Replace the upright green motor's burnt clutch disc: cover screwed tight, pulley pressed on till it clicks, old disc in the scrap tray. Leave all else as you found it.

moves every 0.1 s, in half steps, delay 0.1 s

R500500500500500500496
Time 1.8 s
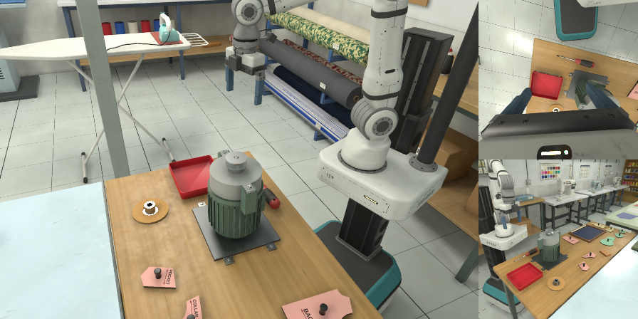C534 R508600476501600500564500423110e598521488

R500492486500502500500
R499478465500506500489
R496474436500510500500
R494478413500514500492
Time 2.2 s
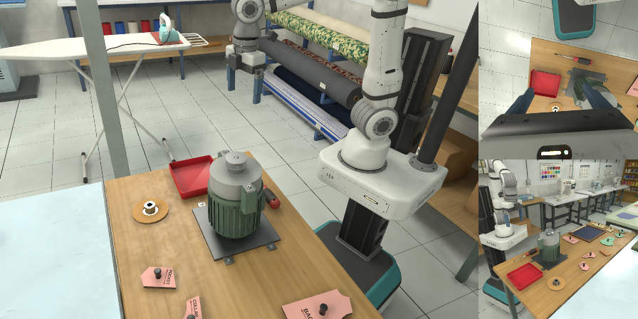C534 R508596469500600500561500421099e598521487

R492484400500516500500
R495484396498518501493
R495484396498518501500
R496482398498516501493
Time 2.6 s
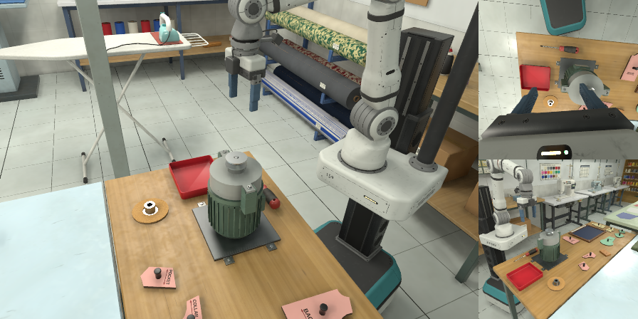C534 R507592447500600500550500413084e593522482

R494488399500516500500
R494494402500516500500
R495512422497514499500
R497534452497508499500
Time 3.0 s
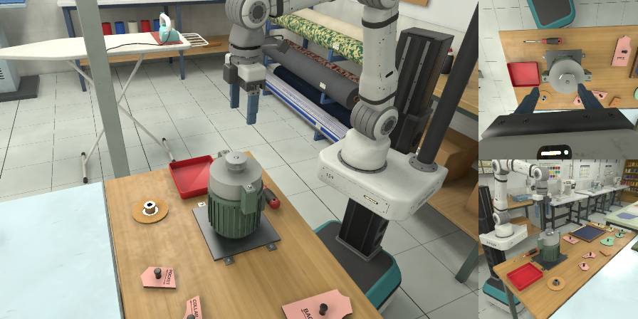C534 R507592426500600501540501408077e586525474

R499534479
R500516493500500500497
R500502500500500500497
hold
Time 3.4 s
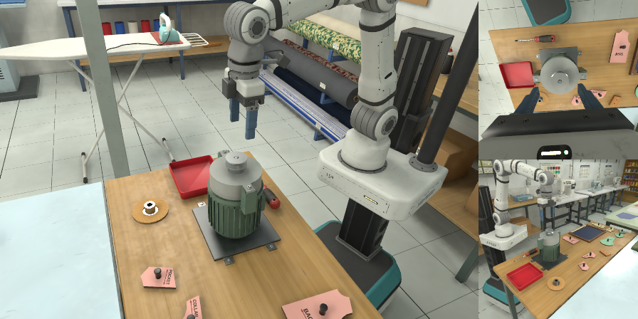C534 R507596423500600500539500408074e585526473

R499500503
hold
hold
R500504500
R498522497
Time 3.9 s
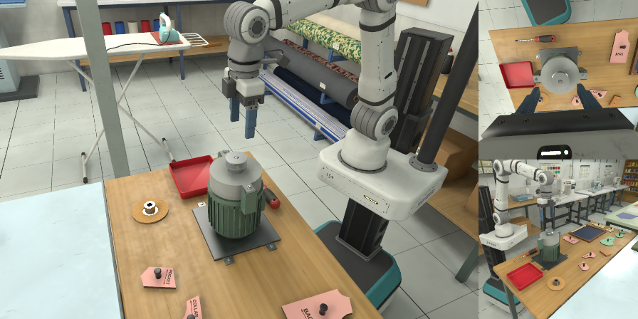C534 R507597424500600500539500408074e585526473

R493542493
R489558490
R490564492498500501500
R491560494
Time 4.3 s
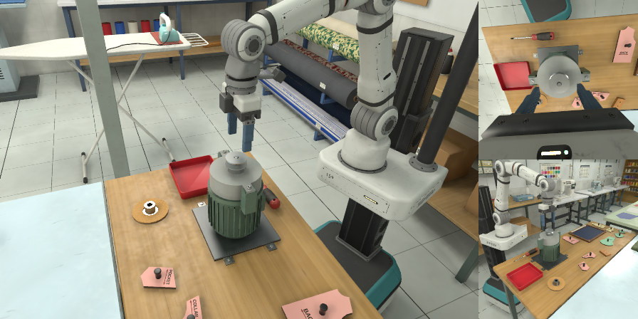C534 R505608422500600500539500408074e581527470

R495554496
R496550498
R499540498
R500522500
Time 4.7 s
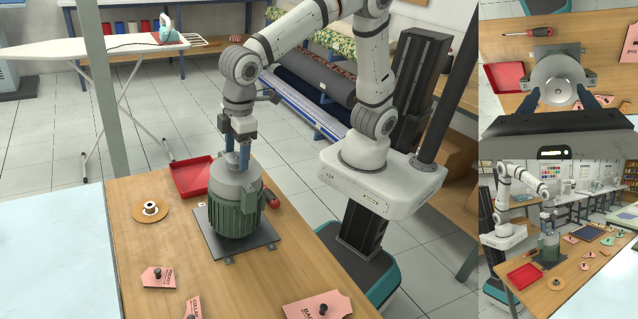C534 R504619421500600500539500408074e578529469

hold
hold
R500498500500500500460
R500500500500500500460
R500500500500500500460
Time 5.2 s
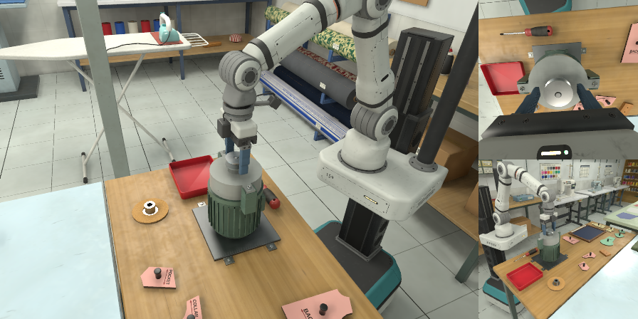C534 R504620421500600500539500408069e578529468

R500500500500500500460
R500498500500500500460
R500498500500500500490
R500498500500500500490
R500498500500500500490
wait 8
R500490500
R500484500
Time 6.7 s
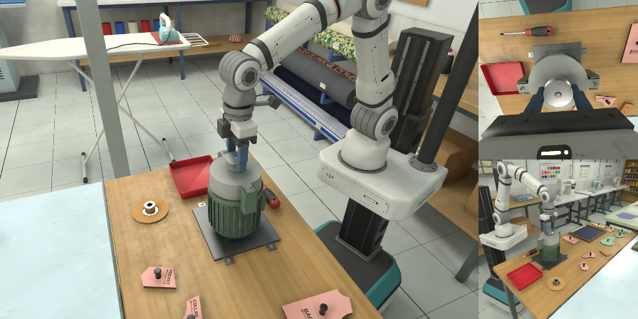C534 R504620421500600500539500408053e578529468

R500478500
R500470500
R501474502
R500476500
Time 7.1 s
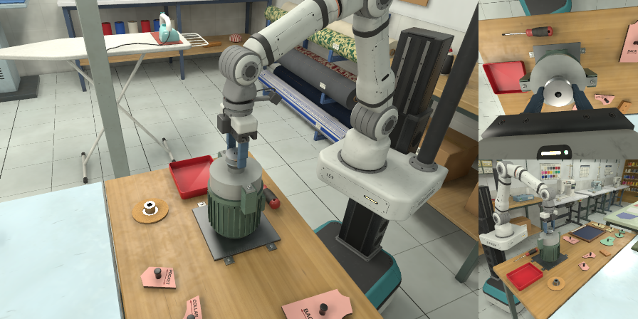C534 R504616421500600500539500408053e579528469

R501468502
R500468500
R500480500
hold
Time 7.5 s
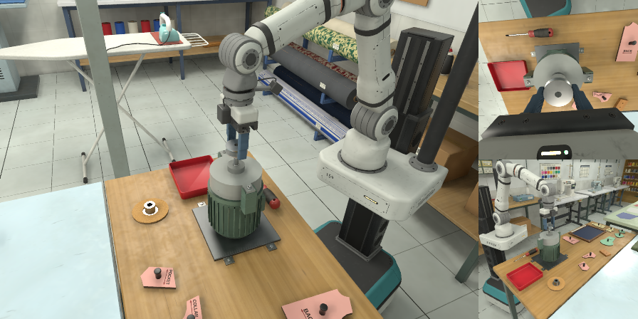C534 R504610421500600500539500408053e580528470

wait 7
R501500502
hold
hold
hold
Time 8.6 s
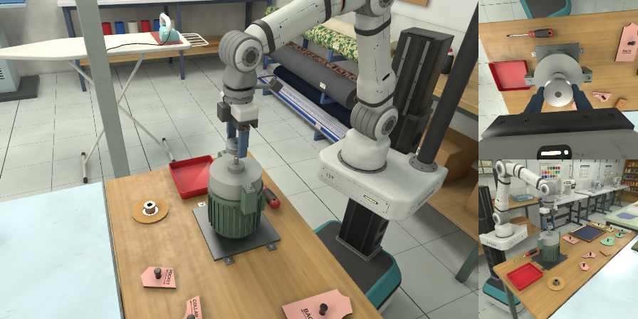C534 R504610421500600500539500408053e580528470

R513476494
R528462489
R554486480500496500500
R572526472
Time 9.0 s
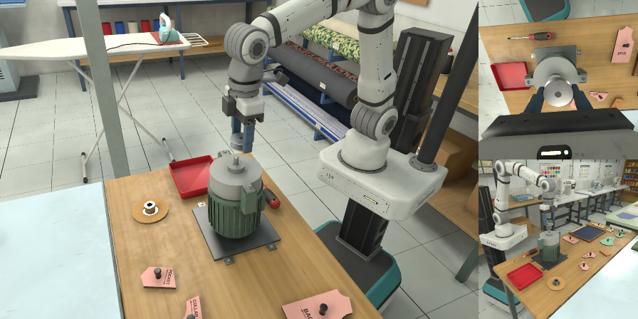C534 R510606419500600500540500408053e585526471

R578552469500496500500
R574562471500496500500
R567568475500496500500
R561574477499496498500
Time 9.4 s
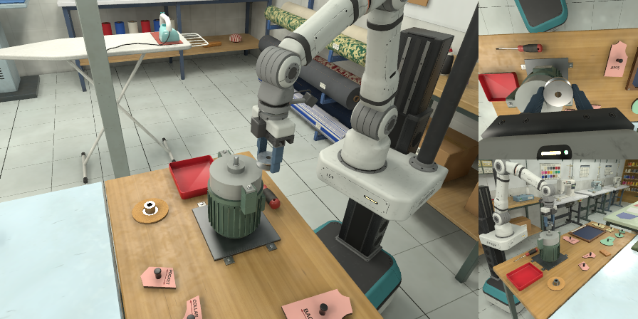C534 R526619413499600500542500409053e591525471

R557578477499496498500
R552582478
R551584479500498500500
R549586480500496500500
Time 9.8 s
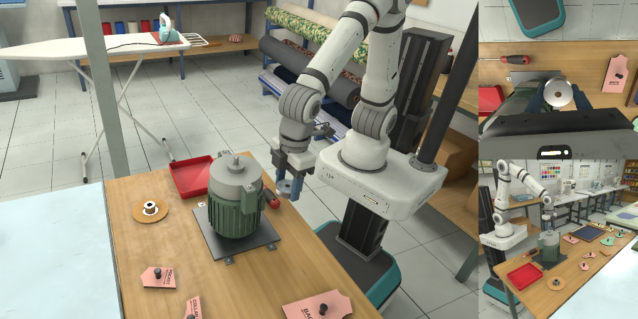C534 R538637409500600500544500410053e590526466

R546586482
R541586486
R531582489497498499500
R521578491
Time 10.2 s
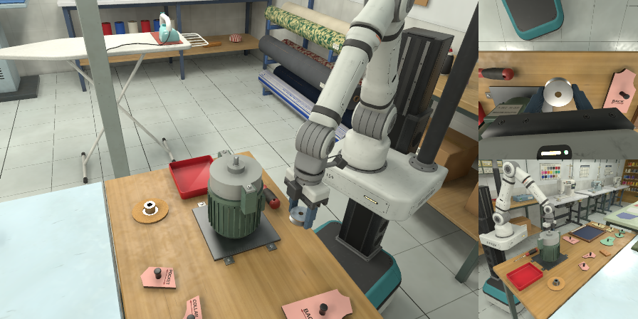C534 R547655406500600500546500411053e587529457

R509572496
R503568498
R500556500
R500544500
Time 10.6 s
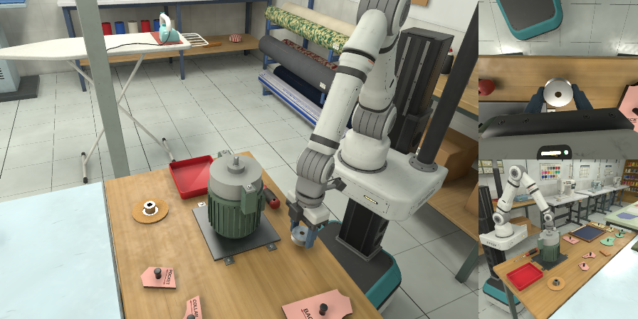C534 R548670405500600499546499411053e580535448

R500524500
hold
R500506500500500500500
hold
hold
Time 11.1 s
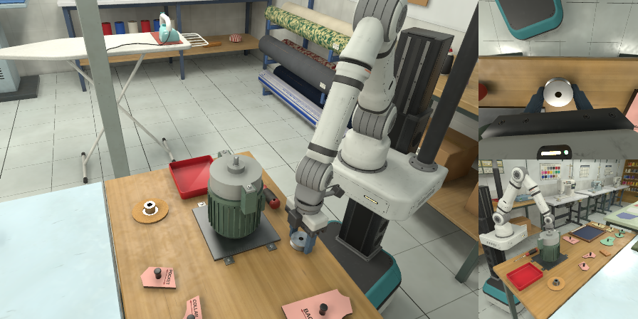C534 R548672405500600500546500411053e579536447

R500502500
R500500500500500500522
hold
hold
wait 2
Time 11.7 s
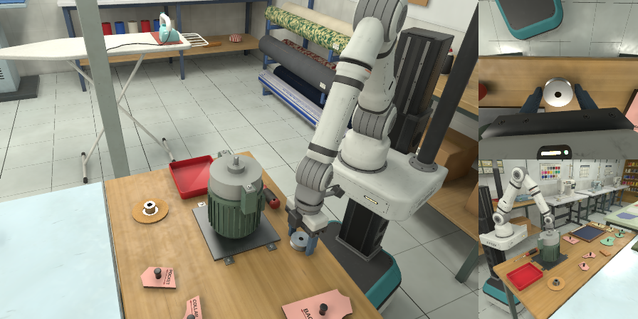C534 R548672405500600500546500411074e579536447

hold
hold
hold
R500476500
R502450503500504500500
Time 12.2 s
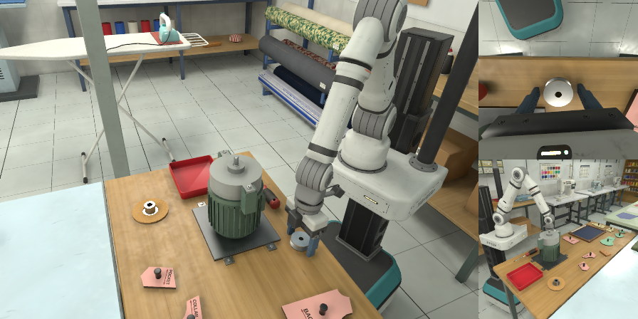C534 R548671405500600500546500411075e580536448

R509434518498516501500
R517432534499532503496
R524438556498552504500
R525448572496570505493
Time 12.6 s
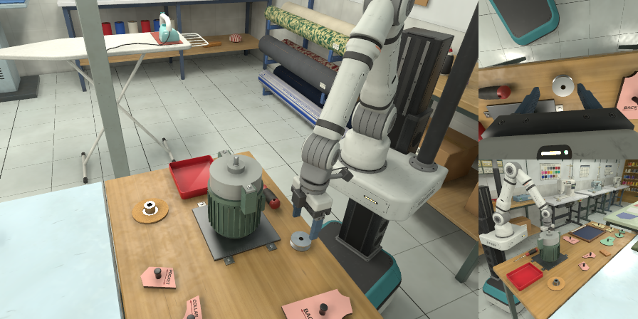C534 R551657412498600499524499403072e590527461

R518456579495580503500
R507462577495584503497
R490468573493584504500
R476474570493584504500
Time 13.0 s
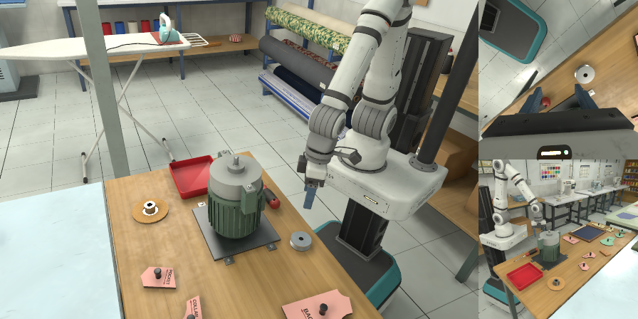C534 R552648429493600497464495407065e600522477

R459480565492584503500
R445486559491582504495
R437498553491578504500
R436512544492568503500
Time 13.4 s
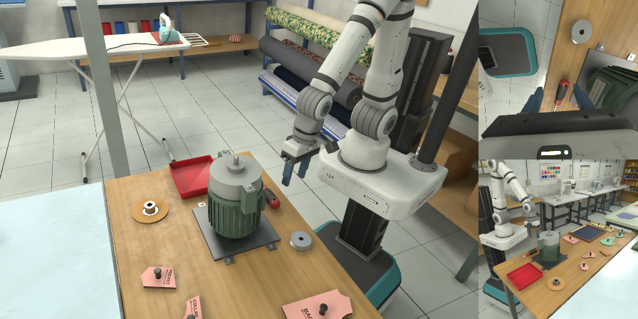C534 R541645442489599495417488445060e601521482

R452532529494546502500
R473542513497522502500
R492530505
R498512501501502502500
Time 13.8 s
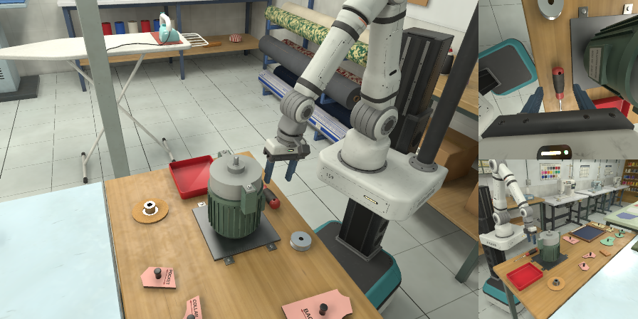C534 R534652446487599495407486465060e594523479

hold
R500500500500500500500
hold
R500498500
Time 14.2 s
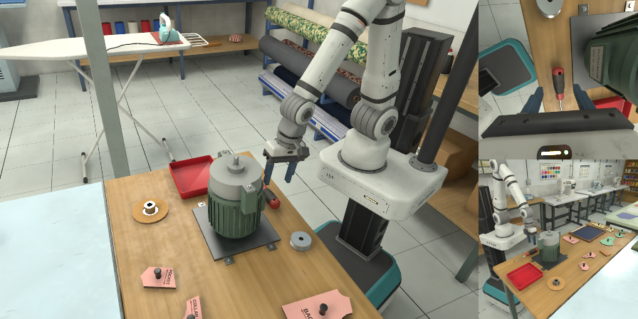C534 R534653446487599495407486466060e593523479

hold
hold
hold
R496518505500500500496
R490536511500500500492
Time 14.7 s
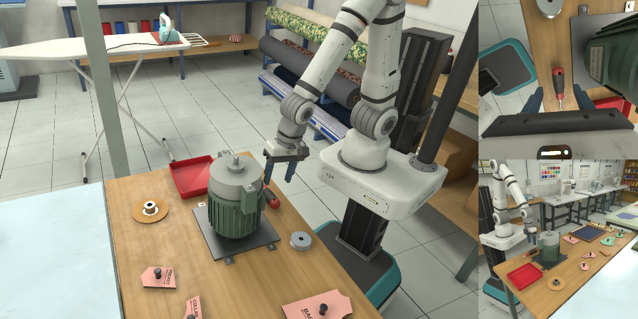C534 R534653446487599495407486466060e592523478

R487546513
R489548512
R493546507500498500500
R493542504
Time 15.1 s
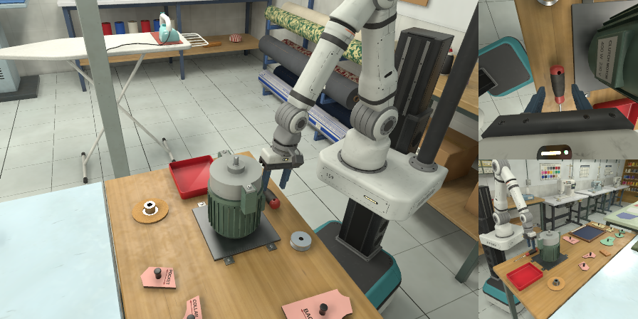C534 R532663448487599495407486465052e582526474

R496536500
R496530498
R496516498
hold
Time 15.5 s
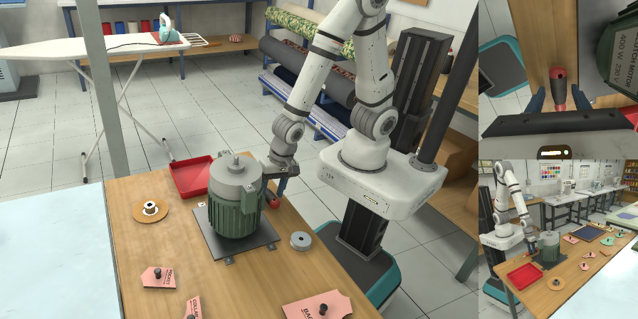C534 R531670448487599495407486465052e576529471

R501500502
R501500502500500500460
R500500500500500500460
R500500500500500500460
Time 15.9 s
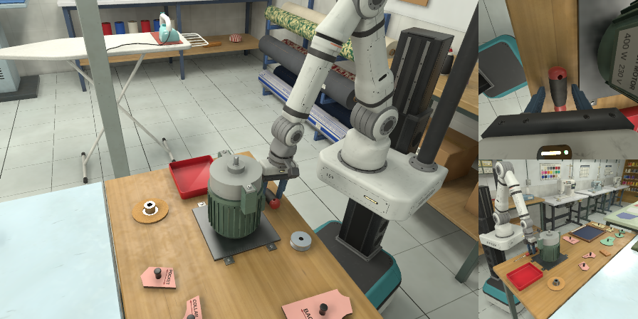C534 R531670448487599495407486465052e576529471

R500500500500500500460
R500500500500500500460
hold
hold
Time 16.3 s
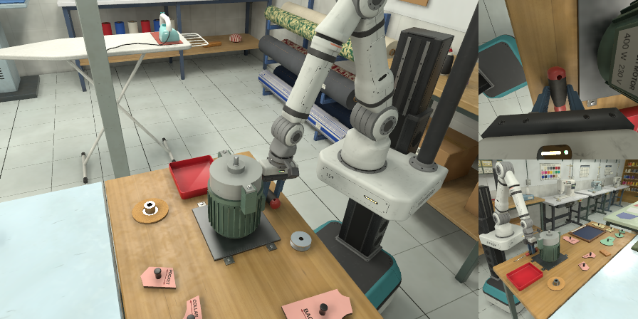C534 R531670448487599495407486465033e576529471

hold
R503488501500492500500
R507478503500484500500
R510482505500476500500
R512494507500470500500
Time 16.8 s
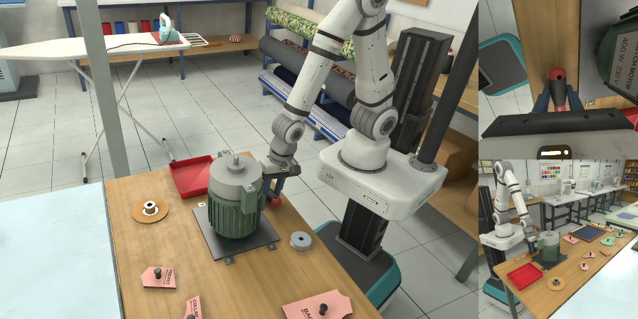C534 R532667449487599494411486458033e579527473

R508510505500476500500
R507518503500486500500
R504514502500492500500
hold
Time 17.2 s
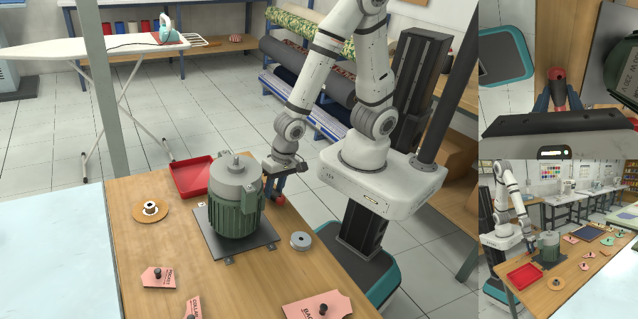C534 R534670449489599492418486444033e577528473

hold
hold
R500500500500500500519
hold
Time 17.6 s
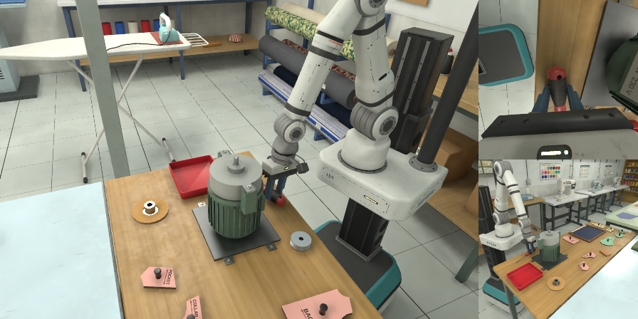C534 R534670450488599492419486444033e577528473

hold
hold
hold
hold
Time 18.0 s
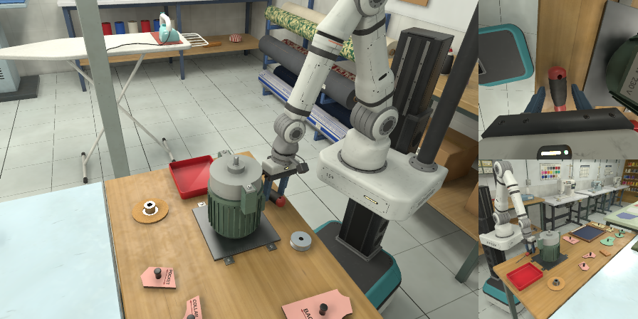C534 R534670450488599492419486444052e577528473

R503474498502500499500
R514452496505498497500
R539452494520496490500
R557466496536496486500
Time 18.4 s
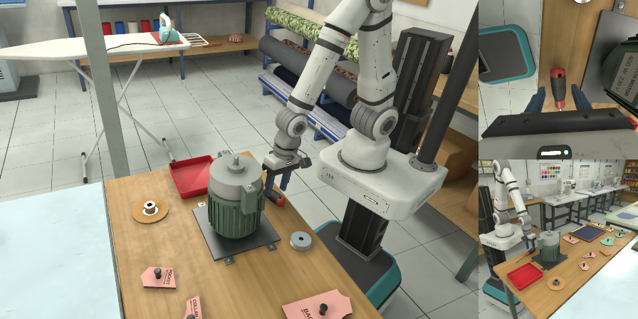C534 R538663449492600498419492442052e585525475

R546476501549498495500
R523478506553500508503
R492476503551502524500
R467478493546502537500
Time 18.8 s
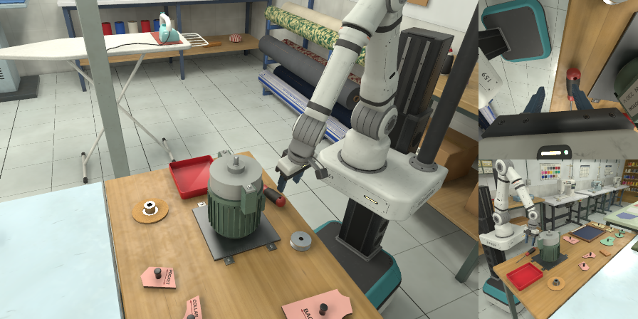C534 R543657450486593534419509442055e589526467

R460494486532502539500
R466512484519500533500
R479514490509500518500
hold
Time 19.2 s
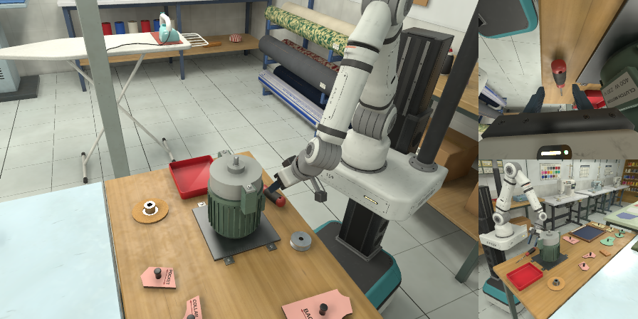C534 R536658447466580549418500443055e585530455

hold
hold
hold
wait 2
R496516505
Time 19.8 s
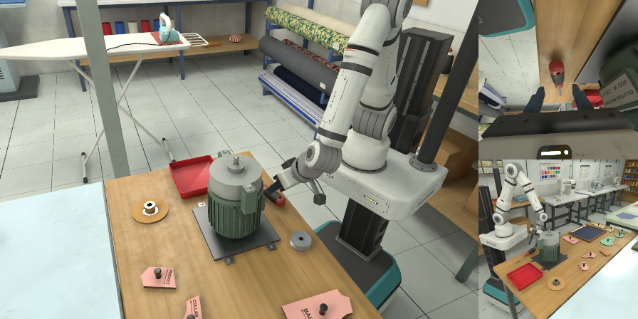C534 R536658447466580549418500443055e585531455

R494534509
R494542509500498500500
R497542507
R498536504
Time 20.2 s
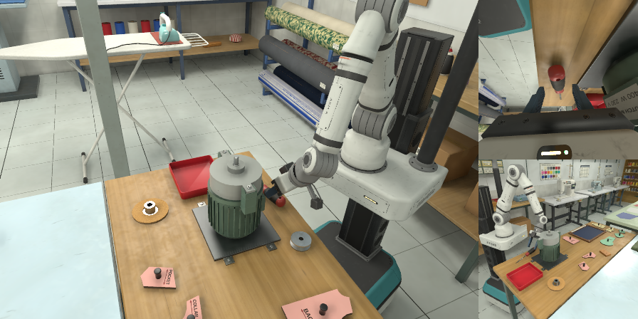C534 R535665448466580549418500443055e580534450

R498530501
R500518500
hold
hold
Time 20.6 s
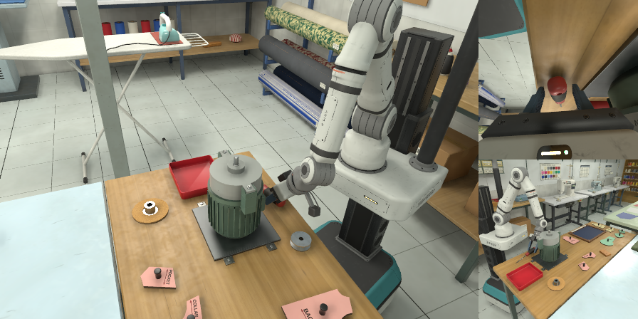C534 R535670449466580549418500443055e577537447

R500498500500500500460
R500500500500500500460
R500500500500500500460
R500500500500500500460
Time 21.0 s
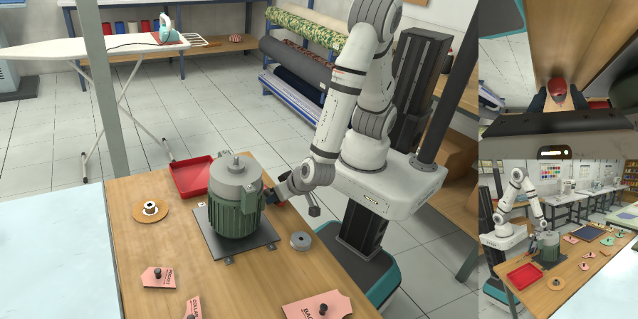C534 R535670449466580549418500443038e577537447

R500498500500500500462
hold
hold
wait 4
R498474501
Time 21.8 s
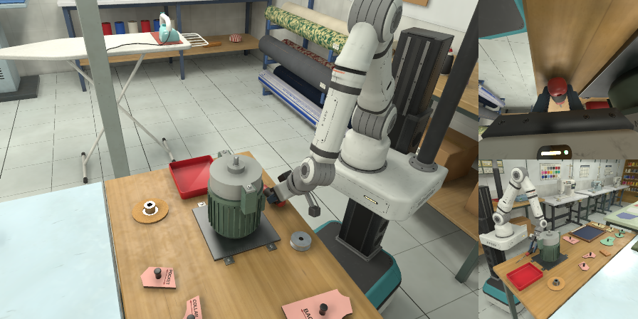C534 R534670448466580549418500443032e577537448

R499448503
R502430506500502500500
R504424509499508498500
R512424526494522494500
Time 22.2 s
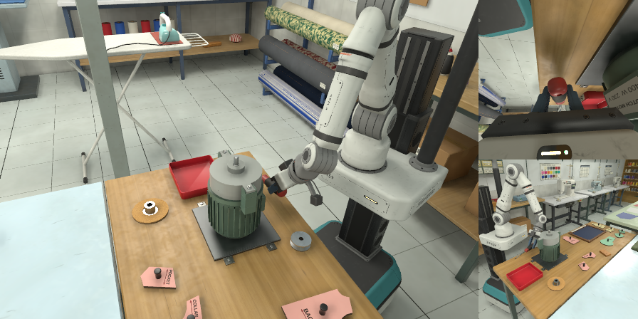C534 R535657449468581549417500445032e585530458

R520426546487538487500
R524430549478550481500
R523432535470554479500
R513432513461554477500
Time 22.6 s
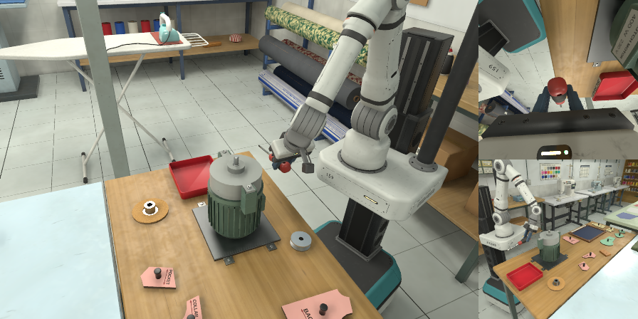C534 R539642458494591541403505475032e594523475

R501430494455550479500
R481424474449542483500
R465416461445536488500
R453412457446528494500
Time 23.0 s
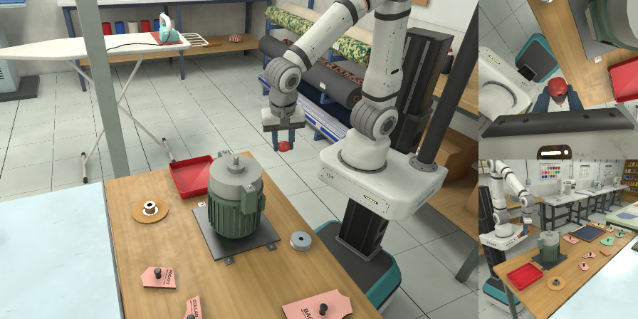C534 R536625453516599503401516504032e601521485

R444412458450522499500
R438412459452516503500
R436410463454512506500
R433410470456508509500
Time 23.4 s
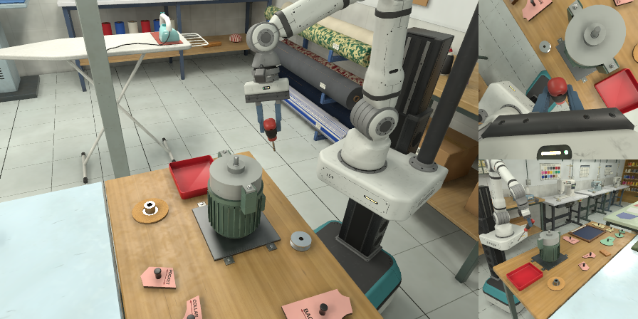C534 R523606444513593466402518510032e601521487

R432410472458506513500
R433408477462504515500
R433408481463502517500
R434406486464502518500
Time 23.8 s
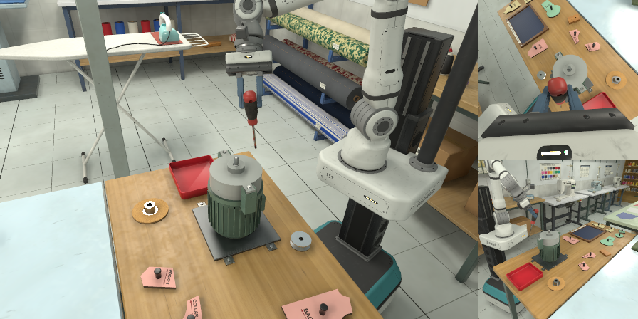C534 R508586439503580439401511509032e597521488

R437410491467502519500
R449436495473500517500
R462466496480500513500
R480486499488500508500
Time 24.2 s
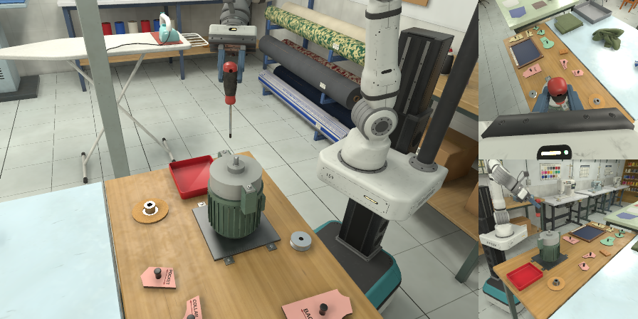C534 R497572437494565424400501508032e593522489

R494496499
hold
hold
hold
hold
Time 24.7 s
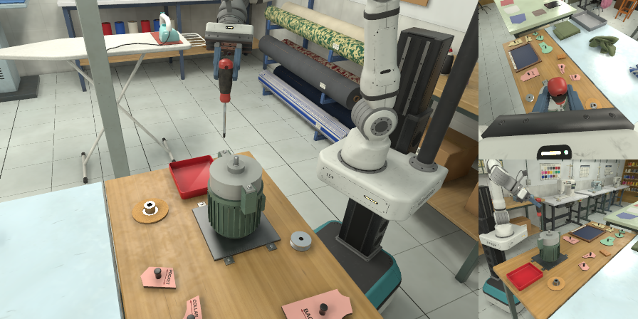C534 R496571437493564423400500508032e592522489

hold
R501522502
R502544503500498500500
R500548504
R499540503
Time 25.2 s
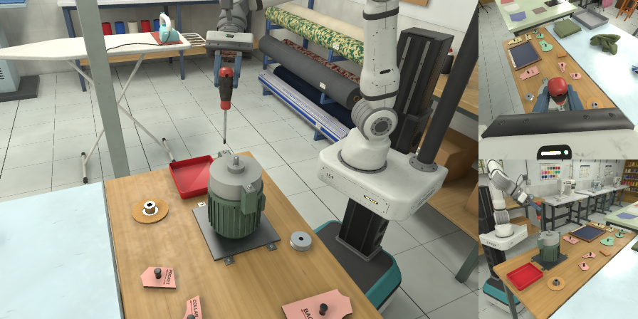C534 R496578438494564423400500507032e591522489

R501532502
R501524502
R500514500
hold
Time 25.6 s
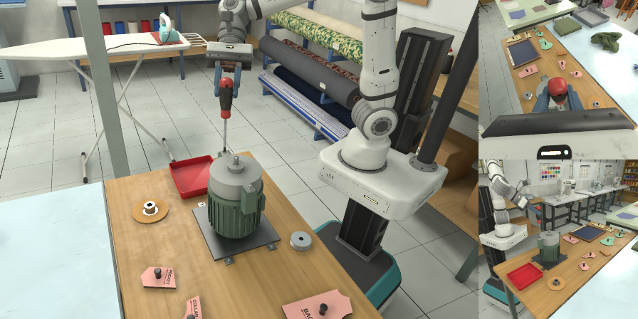C534 R497582438493563423400499507032e590523489

hold
hold
R499512498502484499500
R499512498503468498500
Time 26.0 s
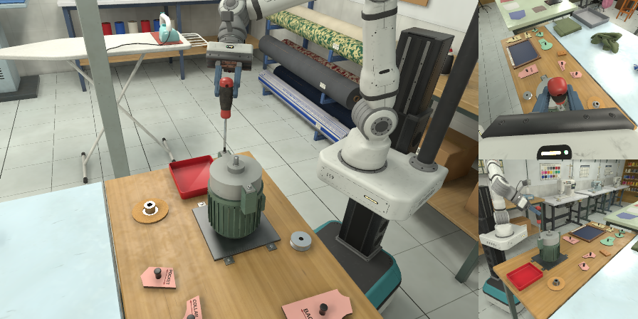C534 R497582438497563423400499503032e589523489

R499512498502462496500
R502512499502464499500
R503512498500464500500
R502510499502462499500
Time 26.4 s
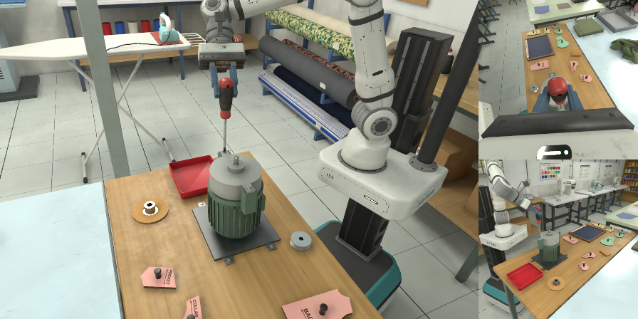C534 R497582438518563425403499476032e577527488

R502510499502462499500
R502510499502462499500
R503510498500462500500
R502510499502464499500
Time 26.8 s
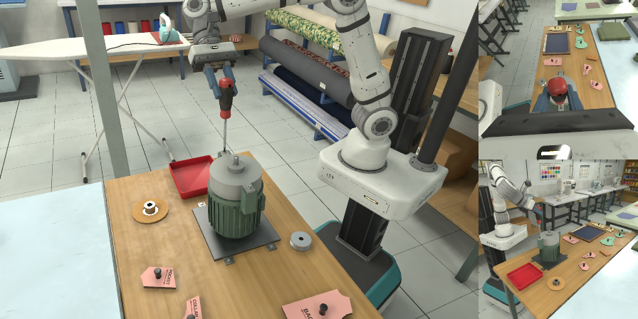C534 R497582438538564433413500450032e566532486

R502510499500464500500
R502510499500466500500
R501510497500478500500
R501508497
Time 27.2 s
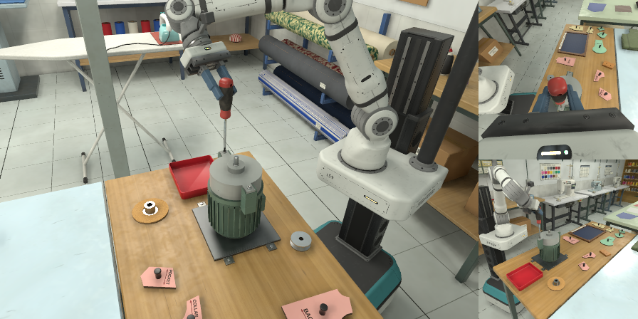C534 R498582438552564444427500432032e559536484

R501498497500506500500
R501486497500514500500
R502466496
R505452497
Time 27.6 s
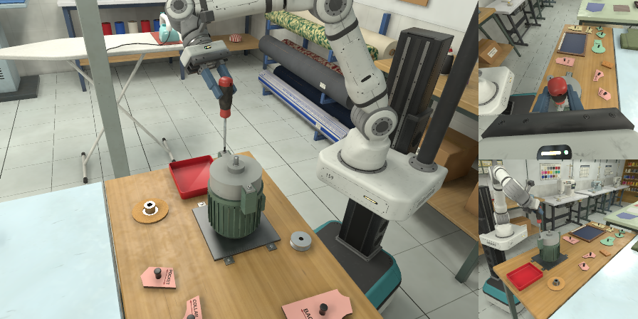C534 R498579438549564441423500436032e561535484

R502454496
R502460496
R503476498
hold
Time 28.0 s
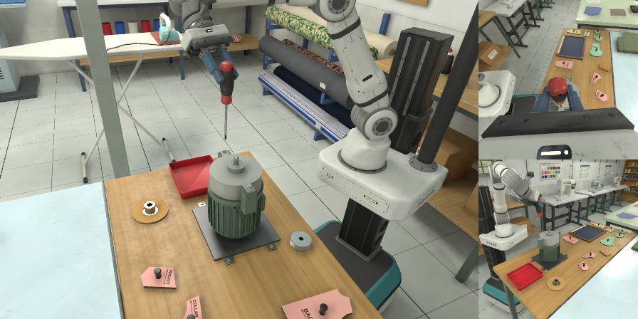C534 R499571437549564441423500436032e562534484

R500498500
hold
R501500502500502500500
hold
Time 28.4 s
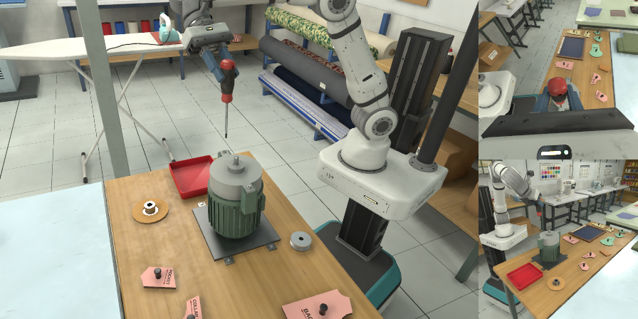C534 R499571437549564440423500437032e562534484

hold
hold
R505490482503510501500
R513480461504522502500
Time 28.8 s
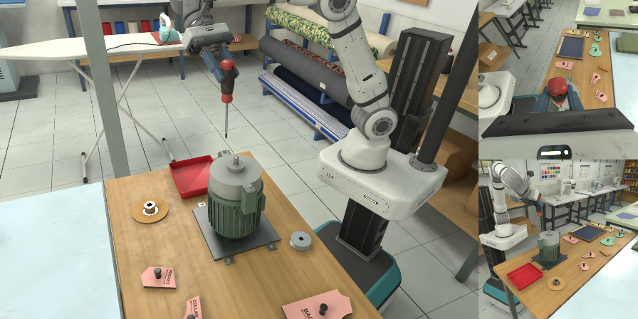C534 R499571436547564439421500439032e564533484

R524484434508536505500
R528492415508548505500
R530496407502556503500
R530494407498558504500
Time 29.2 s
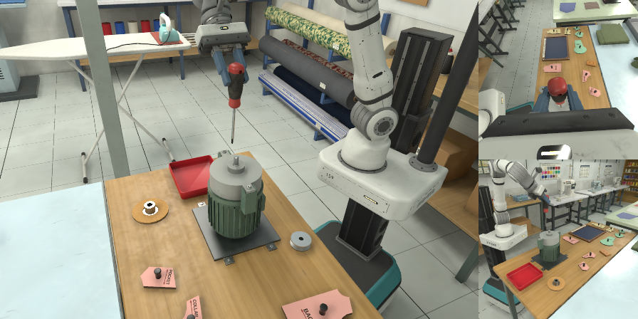C534 R505569419524568431405500468032e581526483

R530494409494556502500
R528496415490550499500
R519510438492538498500
R512522464494524499500
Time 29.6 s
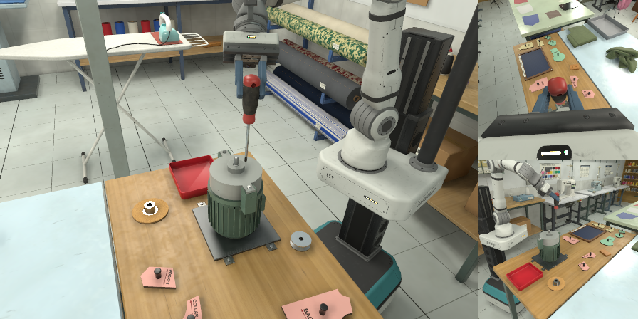C534 R511569402497565424400499503032e597521484

R504518483
hold
R501500502500500500500
hold
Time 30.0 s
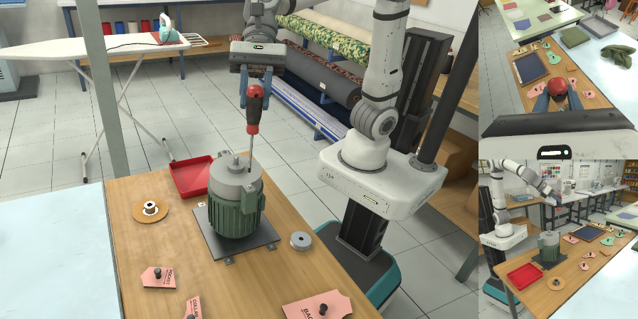C534 R511571400494564423400500508032e599521484

hold
hold
hold
R501520502
R502542503500498500500
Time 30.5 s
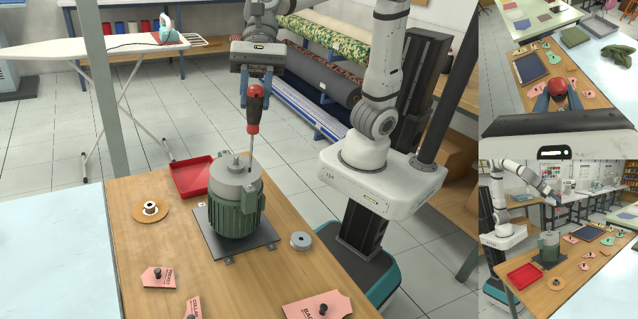C534 R512573400494564423400500508032e599521484

R502548503
R502542503500498500500
R502534503
R501524502
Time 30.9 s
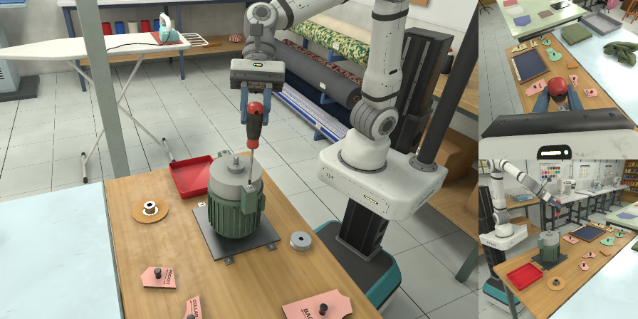C534 R512582401495564423400500506032e597522483

R500512500
hold
hold
R501512497502482499500
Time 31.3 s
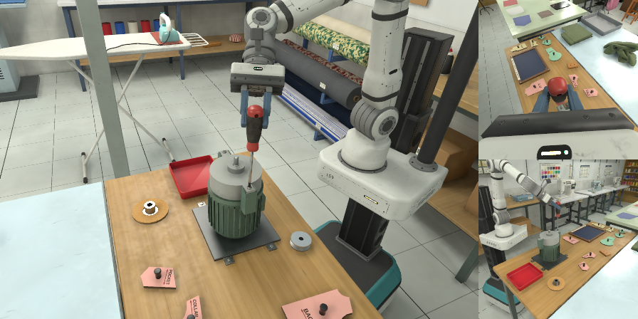C534 R512582401495563422400499506032e597521483

R502512499502466499500
R499512498501460497500
R501512497502460499500
R503510498502460499500
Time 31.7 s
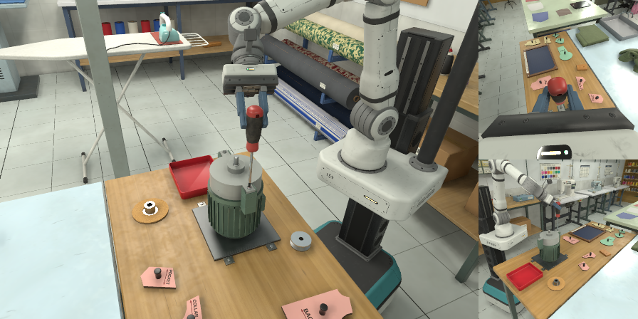C534 R512583401516563424402500480032e587524480

R503510498500460500500
R503510498500460500500
R503510498500462500500
R503510498500460500500
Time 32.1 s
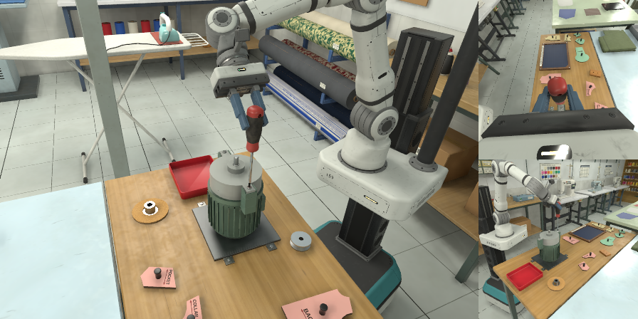C534 R513583401536564432412500453032e576528476

R502510499500460500500
R501510497501460497500
R502510499500464500500
R503510498500476500500
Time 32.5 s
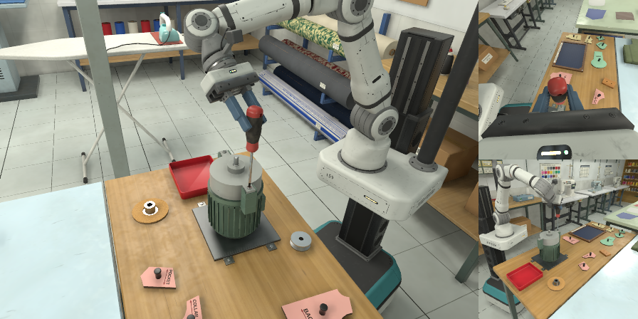C534 R513582402554564445429500430032e566534470

R502508496500492500500
R501498497499506498500
R501486497499514498500
R502466496
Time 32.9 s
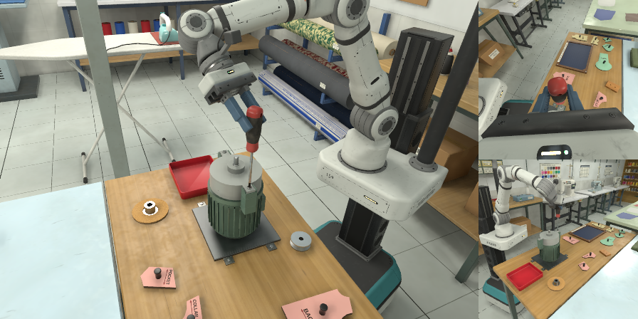C534 R513582401554564445428501430032e566534471

R505452497498504501500
R502454496
R505460497
R503474498
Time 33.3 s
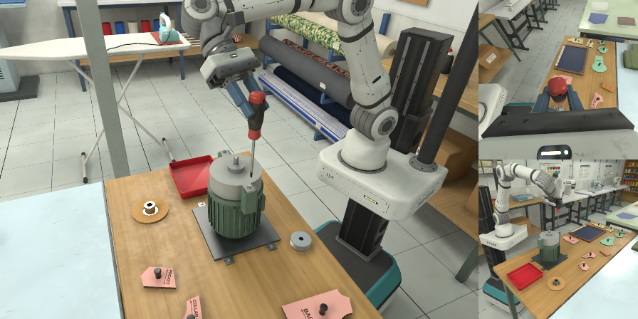C534 R514572401553563443427500432032e568533471

hold
hold
hold
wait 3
R503474501502502499500
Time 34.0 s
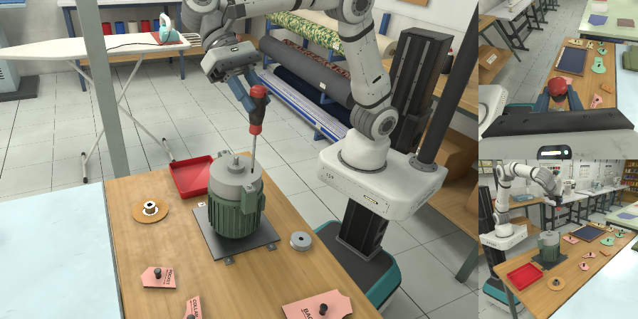C534 R514571400553563443427500432032e568533471

R506458506506504498500
R521494517524510496500
R535548532542518492500
R541580538548522493500
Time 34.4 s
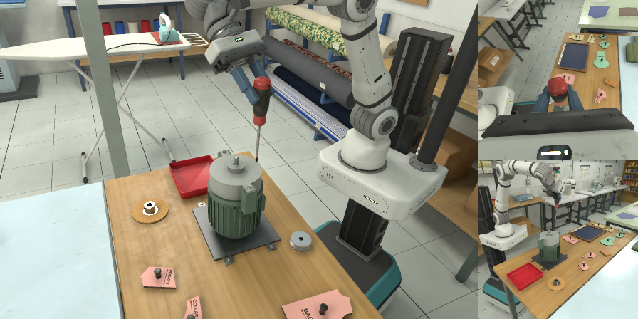C534 R518571404551571451422514439032e573530472

R538592544548520497500
R537594550548516500500
R535592554547514503500
R532590558546512508500
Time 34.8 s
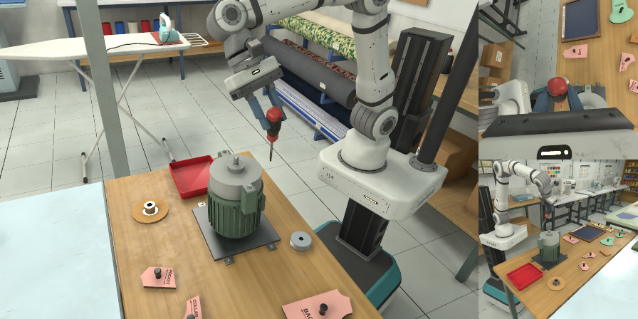C534 R526592415545585472415532458032e581527474

R533588562545510511500
R531586566546508513500
R527584568546506516500
R524582570545500518500
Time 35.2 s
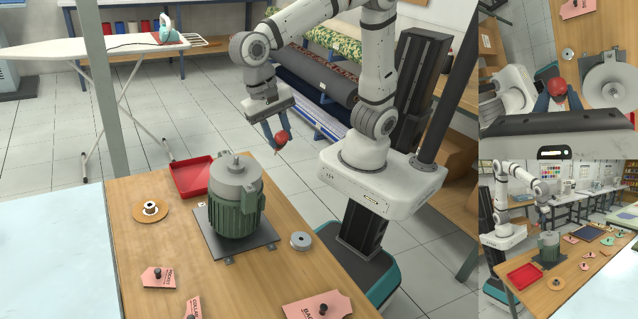C534 R532611429535594500409534475032e587525474

R521580572546496523500
R515580574545492528500
R510582570543486534500
R503580560540476536500
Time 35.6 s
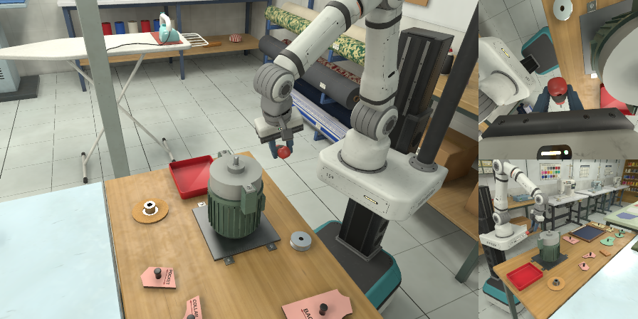C534 R536629445514593533405522479032e590524473

R498580544536468537500
R494580523527460535500
R494580502520456530500
R497580488511462521500
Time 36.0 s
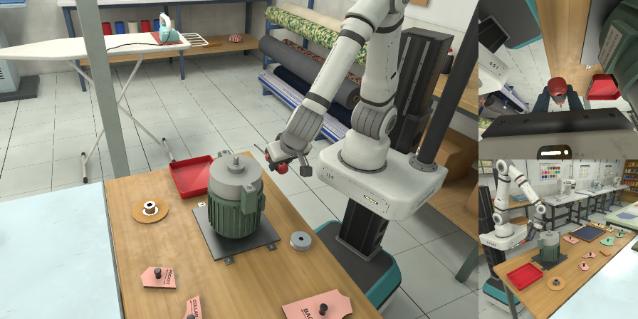C534 R535646451478584550411504455032e589526465

R499582484506470513500
R500580488502482506500
R501572494
R502560499
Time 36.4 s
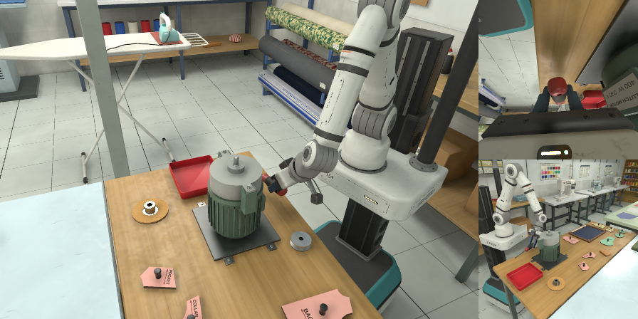C534 R535663448466581548418500443032e581533453

R500548500499500498500
R500526500
R500508500
hold
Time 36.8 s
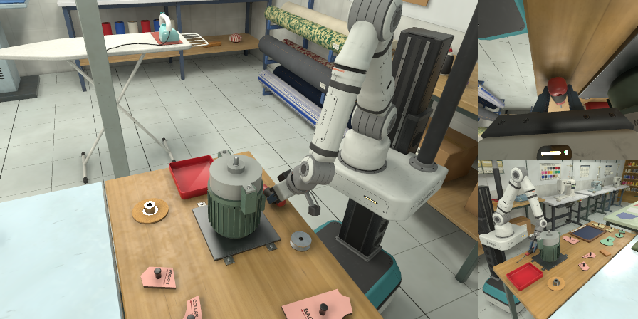C534 R535670448467581548418500443032e577536448

hold
R500498500500500500523
hold
hold
hold
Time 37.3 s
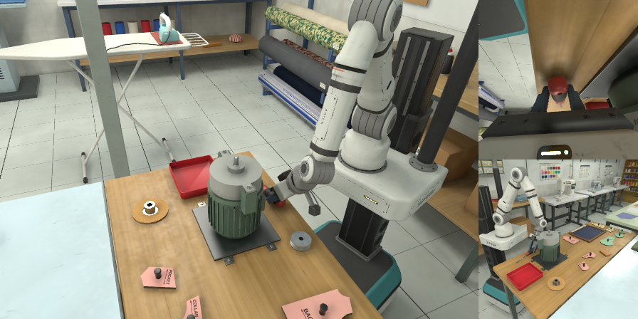C534 R535670448467581548418500443044e577536448

hold
hold
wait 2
R498472504498502501500
R493444507497506502495
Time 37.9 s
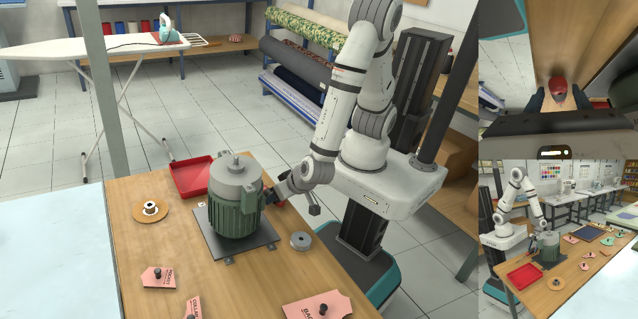C534 R535669448467581548418500443055e579535450

R481424519489516505500
R468418528480526506491
R458416534474534507500
R453416535472538508494
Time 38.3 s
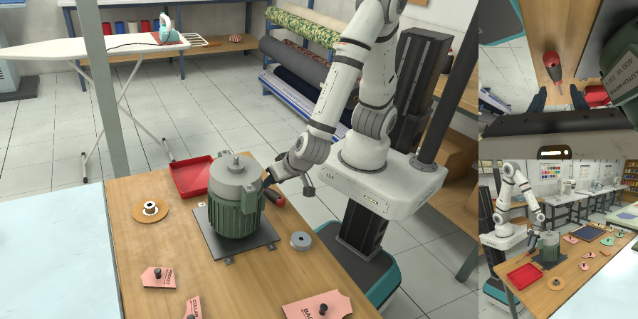C534 R529653453471585543411492456046e587526467

R450416530471542507500
R448416522468548506493
R443418508467556505500
R439420494466560503493
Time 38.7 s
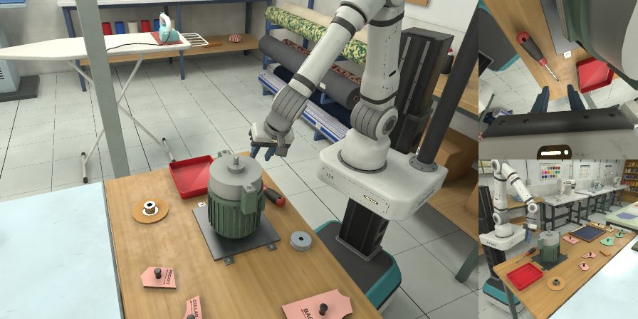C534 R518635458479593530402481492033e593523479

R436428475465566501500
R435434459466570498493
R437444443467570493500
R442456435470566491497
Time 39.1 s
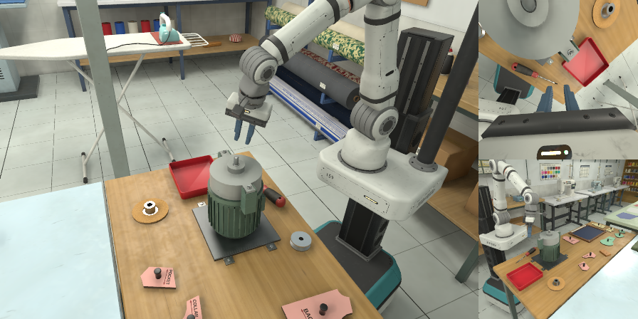C534 R505619451491599513411487544019e586525478

R457480444480550491500
R472500461487532494500
R487504480493516497500
R496500493497506499500
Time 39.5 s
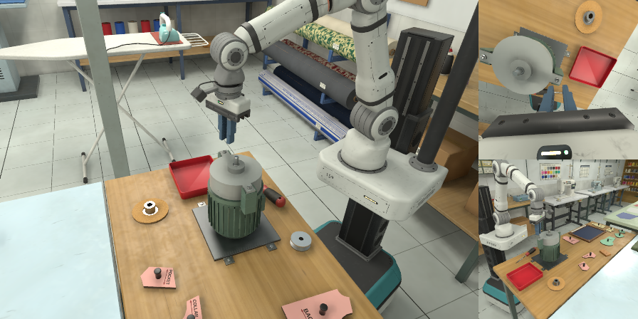C534 R497616440500600500431500572016e578528475

hold
hold
hold
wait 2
R500514500
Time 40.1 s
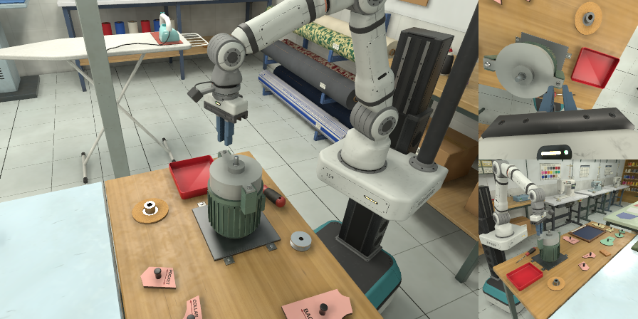C534 R496616440500600500431500573016e578528475

R500528500
R499532498
R500528500
R502524499
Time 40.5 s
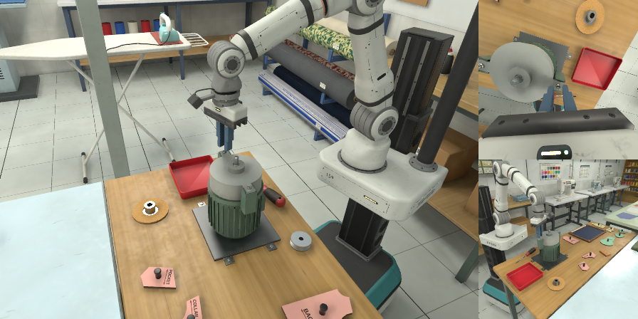C534 R496621440500600500431500573016e576529474

R500520500
R500512500
hold
hold
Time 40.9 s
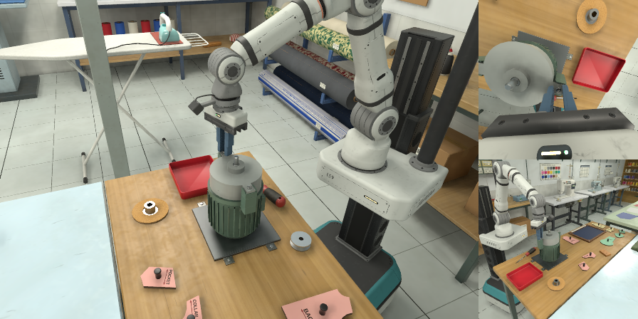C534 R496624440500600500431500573016e575529474

R500504500
R500498500500500500484
hold
hold
hold
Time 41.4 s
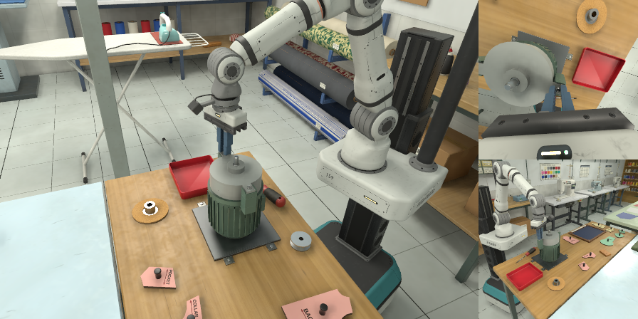C534 R496624440500600500431500573009e575529474

R502498499500492500500
R502498499502452499500
R502498499502410499500
R502498499500388500500
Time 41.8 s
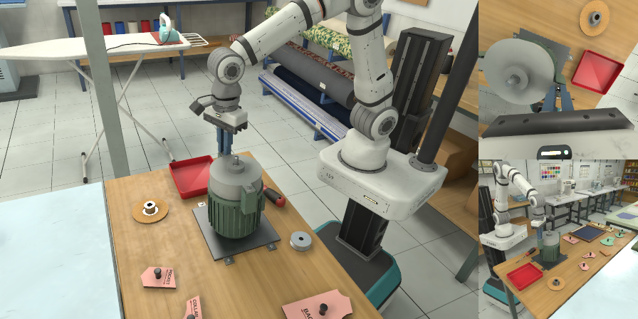C534 R496624440500600500416500555009e575529474

R502498499500384500500
R502498499500384500500
R502498499500384500500
R502498499500384500500
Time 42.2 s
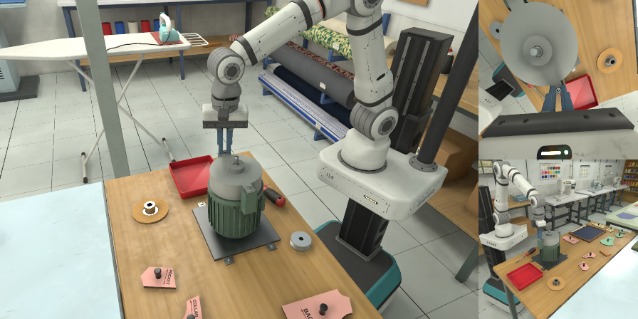C534 R496624440500600500404500473009e575529474

R502498499500382500500
R502498499500382500500
R502498499502384499500
R502498499502384499500
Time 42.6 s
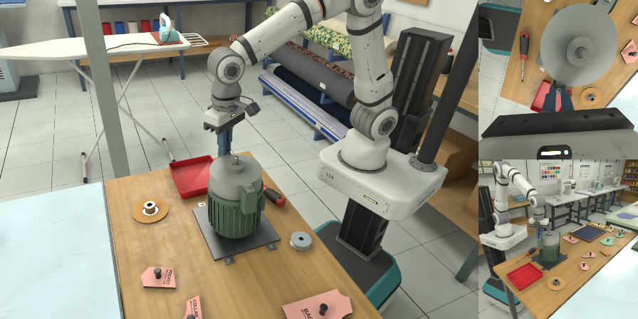C534 R496623440500600500458500409009e575529474

R502498499500384500500
R502500499500384500500
R502500499500384500500
R502500499500384500500
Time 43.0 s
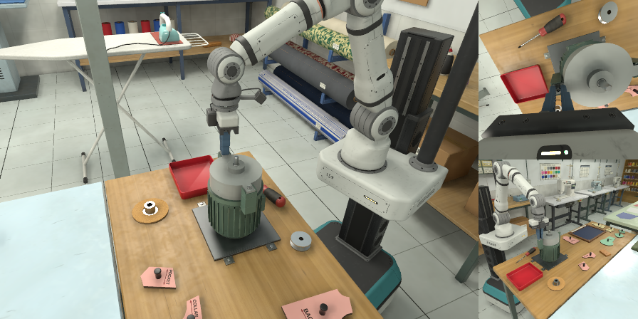C534 R496623440500600500541500409009e575529474

R502500499502384499500
R502500499503384501500
R502500499500382500500
R502500499500382500500
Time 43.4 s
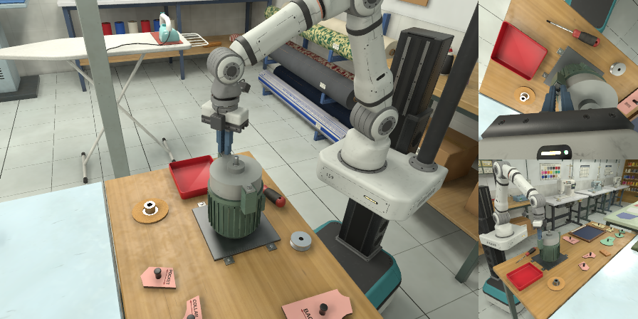C534 R496623440500600500596500471009e575529474

R502500499500384500500
R502500499500384500500
R502500499500384500500
R502500499500384500500
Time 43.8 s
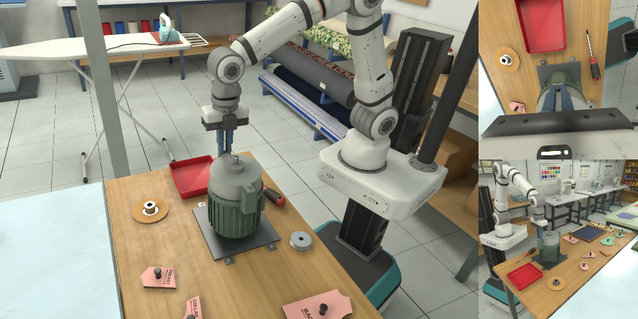C534 R496623440500600500584500554009e575529474

R502500499500384500500
R502500499502384499500
R502500499502392499510
R502500499500432500507
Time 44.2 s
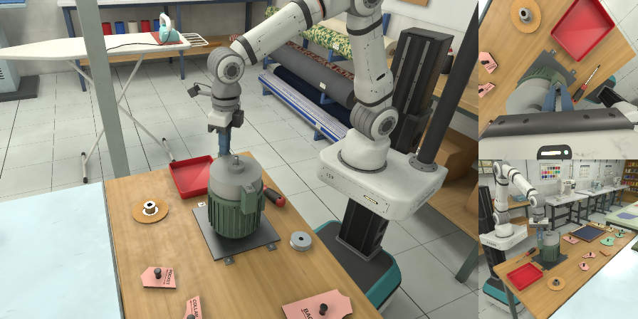C534 R496623440500600500515500599009e575529474

R500500500500474500500
hold
hold
hold
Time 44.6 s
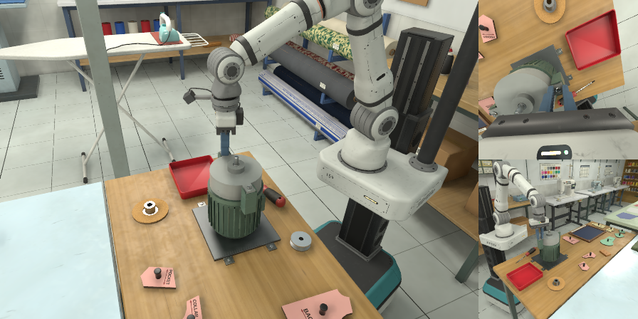C534 R496623440500600500494500600016e575529474

R500500500500548500500
R500500500498596501500
R502500499498614501500
R503498501500616500500
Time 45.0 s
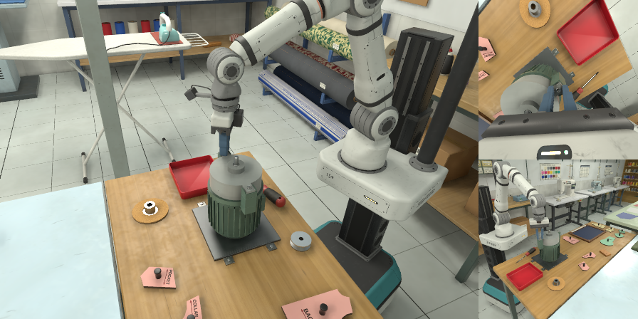C534 R496624440500600500538500592016e575529474

R500498500500616500500
R498500501500614500500
R500500500500614500500
R500500500500616500500
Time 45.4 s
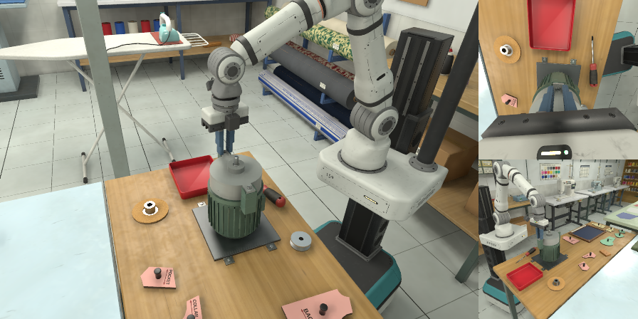C534 R496623440500600500595500532016e575529474

R500500500498616501500
R500500500497616499500
R500498500499616498500
R500500500500614500500
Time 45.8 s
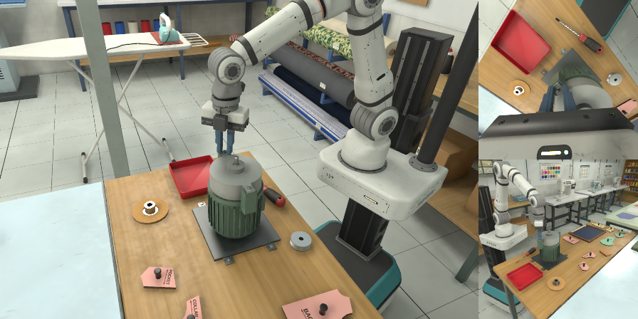C534 R496623440500600500586500448016e575529474

R500500500500614500500
R501500502500616500500
R500500500500616500500
R502500499498614501500
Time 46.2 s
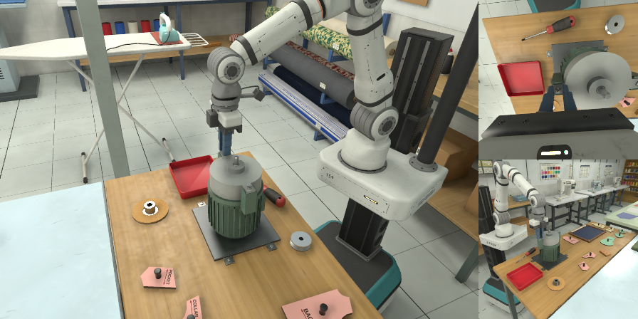C534 R496623440500600500517500401016e575529474

R500498500498614501500
R501498502498616501500
R500500500499616498500
R500500500499616498500
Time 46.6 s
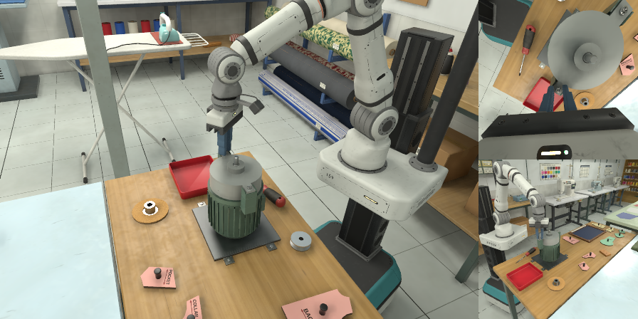C534 R496623440500600500437500423016e575529474

R500500500500616500500
R500500500498614501500
R500500500498614501500
R500500500500616500500
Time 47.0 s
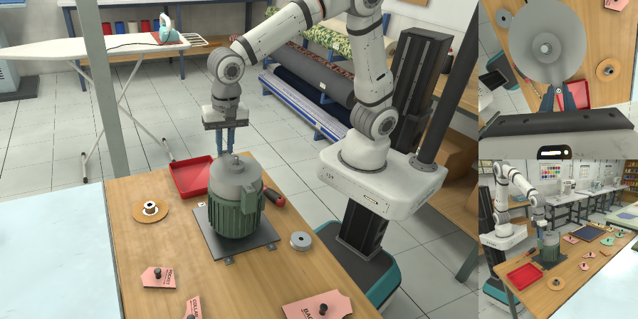C534 R496623440500600500400500497016e575529474

R500500500500616500500
R500500500500608500484
R501498502500568500500
hold
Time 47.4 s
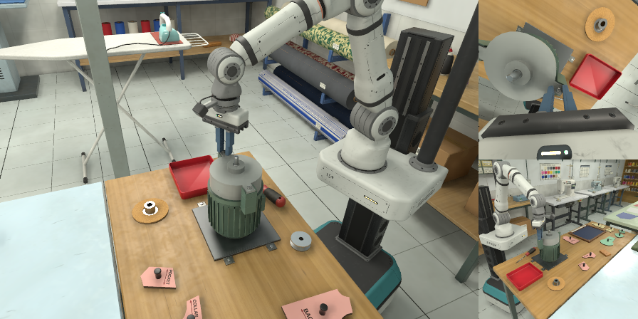C534 R496623440500600500428500570014e575529474

hold
R502500499500492500500
R502500499500452500500
R502500499500410500500
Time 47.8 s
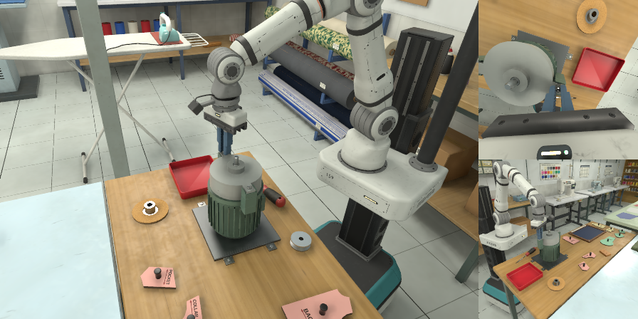C534 R496623440500600500427500568009e575529474

R502500499500388500500
R502500499500384500500
R502500499500384500500
R502500499500382500500
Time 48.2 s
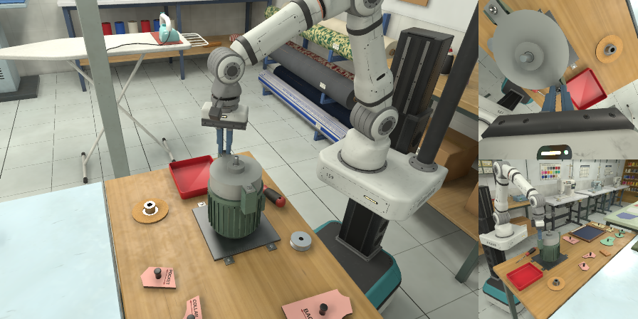C534 R496623440500600500400500494009e575529474

R502500499502382499500
R502500499502384499500
R502500499500384500500
R502500499500384500500
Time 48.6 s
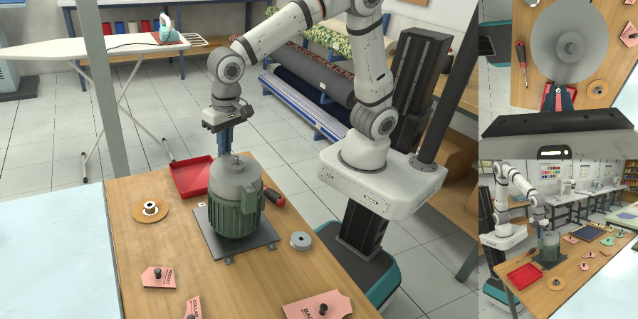C534 R496623440500600500439500421009e575529474

R502500499500384500500
R502500499502384499500
R502500499502384499500
R502500499502384499500
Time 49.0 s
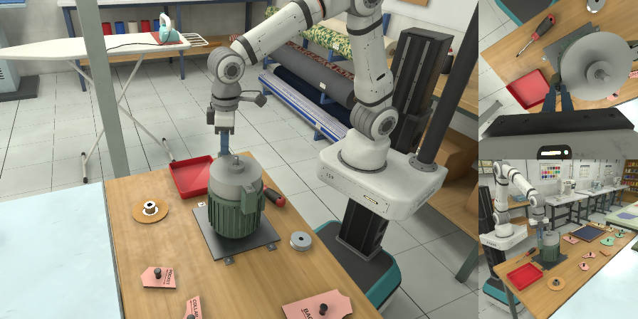C534 R496623440500600500520500402009e575529474

R502500499500384500500
R502500499500384500500
R502500499500384500500
R502500499500384500500
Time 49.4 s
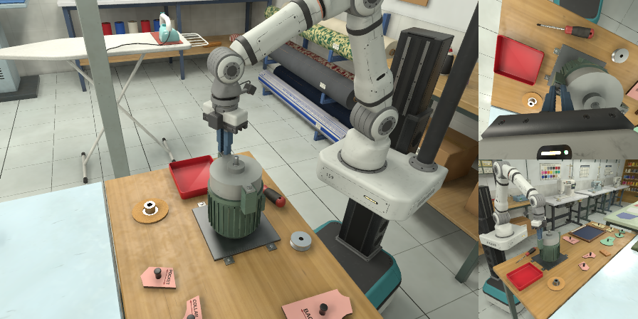C534 R496623440500600500587500452009e575529474

R502500499501384502500
R502500499501384502500
R502500499502384499500
R502500499502384499500
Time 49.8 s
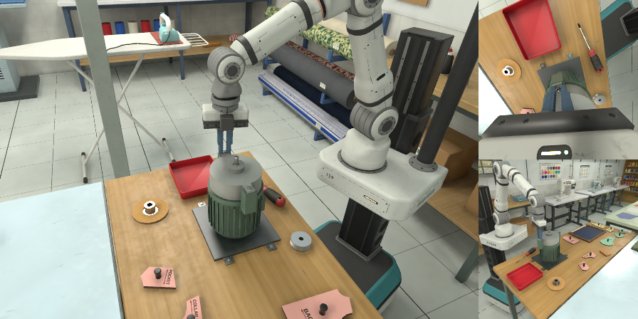C534 R496623440500600500594500535009e575529474

R502500499500384500500
R500500500500384500500
R500500500500384500500
R500502500500392500510
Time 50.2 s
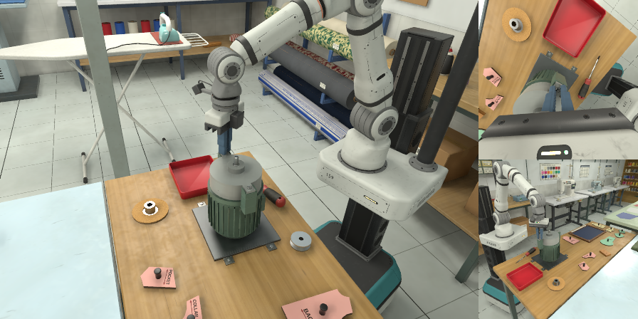C534 R496623440500600500534500594009e575529474

R500502500500432500507
hold
R500500500500496500500
hold
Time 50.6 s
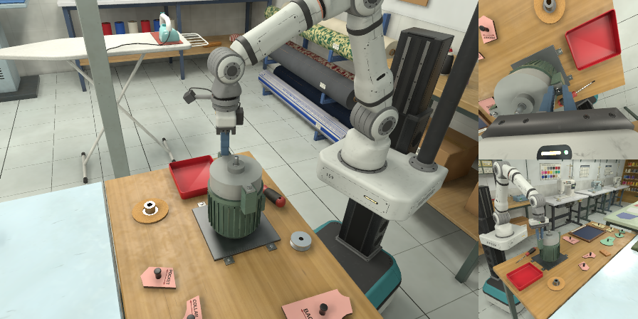C534 R496624440500600500494500600016e575529474

hold
R500500500
hold
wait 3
R500500500500548500500
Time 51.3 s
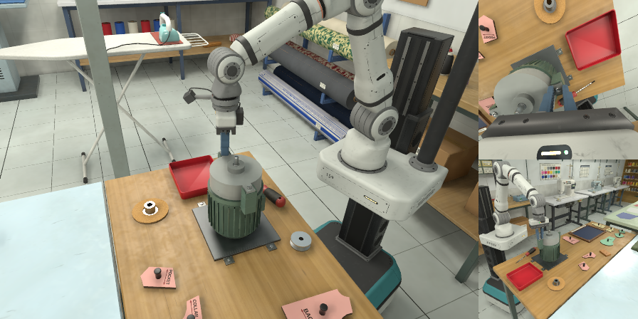C534 R496623440500600500494500600016e575529474

R500500500500596500500
R500500500500614500500
R500500500500614500500
R500500500500616500500
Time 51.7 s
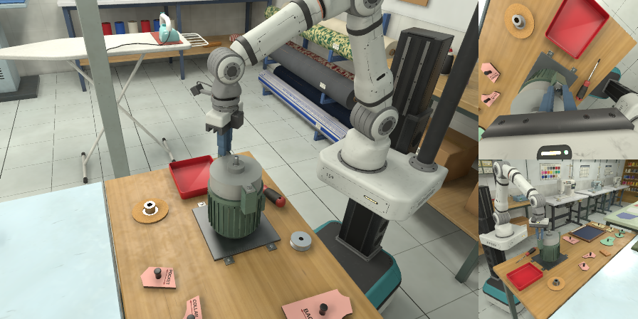C534 R496623440500600500565500576016e575529474

R500500500498616501500
R500498500498616501500
R503498501499616498500
R500500500499614498500
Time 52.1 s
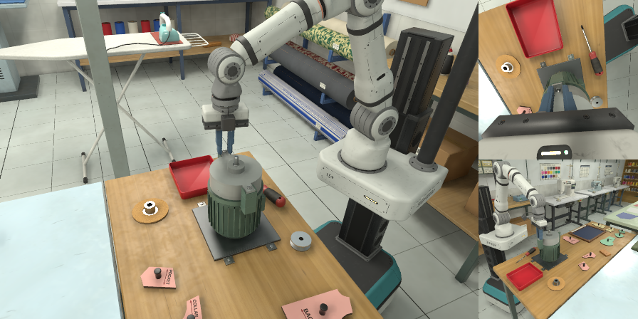C534 R497623440500600500600500500016e575529474

R500500500500614500500
R500500500500616500500
R500500500500616500500
R500500500500616500500
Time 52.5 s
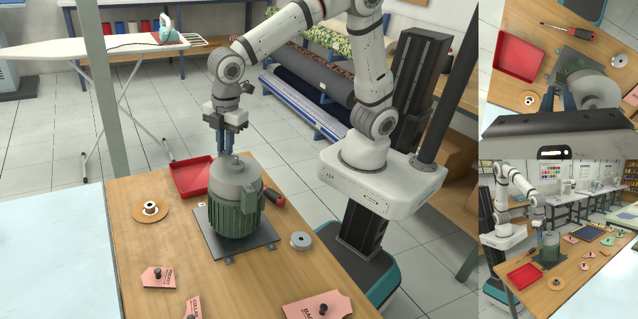C534 R496623440500600500565500424016e575529474

R500500500498614501500
R500500500498614501500
R501498502500616500500
R500500500499616498500
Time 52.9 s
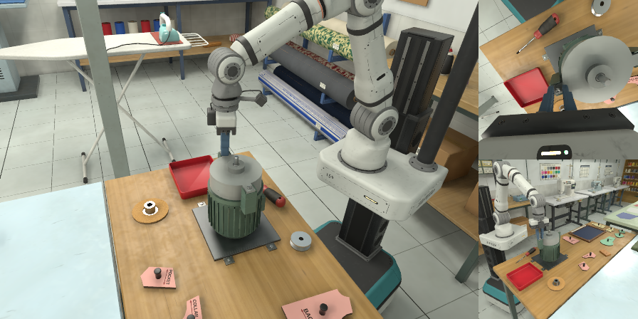C534 R496623440500600500485500401016e575529474

R500500500498616501500
R500500500498616501500
R502498499500614500500
R500500500499614498500
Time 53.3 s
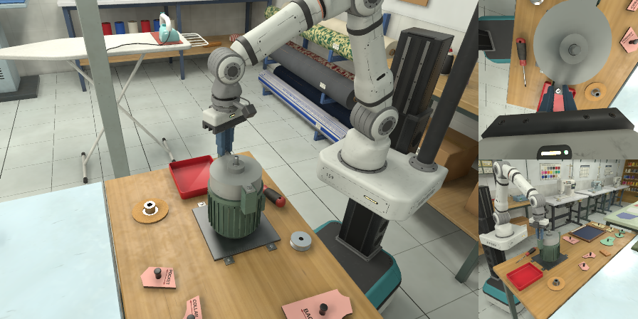C534 R496623440500600500415500447016e575529474

R500500500498616501500
R501500502498616501500
R500498500500614500500
R500500500500614500500
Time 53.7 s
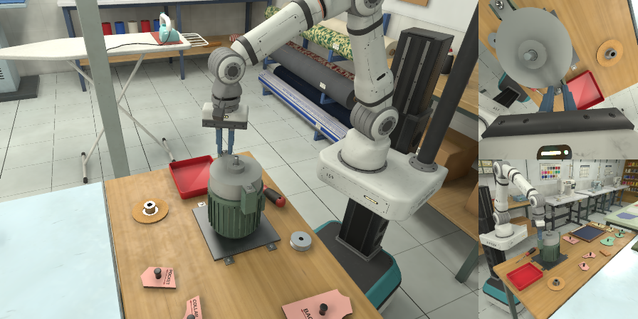C534 R496623440500600500404500529016e575529474

R500500500500608500484
R500498500500568500500
R500500500500524500500
R500500500500504500500
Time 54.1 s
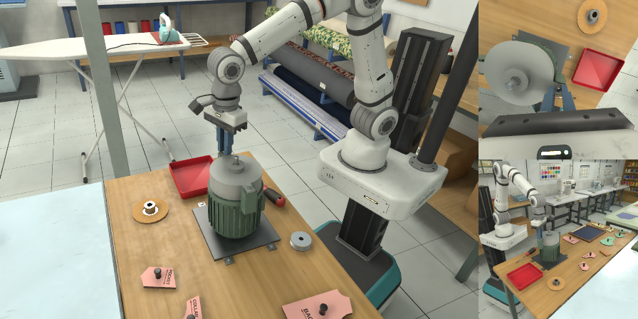C534 R496623440500600500431500573010e575529474

hold
hold
R502500499500492500500
R502500499500452500500
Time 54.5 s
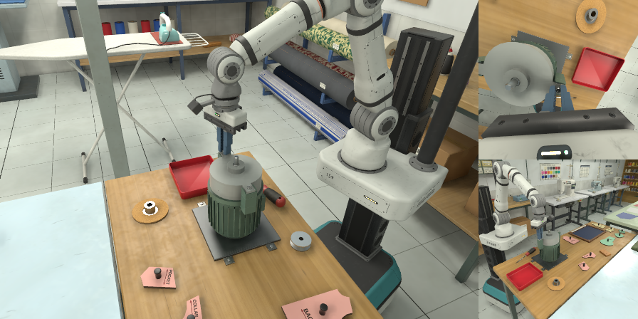C534 R496623440500600500430500572009e575529474

R502500499500408500500
R502502499500388500500
R502502499500384500500
R502502499500384500500
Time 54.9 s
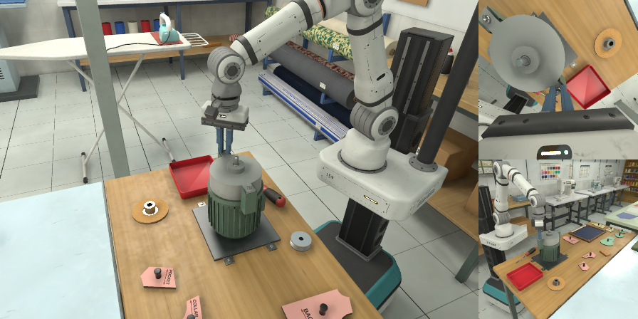C534 R496623440500600500400500505009e575529474

R502502499502384499500
R502502499502382499500
R502502499502382499500
R500502500500384500500
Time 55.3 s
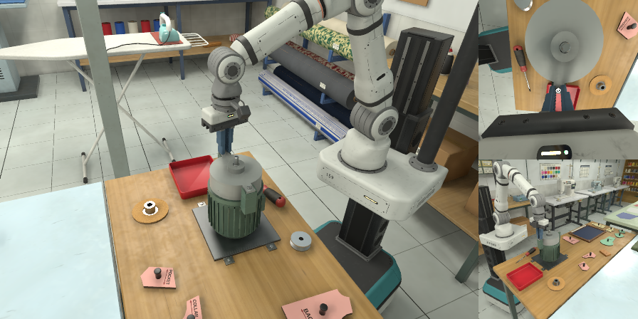C534 R496623440500600500431500428009e575529474

R500502500502384499500
R500502500502382499500
R500502500502382499500
R500502500500384500500
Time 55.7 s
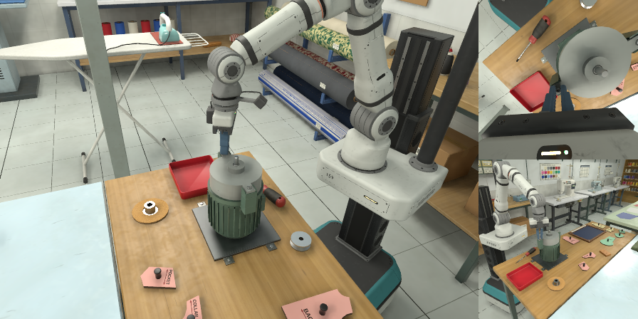C534 R496623440500600500510500401009e575529474

R502502499500384500500
R502502499502384499500
R502502499502382499500
R502502499500382500500
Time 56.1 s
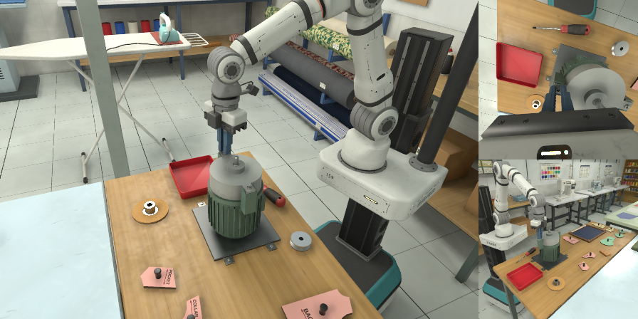C534 R496623440500600500582500443009e575529474

R502502499500384500500
R502502499500384500500
R502502499500384500500
R502502499500384500500
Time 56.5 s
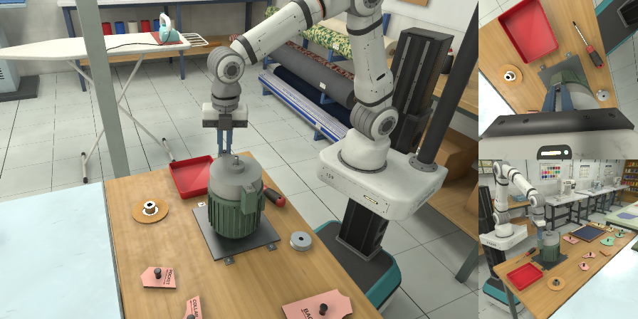C534 R496623440500600500597500524009e575529474

R502502499501382502500
R502502499501382502500
R502502499502384499500
R502502499502384499500
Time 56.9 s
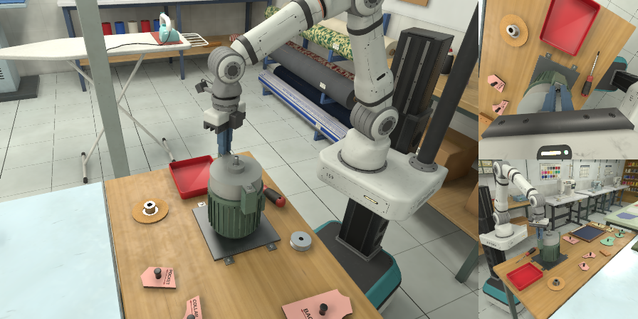C534 R496623440500600500545500589009e575529474

R502502499500390500510
R502502499500430500507
hold
hold
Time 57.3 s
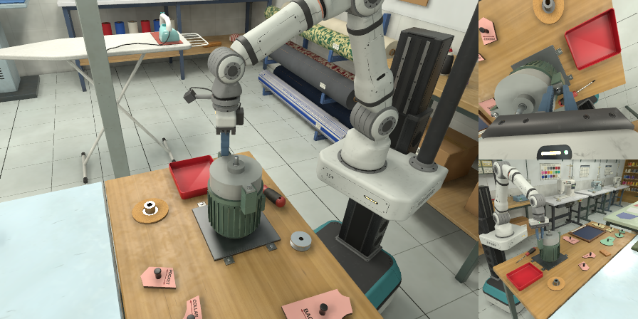C534 R496623440500600500494500600016e575529474

hold
hold
R500500500500546500500
R500500500500594500500
R500500500500614500500
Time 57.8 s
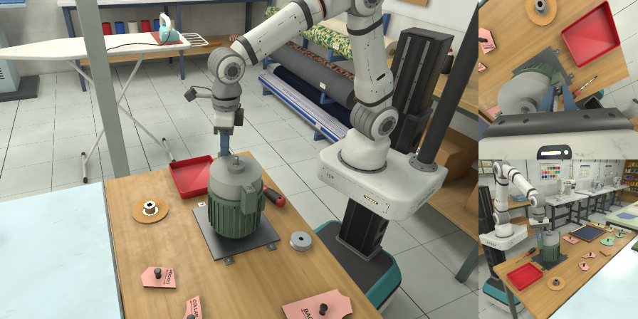C534 R496623440500600500528500596016e575529474

R500500500500616500500
R500500500498616501500
R500500500498614501500
R501498502499614498500
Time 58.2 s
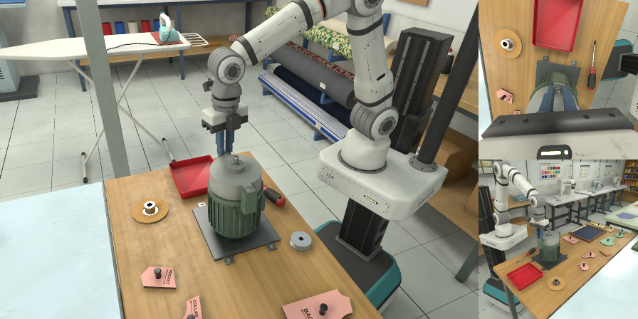C534 R496623440499600500591501542016e575529474

R500498500499616498500
R500500500500616500500
R500500500500616500500
R500500500498616501500
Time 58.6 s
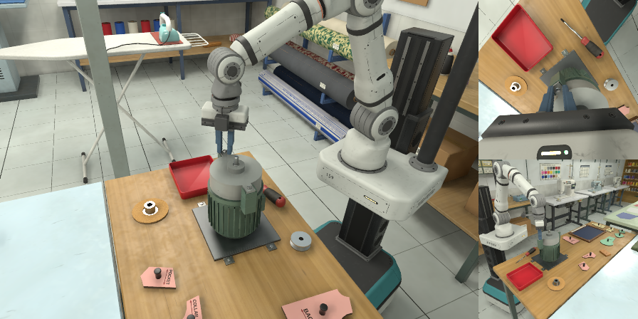C534 R496623440500600500591500458016e575529474

R500500500498614501500
R501500502500614500500
R500500500499616498500
R500500500499616498500
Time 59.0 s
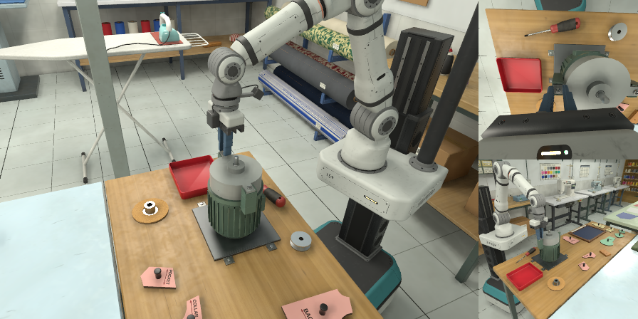C534 R496623440500600500528500404016e575529474

R500500500500614500500
R500500500500614500500
R500500500498616501500
R500500500498616501500
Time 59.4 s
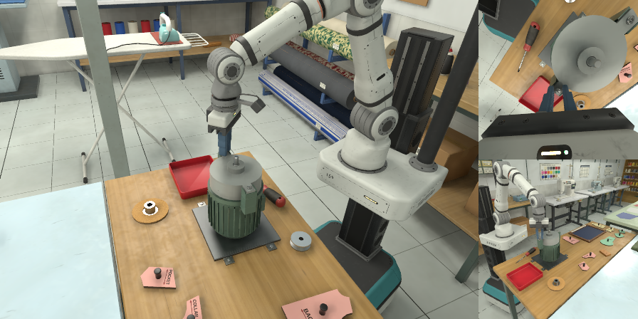C534 R496624440500600500445500416016e575529474

R500498500500616500500
R500498500500616500500
R500500500498614501500
R501500502498614501500
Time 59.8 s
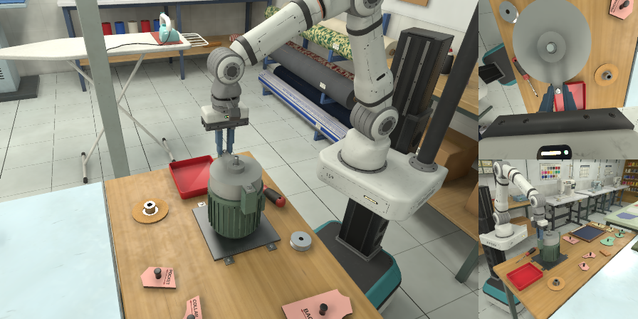C534 R496623440500600500401500487016e575529474

R501500502500616500500
R500500500499616498500
R499500498500608500484
R500500500500568500500
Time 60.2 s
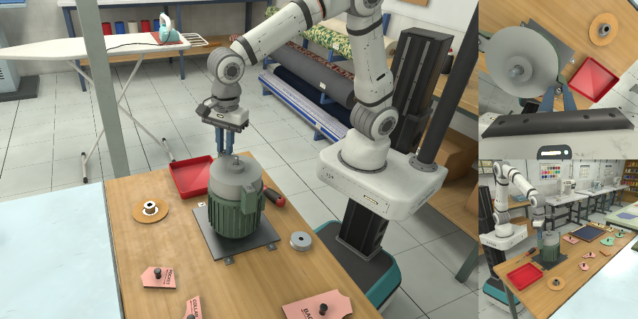C534 R496623440500600500424500565016e575529474

hold
hold
R502500499500492500500
R502500499500452500500
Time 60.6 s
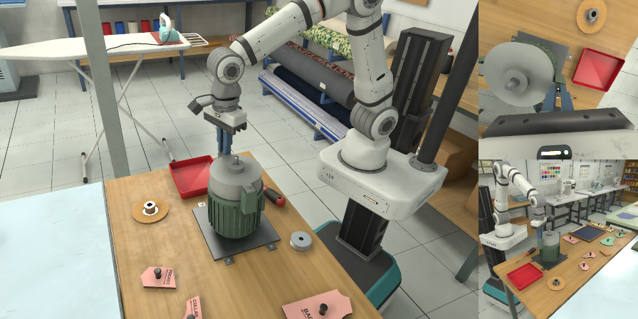C534 R496623440500600500430500571009e575529474

R502500499500408500500
R502500499500388500500
R502500499500384500500
R502500499500384500500
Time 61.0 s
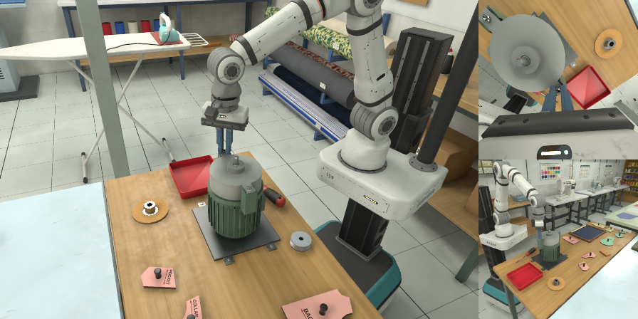C534 R496623440500600500400500504009e575529474

R500500500500386500500
R500500500500386500500
R500500500500384500500
R500500500500384500500
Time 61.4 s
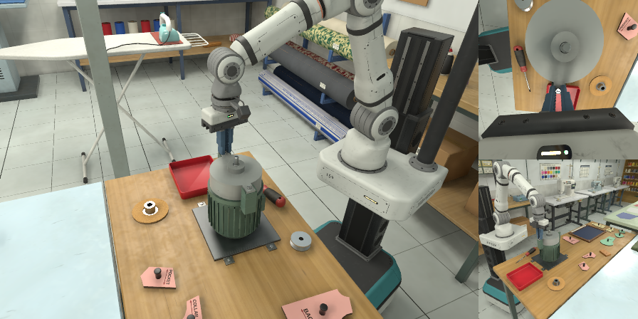C534 R496623440500600500432500427009e575529474

R500500500501384502500
R500500500501386502500
R500500500502386499500
R500500500502384499500
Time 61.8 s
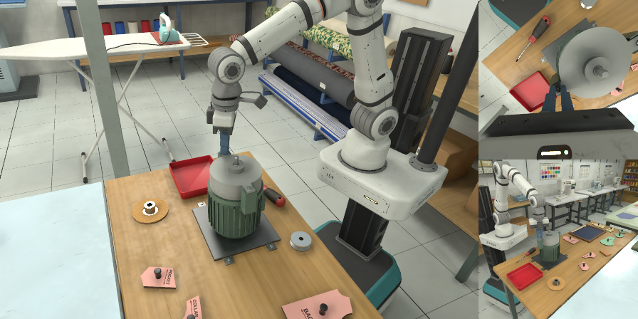C534 R496623440500600500510500401009e575529474

R500500500501384502500
R500500500501384502500
R500500500500384500500
R502500499502386499500
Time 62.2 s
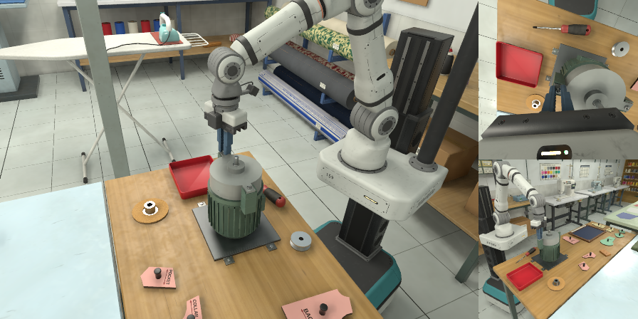C534 R496623440500600500582500443009e575529474

R502500499503386501500
R502500499500384500500
R502500499500384500500
R502500499500384500500
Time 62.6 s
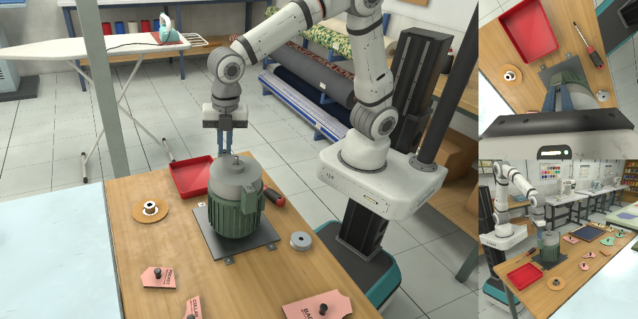C534 R496623440500600500597500525009e575529474

R502500499500384500500
R502500499500386500500
R502500499502386499500
R502500499502384499500
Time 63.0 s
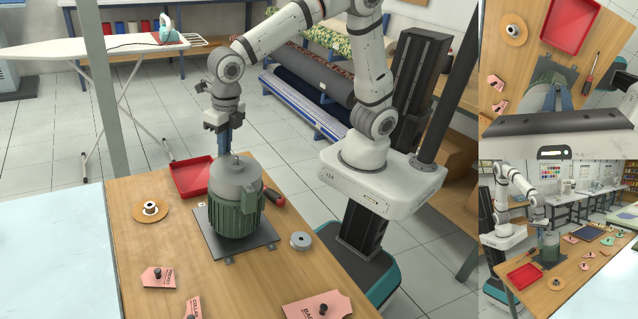C534 R496623440500600500545500590009e575529474

R502500499500392500510
R502500499500432500507
hold
hold
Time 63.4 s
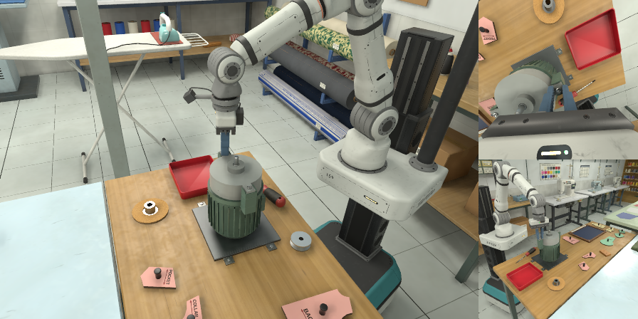C534 R496623440500600500494500600016e575529474

R500500500500500500500
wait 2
R500500500500546500500
R501500502500592500500
R500500500500608500500
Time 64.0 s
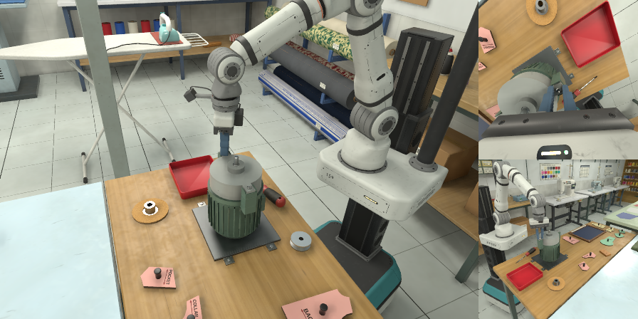C534 R496623440500600500527500596016e575529474

R500500500500608500500
R500500500498610501500
R500500500498610501500
R501498502500610500500
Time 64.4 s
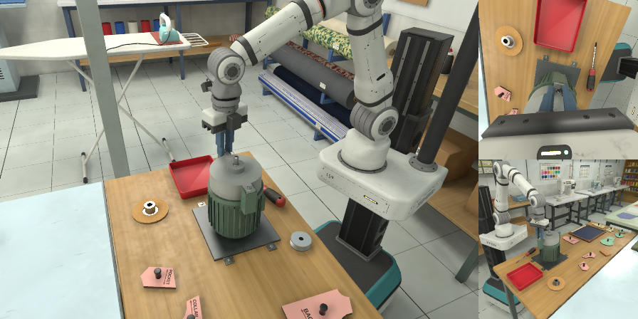C534 R496623440500600500588500547016e575529474

R500498500499608498500
R500500500499608498500
R500500500500610500500
R500500500500610500500
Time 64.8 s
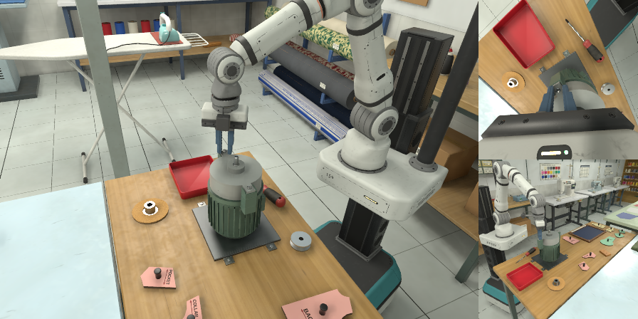C534 R496623440500600500595500468016e575529474

R500500500500610500500
R501500502500610500500
R500500500498608501500
R500500500498608501500
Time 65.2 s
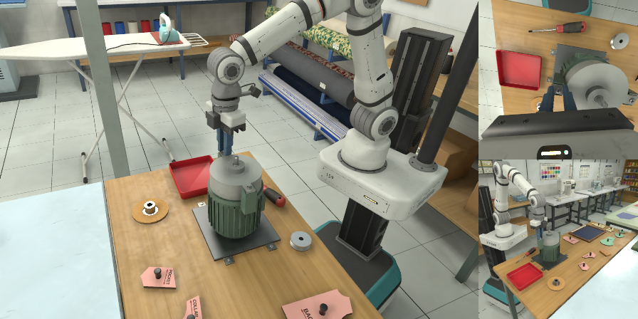C534 R496623440500600500542500409016e575529474

R500498500500610500500
R500500500499610498500
R500500500498610501500
R500500500500610500500
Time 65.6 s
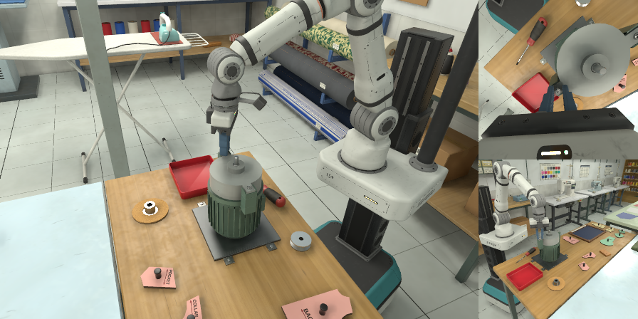C534 R496624440500600500462500408016e575529474

R502498499500602500500
R500500500500564500500
hold
hold
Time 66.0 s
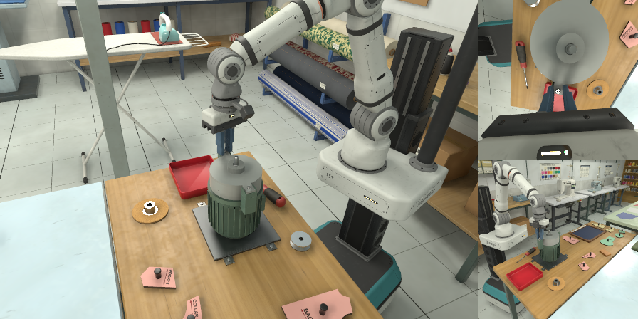C534 R496623440500600500423500436016e575529474

R500500500500500500484
hold
hold
hold
hold
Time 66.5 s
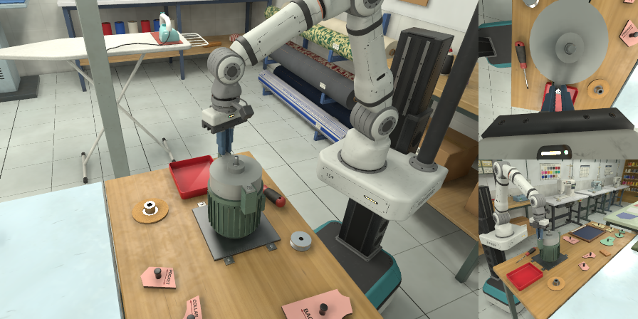C534 R496623440500600500423500436009e575529474

hold
R500500500500492500500
R500500500500454500500
R500500500500414500500
R500500500500396500500
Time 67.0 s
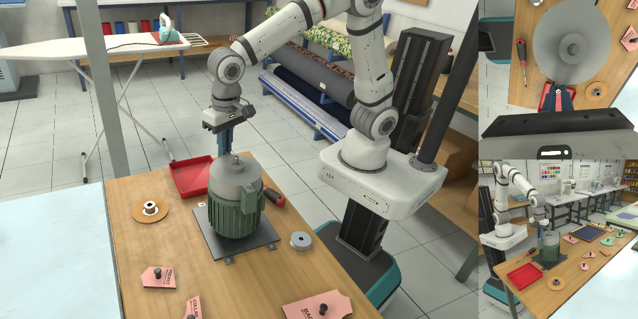C534 R496623440500600500440500420009e575529474

R500500500500392500500
R500500500500390500500
R500500500500390500500
R500500500502390499500
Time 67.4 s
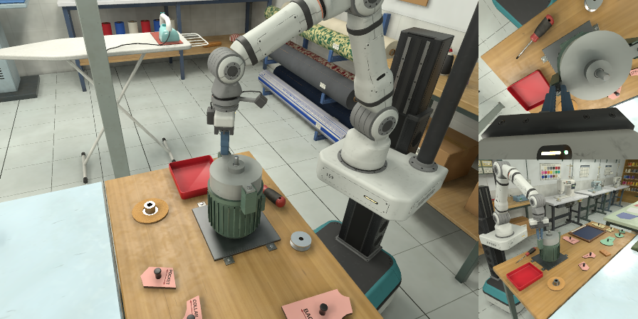C534 R496623440500600500516500401009e575529474

R500500500503392501500
R499500498501392502500
R499500498500390500500
R501500497500390500500
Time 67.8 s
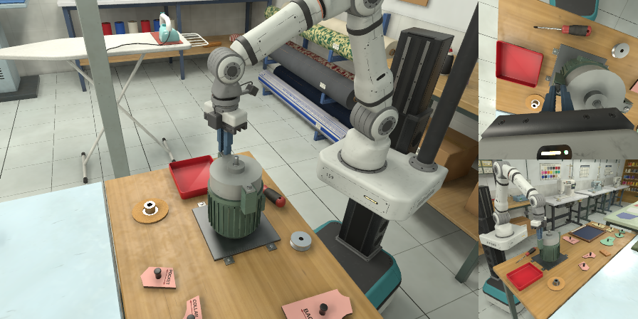C534 R496623440500600500583500444009e575529474

R501500497500390500500
R501500497500390500500
R501500497500390500500
R502500499500390500500
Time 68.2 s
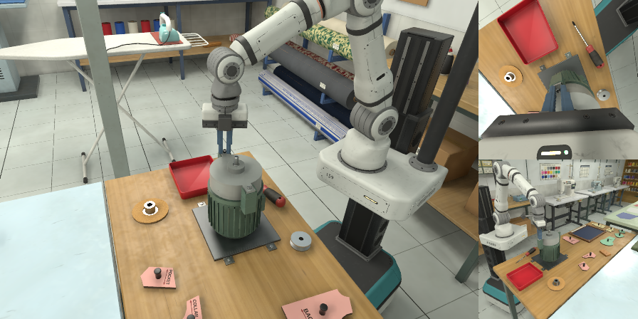C534 R496623440500600500598500522009e575529474

R502500499500392500500
R502500499500392500500
R502500499500390500500
R502500499500390500500
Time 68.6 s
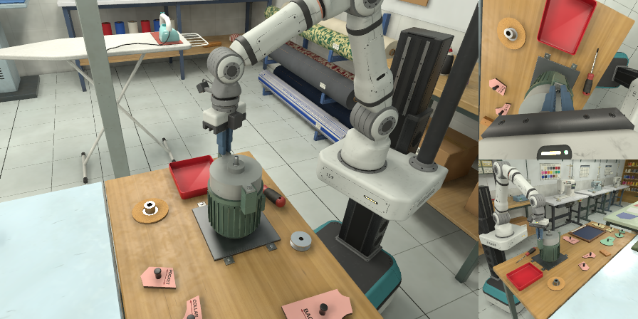C534 R496623440500600500551500586009e575529474

R502500499500398500510
R502500499500436500507
R502500499500476500500
hold
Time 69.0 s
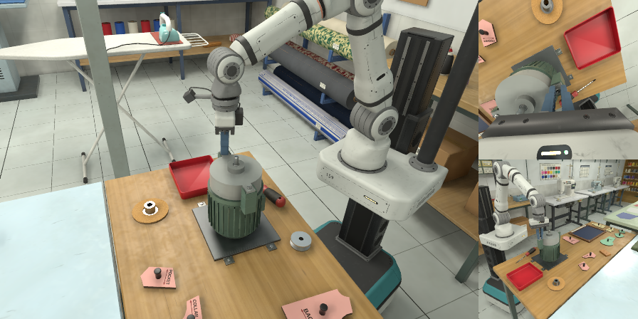C534 R496623440500600500494500600016e575529474

hold
hold
R502476499500514500500
R503454493500532500500
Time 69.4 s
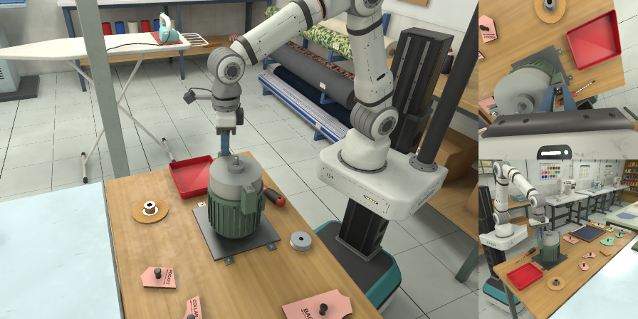C534 R496622439500600500498500600016e576529474

R506450484500564500500
R509460477500592500500
R511472474500606500500
R511480474500612500500
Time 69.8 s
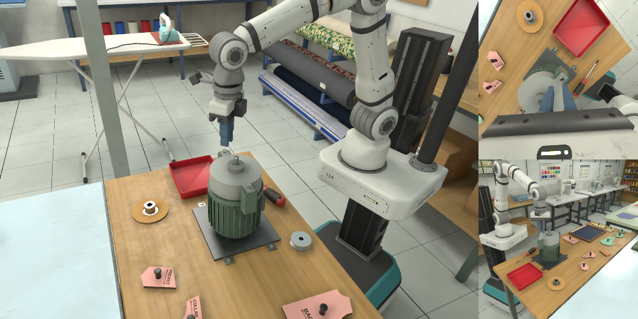C534 R498613435500600500555500583016e579527474

R509486473500612500500
R509488473497612499500
R511488474497612499500
R511488474500612500500
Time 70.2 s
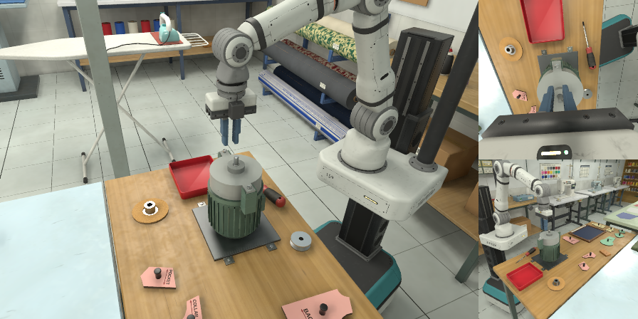C534 R501610429500600500599500515016e580527473

R510492472500612500500
R510494472500614500500
R511494474499614498500
R511496474497612499500
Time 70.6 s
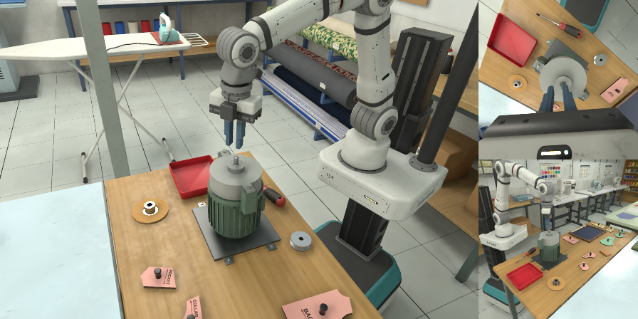C534 R503608423500600500577500436016e580528471

R510498472498612501500
R510500472500612500500
R510502475499612498500
R510504475497612499500
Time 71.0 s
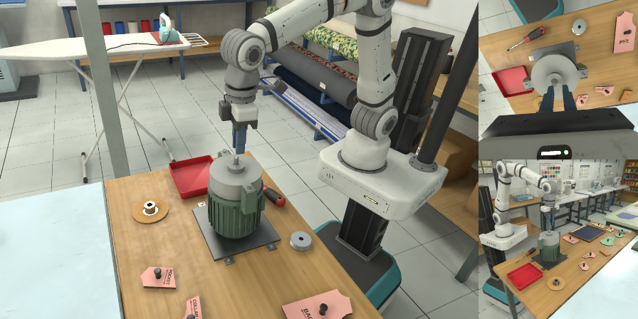C534 R505608418500600500505500400016e580528468

R511502474498612501500
R510504472500612500500
R510506472500612500500
R509508473498614501500
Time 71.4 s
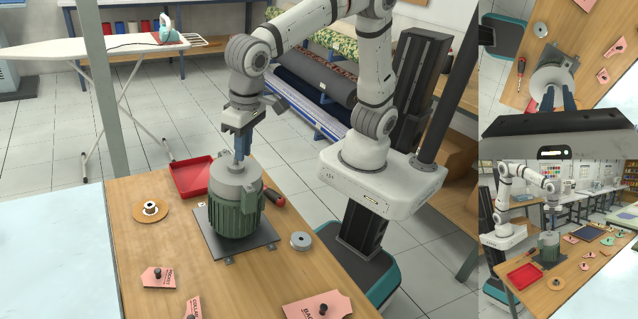C534 R508610412500600500429500430016e580529466

R511510474498614501500
R511512474499612498500
R511512474499610498500
R510514475498604501500
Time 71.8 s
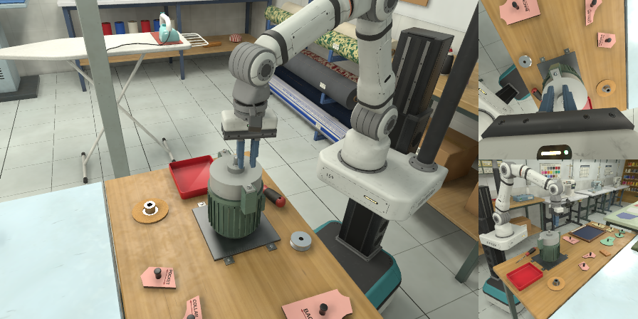C534 R510612406500600500400500505016e580530463

R509520480498582501500
R506524487500556500500
R503516493500530500500
hold
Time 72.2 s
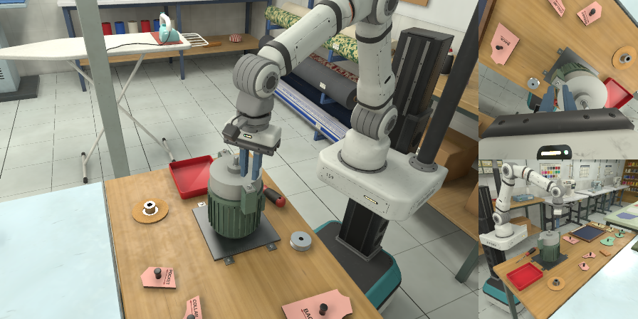C534 R512616403500600500413500549016e579531461

hold
hold
hold
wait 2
R500512500
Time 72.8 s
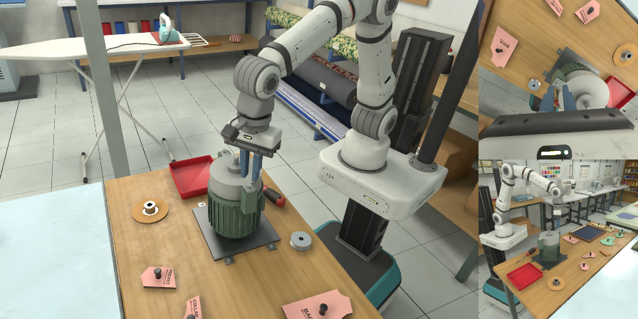C534 R512616403500600500413500549016e579530461

R500526500
R500530500
R501526502
R501520502
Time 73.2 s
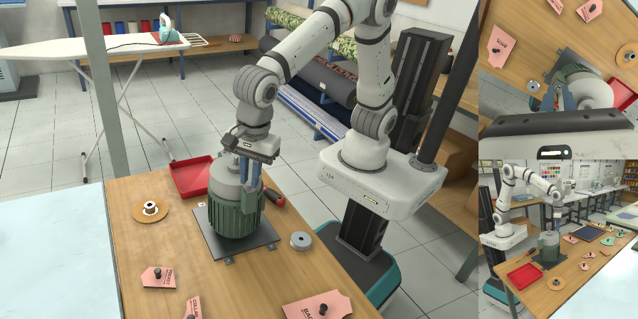C534 R512622403500600500413500549016e578531460

R500518500
hold
R502504499
hold
hold
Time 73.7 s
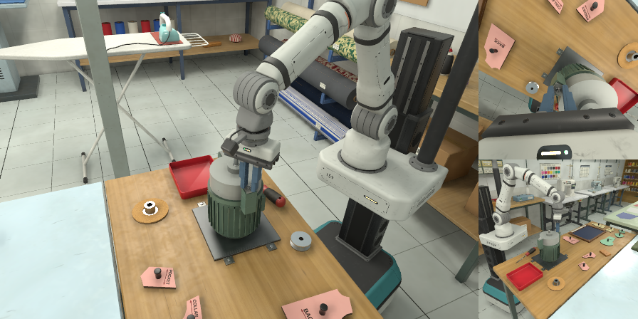C534 R512624403500600500413500549016e577532460

R500500500
R500498500500500500484
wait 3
R500498500500492500500
R500498500500452500500
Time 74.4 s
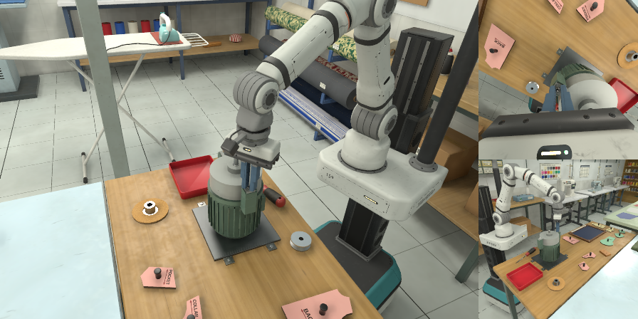C534 R512623403500600500412500548009e578531460

R500498500500410500500
R500500500500390500500
R500500500500386500500
R500500500502384499500
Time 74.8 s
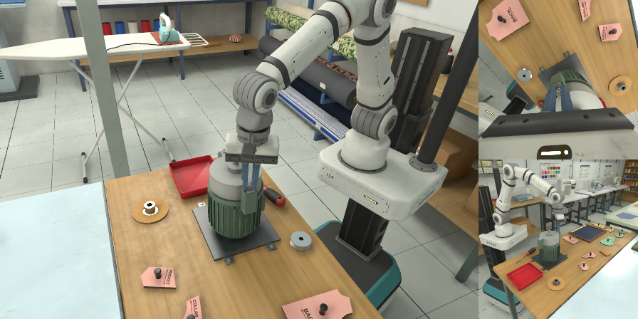C534 R512623403500600500401500485009e577531460

R500500500503384501500
R500500500501384502500
R500500500500386500500
R500500500500386500500
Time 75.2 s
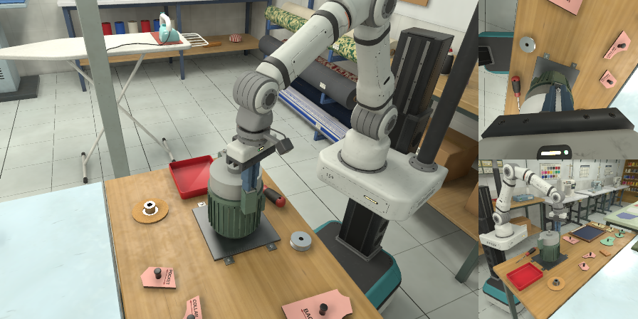C534 R512623403500600500447500415009e577532460

R500500500500384500500
R500500500500384500500
R500500500500384500500
R500500500501386502500
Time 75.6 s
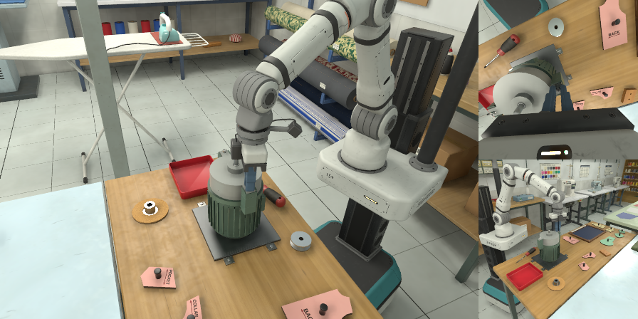C534 R512623403500600499530499405009e577531460

R500500500501386502500
R500500500503384501500
R500500500503384501500
R500500500500384500500
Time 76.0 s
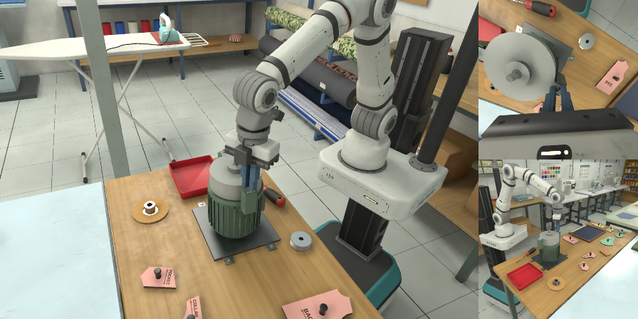C534 R512623403500600500592500460009e577532460

R500500500500384500500
R500500500501386502500
R500500500501386502500
R502500499500384500500
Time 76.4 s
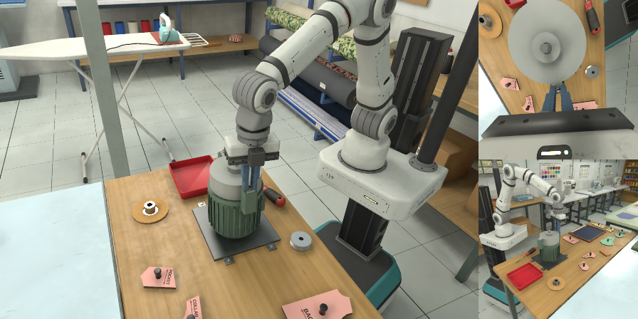C534 R512623403500600500590500543009e577531460

R502500499500384500500
R502500499500384500500
R502500499500384500500
R502500499500386500500
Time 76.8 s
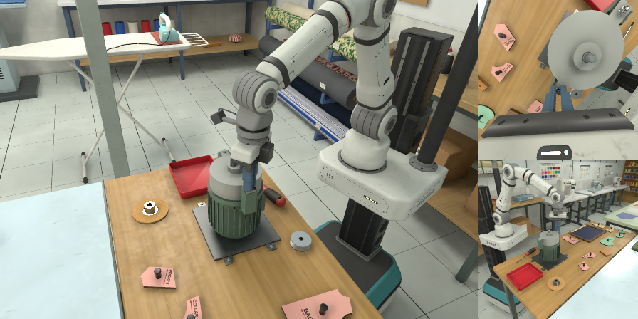C534 R512623403500600500526500597009e577531460

R502500499501394502510
R502500499501432502507
R500502500500474500500
R500502500
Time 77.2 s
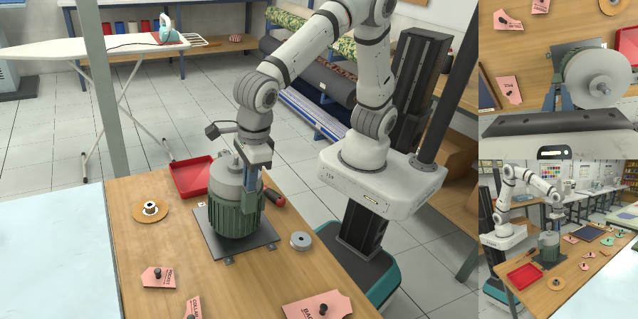C534 R512623403500600500465500594016e578531460

hold
hold
hold
hold
R500498500500548500500
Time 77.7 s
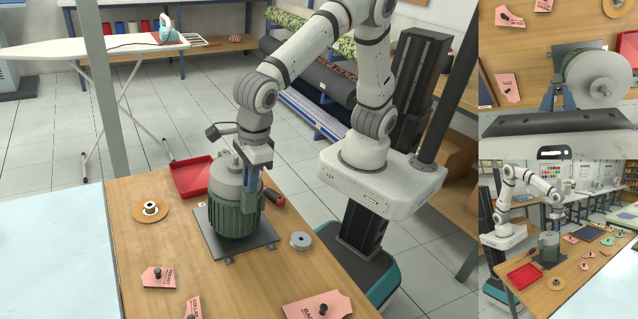C534 R512623403500600500464500593016e578531460

R500500500500596500500
R500500500500614500500
R500500500499614498500
R500500500499616498500
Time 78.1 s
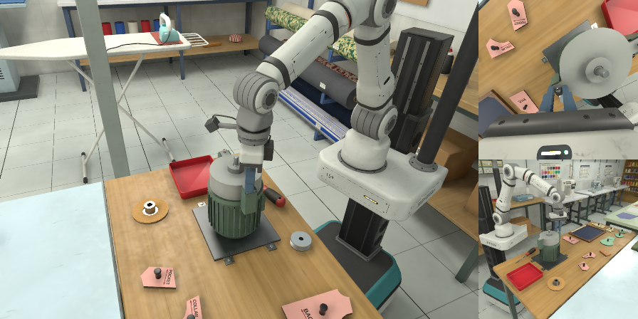C534 R512623403500600500530500596016e577532460

R501500502500616500500
R500500500500616500500
R500498500500614500500
R500500500500614500500
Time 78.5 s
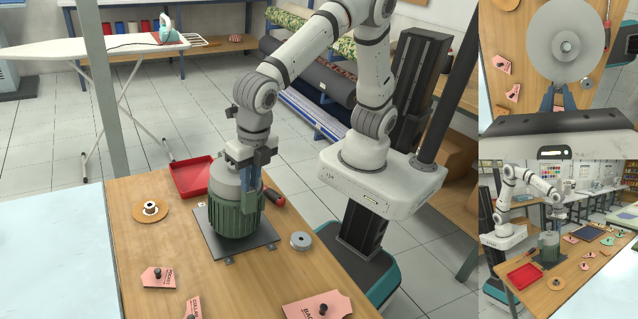C534 R512623403500600500592500540016e577532460

R500500500500616500500
R500500500500616500500
R500500500498616501500
R500500500498616501500
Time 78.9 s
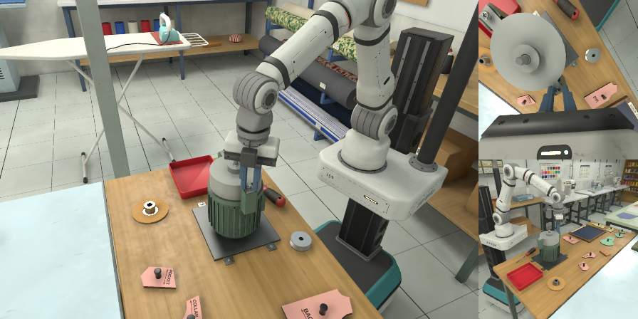C534 R512623403500600500590500456016e577532460

R501498502499614498500
R501498502499614498500
R500500500500616500500
R500500500500616500500
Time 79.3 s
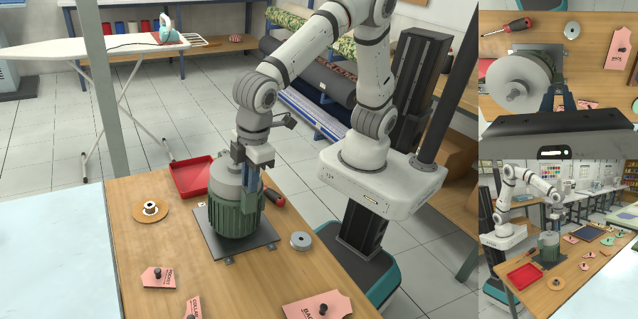C534 R512623403500600500526500403016e577532460

R500500500500614500500
R500500500498614501500
R500500500498616501500
R500498500499616498500
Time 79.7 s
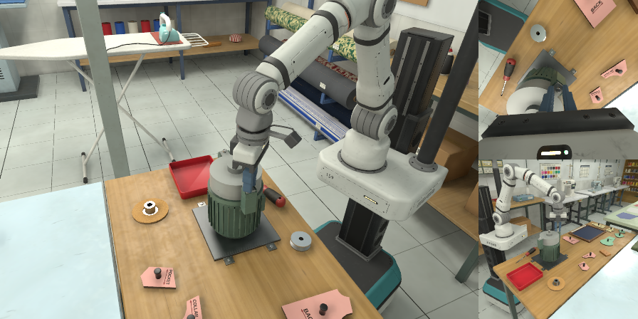C534 R512623403500600500444500417016e578532460

R500500500499616498500
R500500500500616500500
R501500502500614500500
R500500500498614501500
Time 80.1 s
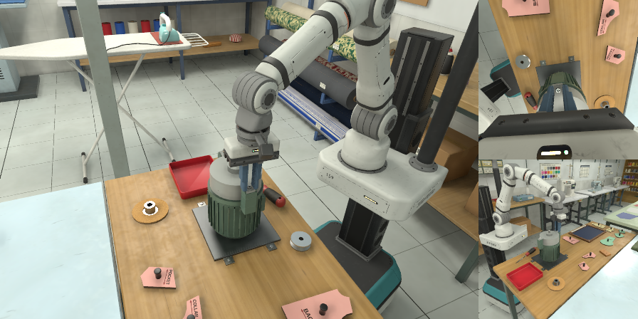C534 R512623403500600500401500489016e577532460

R500500500498608501484
R502498499500568500500
R500498500500524500500
R500500500500504500500
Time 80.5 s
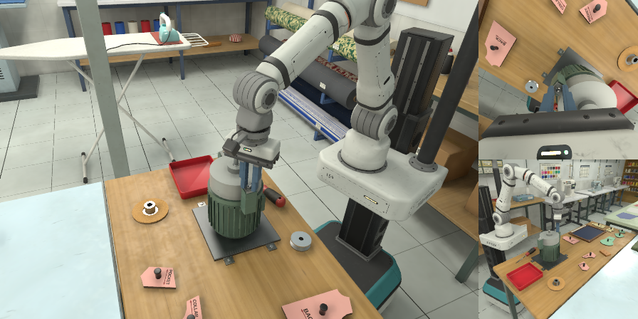C534 R512623403500600500413500549010e577532460

hold
hold
R500500500500492500500
R500500500500452500500
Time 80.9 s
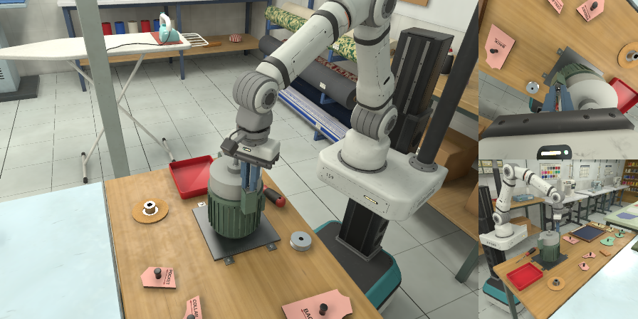C534 R512623403500600500412500547009e577532460

R500500500500408500500
R500500500500388500500
R500500500500386500500
R500500500501386502500
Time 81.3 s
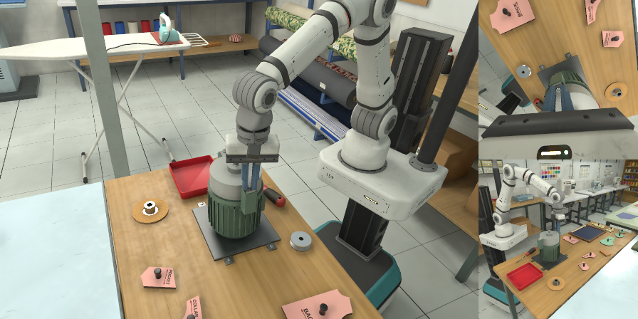C534 R512623403500600500403500474009e577532460

R500500500501384502500
R500500500501384502500
R500500500502386499500
R500500500502386499500
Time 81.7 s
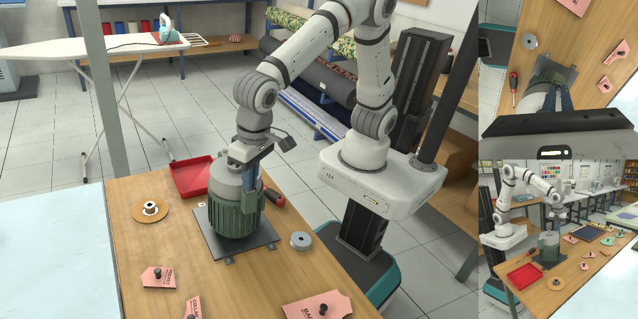C534 R512623403500600500456500410009e577532460

R500500500500384500500
R500500500500384500500
R500500500501384502500
R500500500501384502500
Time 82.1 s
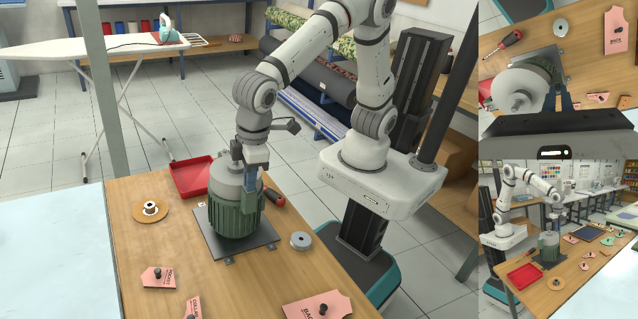C534 R512623403500600500540500408009e577531460

R500500500500386500500
R500500500502386499500
R500500500501384502500
R500500500501384502500
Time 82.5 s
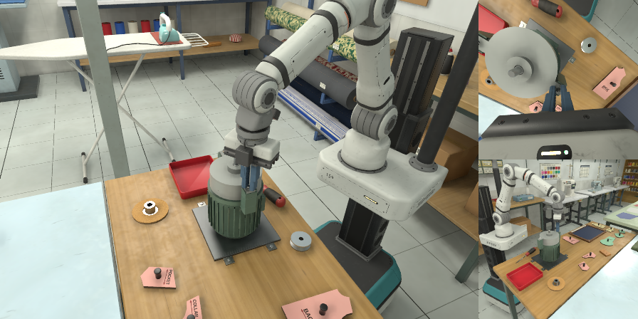C534 R512623403500600500595500470009e577531460

R500500500501384502500
R500500500500384500500
R502500499500386500500
R502500499501386502500
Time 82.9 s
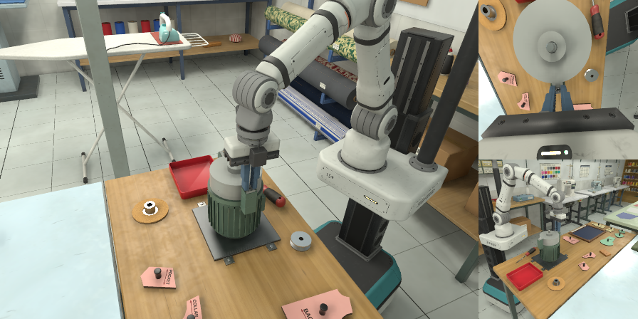C534 R512623403500600500585500553009e577531460

R502500499501384502500
R502502499500384500500
R502502499502384499500
R502502499502384499500
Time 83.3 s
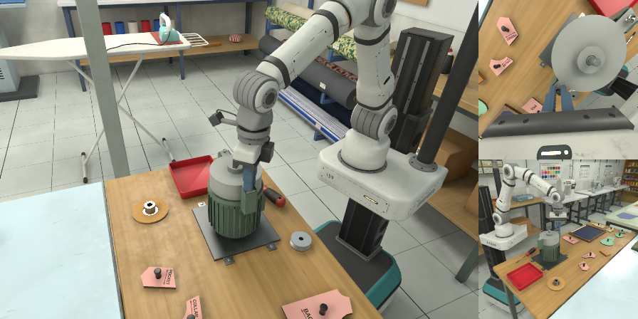C534 R512623403500600500515500599009e578531460

R502502499500394500510
R502502499500434500506
R500500500500474500500
hold
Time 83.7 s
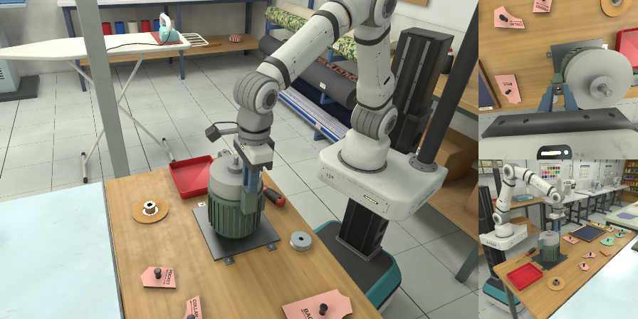C534 R512623403500600500464500593015e578532460

hold
hold
R500500500500550500500
R500500500500596500500
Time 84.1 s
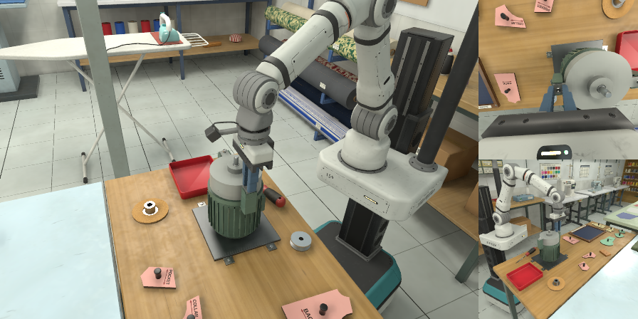C534 R512623403500600500477500597015e578531460

R500500500499614498500
R500500500499614498500
R500500500500616500500
R502500499500616500500
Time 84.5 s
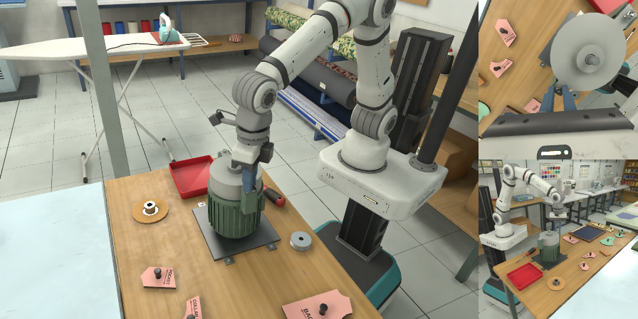C534 R512623403500600500559500581015e577532460

R503500501500616500500
R501500502500614500500
R500500500500614500500
R500498500500616500500
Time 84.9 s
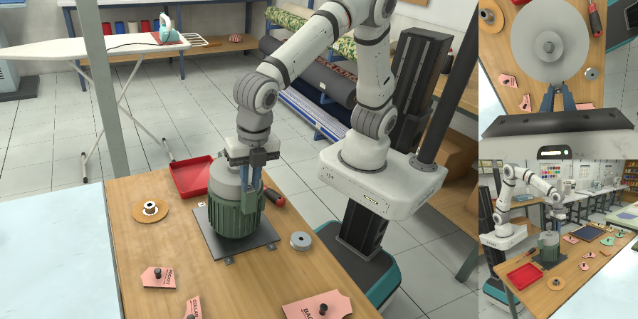C534 R512623403500600500600500509015e577532460

R500498500500616500500
R500500500498616501500
R500500500498616501500
R500500500499614498500
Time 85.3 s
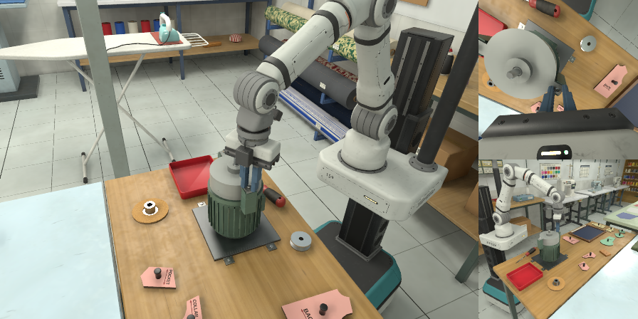C534 R512623403500600500571500430015e578531460

R500500500499614498500
R498500501500616500500
R501498502500616500500
R500500500498614501500
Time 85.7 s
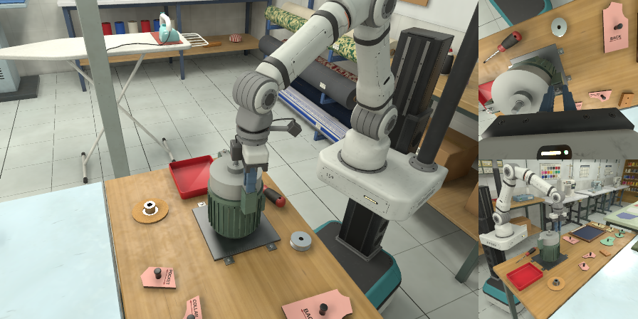C534 R512623403500600500494500400015e577532460

R500500500498614501500
R500500500499616498500
R500498500499616498500
R500500500500616500500
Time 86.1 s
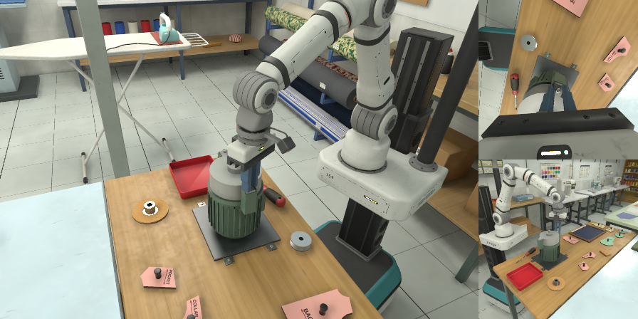C534 R512623403500600500420500439015e577532460

R500500500500616500500
R500500500498614501500
R500500500498614501500
R503498501500608500485
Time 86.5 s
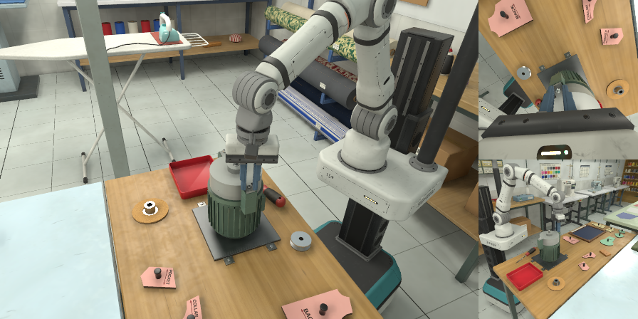C534 R512623403500600500402500520015e577532460

R501498502500568500500
R500500500500524500500
hold
R500500500500492500500
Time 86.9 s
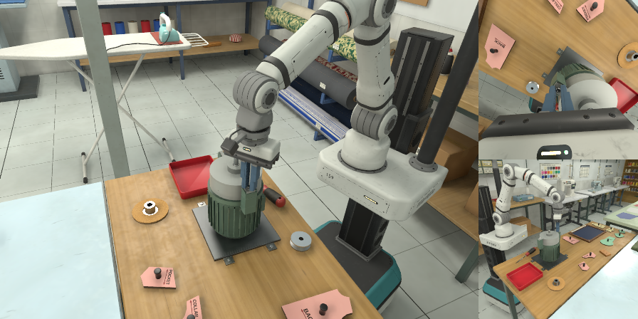C534 R512623403500600500413500549009e578531460

R500500500500452500500
R500500500500410500500
R500500500500390500500
R500500500500386500500
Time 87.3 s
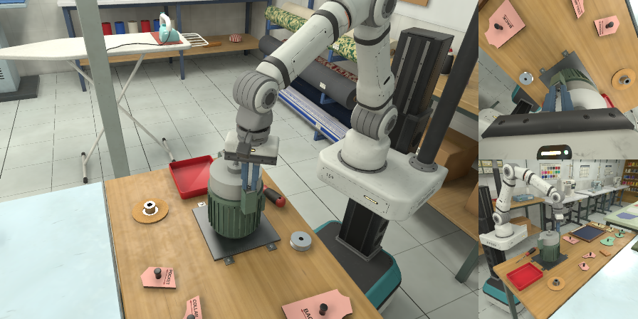C534 R512623403500600500400500496009e577531460

R500500500500384500500
R500500500501384502500
R500500500501384502500
R500500500503384501500
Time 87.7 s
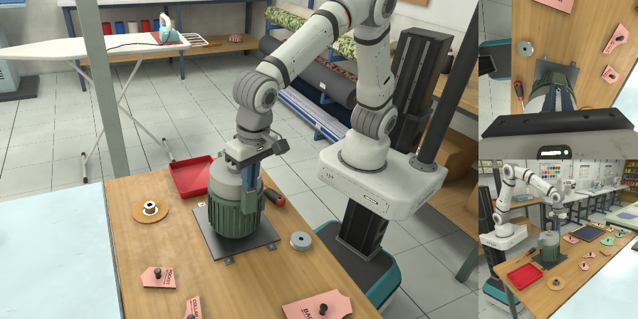C534 R512623403500600500438500421009e578531460

R500500500502384499500
R500500500500386500500
R500500500500386500500
R500502500500384500500
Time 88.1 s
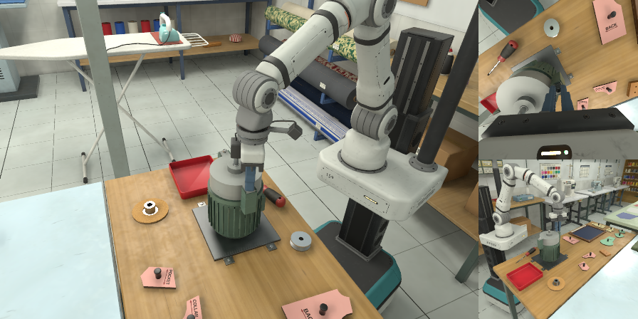C534 R512623403500600500519500402009e577531460

R500502500500384500500
R500502500501384502500
R500502500501386502500
R500502500503386501500
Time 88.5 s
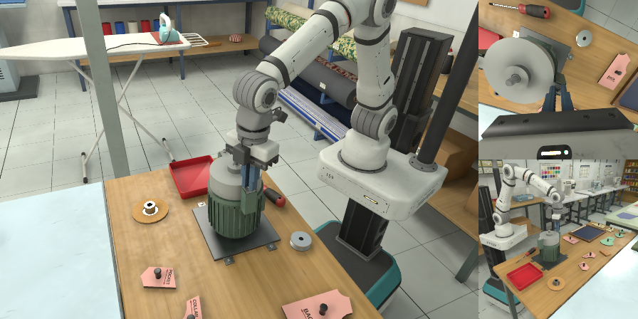C534 R512623403500600499587500450009e578531460

R500502500503384501500
R500502500500384500500
R502502499500384500500
R502502499501384502500
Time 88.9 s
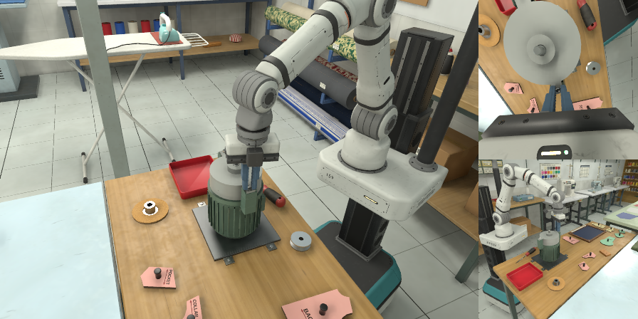C534 R512623403500600500594500534009e577531460

R502502499500384500500
R502502499500386500500
R502502499500386500500
R502502499500384500500
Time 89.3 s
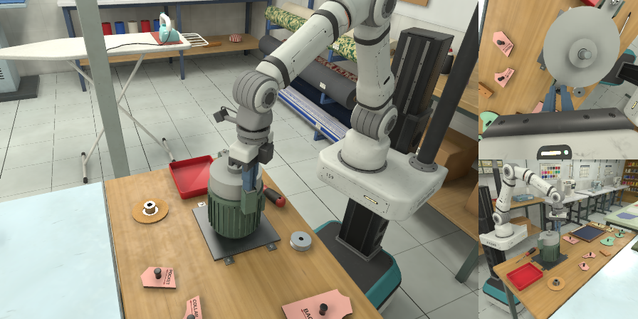C534 R512623403500600500536500593009e578531460

R502502499500384500500
R502502499501392502510
R502502499501432502507
hold
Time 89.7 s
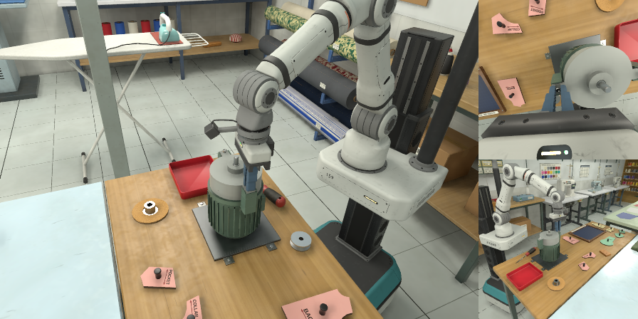C534 R512623403499600500466500594010e578531460

hold
hold
hold
R498500501499548498500
R498500501499594498500
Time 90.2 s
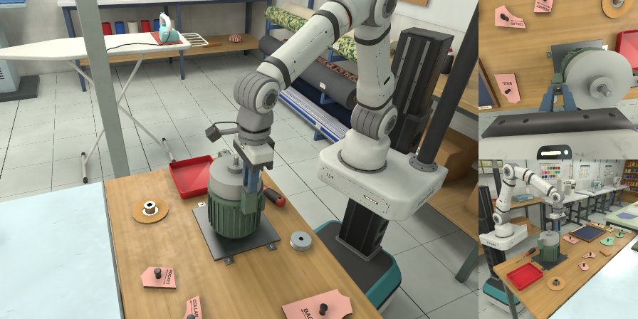C534 R512623403500600500469500595016e578531460

R500500500500614500500
R502498499500614500500
R502498499500614500500
R499500503500616500500
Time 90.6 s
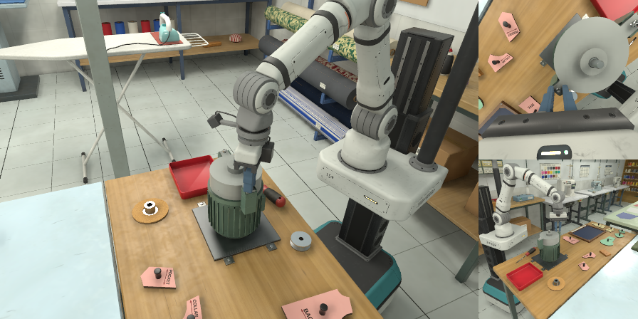C534 R512623403500600500549500587016e578532460

R500500500500616500500
R500500500499616498500
R500500500499616498500
R500500500500614500500
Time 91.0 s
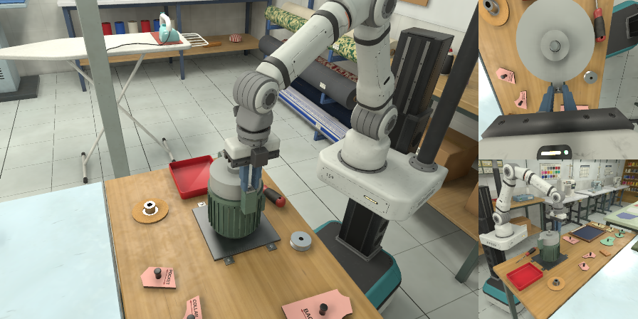C534 R512623403500600500598500519016e577532460

R500500500500614500500
R500500500498616501500
R501500502500616500500
R501498502500616500500
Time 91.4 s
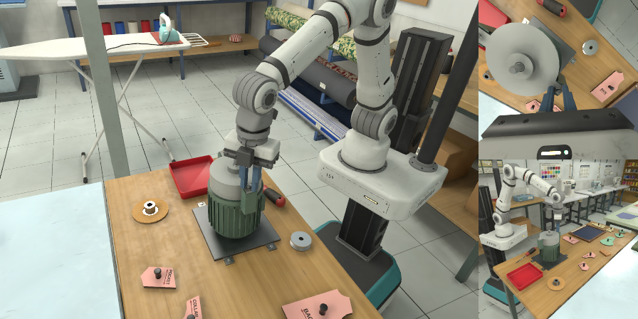C534 R512623403500600500579500438016e577532460

R500500500500614500500
R500500500498614501500
R500500500497616499500
R500498500499616498500
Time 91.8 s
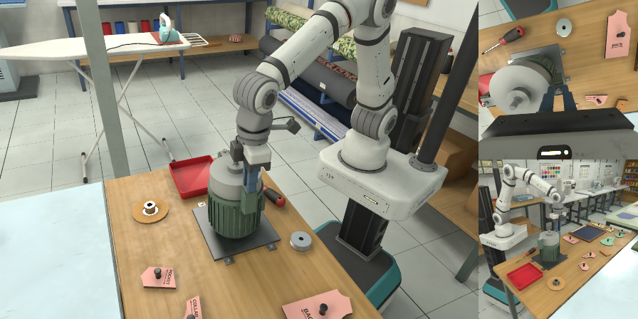C534 R512623403500600500505500400016e578531460

R500498500500616500500
R500500500500614500500
R500500500498614501500
R500500500498616501500
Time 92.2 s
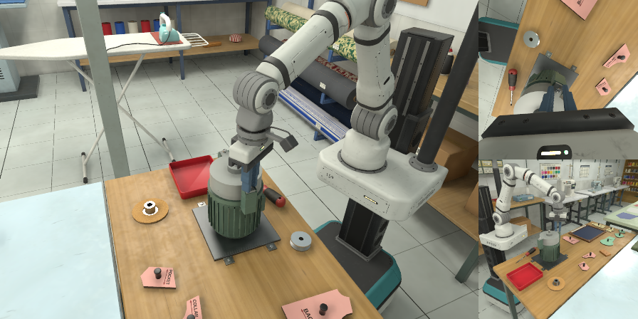C534 R512623403500600500428500431016e577532460

R502500499499616498500
R500500500499616498500
R498500501500616500500
R501500502500606500484
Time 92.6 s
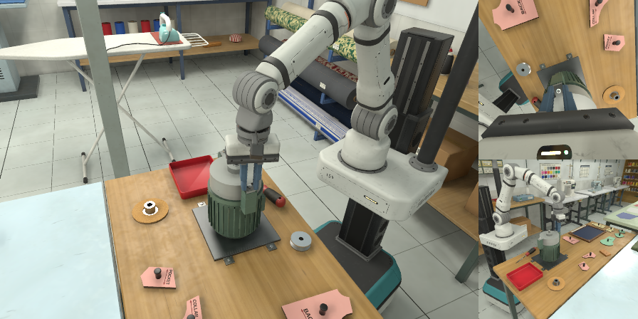C534 R511623403500600500401500510016e577532460

R502498499500566500500
R500498500500524500500
hold
R500500500500492500500
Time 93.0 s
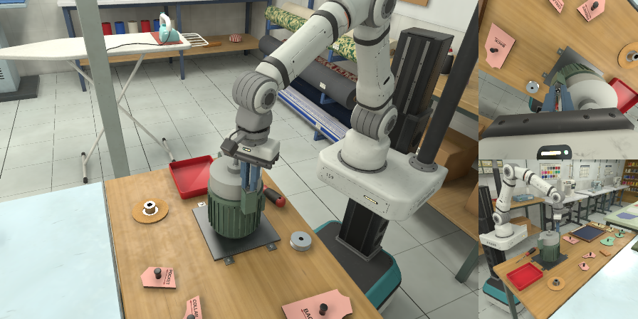C534 R512623403500600500413500549009e577532460

R500500500500452500500
R500500500500410500500
R500500500500390500500
R500500500500386500500
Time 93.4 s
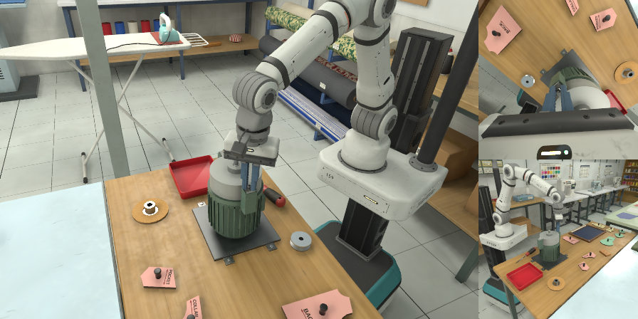C534 R512623403500600500400500506009e577532460

R500500500500384500500
R500500500500384500500
R500500500500384500500
R500500500501384502500
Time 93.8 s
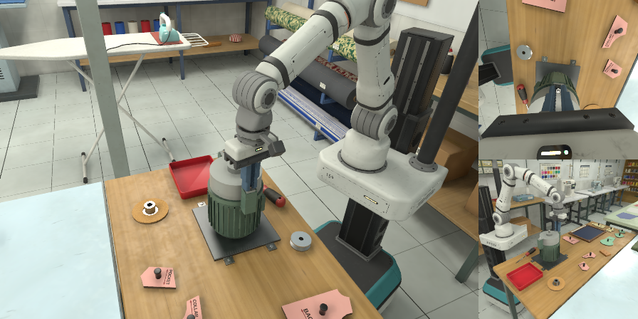C534 R512623403500600500430500428009e577532460

R500500500501386502500
R500500500500386500500
R500500500500384500500
R500500500500384500500
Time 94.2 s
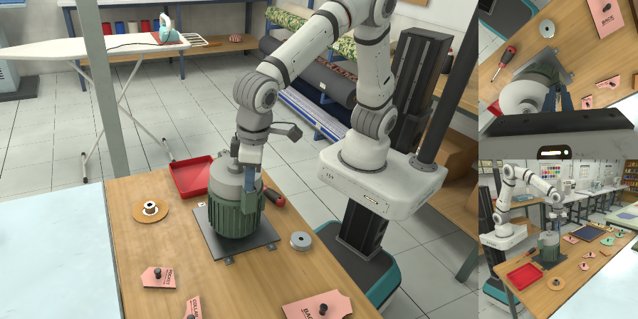C534 R512623403500600500508500400009e577531460

R500500500501384502500
R500500500501386502500
R500500500503386501500
R500500500503384501500
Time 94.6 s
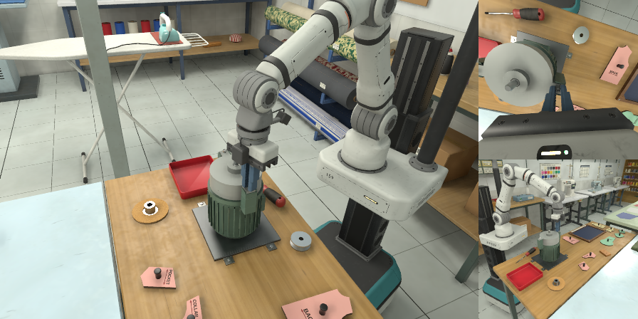C534 R512623403500600500581500441009e577531460

R500500500500384500500
R500500500500384500500
R500500500501384502500
R500500500501386502500
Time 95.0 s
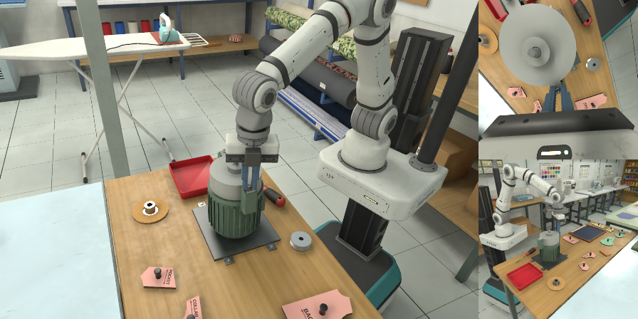C534 R512623403500600500597500523009e577532460

R500500500500386500500
R500502500500384500500
R500502500500384500500
R500502500501384502500
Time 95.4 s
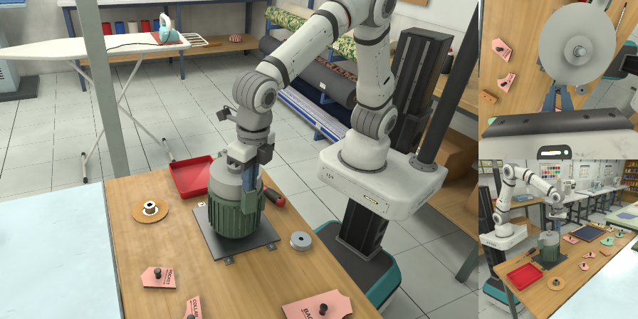C534 R512623403500600500546500589009e577532460

R500502500501386502500
R500502500500394500510
R500502500500432500507
R500502500500474500500
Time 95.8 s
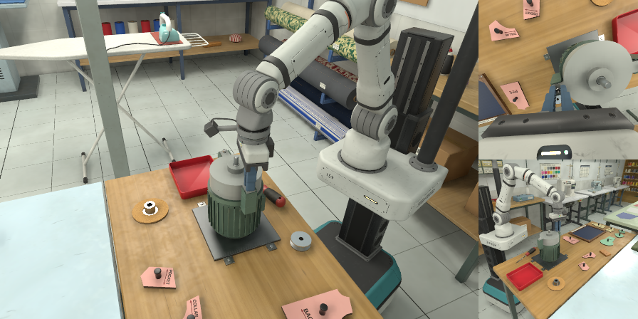C534 R512623403500600499469501595009e578531460

hold
hold
hold
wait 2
R500498500500548500500
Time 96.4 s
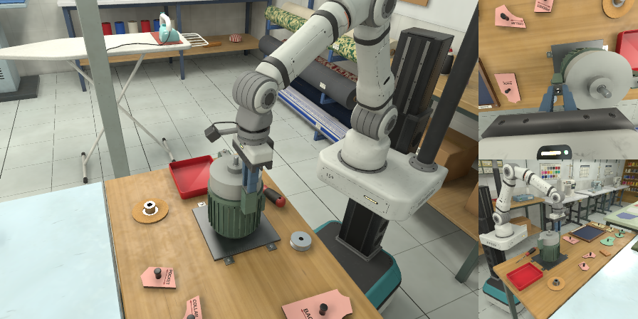C534 R512623403500600500464501593016e577532460

R500498500500596500500
R502500499500614500500
R502500499500614500500
R500500500500616500500
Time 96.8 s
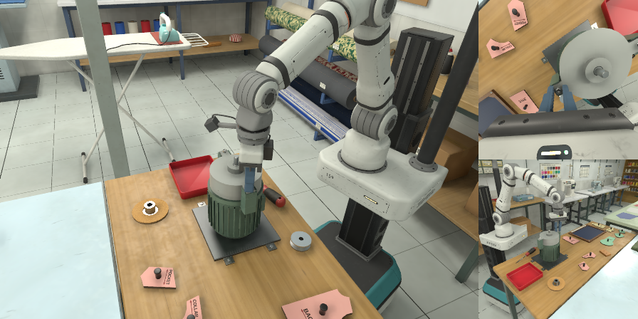C534 R512623403500600500530500595016e578531460

R498500501500616500500
R501500502499616498500
R501500502499616498500
R500500500500616500500
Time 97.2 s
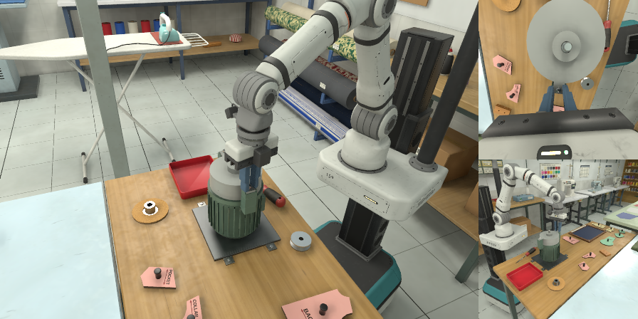C534 R512623403500600500592500539016e577532460

R500500500500614500500
R500500500500614500500
R500498500500616500500
R500498500500616500500
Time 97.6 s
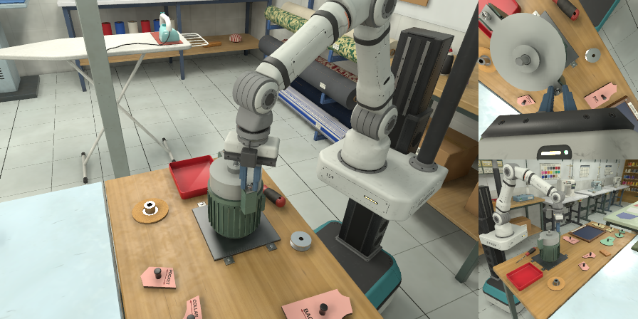C534 R512623403500600500590500456016e577532460

R500500500498616501500
R500500500498616501500
R500500500499616498500
R500500500499616498500
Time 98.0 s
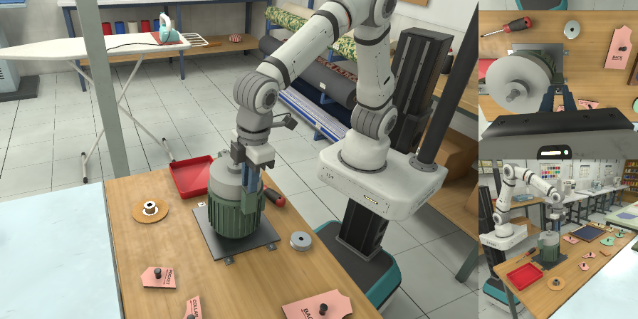C534 R512623403500600500525500403016e577532460

R500500500500614500500
R501498502500614500500
R500500500498608501484
R500500500498568501500
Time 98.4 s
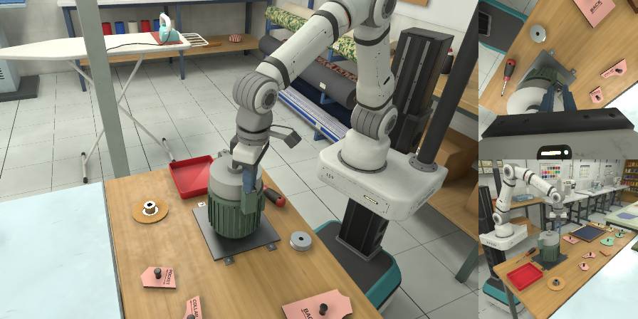C534 R512623403500600500444500417016e577532460

R502500499500524500500
hold
hold
R500500500500500500500
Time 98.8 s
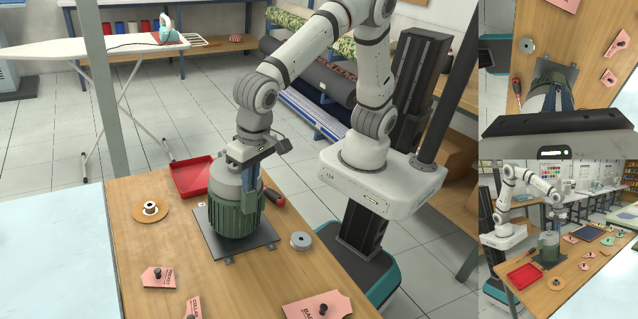C534 R512623403500600500428500430009e578532460

R500500500500492500500
R500500500500452500500
R500500500500410500500
R500500500500390500500
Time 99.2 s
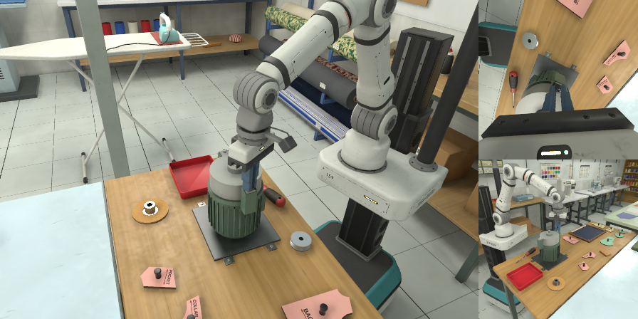C534 R512623403500600500456500410009e577531460

R500500500500386500500
R500500500500384500500
R500500500501384502500
R500500500501384502500
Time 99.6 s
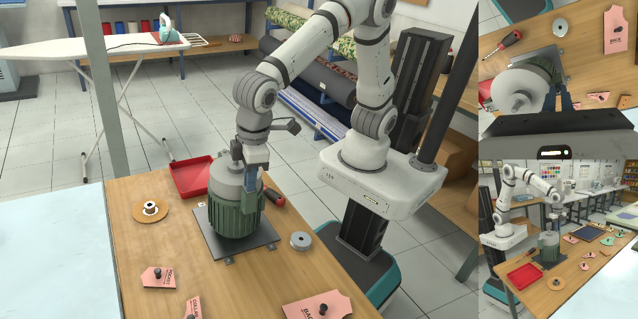C534 R512623403500600499539500408009e578531460

R500500500503384501500
R500500500503384501500
R500500500500384500500
R500500500500384500500
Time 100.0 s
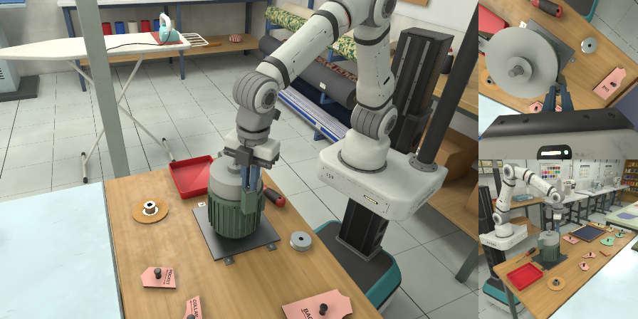C534 R512623403500600500595500470009e577532460

R502500499501386502500
R502500499501386502500
R502500499500384500500
R500500500500384500500
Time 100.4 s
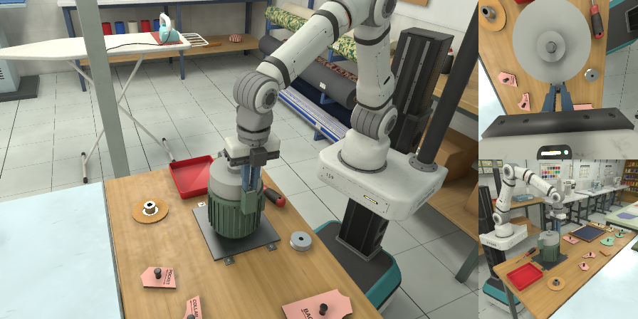C534 R512623403500600500585500553009e578531460

R500500500500384500500
R500500500501384502500
R500500500501384502500
R502500499502386499500
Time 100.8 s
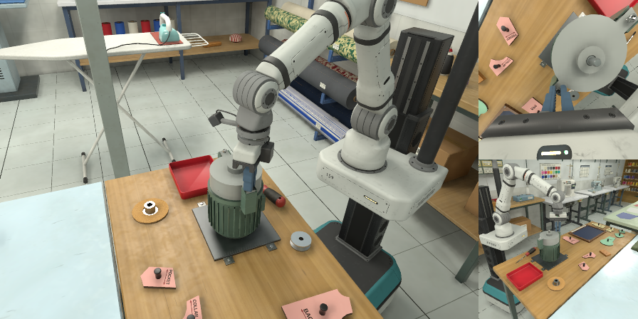C534 R512623403500600500515500599009e578531460

R500500500502394499510
R500500500500432500507
hold
R500500500500496500500
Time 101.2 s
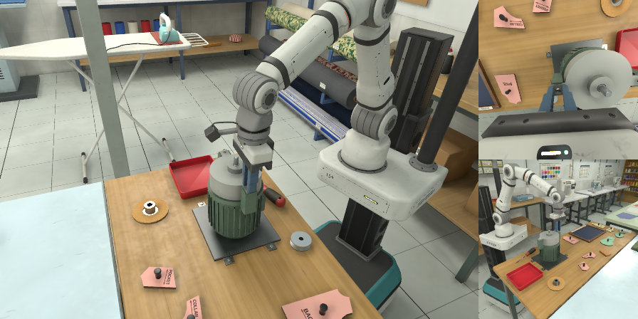C534 R512623403500600500465500594018e577532460

hold
hold
hold
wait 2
R499472503500510500500
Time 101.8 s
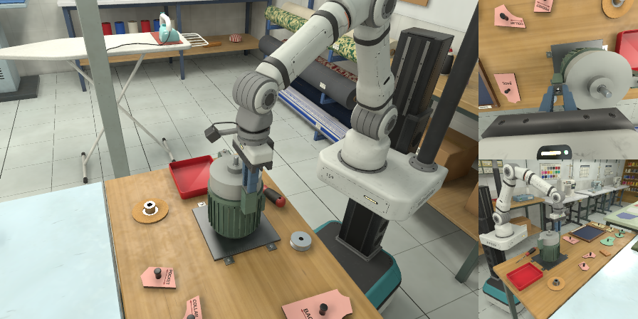C534 R512623403500600500465500594016e577532460

R500446507500524500507
R500438514498556501500
R497448521500588500513
R495464522499604498500
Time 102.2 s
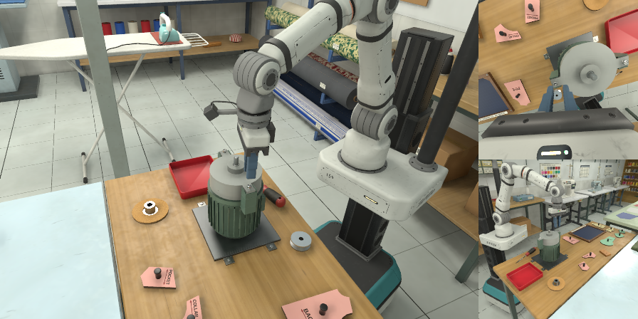C534 R511612406500600500504500600027e580529463

R494478523500608500509
R496486527500610500500
R496490524500610500506
R496492524500610500500
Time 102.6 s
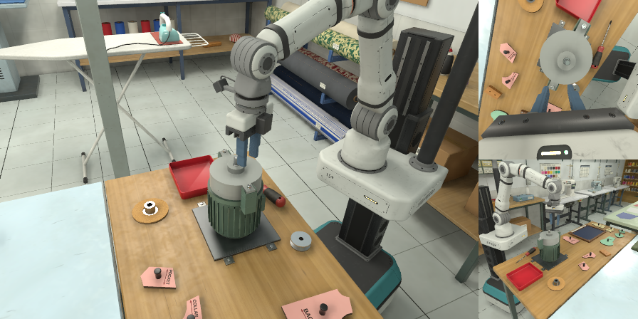C534 R510608411500600500575500566042e582528466

R495494525500610500506
R495496525500610500500
R496496524500608500507
R496498524500608500500
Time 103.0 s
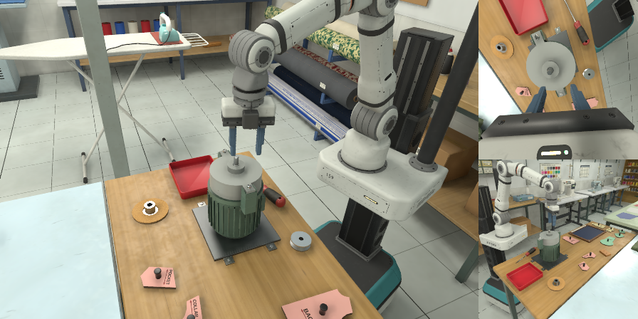C534 R509607416500600500600500490055e583527469

R495498525498610501506
R495498525498610501500
R496500524499604498503
R498510518499584498500
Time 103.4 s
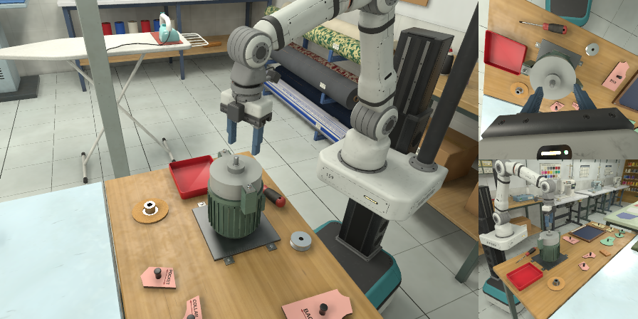C534 R508607421500600500562500422064e583526471

R499518513500560500500
R500512507500532500500
hold
R500500500500502500500
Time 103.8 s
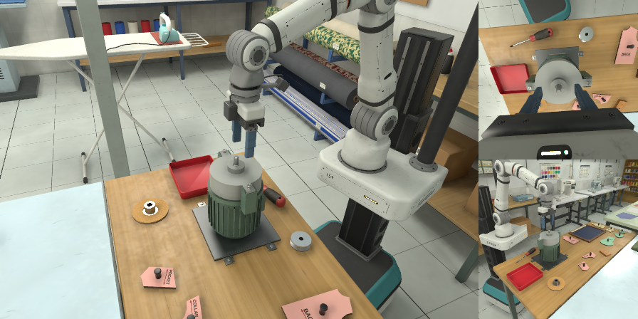C534 R507610423500600500537500407064e583526472

hold
R500500500
hold
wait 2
R493518497
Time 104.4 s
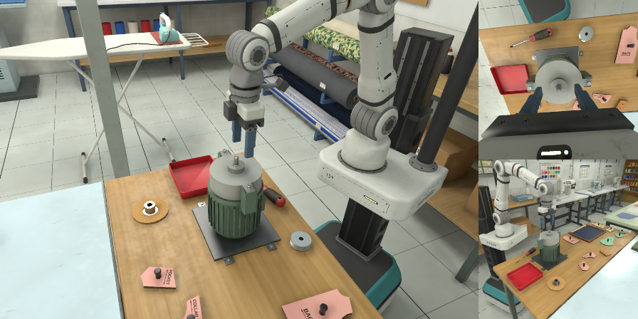C534 R507610423500600500537500407064e583526471

R485536495
R481546493
R486546493
R493542497
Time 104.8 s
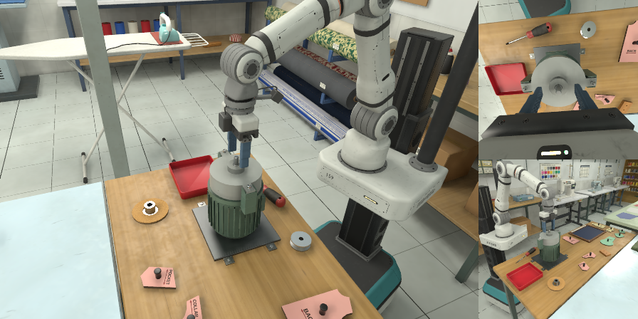C534 R504619421500600500537500407064e578529469

R497534499
R498520501
R500506500
hold
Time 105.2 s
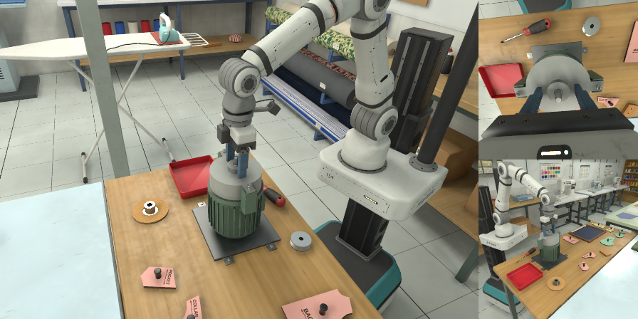C534 R504624421500600500537500407064e577530468

R500498500500500500460
R500498500500500500460
R500500500500500500460
R500500500500500500460
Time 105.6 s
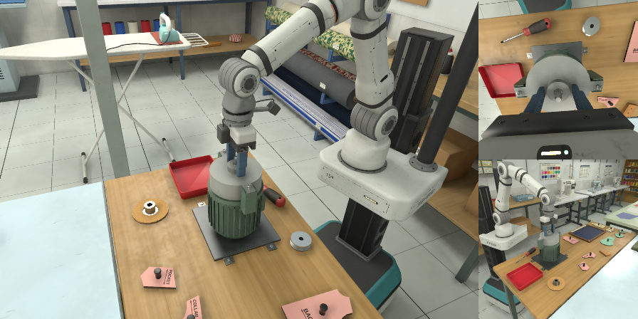C534 R504623421500600500537500407044e577530468

R500500500500500500460
R500500500500500500490
R500500500500500500490
R500500500500500500490
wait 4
R500494500
R500486500
R500482500
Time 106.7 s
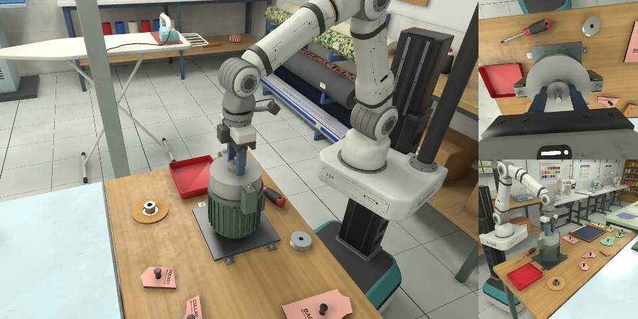C534 R504623421500600500537500407043e577529468

R501482502
R501488502
R500492500
R500494500
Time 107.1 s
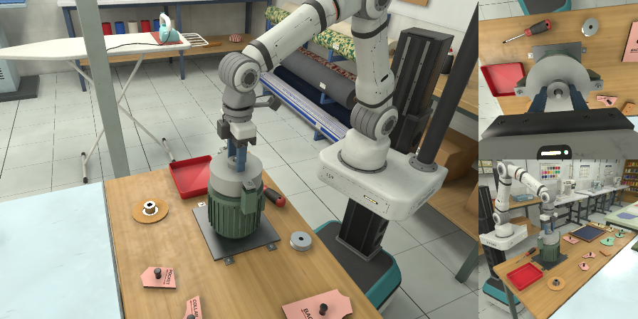C534 R504620421500600500537500407043e578529468

hold
R500492500
R500472500
R501450502
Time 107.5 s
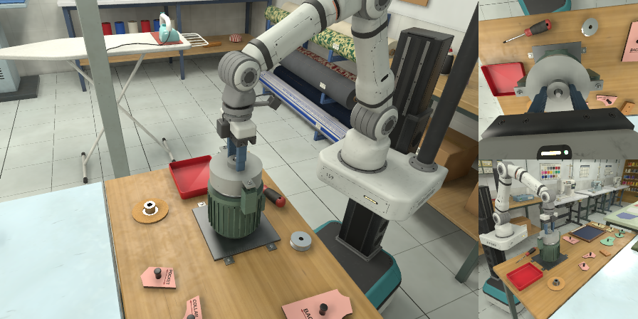C534 R504618421500600500537500407043e578529469

R503434501
R502428499
R501426497
R501430490
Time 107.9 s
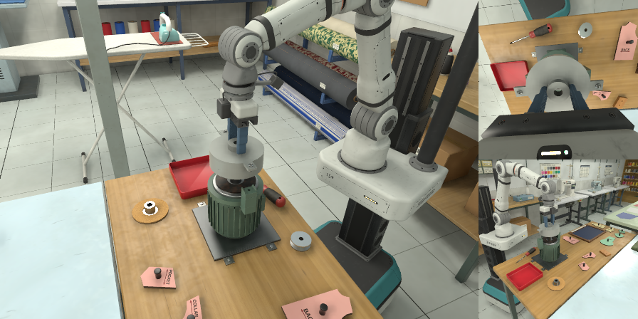C534 R504604421500600500537500407043e581527470

R504448459500506500500
R507472426500512500500
R507498405500514500500
R508512397498516501500
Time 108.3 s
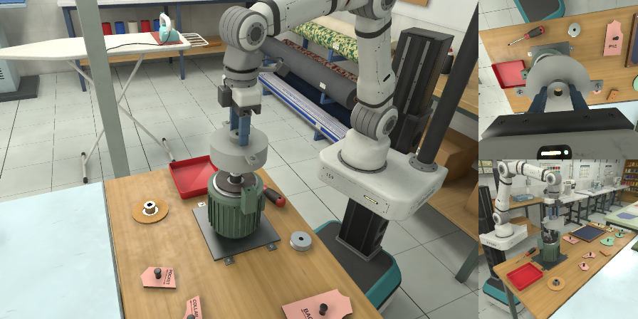C534 R505597407500600500530500405043e579530464

R510522398498516501500
R510528398500516500500
R508538402500516500500
R507550407498514501500
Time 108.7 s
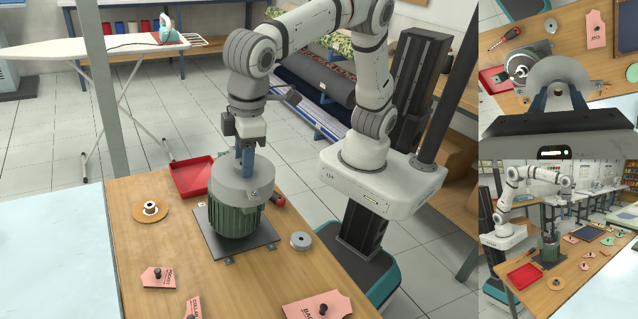C534 R507604386500600501518501402043e573537451

R507564419498512501500
R508576431498510501500
R504588447498508501500
R502596463500506500500
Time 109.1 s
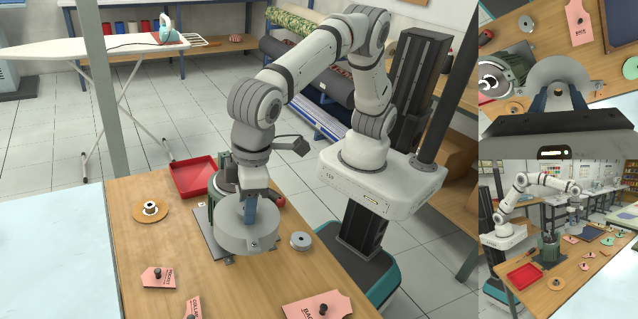C534 R509620370499600500510500401043e569545440

R503600479
R502602489
R501594497
R498586501
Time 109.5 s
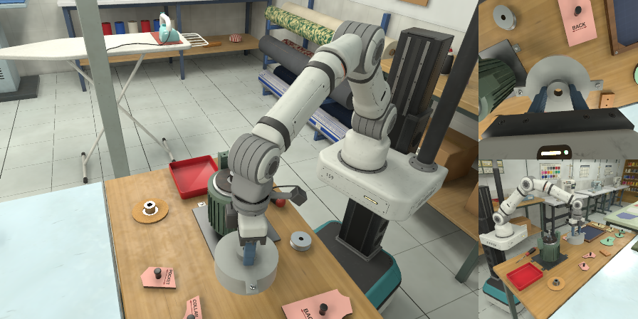C534 R510642367499600500509500400043e566552434

R499578503
R501570502
R501556502
R501544502
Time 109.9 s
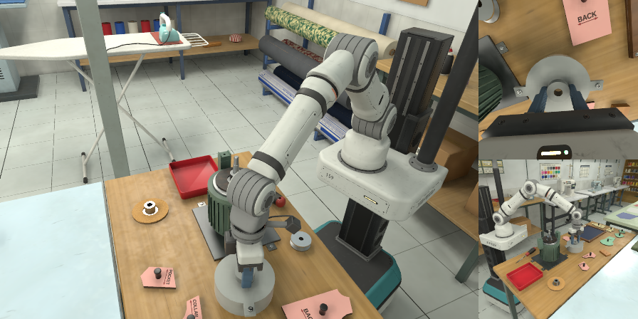C534 R509658367499600500509500400043e563557431

R501522502
hold
hold
R500500500
R500500500500502500520
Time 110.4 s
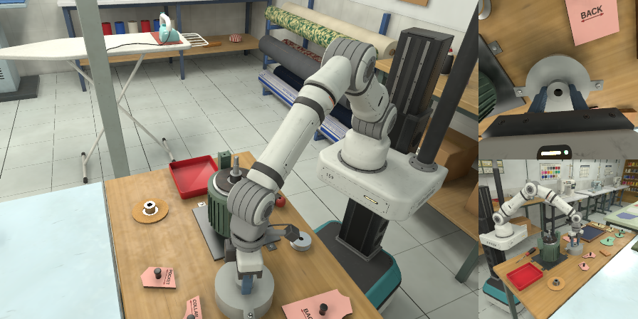C534 R509661367499600500509500400043e562558430

hold
R500500500500500500500
hold
hold
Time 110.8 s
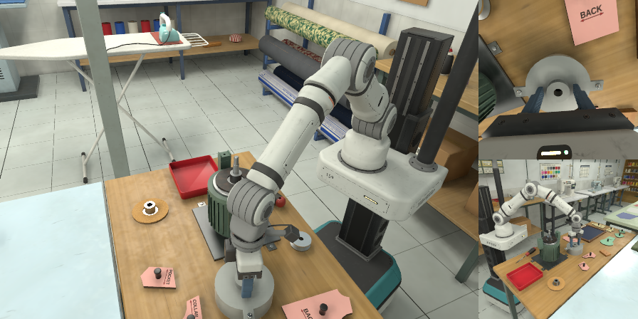C534 R509661367499600500509500400063e562558430

hold
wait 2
R500476500
R500450500
R501434502
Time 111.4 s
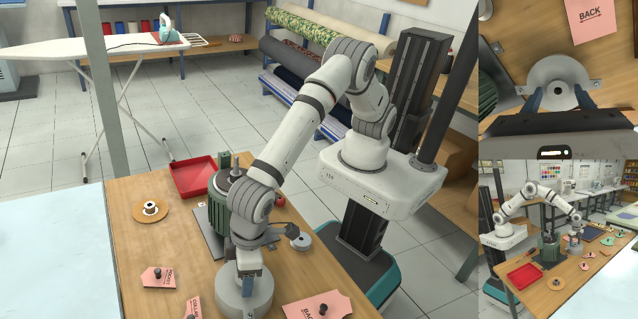C534 R509656367499600500509500400063e563556431

R501432502
R499428503
R500424507
R500418522500496500500
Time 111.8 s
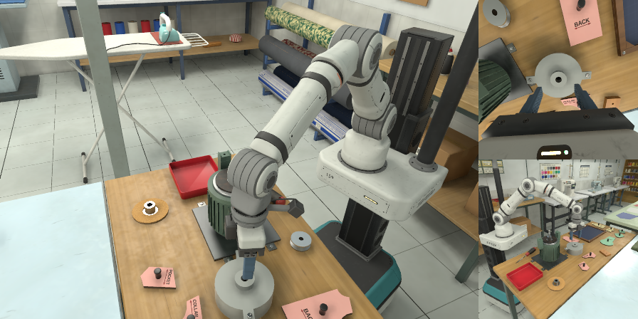C534 R509641368499600500509500400063e566551435

R501412538500494500500
R500414555500492500500
R499422565500490500503
R498430575502488499500
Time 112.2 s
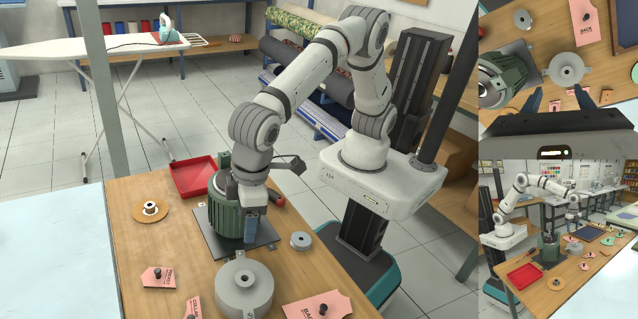C534 R509623378499600500515500401063e571541445

R498438582502488499504
R498446589502488499500
R499452594500486500500
R500460595500484500500
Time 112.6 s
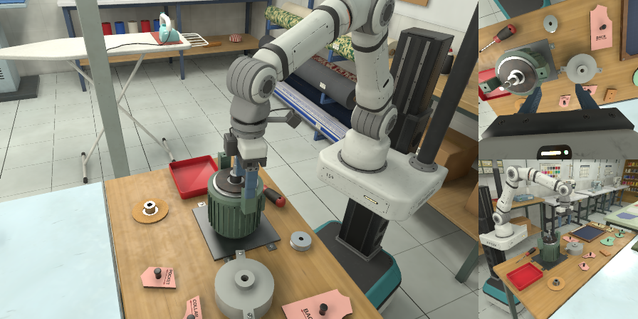C534 R508611397499600500524500403067e577533458

R499466598502486499500
R499476598502486499500
R499488594502486499503
R500512567502490499500
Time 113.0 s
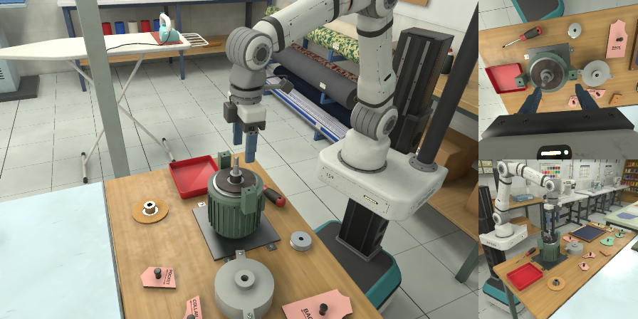C534 R508605418500600499535500406067e583527470

R500534536502494499500
R499530513
R499512503
hold
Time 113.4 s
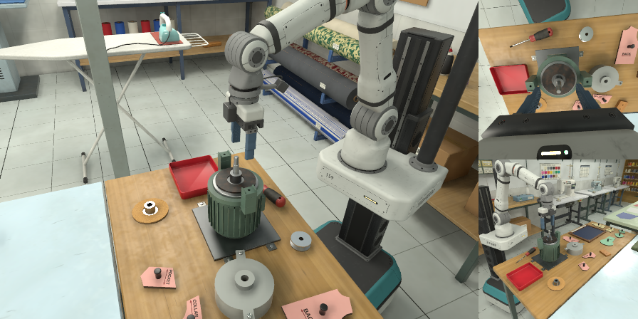C534 R507610423500600500538500407070e583527471

hold
hold
hold
hold
R488518496500500500495
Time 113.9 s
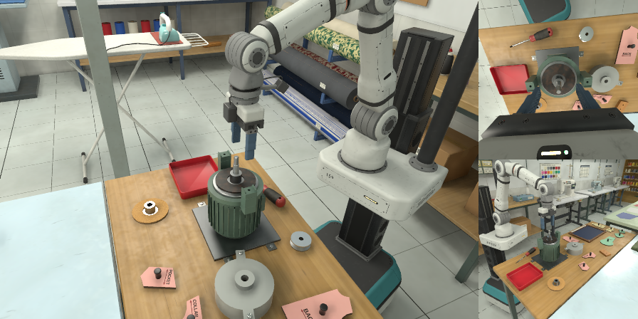C534 R507610423500600500537500407070e583527471

R476538492
R478550492500500500495
R492550495498500501495
R500548500498500501495
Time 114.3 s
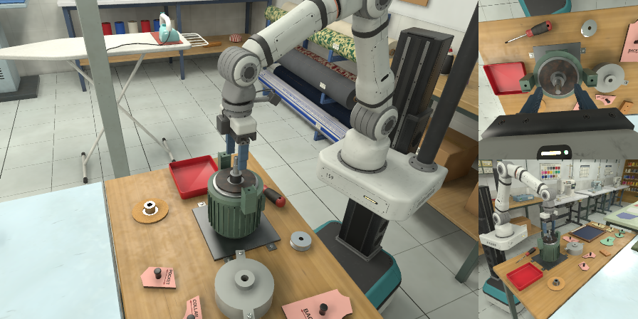C534 R504620421500600500537500407060e578529468

R501548502500500500495
R500546500500500500495
R500538500500500500496
R500522500
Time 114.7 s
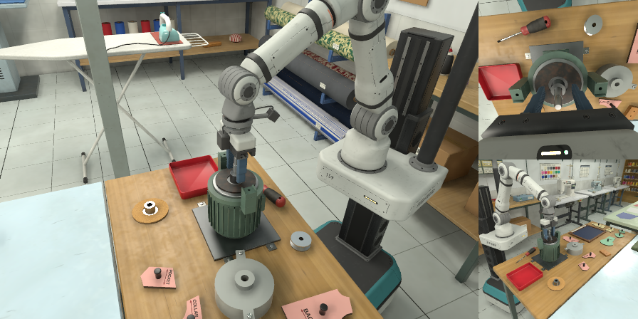C534 R504630421500600500537500407051e575531466

R500508500
hold
R500498500500500500495
R500498500
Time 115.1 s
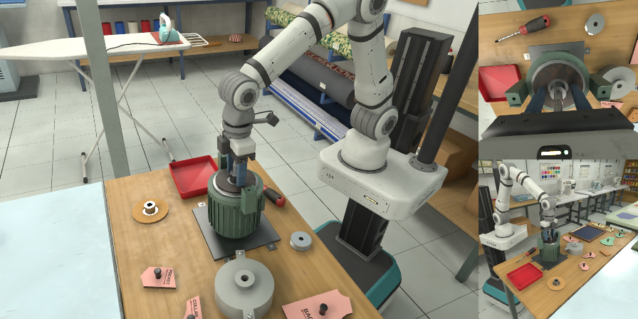C534 R504631421500600500537500407046e574531466

R500500500500500500495
hold
R500500500500500500495
hold
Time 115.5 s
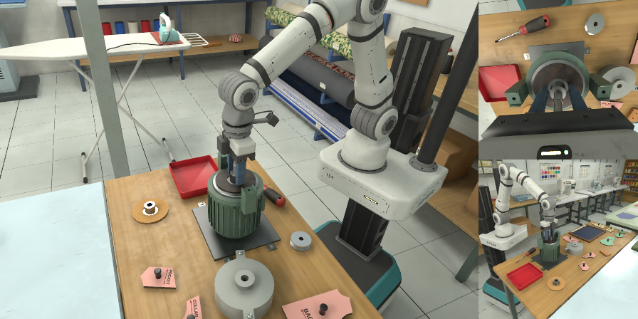C534 R504631421500600500537500407036e574531466

R500498500500500500495
hold
R500500500500500500495
hold
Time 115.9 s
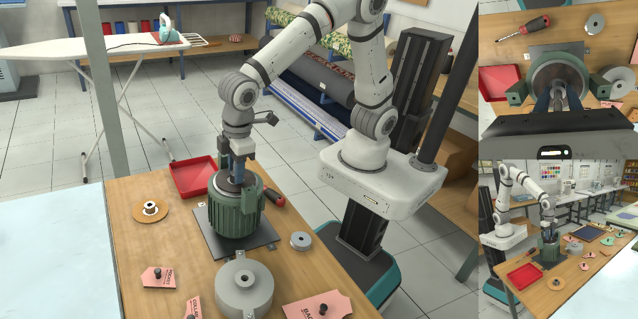C534 R504631421500600500537500407030e574531466

hold
hold
R501500502500500500495
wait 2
R500476500
R500452500
R501434502
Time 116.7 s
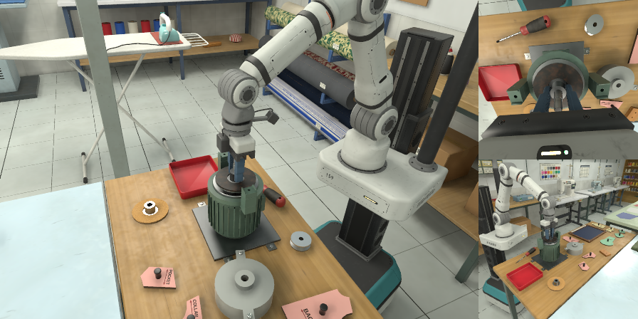C534 R504626421500600500537500407029e576530467

R501428502
R500424500
R500424500
R497424507
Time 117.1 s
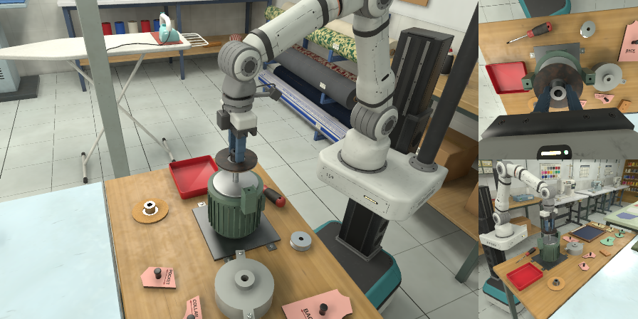C534 R504611421501600500537500407029e580528470

R492428517500502500500
R476452547500504500500
R459480572500506500500
R449508588500506500500
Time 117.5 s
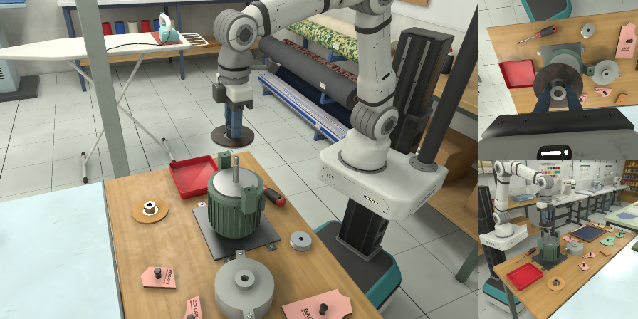C534 R499600430501600500535500406029e580527473

R452528588501506502500
R456546583501506502500
R457560578500506500500
R459570569500504500500
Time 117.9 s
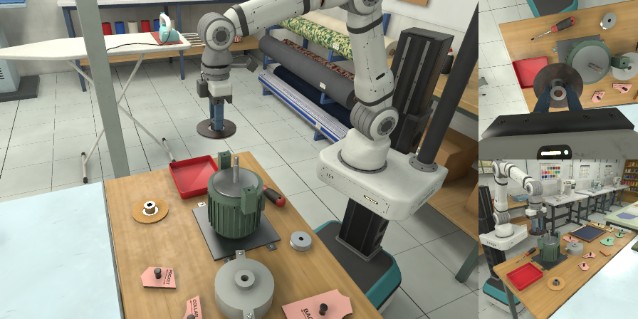C534 R488610448500600499531499405029e574529477

R465576563500504500500
R468582557501504502500
R470588553501504502500
R472590549502504499500
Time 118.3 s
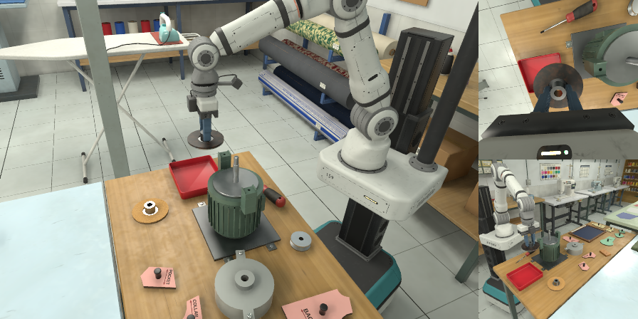C534 R481628461500600500528500404029e564533480

R474590548
R474590545500502500500
R478586543498504501500
R485576529
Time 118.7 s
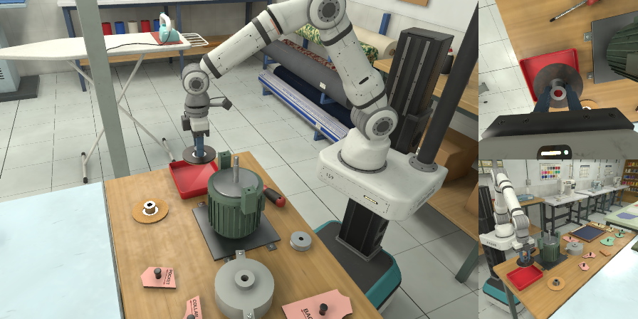C534 R475648471501600499526499403029e553540482

R491560515
R497532507
hold
hold
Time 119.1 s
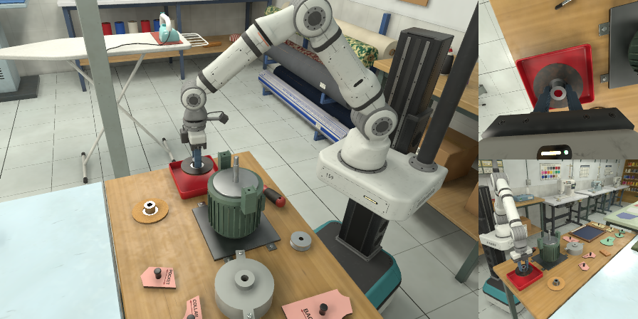C534 R474656473501600499525499403029e549544483

hold
hold
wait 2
R500516500
R500534500
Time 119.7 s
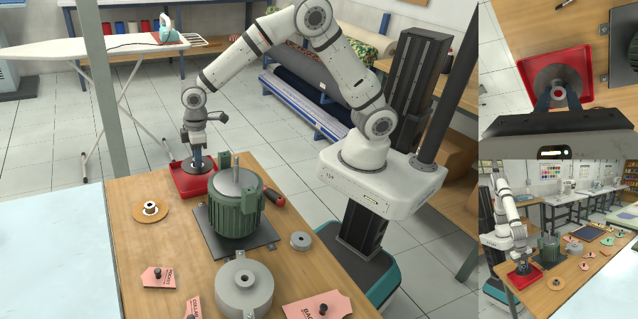C534 R474656473500600499525499403029e548544483

R502546499
R500544500
R501538502
R501530502
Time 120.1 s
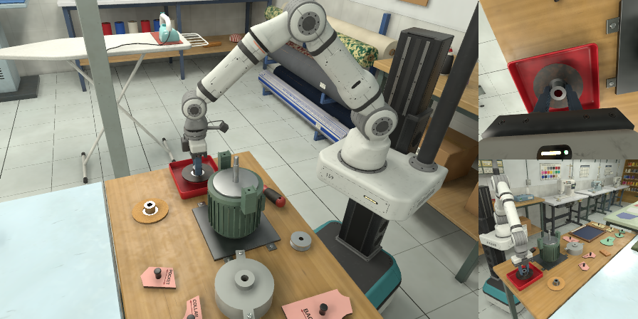C534 R474666473501600499525499403029e544548482

R502514499
R502502499
R500502500500500500500
hold
R500504500500500500522
hold
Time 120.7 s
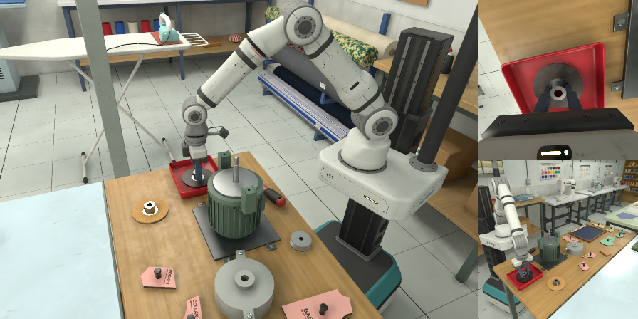C534 R474669473500600500525500403029e543549482

hold
hold
hold
hold
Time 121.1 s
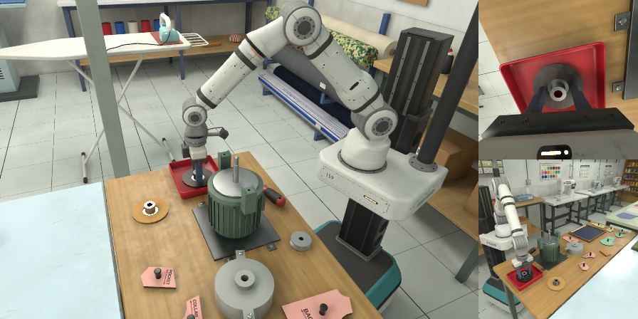C534 R474670473500600500525500403051e543549482

hold
hold
R500476500
R500452500
R497436495
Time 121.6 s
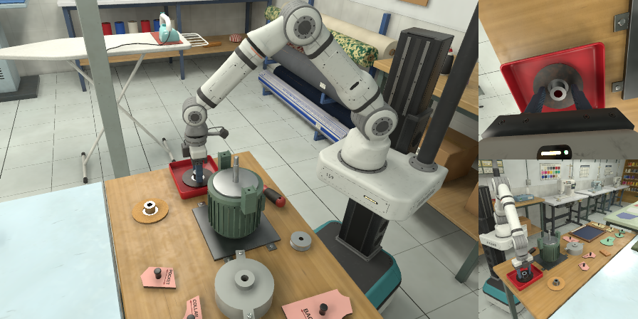C534 R474666473500600500525500403051e545547482

R490434485500500500505
R472446461502498499500
R455460438502498499509
R444474424500496500500
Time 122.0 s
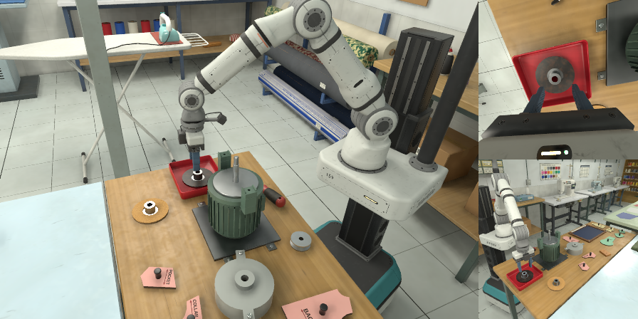C534 R470654467500600500526500403060e546546479

R443480423498496501504
R443482423498496501500
R442484421500496500504
R442490421500496500500
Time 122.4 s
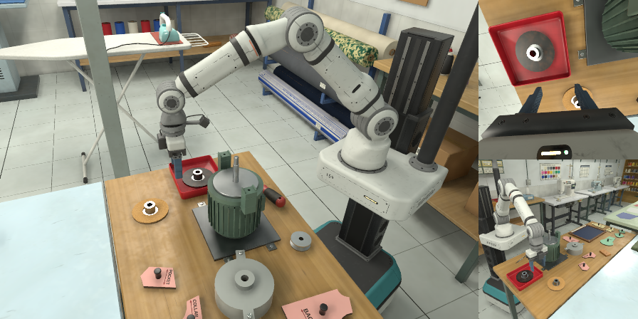C534 R457649450500600500529500404068e539555471

R446498428
R463520450499498503500
R481538474
R495528492
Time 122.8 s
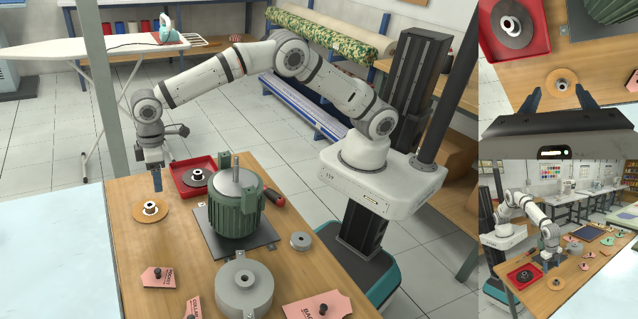C534 R448651436500600500531500405068e532566464

hold
R500498500
hold
hold
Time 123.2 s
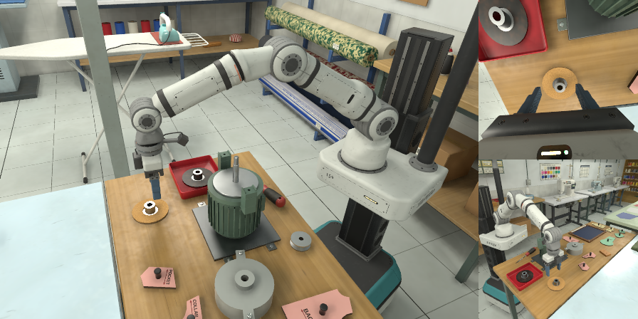C534 R448654436499600500531500405068e532567464

hold
hold
R491522497500498500495
R480544491
R476558489
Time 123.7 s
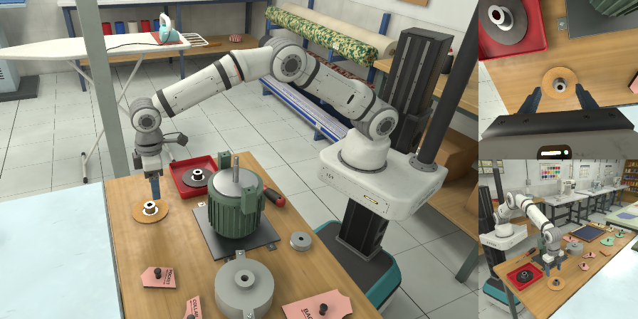C534 R446657435499600500532500405064e530571463

R479554490500500500495
R488548493
R496542498500500500495
R500524500
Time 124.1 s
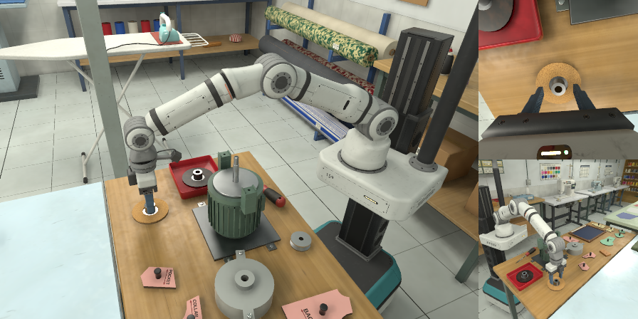C534 R443668433500600500532500405054e526579462

hold
R500500500
R500500500500500500495
hold
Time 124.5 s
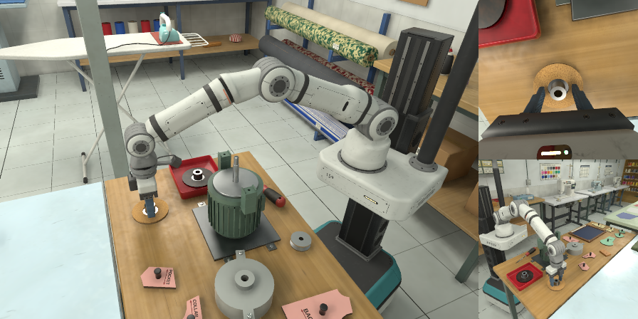C534 R443670433500600500532500405049e526580462

R500498500500500500495
hold
R500498500500500500495
hold
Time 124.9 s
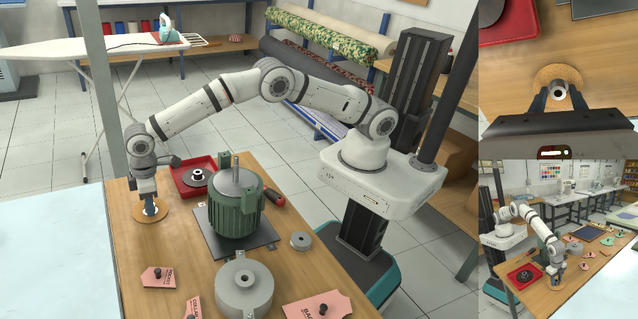C534 R443670433500600500532500405039e526580462

R501500502500500500495
hold
R500500500500500500495
hold
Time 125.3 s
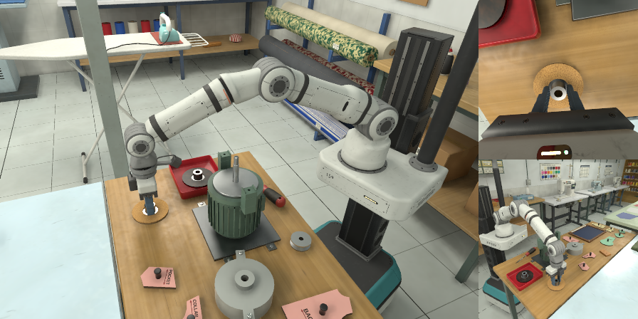C534 R443670433500600500532500405030e526580462

R500500500500500500495
hold
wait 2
R502474499
R502448499
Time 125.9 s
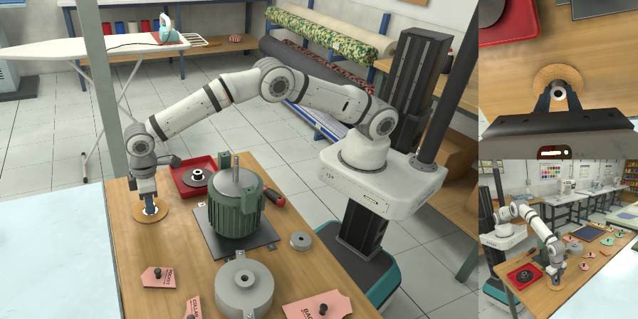C534 R443669433500600500532500405029e526579462

R502426499
R507418500
R517412496
R532408494
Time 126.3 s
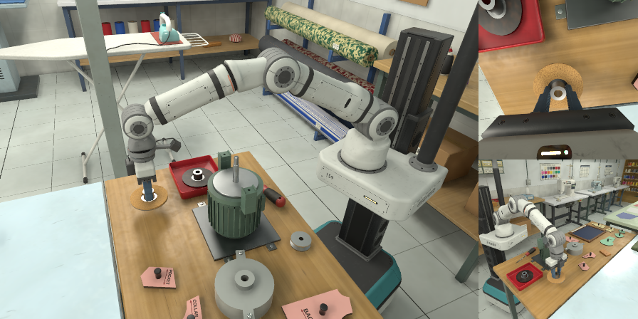C534 R444652433500600500532500405029e530571462

R547406491
R555404489500498500500
R561406487
R562408486
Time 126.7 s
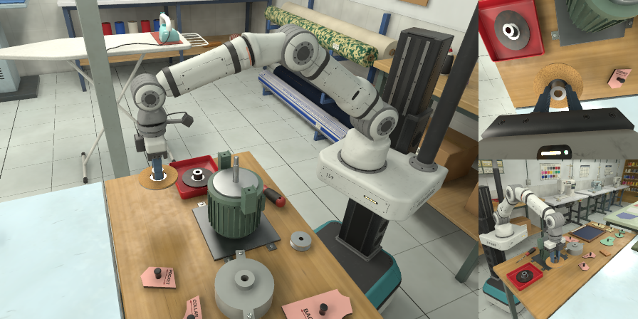C534 R455632431500600500533500405029e541556463

R567412485499498498500
R572418487
R578426485500496500500
R585432481
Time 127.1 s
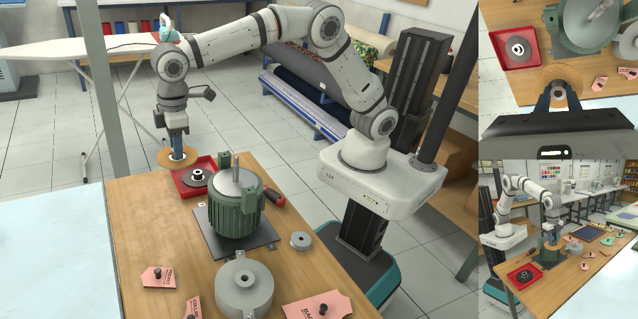C534 R471615428500600500534500406029e555542465

R591442479
R597452480499498498500
R603466479499496498500
R600480478502496499500
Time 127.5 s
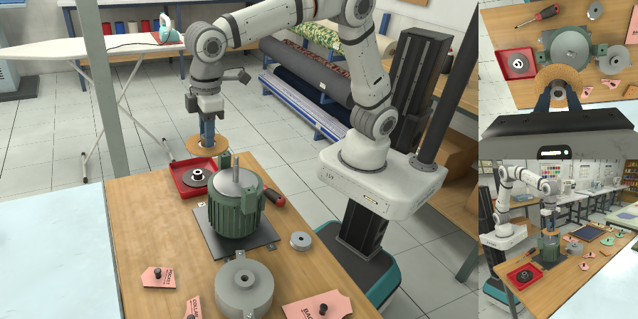C534 R492605424500600500536500407029e572531468

R577504483
R550522489499498498500
R523520495
R506504498500500500500
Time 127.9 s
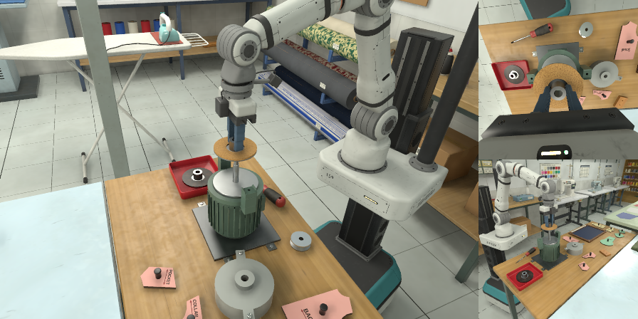C534 R504608421500600500537500407029e580528470

R500498500
hold
hold
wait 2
R500510500
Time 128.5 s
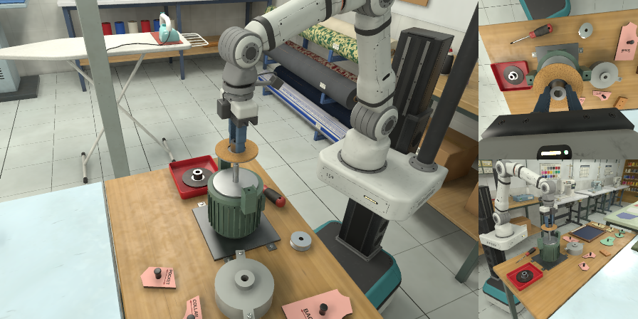C534 R504608421500600500537500407029e580528470

R502522499
R502528499
R500524500
R501522502
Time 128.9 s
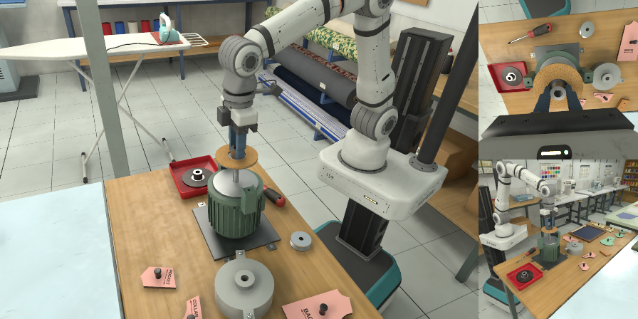C534 R504613421500600500537500407029e579528469

R501522502
R500520500
R500518500
R500512500
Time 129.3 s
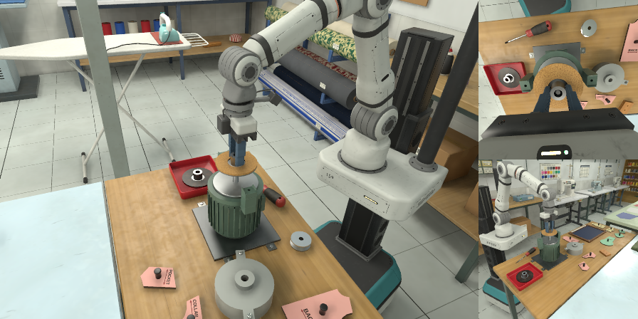C534 R504618421500600500537500407029e578529468

hold
hold
hold
R501514502
R501530502
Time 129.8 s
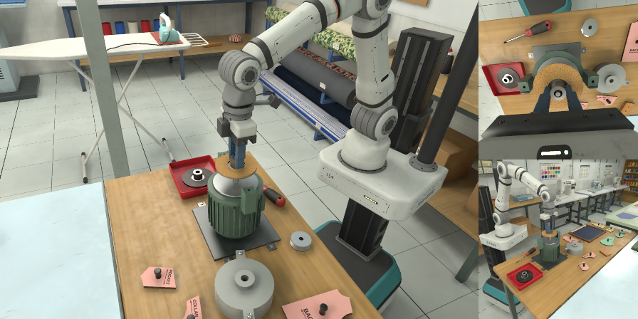C534 R504619421500600500537500407029e578529468

R500538500
R500536500
R500534500
R500530500
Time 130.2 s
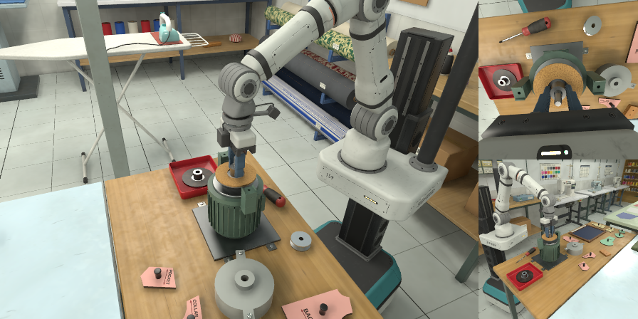C534 R504628421500600500537500407029e575531467

R502518499
hold
hold
R501502502500500500523
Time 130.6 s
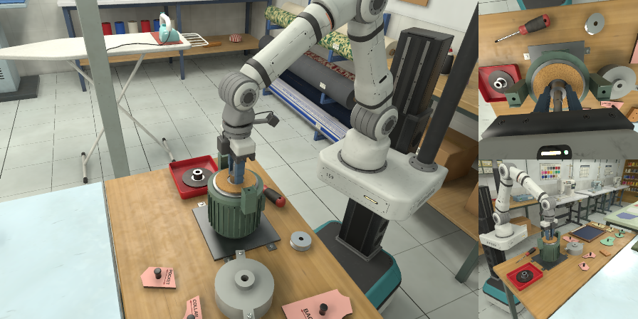C534 R504631421500600500537500407029e574531466

hold
hold
R500500500
hold
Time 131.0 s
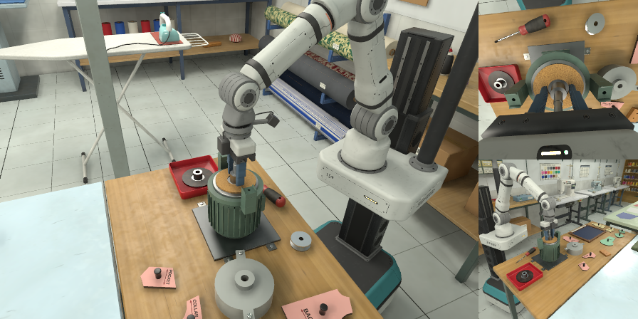C534 R504631421500600500537500407051e574531466

hold
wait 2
R500476500
R500452500
R500436500
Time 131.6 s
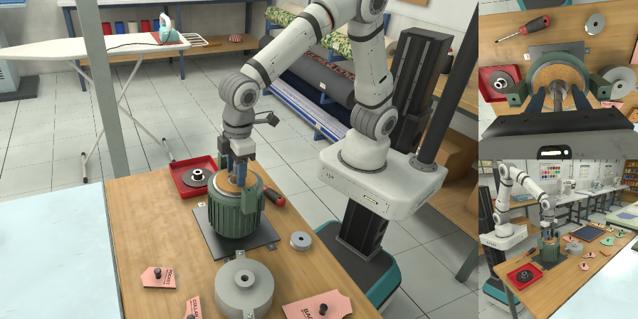C534 R504628421500600500537500407052e576530467

R500432500
R501428497
R503430491500500500503
R507446462500506500500
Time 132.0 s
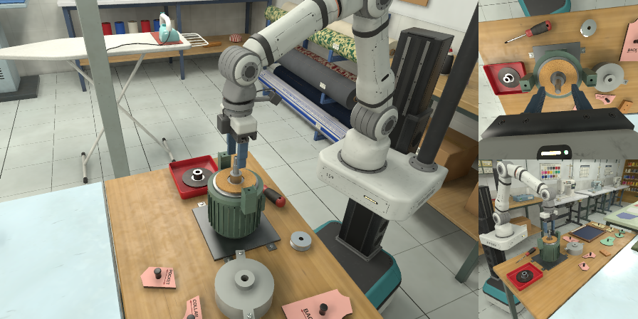C534 R504613421500600500537500407052e580528469

R511466433500512500507
R515494409502514499500
R518516403500514500503
R515536402500514500500
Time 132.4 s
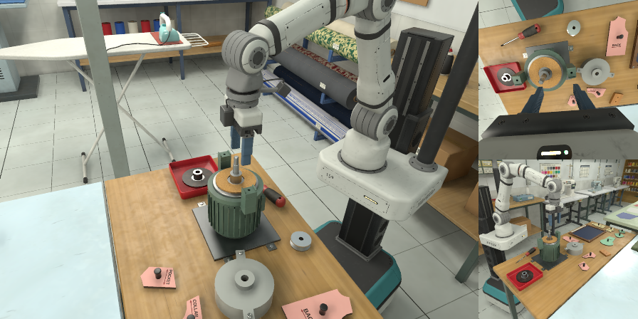C534 R507608406500600501529501404062e578531461

R516546406497514499503
R515554412497514499500
R515560416500512500500
R514566419500512500500
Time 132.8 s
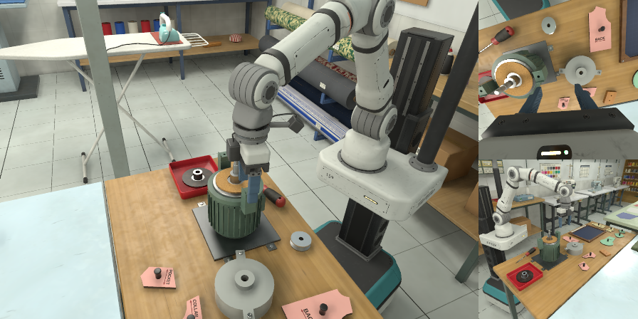C534 R511618386500600500519500402065e573538449

R513572425498512501504
R511576436498510501500
R508576447498508501500
R506570465
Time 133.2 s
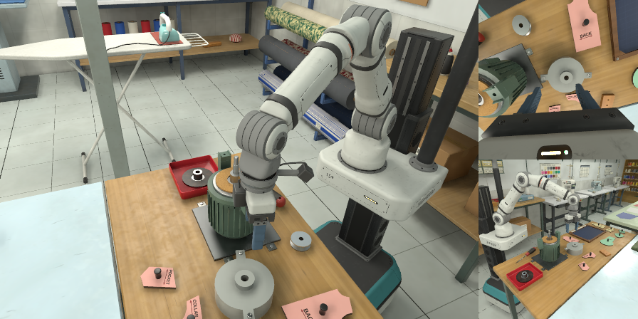C534 R514634371500600501511501401069e569547438

R504558483499502498500
R502534496
hold
hold
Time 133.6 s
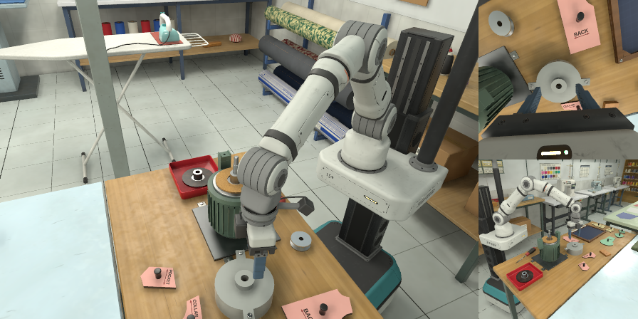C534 R514645367501600500509500400069e568550435

R500498500
hold
hold
hold
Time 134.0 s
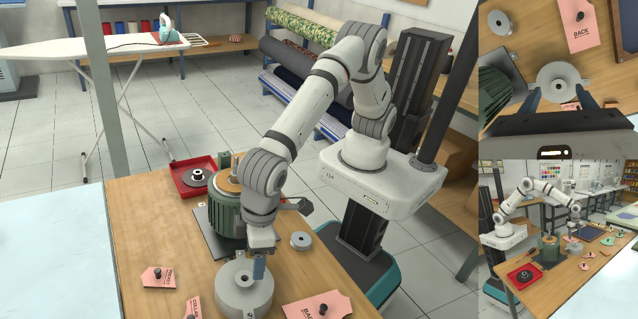C534 R514644367501600500509500400069e568550435

R493520500500500500497
R483542499500500500495
R477556498
R479556497
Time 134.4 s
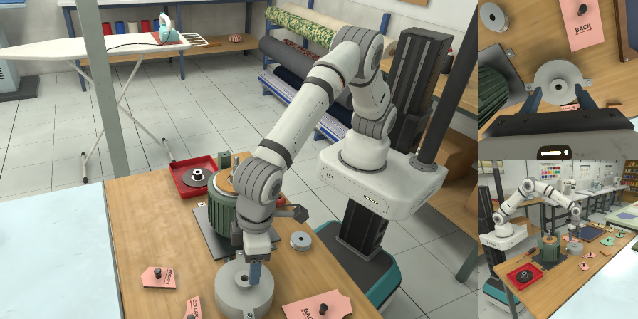C534 R511652367501600500509500400064e565554432

R487552499
R493542500
R498524501
hold
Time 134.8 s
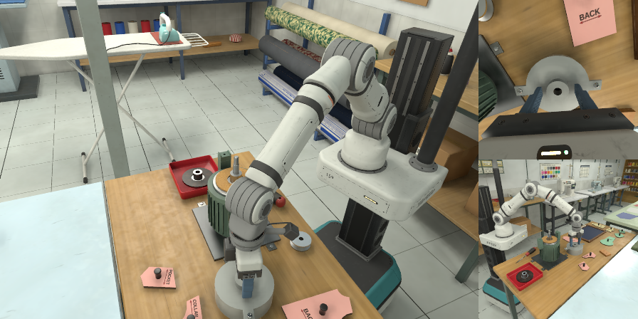C534 R510661367501600500509500400064e562559430

hold
R500498500499500503460
R500498500498500501460
R500498500500500500460
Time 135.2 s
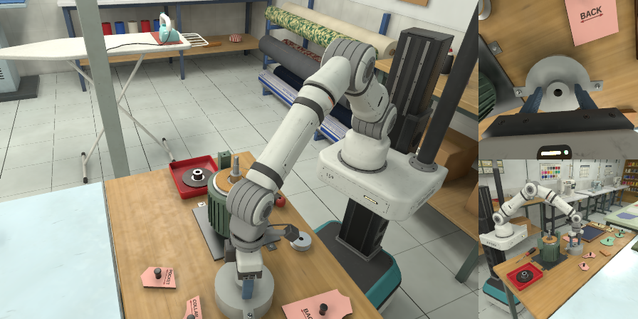C534 R510661367500600500509500400055e562558430

R498500501502500499460
R500500500500500500460
R500500500500500500490
R500500500500500500490
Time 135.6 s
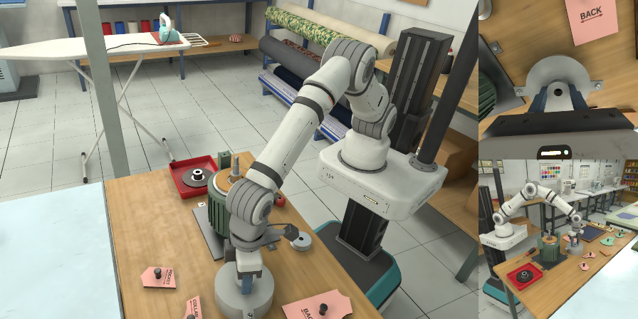C534 R509661367500600500509500400043e562558430

R500500500500500500490
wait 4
R500478500
R500452500
R501432502
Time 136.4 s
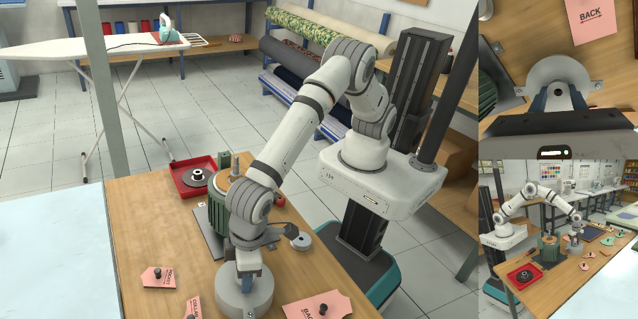C534 R509657367500600500509500400043e563557431

R498424504
R490418511
R481416522500498500500
R471414533500494500500
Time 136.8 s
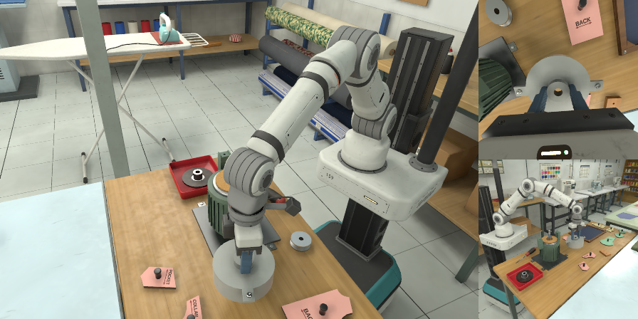C534 R507640369500600500510500401043e565551436

R461414539500492500500
R457416544500492500500
R459416548498494501500
R463418550500494500500
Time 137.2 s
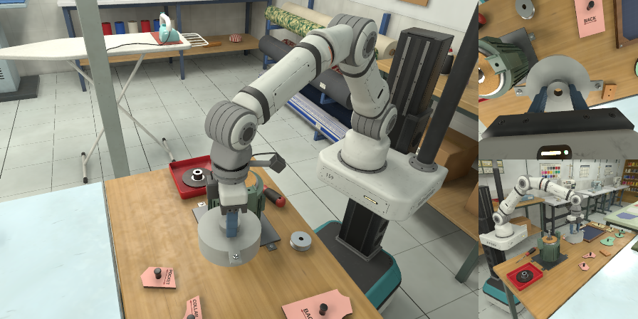C534 R498622378500600500516500401043e564547443

R468418554501492502500
R475422561501490502500
R485426569500488500500
R499434579500488500500
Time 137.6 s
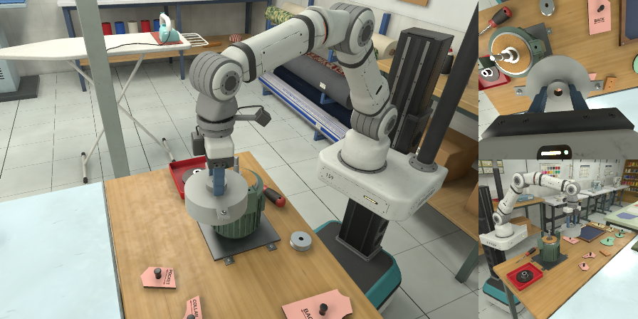C534 R493606391500600500523500403043e564542450

R512444585500488500500
R526456588500488500500
R536470589500488500500
R545486585502488499500
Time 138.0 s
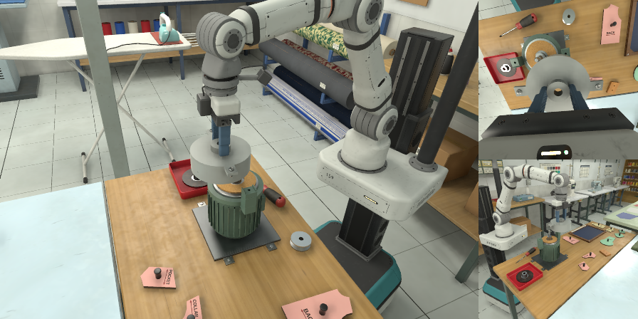C534 R497597410500600499532499405043e573532463

R549502576502488499500
R534530549
R518554524500496500500
R504558507
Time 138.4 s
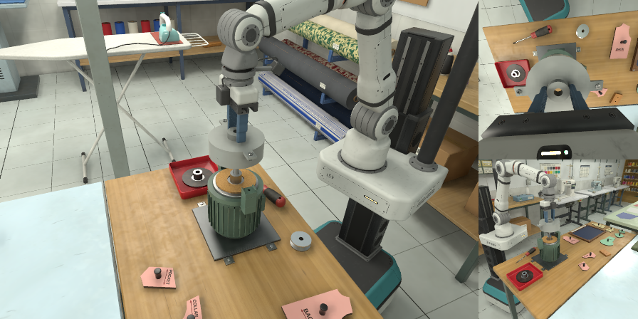C534 R504603421500600500538500407043e581527470

R501544502
R501522502
hold
R500496500
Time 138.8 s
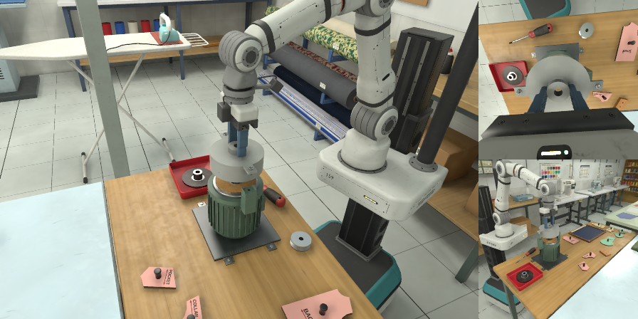C534 R504610422500600500538500407043e580528470

hold
hold
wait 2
R500508500
R500518500
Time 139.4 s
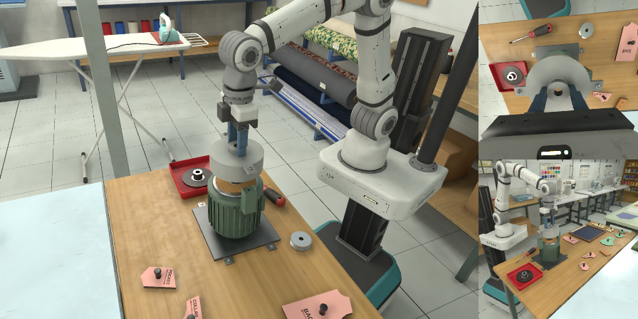C534 R504610421500600500538500407043e580528470

R500524500
R500524500
R501522502
R500518500
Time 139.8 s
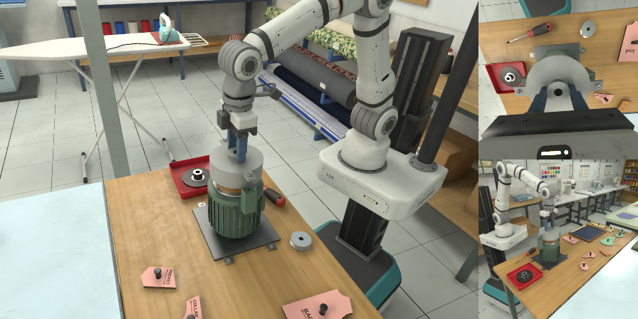C534 R504616421500600500538500407043e579529469

R500514500
R502514499
R503514501
R501512502
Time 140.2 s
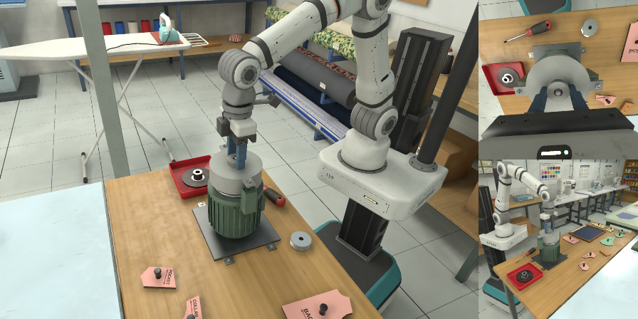C534 R504620421500600500538500407043e578529468

hold
hold
hold
hold
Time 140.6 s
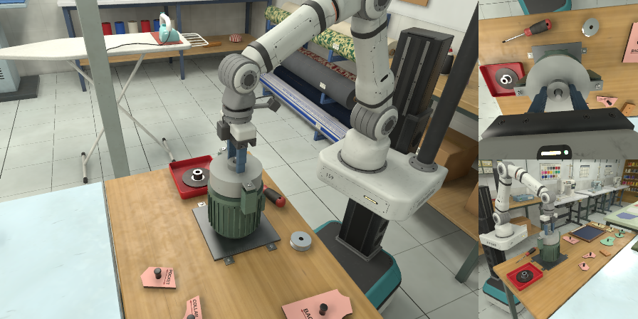C534 R504621421500600500538500407043e577529468

hold
hold
hold
R500498500500498500500
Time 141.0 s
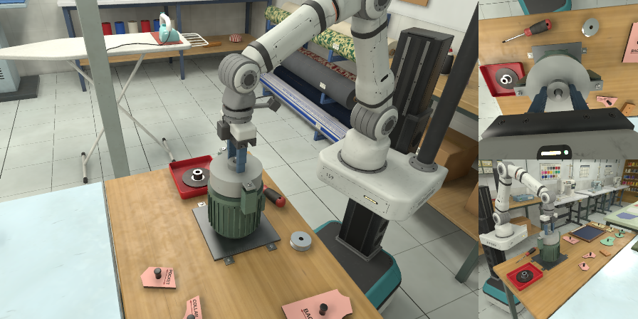C534 R504621421500600500538500407043e577529468

hold
R500498500500498500500
R501496502500498500500
hold
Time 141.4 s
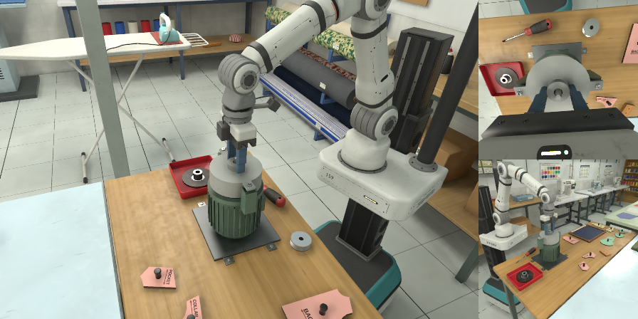C534 R504621421500600500539500408043e577529468

hold
hold
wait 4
R502502499
R502506499
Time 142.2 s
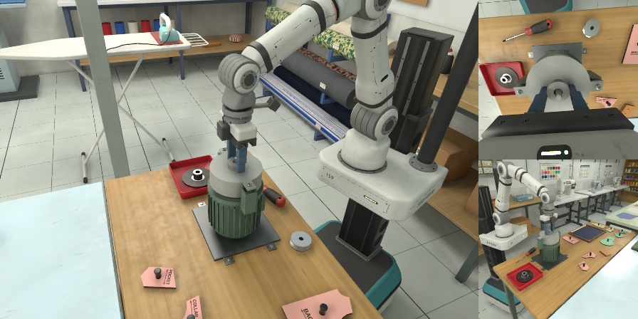C534 R504621421500600500539500408043e577529468

R500508500500502500500
R500506500
R501504502500502500500
hold
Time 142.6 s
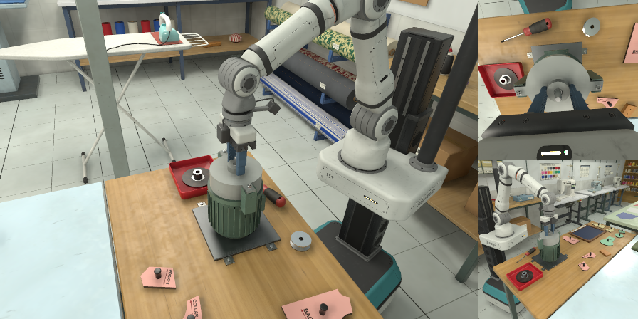C534 R504623421500600500538500408043e577530468

hold
R500502500500500500520
hold
hold
hold
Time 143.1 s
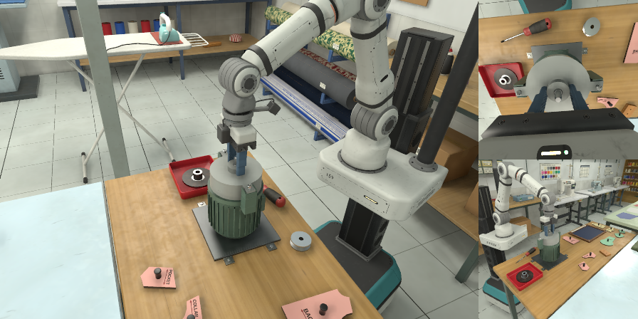C534 R504623421500600500538500408051e577530468

hold
hold
hold
hold
R502470499500494500500
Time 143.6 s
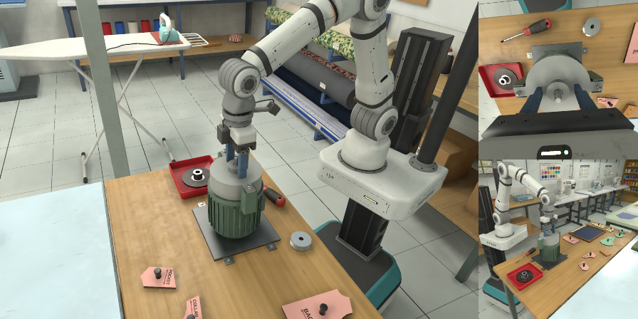C534 R504624421500600500538500407063e577530468

R502440496500482500494
R506418491501450502500
R508414483501420502487
R509420477502398499500
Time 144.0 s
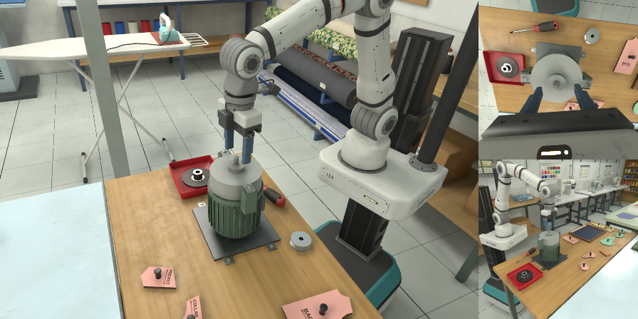C534 R505608419499600500567500426063e581528469

R509432477502388499481
R508448476502386499500
R509462477500386500492
R509478477500384500500
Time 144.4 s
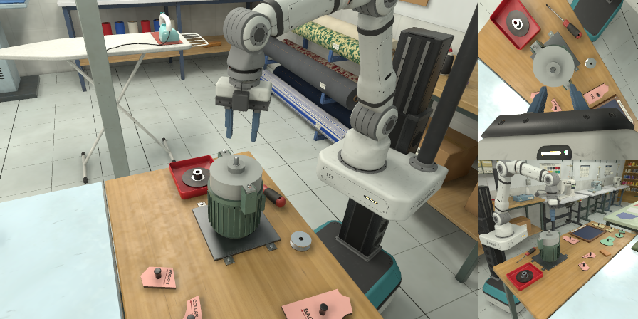C534 R507596414500600500600500501037e582527468

R509490477500384500493
R510506475502384499500
R510520475502384499494
R508534476500384500500
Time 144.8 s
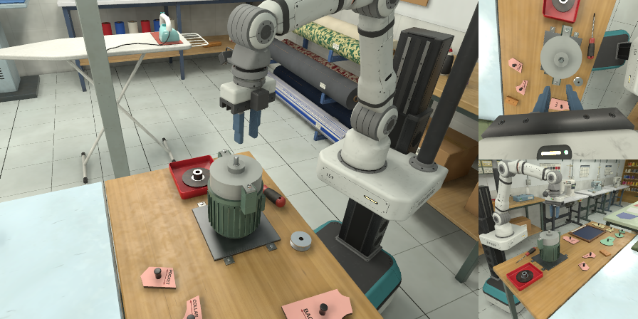C534 R509597409500600501564499577024e582528466

R509546477500386500493
R509558477500388500500
R508566478500394500500
R506562484500420500500
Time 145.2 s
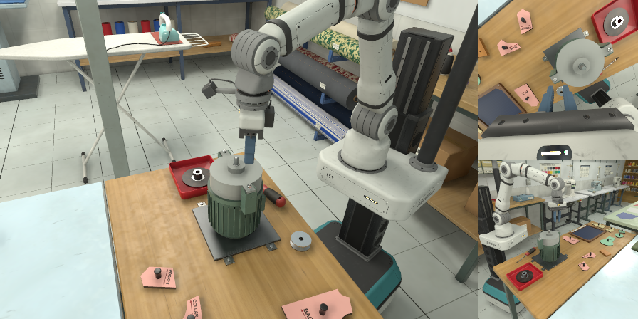C534 R511609404500600500486500599017e580530463

R505550490500452500500
R502528496498478501500
hold
hold
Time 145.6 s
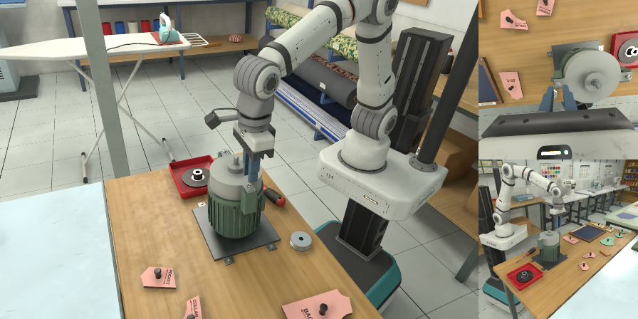C534 R512616403500600500464500593017e579530461

R500498500500500500500
hold
hold
hold
R500512500
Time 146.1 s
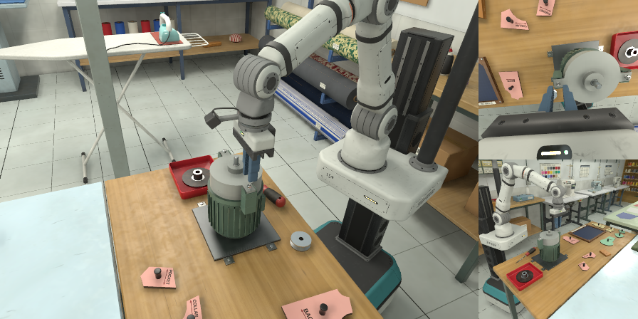C534 R512616403500600500464500593017e579530461

R499526498
R499530498
R500526500
R501522502
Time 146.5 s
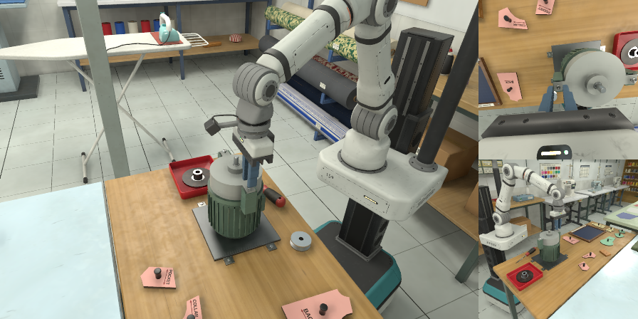C534 R511621403500600500464500593017e578531460

R501518502
R500510500
hold
hold
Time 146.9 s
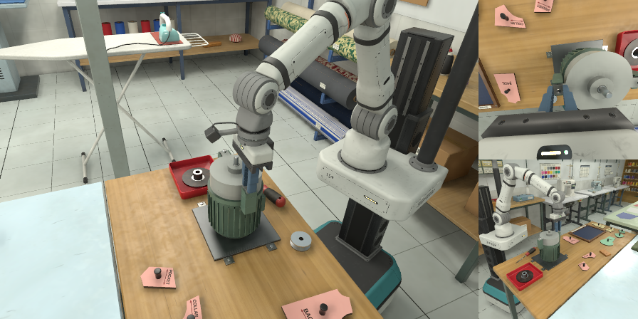C534 R512624403500600500464500593017e577532460

R500500500
R500498500500500500482
hold
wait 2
R502498499500508500500
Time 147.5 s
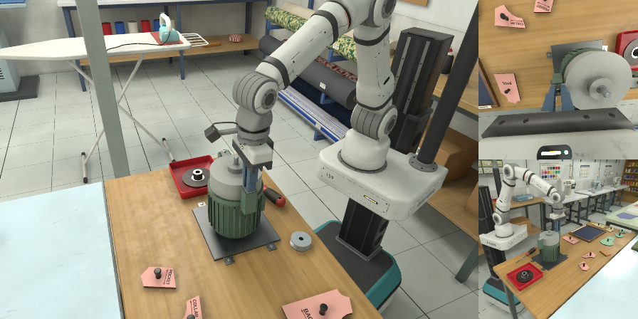C534 R511624403500600500464500593009e577532460

R502498499500548500500
R502498499500590500500
R501498497500612500500
R501498497497616499500
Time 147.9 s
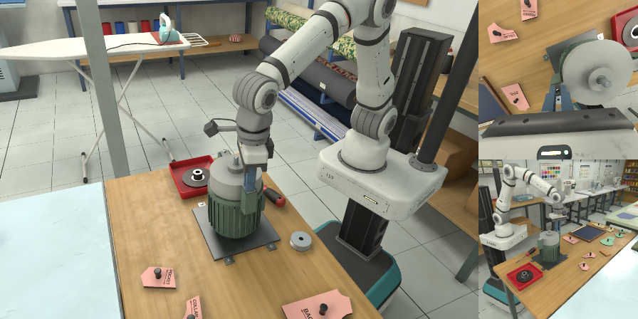C534 R511624403500600500508500600009e577532460

R501498497497616499500
R501498497500616500500
R501498497500616500500
R501498497498616501500
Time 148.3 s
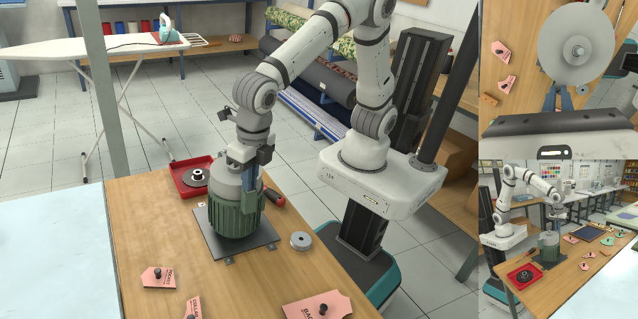C534 R512624403500600501581500559009e577532460

R501498497498616501500
R501498497498616501500
R501498497498618501500
R501498497498618501500
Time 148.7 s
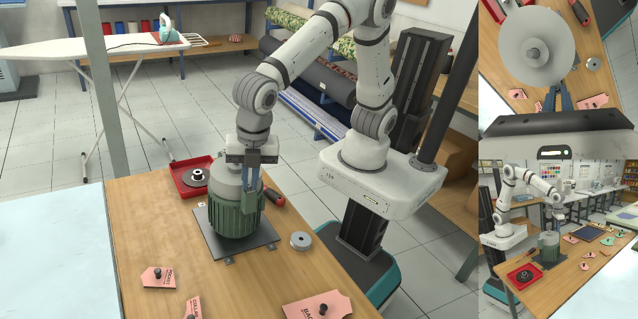C534 R512624403500600501597500478009e577532460

R501498497498616501500
R500498496498616501500
R499498498498616501500
R499498498498616501500
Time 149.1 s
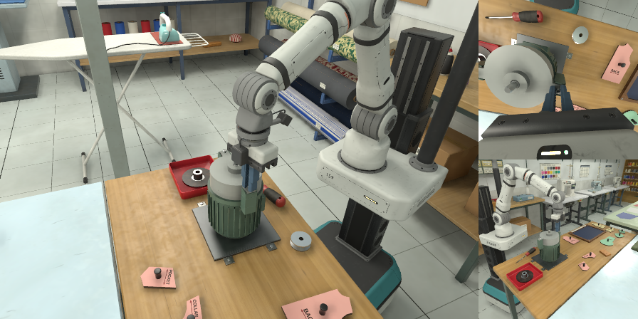C534 R512624403500600501546501411009e577532460

R499498498498616501500
R499498498498616501500
R499498498498616501500
R499498498498616501500
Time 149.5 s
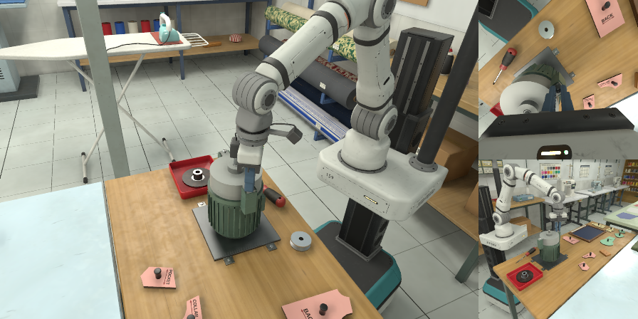C534 R512624403501600501463501407009e577532460

R499498498498616501500
R499498498498616501500
R499498498499614503500
R499498498499614503500
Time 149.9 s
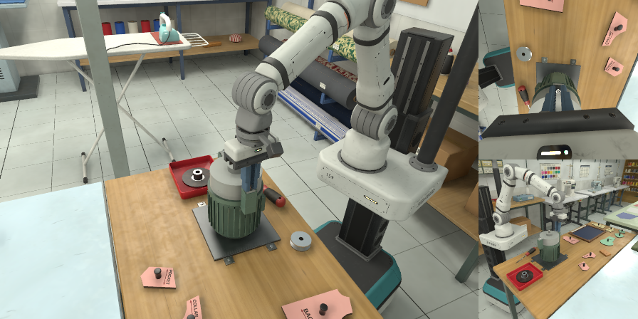C534 R512624403501600500405501468009e577532460

R499498498498616501500
R500498500498608501510
R500498500498568501507
hold
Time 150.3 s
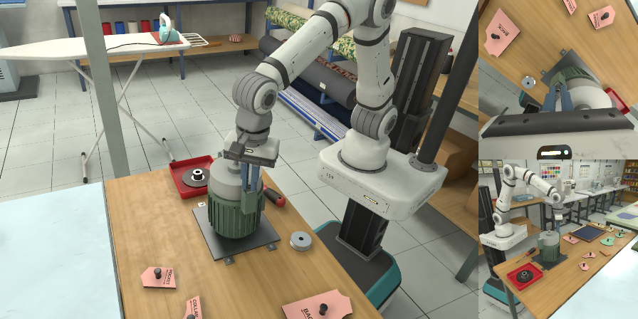C534 R512624403500600500411500545013e577532460

R500498500500504500500
hold
hold
hold
R500500500500452500500
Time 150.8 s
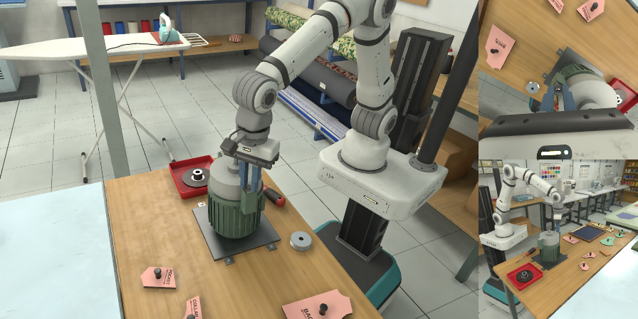C534 R511623403500600500413500549016e577532460

R500500500500404500500
R500500500501386502500
R500500500501386502500
R501500502502386499500
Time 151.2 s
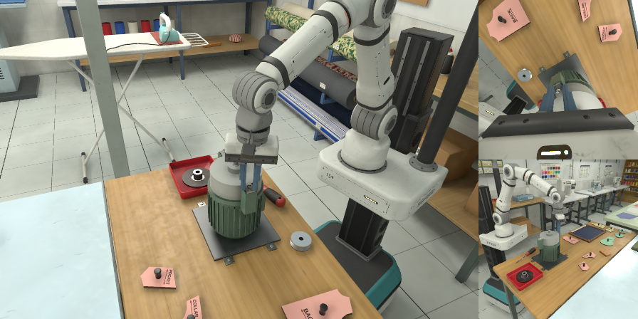C534 R511623403500600500401499485016e577532460

R501500502502384499500
R500500500500384500500
R500500500500384500500
R500500500500386500500
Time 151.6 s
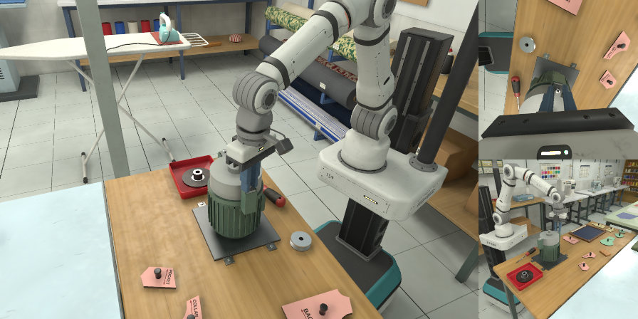C534 R512623403500600500447500415016e577532460

R500500500502386499500
R500498500503384501500
R500498500500384500500
R500500500500384500500
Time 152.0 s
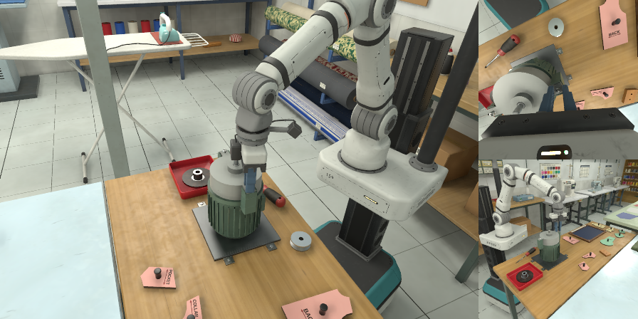C534 R511623403500600500530500405016e577532460

R500500500500386500500
R502500499500386500500
R501500502500384500500
R501500502501384502500
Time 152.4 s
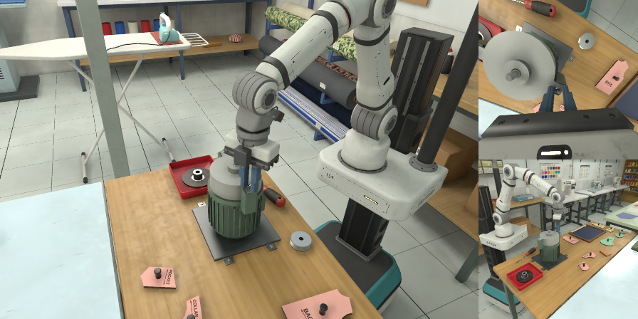C534 R512623403500600500592500460016e577532460

R500498500501384502500
R500498500503384501500
R500500500502386499500
R500500500500386500500
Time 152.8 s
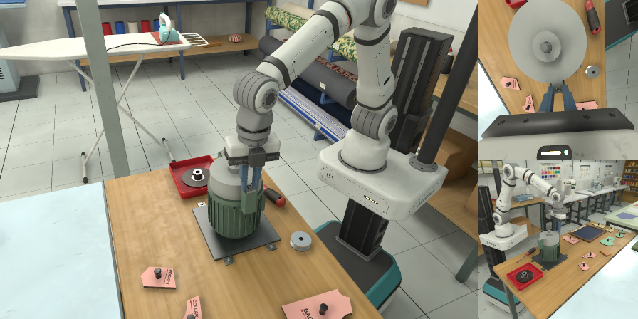C534 R512623403500600500590500544016e577532460

R500500500500384500500
R500500500500384500500
R500500500500386500500
R500500500500386500500
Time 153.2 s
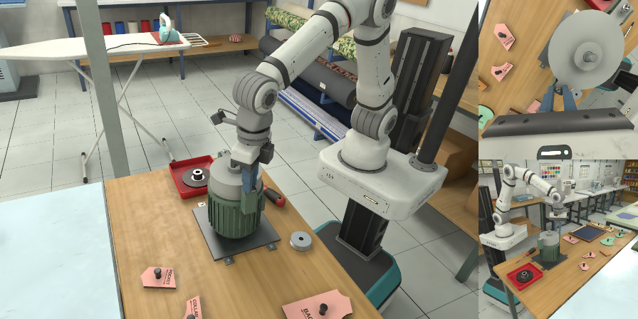C534 R512624403500600500526500597016e577532460

R500498500501392502484
R500500500501432502500
R500500500500476500500
hold
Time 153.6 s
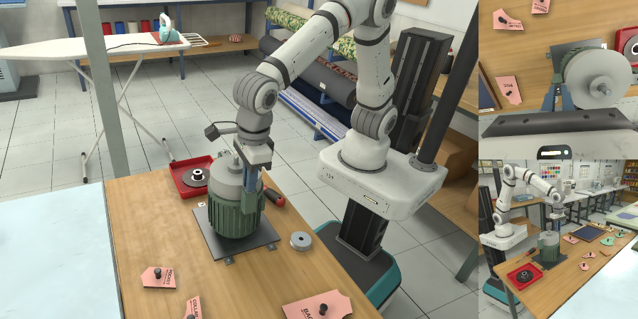C534 R511623403500600500465500594009e577532460

R502500499500508500500
R502500499500548500500
R502500499499592498500
R502500499497612499500
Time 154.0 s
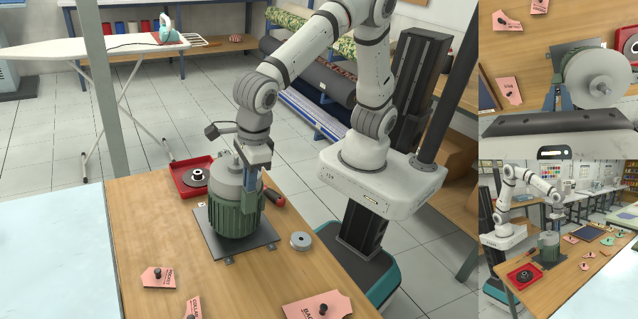C534 R511623403500600500487499599009e577532460

R501500497498616501500
R501500497500618500500
R501500497499618498500
R501500497497618499500
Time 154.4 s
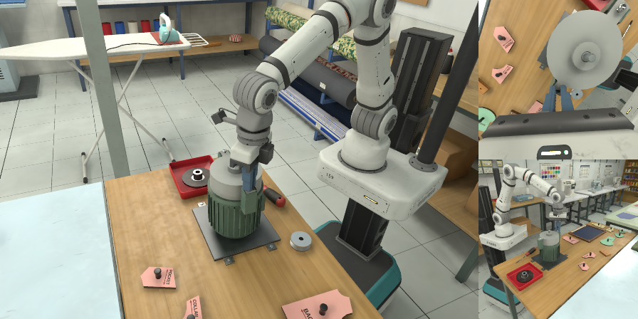C534 R511623403500600501566499575009e577532460

R501500497498618501500
R501500497498618501500
R501500497498618501500
R501500497498618501500
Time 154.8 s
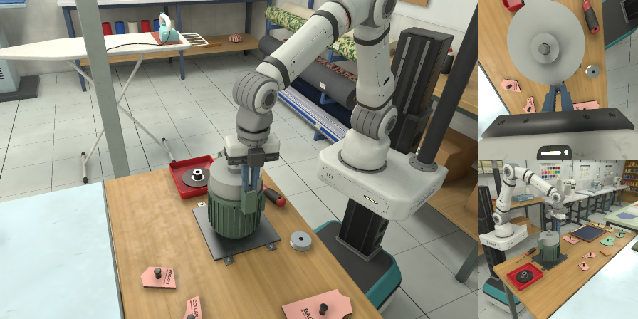C534 R512623403500600501600500499009e577532460

R500500496498618501500
R500498496498618501500
R500498496498618501500
R498498497498618501500
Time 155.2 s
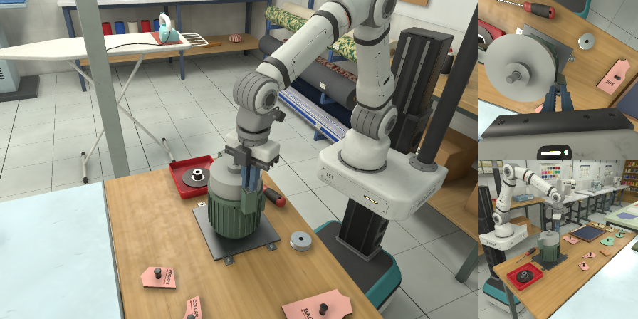C534 R512623403500600501564501424009e577532460

R498498497498618501500
R498498497497618502500
R499498498497618502500
R499498498498616501500
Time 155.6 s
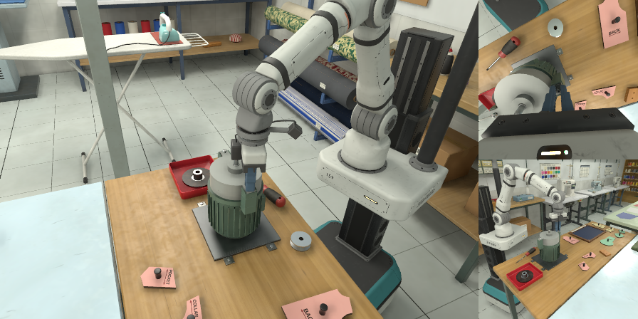C534 R512624403500600501484501401009e577532460

R499498498498616501500
R499498498498616501500
R499498498498616501500
R499498498498616501500
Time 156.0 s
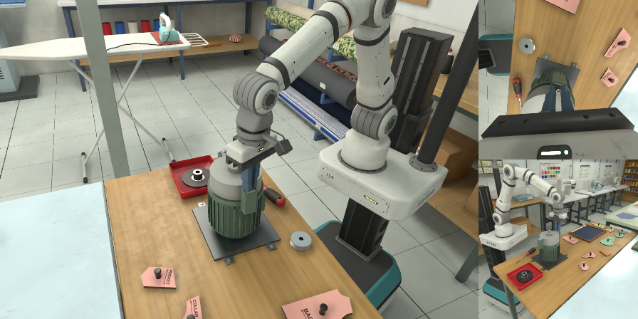C534 R512624403500600501415501448009e577532460

R499498498498616501500
R500498500498616501500
R500498500498608501510
R500498500498568501507
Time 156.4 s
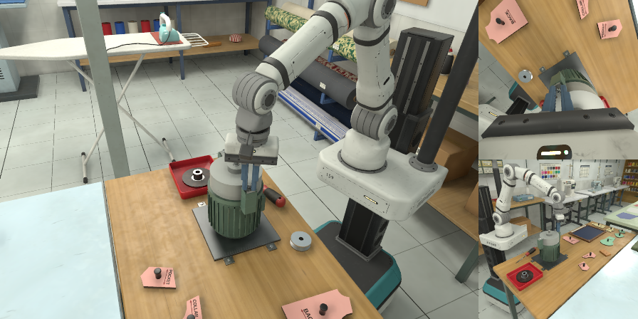C534 R512624403500600500405500531009e577532460

hold
hold
hold
R500500500500500500500
hold
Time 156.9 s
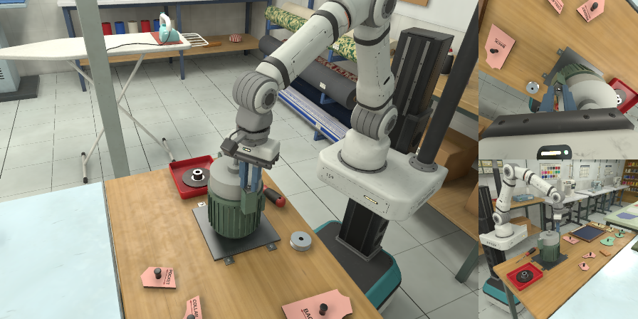C534 R511623403500600500413500549016e577532460

hold
R500500500500452500500
R500500500500404500500
R500500500500386500500
R500500500501386502500
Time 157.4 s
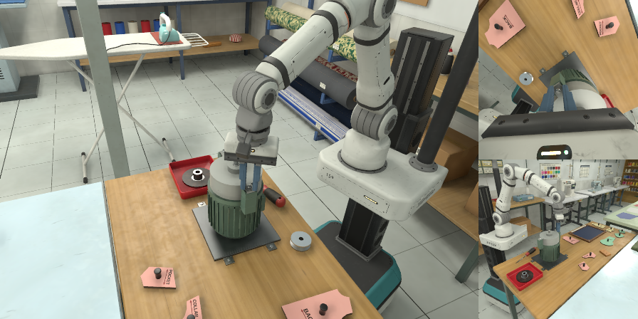C534 R511623403500600500400500495016e577532460

R500500500503384501500
R503498501502384499500
R500500500500386500500
R500500500500386500500
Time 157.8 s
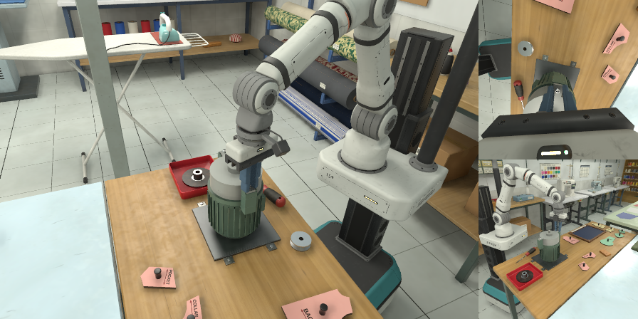C534 R512623403500600500438500421016e577532460

R500500500502384499500
R500500500502384499500
R500500500500384500500
R501498502500384500500
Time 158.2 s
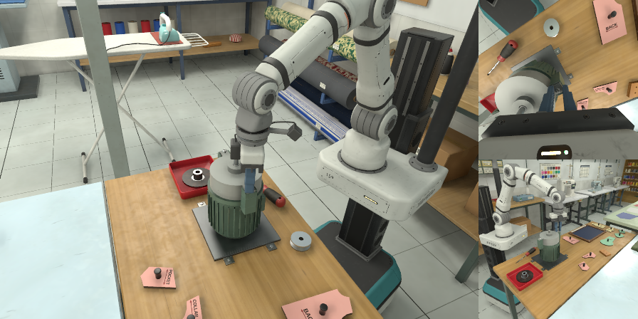C534 R512624403500600500520500402016e577532460

R501498502500386500500
R500500500500386500500
R500500500501384502500
R500500500501384502500
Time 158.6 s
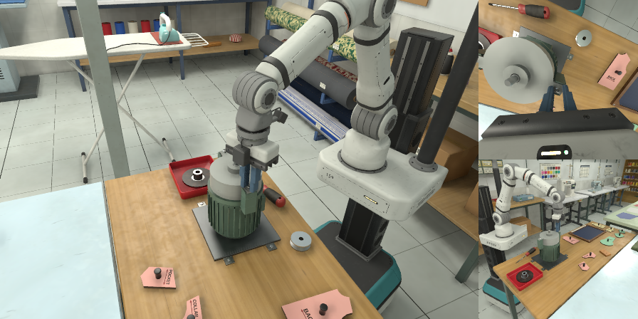C534 R512623403500600500587500451016e577532460

R500498500500384500500
R500500500502386499500
R500500500503386501500
R500500500501384502500
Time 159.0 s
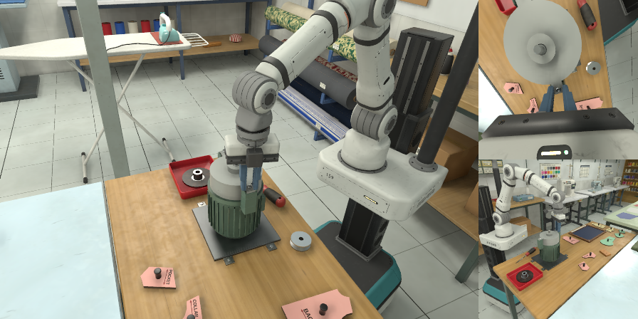C534 R512623403500600500594500533016e577532460

R500498500500384500500
R501500502500386500500
R500500500500386500500
R500500500500384500500
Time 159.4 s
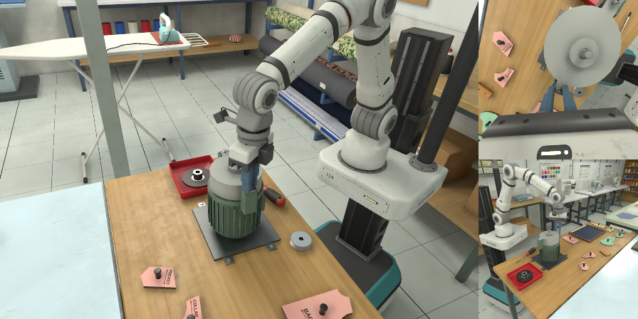C534 R512623403500600500536500593016e577532460

R500500500500384500500
R500500500500392500484
R500498500501432502500
hold
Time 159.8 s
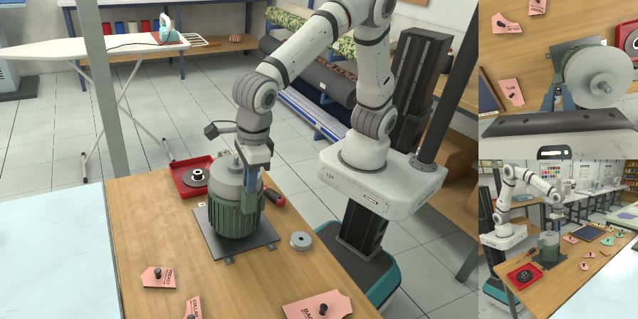C534 R512623403500600500466500594010e577532460

R501498497500496500500
R501498497500508500500
R501498497500548500500
R501498497498592501500
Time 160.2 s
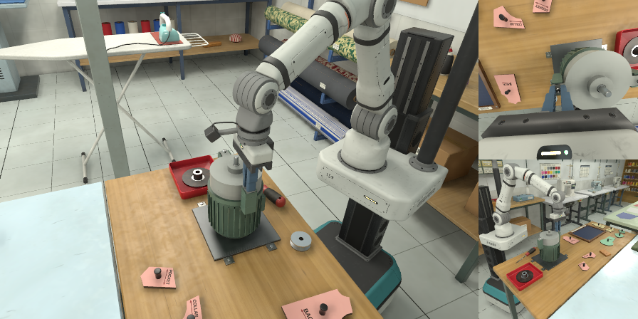C534 R512623403500600501478499597009e577532460

R501498497498614501500
R501498497497618499500
R501498497497618499500
R501498497498618501500
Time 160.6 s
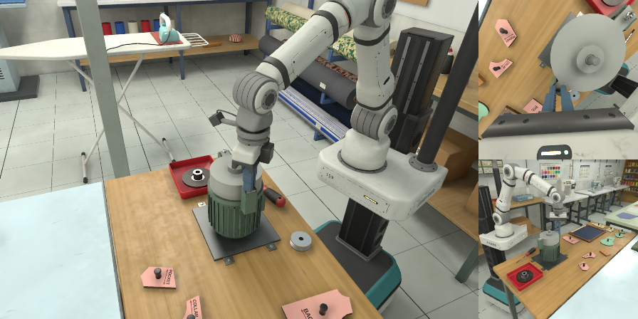C534 R512624403500600500558500582009e577532460

R501498497498616501500
R501498497498616501500
R501498497497618499500
R501498497497618499500
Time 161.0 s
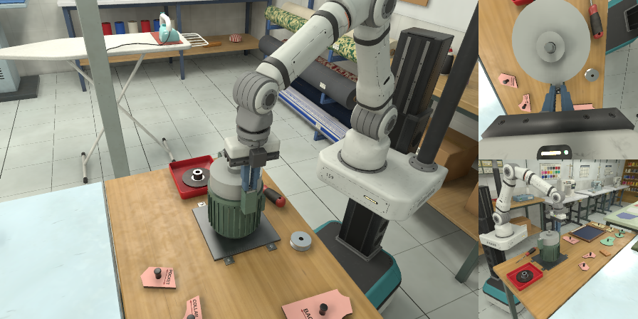C534 R512624403500600501599500510009e577532460

R501498497498618501500
R501498497498618501500
R501498497498618501500
R499498498498618501500
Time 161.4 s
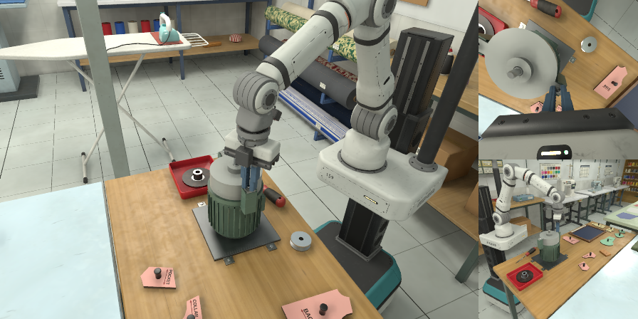C534 R512624403500600501572501431009e577532460

R499498498497618499500
R499498498497618499500
R499498498498618501500
R499498498498616501500
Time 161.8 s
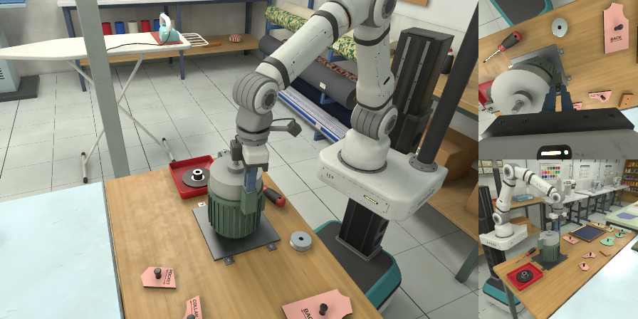C534 R512624403500600500494500400009e577532460

R499498498498616501500
R499498498498616501500
R499498498498616501500
R499498498498616501500
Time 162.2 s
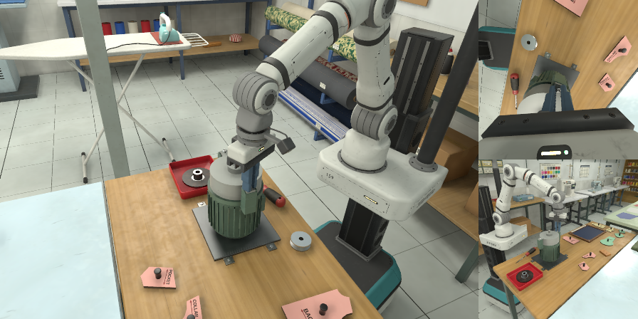C534 R512624403500600501420501439009e577532460

R499498498498616501500
R499498498498614501500
R499498498498614501500
R499498498498608501510
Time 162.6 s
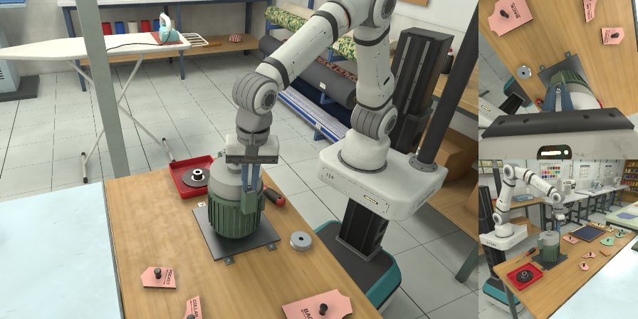C534 R512624403500600501402500520009e577532460

R499498498498568501507
R499498498498526501500
hold
hold
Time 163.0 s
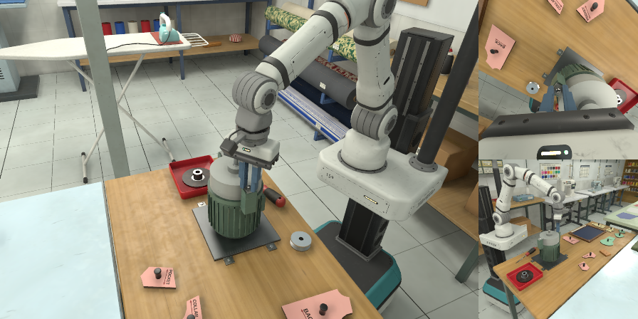C534 R511623403500600500413500549016e577532460

hold
R503500501500452500500
R503500501503404501500
R500498500503386501500
R500498500500384500500
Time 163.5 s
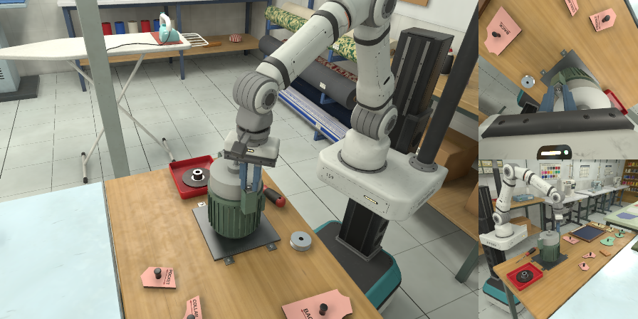C534 R512623403500600501400500506016e577532460

R498500501500384500500
R500500500500384500500
R500500500502384499500
R500500500502386499500
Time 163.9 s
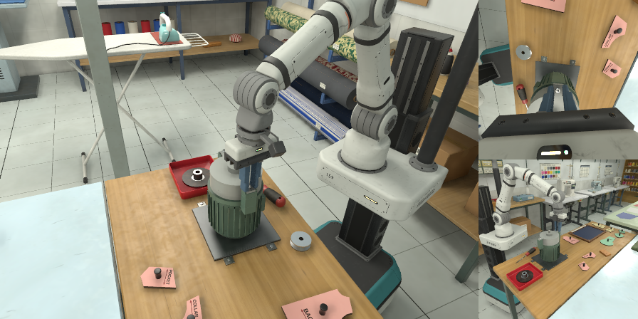C534 R512623403500600500430500428016e577532460

R500500500500386500500
R500500500500384500500
R501498502500384500500
R500498500500384500500
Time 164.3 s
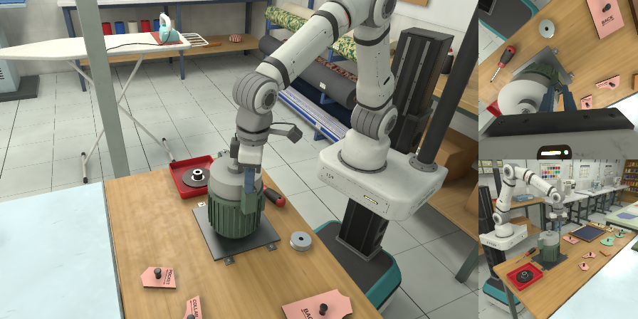C534 R512623403500600500509500400016e577532460

R500500500501386502500
R500500500503386501500
R500500500502384499500
R500500500500384500500
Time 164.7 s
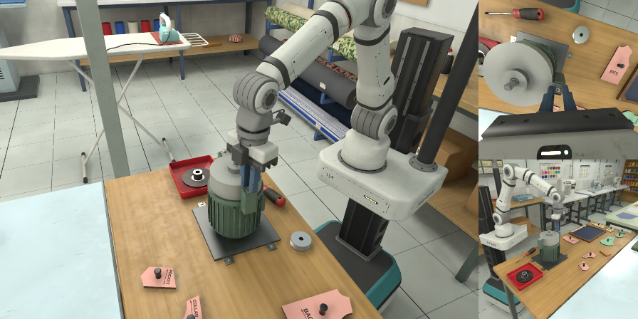C534 R512623403500600500581500441016e577532460

R501500502500386500500
R501498502501386502500
R500500500501384502500
R500500500500384500500
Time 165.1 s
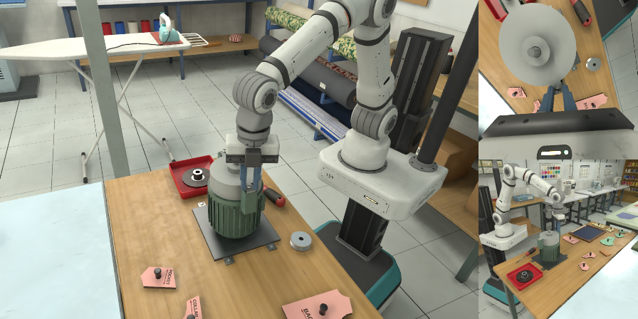C534 R511623403500600500597500523016e578532460

R500500500502384499500
R500500500502384499500
R500500500500384500500
R500498500500386500500
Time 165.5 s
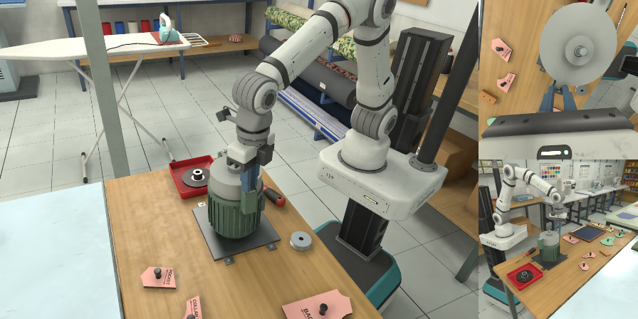C534 R512624403500600500546499589016e577532460

R500498500500386500500
R502500499500392500484
R500500500500432500500
hold
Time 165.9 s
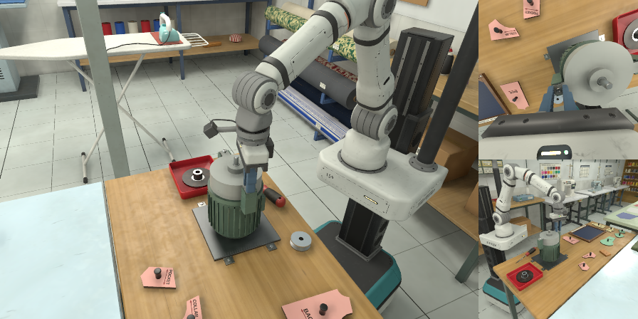C534 R512623403500600500469500595016e577532460

R500500500500496500500
hold
hold
R502500499498510501500
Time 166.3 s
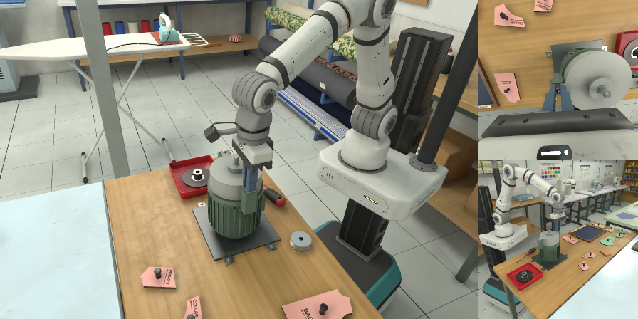C534 R511623403500600500464500593009e577532460

R502500499498550501500
R502500499500592500500
R501500497500612500500
R501500497500616500500
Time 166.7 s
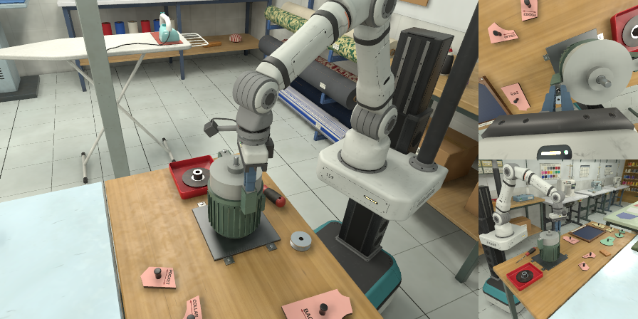C534 R511623403500600500508500600009e577532460

R501500497498616501500
R501500497498618501500
R501500497497618499500
R501500497497618499500
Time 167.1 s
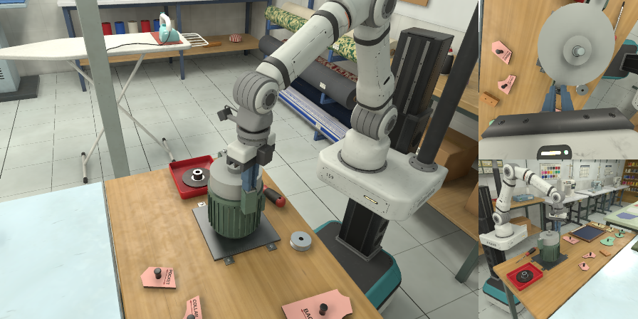C534 R512623403500600501581500559009e577532460

R501500497498618501500
R501500497498616501500
R501500497498616501500
R501500497498618501500
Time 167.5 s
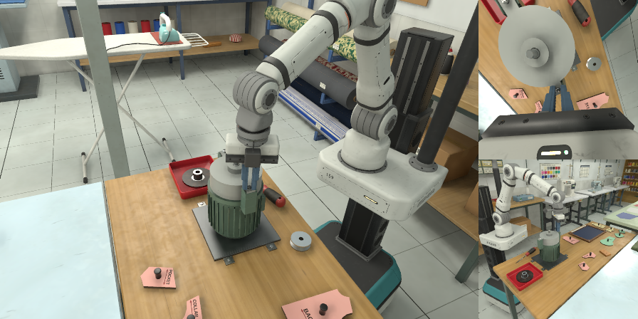C534 R512623403500600501598500478009e577532460

R501500497497618499500
R499500498497618499500
R499500498498618501500
R499498498498616501500
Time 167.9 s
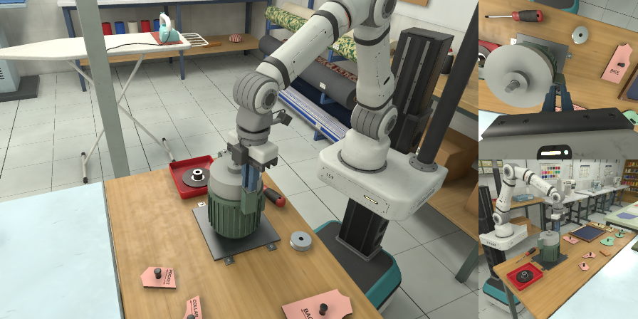C534 R512623403500600500546500411009e577532460

R499498498498616501500
R499498498498618501500
R499498498498616501500
R499498498498614501500
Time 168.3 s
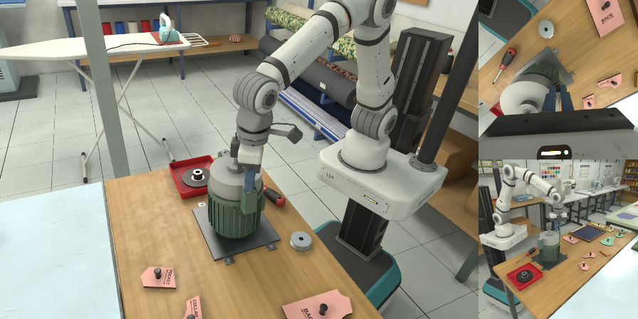C534 R512624403500600501463501407009e577532460

R499498498498616501500
R499498498498616501500
R499498498498616501500
R499498498498616501500
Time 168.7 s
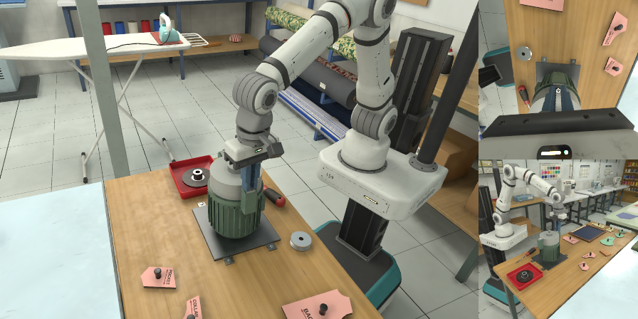C534 R512624403500600501405501468009e577532460

R499498498498614501500
R499498498498606501510
R500498500498568501507
R500498500498526501500
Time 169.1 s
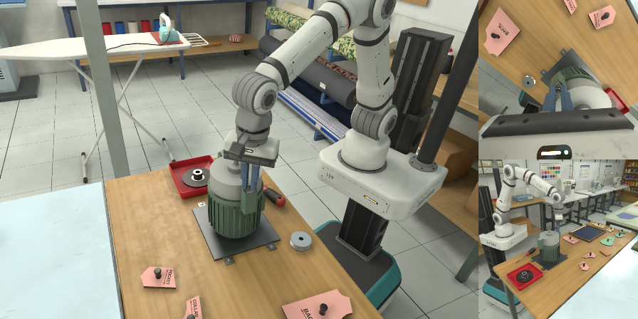C534 R512624403501600501410500545009e577532460

hold
R500500500
hold
hold
R500500500500452500500
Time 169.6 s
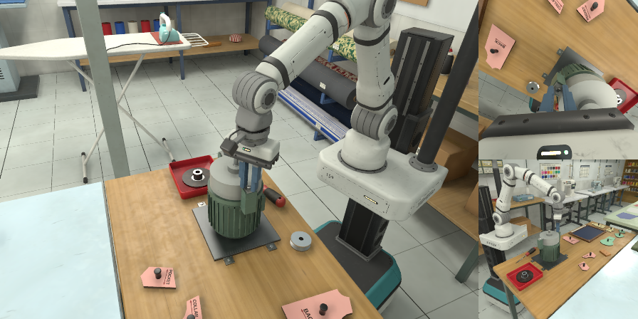C534 R511623403500600500413500549016e577532460

R500500500500404500500
R500500500501384502500
R500500500501384502500
R502498499502384499500
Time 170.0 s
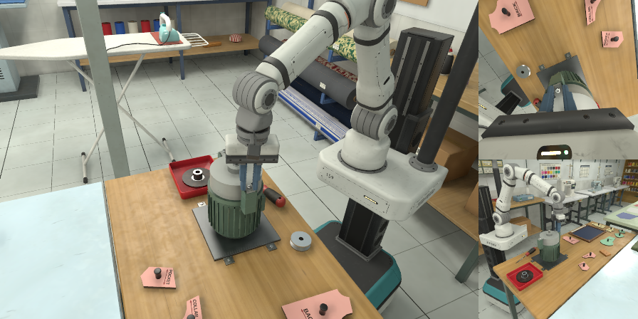C534 R511623403499600500404499473016e577532460

R501498502502382499500
R500500500500382500500
R500500500500384500500
R500500500500384500500
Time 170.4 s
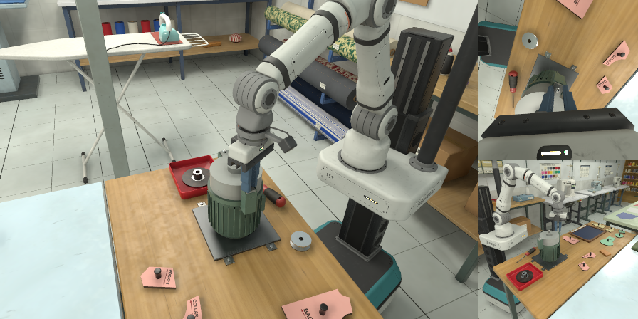C534 R512623403500600500458500409016e577532460

R500500500502384499500
R501500502503384501500
R500500500500384500500
R500498500500382500500
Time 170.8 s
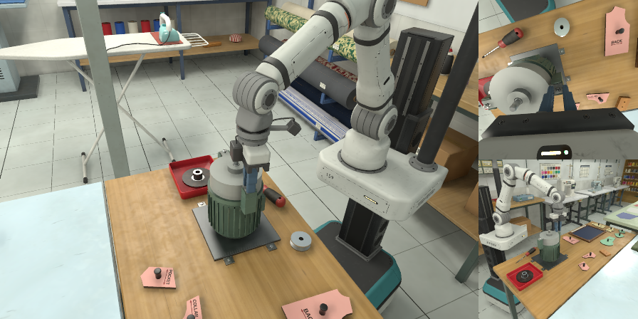C534 R512623403500600500542500409016e577532460

R500498500500382500500
R500500500500384500500
R500500500501384502500
R500500500501384502500
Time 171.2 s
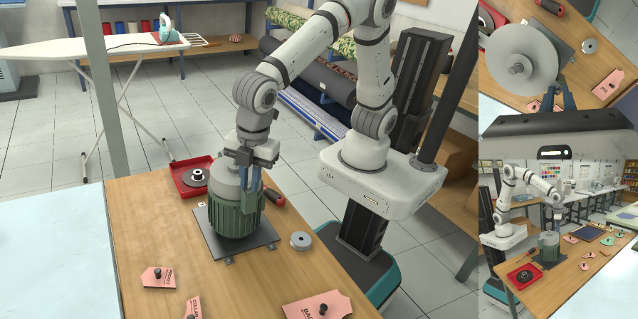C534 R511623403500600500597500474016e577532460

R503500501502384499500
R501500502502384499500
R498500501500390500484
R500498500500430500500
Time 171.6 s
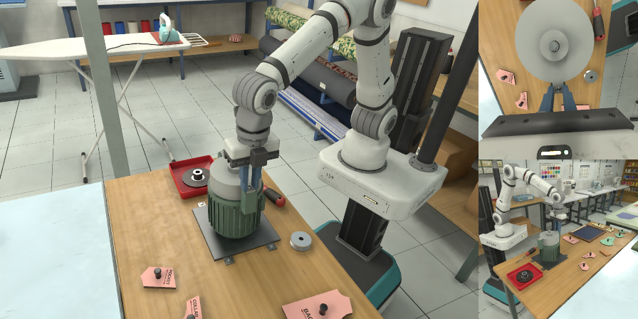C534 R512623403500600500583500555016e577532460

hold
R500500500
hold
hold
R499500498498508501500
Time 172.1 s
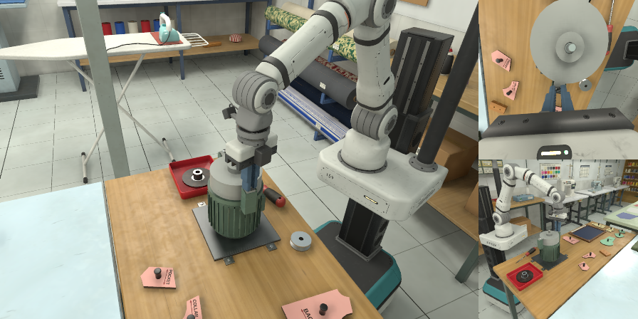C534 R512623403500600500577499564009e577532460

R499500498498548501500
R499500498500592500500
R499500498500612500500
R499500498498616501500
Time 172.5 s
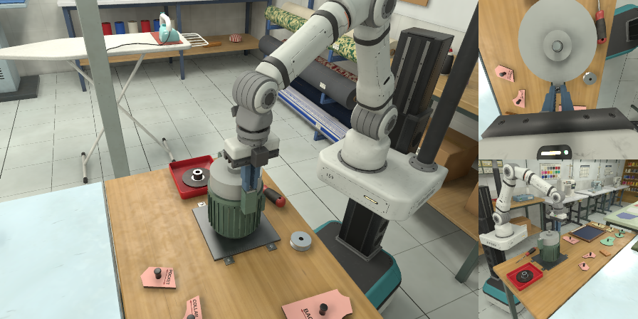C534 R512623403500600500597500524009e577532460

R500500500498618501500
R500500500500618500500
R500500500500616500500
R500500500500616500500
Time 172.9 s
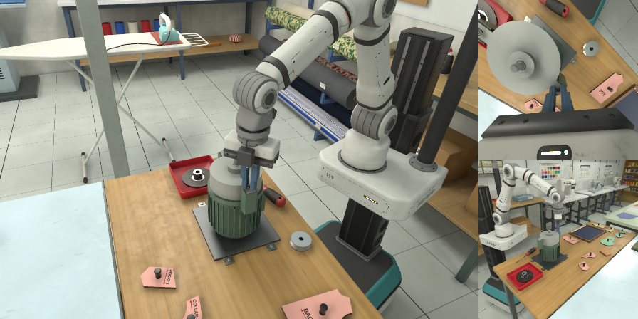C534 R512623403500600500581500441009e577532460

R502500499498616501500
R502500499498616501500
R502500499497618499500
R501500497499618498500
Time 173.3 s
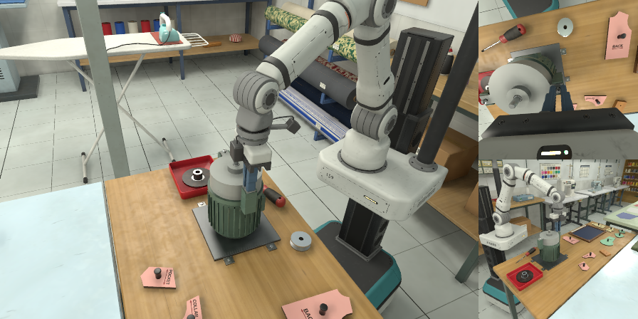C534 R511623403499600501508501400009e577532460

R501500497497616499500
R501500497498616501500
R501500497498616501500
R501500497497616499500
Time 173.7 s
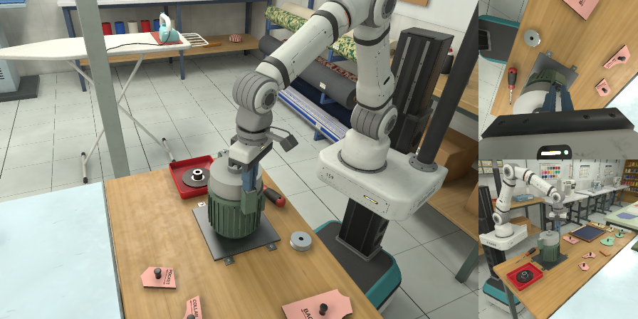C534 R511623403500600501429500430009e577532460

R501500497497618499500
R501500497498618501500
R499500498498618501500
R500500500500610500510
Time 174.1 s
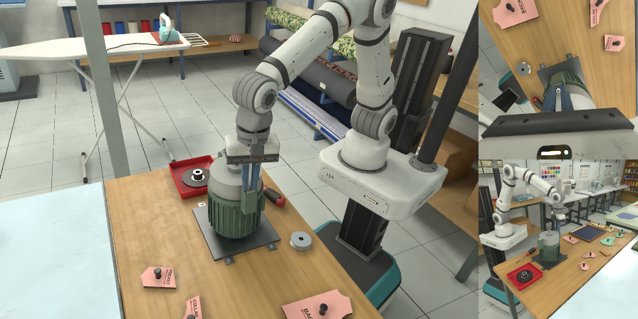C534 R512623403500600500400500509009e577532460

R500500500500570500507
R500500500500526500500
hold
hold
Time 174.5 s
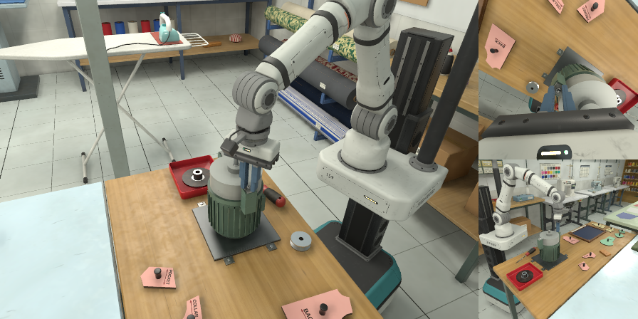C534 R512623403500600500413500549016e577532460

hold
hold
R500476504500486500500
R498452508500468500500
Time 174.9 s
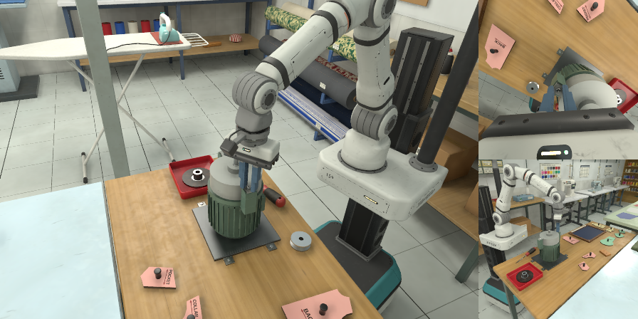C534 R511622403500600500411500545016e578531460

R496448517500438500500
R491460523500408500500
R489474526500394500500
R490480528501390502500
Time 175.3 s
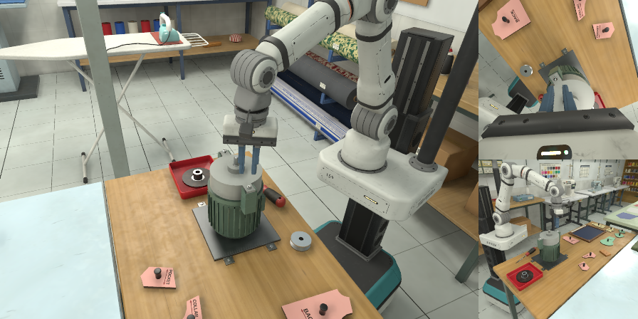C534 R510613407500600500401500487016e580530464

R490482528501388502500
R490484528502386499500
R490488528502388499500
R491490527502388499500
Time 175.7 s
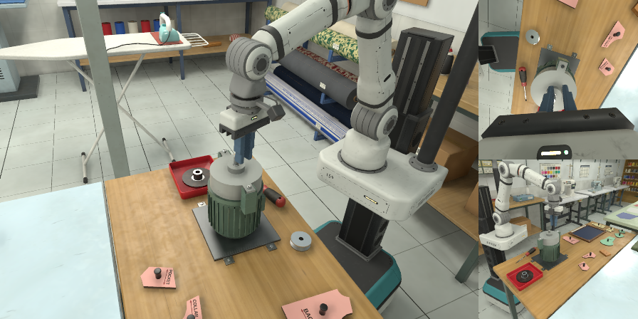C534 R507610413500600500443500418016e580528467

R491492527501388502500
R489494526500388500500
R490494528502388499500
R490496528503386501500
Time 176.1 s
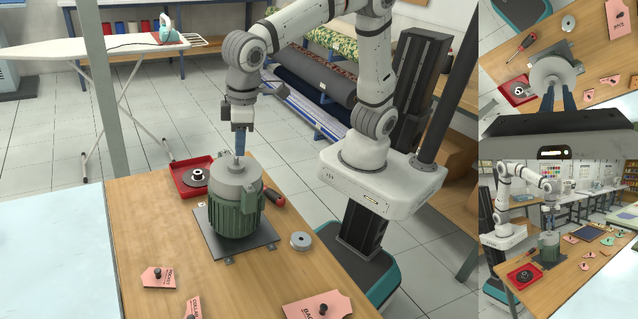C534 R505608419500600500523500403016e580528469

R490498528501386502500
R490500528500388500500
R490502528502388499500
R491502527502388499500
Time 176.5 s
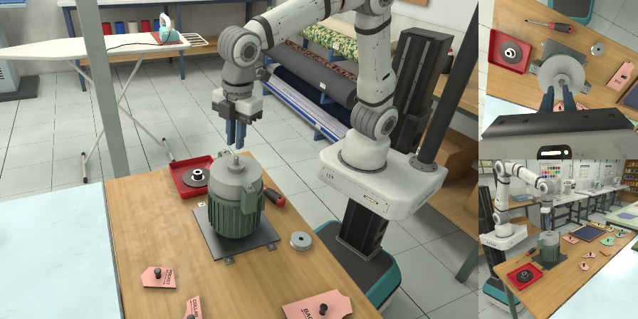C534 R503608425500600500588500452016e580527471

R491502527500388500500
R490504528501388502500
R489506526501388502500
R489508526502388499500
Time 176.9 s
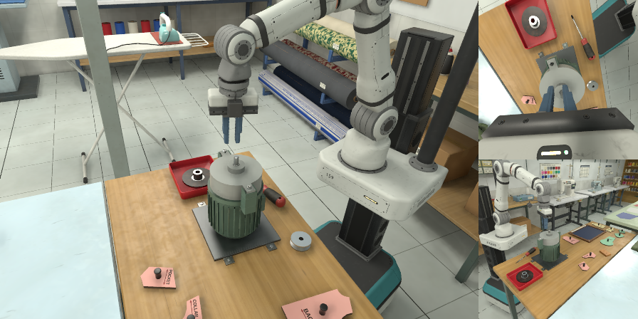C534 R500609431500600500594500533016e580527473

R490510528502386499500
R490512528500386500500
R491512527500390500500
R490514525501396502500
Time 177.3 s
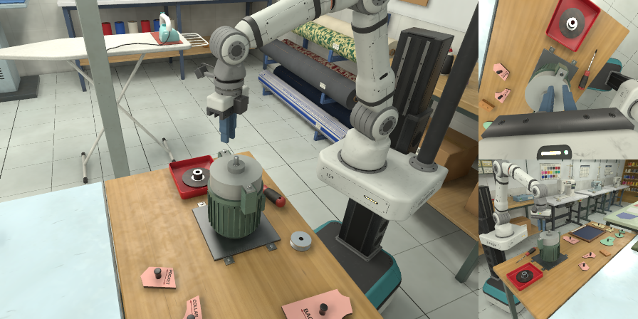C534 R498612437500600500539500592016e579527475

R491520520501418502500
R495522515500444500500
R497516507500470500500
hold
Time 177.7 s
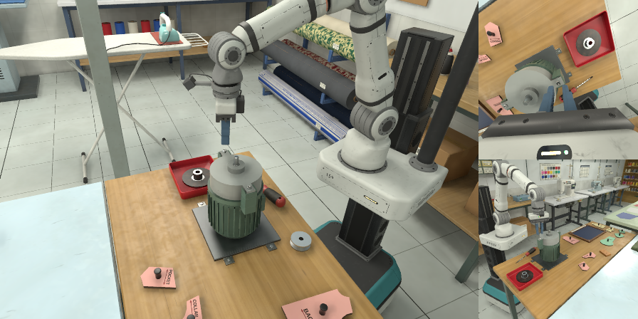C534 R497616440500600500494500600016e578528475

hold
hold
hold
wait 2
R500512500
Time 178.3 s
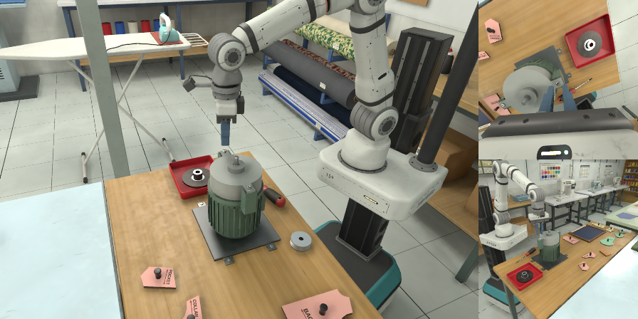C534 R497616440500600500494500600016e578528475

R500526500
R499530498
R499528498
R500522500
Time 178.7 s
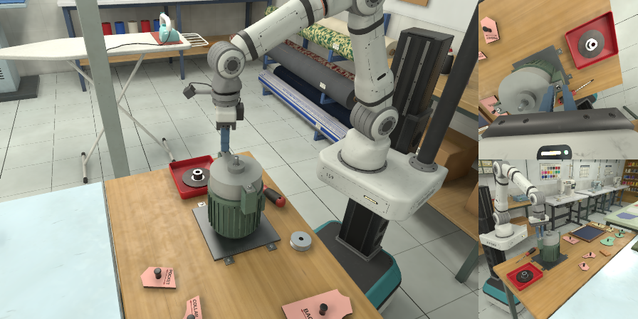C534 R496622440500600500494500600016e576529474

R500518500
R500512500
hold
hold
R500500500
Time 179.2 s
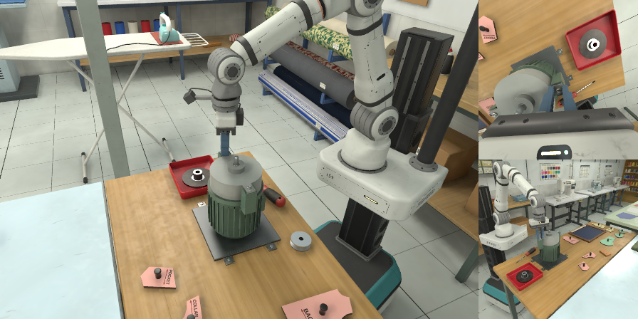C534 R496624440500600500494500600016e575529474

R500498500500500500484
hold
hold
R502498499
R502498499500508500500
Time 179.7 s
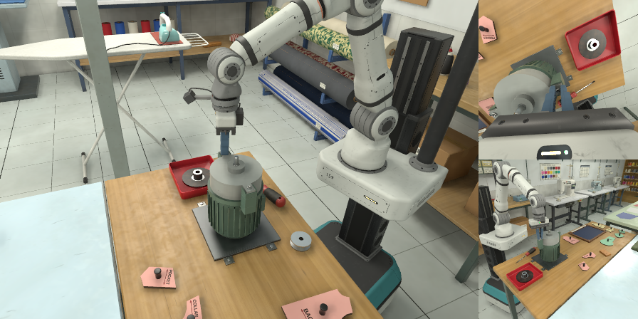C534 R496624440500600500494500600009e575529474

R502498499500548500500
R502498499500590500500
R502498499500610500500
R502498499497616499500
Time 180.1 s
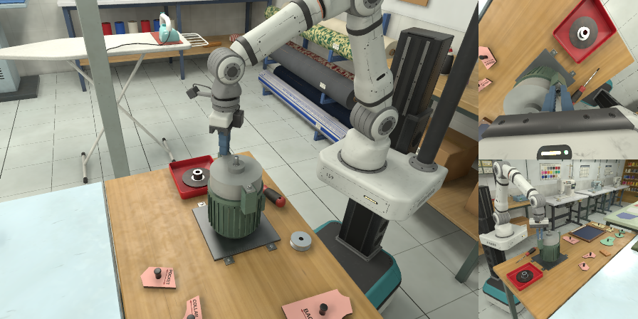C534 R496624440500600500547500588009e575529474

R502498499497616499500
R502498499500616500500
R502496499500616500500
R501496497498616501500
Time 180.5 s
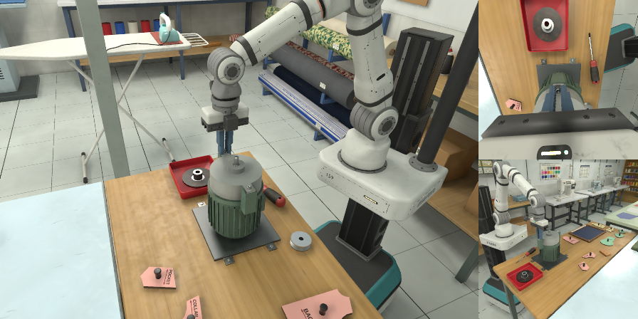C534 R496624440500600501598500521009e575529474

R501496497498616501500
R501496497498616501500
R499496498498616501500
R499496498498614501500
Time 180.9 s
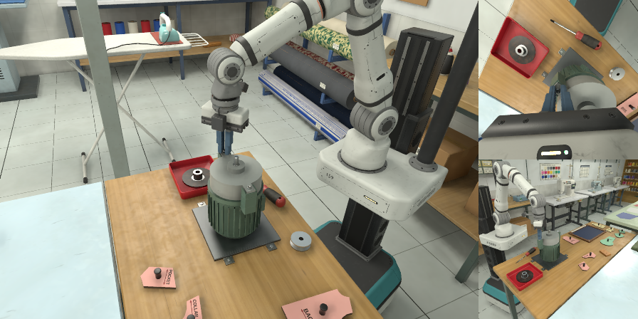C534 R496624440500600500580500440009e575529474

R499496498498614501500
R499496498498616501500
R499496498498616501500
R499496498498616501500
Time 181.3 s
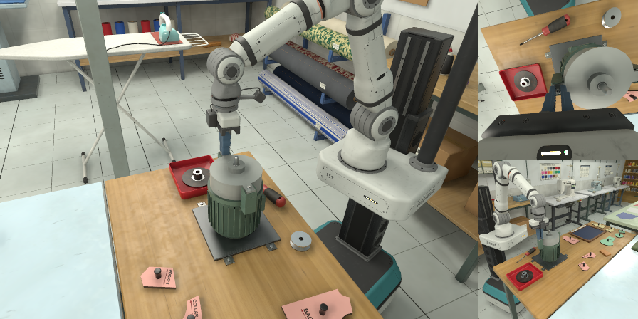C534 R496624440500600500507500400009e575529474

R499496498498616501500
R499496498498616501500
R500496500500616500500
R500496500500614500500
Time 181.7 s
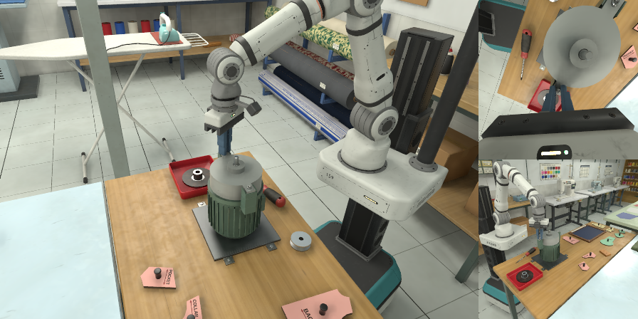C534 R496624440501600500429501430009e575529474

R500496500499614503500
R500496500501616502500
R500496500500616500500
R500496500498616501500
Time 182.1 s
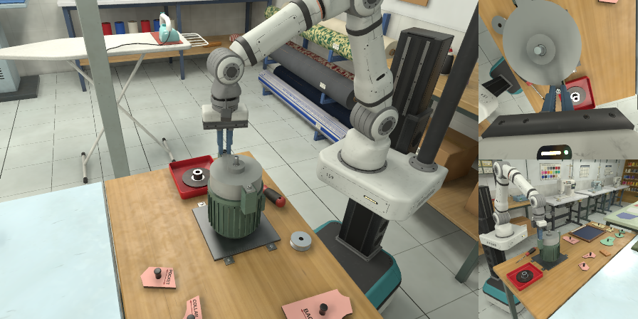C534 R496624440501600500400501508009e575529474

R500496500499616503500
R500496500500608500510
R500496500500568500507
hold
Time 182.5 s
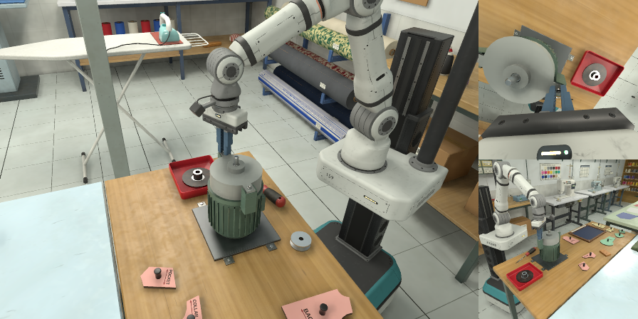C534 R496623440501600500430500572016e575529474

R502500499501504502500
hold
hold
hold
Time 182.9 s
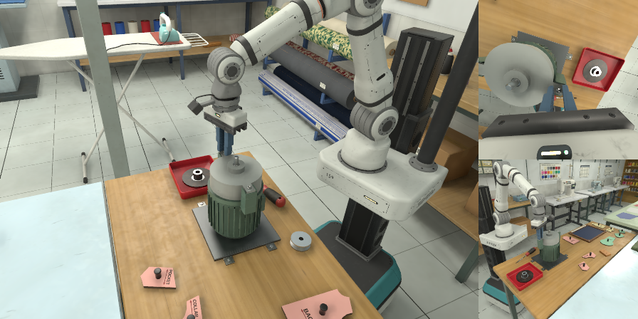C534 R496623439500600500432500573016e575529474

R501500502500452500500
R500500500500404500500
R500500500500386500500
R500500500502384499500
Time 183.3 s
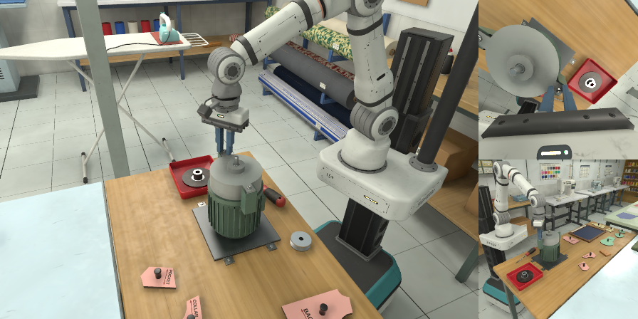C534 R496623440500600500403500525016e575529474

R501498502502384499500
R500498500500386500500
R500500500500386500500
R500500500502384499500
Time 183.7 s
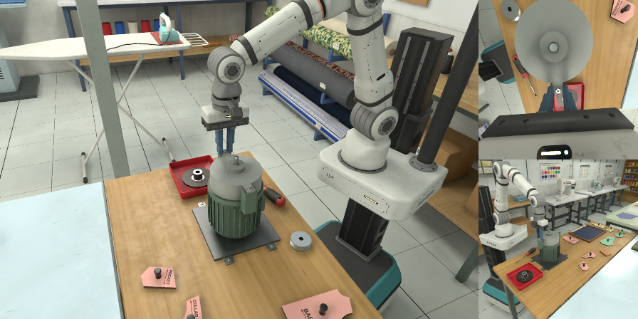C534 R496623440500600500417500444016e575529474

R500500500502384499500
R500500500500384500500
R500500500500386500500
R500500500500386500500
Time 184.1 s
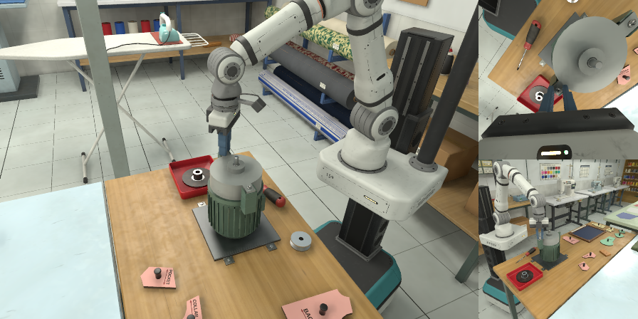C534 R496623440500600500489500401016e575529474

R500500500502384499500
R501500502502384499500
R500498500500384500500
R500498500500386500500
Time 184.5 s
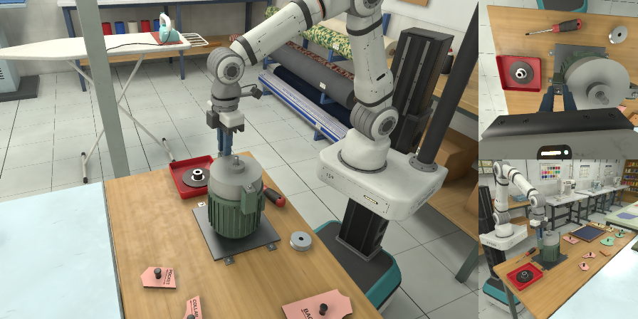C534 R496623440500600500568500427016e575529474

R500500500501386502500
R500500500501384502500
R500500500502384499500
R501500502502384499500
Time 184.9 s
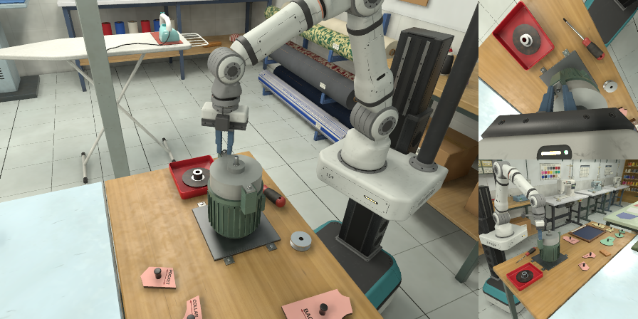C534 R496623440500600500600500504016e575529474

R500500500500384500500
R500498500500386500500
R500498500500386500500
R500500500500384500500
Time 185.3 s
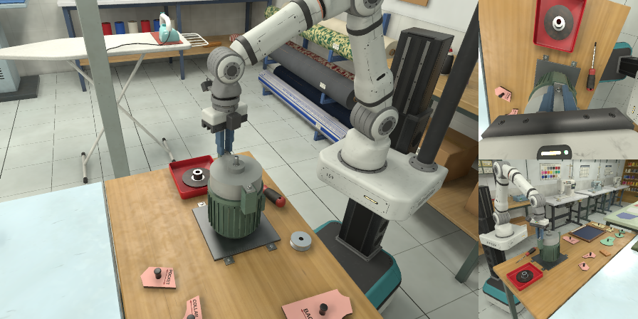C534 R496623440500600500562500578016e575529474

R500500500501384502500
R500500500501392502484
R500500500500432500500
hold
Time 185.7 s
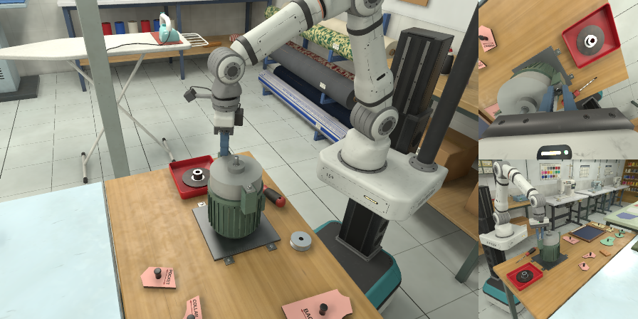C534 R496623440500600500495500600014e575529474

hold
hold
R502500499500500500500
R502500499500508500500
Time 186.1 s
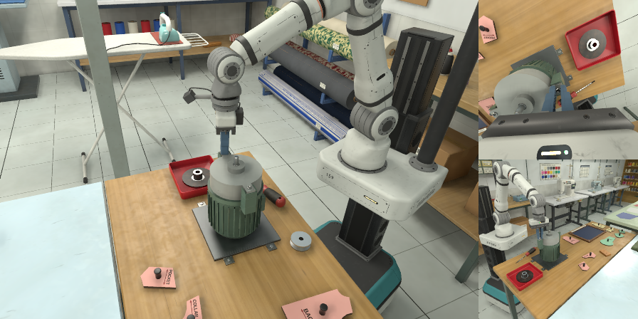C534 R496623440500600500494500600009e575529474

R502500499500548500500
R502500499500590500500
R502500499500612500500
R502500499498616501500
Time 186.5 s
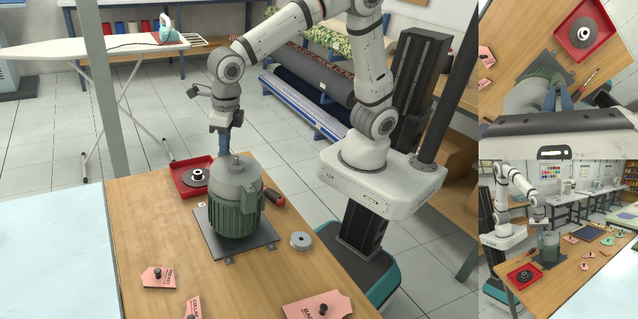C534 R496623440500600501547500588009e575529474

R502500499498616501500
R502500499497618499500
R502498499497618499500
R501498497500616500500
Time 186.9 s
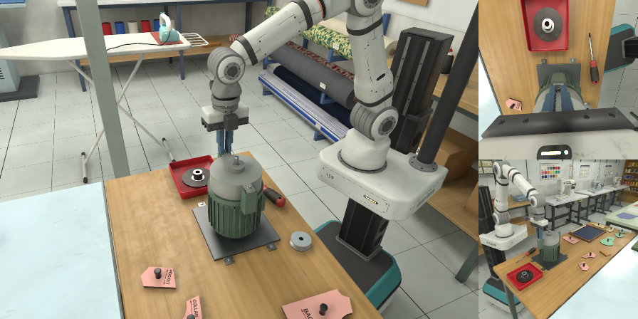C534 R496623440500600500598500521009e575529474

R501498497500616500500
R499498498498616501500
R499498498498616501500
R499498498498616501500
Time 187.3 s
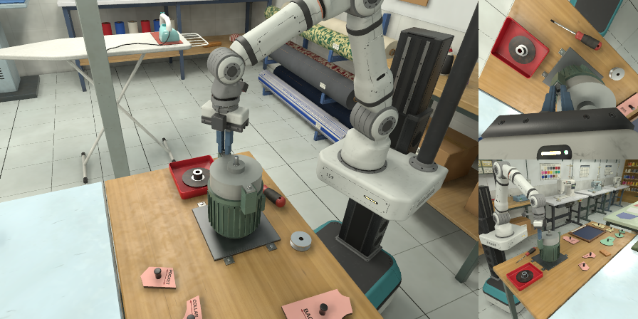C534 R496623440500600501580500440009e575529474

R499498498498616501500
R499498498498616501500
R499498498498614501500
R499498498498614501500
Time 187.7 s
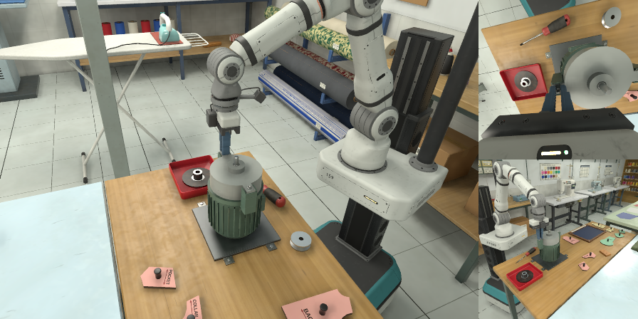C534 R496623440500600501507501400009e575529474

R499498498498616501500
R499498498498616501500
R500498500498616501500
R500498500498616501500
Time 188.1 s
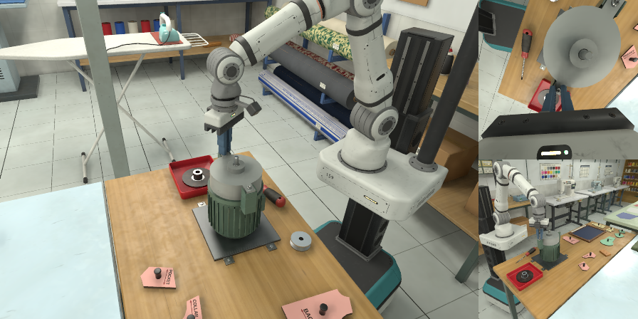C534 R496623440501600500429501430009e575529474

R500498500499614503500
R500498500499614503500
R500498500498616501500
R500498500498616501500
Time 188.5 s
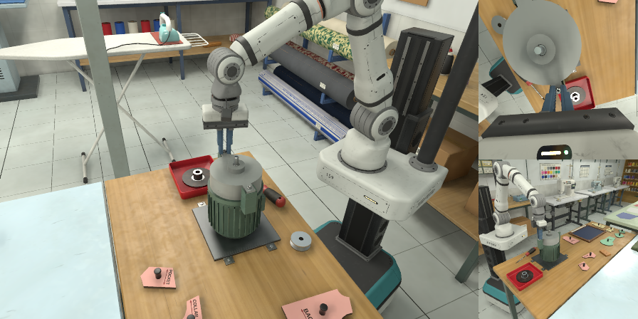C534 R496623440500600500400500508009e575529474

R500498500498616501500
R500498500500608500510
R500498500500568500507
hold
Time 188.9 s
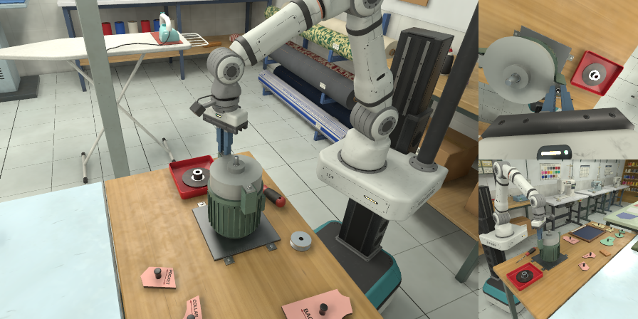C534 R496623440500600500430500572012e575529474

hold
hold
R500500500500500500500
hold
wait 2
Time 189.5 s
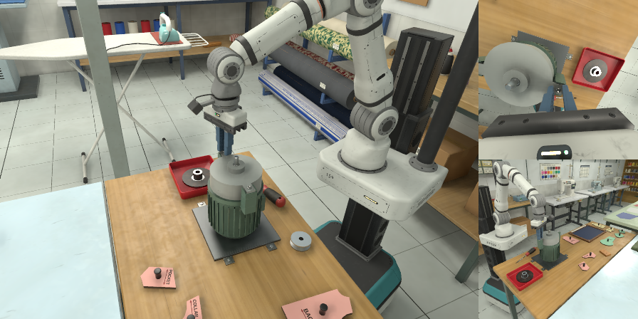C534 R496623440500600500431500573016e575529474

hold
R500500500500452500500
R500500500500404500500
R500500500500386500500
R500500500500386500500
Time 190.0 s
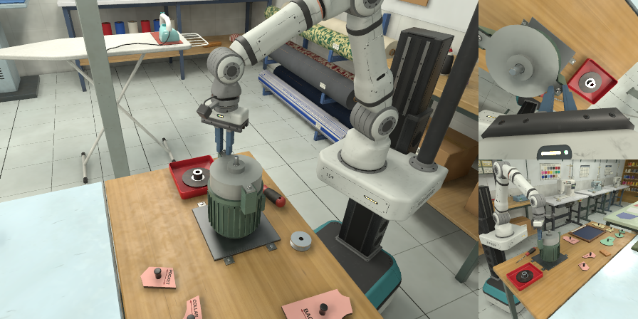C534 R496623440500600500403500525016e575529474

R500498500500386500500
R500498500502384499500
R501500502502384499500
R502500499500384500500
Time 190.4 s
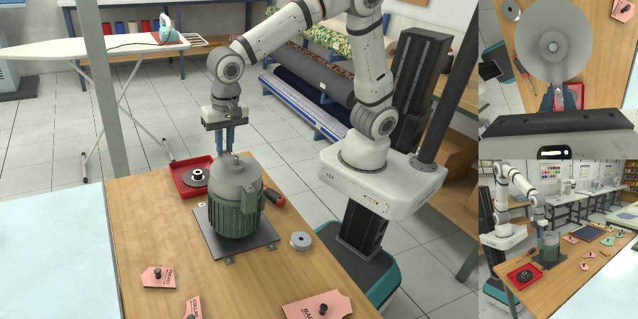C534 R496623440500600500418500443016e575529474

R500500500500384500500
R500500500500386500500
R500500500500386500500
R500500500500384500500
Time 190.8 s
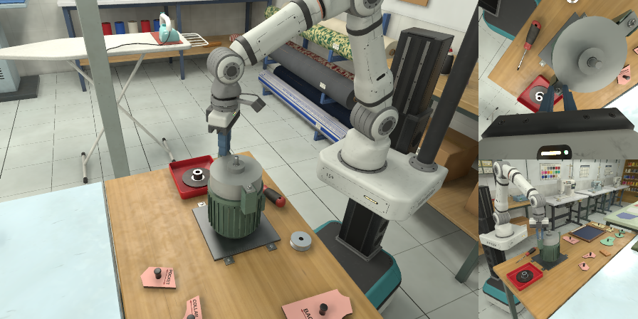C534 R496623440500600500489500401016e575529474

R501498502501384502500
R500500500503386501500
R500500500502386499500
R500500500502384499500
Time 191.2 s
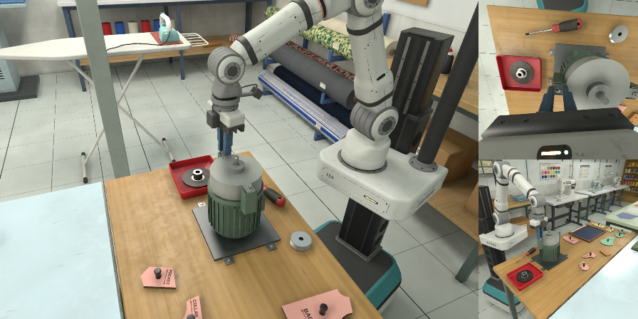C534 R496623440500600500568500427016e575529474

R500500500500384500500
R502498499500384500500
R500500500500384500500
R500500500500386500500
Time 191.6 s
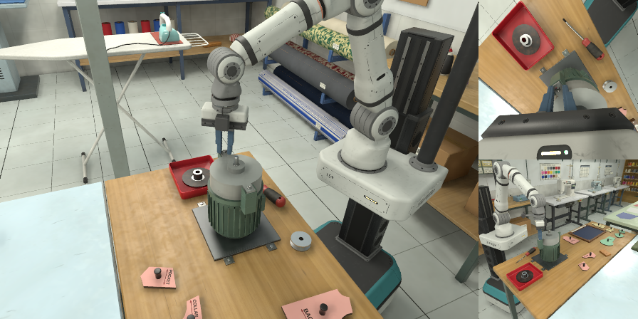C534 R496623439500600500600500504016e575529474

R501500502500386500500
R500498500501384502500
R500498500501384502500
R500500500502384499500
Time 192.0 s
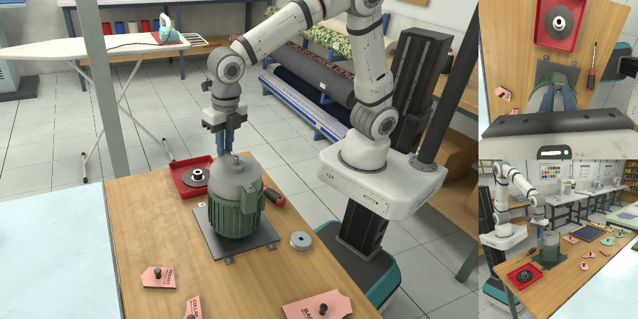C534 R496623440500600500562500578016e575529474

R500500500502386499500
R500500500500394500484
R501500502500432500500
R501500502500474500500
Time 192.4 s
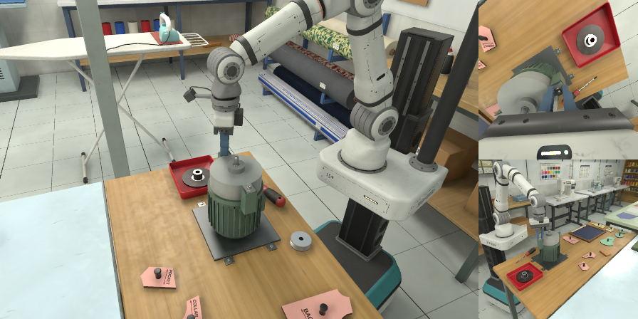C534 R496623440500600500496500600010e575529474

hold
R499500498500508500500
R499500498500548500500
R499500498498592501500
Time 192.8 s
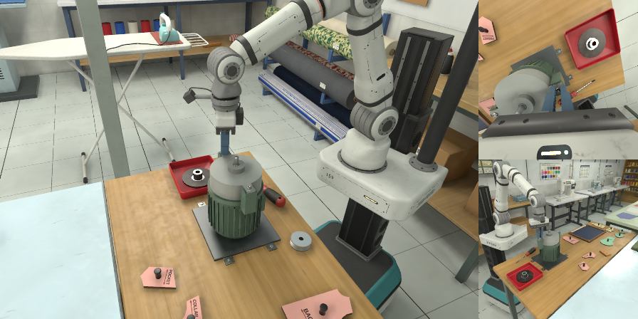C534 R496623440500600500508500600009e575529474

R499500498498612501500
R499500498498616501500
R500500500500616500500
R500500500500616500500
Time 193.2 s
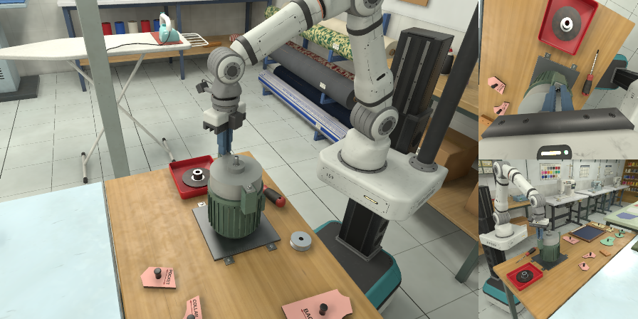C534 R496623440500600500580500560009e575529474

R500500500498616501500
R500500500498614501500
R500500500500614500500
R500500500500616500500
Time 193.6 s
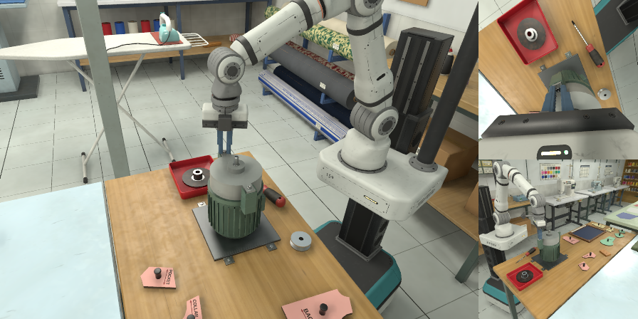C534 R496623440500600500598500479009e575529474

R500500500498616501500
R500500500498616501500
R500500500498616501500
R500500500499614498500
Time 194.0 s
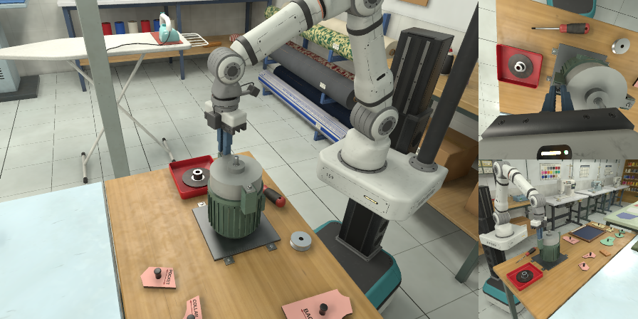C534 R496623440499600500547501412009e575529474

R502500499497614499500
R502500499498616501500
R502498499498616501500
R502498499497616499500
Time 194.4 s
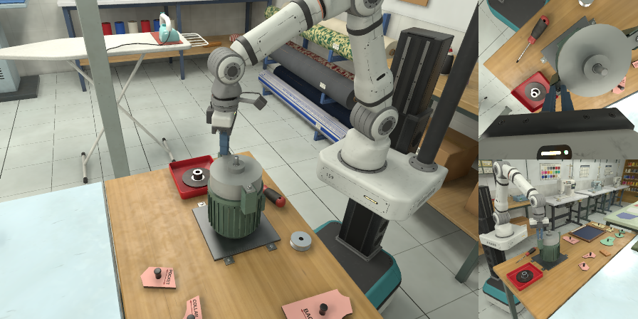C534 R496623440500600501464500407009e575529474

R502498499497616499500
R502498499497614499500
R501498497498614501500
R501498497498616501500
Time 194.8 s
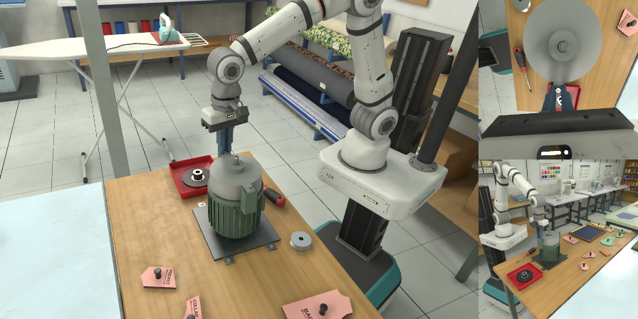C534 R496623440500600500406500466009e575529474

R501498497498616501500
R501498497498616501500
R501498497498614501500
R499498498498606501510
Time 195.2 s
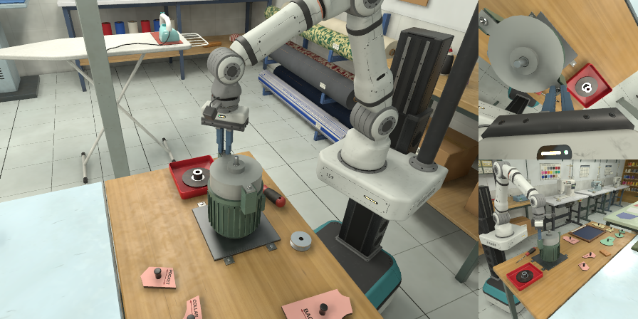C534 R496623440500600501413500549009e575529474

R499498498498568501507
R499498498498526501500
hold
hold
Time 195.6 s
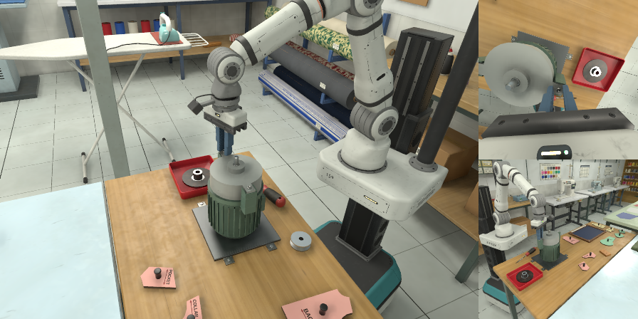C534 R496623440500600500431500573016e575529474

hold
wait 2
R500500500500452500500
R500500500502404499500
R500500500502386499500
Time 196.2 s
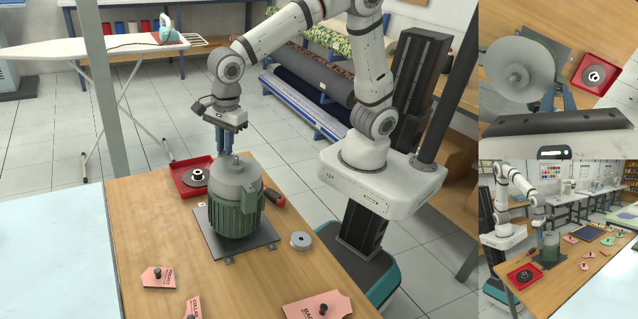C534 R496623440500600500411500545016e575529474

R500500500500386500500
R501500502500384500500
R501498502500384500500
R500500500500386500500
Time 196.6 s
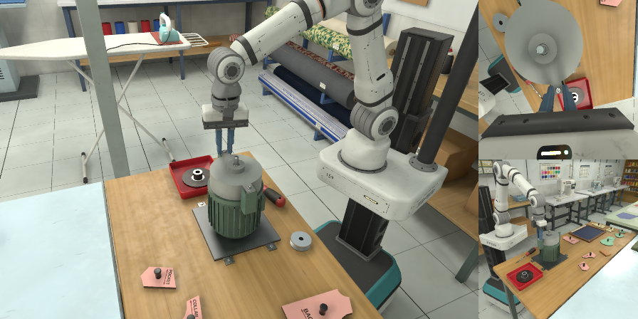C534 R496623440500600500408500462016e575529474

R500500500502386499500
R500500500502384499500
R500500500500384500500
R500500500500384500500
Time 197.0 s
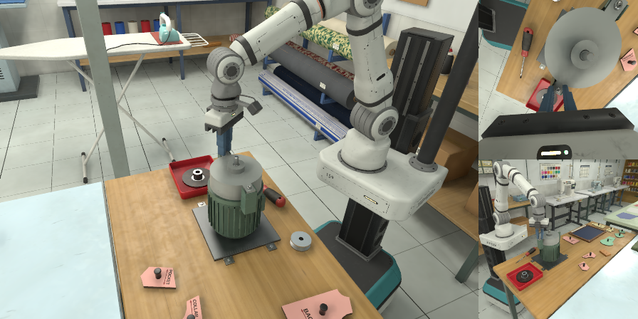C534 R496623440500600500468500405016e575529474

R500498500500384500500
R500498500500386500500
R500500500501386502500
R500500500503384501500
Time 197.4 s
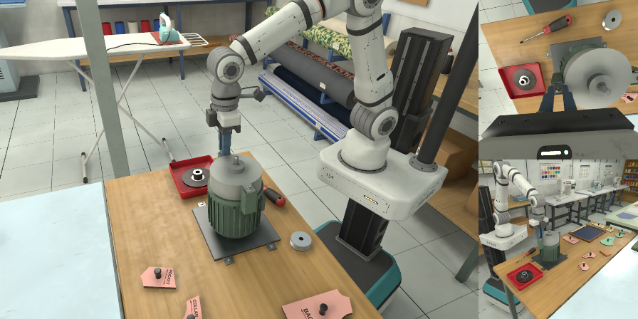C534 R496623440500600500551500414016e575529474

R502500499502384499500
R500500500500386500500
R501500502500386500500
R501498502500384500500
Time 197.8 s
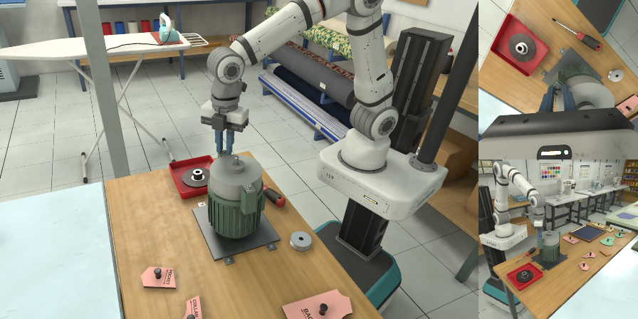C534 R496623440500600500598500482016e575529474

R500500500502384499500
R500500500501384502500
R500500500501384502500
R500498500500386500500
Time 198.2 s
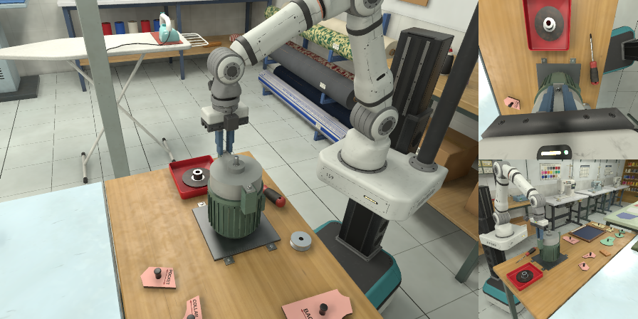C534 R496623440500600500577500563016e575529474

R500500500502386499500
R500500500502384499500
R500500500500392500484
R500500500500432500500
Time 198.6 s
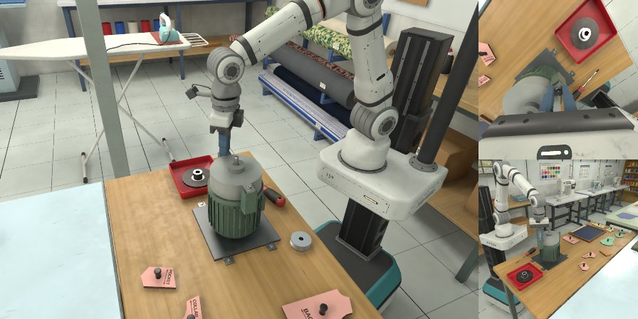C534 R496623440500600500505500600016e575529474

hold
hold
R502498499500508500500
R502498499498548501500
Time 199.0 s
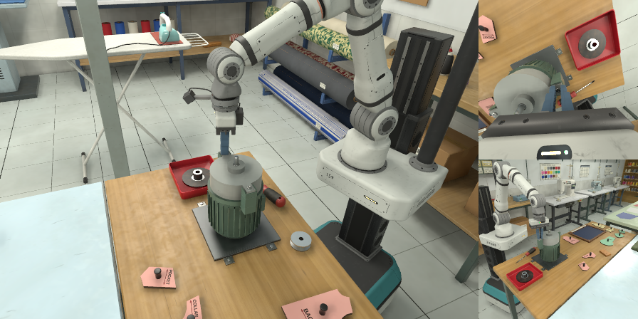C534 R496623440500600500496500600009e575529474

R502498499498590501500
R502498499498612501500
R502498499499616498500
R502498499499616498500
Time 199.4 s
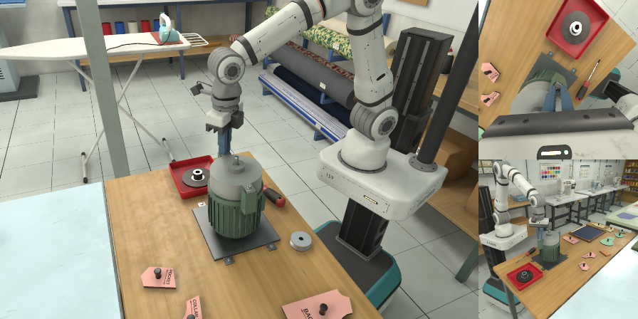C534 R496623440500600500565500576009e575529474

R502498499498616501500
R502498499498618501500
R501498497498618501500
R501498497499616498500
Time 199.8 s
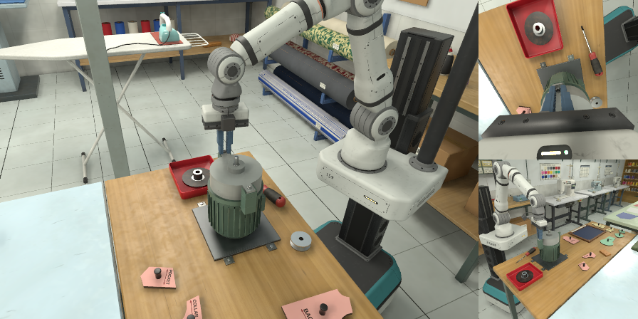C534 R496623440500600500600500500009e575529474

R499498498497614499500
R499498498498616501500
R499498498498616501500
R499498498498616501500
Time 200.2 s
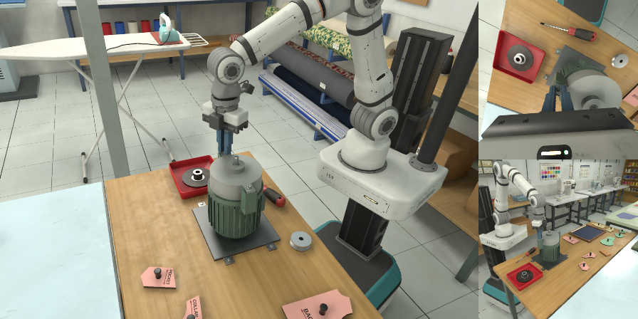C534 R496623440500600500565500424009e575529474

R499498498498616501500
R499498498498616501500
R499498498498614501500
R499498498498614501500
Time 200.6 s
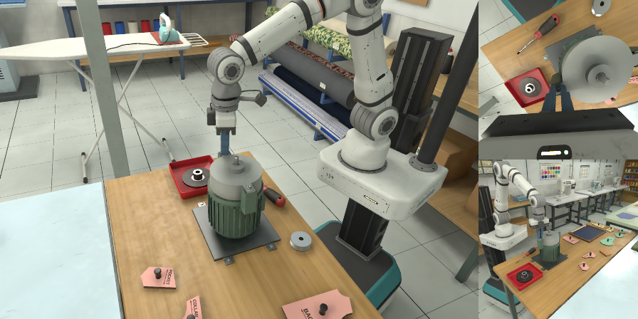C534 R496623440500600501485501401009e575529474

R500498500498616501500
R500498500498616501500
R500498500498616501500
R500498500498616501500
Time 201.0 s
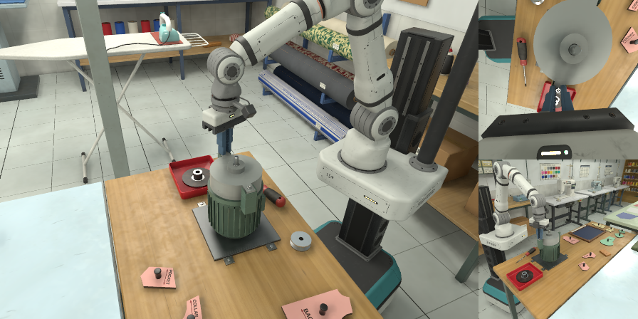C534 R496623440500600500415500447009e575529474

R500498500498614501500
R500498500498614501500
R500498500498616501500
R500498500498616501500
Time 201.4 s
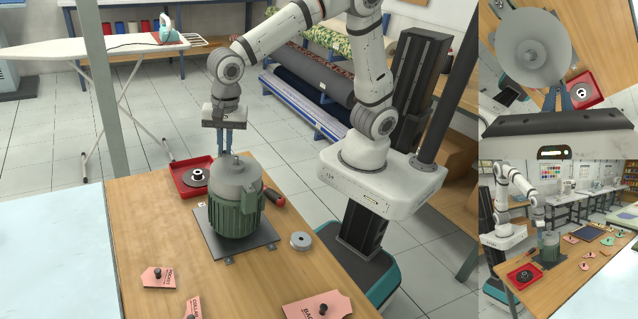C534 R496624440500600500404500529009e575529474

R500498500500608500510
R500498500500568500507
hold
hold
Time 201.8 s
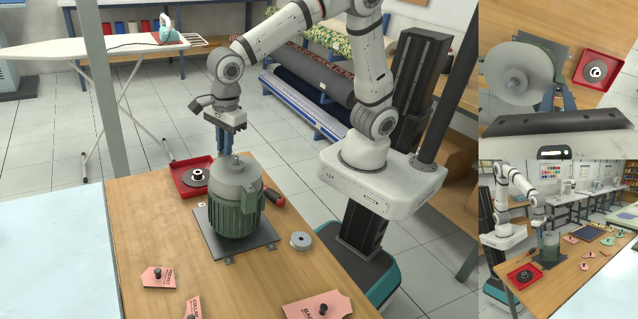C534 R496623440500600500431500573016e575529474

R500500500500500500500
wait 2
R500500500500452500500
R500500500500406500500
R500500500500388500500
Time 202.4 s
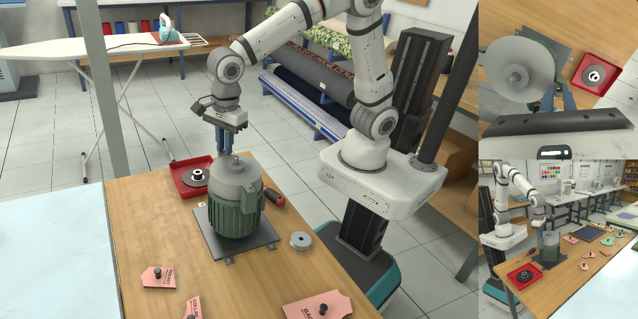C534 R496623440500600500411500546016e575529474

R500498500500386500500
R500498500502386499500
R500500500503386501500
R502500499500386500500
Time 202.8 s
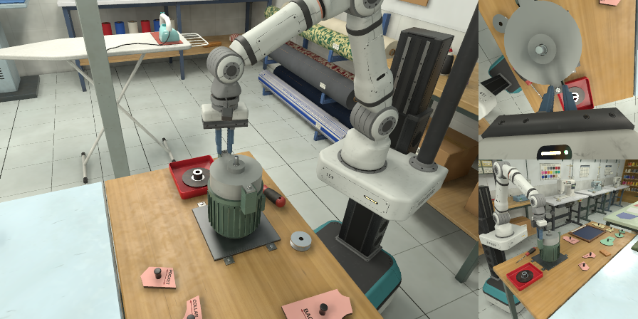C534 R496623440500600501407500463016e575529474

R503500501500386500500
R501500502500386500500
R500500500502386499500
R500498500502388499500
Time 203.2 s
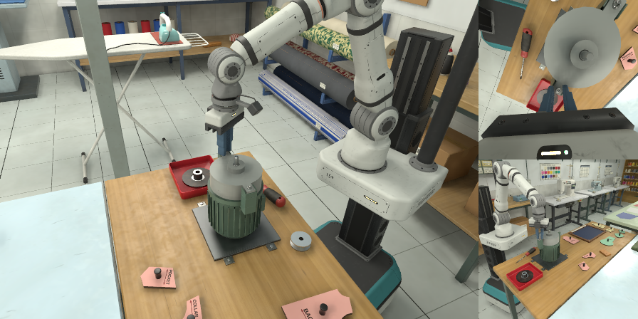C534 R496623440500600500466500406016e575529474

R500500500500386500500
R500500500500386500500
R500500500500386500500
R500500500502386499500
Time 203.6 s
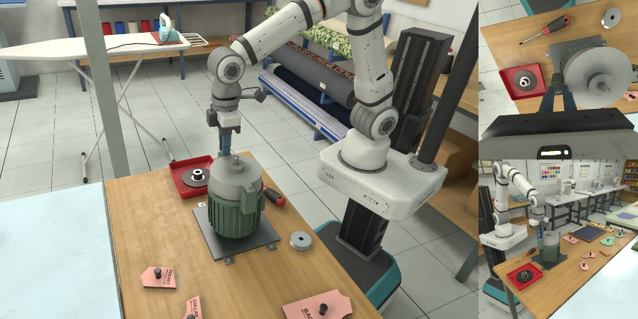C534 R496623440500600500548500412016e575529474

R500500500502386499500
R500498500500386500500
R500498500500386500500
R501500502501388502500
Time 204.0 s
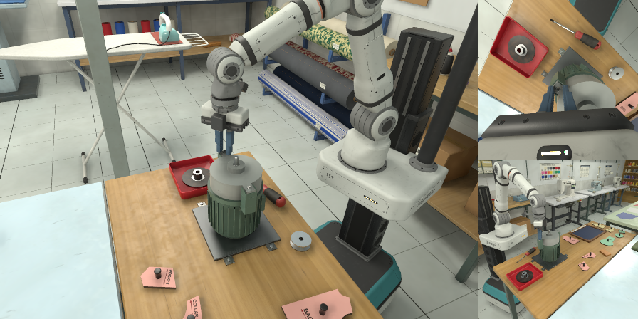C534 R496623440500600500598500478016e575529474

R500500500500394500484
R500500500500432500500
hold
hold
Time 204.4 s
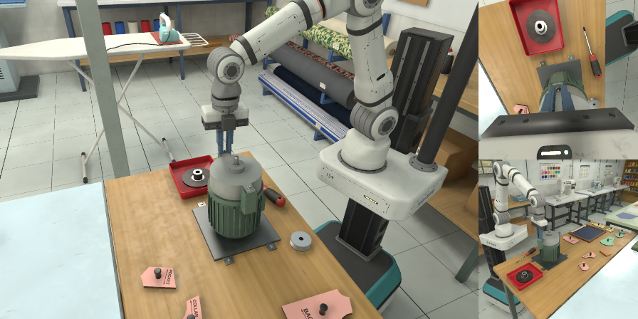C534 R496623440500600500596500528009e575529474

R500500500500508500500
R500500500500548500500
R500500500500590500500
R500500500500610500500
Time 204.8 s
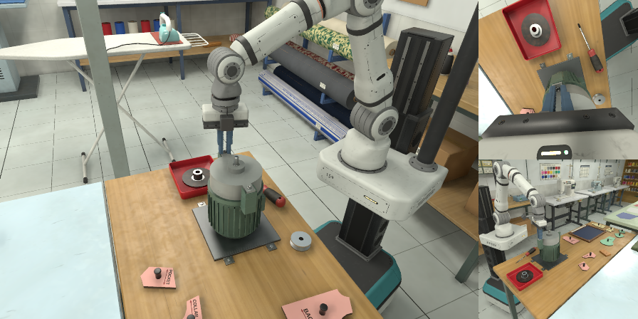C534 R496623440500600500600500494009e575529474

R500500500500612500500
R500500500498614501500
R500500500498614501500
R500500500498614501500
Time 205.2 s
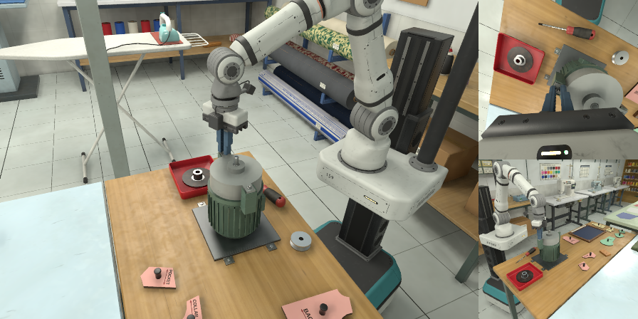C534 R496623440500600500562500422009e575529474

R502500499500614500500
R502500499500614500500
R502500499497614499500
R502498499497614499500
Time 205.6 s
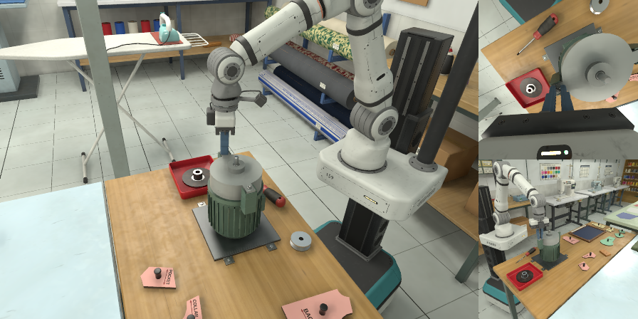C534 R496623440500600500482500402009e575529474

R502498499498614501500
R502498499498614501500
R502498499498614501500
R501498497497612499500
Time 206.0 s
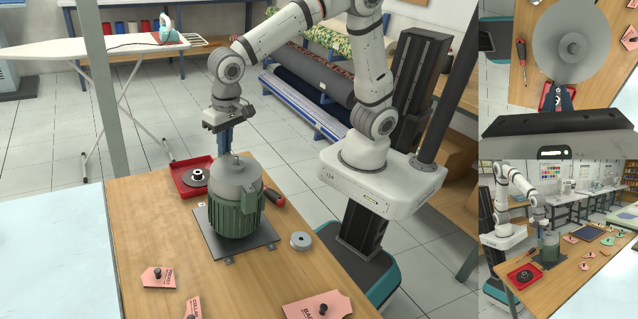C534 R496623440500600501414500448009e575529474

R501498497497612499500
R501498497498614501500
R501498497498614501500
R500498500498614501500
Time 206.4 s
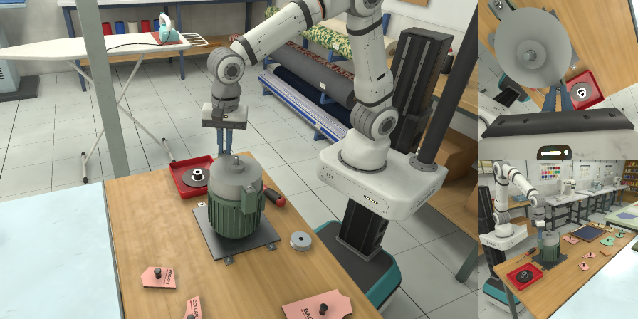C534 R496623440500600500404500529009e575529474

R500498500500608500510
R500498500500568500507
R500498500500526500500
hold
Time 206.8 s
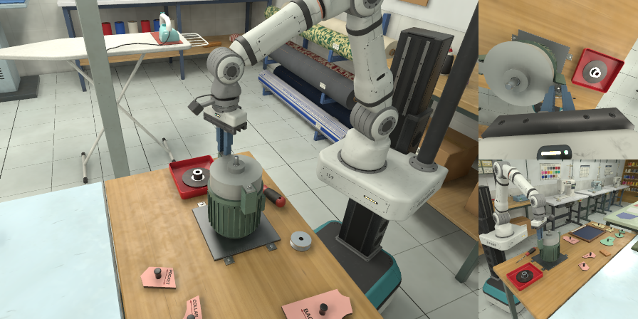C534 R496623440500600500431500573016e575529474

hold
hold
R503476501
R509456503503496501505
R535470513512484500500
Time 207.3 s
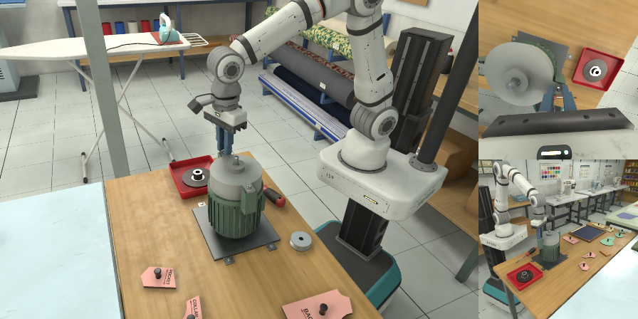C534 R496620440500600501431500573016e577528475

R558502524522470498511
R573532529530460495500
R576550532533456495507
R573558529533448495500
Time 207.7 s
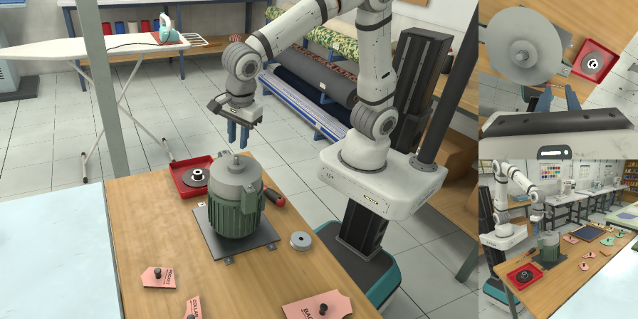C534 R509622445499598518416490553031e585525475

R573560524534442494507
R567560519534438494500
R560560511533434493507
R553558501532430491500
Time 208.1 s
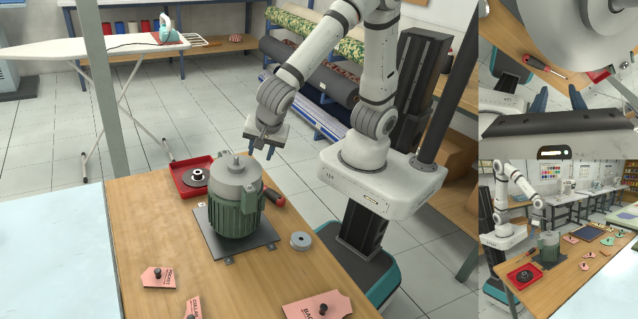C534 R524635450489591540402484509045e589525471

R548558490531428489506
R541562483527430490500
R534566478522438490500
R521564481515460493500
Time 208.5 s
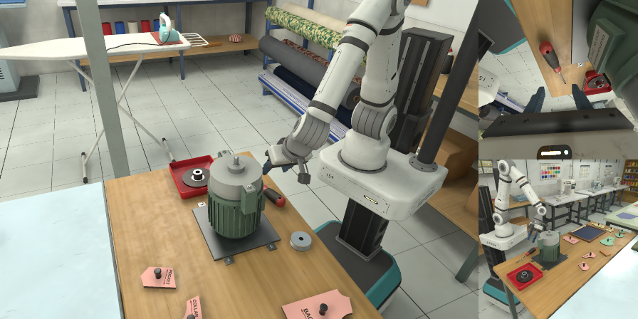C534 R534648449471582549411495455054e588527462

R510554489507480496500
R503532498503494498500
R503510501
hold
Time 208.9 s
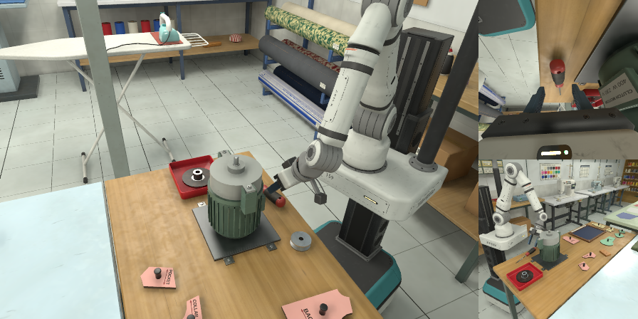C534 R536658447466580549418501443054e585531455

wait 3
R500500500
hold
hold
R496516505
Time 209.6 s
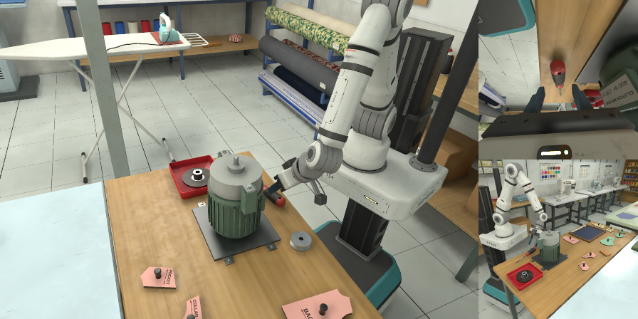C534 R536658447466580549418500443054e585531455

R492534510
R491542508
R493540504
R498536504
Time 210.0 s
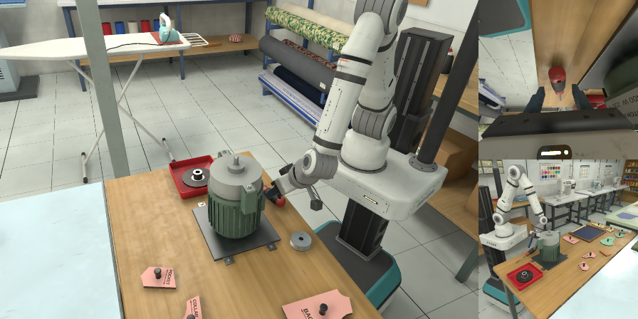C534 R535666448466580549418500443054e580535450

R498530501
R500518500
hold
hold
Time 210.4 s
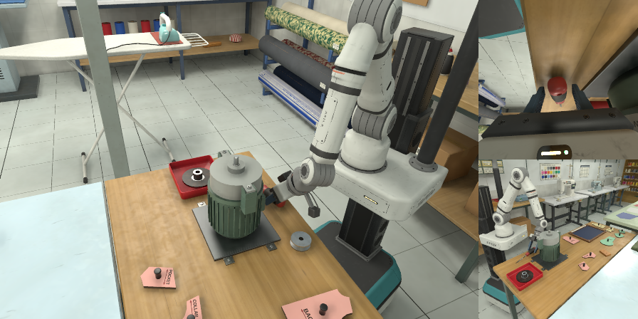C534 R534670448466580549418500443054e577537447

R500498500498500501460
R500498500500500500460
R500500500500500500460
R500500500
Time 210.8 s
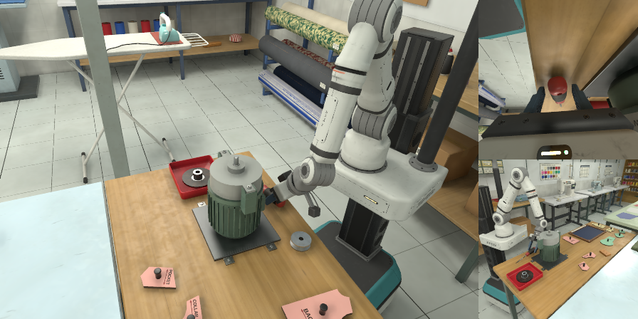C534 R534670448466580549418500443044e577537447

R500500500500500500460
R500498500500500500465
hold
hold
hold
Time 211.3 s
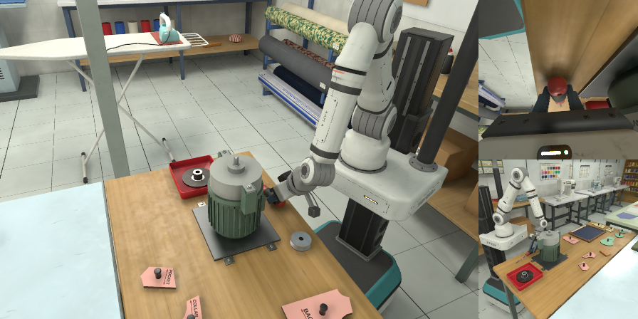C534 R534670448466580549418500443032e577537448

hold
R501474502
R499448503
R501432502
R498426497497502502500
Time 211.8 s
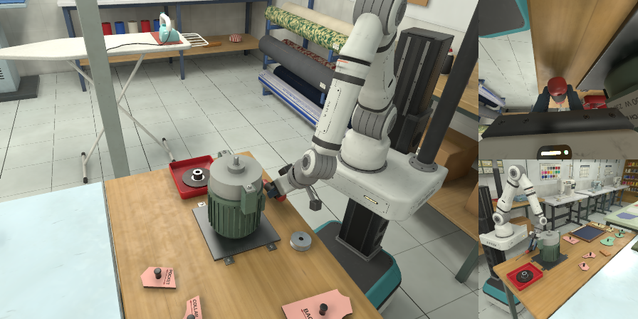C534 R534661449466581549418500443032e583532454

R491416487484506505500
R484408479470512510500
R475406469461514513500
R468406461456514517500
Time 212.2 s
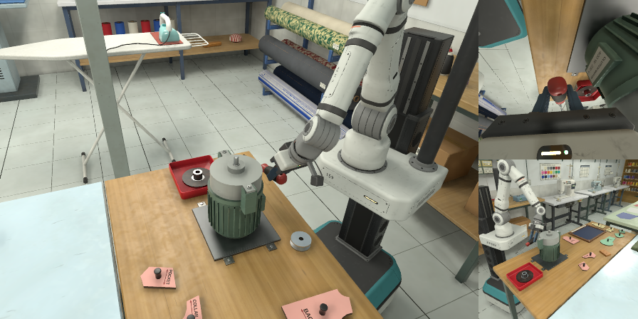C534 R531642444464587535414484451032e595524471

R461404458457512518500
R459402462459512517500
R457400463461510518500
R457400466463508519500
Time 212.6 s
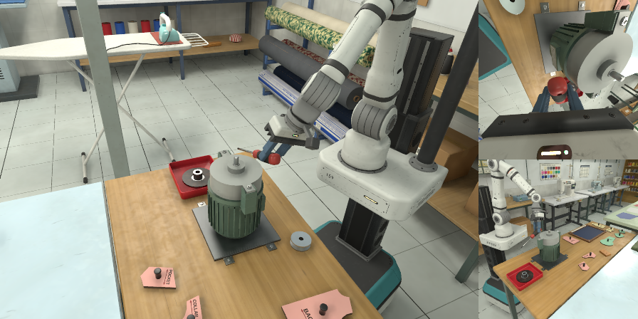C534 R523621435455589510414461468032e606520484

R458400465464508518500
R460402464463506517500
R463406450458504516500
R465408439455502515500
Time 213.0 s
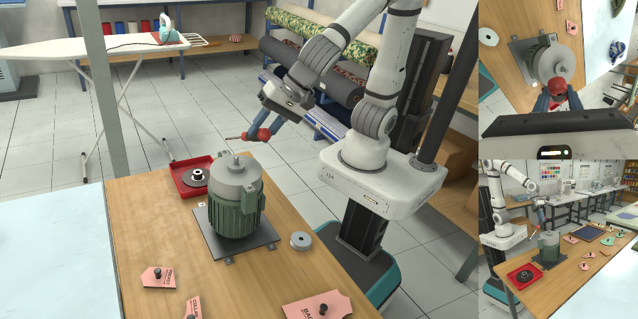C534 R514600426445583487418444486032e613520490

R468410428451502513500
R470414424450500511500
R471412426448500512500
R472408430447502513500
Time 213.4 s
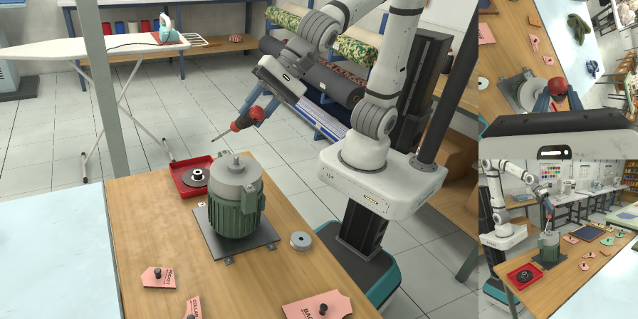C534 R508581410439568459423437510032e614520491

R470404436447504513500
R468400442447508513500
R463396455445512514500
R459392467443516515500
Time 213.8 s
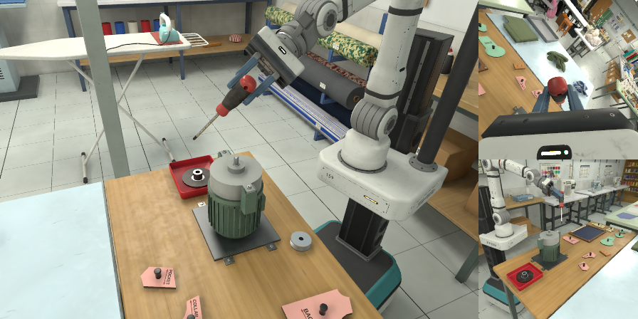C534 R501559398431541441430440540032e613520490

R454390484442522516500
R449394502440528515500
R443404530441538512500
R439418554442548506500
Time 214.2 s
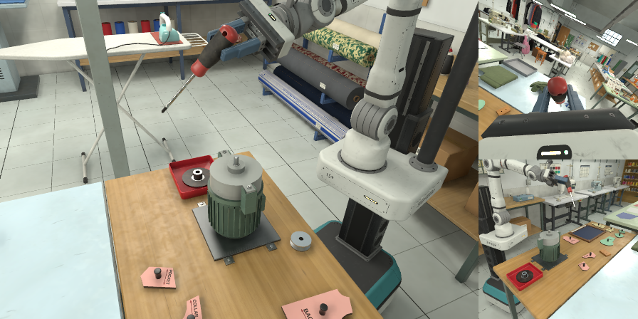C534 R489537398416508446448460575032e610520488

R441444579442558499500
R445474600445566493500
R459512610453570483500
R476546611460570471500
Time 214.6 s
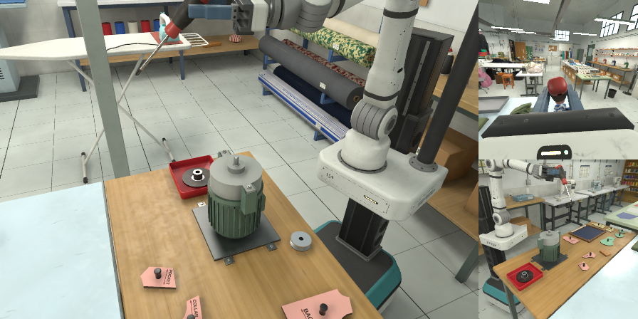C534 R478531418401501489489496599032e606520484

R501574597466566462500
R521592584475560457500
R537598564481552455500
R548596548484544453500
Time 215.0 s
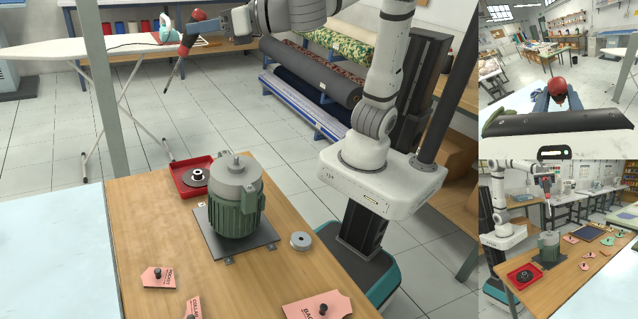C534 R481549436410532530535511593032e602521481

R556590531487536454500
R560584519489530457500
R551572510492522465500
R541560504494516473500
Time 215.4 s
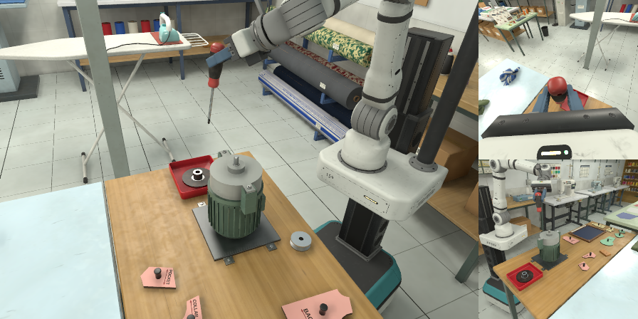C534 R492566441433559545557503582032e600522478

R523536502497508485500
hold
hold
hold
hold
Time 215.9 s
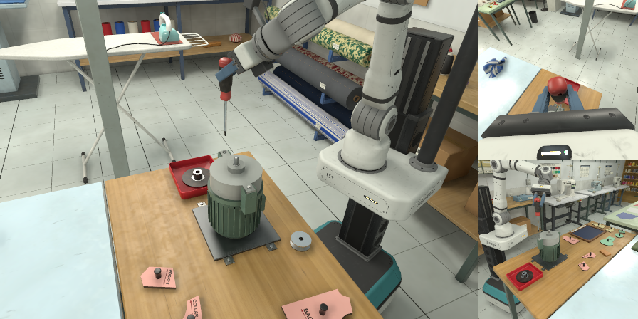C534 R495571442439564546560499580032e599522477

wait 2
R501522497500502500500
R498544494500504500500
R498548494
R500540496500502500500
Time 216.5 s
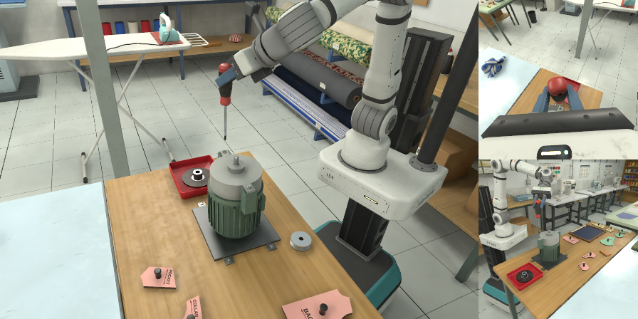C534 R495577441440564547561499579032e597522475

R502532499
R500524500
R500514500
hold
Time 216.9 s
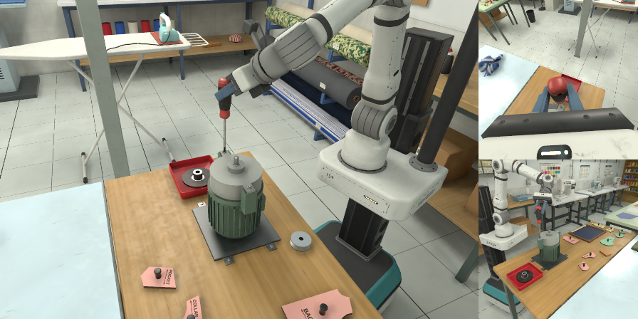C534 R495583440439564548562500579032e596523475

hold
R498510501499514498500
R500512500499528498500
R500512500501534497500
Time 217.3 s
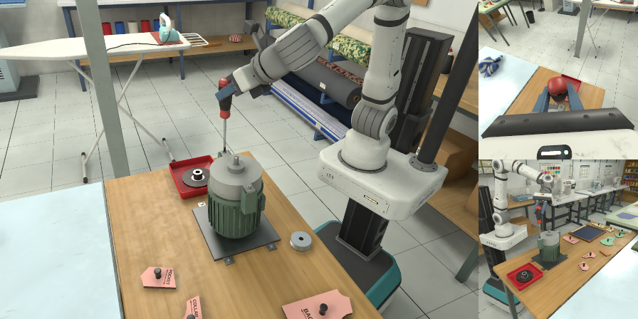C534 R495583441443564552567500574032e593524472

R500512500499534498500
R501512502497534499500
R501510502499534498500
R500510500499534498500
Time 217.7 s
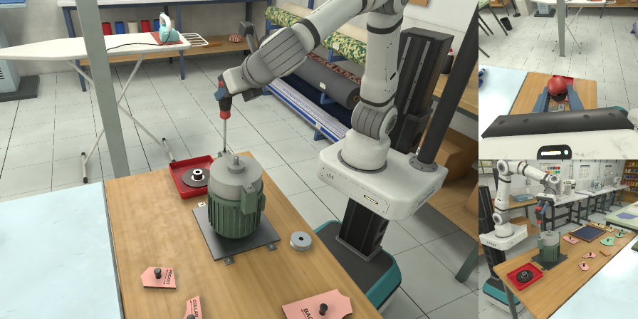C534 R496583441457563564583500555032e586527465

R501510502499534498500
R501510502497534499500
R501510502497536499500
R501510502499536498500
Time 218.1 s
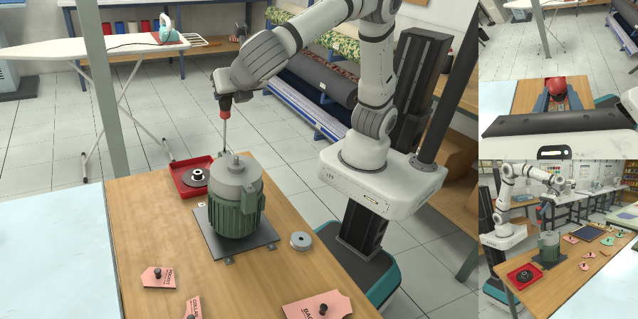C534 R496583441474563573594500534032e578532459

R500510500499534498500
R501510502499522498500
R501508502
R501498502497496499500
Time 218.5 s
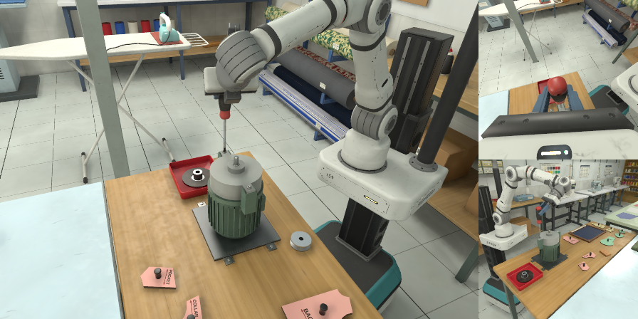C534 R496583441487563576599500517032e573535456

R500484500499490498500
R499464503499492498500
R500450504
R499452506
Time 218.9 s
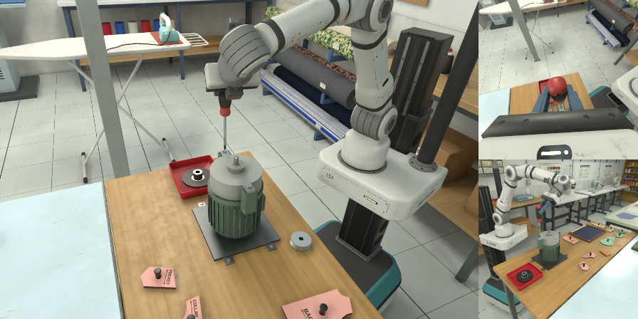C534 R496578441484564575598500521032e575533458

R498460504
R499476503
R499490503
hold
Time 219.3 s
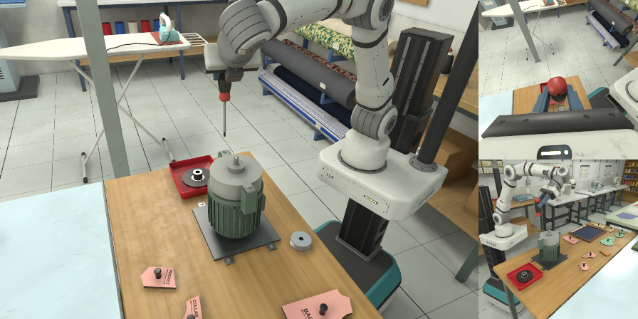C534 R496571442484564575598500521032e576533459

hold
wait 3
R504492488491486494500
R510484475484470486500
R513488465479456483500
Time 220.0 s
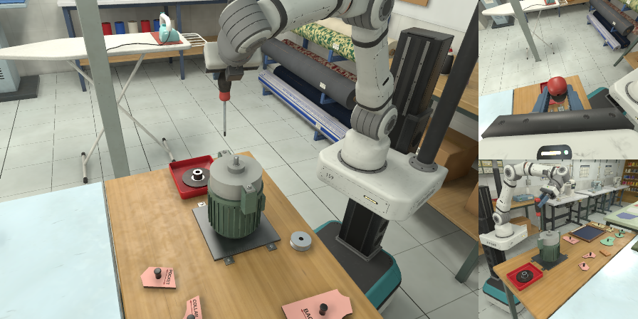C534 R496570440481568571596497528032e578531460

R513498458476448482500
R511502455477442484500
R513500454478440488500
R514500455481440493500
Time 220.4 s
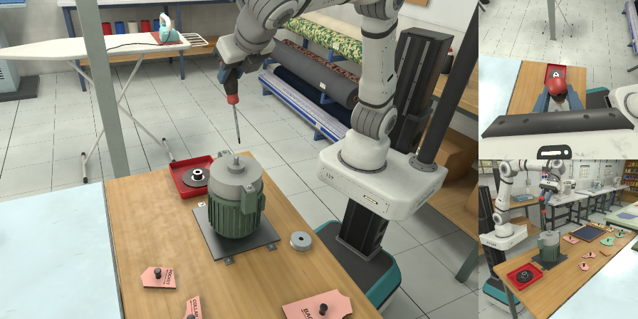C534 R499570431467581549577493564032e588526467

R514500455485440495500
R515500452488438500500
R515498452489438505500
R516496454489438509500
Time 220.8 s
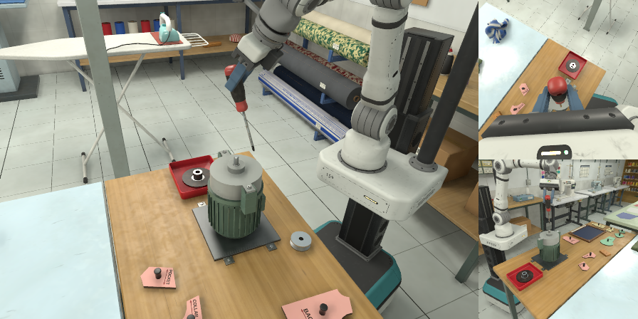C534 R502570421452585521540500592032e598522475

R514494455493438514500
R513494454496438519500
R515494452498440523500
R516494454500444526500
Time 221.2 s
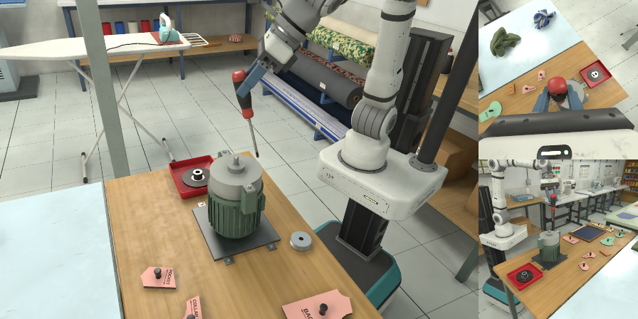C534 R505569411439579492495506600032e607520484

R515496457501448531500
R512508464501458528500
R510520475501470521500
R505516485500484512500
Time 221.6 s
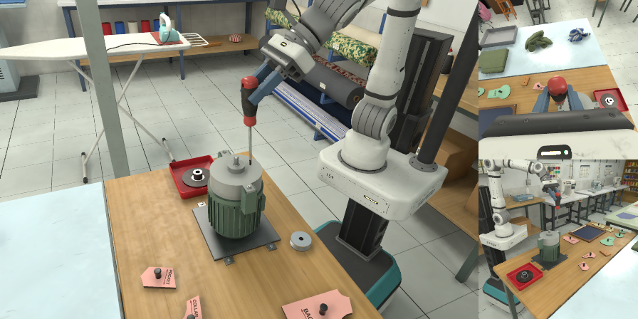C534 R508570403431566469460501592032e612520489

hold
hold
hold
hold
hold
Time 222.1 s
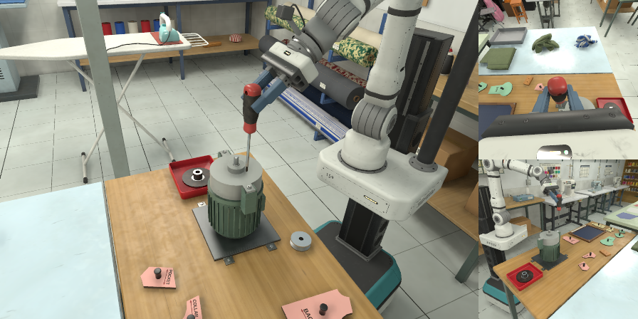C534 R509571401431564466456500590032e612520489

hold
R504522502500496500500
R509544503500494500500
R509548503499496498500
R508540502501496497500
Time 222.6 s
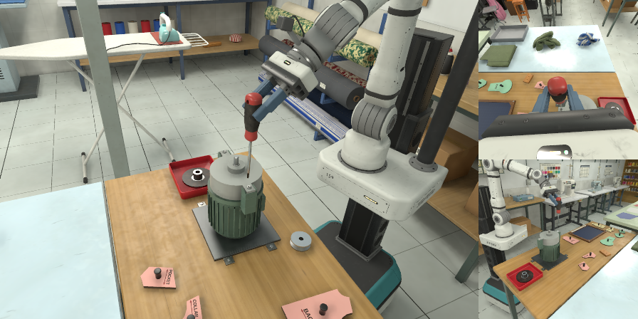C534 R510578402432564464453500588032e612520489

R503532501
R501524502
R500514500
R503508501500500500500
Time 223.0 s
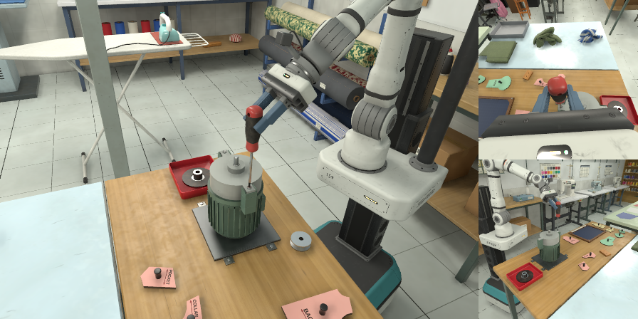C534 R511583402432564463452500588032e612520489

hold
hold
R497510499501516497500
R498512501501532497500
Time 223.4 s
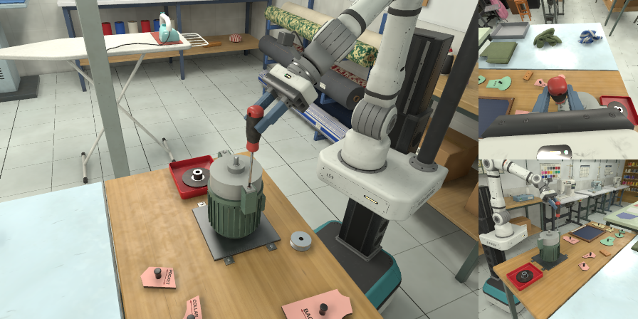C534 R511583402431563466456500590032e611520488

R498512501501536497500
R498512501501536497500
R498510501501538497500
R498510501501538497500
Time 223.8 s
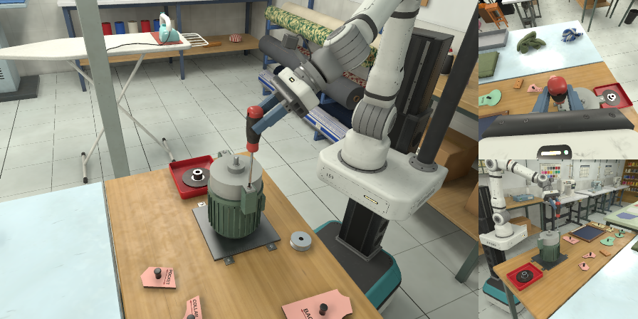C534 R511583403424563486482500598032e608520483

R498510501501538497500
R499510503499538498500
R501510502499538498500
R499510503499540498500
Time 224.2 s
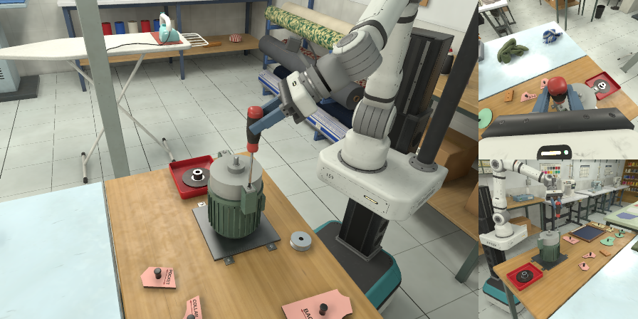C534 R511583403423563506508500600032e604522475

R499510503501540497500
R501510502501536497500
R501510502499524498500
R501508502
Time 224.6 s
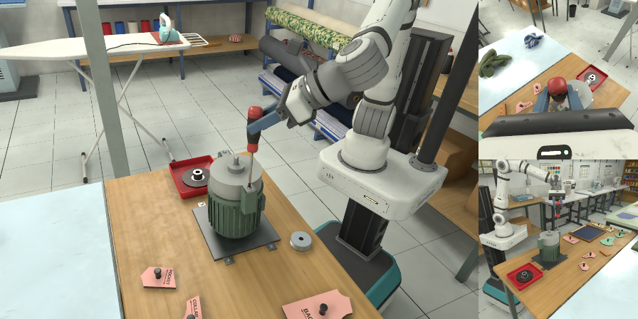C534 R511583403426563523530500595032e600524468

R498498501498498497500
R498484501500490496500
R498464501501490497500
R498450501
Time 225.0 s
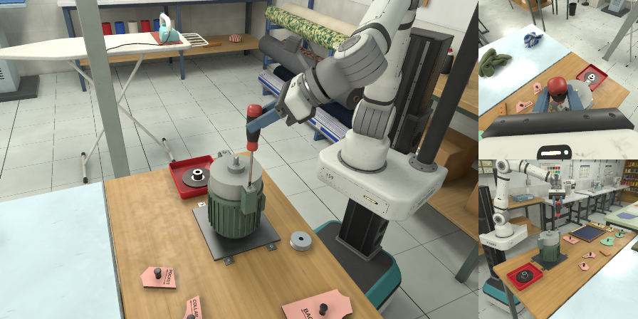C534 R510579403426564520525499597032e601523470

R496452500
R494458502
R497474502
hold
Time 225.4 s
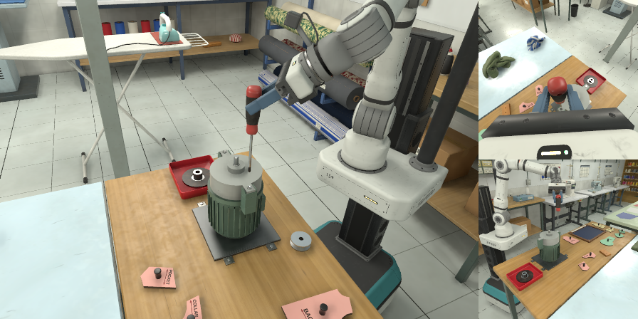C534 R510571403426565519525499597032e601523471

hold
hold
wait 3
R501474502
R502452506503498501500
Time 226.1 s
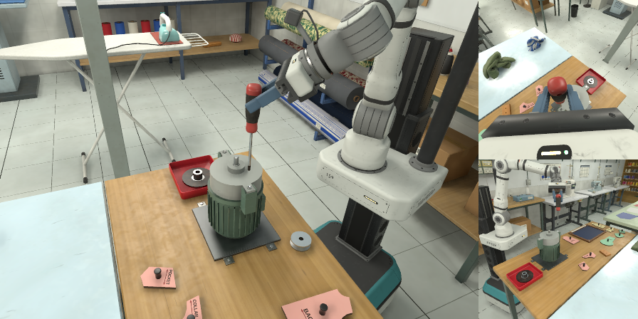C534 R509571403426564520525499597032e601523471

R506466532516490495500
R513500556532480487500
R517540567544472479500
R518570565550464475500
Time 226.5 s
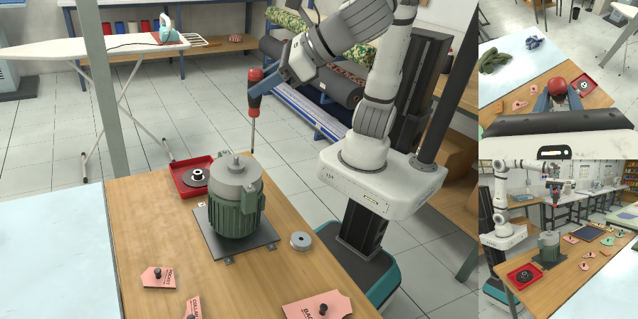C534 R511567411428566522514482597032e604521477

R520588556553460471500
R520592549554456470500
R521594544553454468500
R522596538552454466500
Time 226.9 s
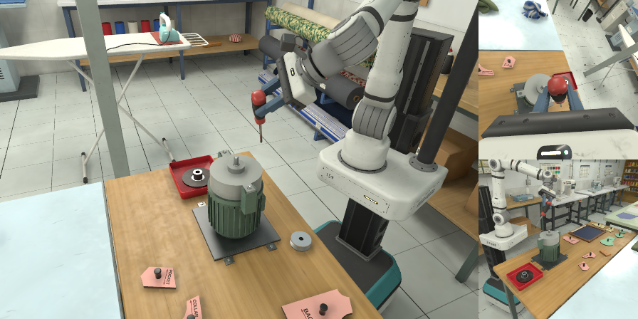C534 R515586423434570528478446581032e606521480

R523598535551452465500
R523598532552452462500
R526598533550452460500
R526600533548450460500
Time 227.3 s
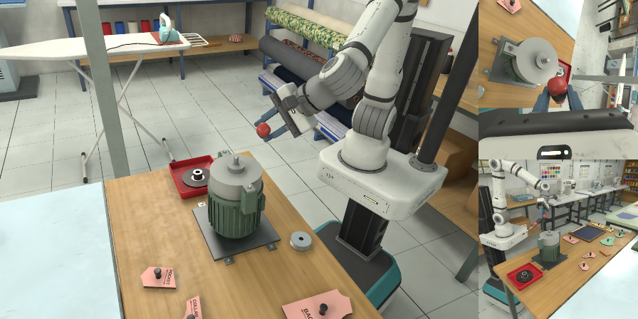C534 R520607431442574534439433542032e603521477

R526598533544450457500
R529596534543450456500
R532596534544450455500
R533594536542450454500
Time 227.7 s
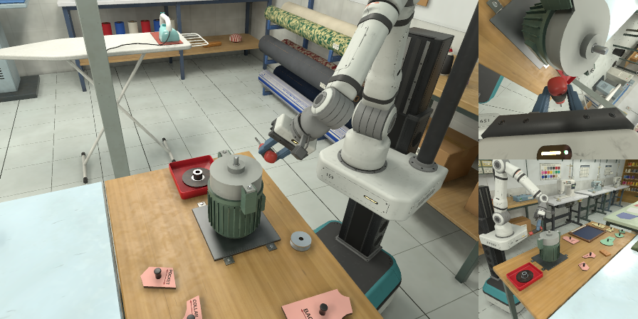C534 R526628439452578540413451492032e597523471

R533594536539450453500
R532592534536452453500
R526588526528462463500
R516582518519476474500
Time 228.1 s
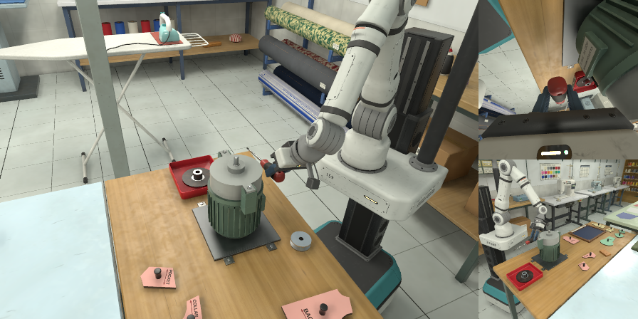C534 R533649446463580547414489451032e588528460

R509576511510488486500
R503570505
R502558499499498498500
R501544497
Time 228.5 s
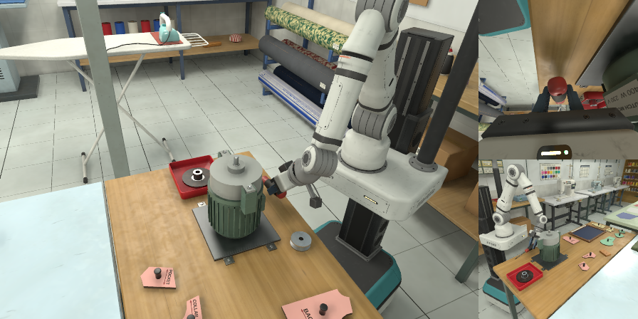C534 R534665449466580550418500443032e579535450

R502524499
R500508500
hold
hold
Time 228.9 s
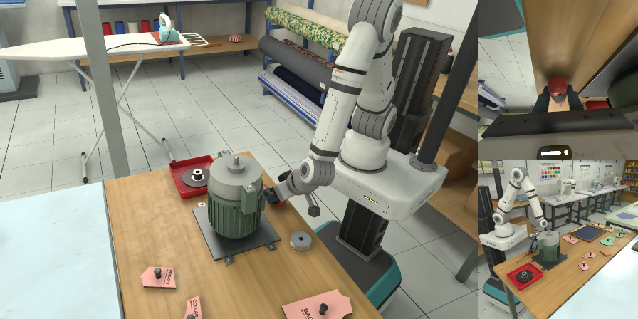C534 R534670448466580549418500443032e577537448

R500498500500500500523
hold
hold
hold
hold
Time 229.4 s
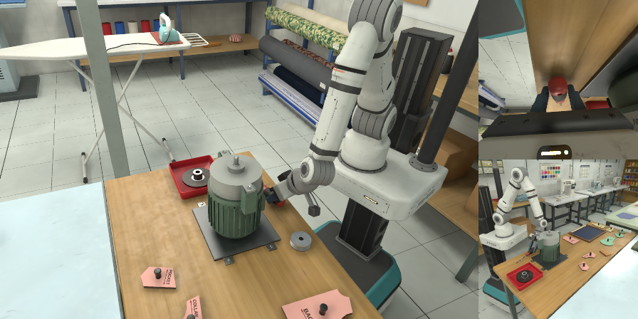C534 R534670448466580549418500443046e577537448

hold
hold
hold
R500474500
R500448500501500502500
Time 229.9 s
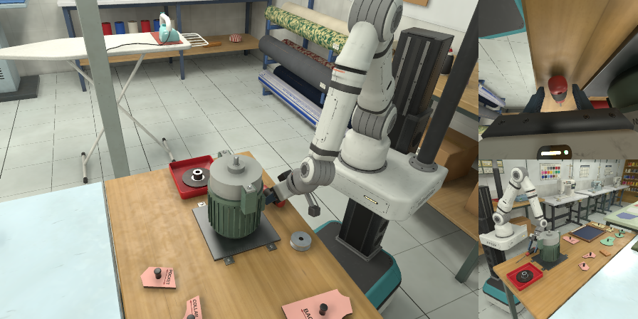C534 R534669448466580549418500443055e578536449

R503430493499496503500
R506428480495490503500
R515434450488476508500
R523444421483462514500
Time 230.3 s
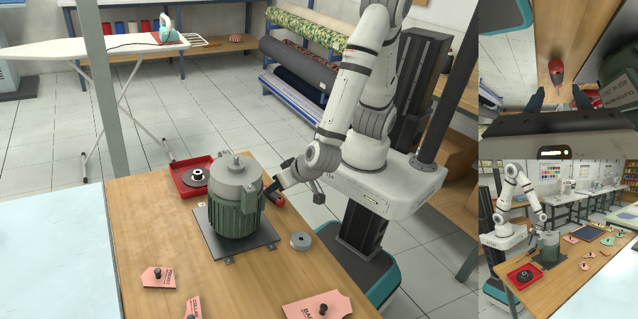C534 R535655445462581545421497438055e590528460

R530454402479456516500
R531462397478454514503
R531464394476454511500
R535466392475456509500
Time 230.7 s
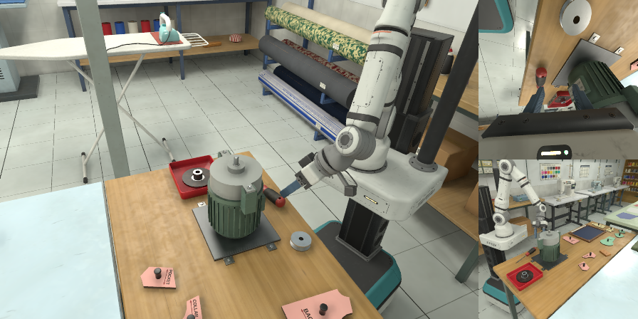C534 R542645424443581516446478418055e602524467

R538468392474456507500
R539470391476454506500
R546472394476454504500
R554472396477452501504
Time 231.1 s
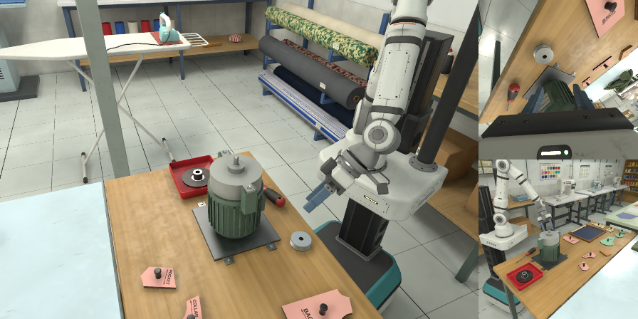C534 R551638401439577482477461411058e606522470

R564476399479450497500
R573480403481448493500
R584488412485444488500
R595496426491438487504
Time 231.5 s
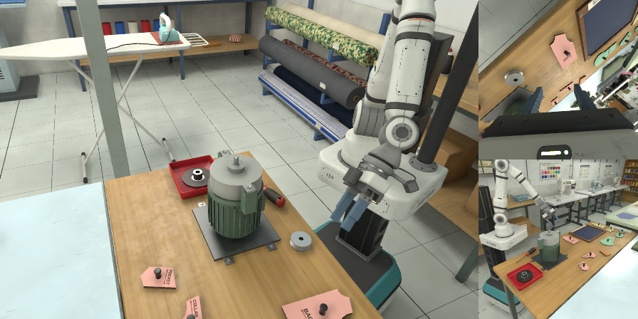C534 R566633380455574450508448415062e608522471

R601510454504436483500
R597522480512440482503
R568522501516454485500
R535522518518468491500
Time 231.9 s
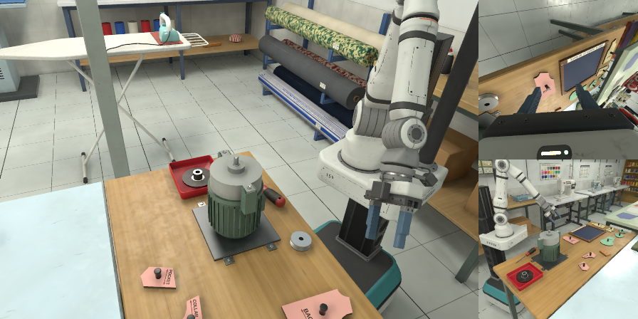C534 R586636372488579440538448423069e608522470

R519522526519478492500
R517520527520480494500
R511522531523480495500
R485530557533480495503
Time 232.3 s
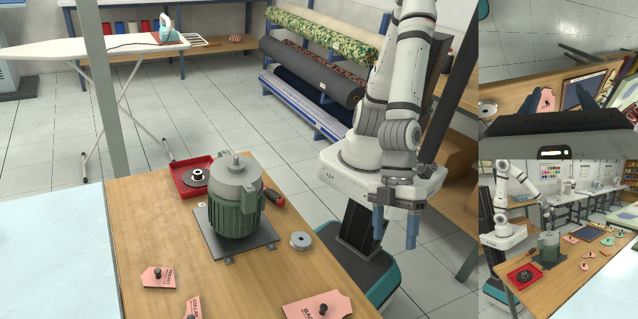C534 R591640378501587451549457424069e607522469

R456534583544482498504
R432528587545492500500
R416520576537502502500
R405512564531508504500
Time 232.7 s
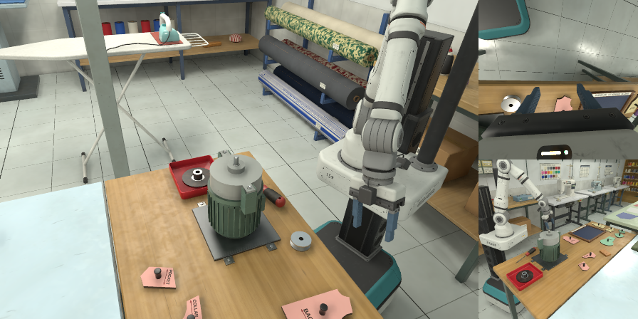C534 R580646394506598479556479420073e602523467

R401508557525512505500
R403510549520514506500
R409518540518514505500
R435534525512510504500
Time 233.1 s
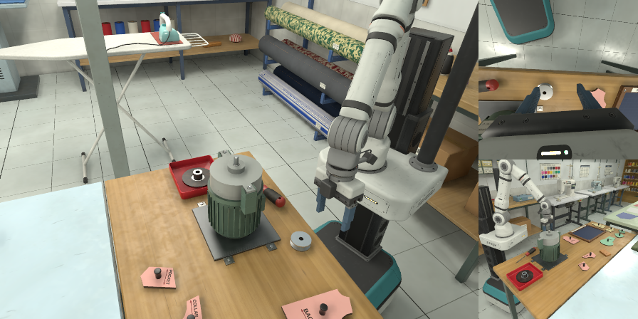C534 R559648405502600496550496413073e594526463

R465546513
R488530503501502502500
hold
hold
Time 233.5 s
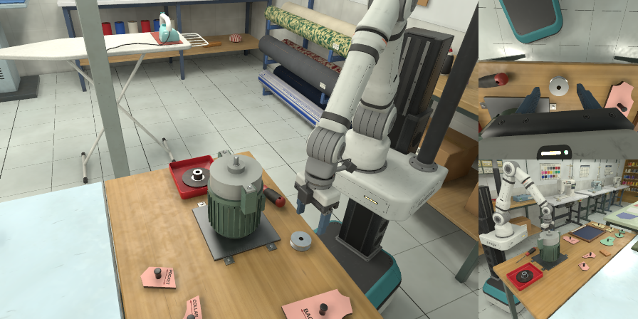C534 R552655408501600500546500411073e589528459

hold
R500500500
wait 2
R490522495
R482544490
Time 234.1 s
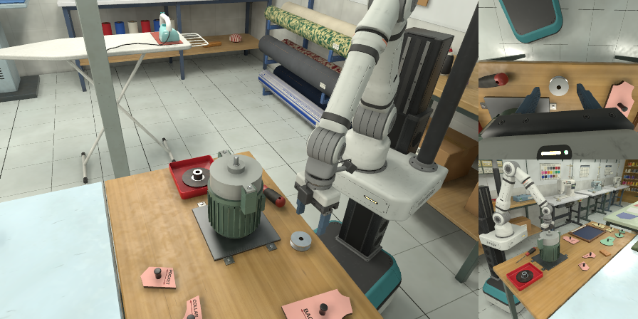C534 R552656408500600500546500411073e588529457

R478554488
R483554492
R491550497
R496542498
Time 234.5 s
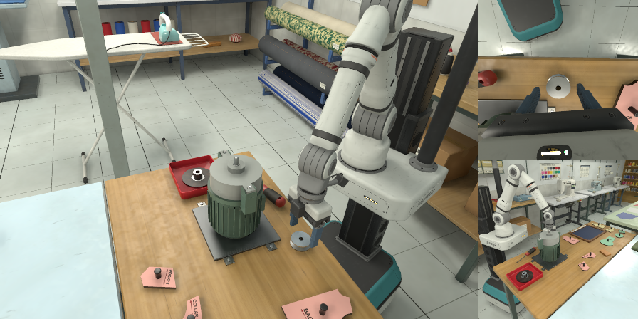C534 R548667406501600500546500411073e581534449

R499522498
R500506500
hold
R501500502500500500460
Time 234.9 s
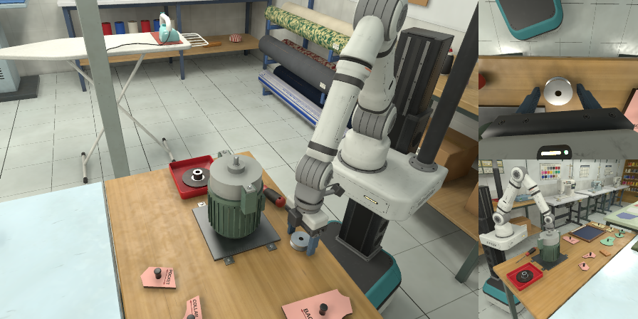C534 R548671405500600500546500411073e580536447

R500500500500500500460
R500500500500500500460
R500498500500500500460
R500498500500500500460
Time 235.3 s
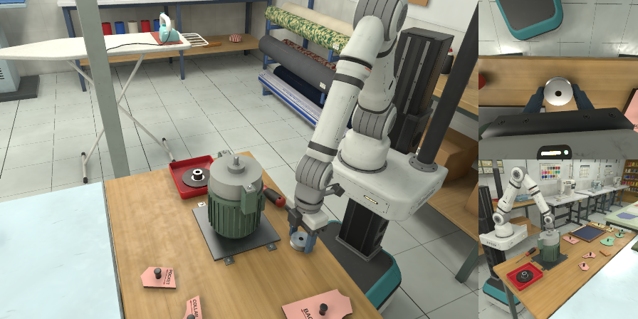C534 R548672405500600500546500411053e580536447

R500498500500500500490
R500500500500500500490
R500500500500500500490
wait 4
R500474500
R500448500
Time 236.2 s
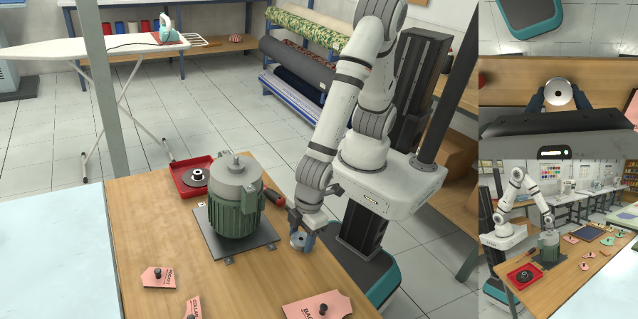C534 R548670405500600500546500411053e581535448

R501430502
R498424501
R491414504
R484408508500502500500
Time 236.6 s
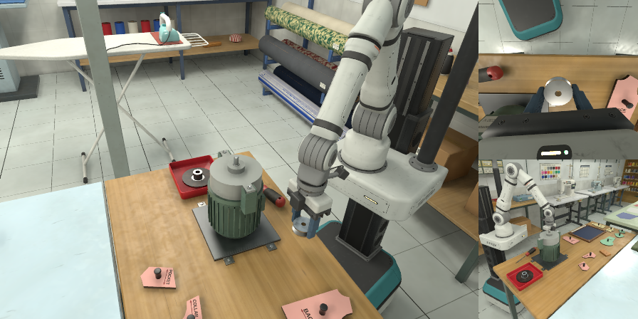C534 R547653406500600500546500411053e587529458

R474402512
R464402514501502502500
R454404518501504502500
R446410520502504499500
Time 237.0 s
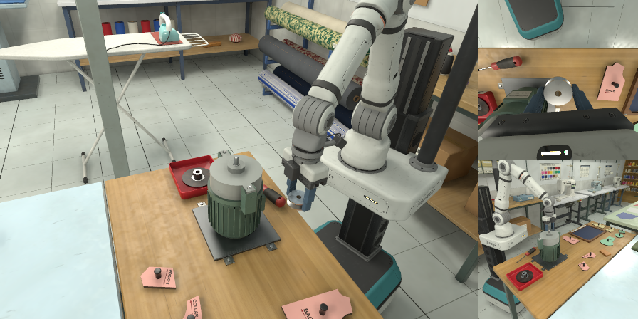C534 R540632408500600500545500411053e593525468

R437416524502504499500
R432424527500504500500
R424432530500506500500
R416440533500506500500
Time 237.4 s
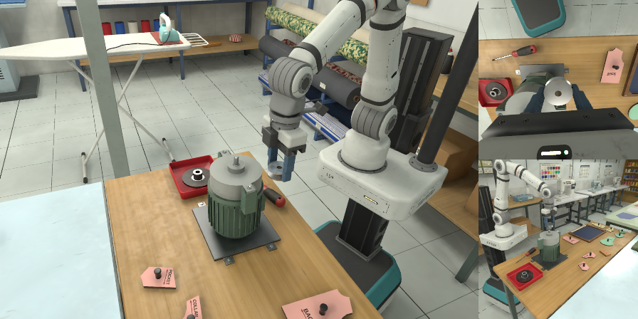C534 R525615414501600500542499409053e591524471

R410450534501506502500
R413462535501506502500
R430486528
R452508517500502500500
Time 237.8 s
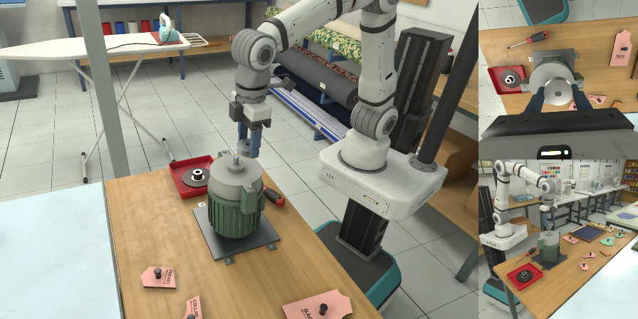C534 R507608420500600500538500408053e582527470

R477512508
hold
R501500502
hold
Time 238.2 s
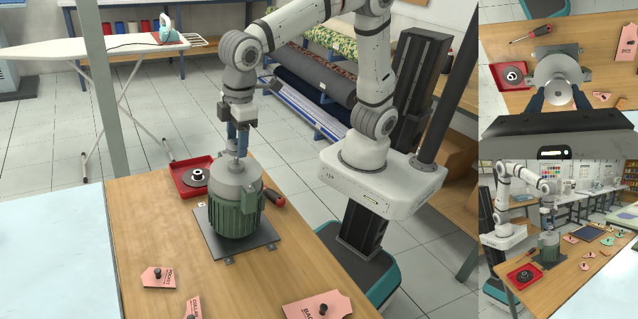C534 R504609421500600500538500407053e580528470

hold
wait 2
R500510500502500496500
R502520499503500491500
R500522500
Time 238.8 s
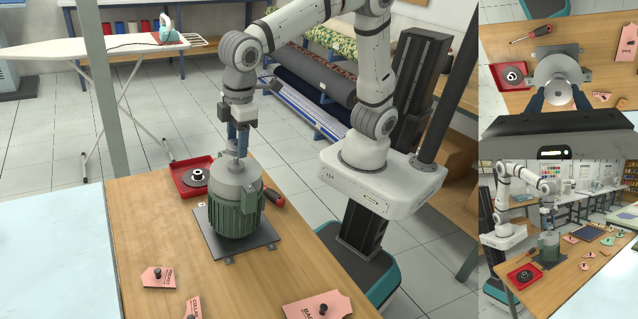C534 R504611421502600501538500407053e578529469

R500518500
R501516502
R500514500
R500510500
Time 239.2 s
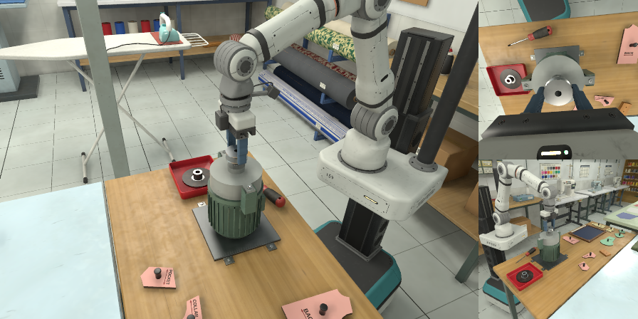C534 R504615421504600501538500407053e577529468

hold
hold
hold
R500506500
R500514500
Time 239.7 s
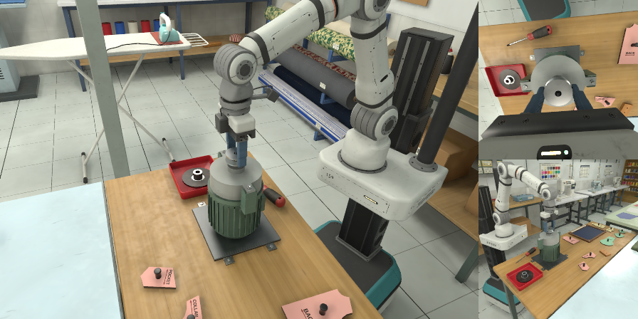C534 R504616421504600501538500407053e577530468

R500518500
R500518500
R502518499
R500524500
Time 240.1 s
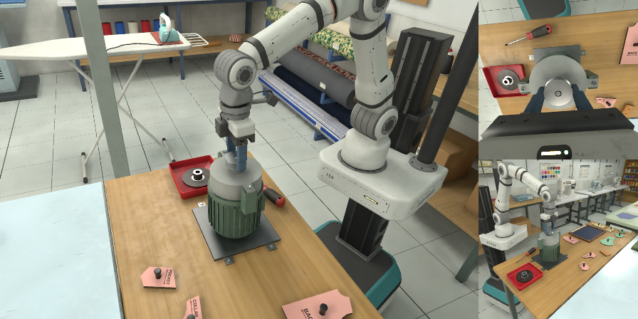C534 R504619421504600501538499407053e576530467

R500532500
R502538499
hold
R502538499
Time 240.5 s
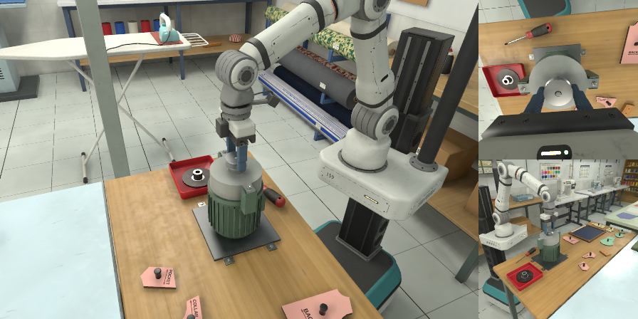C534 R504619421503600501538500407053e576530467

hold
hold
R502526499
R502514499
R502502499
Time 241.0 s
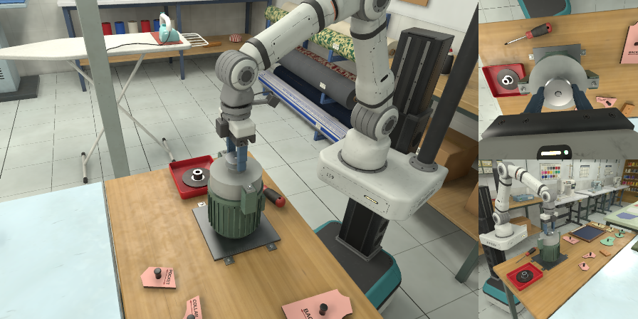C534 R504619421503600501538500407053e576530467

R502494499
R502490499
hold
hold
R500494500
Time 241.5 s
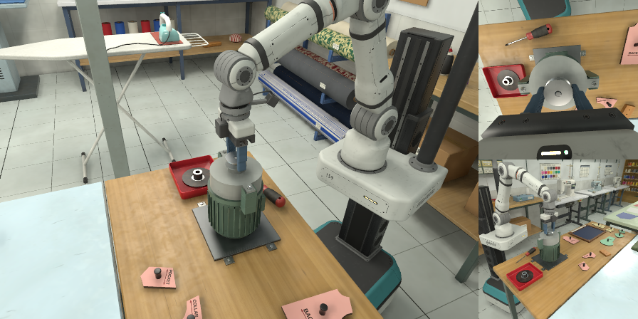C534 R504619421504600502538500407053e576530467

R500500500500500500522
hold
hold
hold
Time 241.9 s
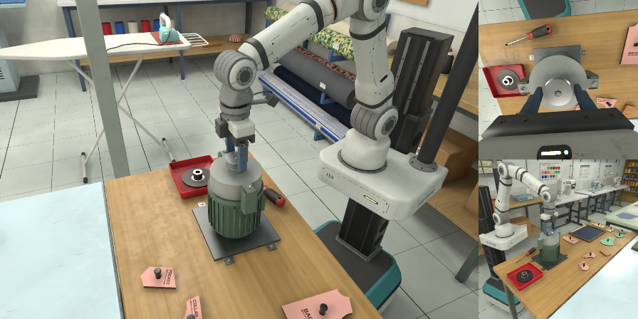C534 R504619421504600502538500407072e576530467

hold
hold
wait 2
R500480500
R501456502500500500504
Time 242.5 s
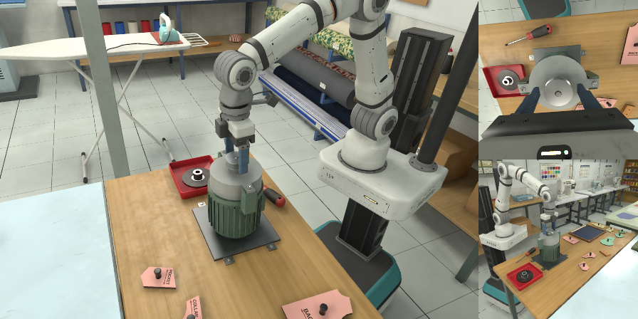C534 R504618421504600502538500407075e576530468

R507440503
R512436507500500500516
R522434512
R531432518499500498516
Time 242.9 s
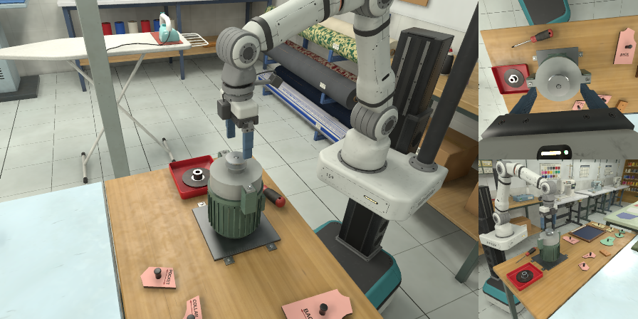C534 R506604423504600501538500407091e581527471

R537434524
R537440524500502500510
R531452518
R521468510502500499500
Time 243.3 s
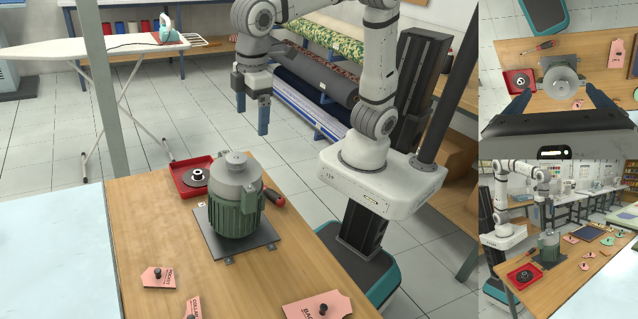C534 R514591427504600501537499407110e590524476

R509484506
hold
hold
hold
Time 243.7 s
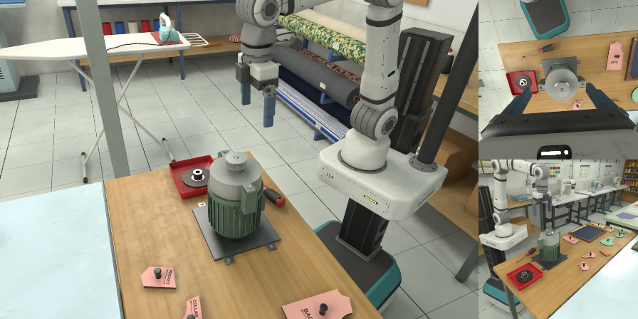C534 R515589428505600502537500407110e591523477

hold
hold
hold
hold
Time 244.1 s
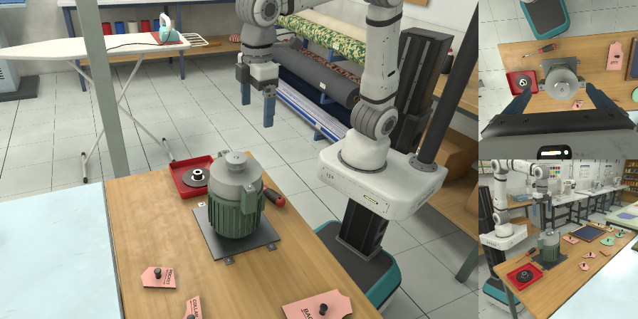C534 R515589428505600502537500407110e591523477

hold
hold
hold
hold
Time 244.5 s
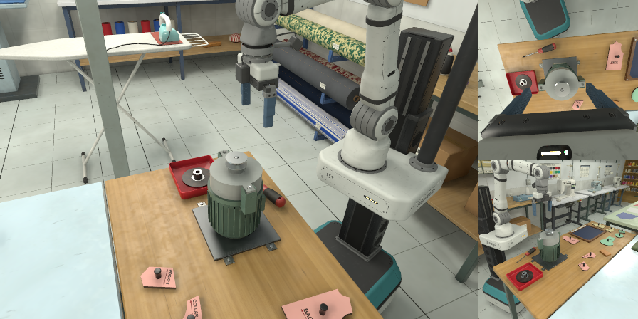C534 R515589428505600502537500407110e591523477

done
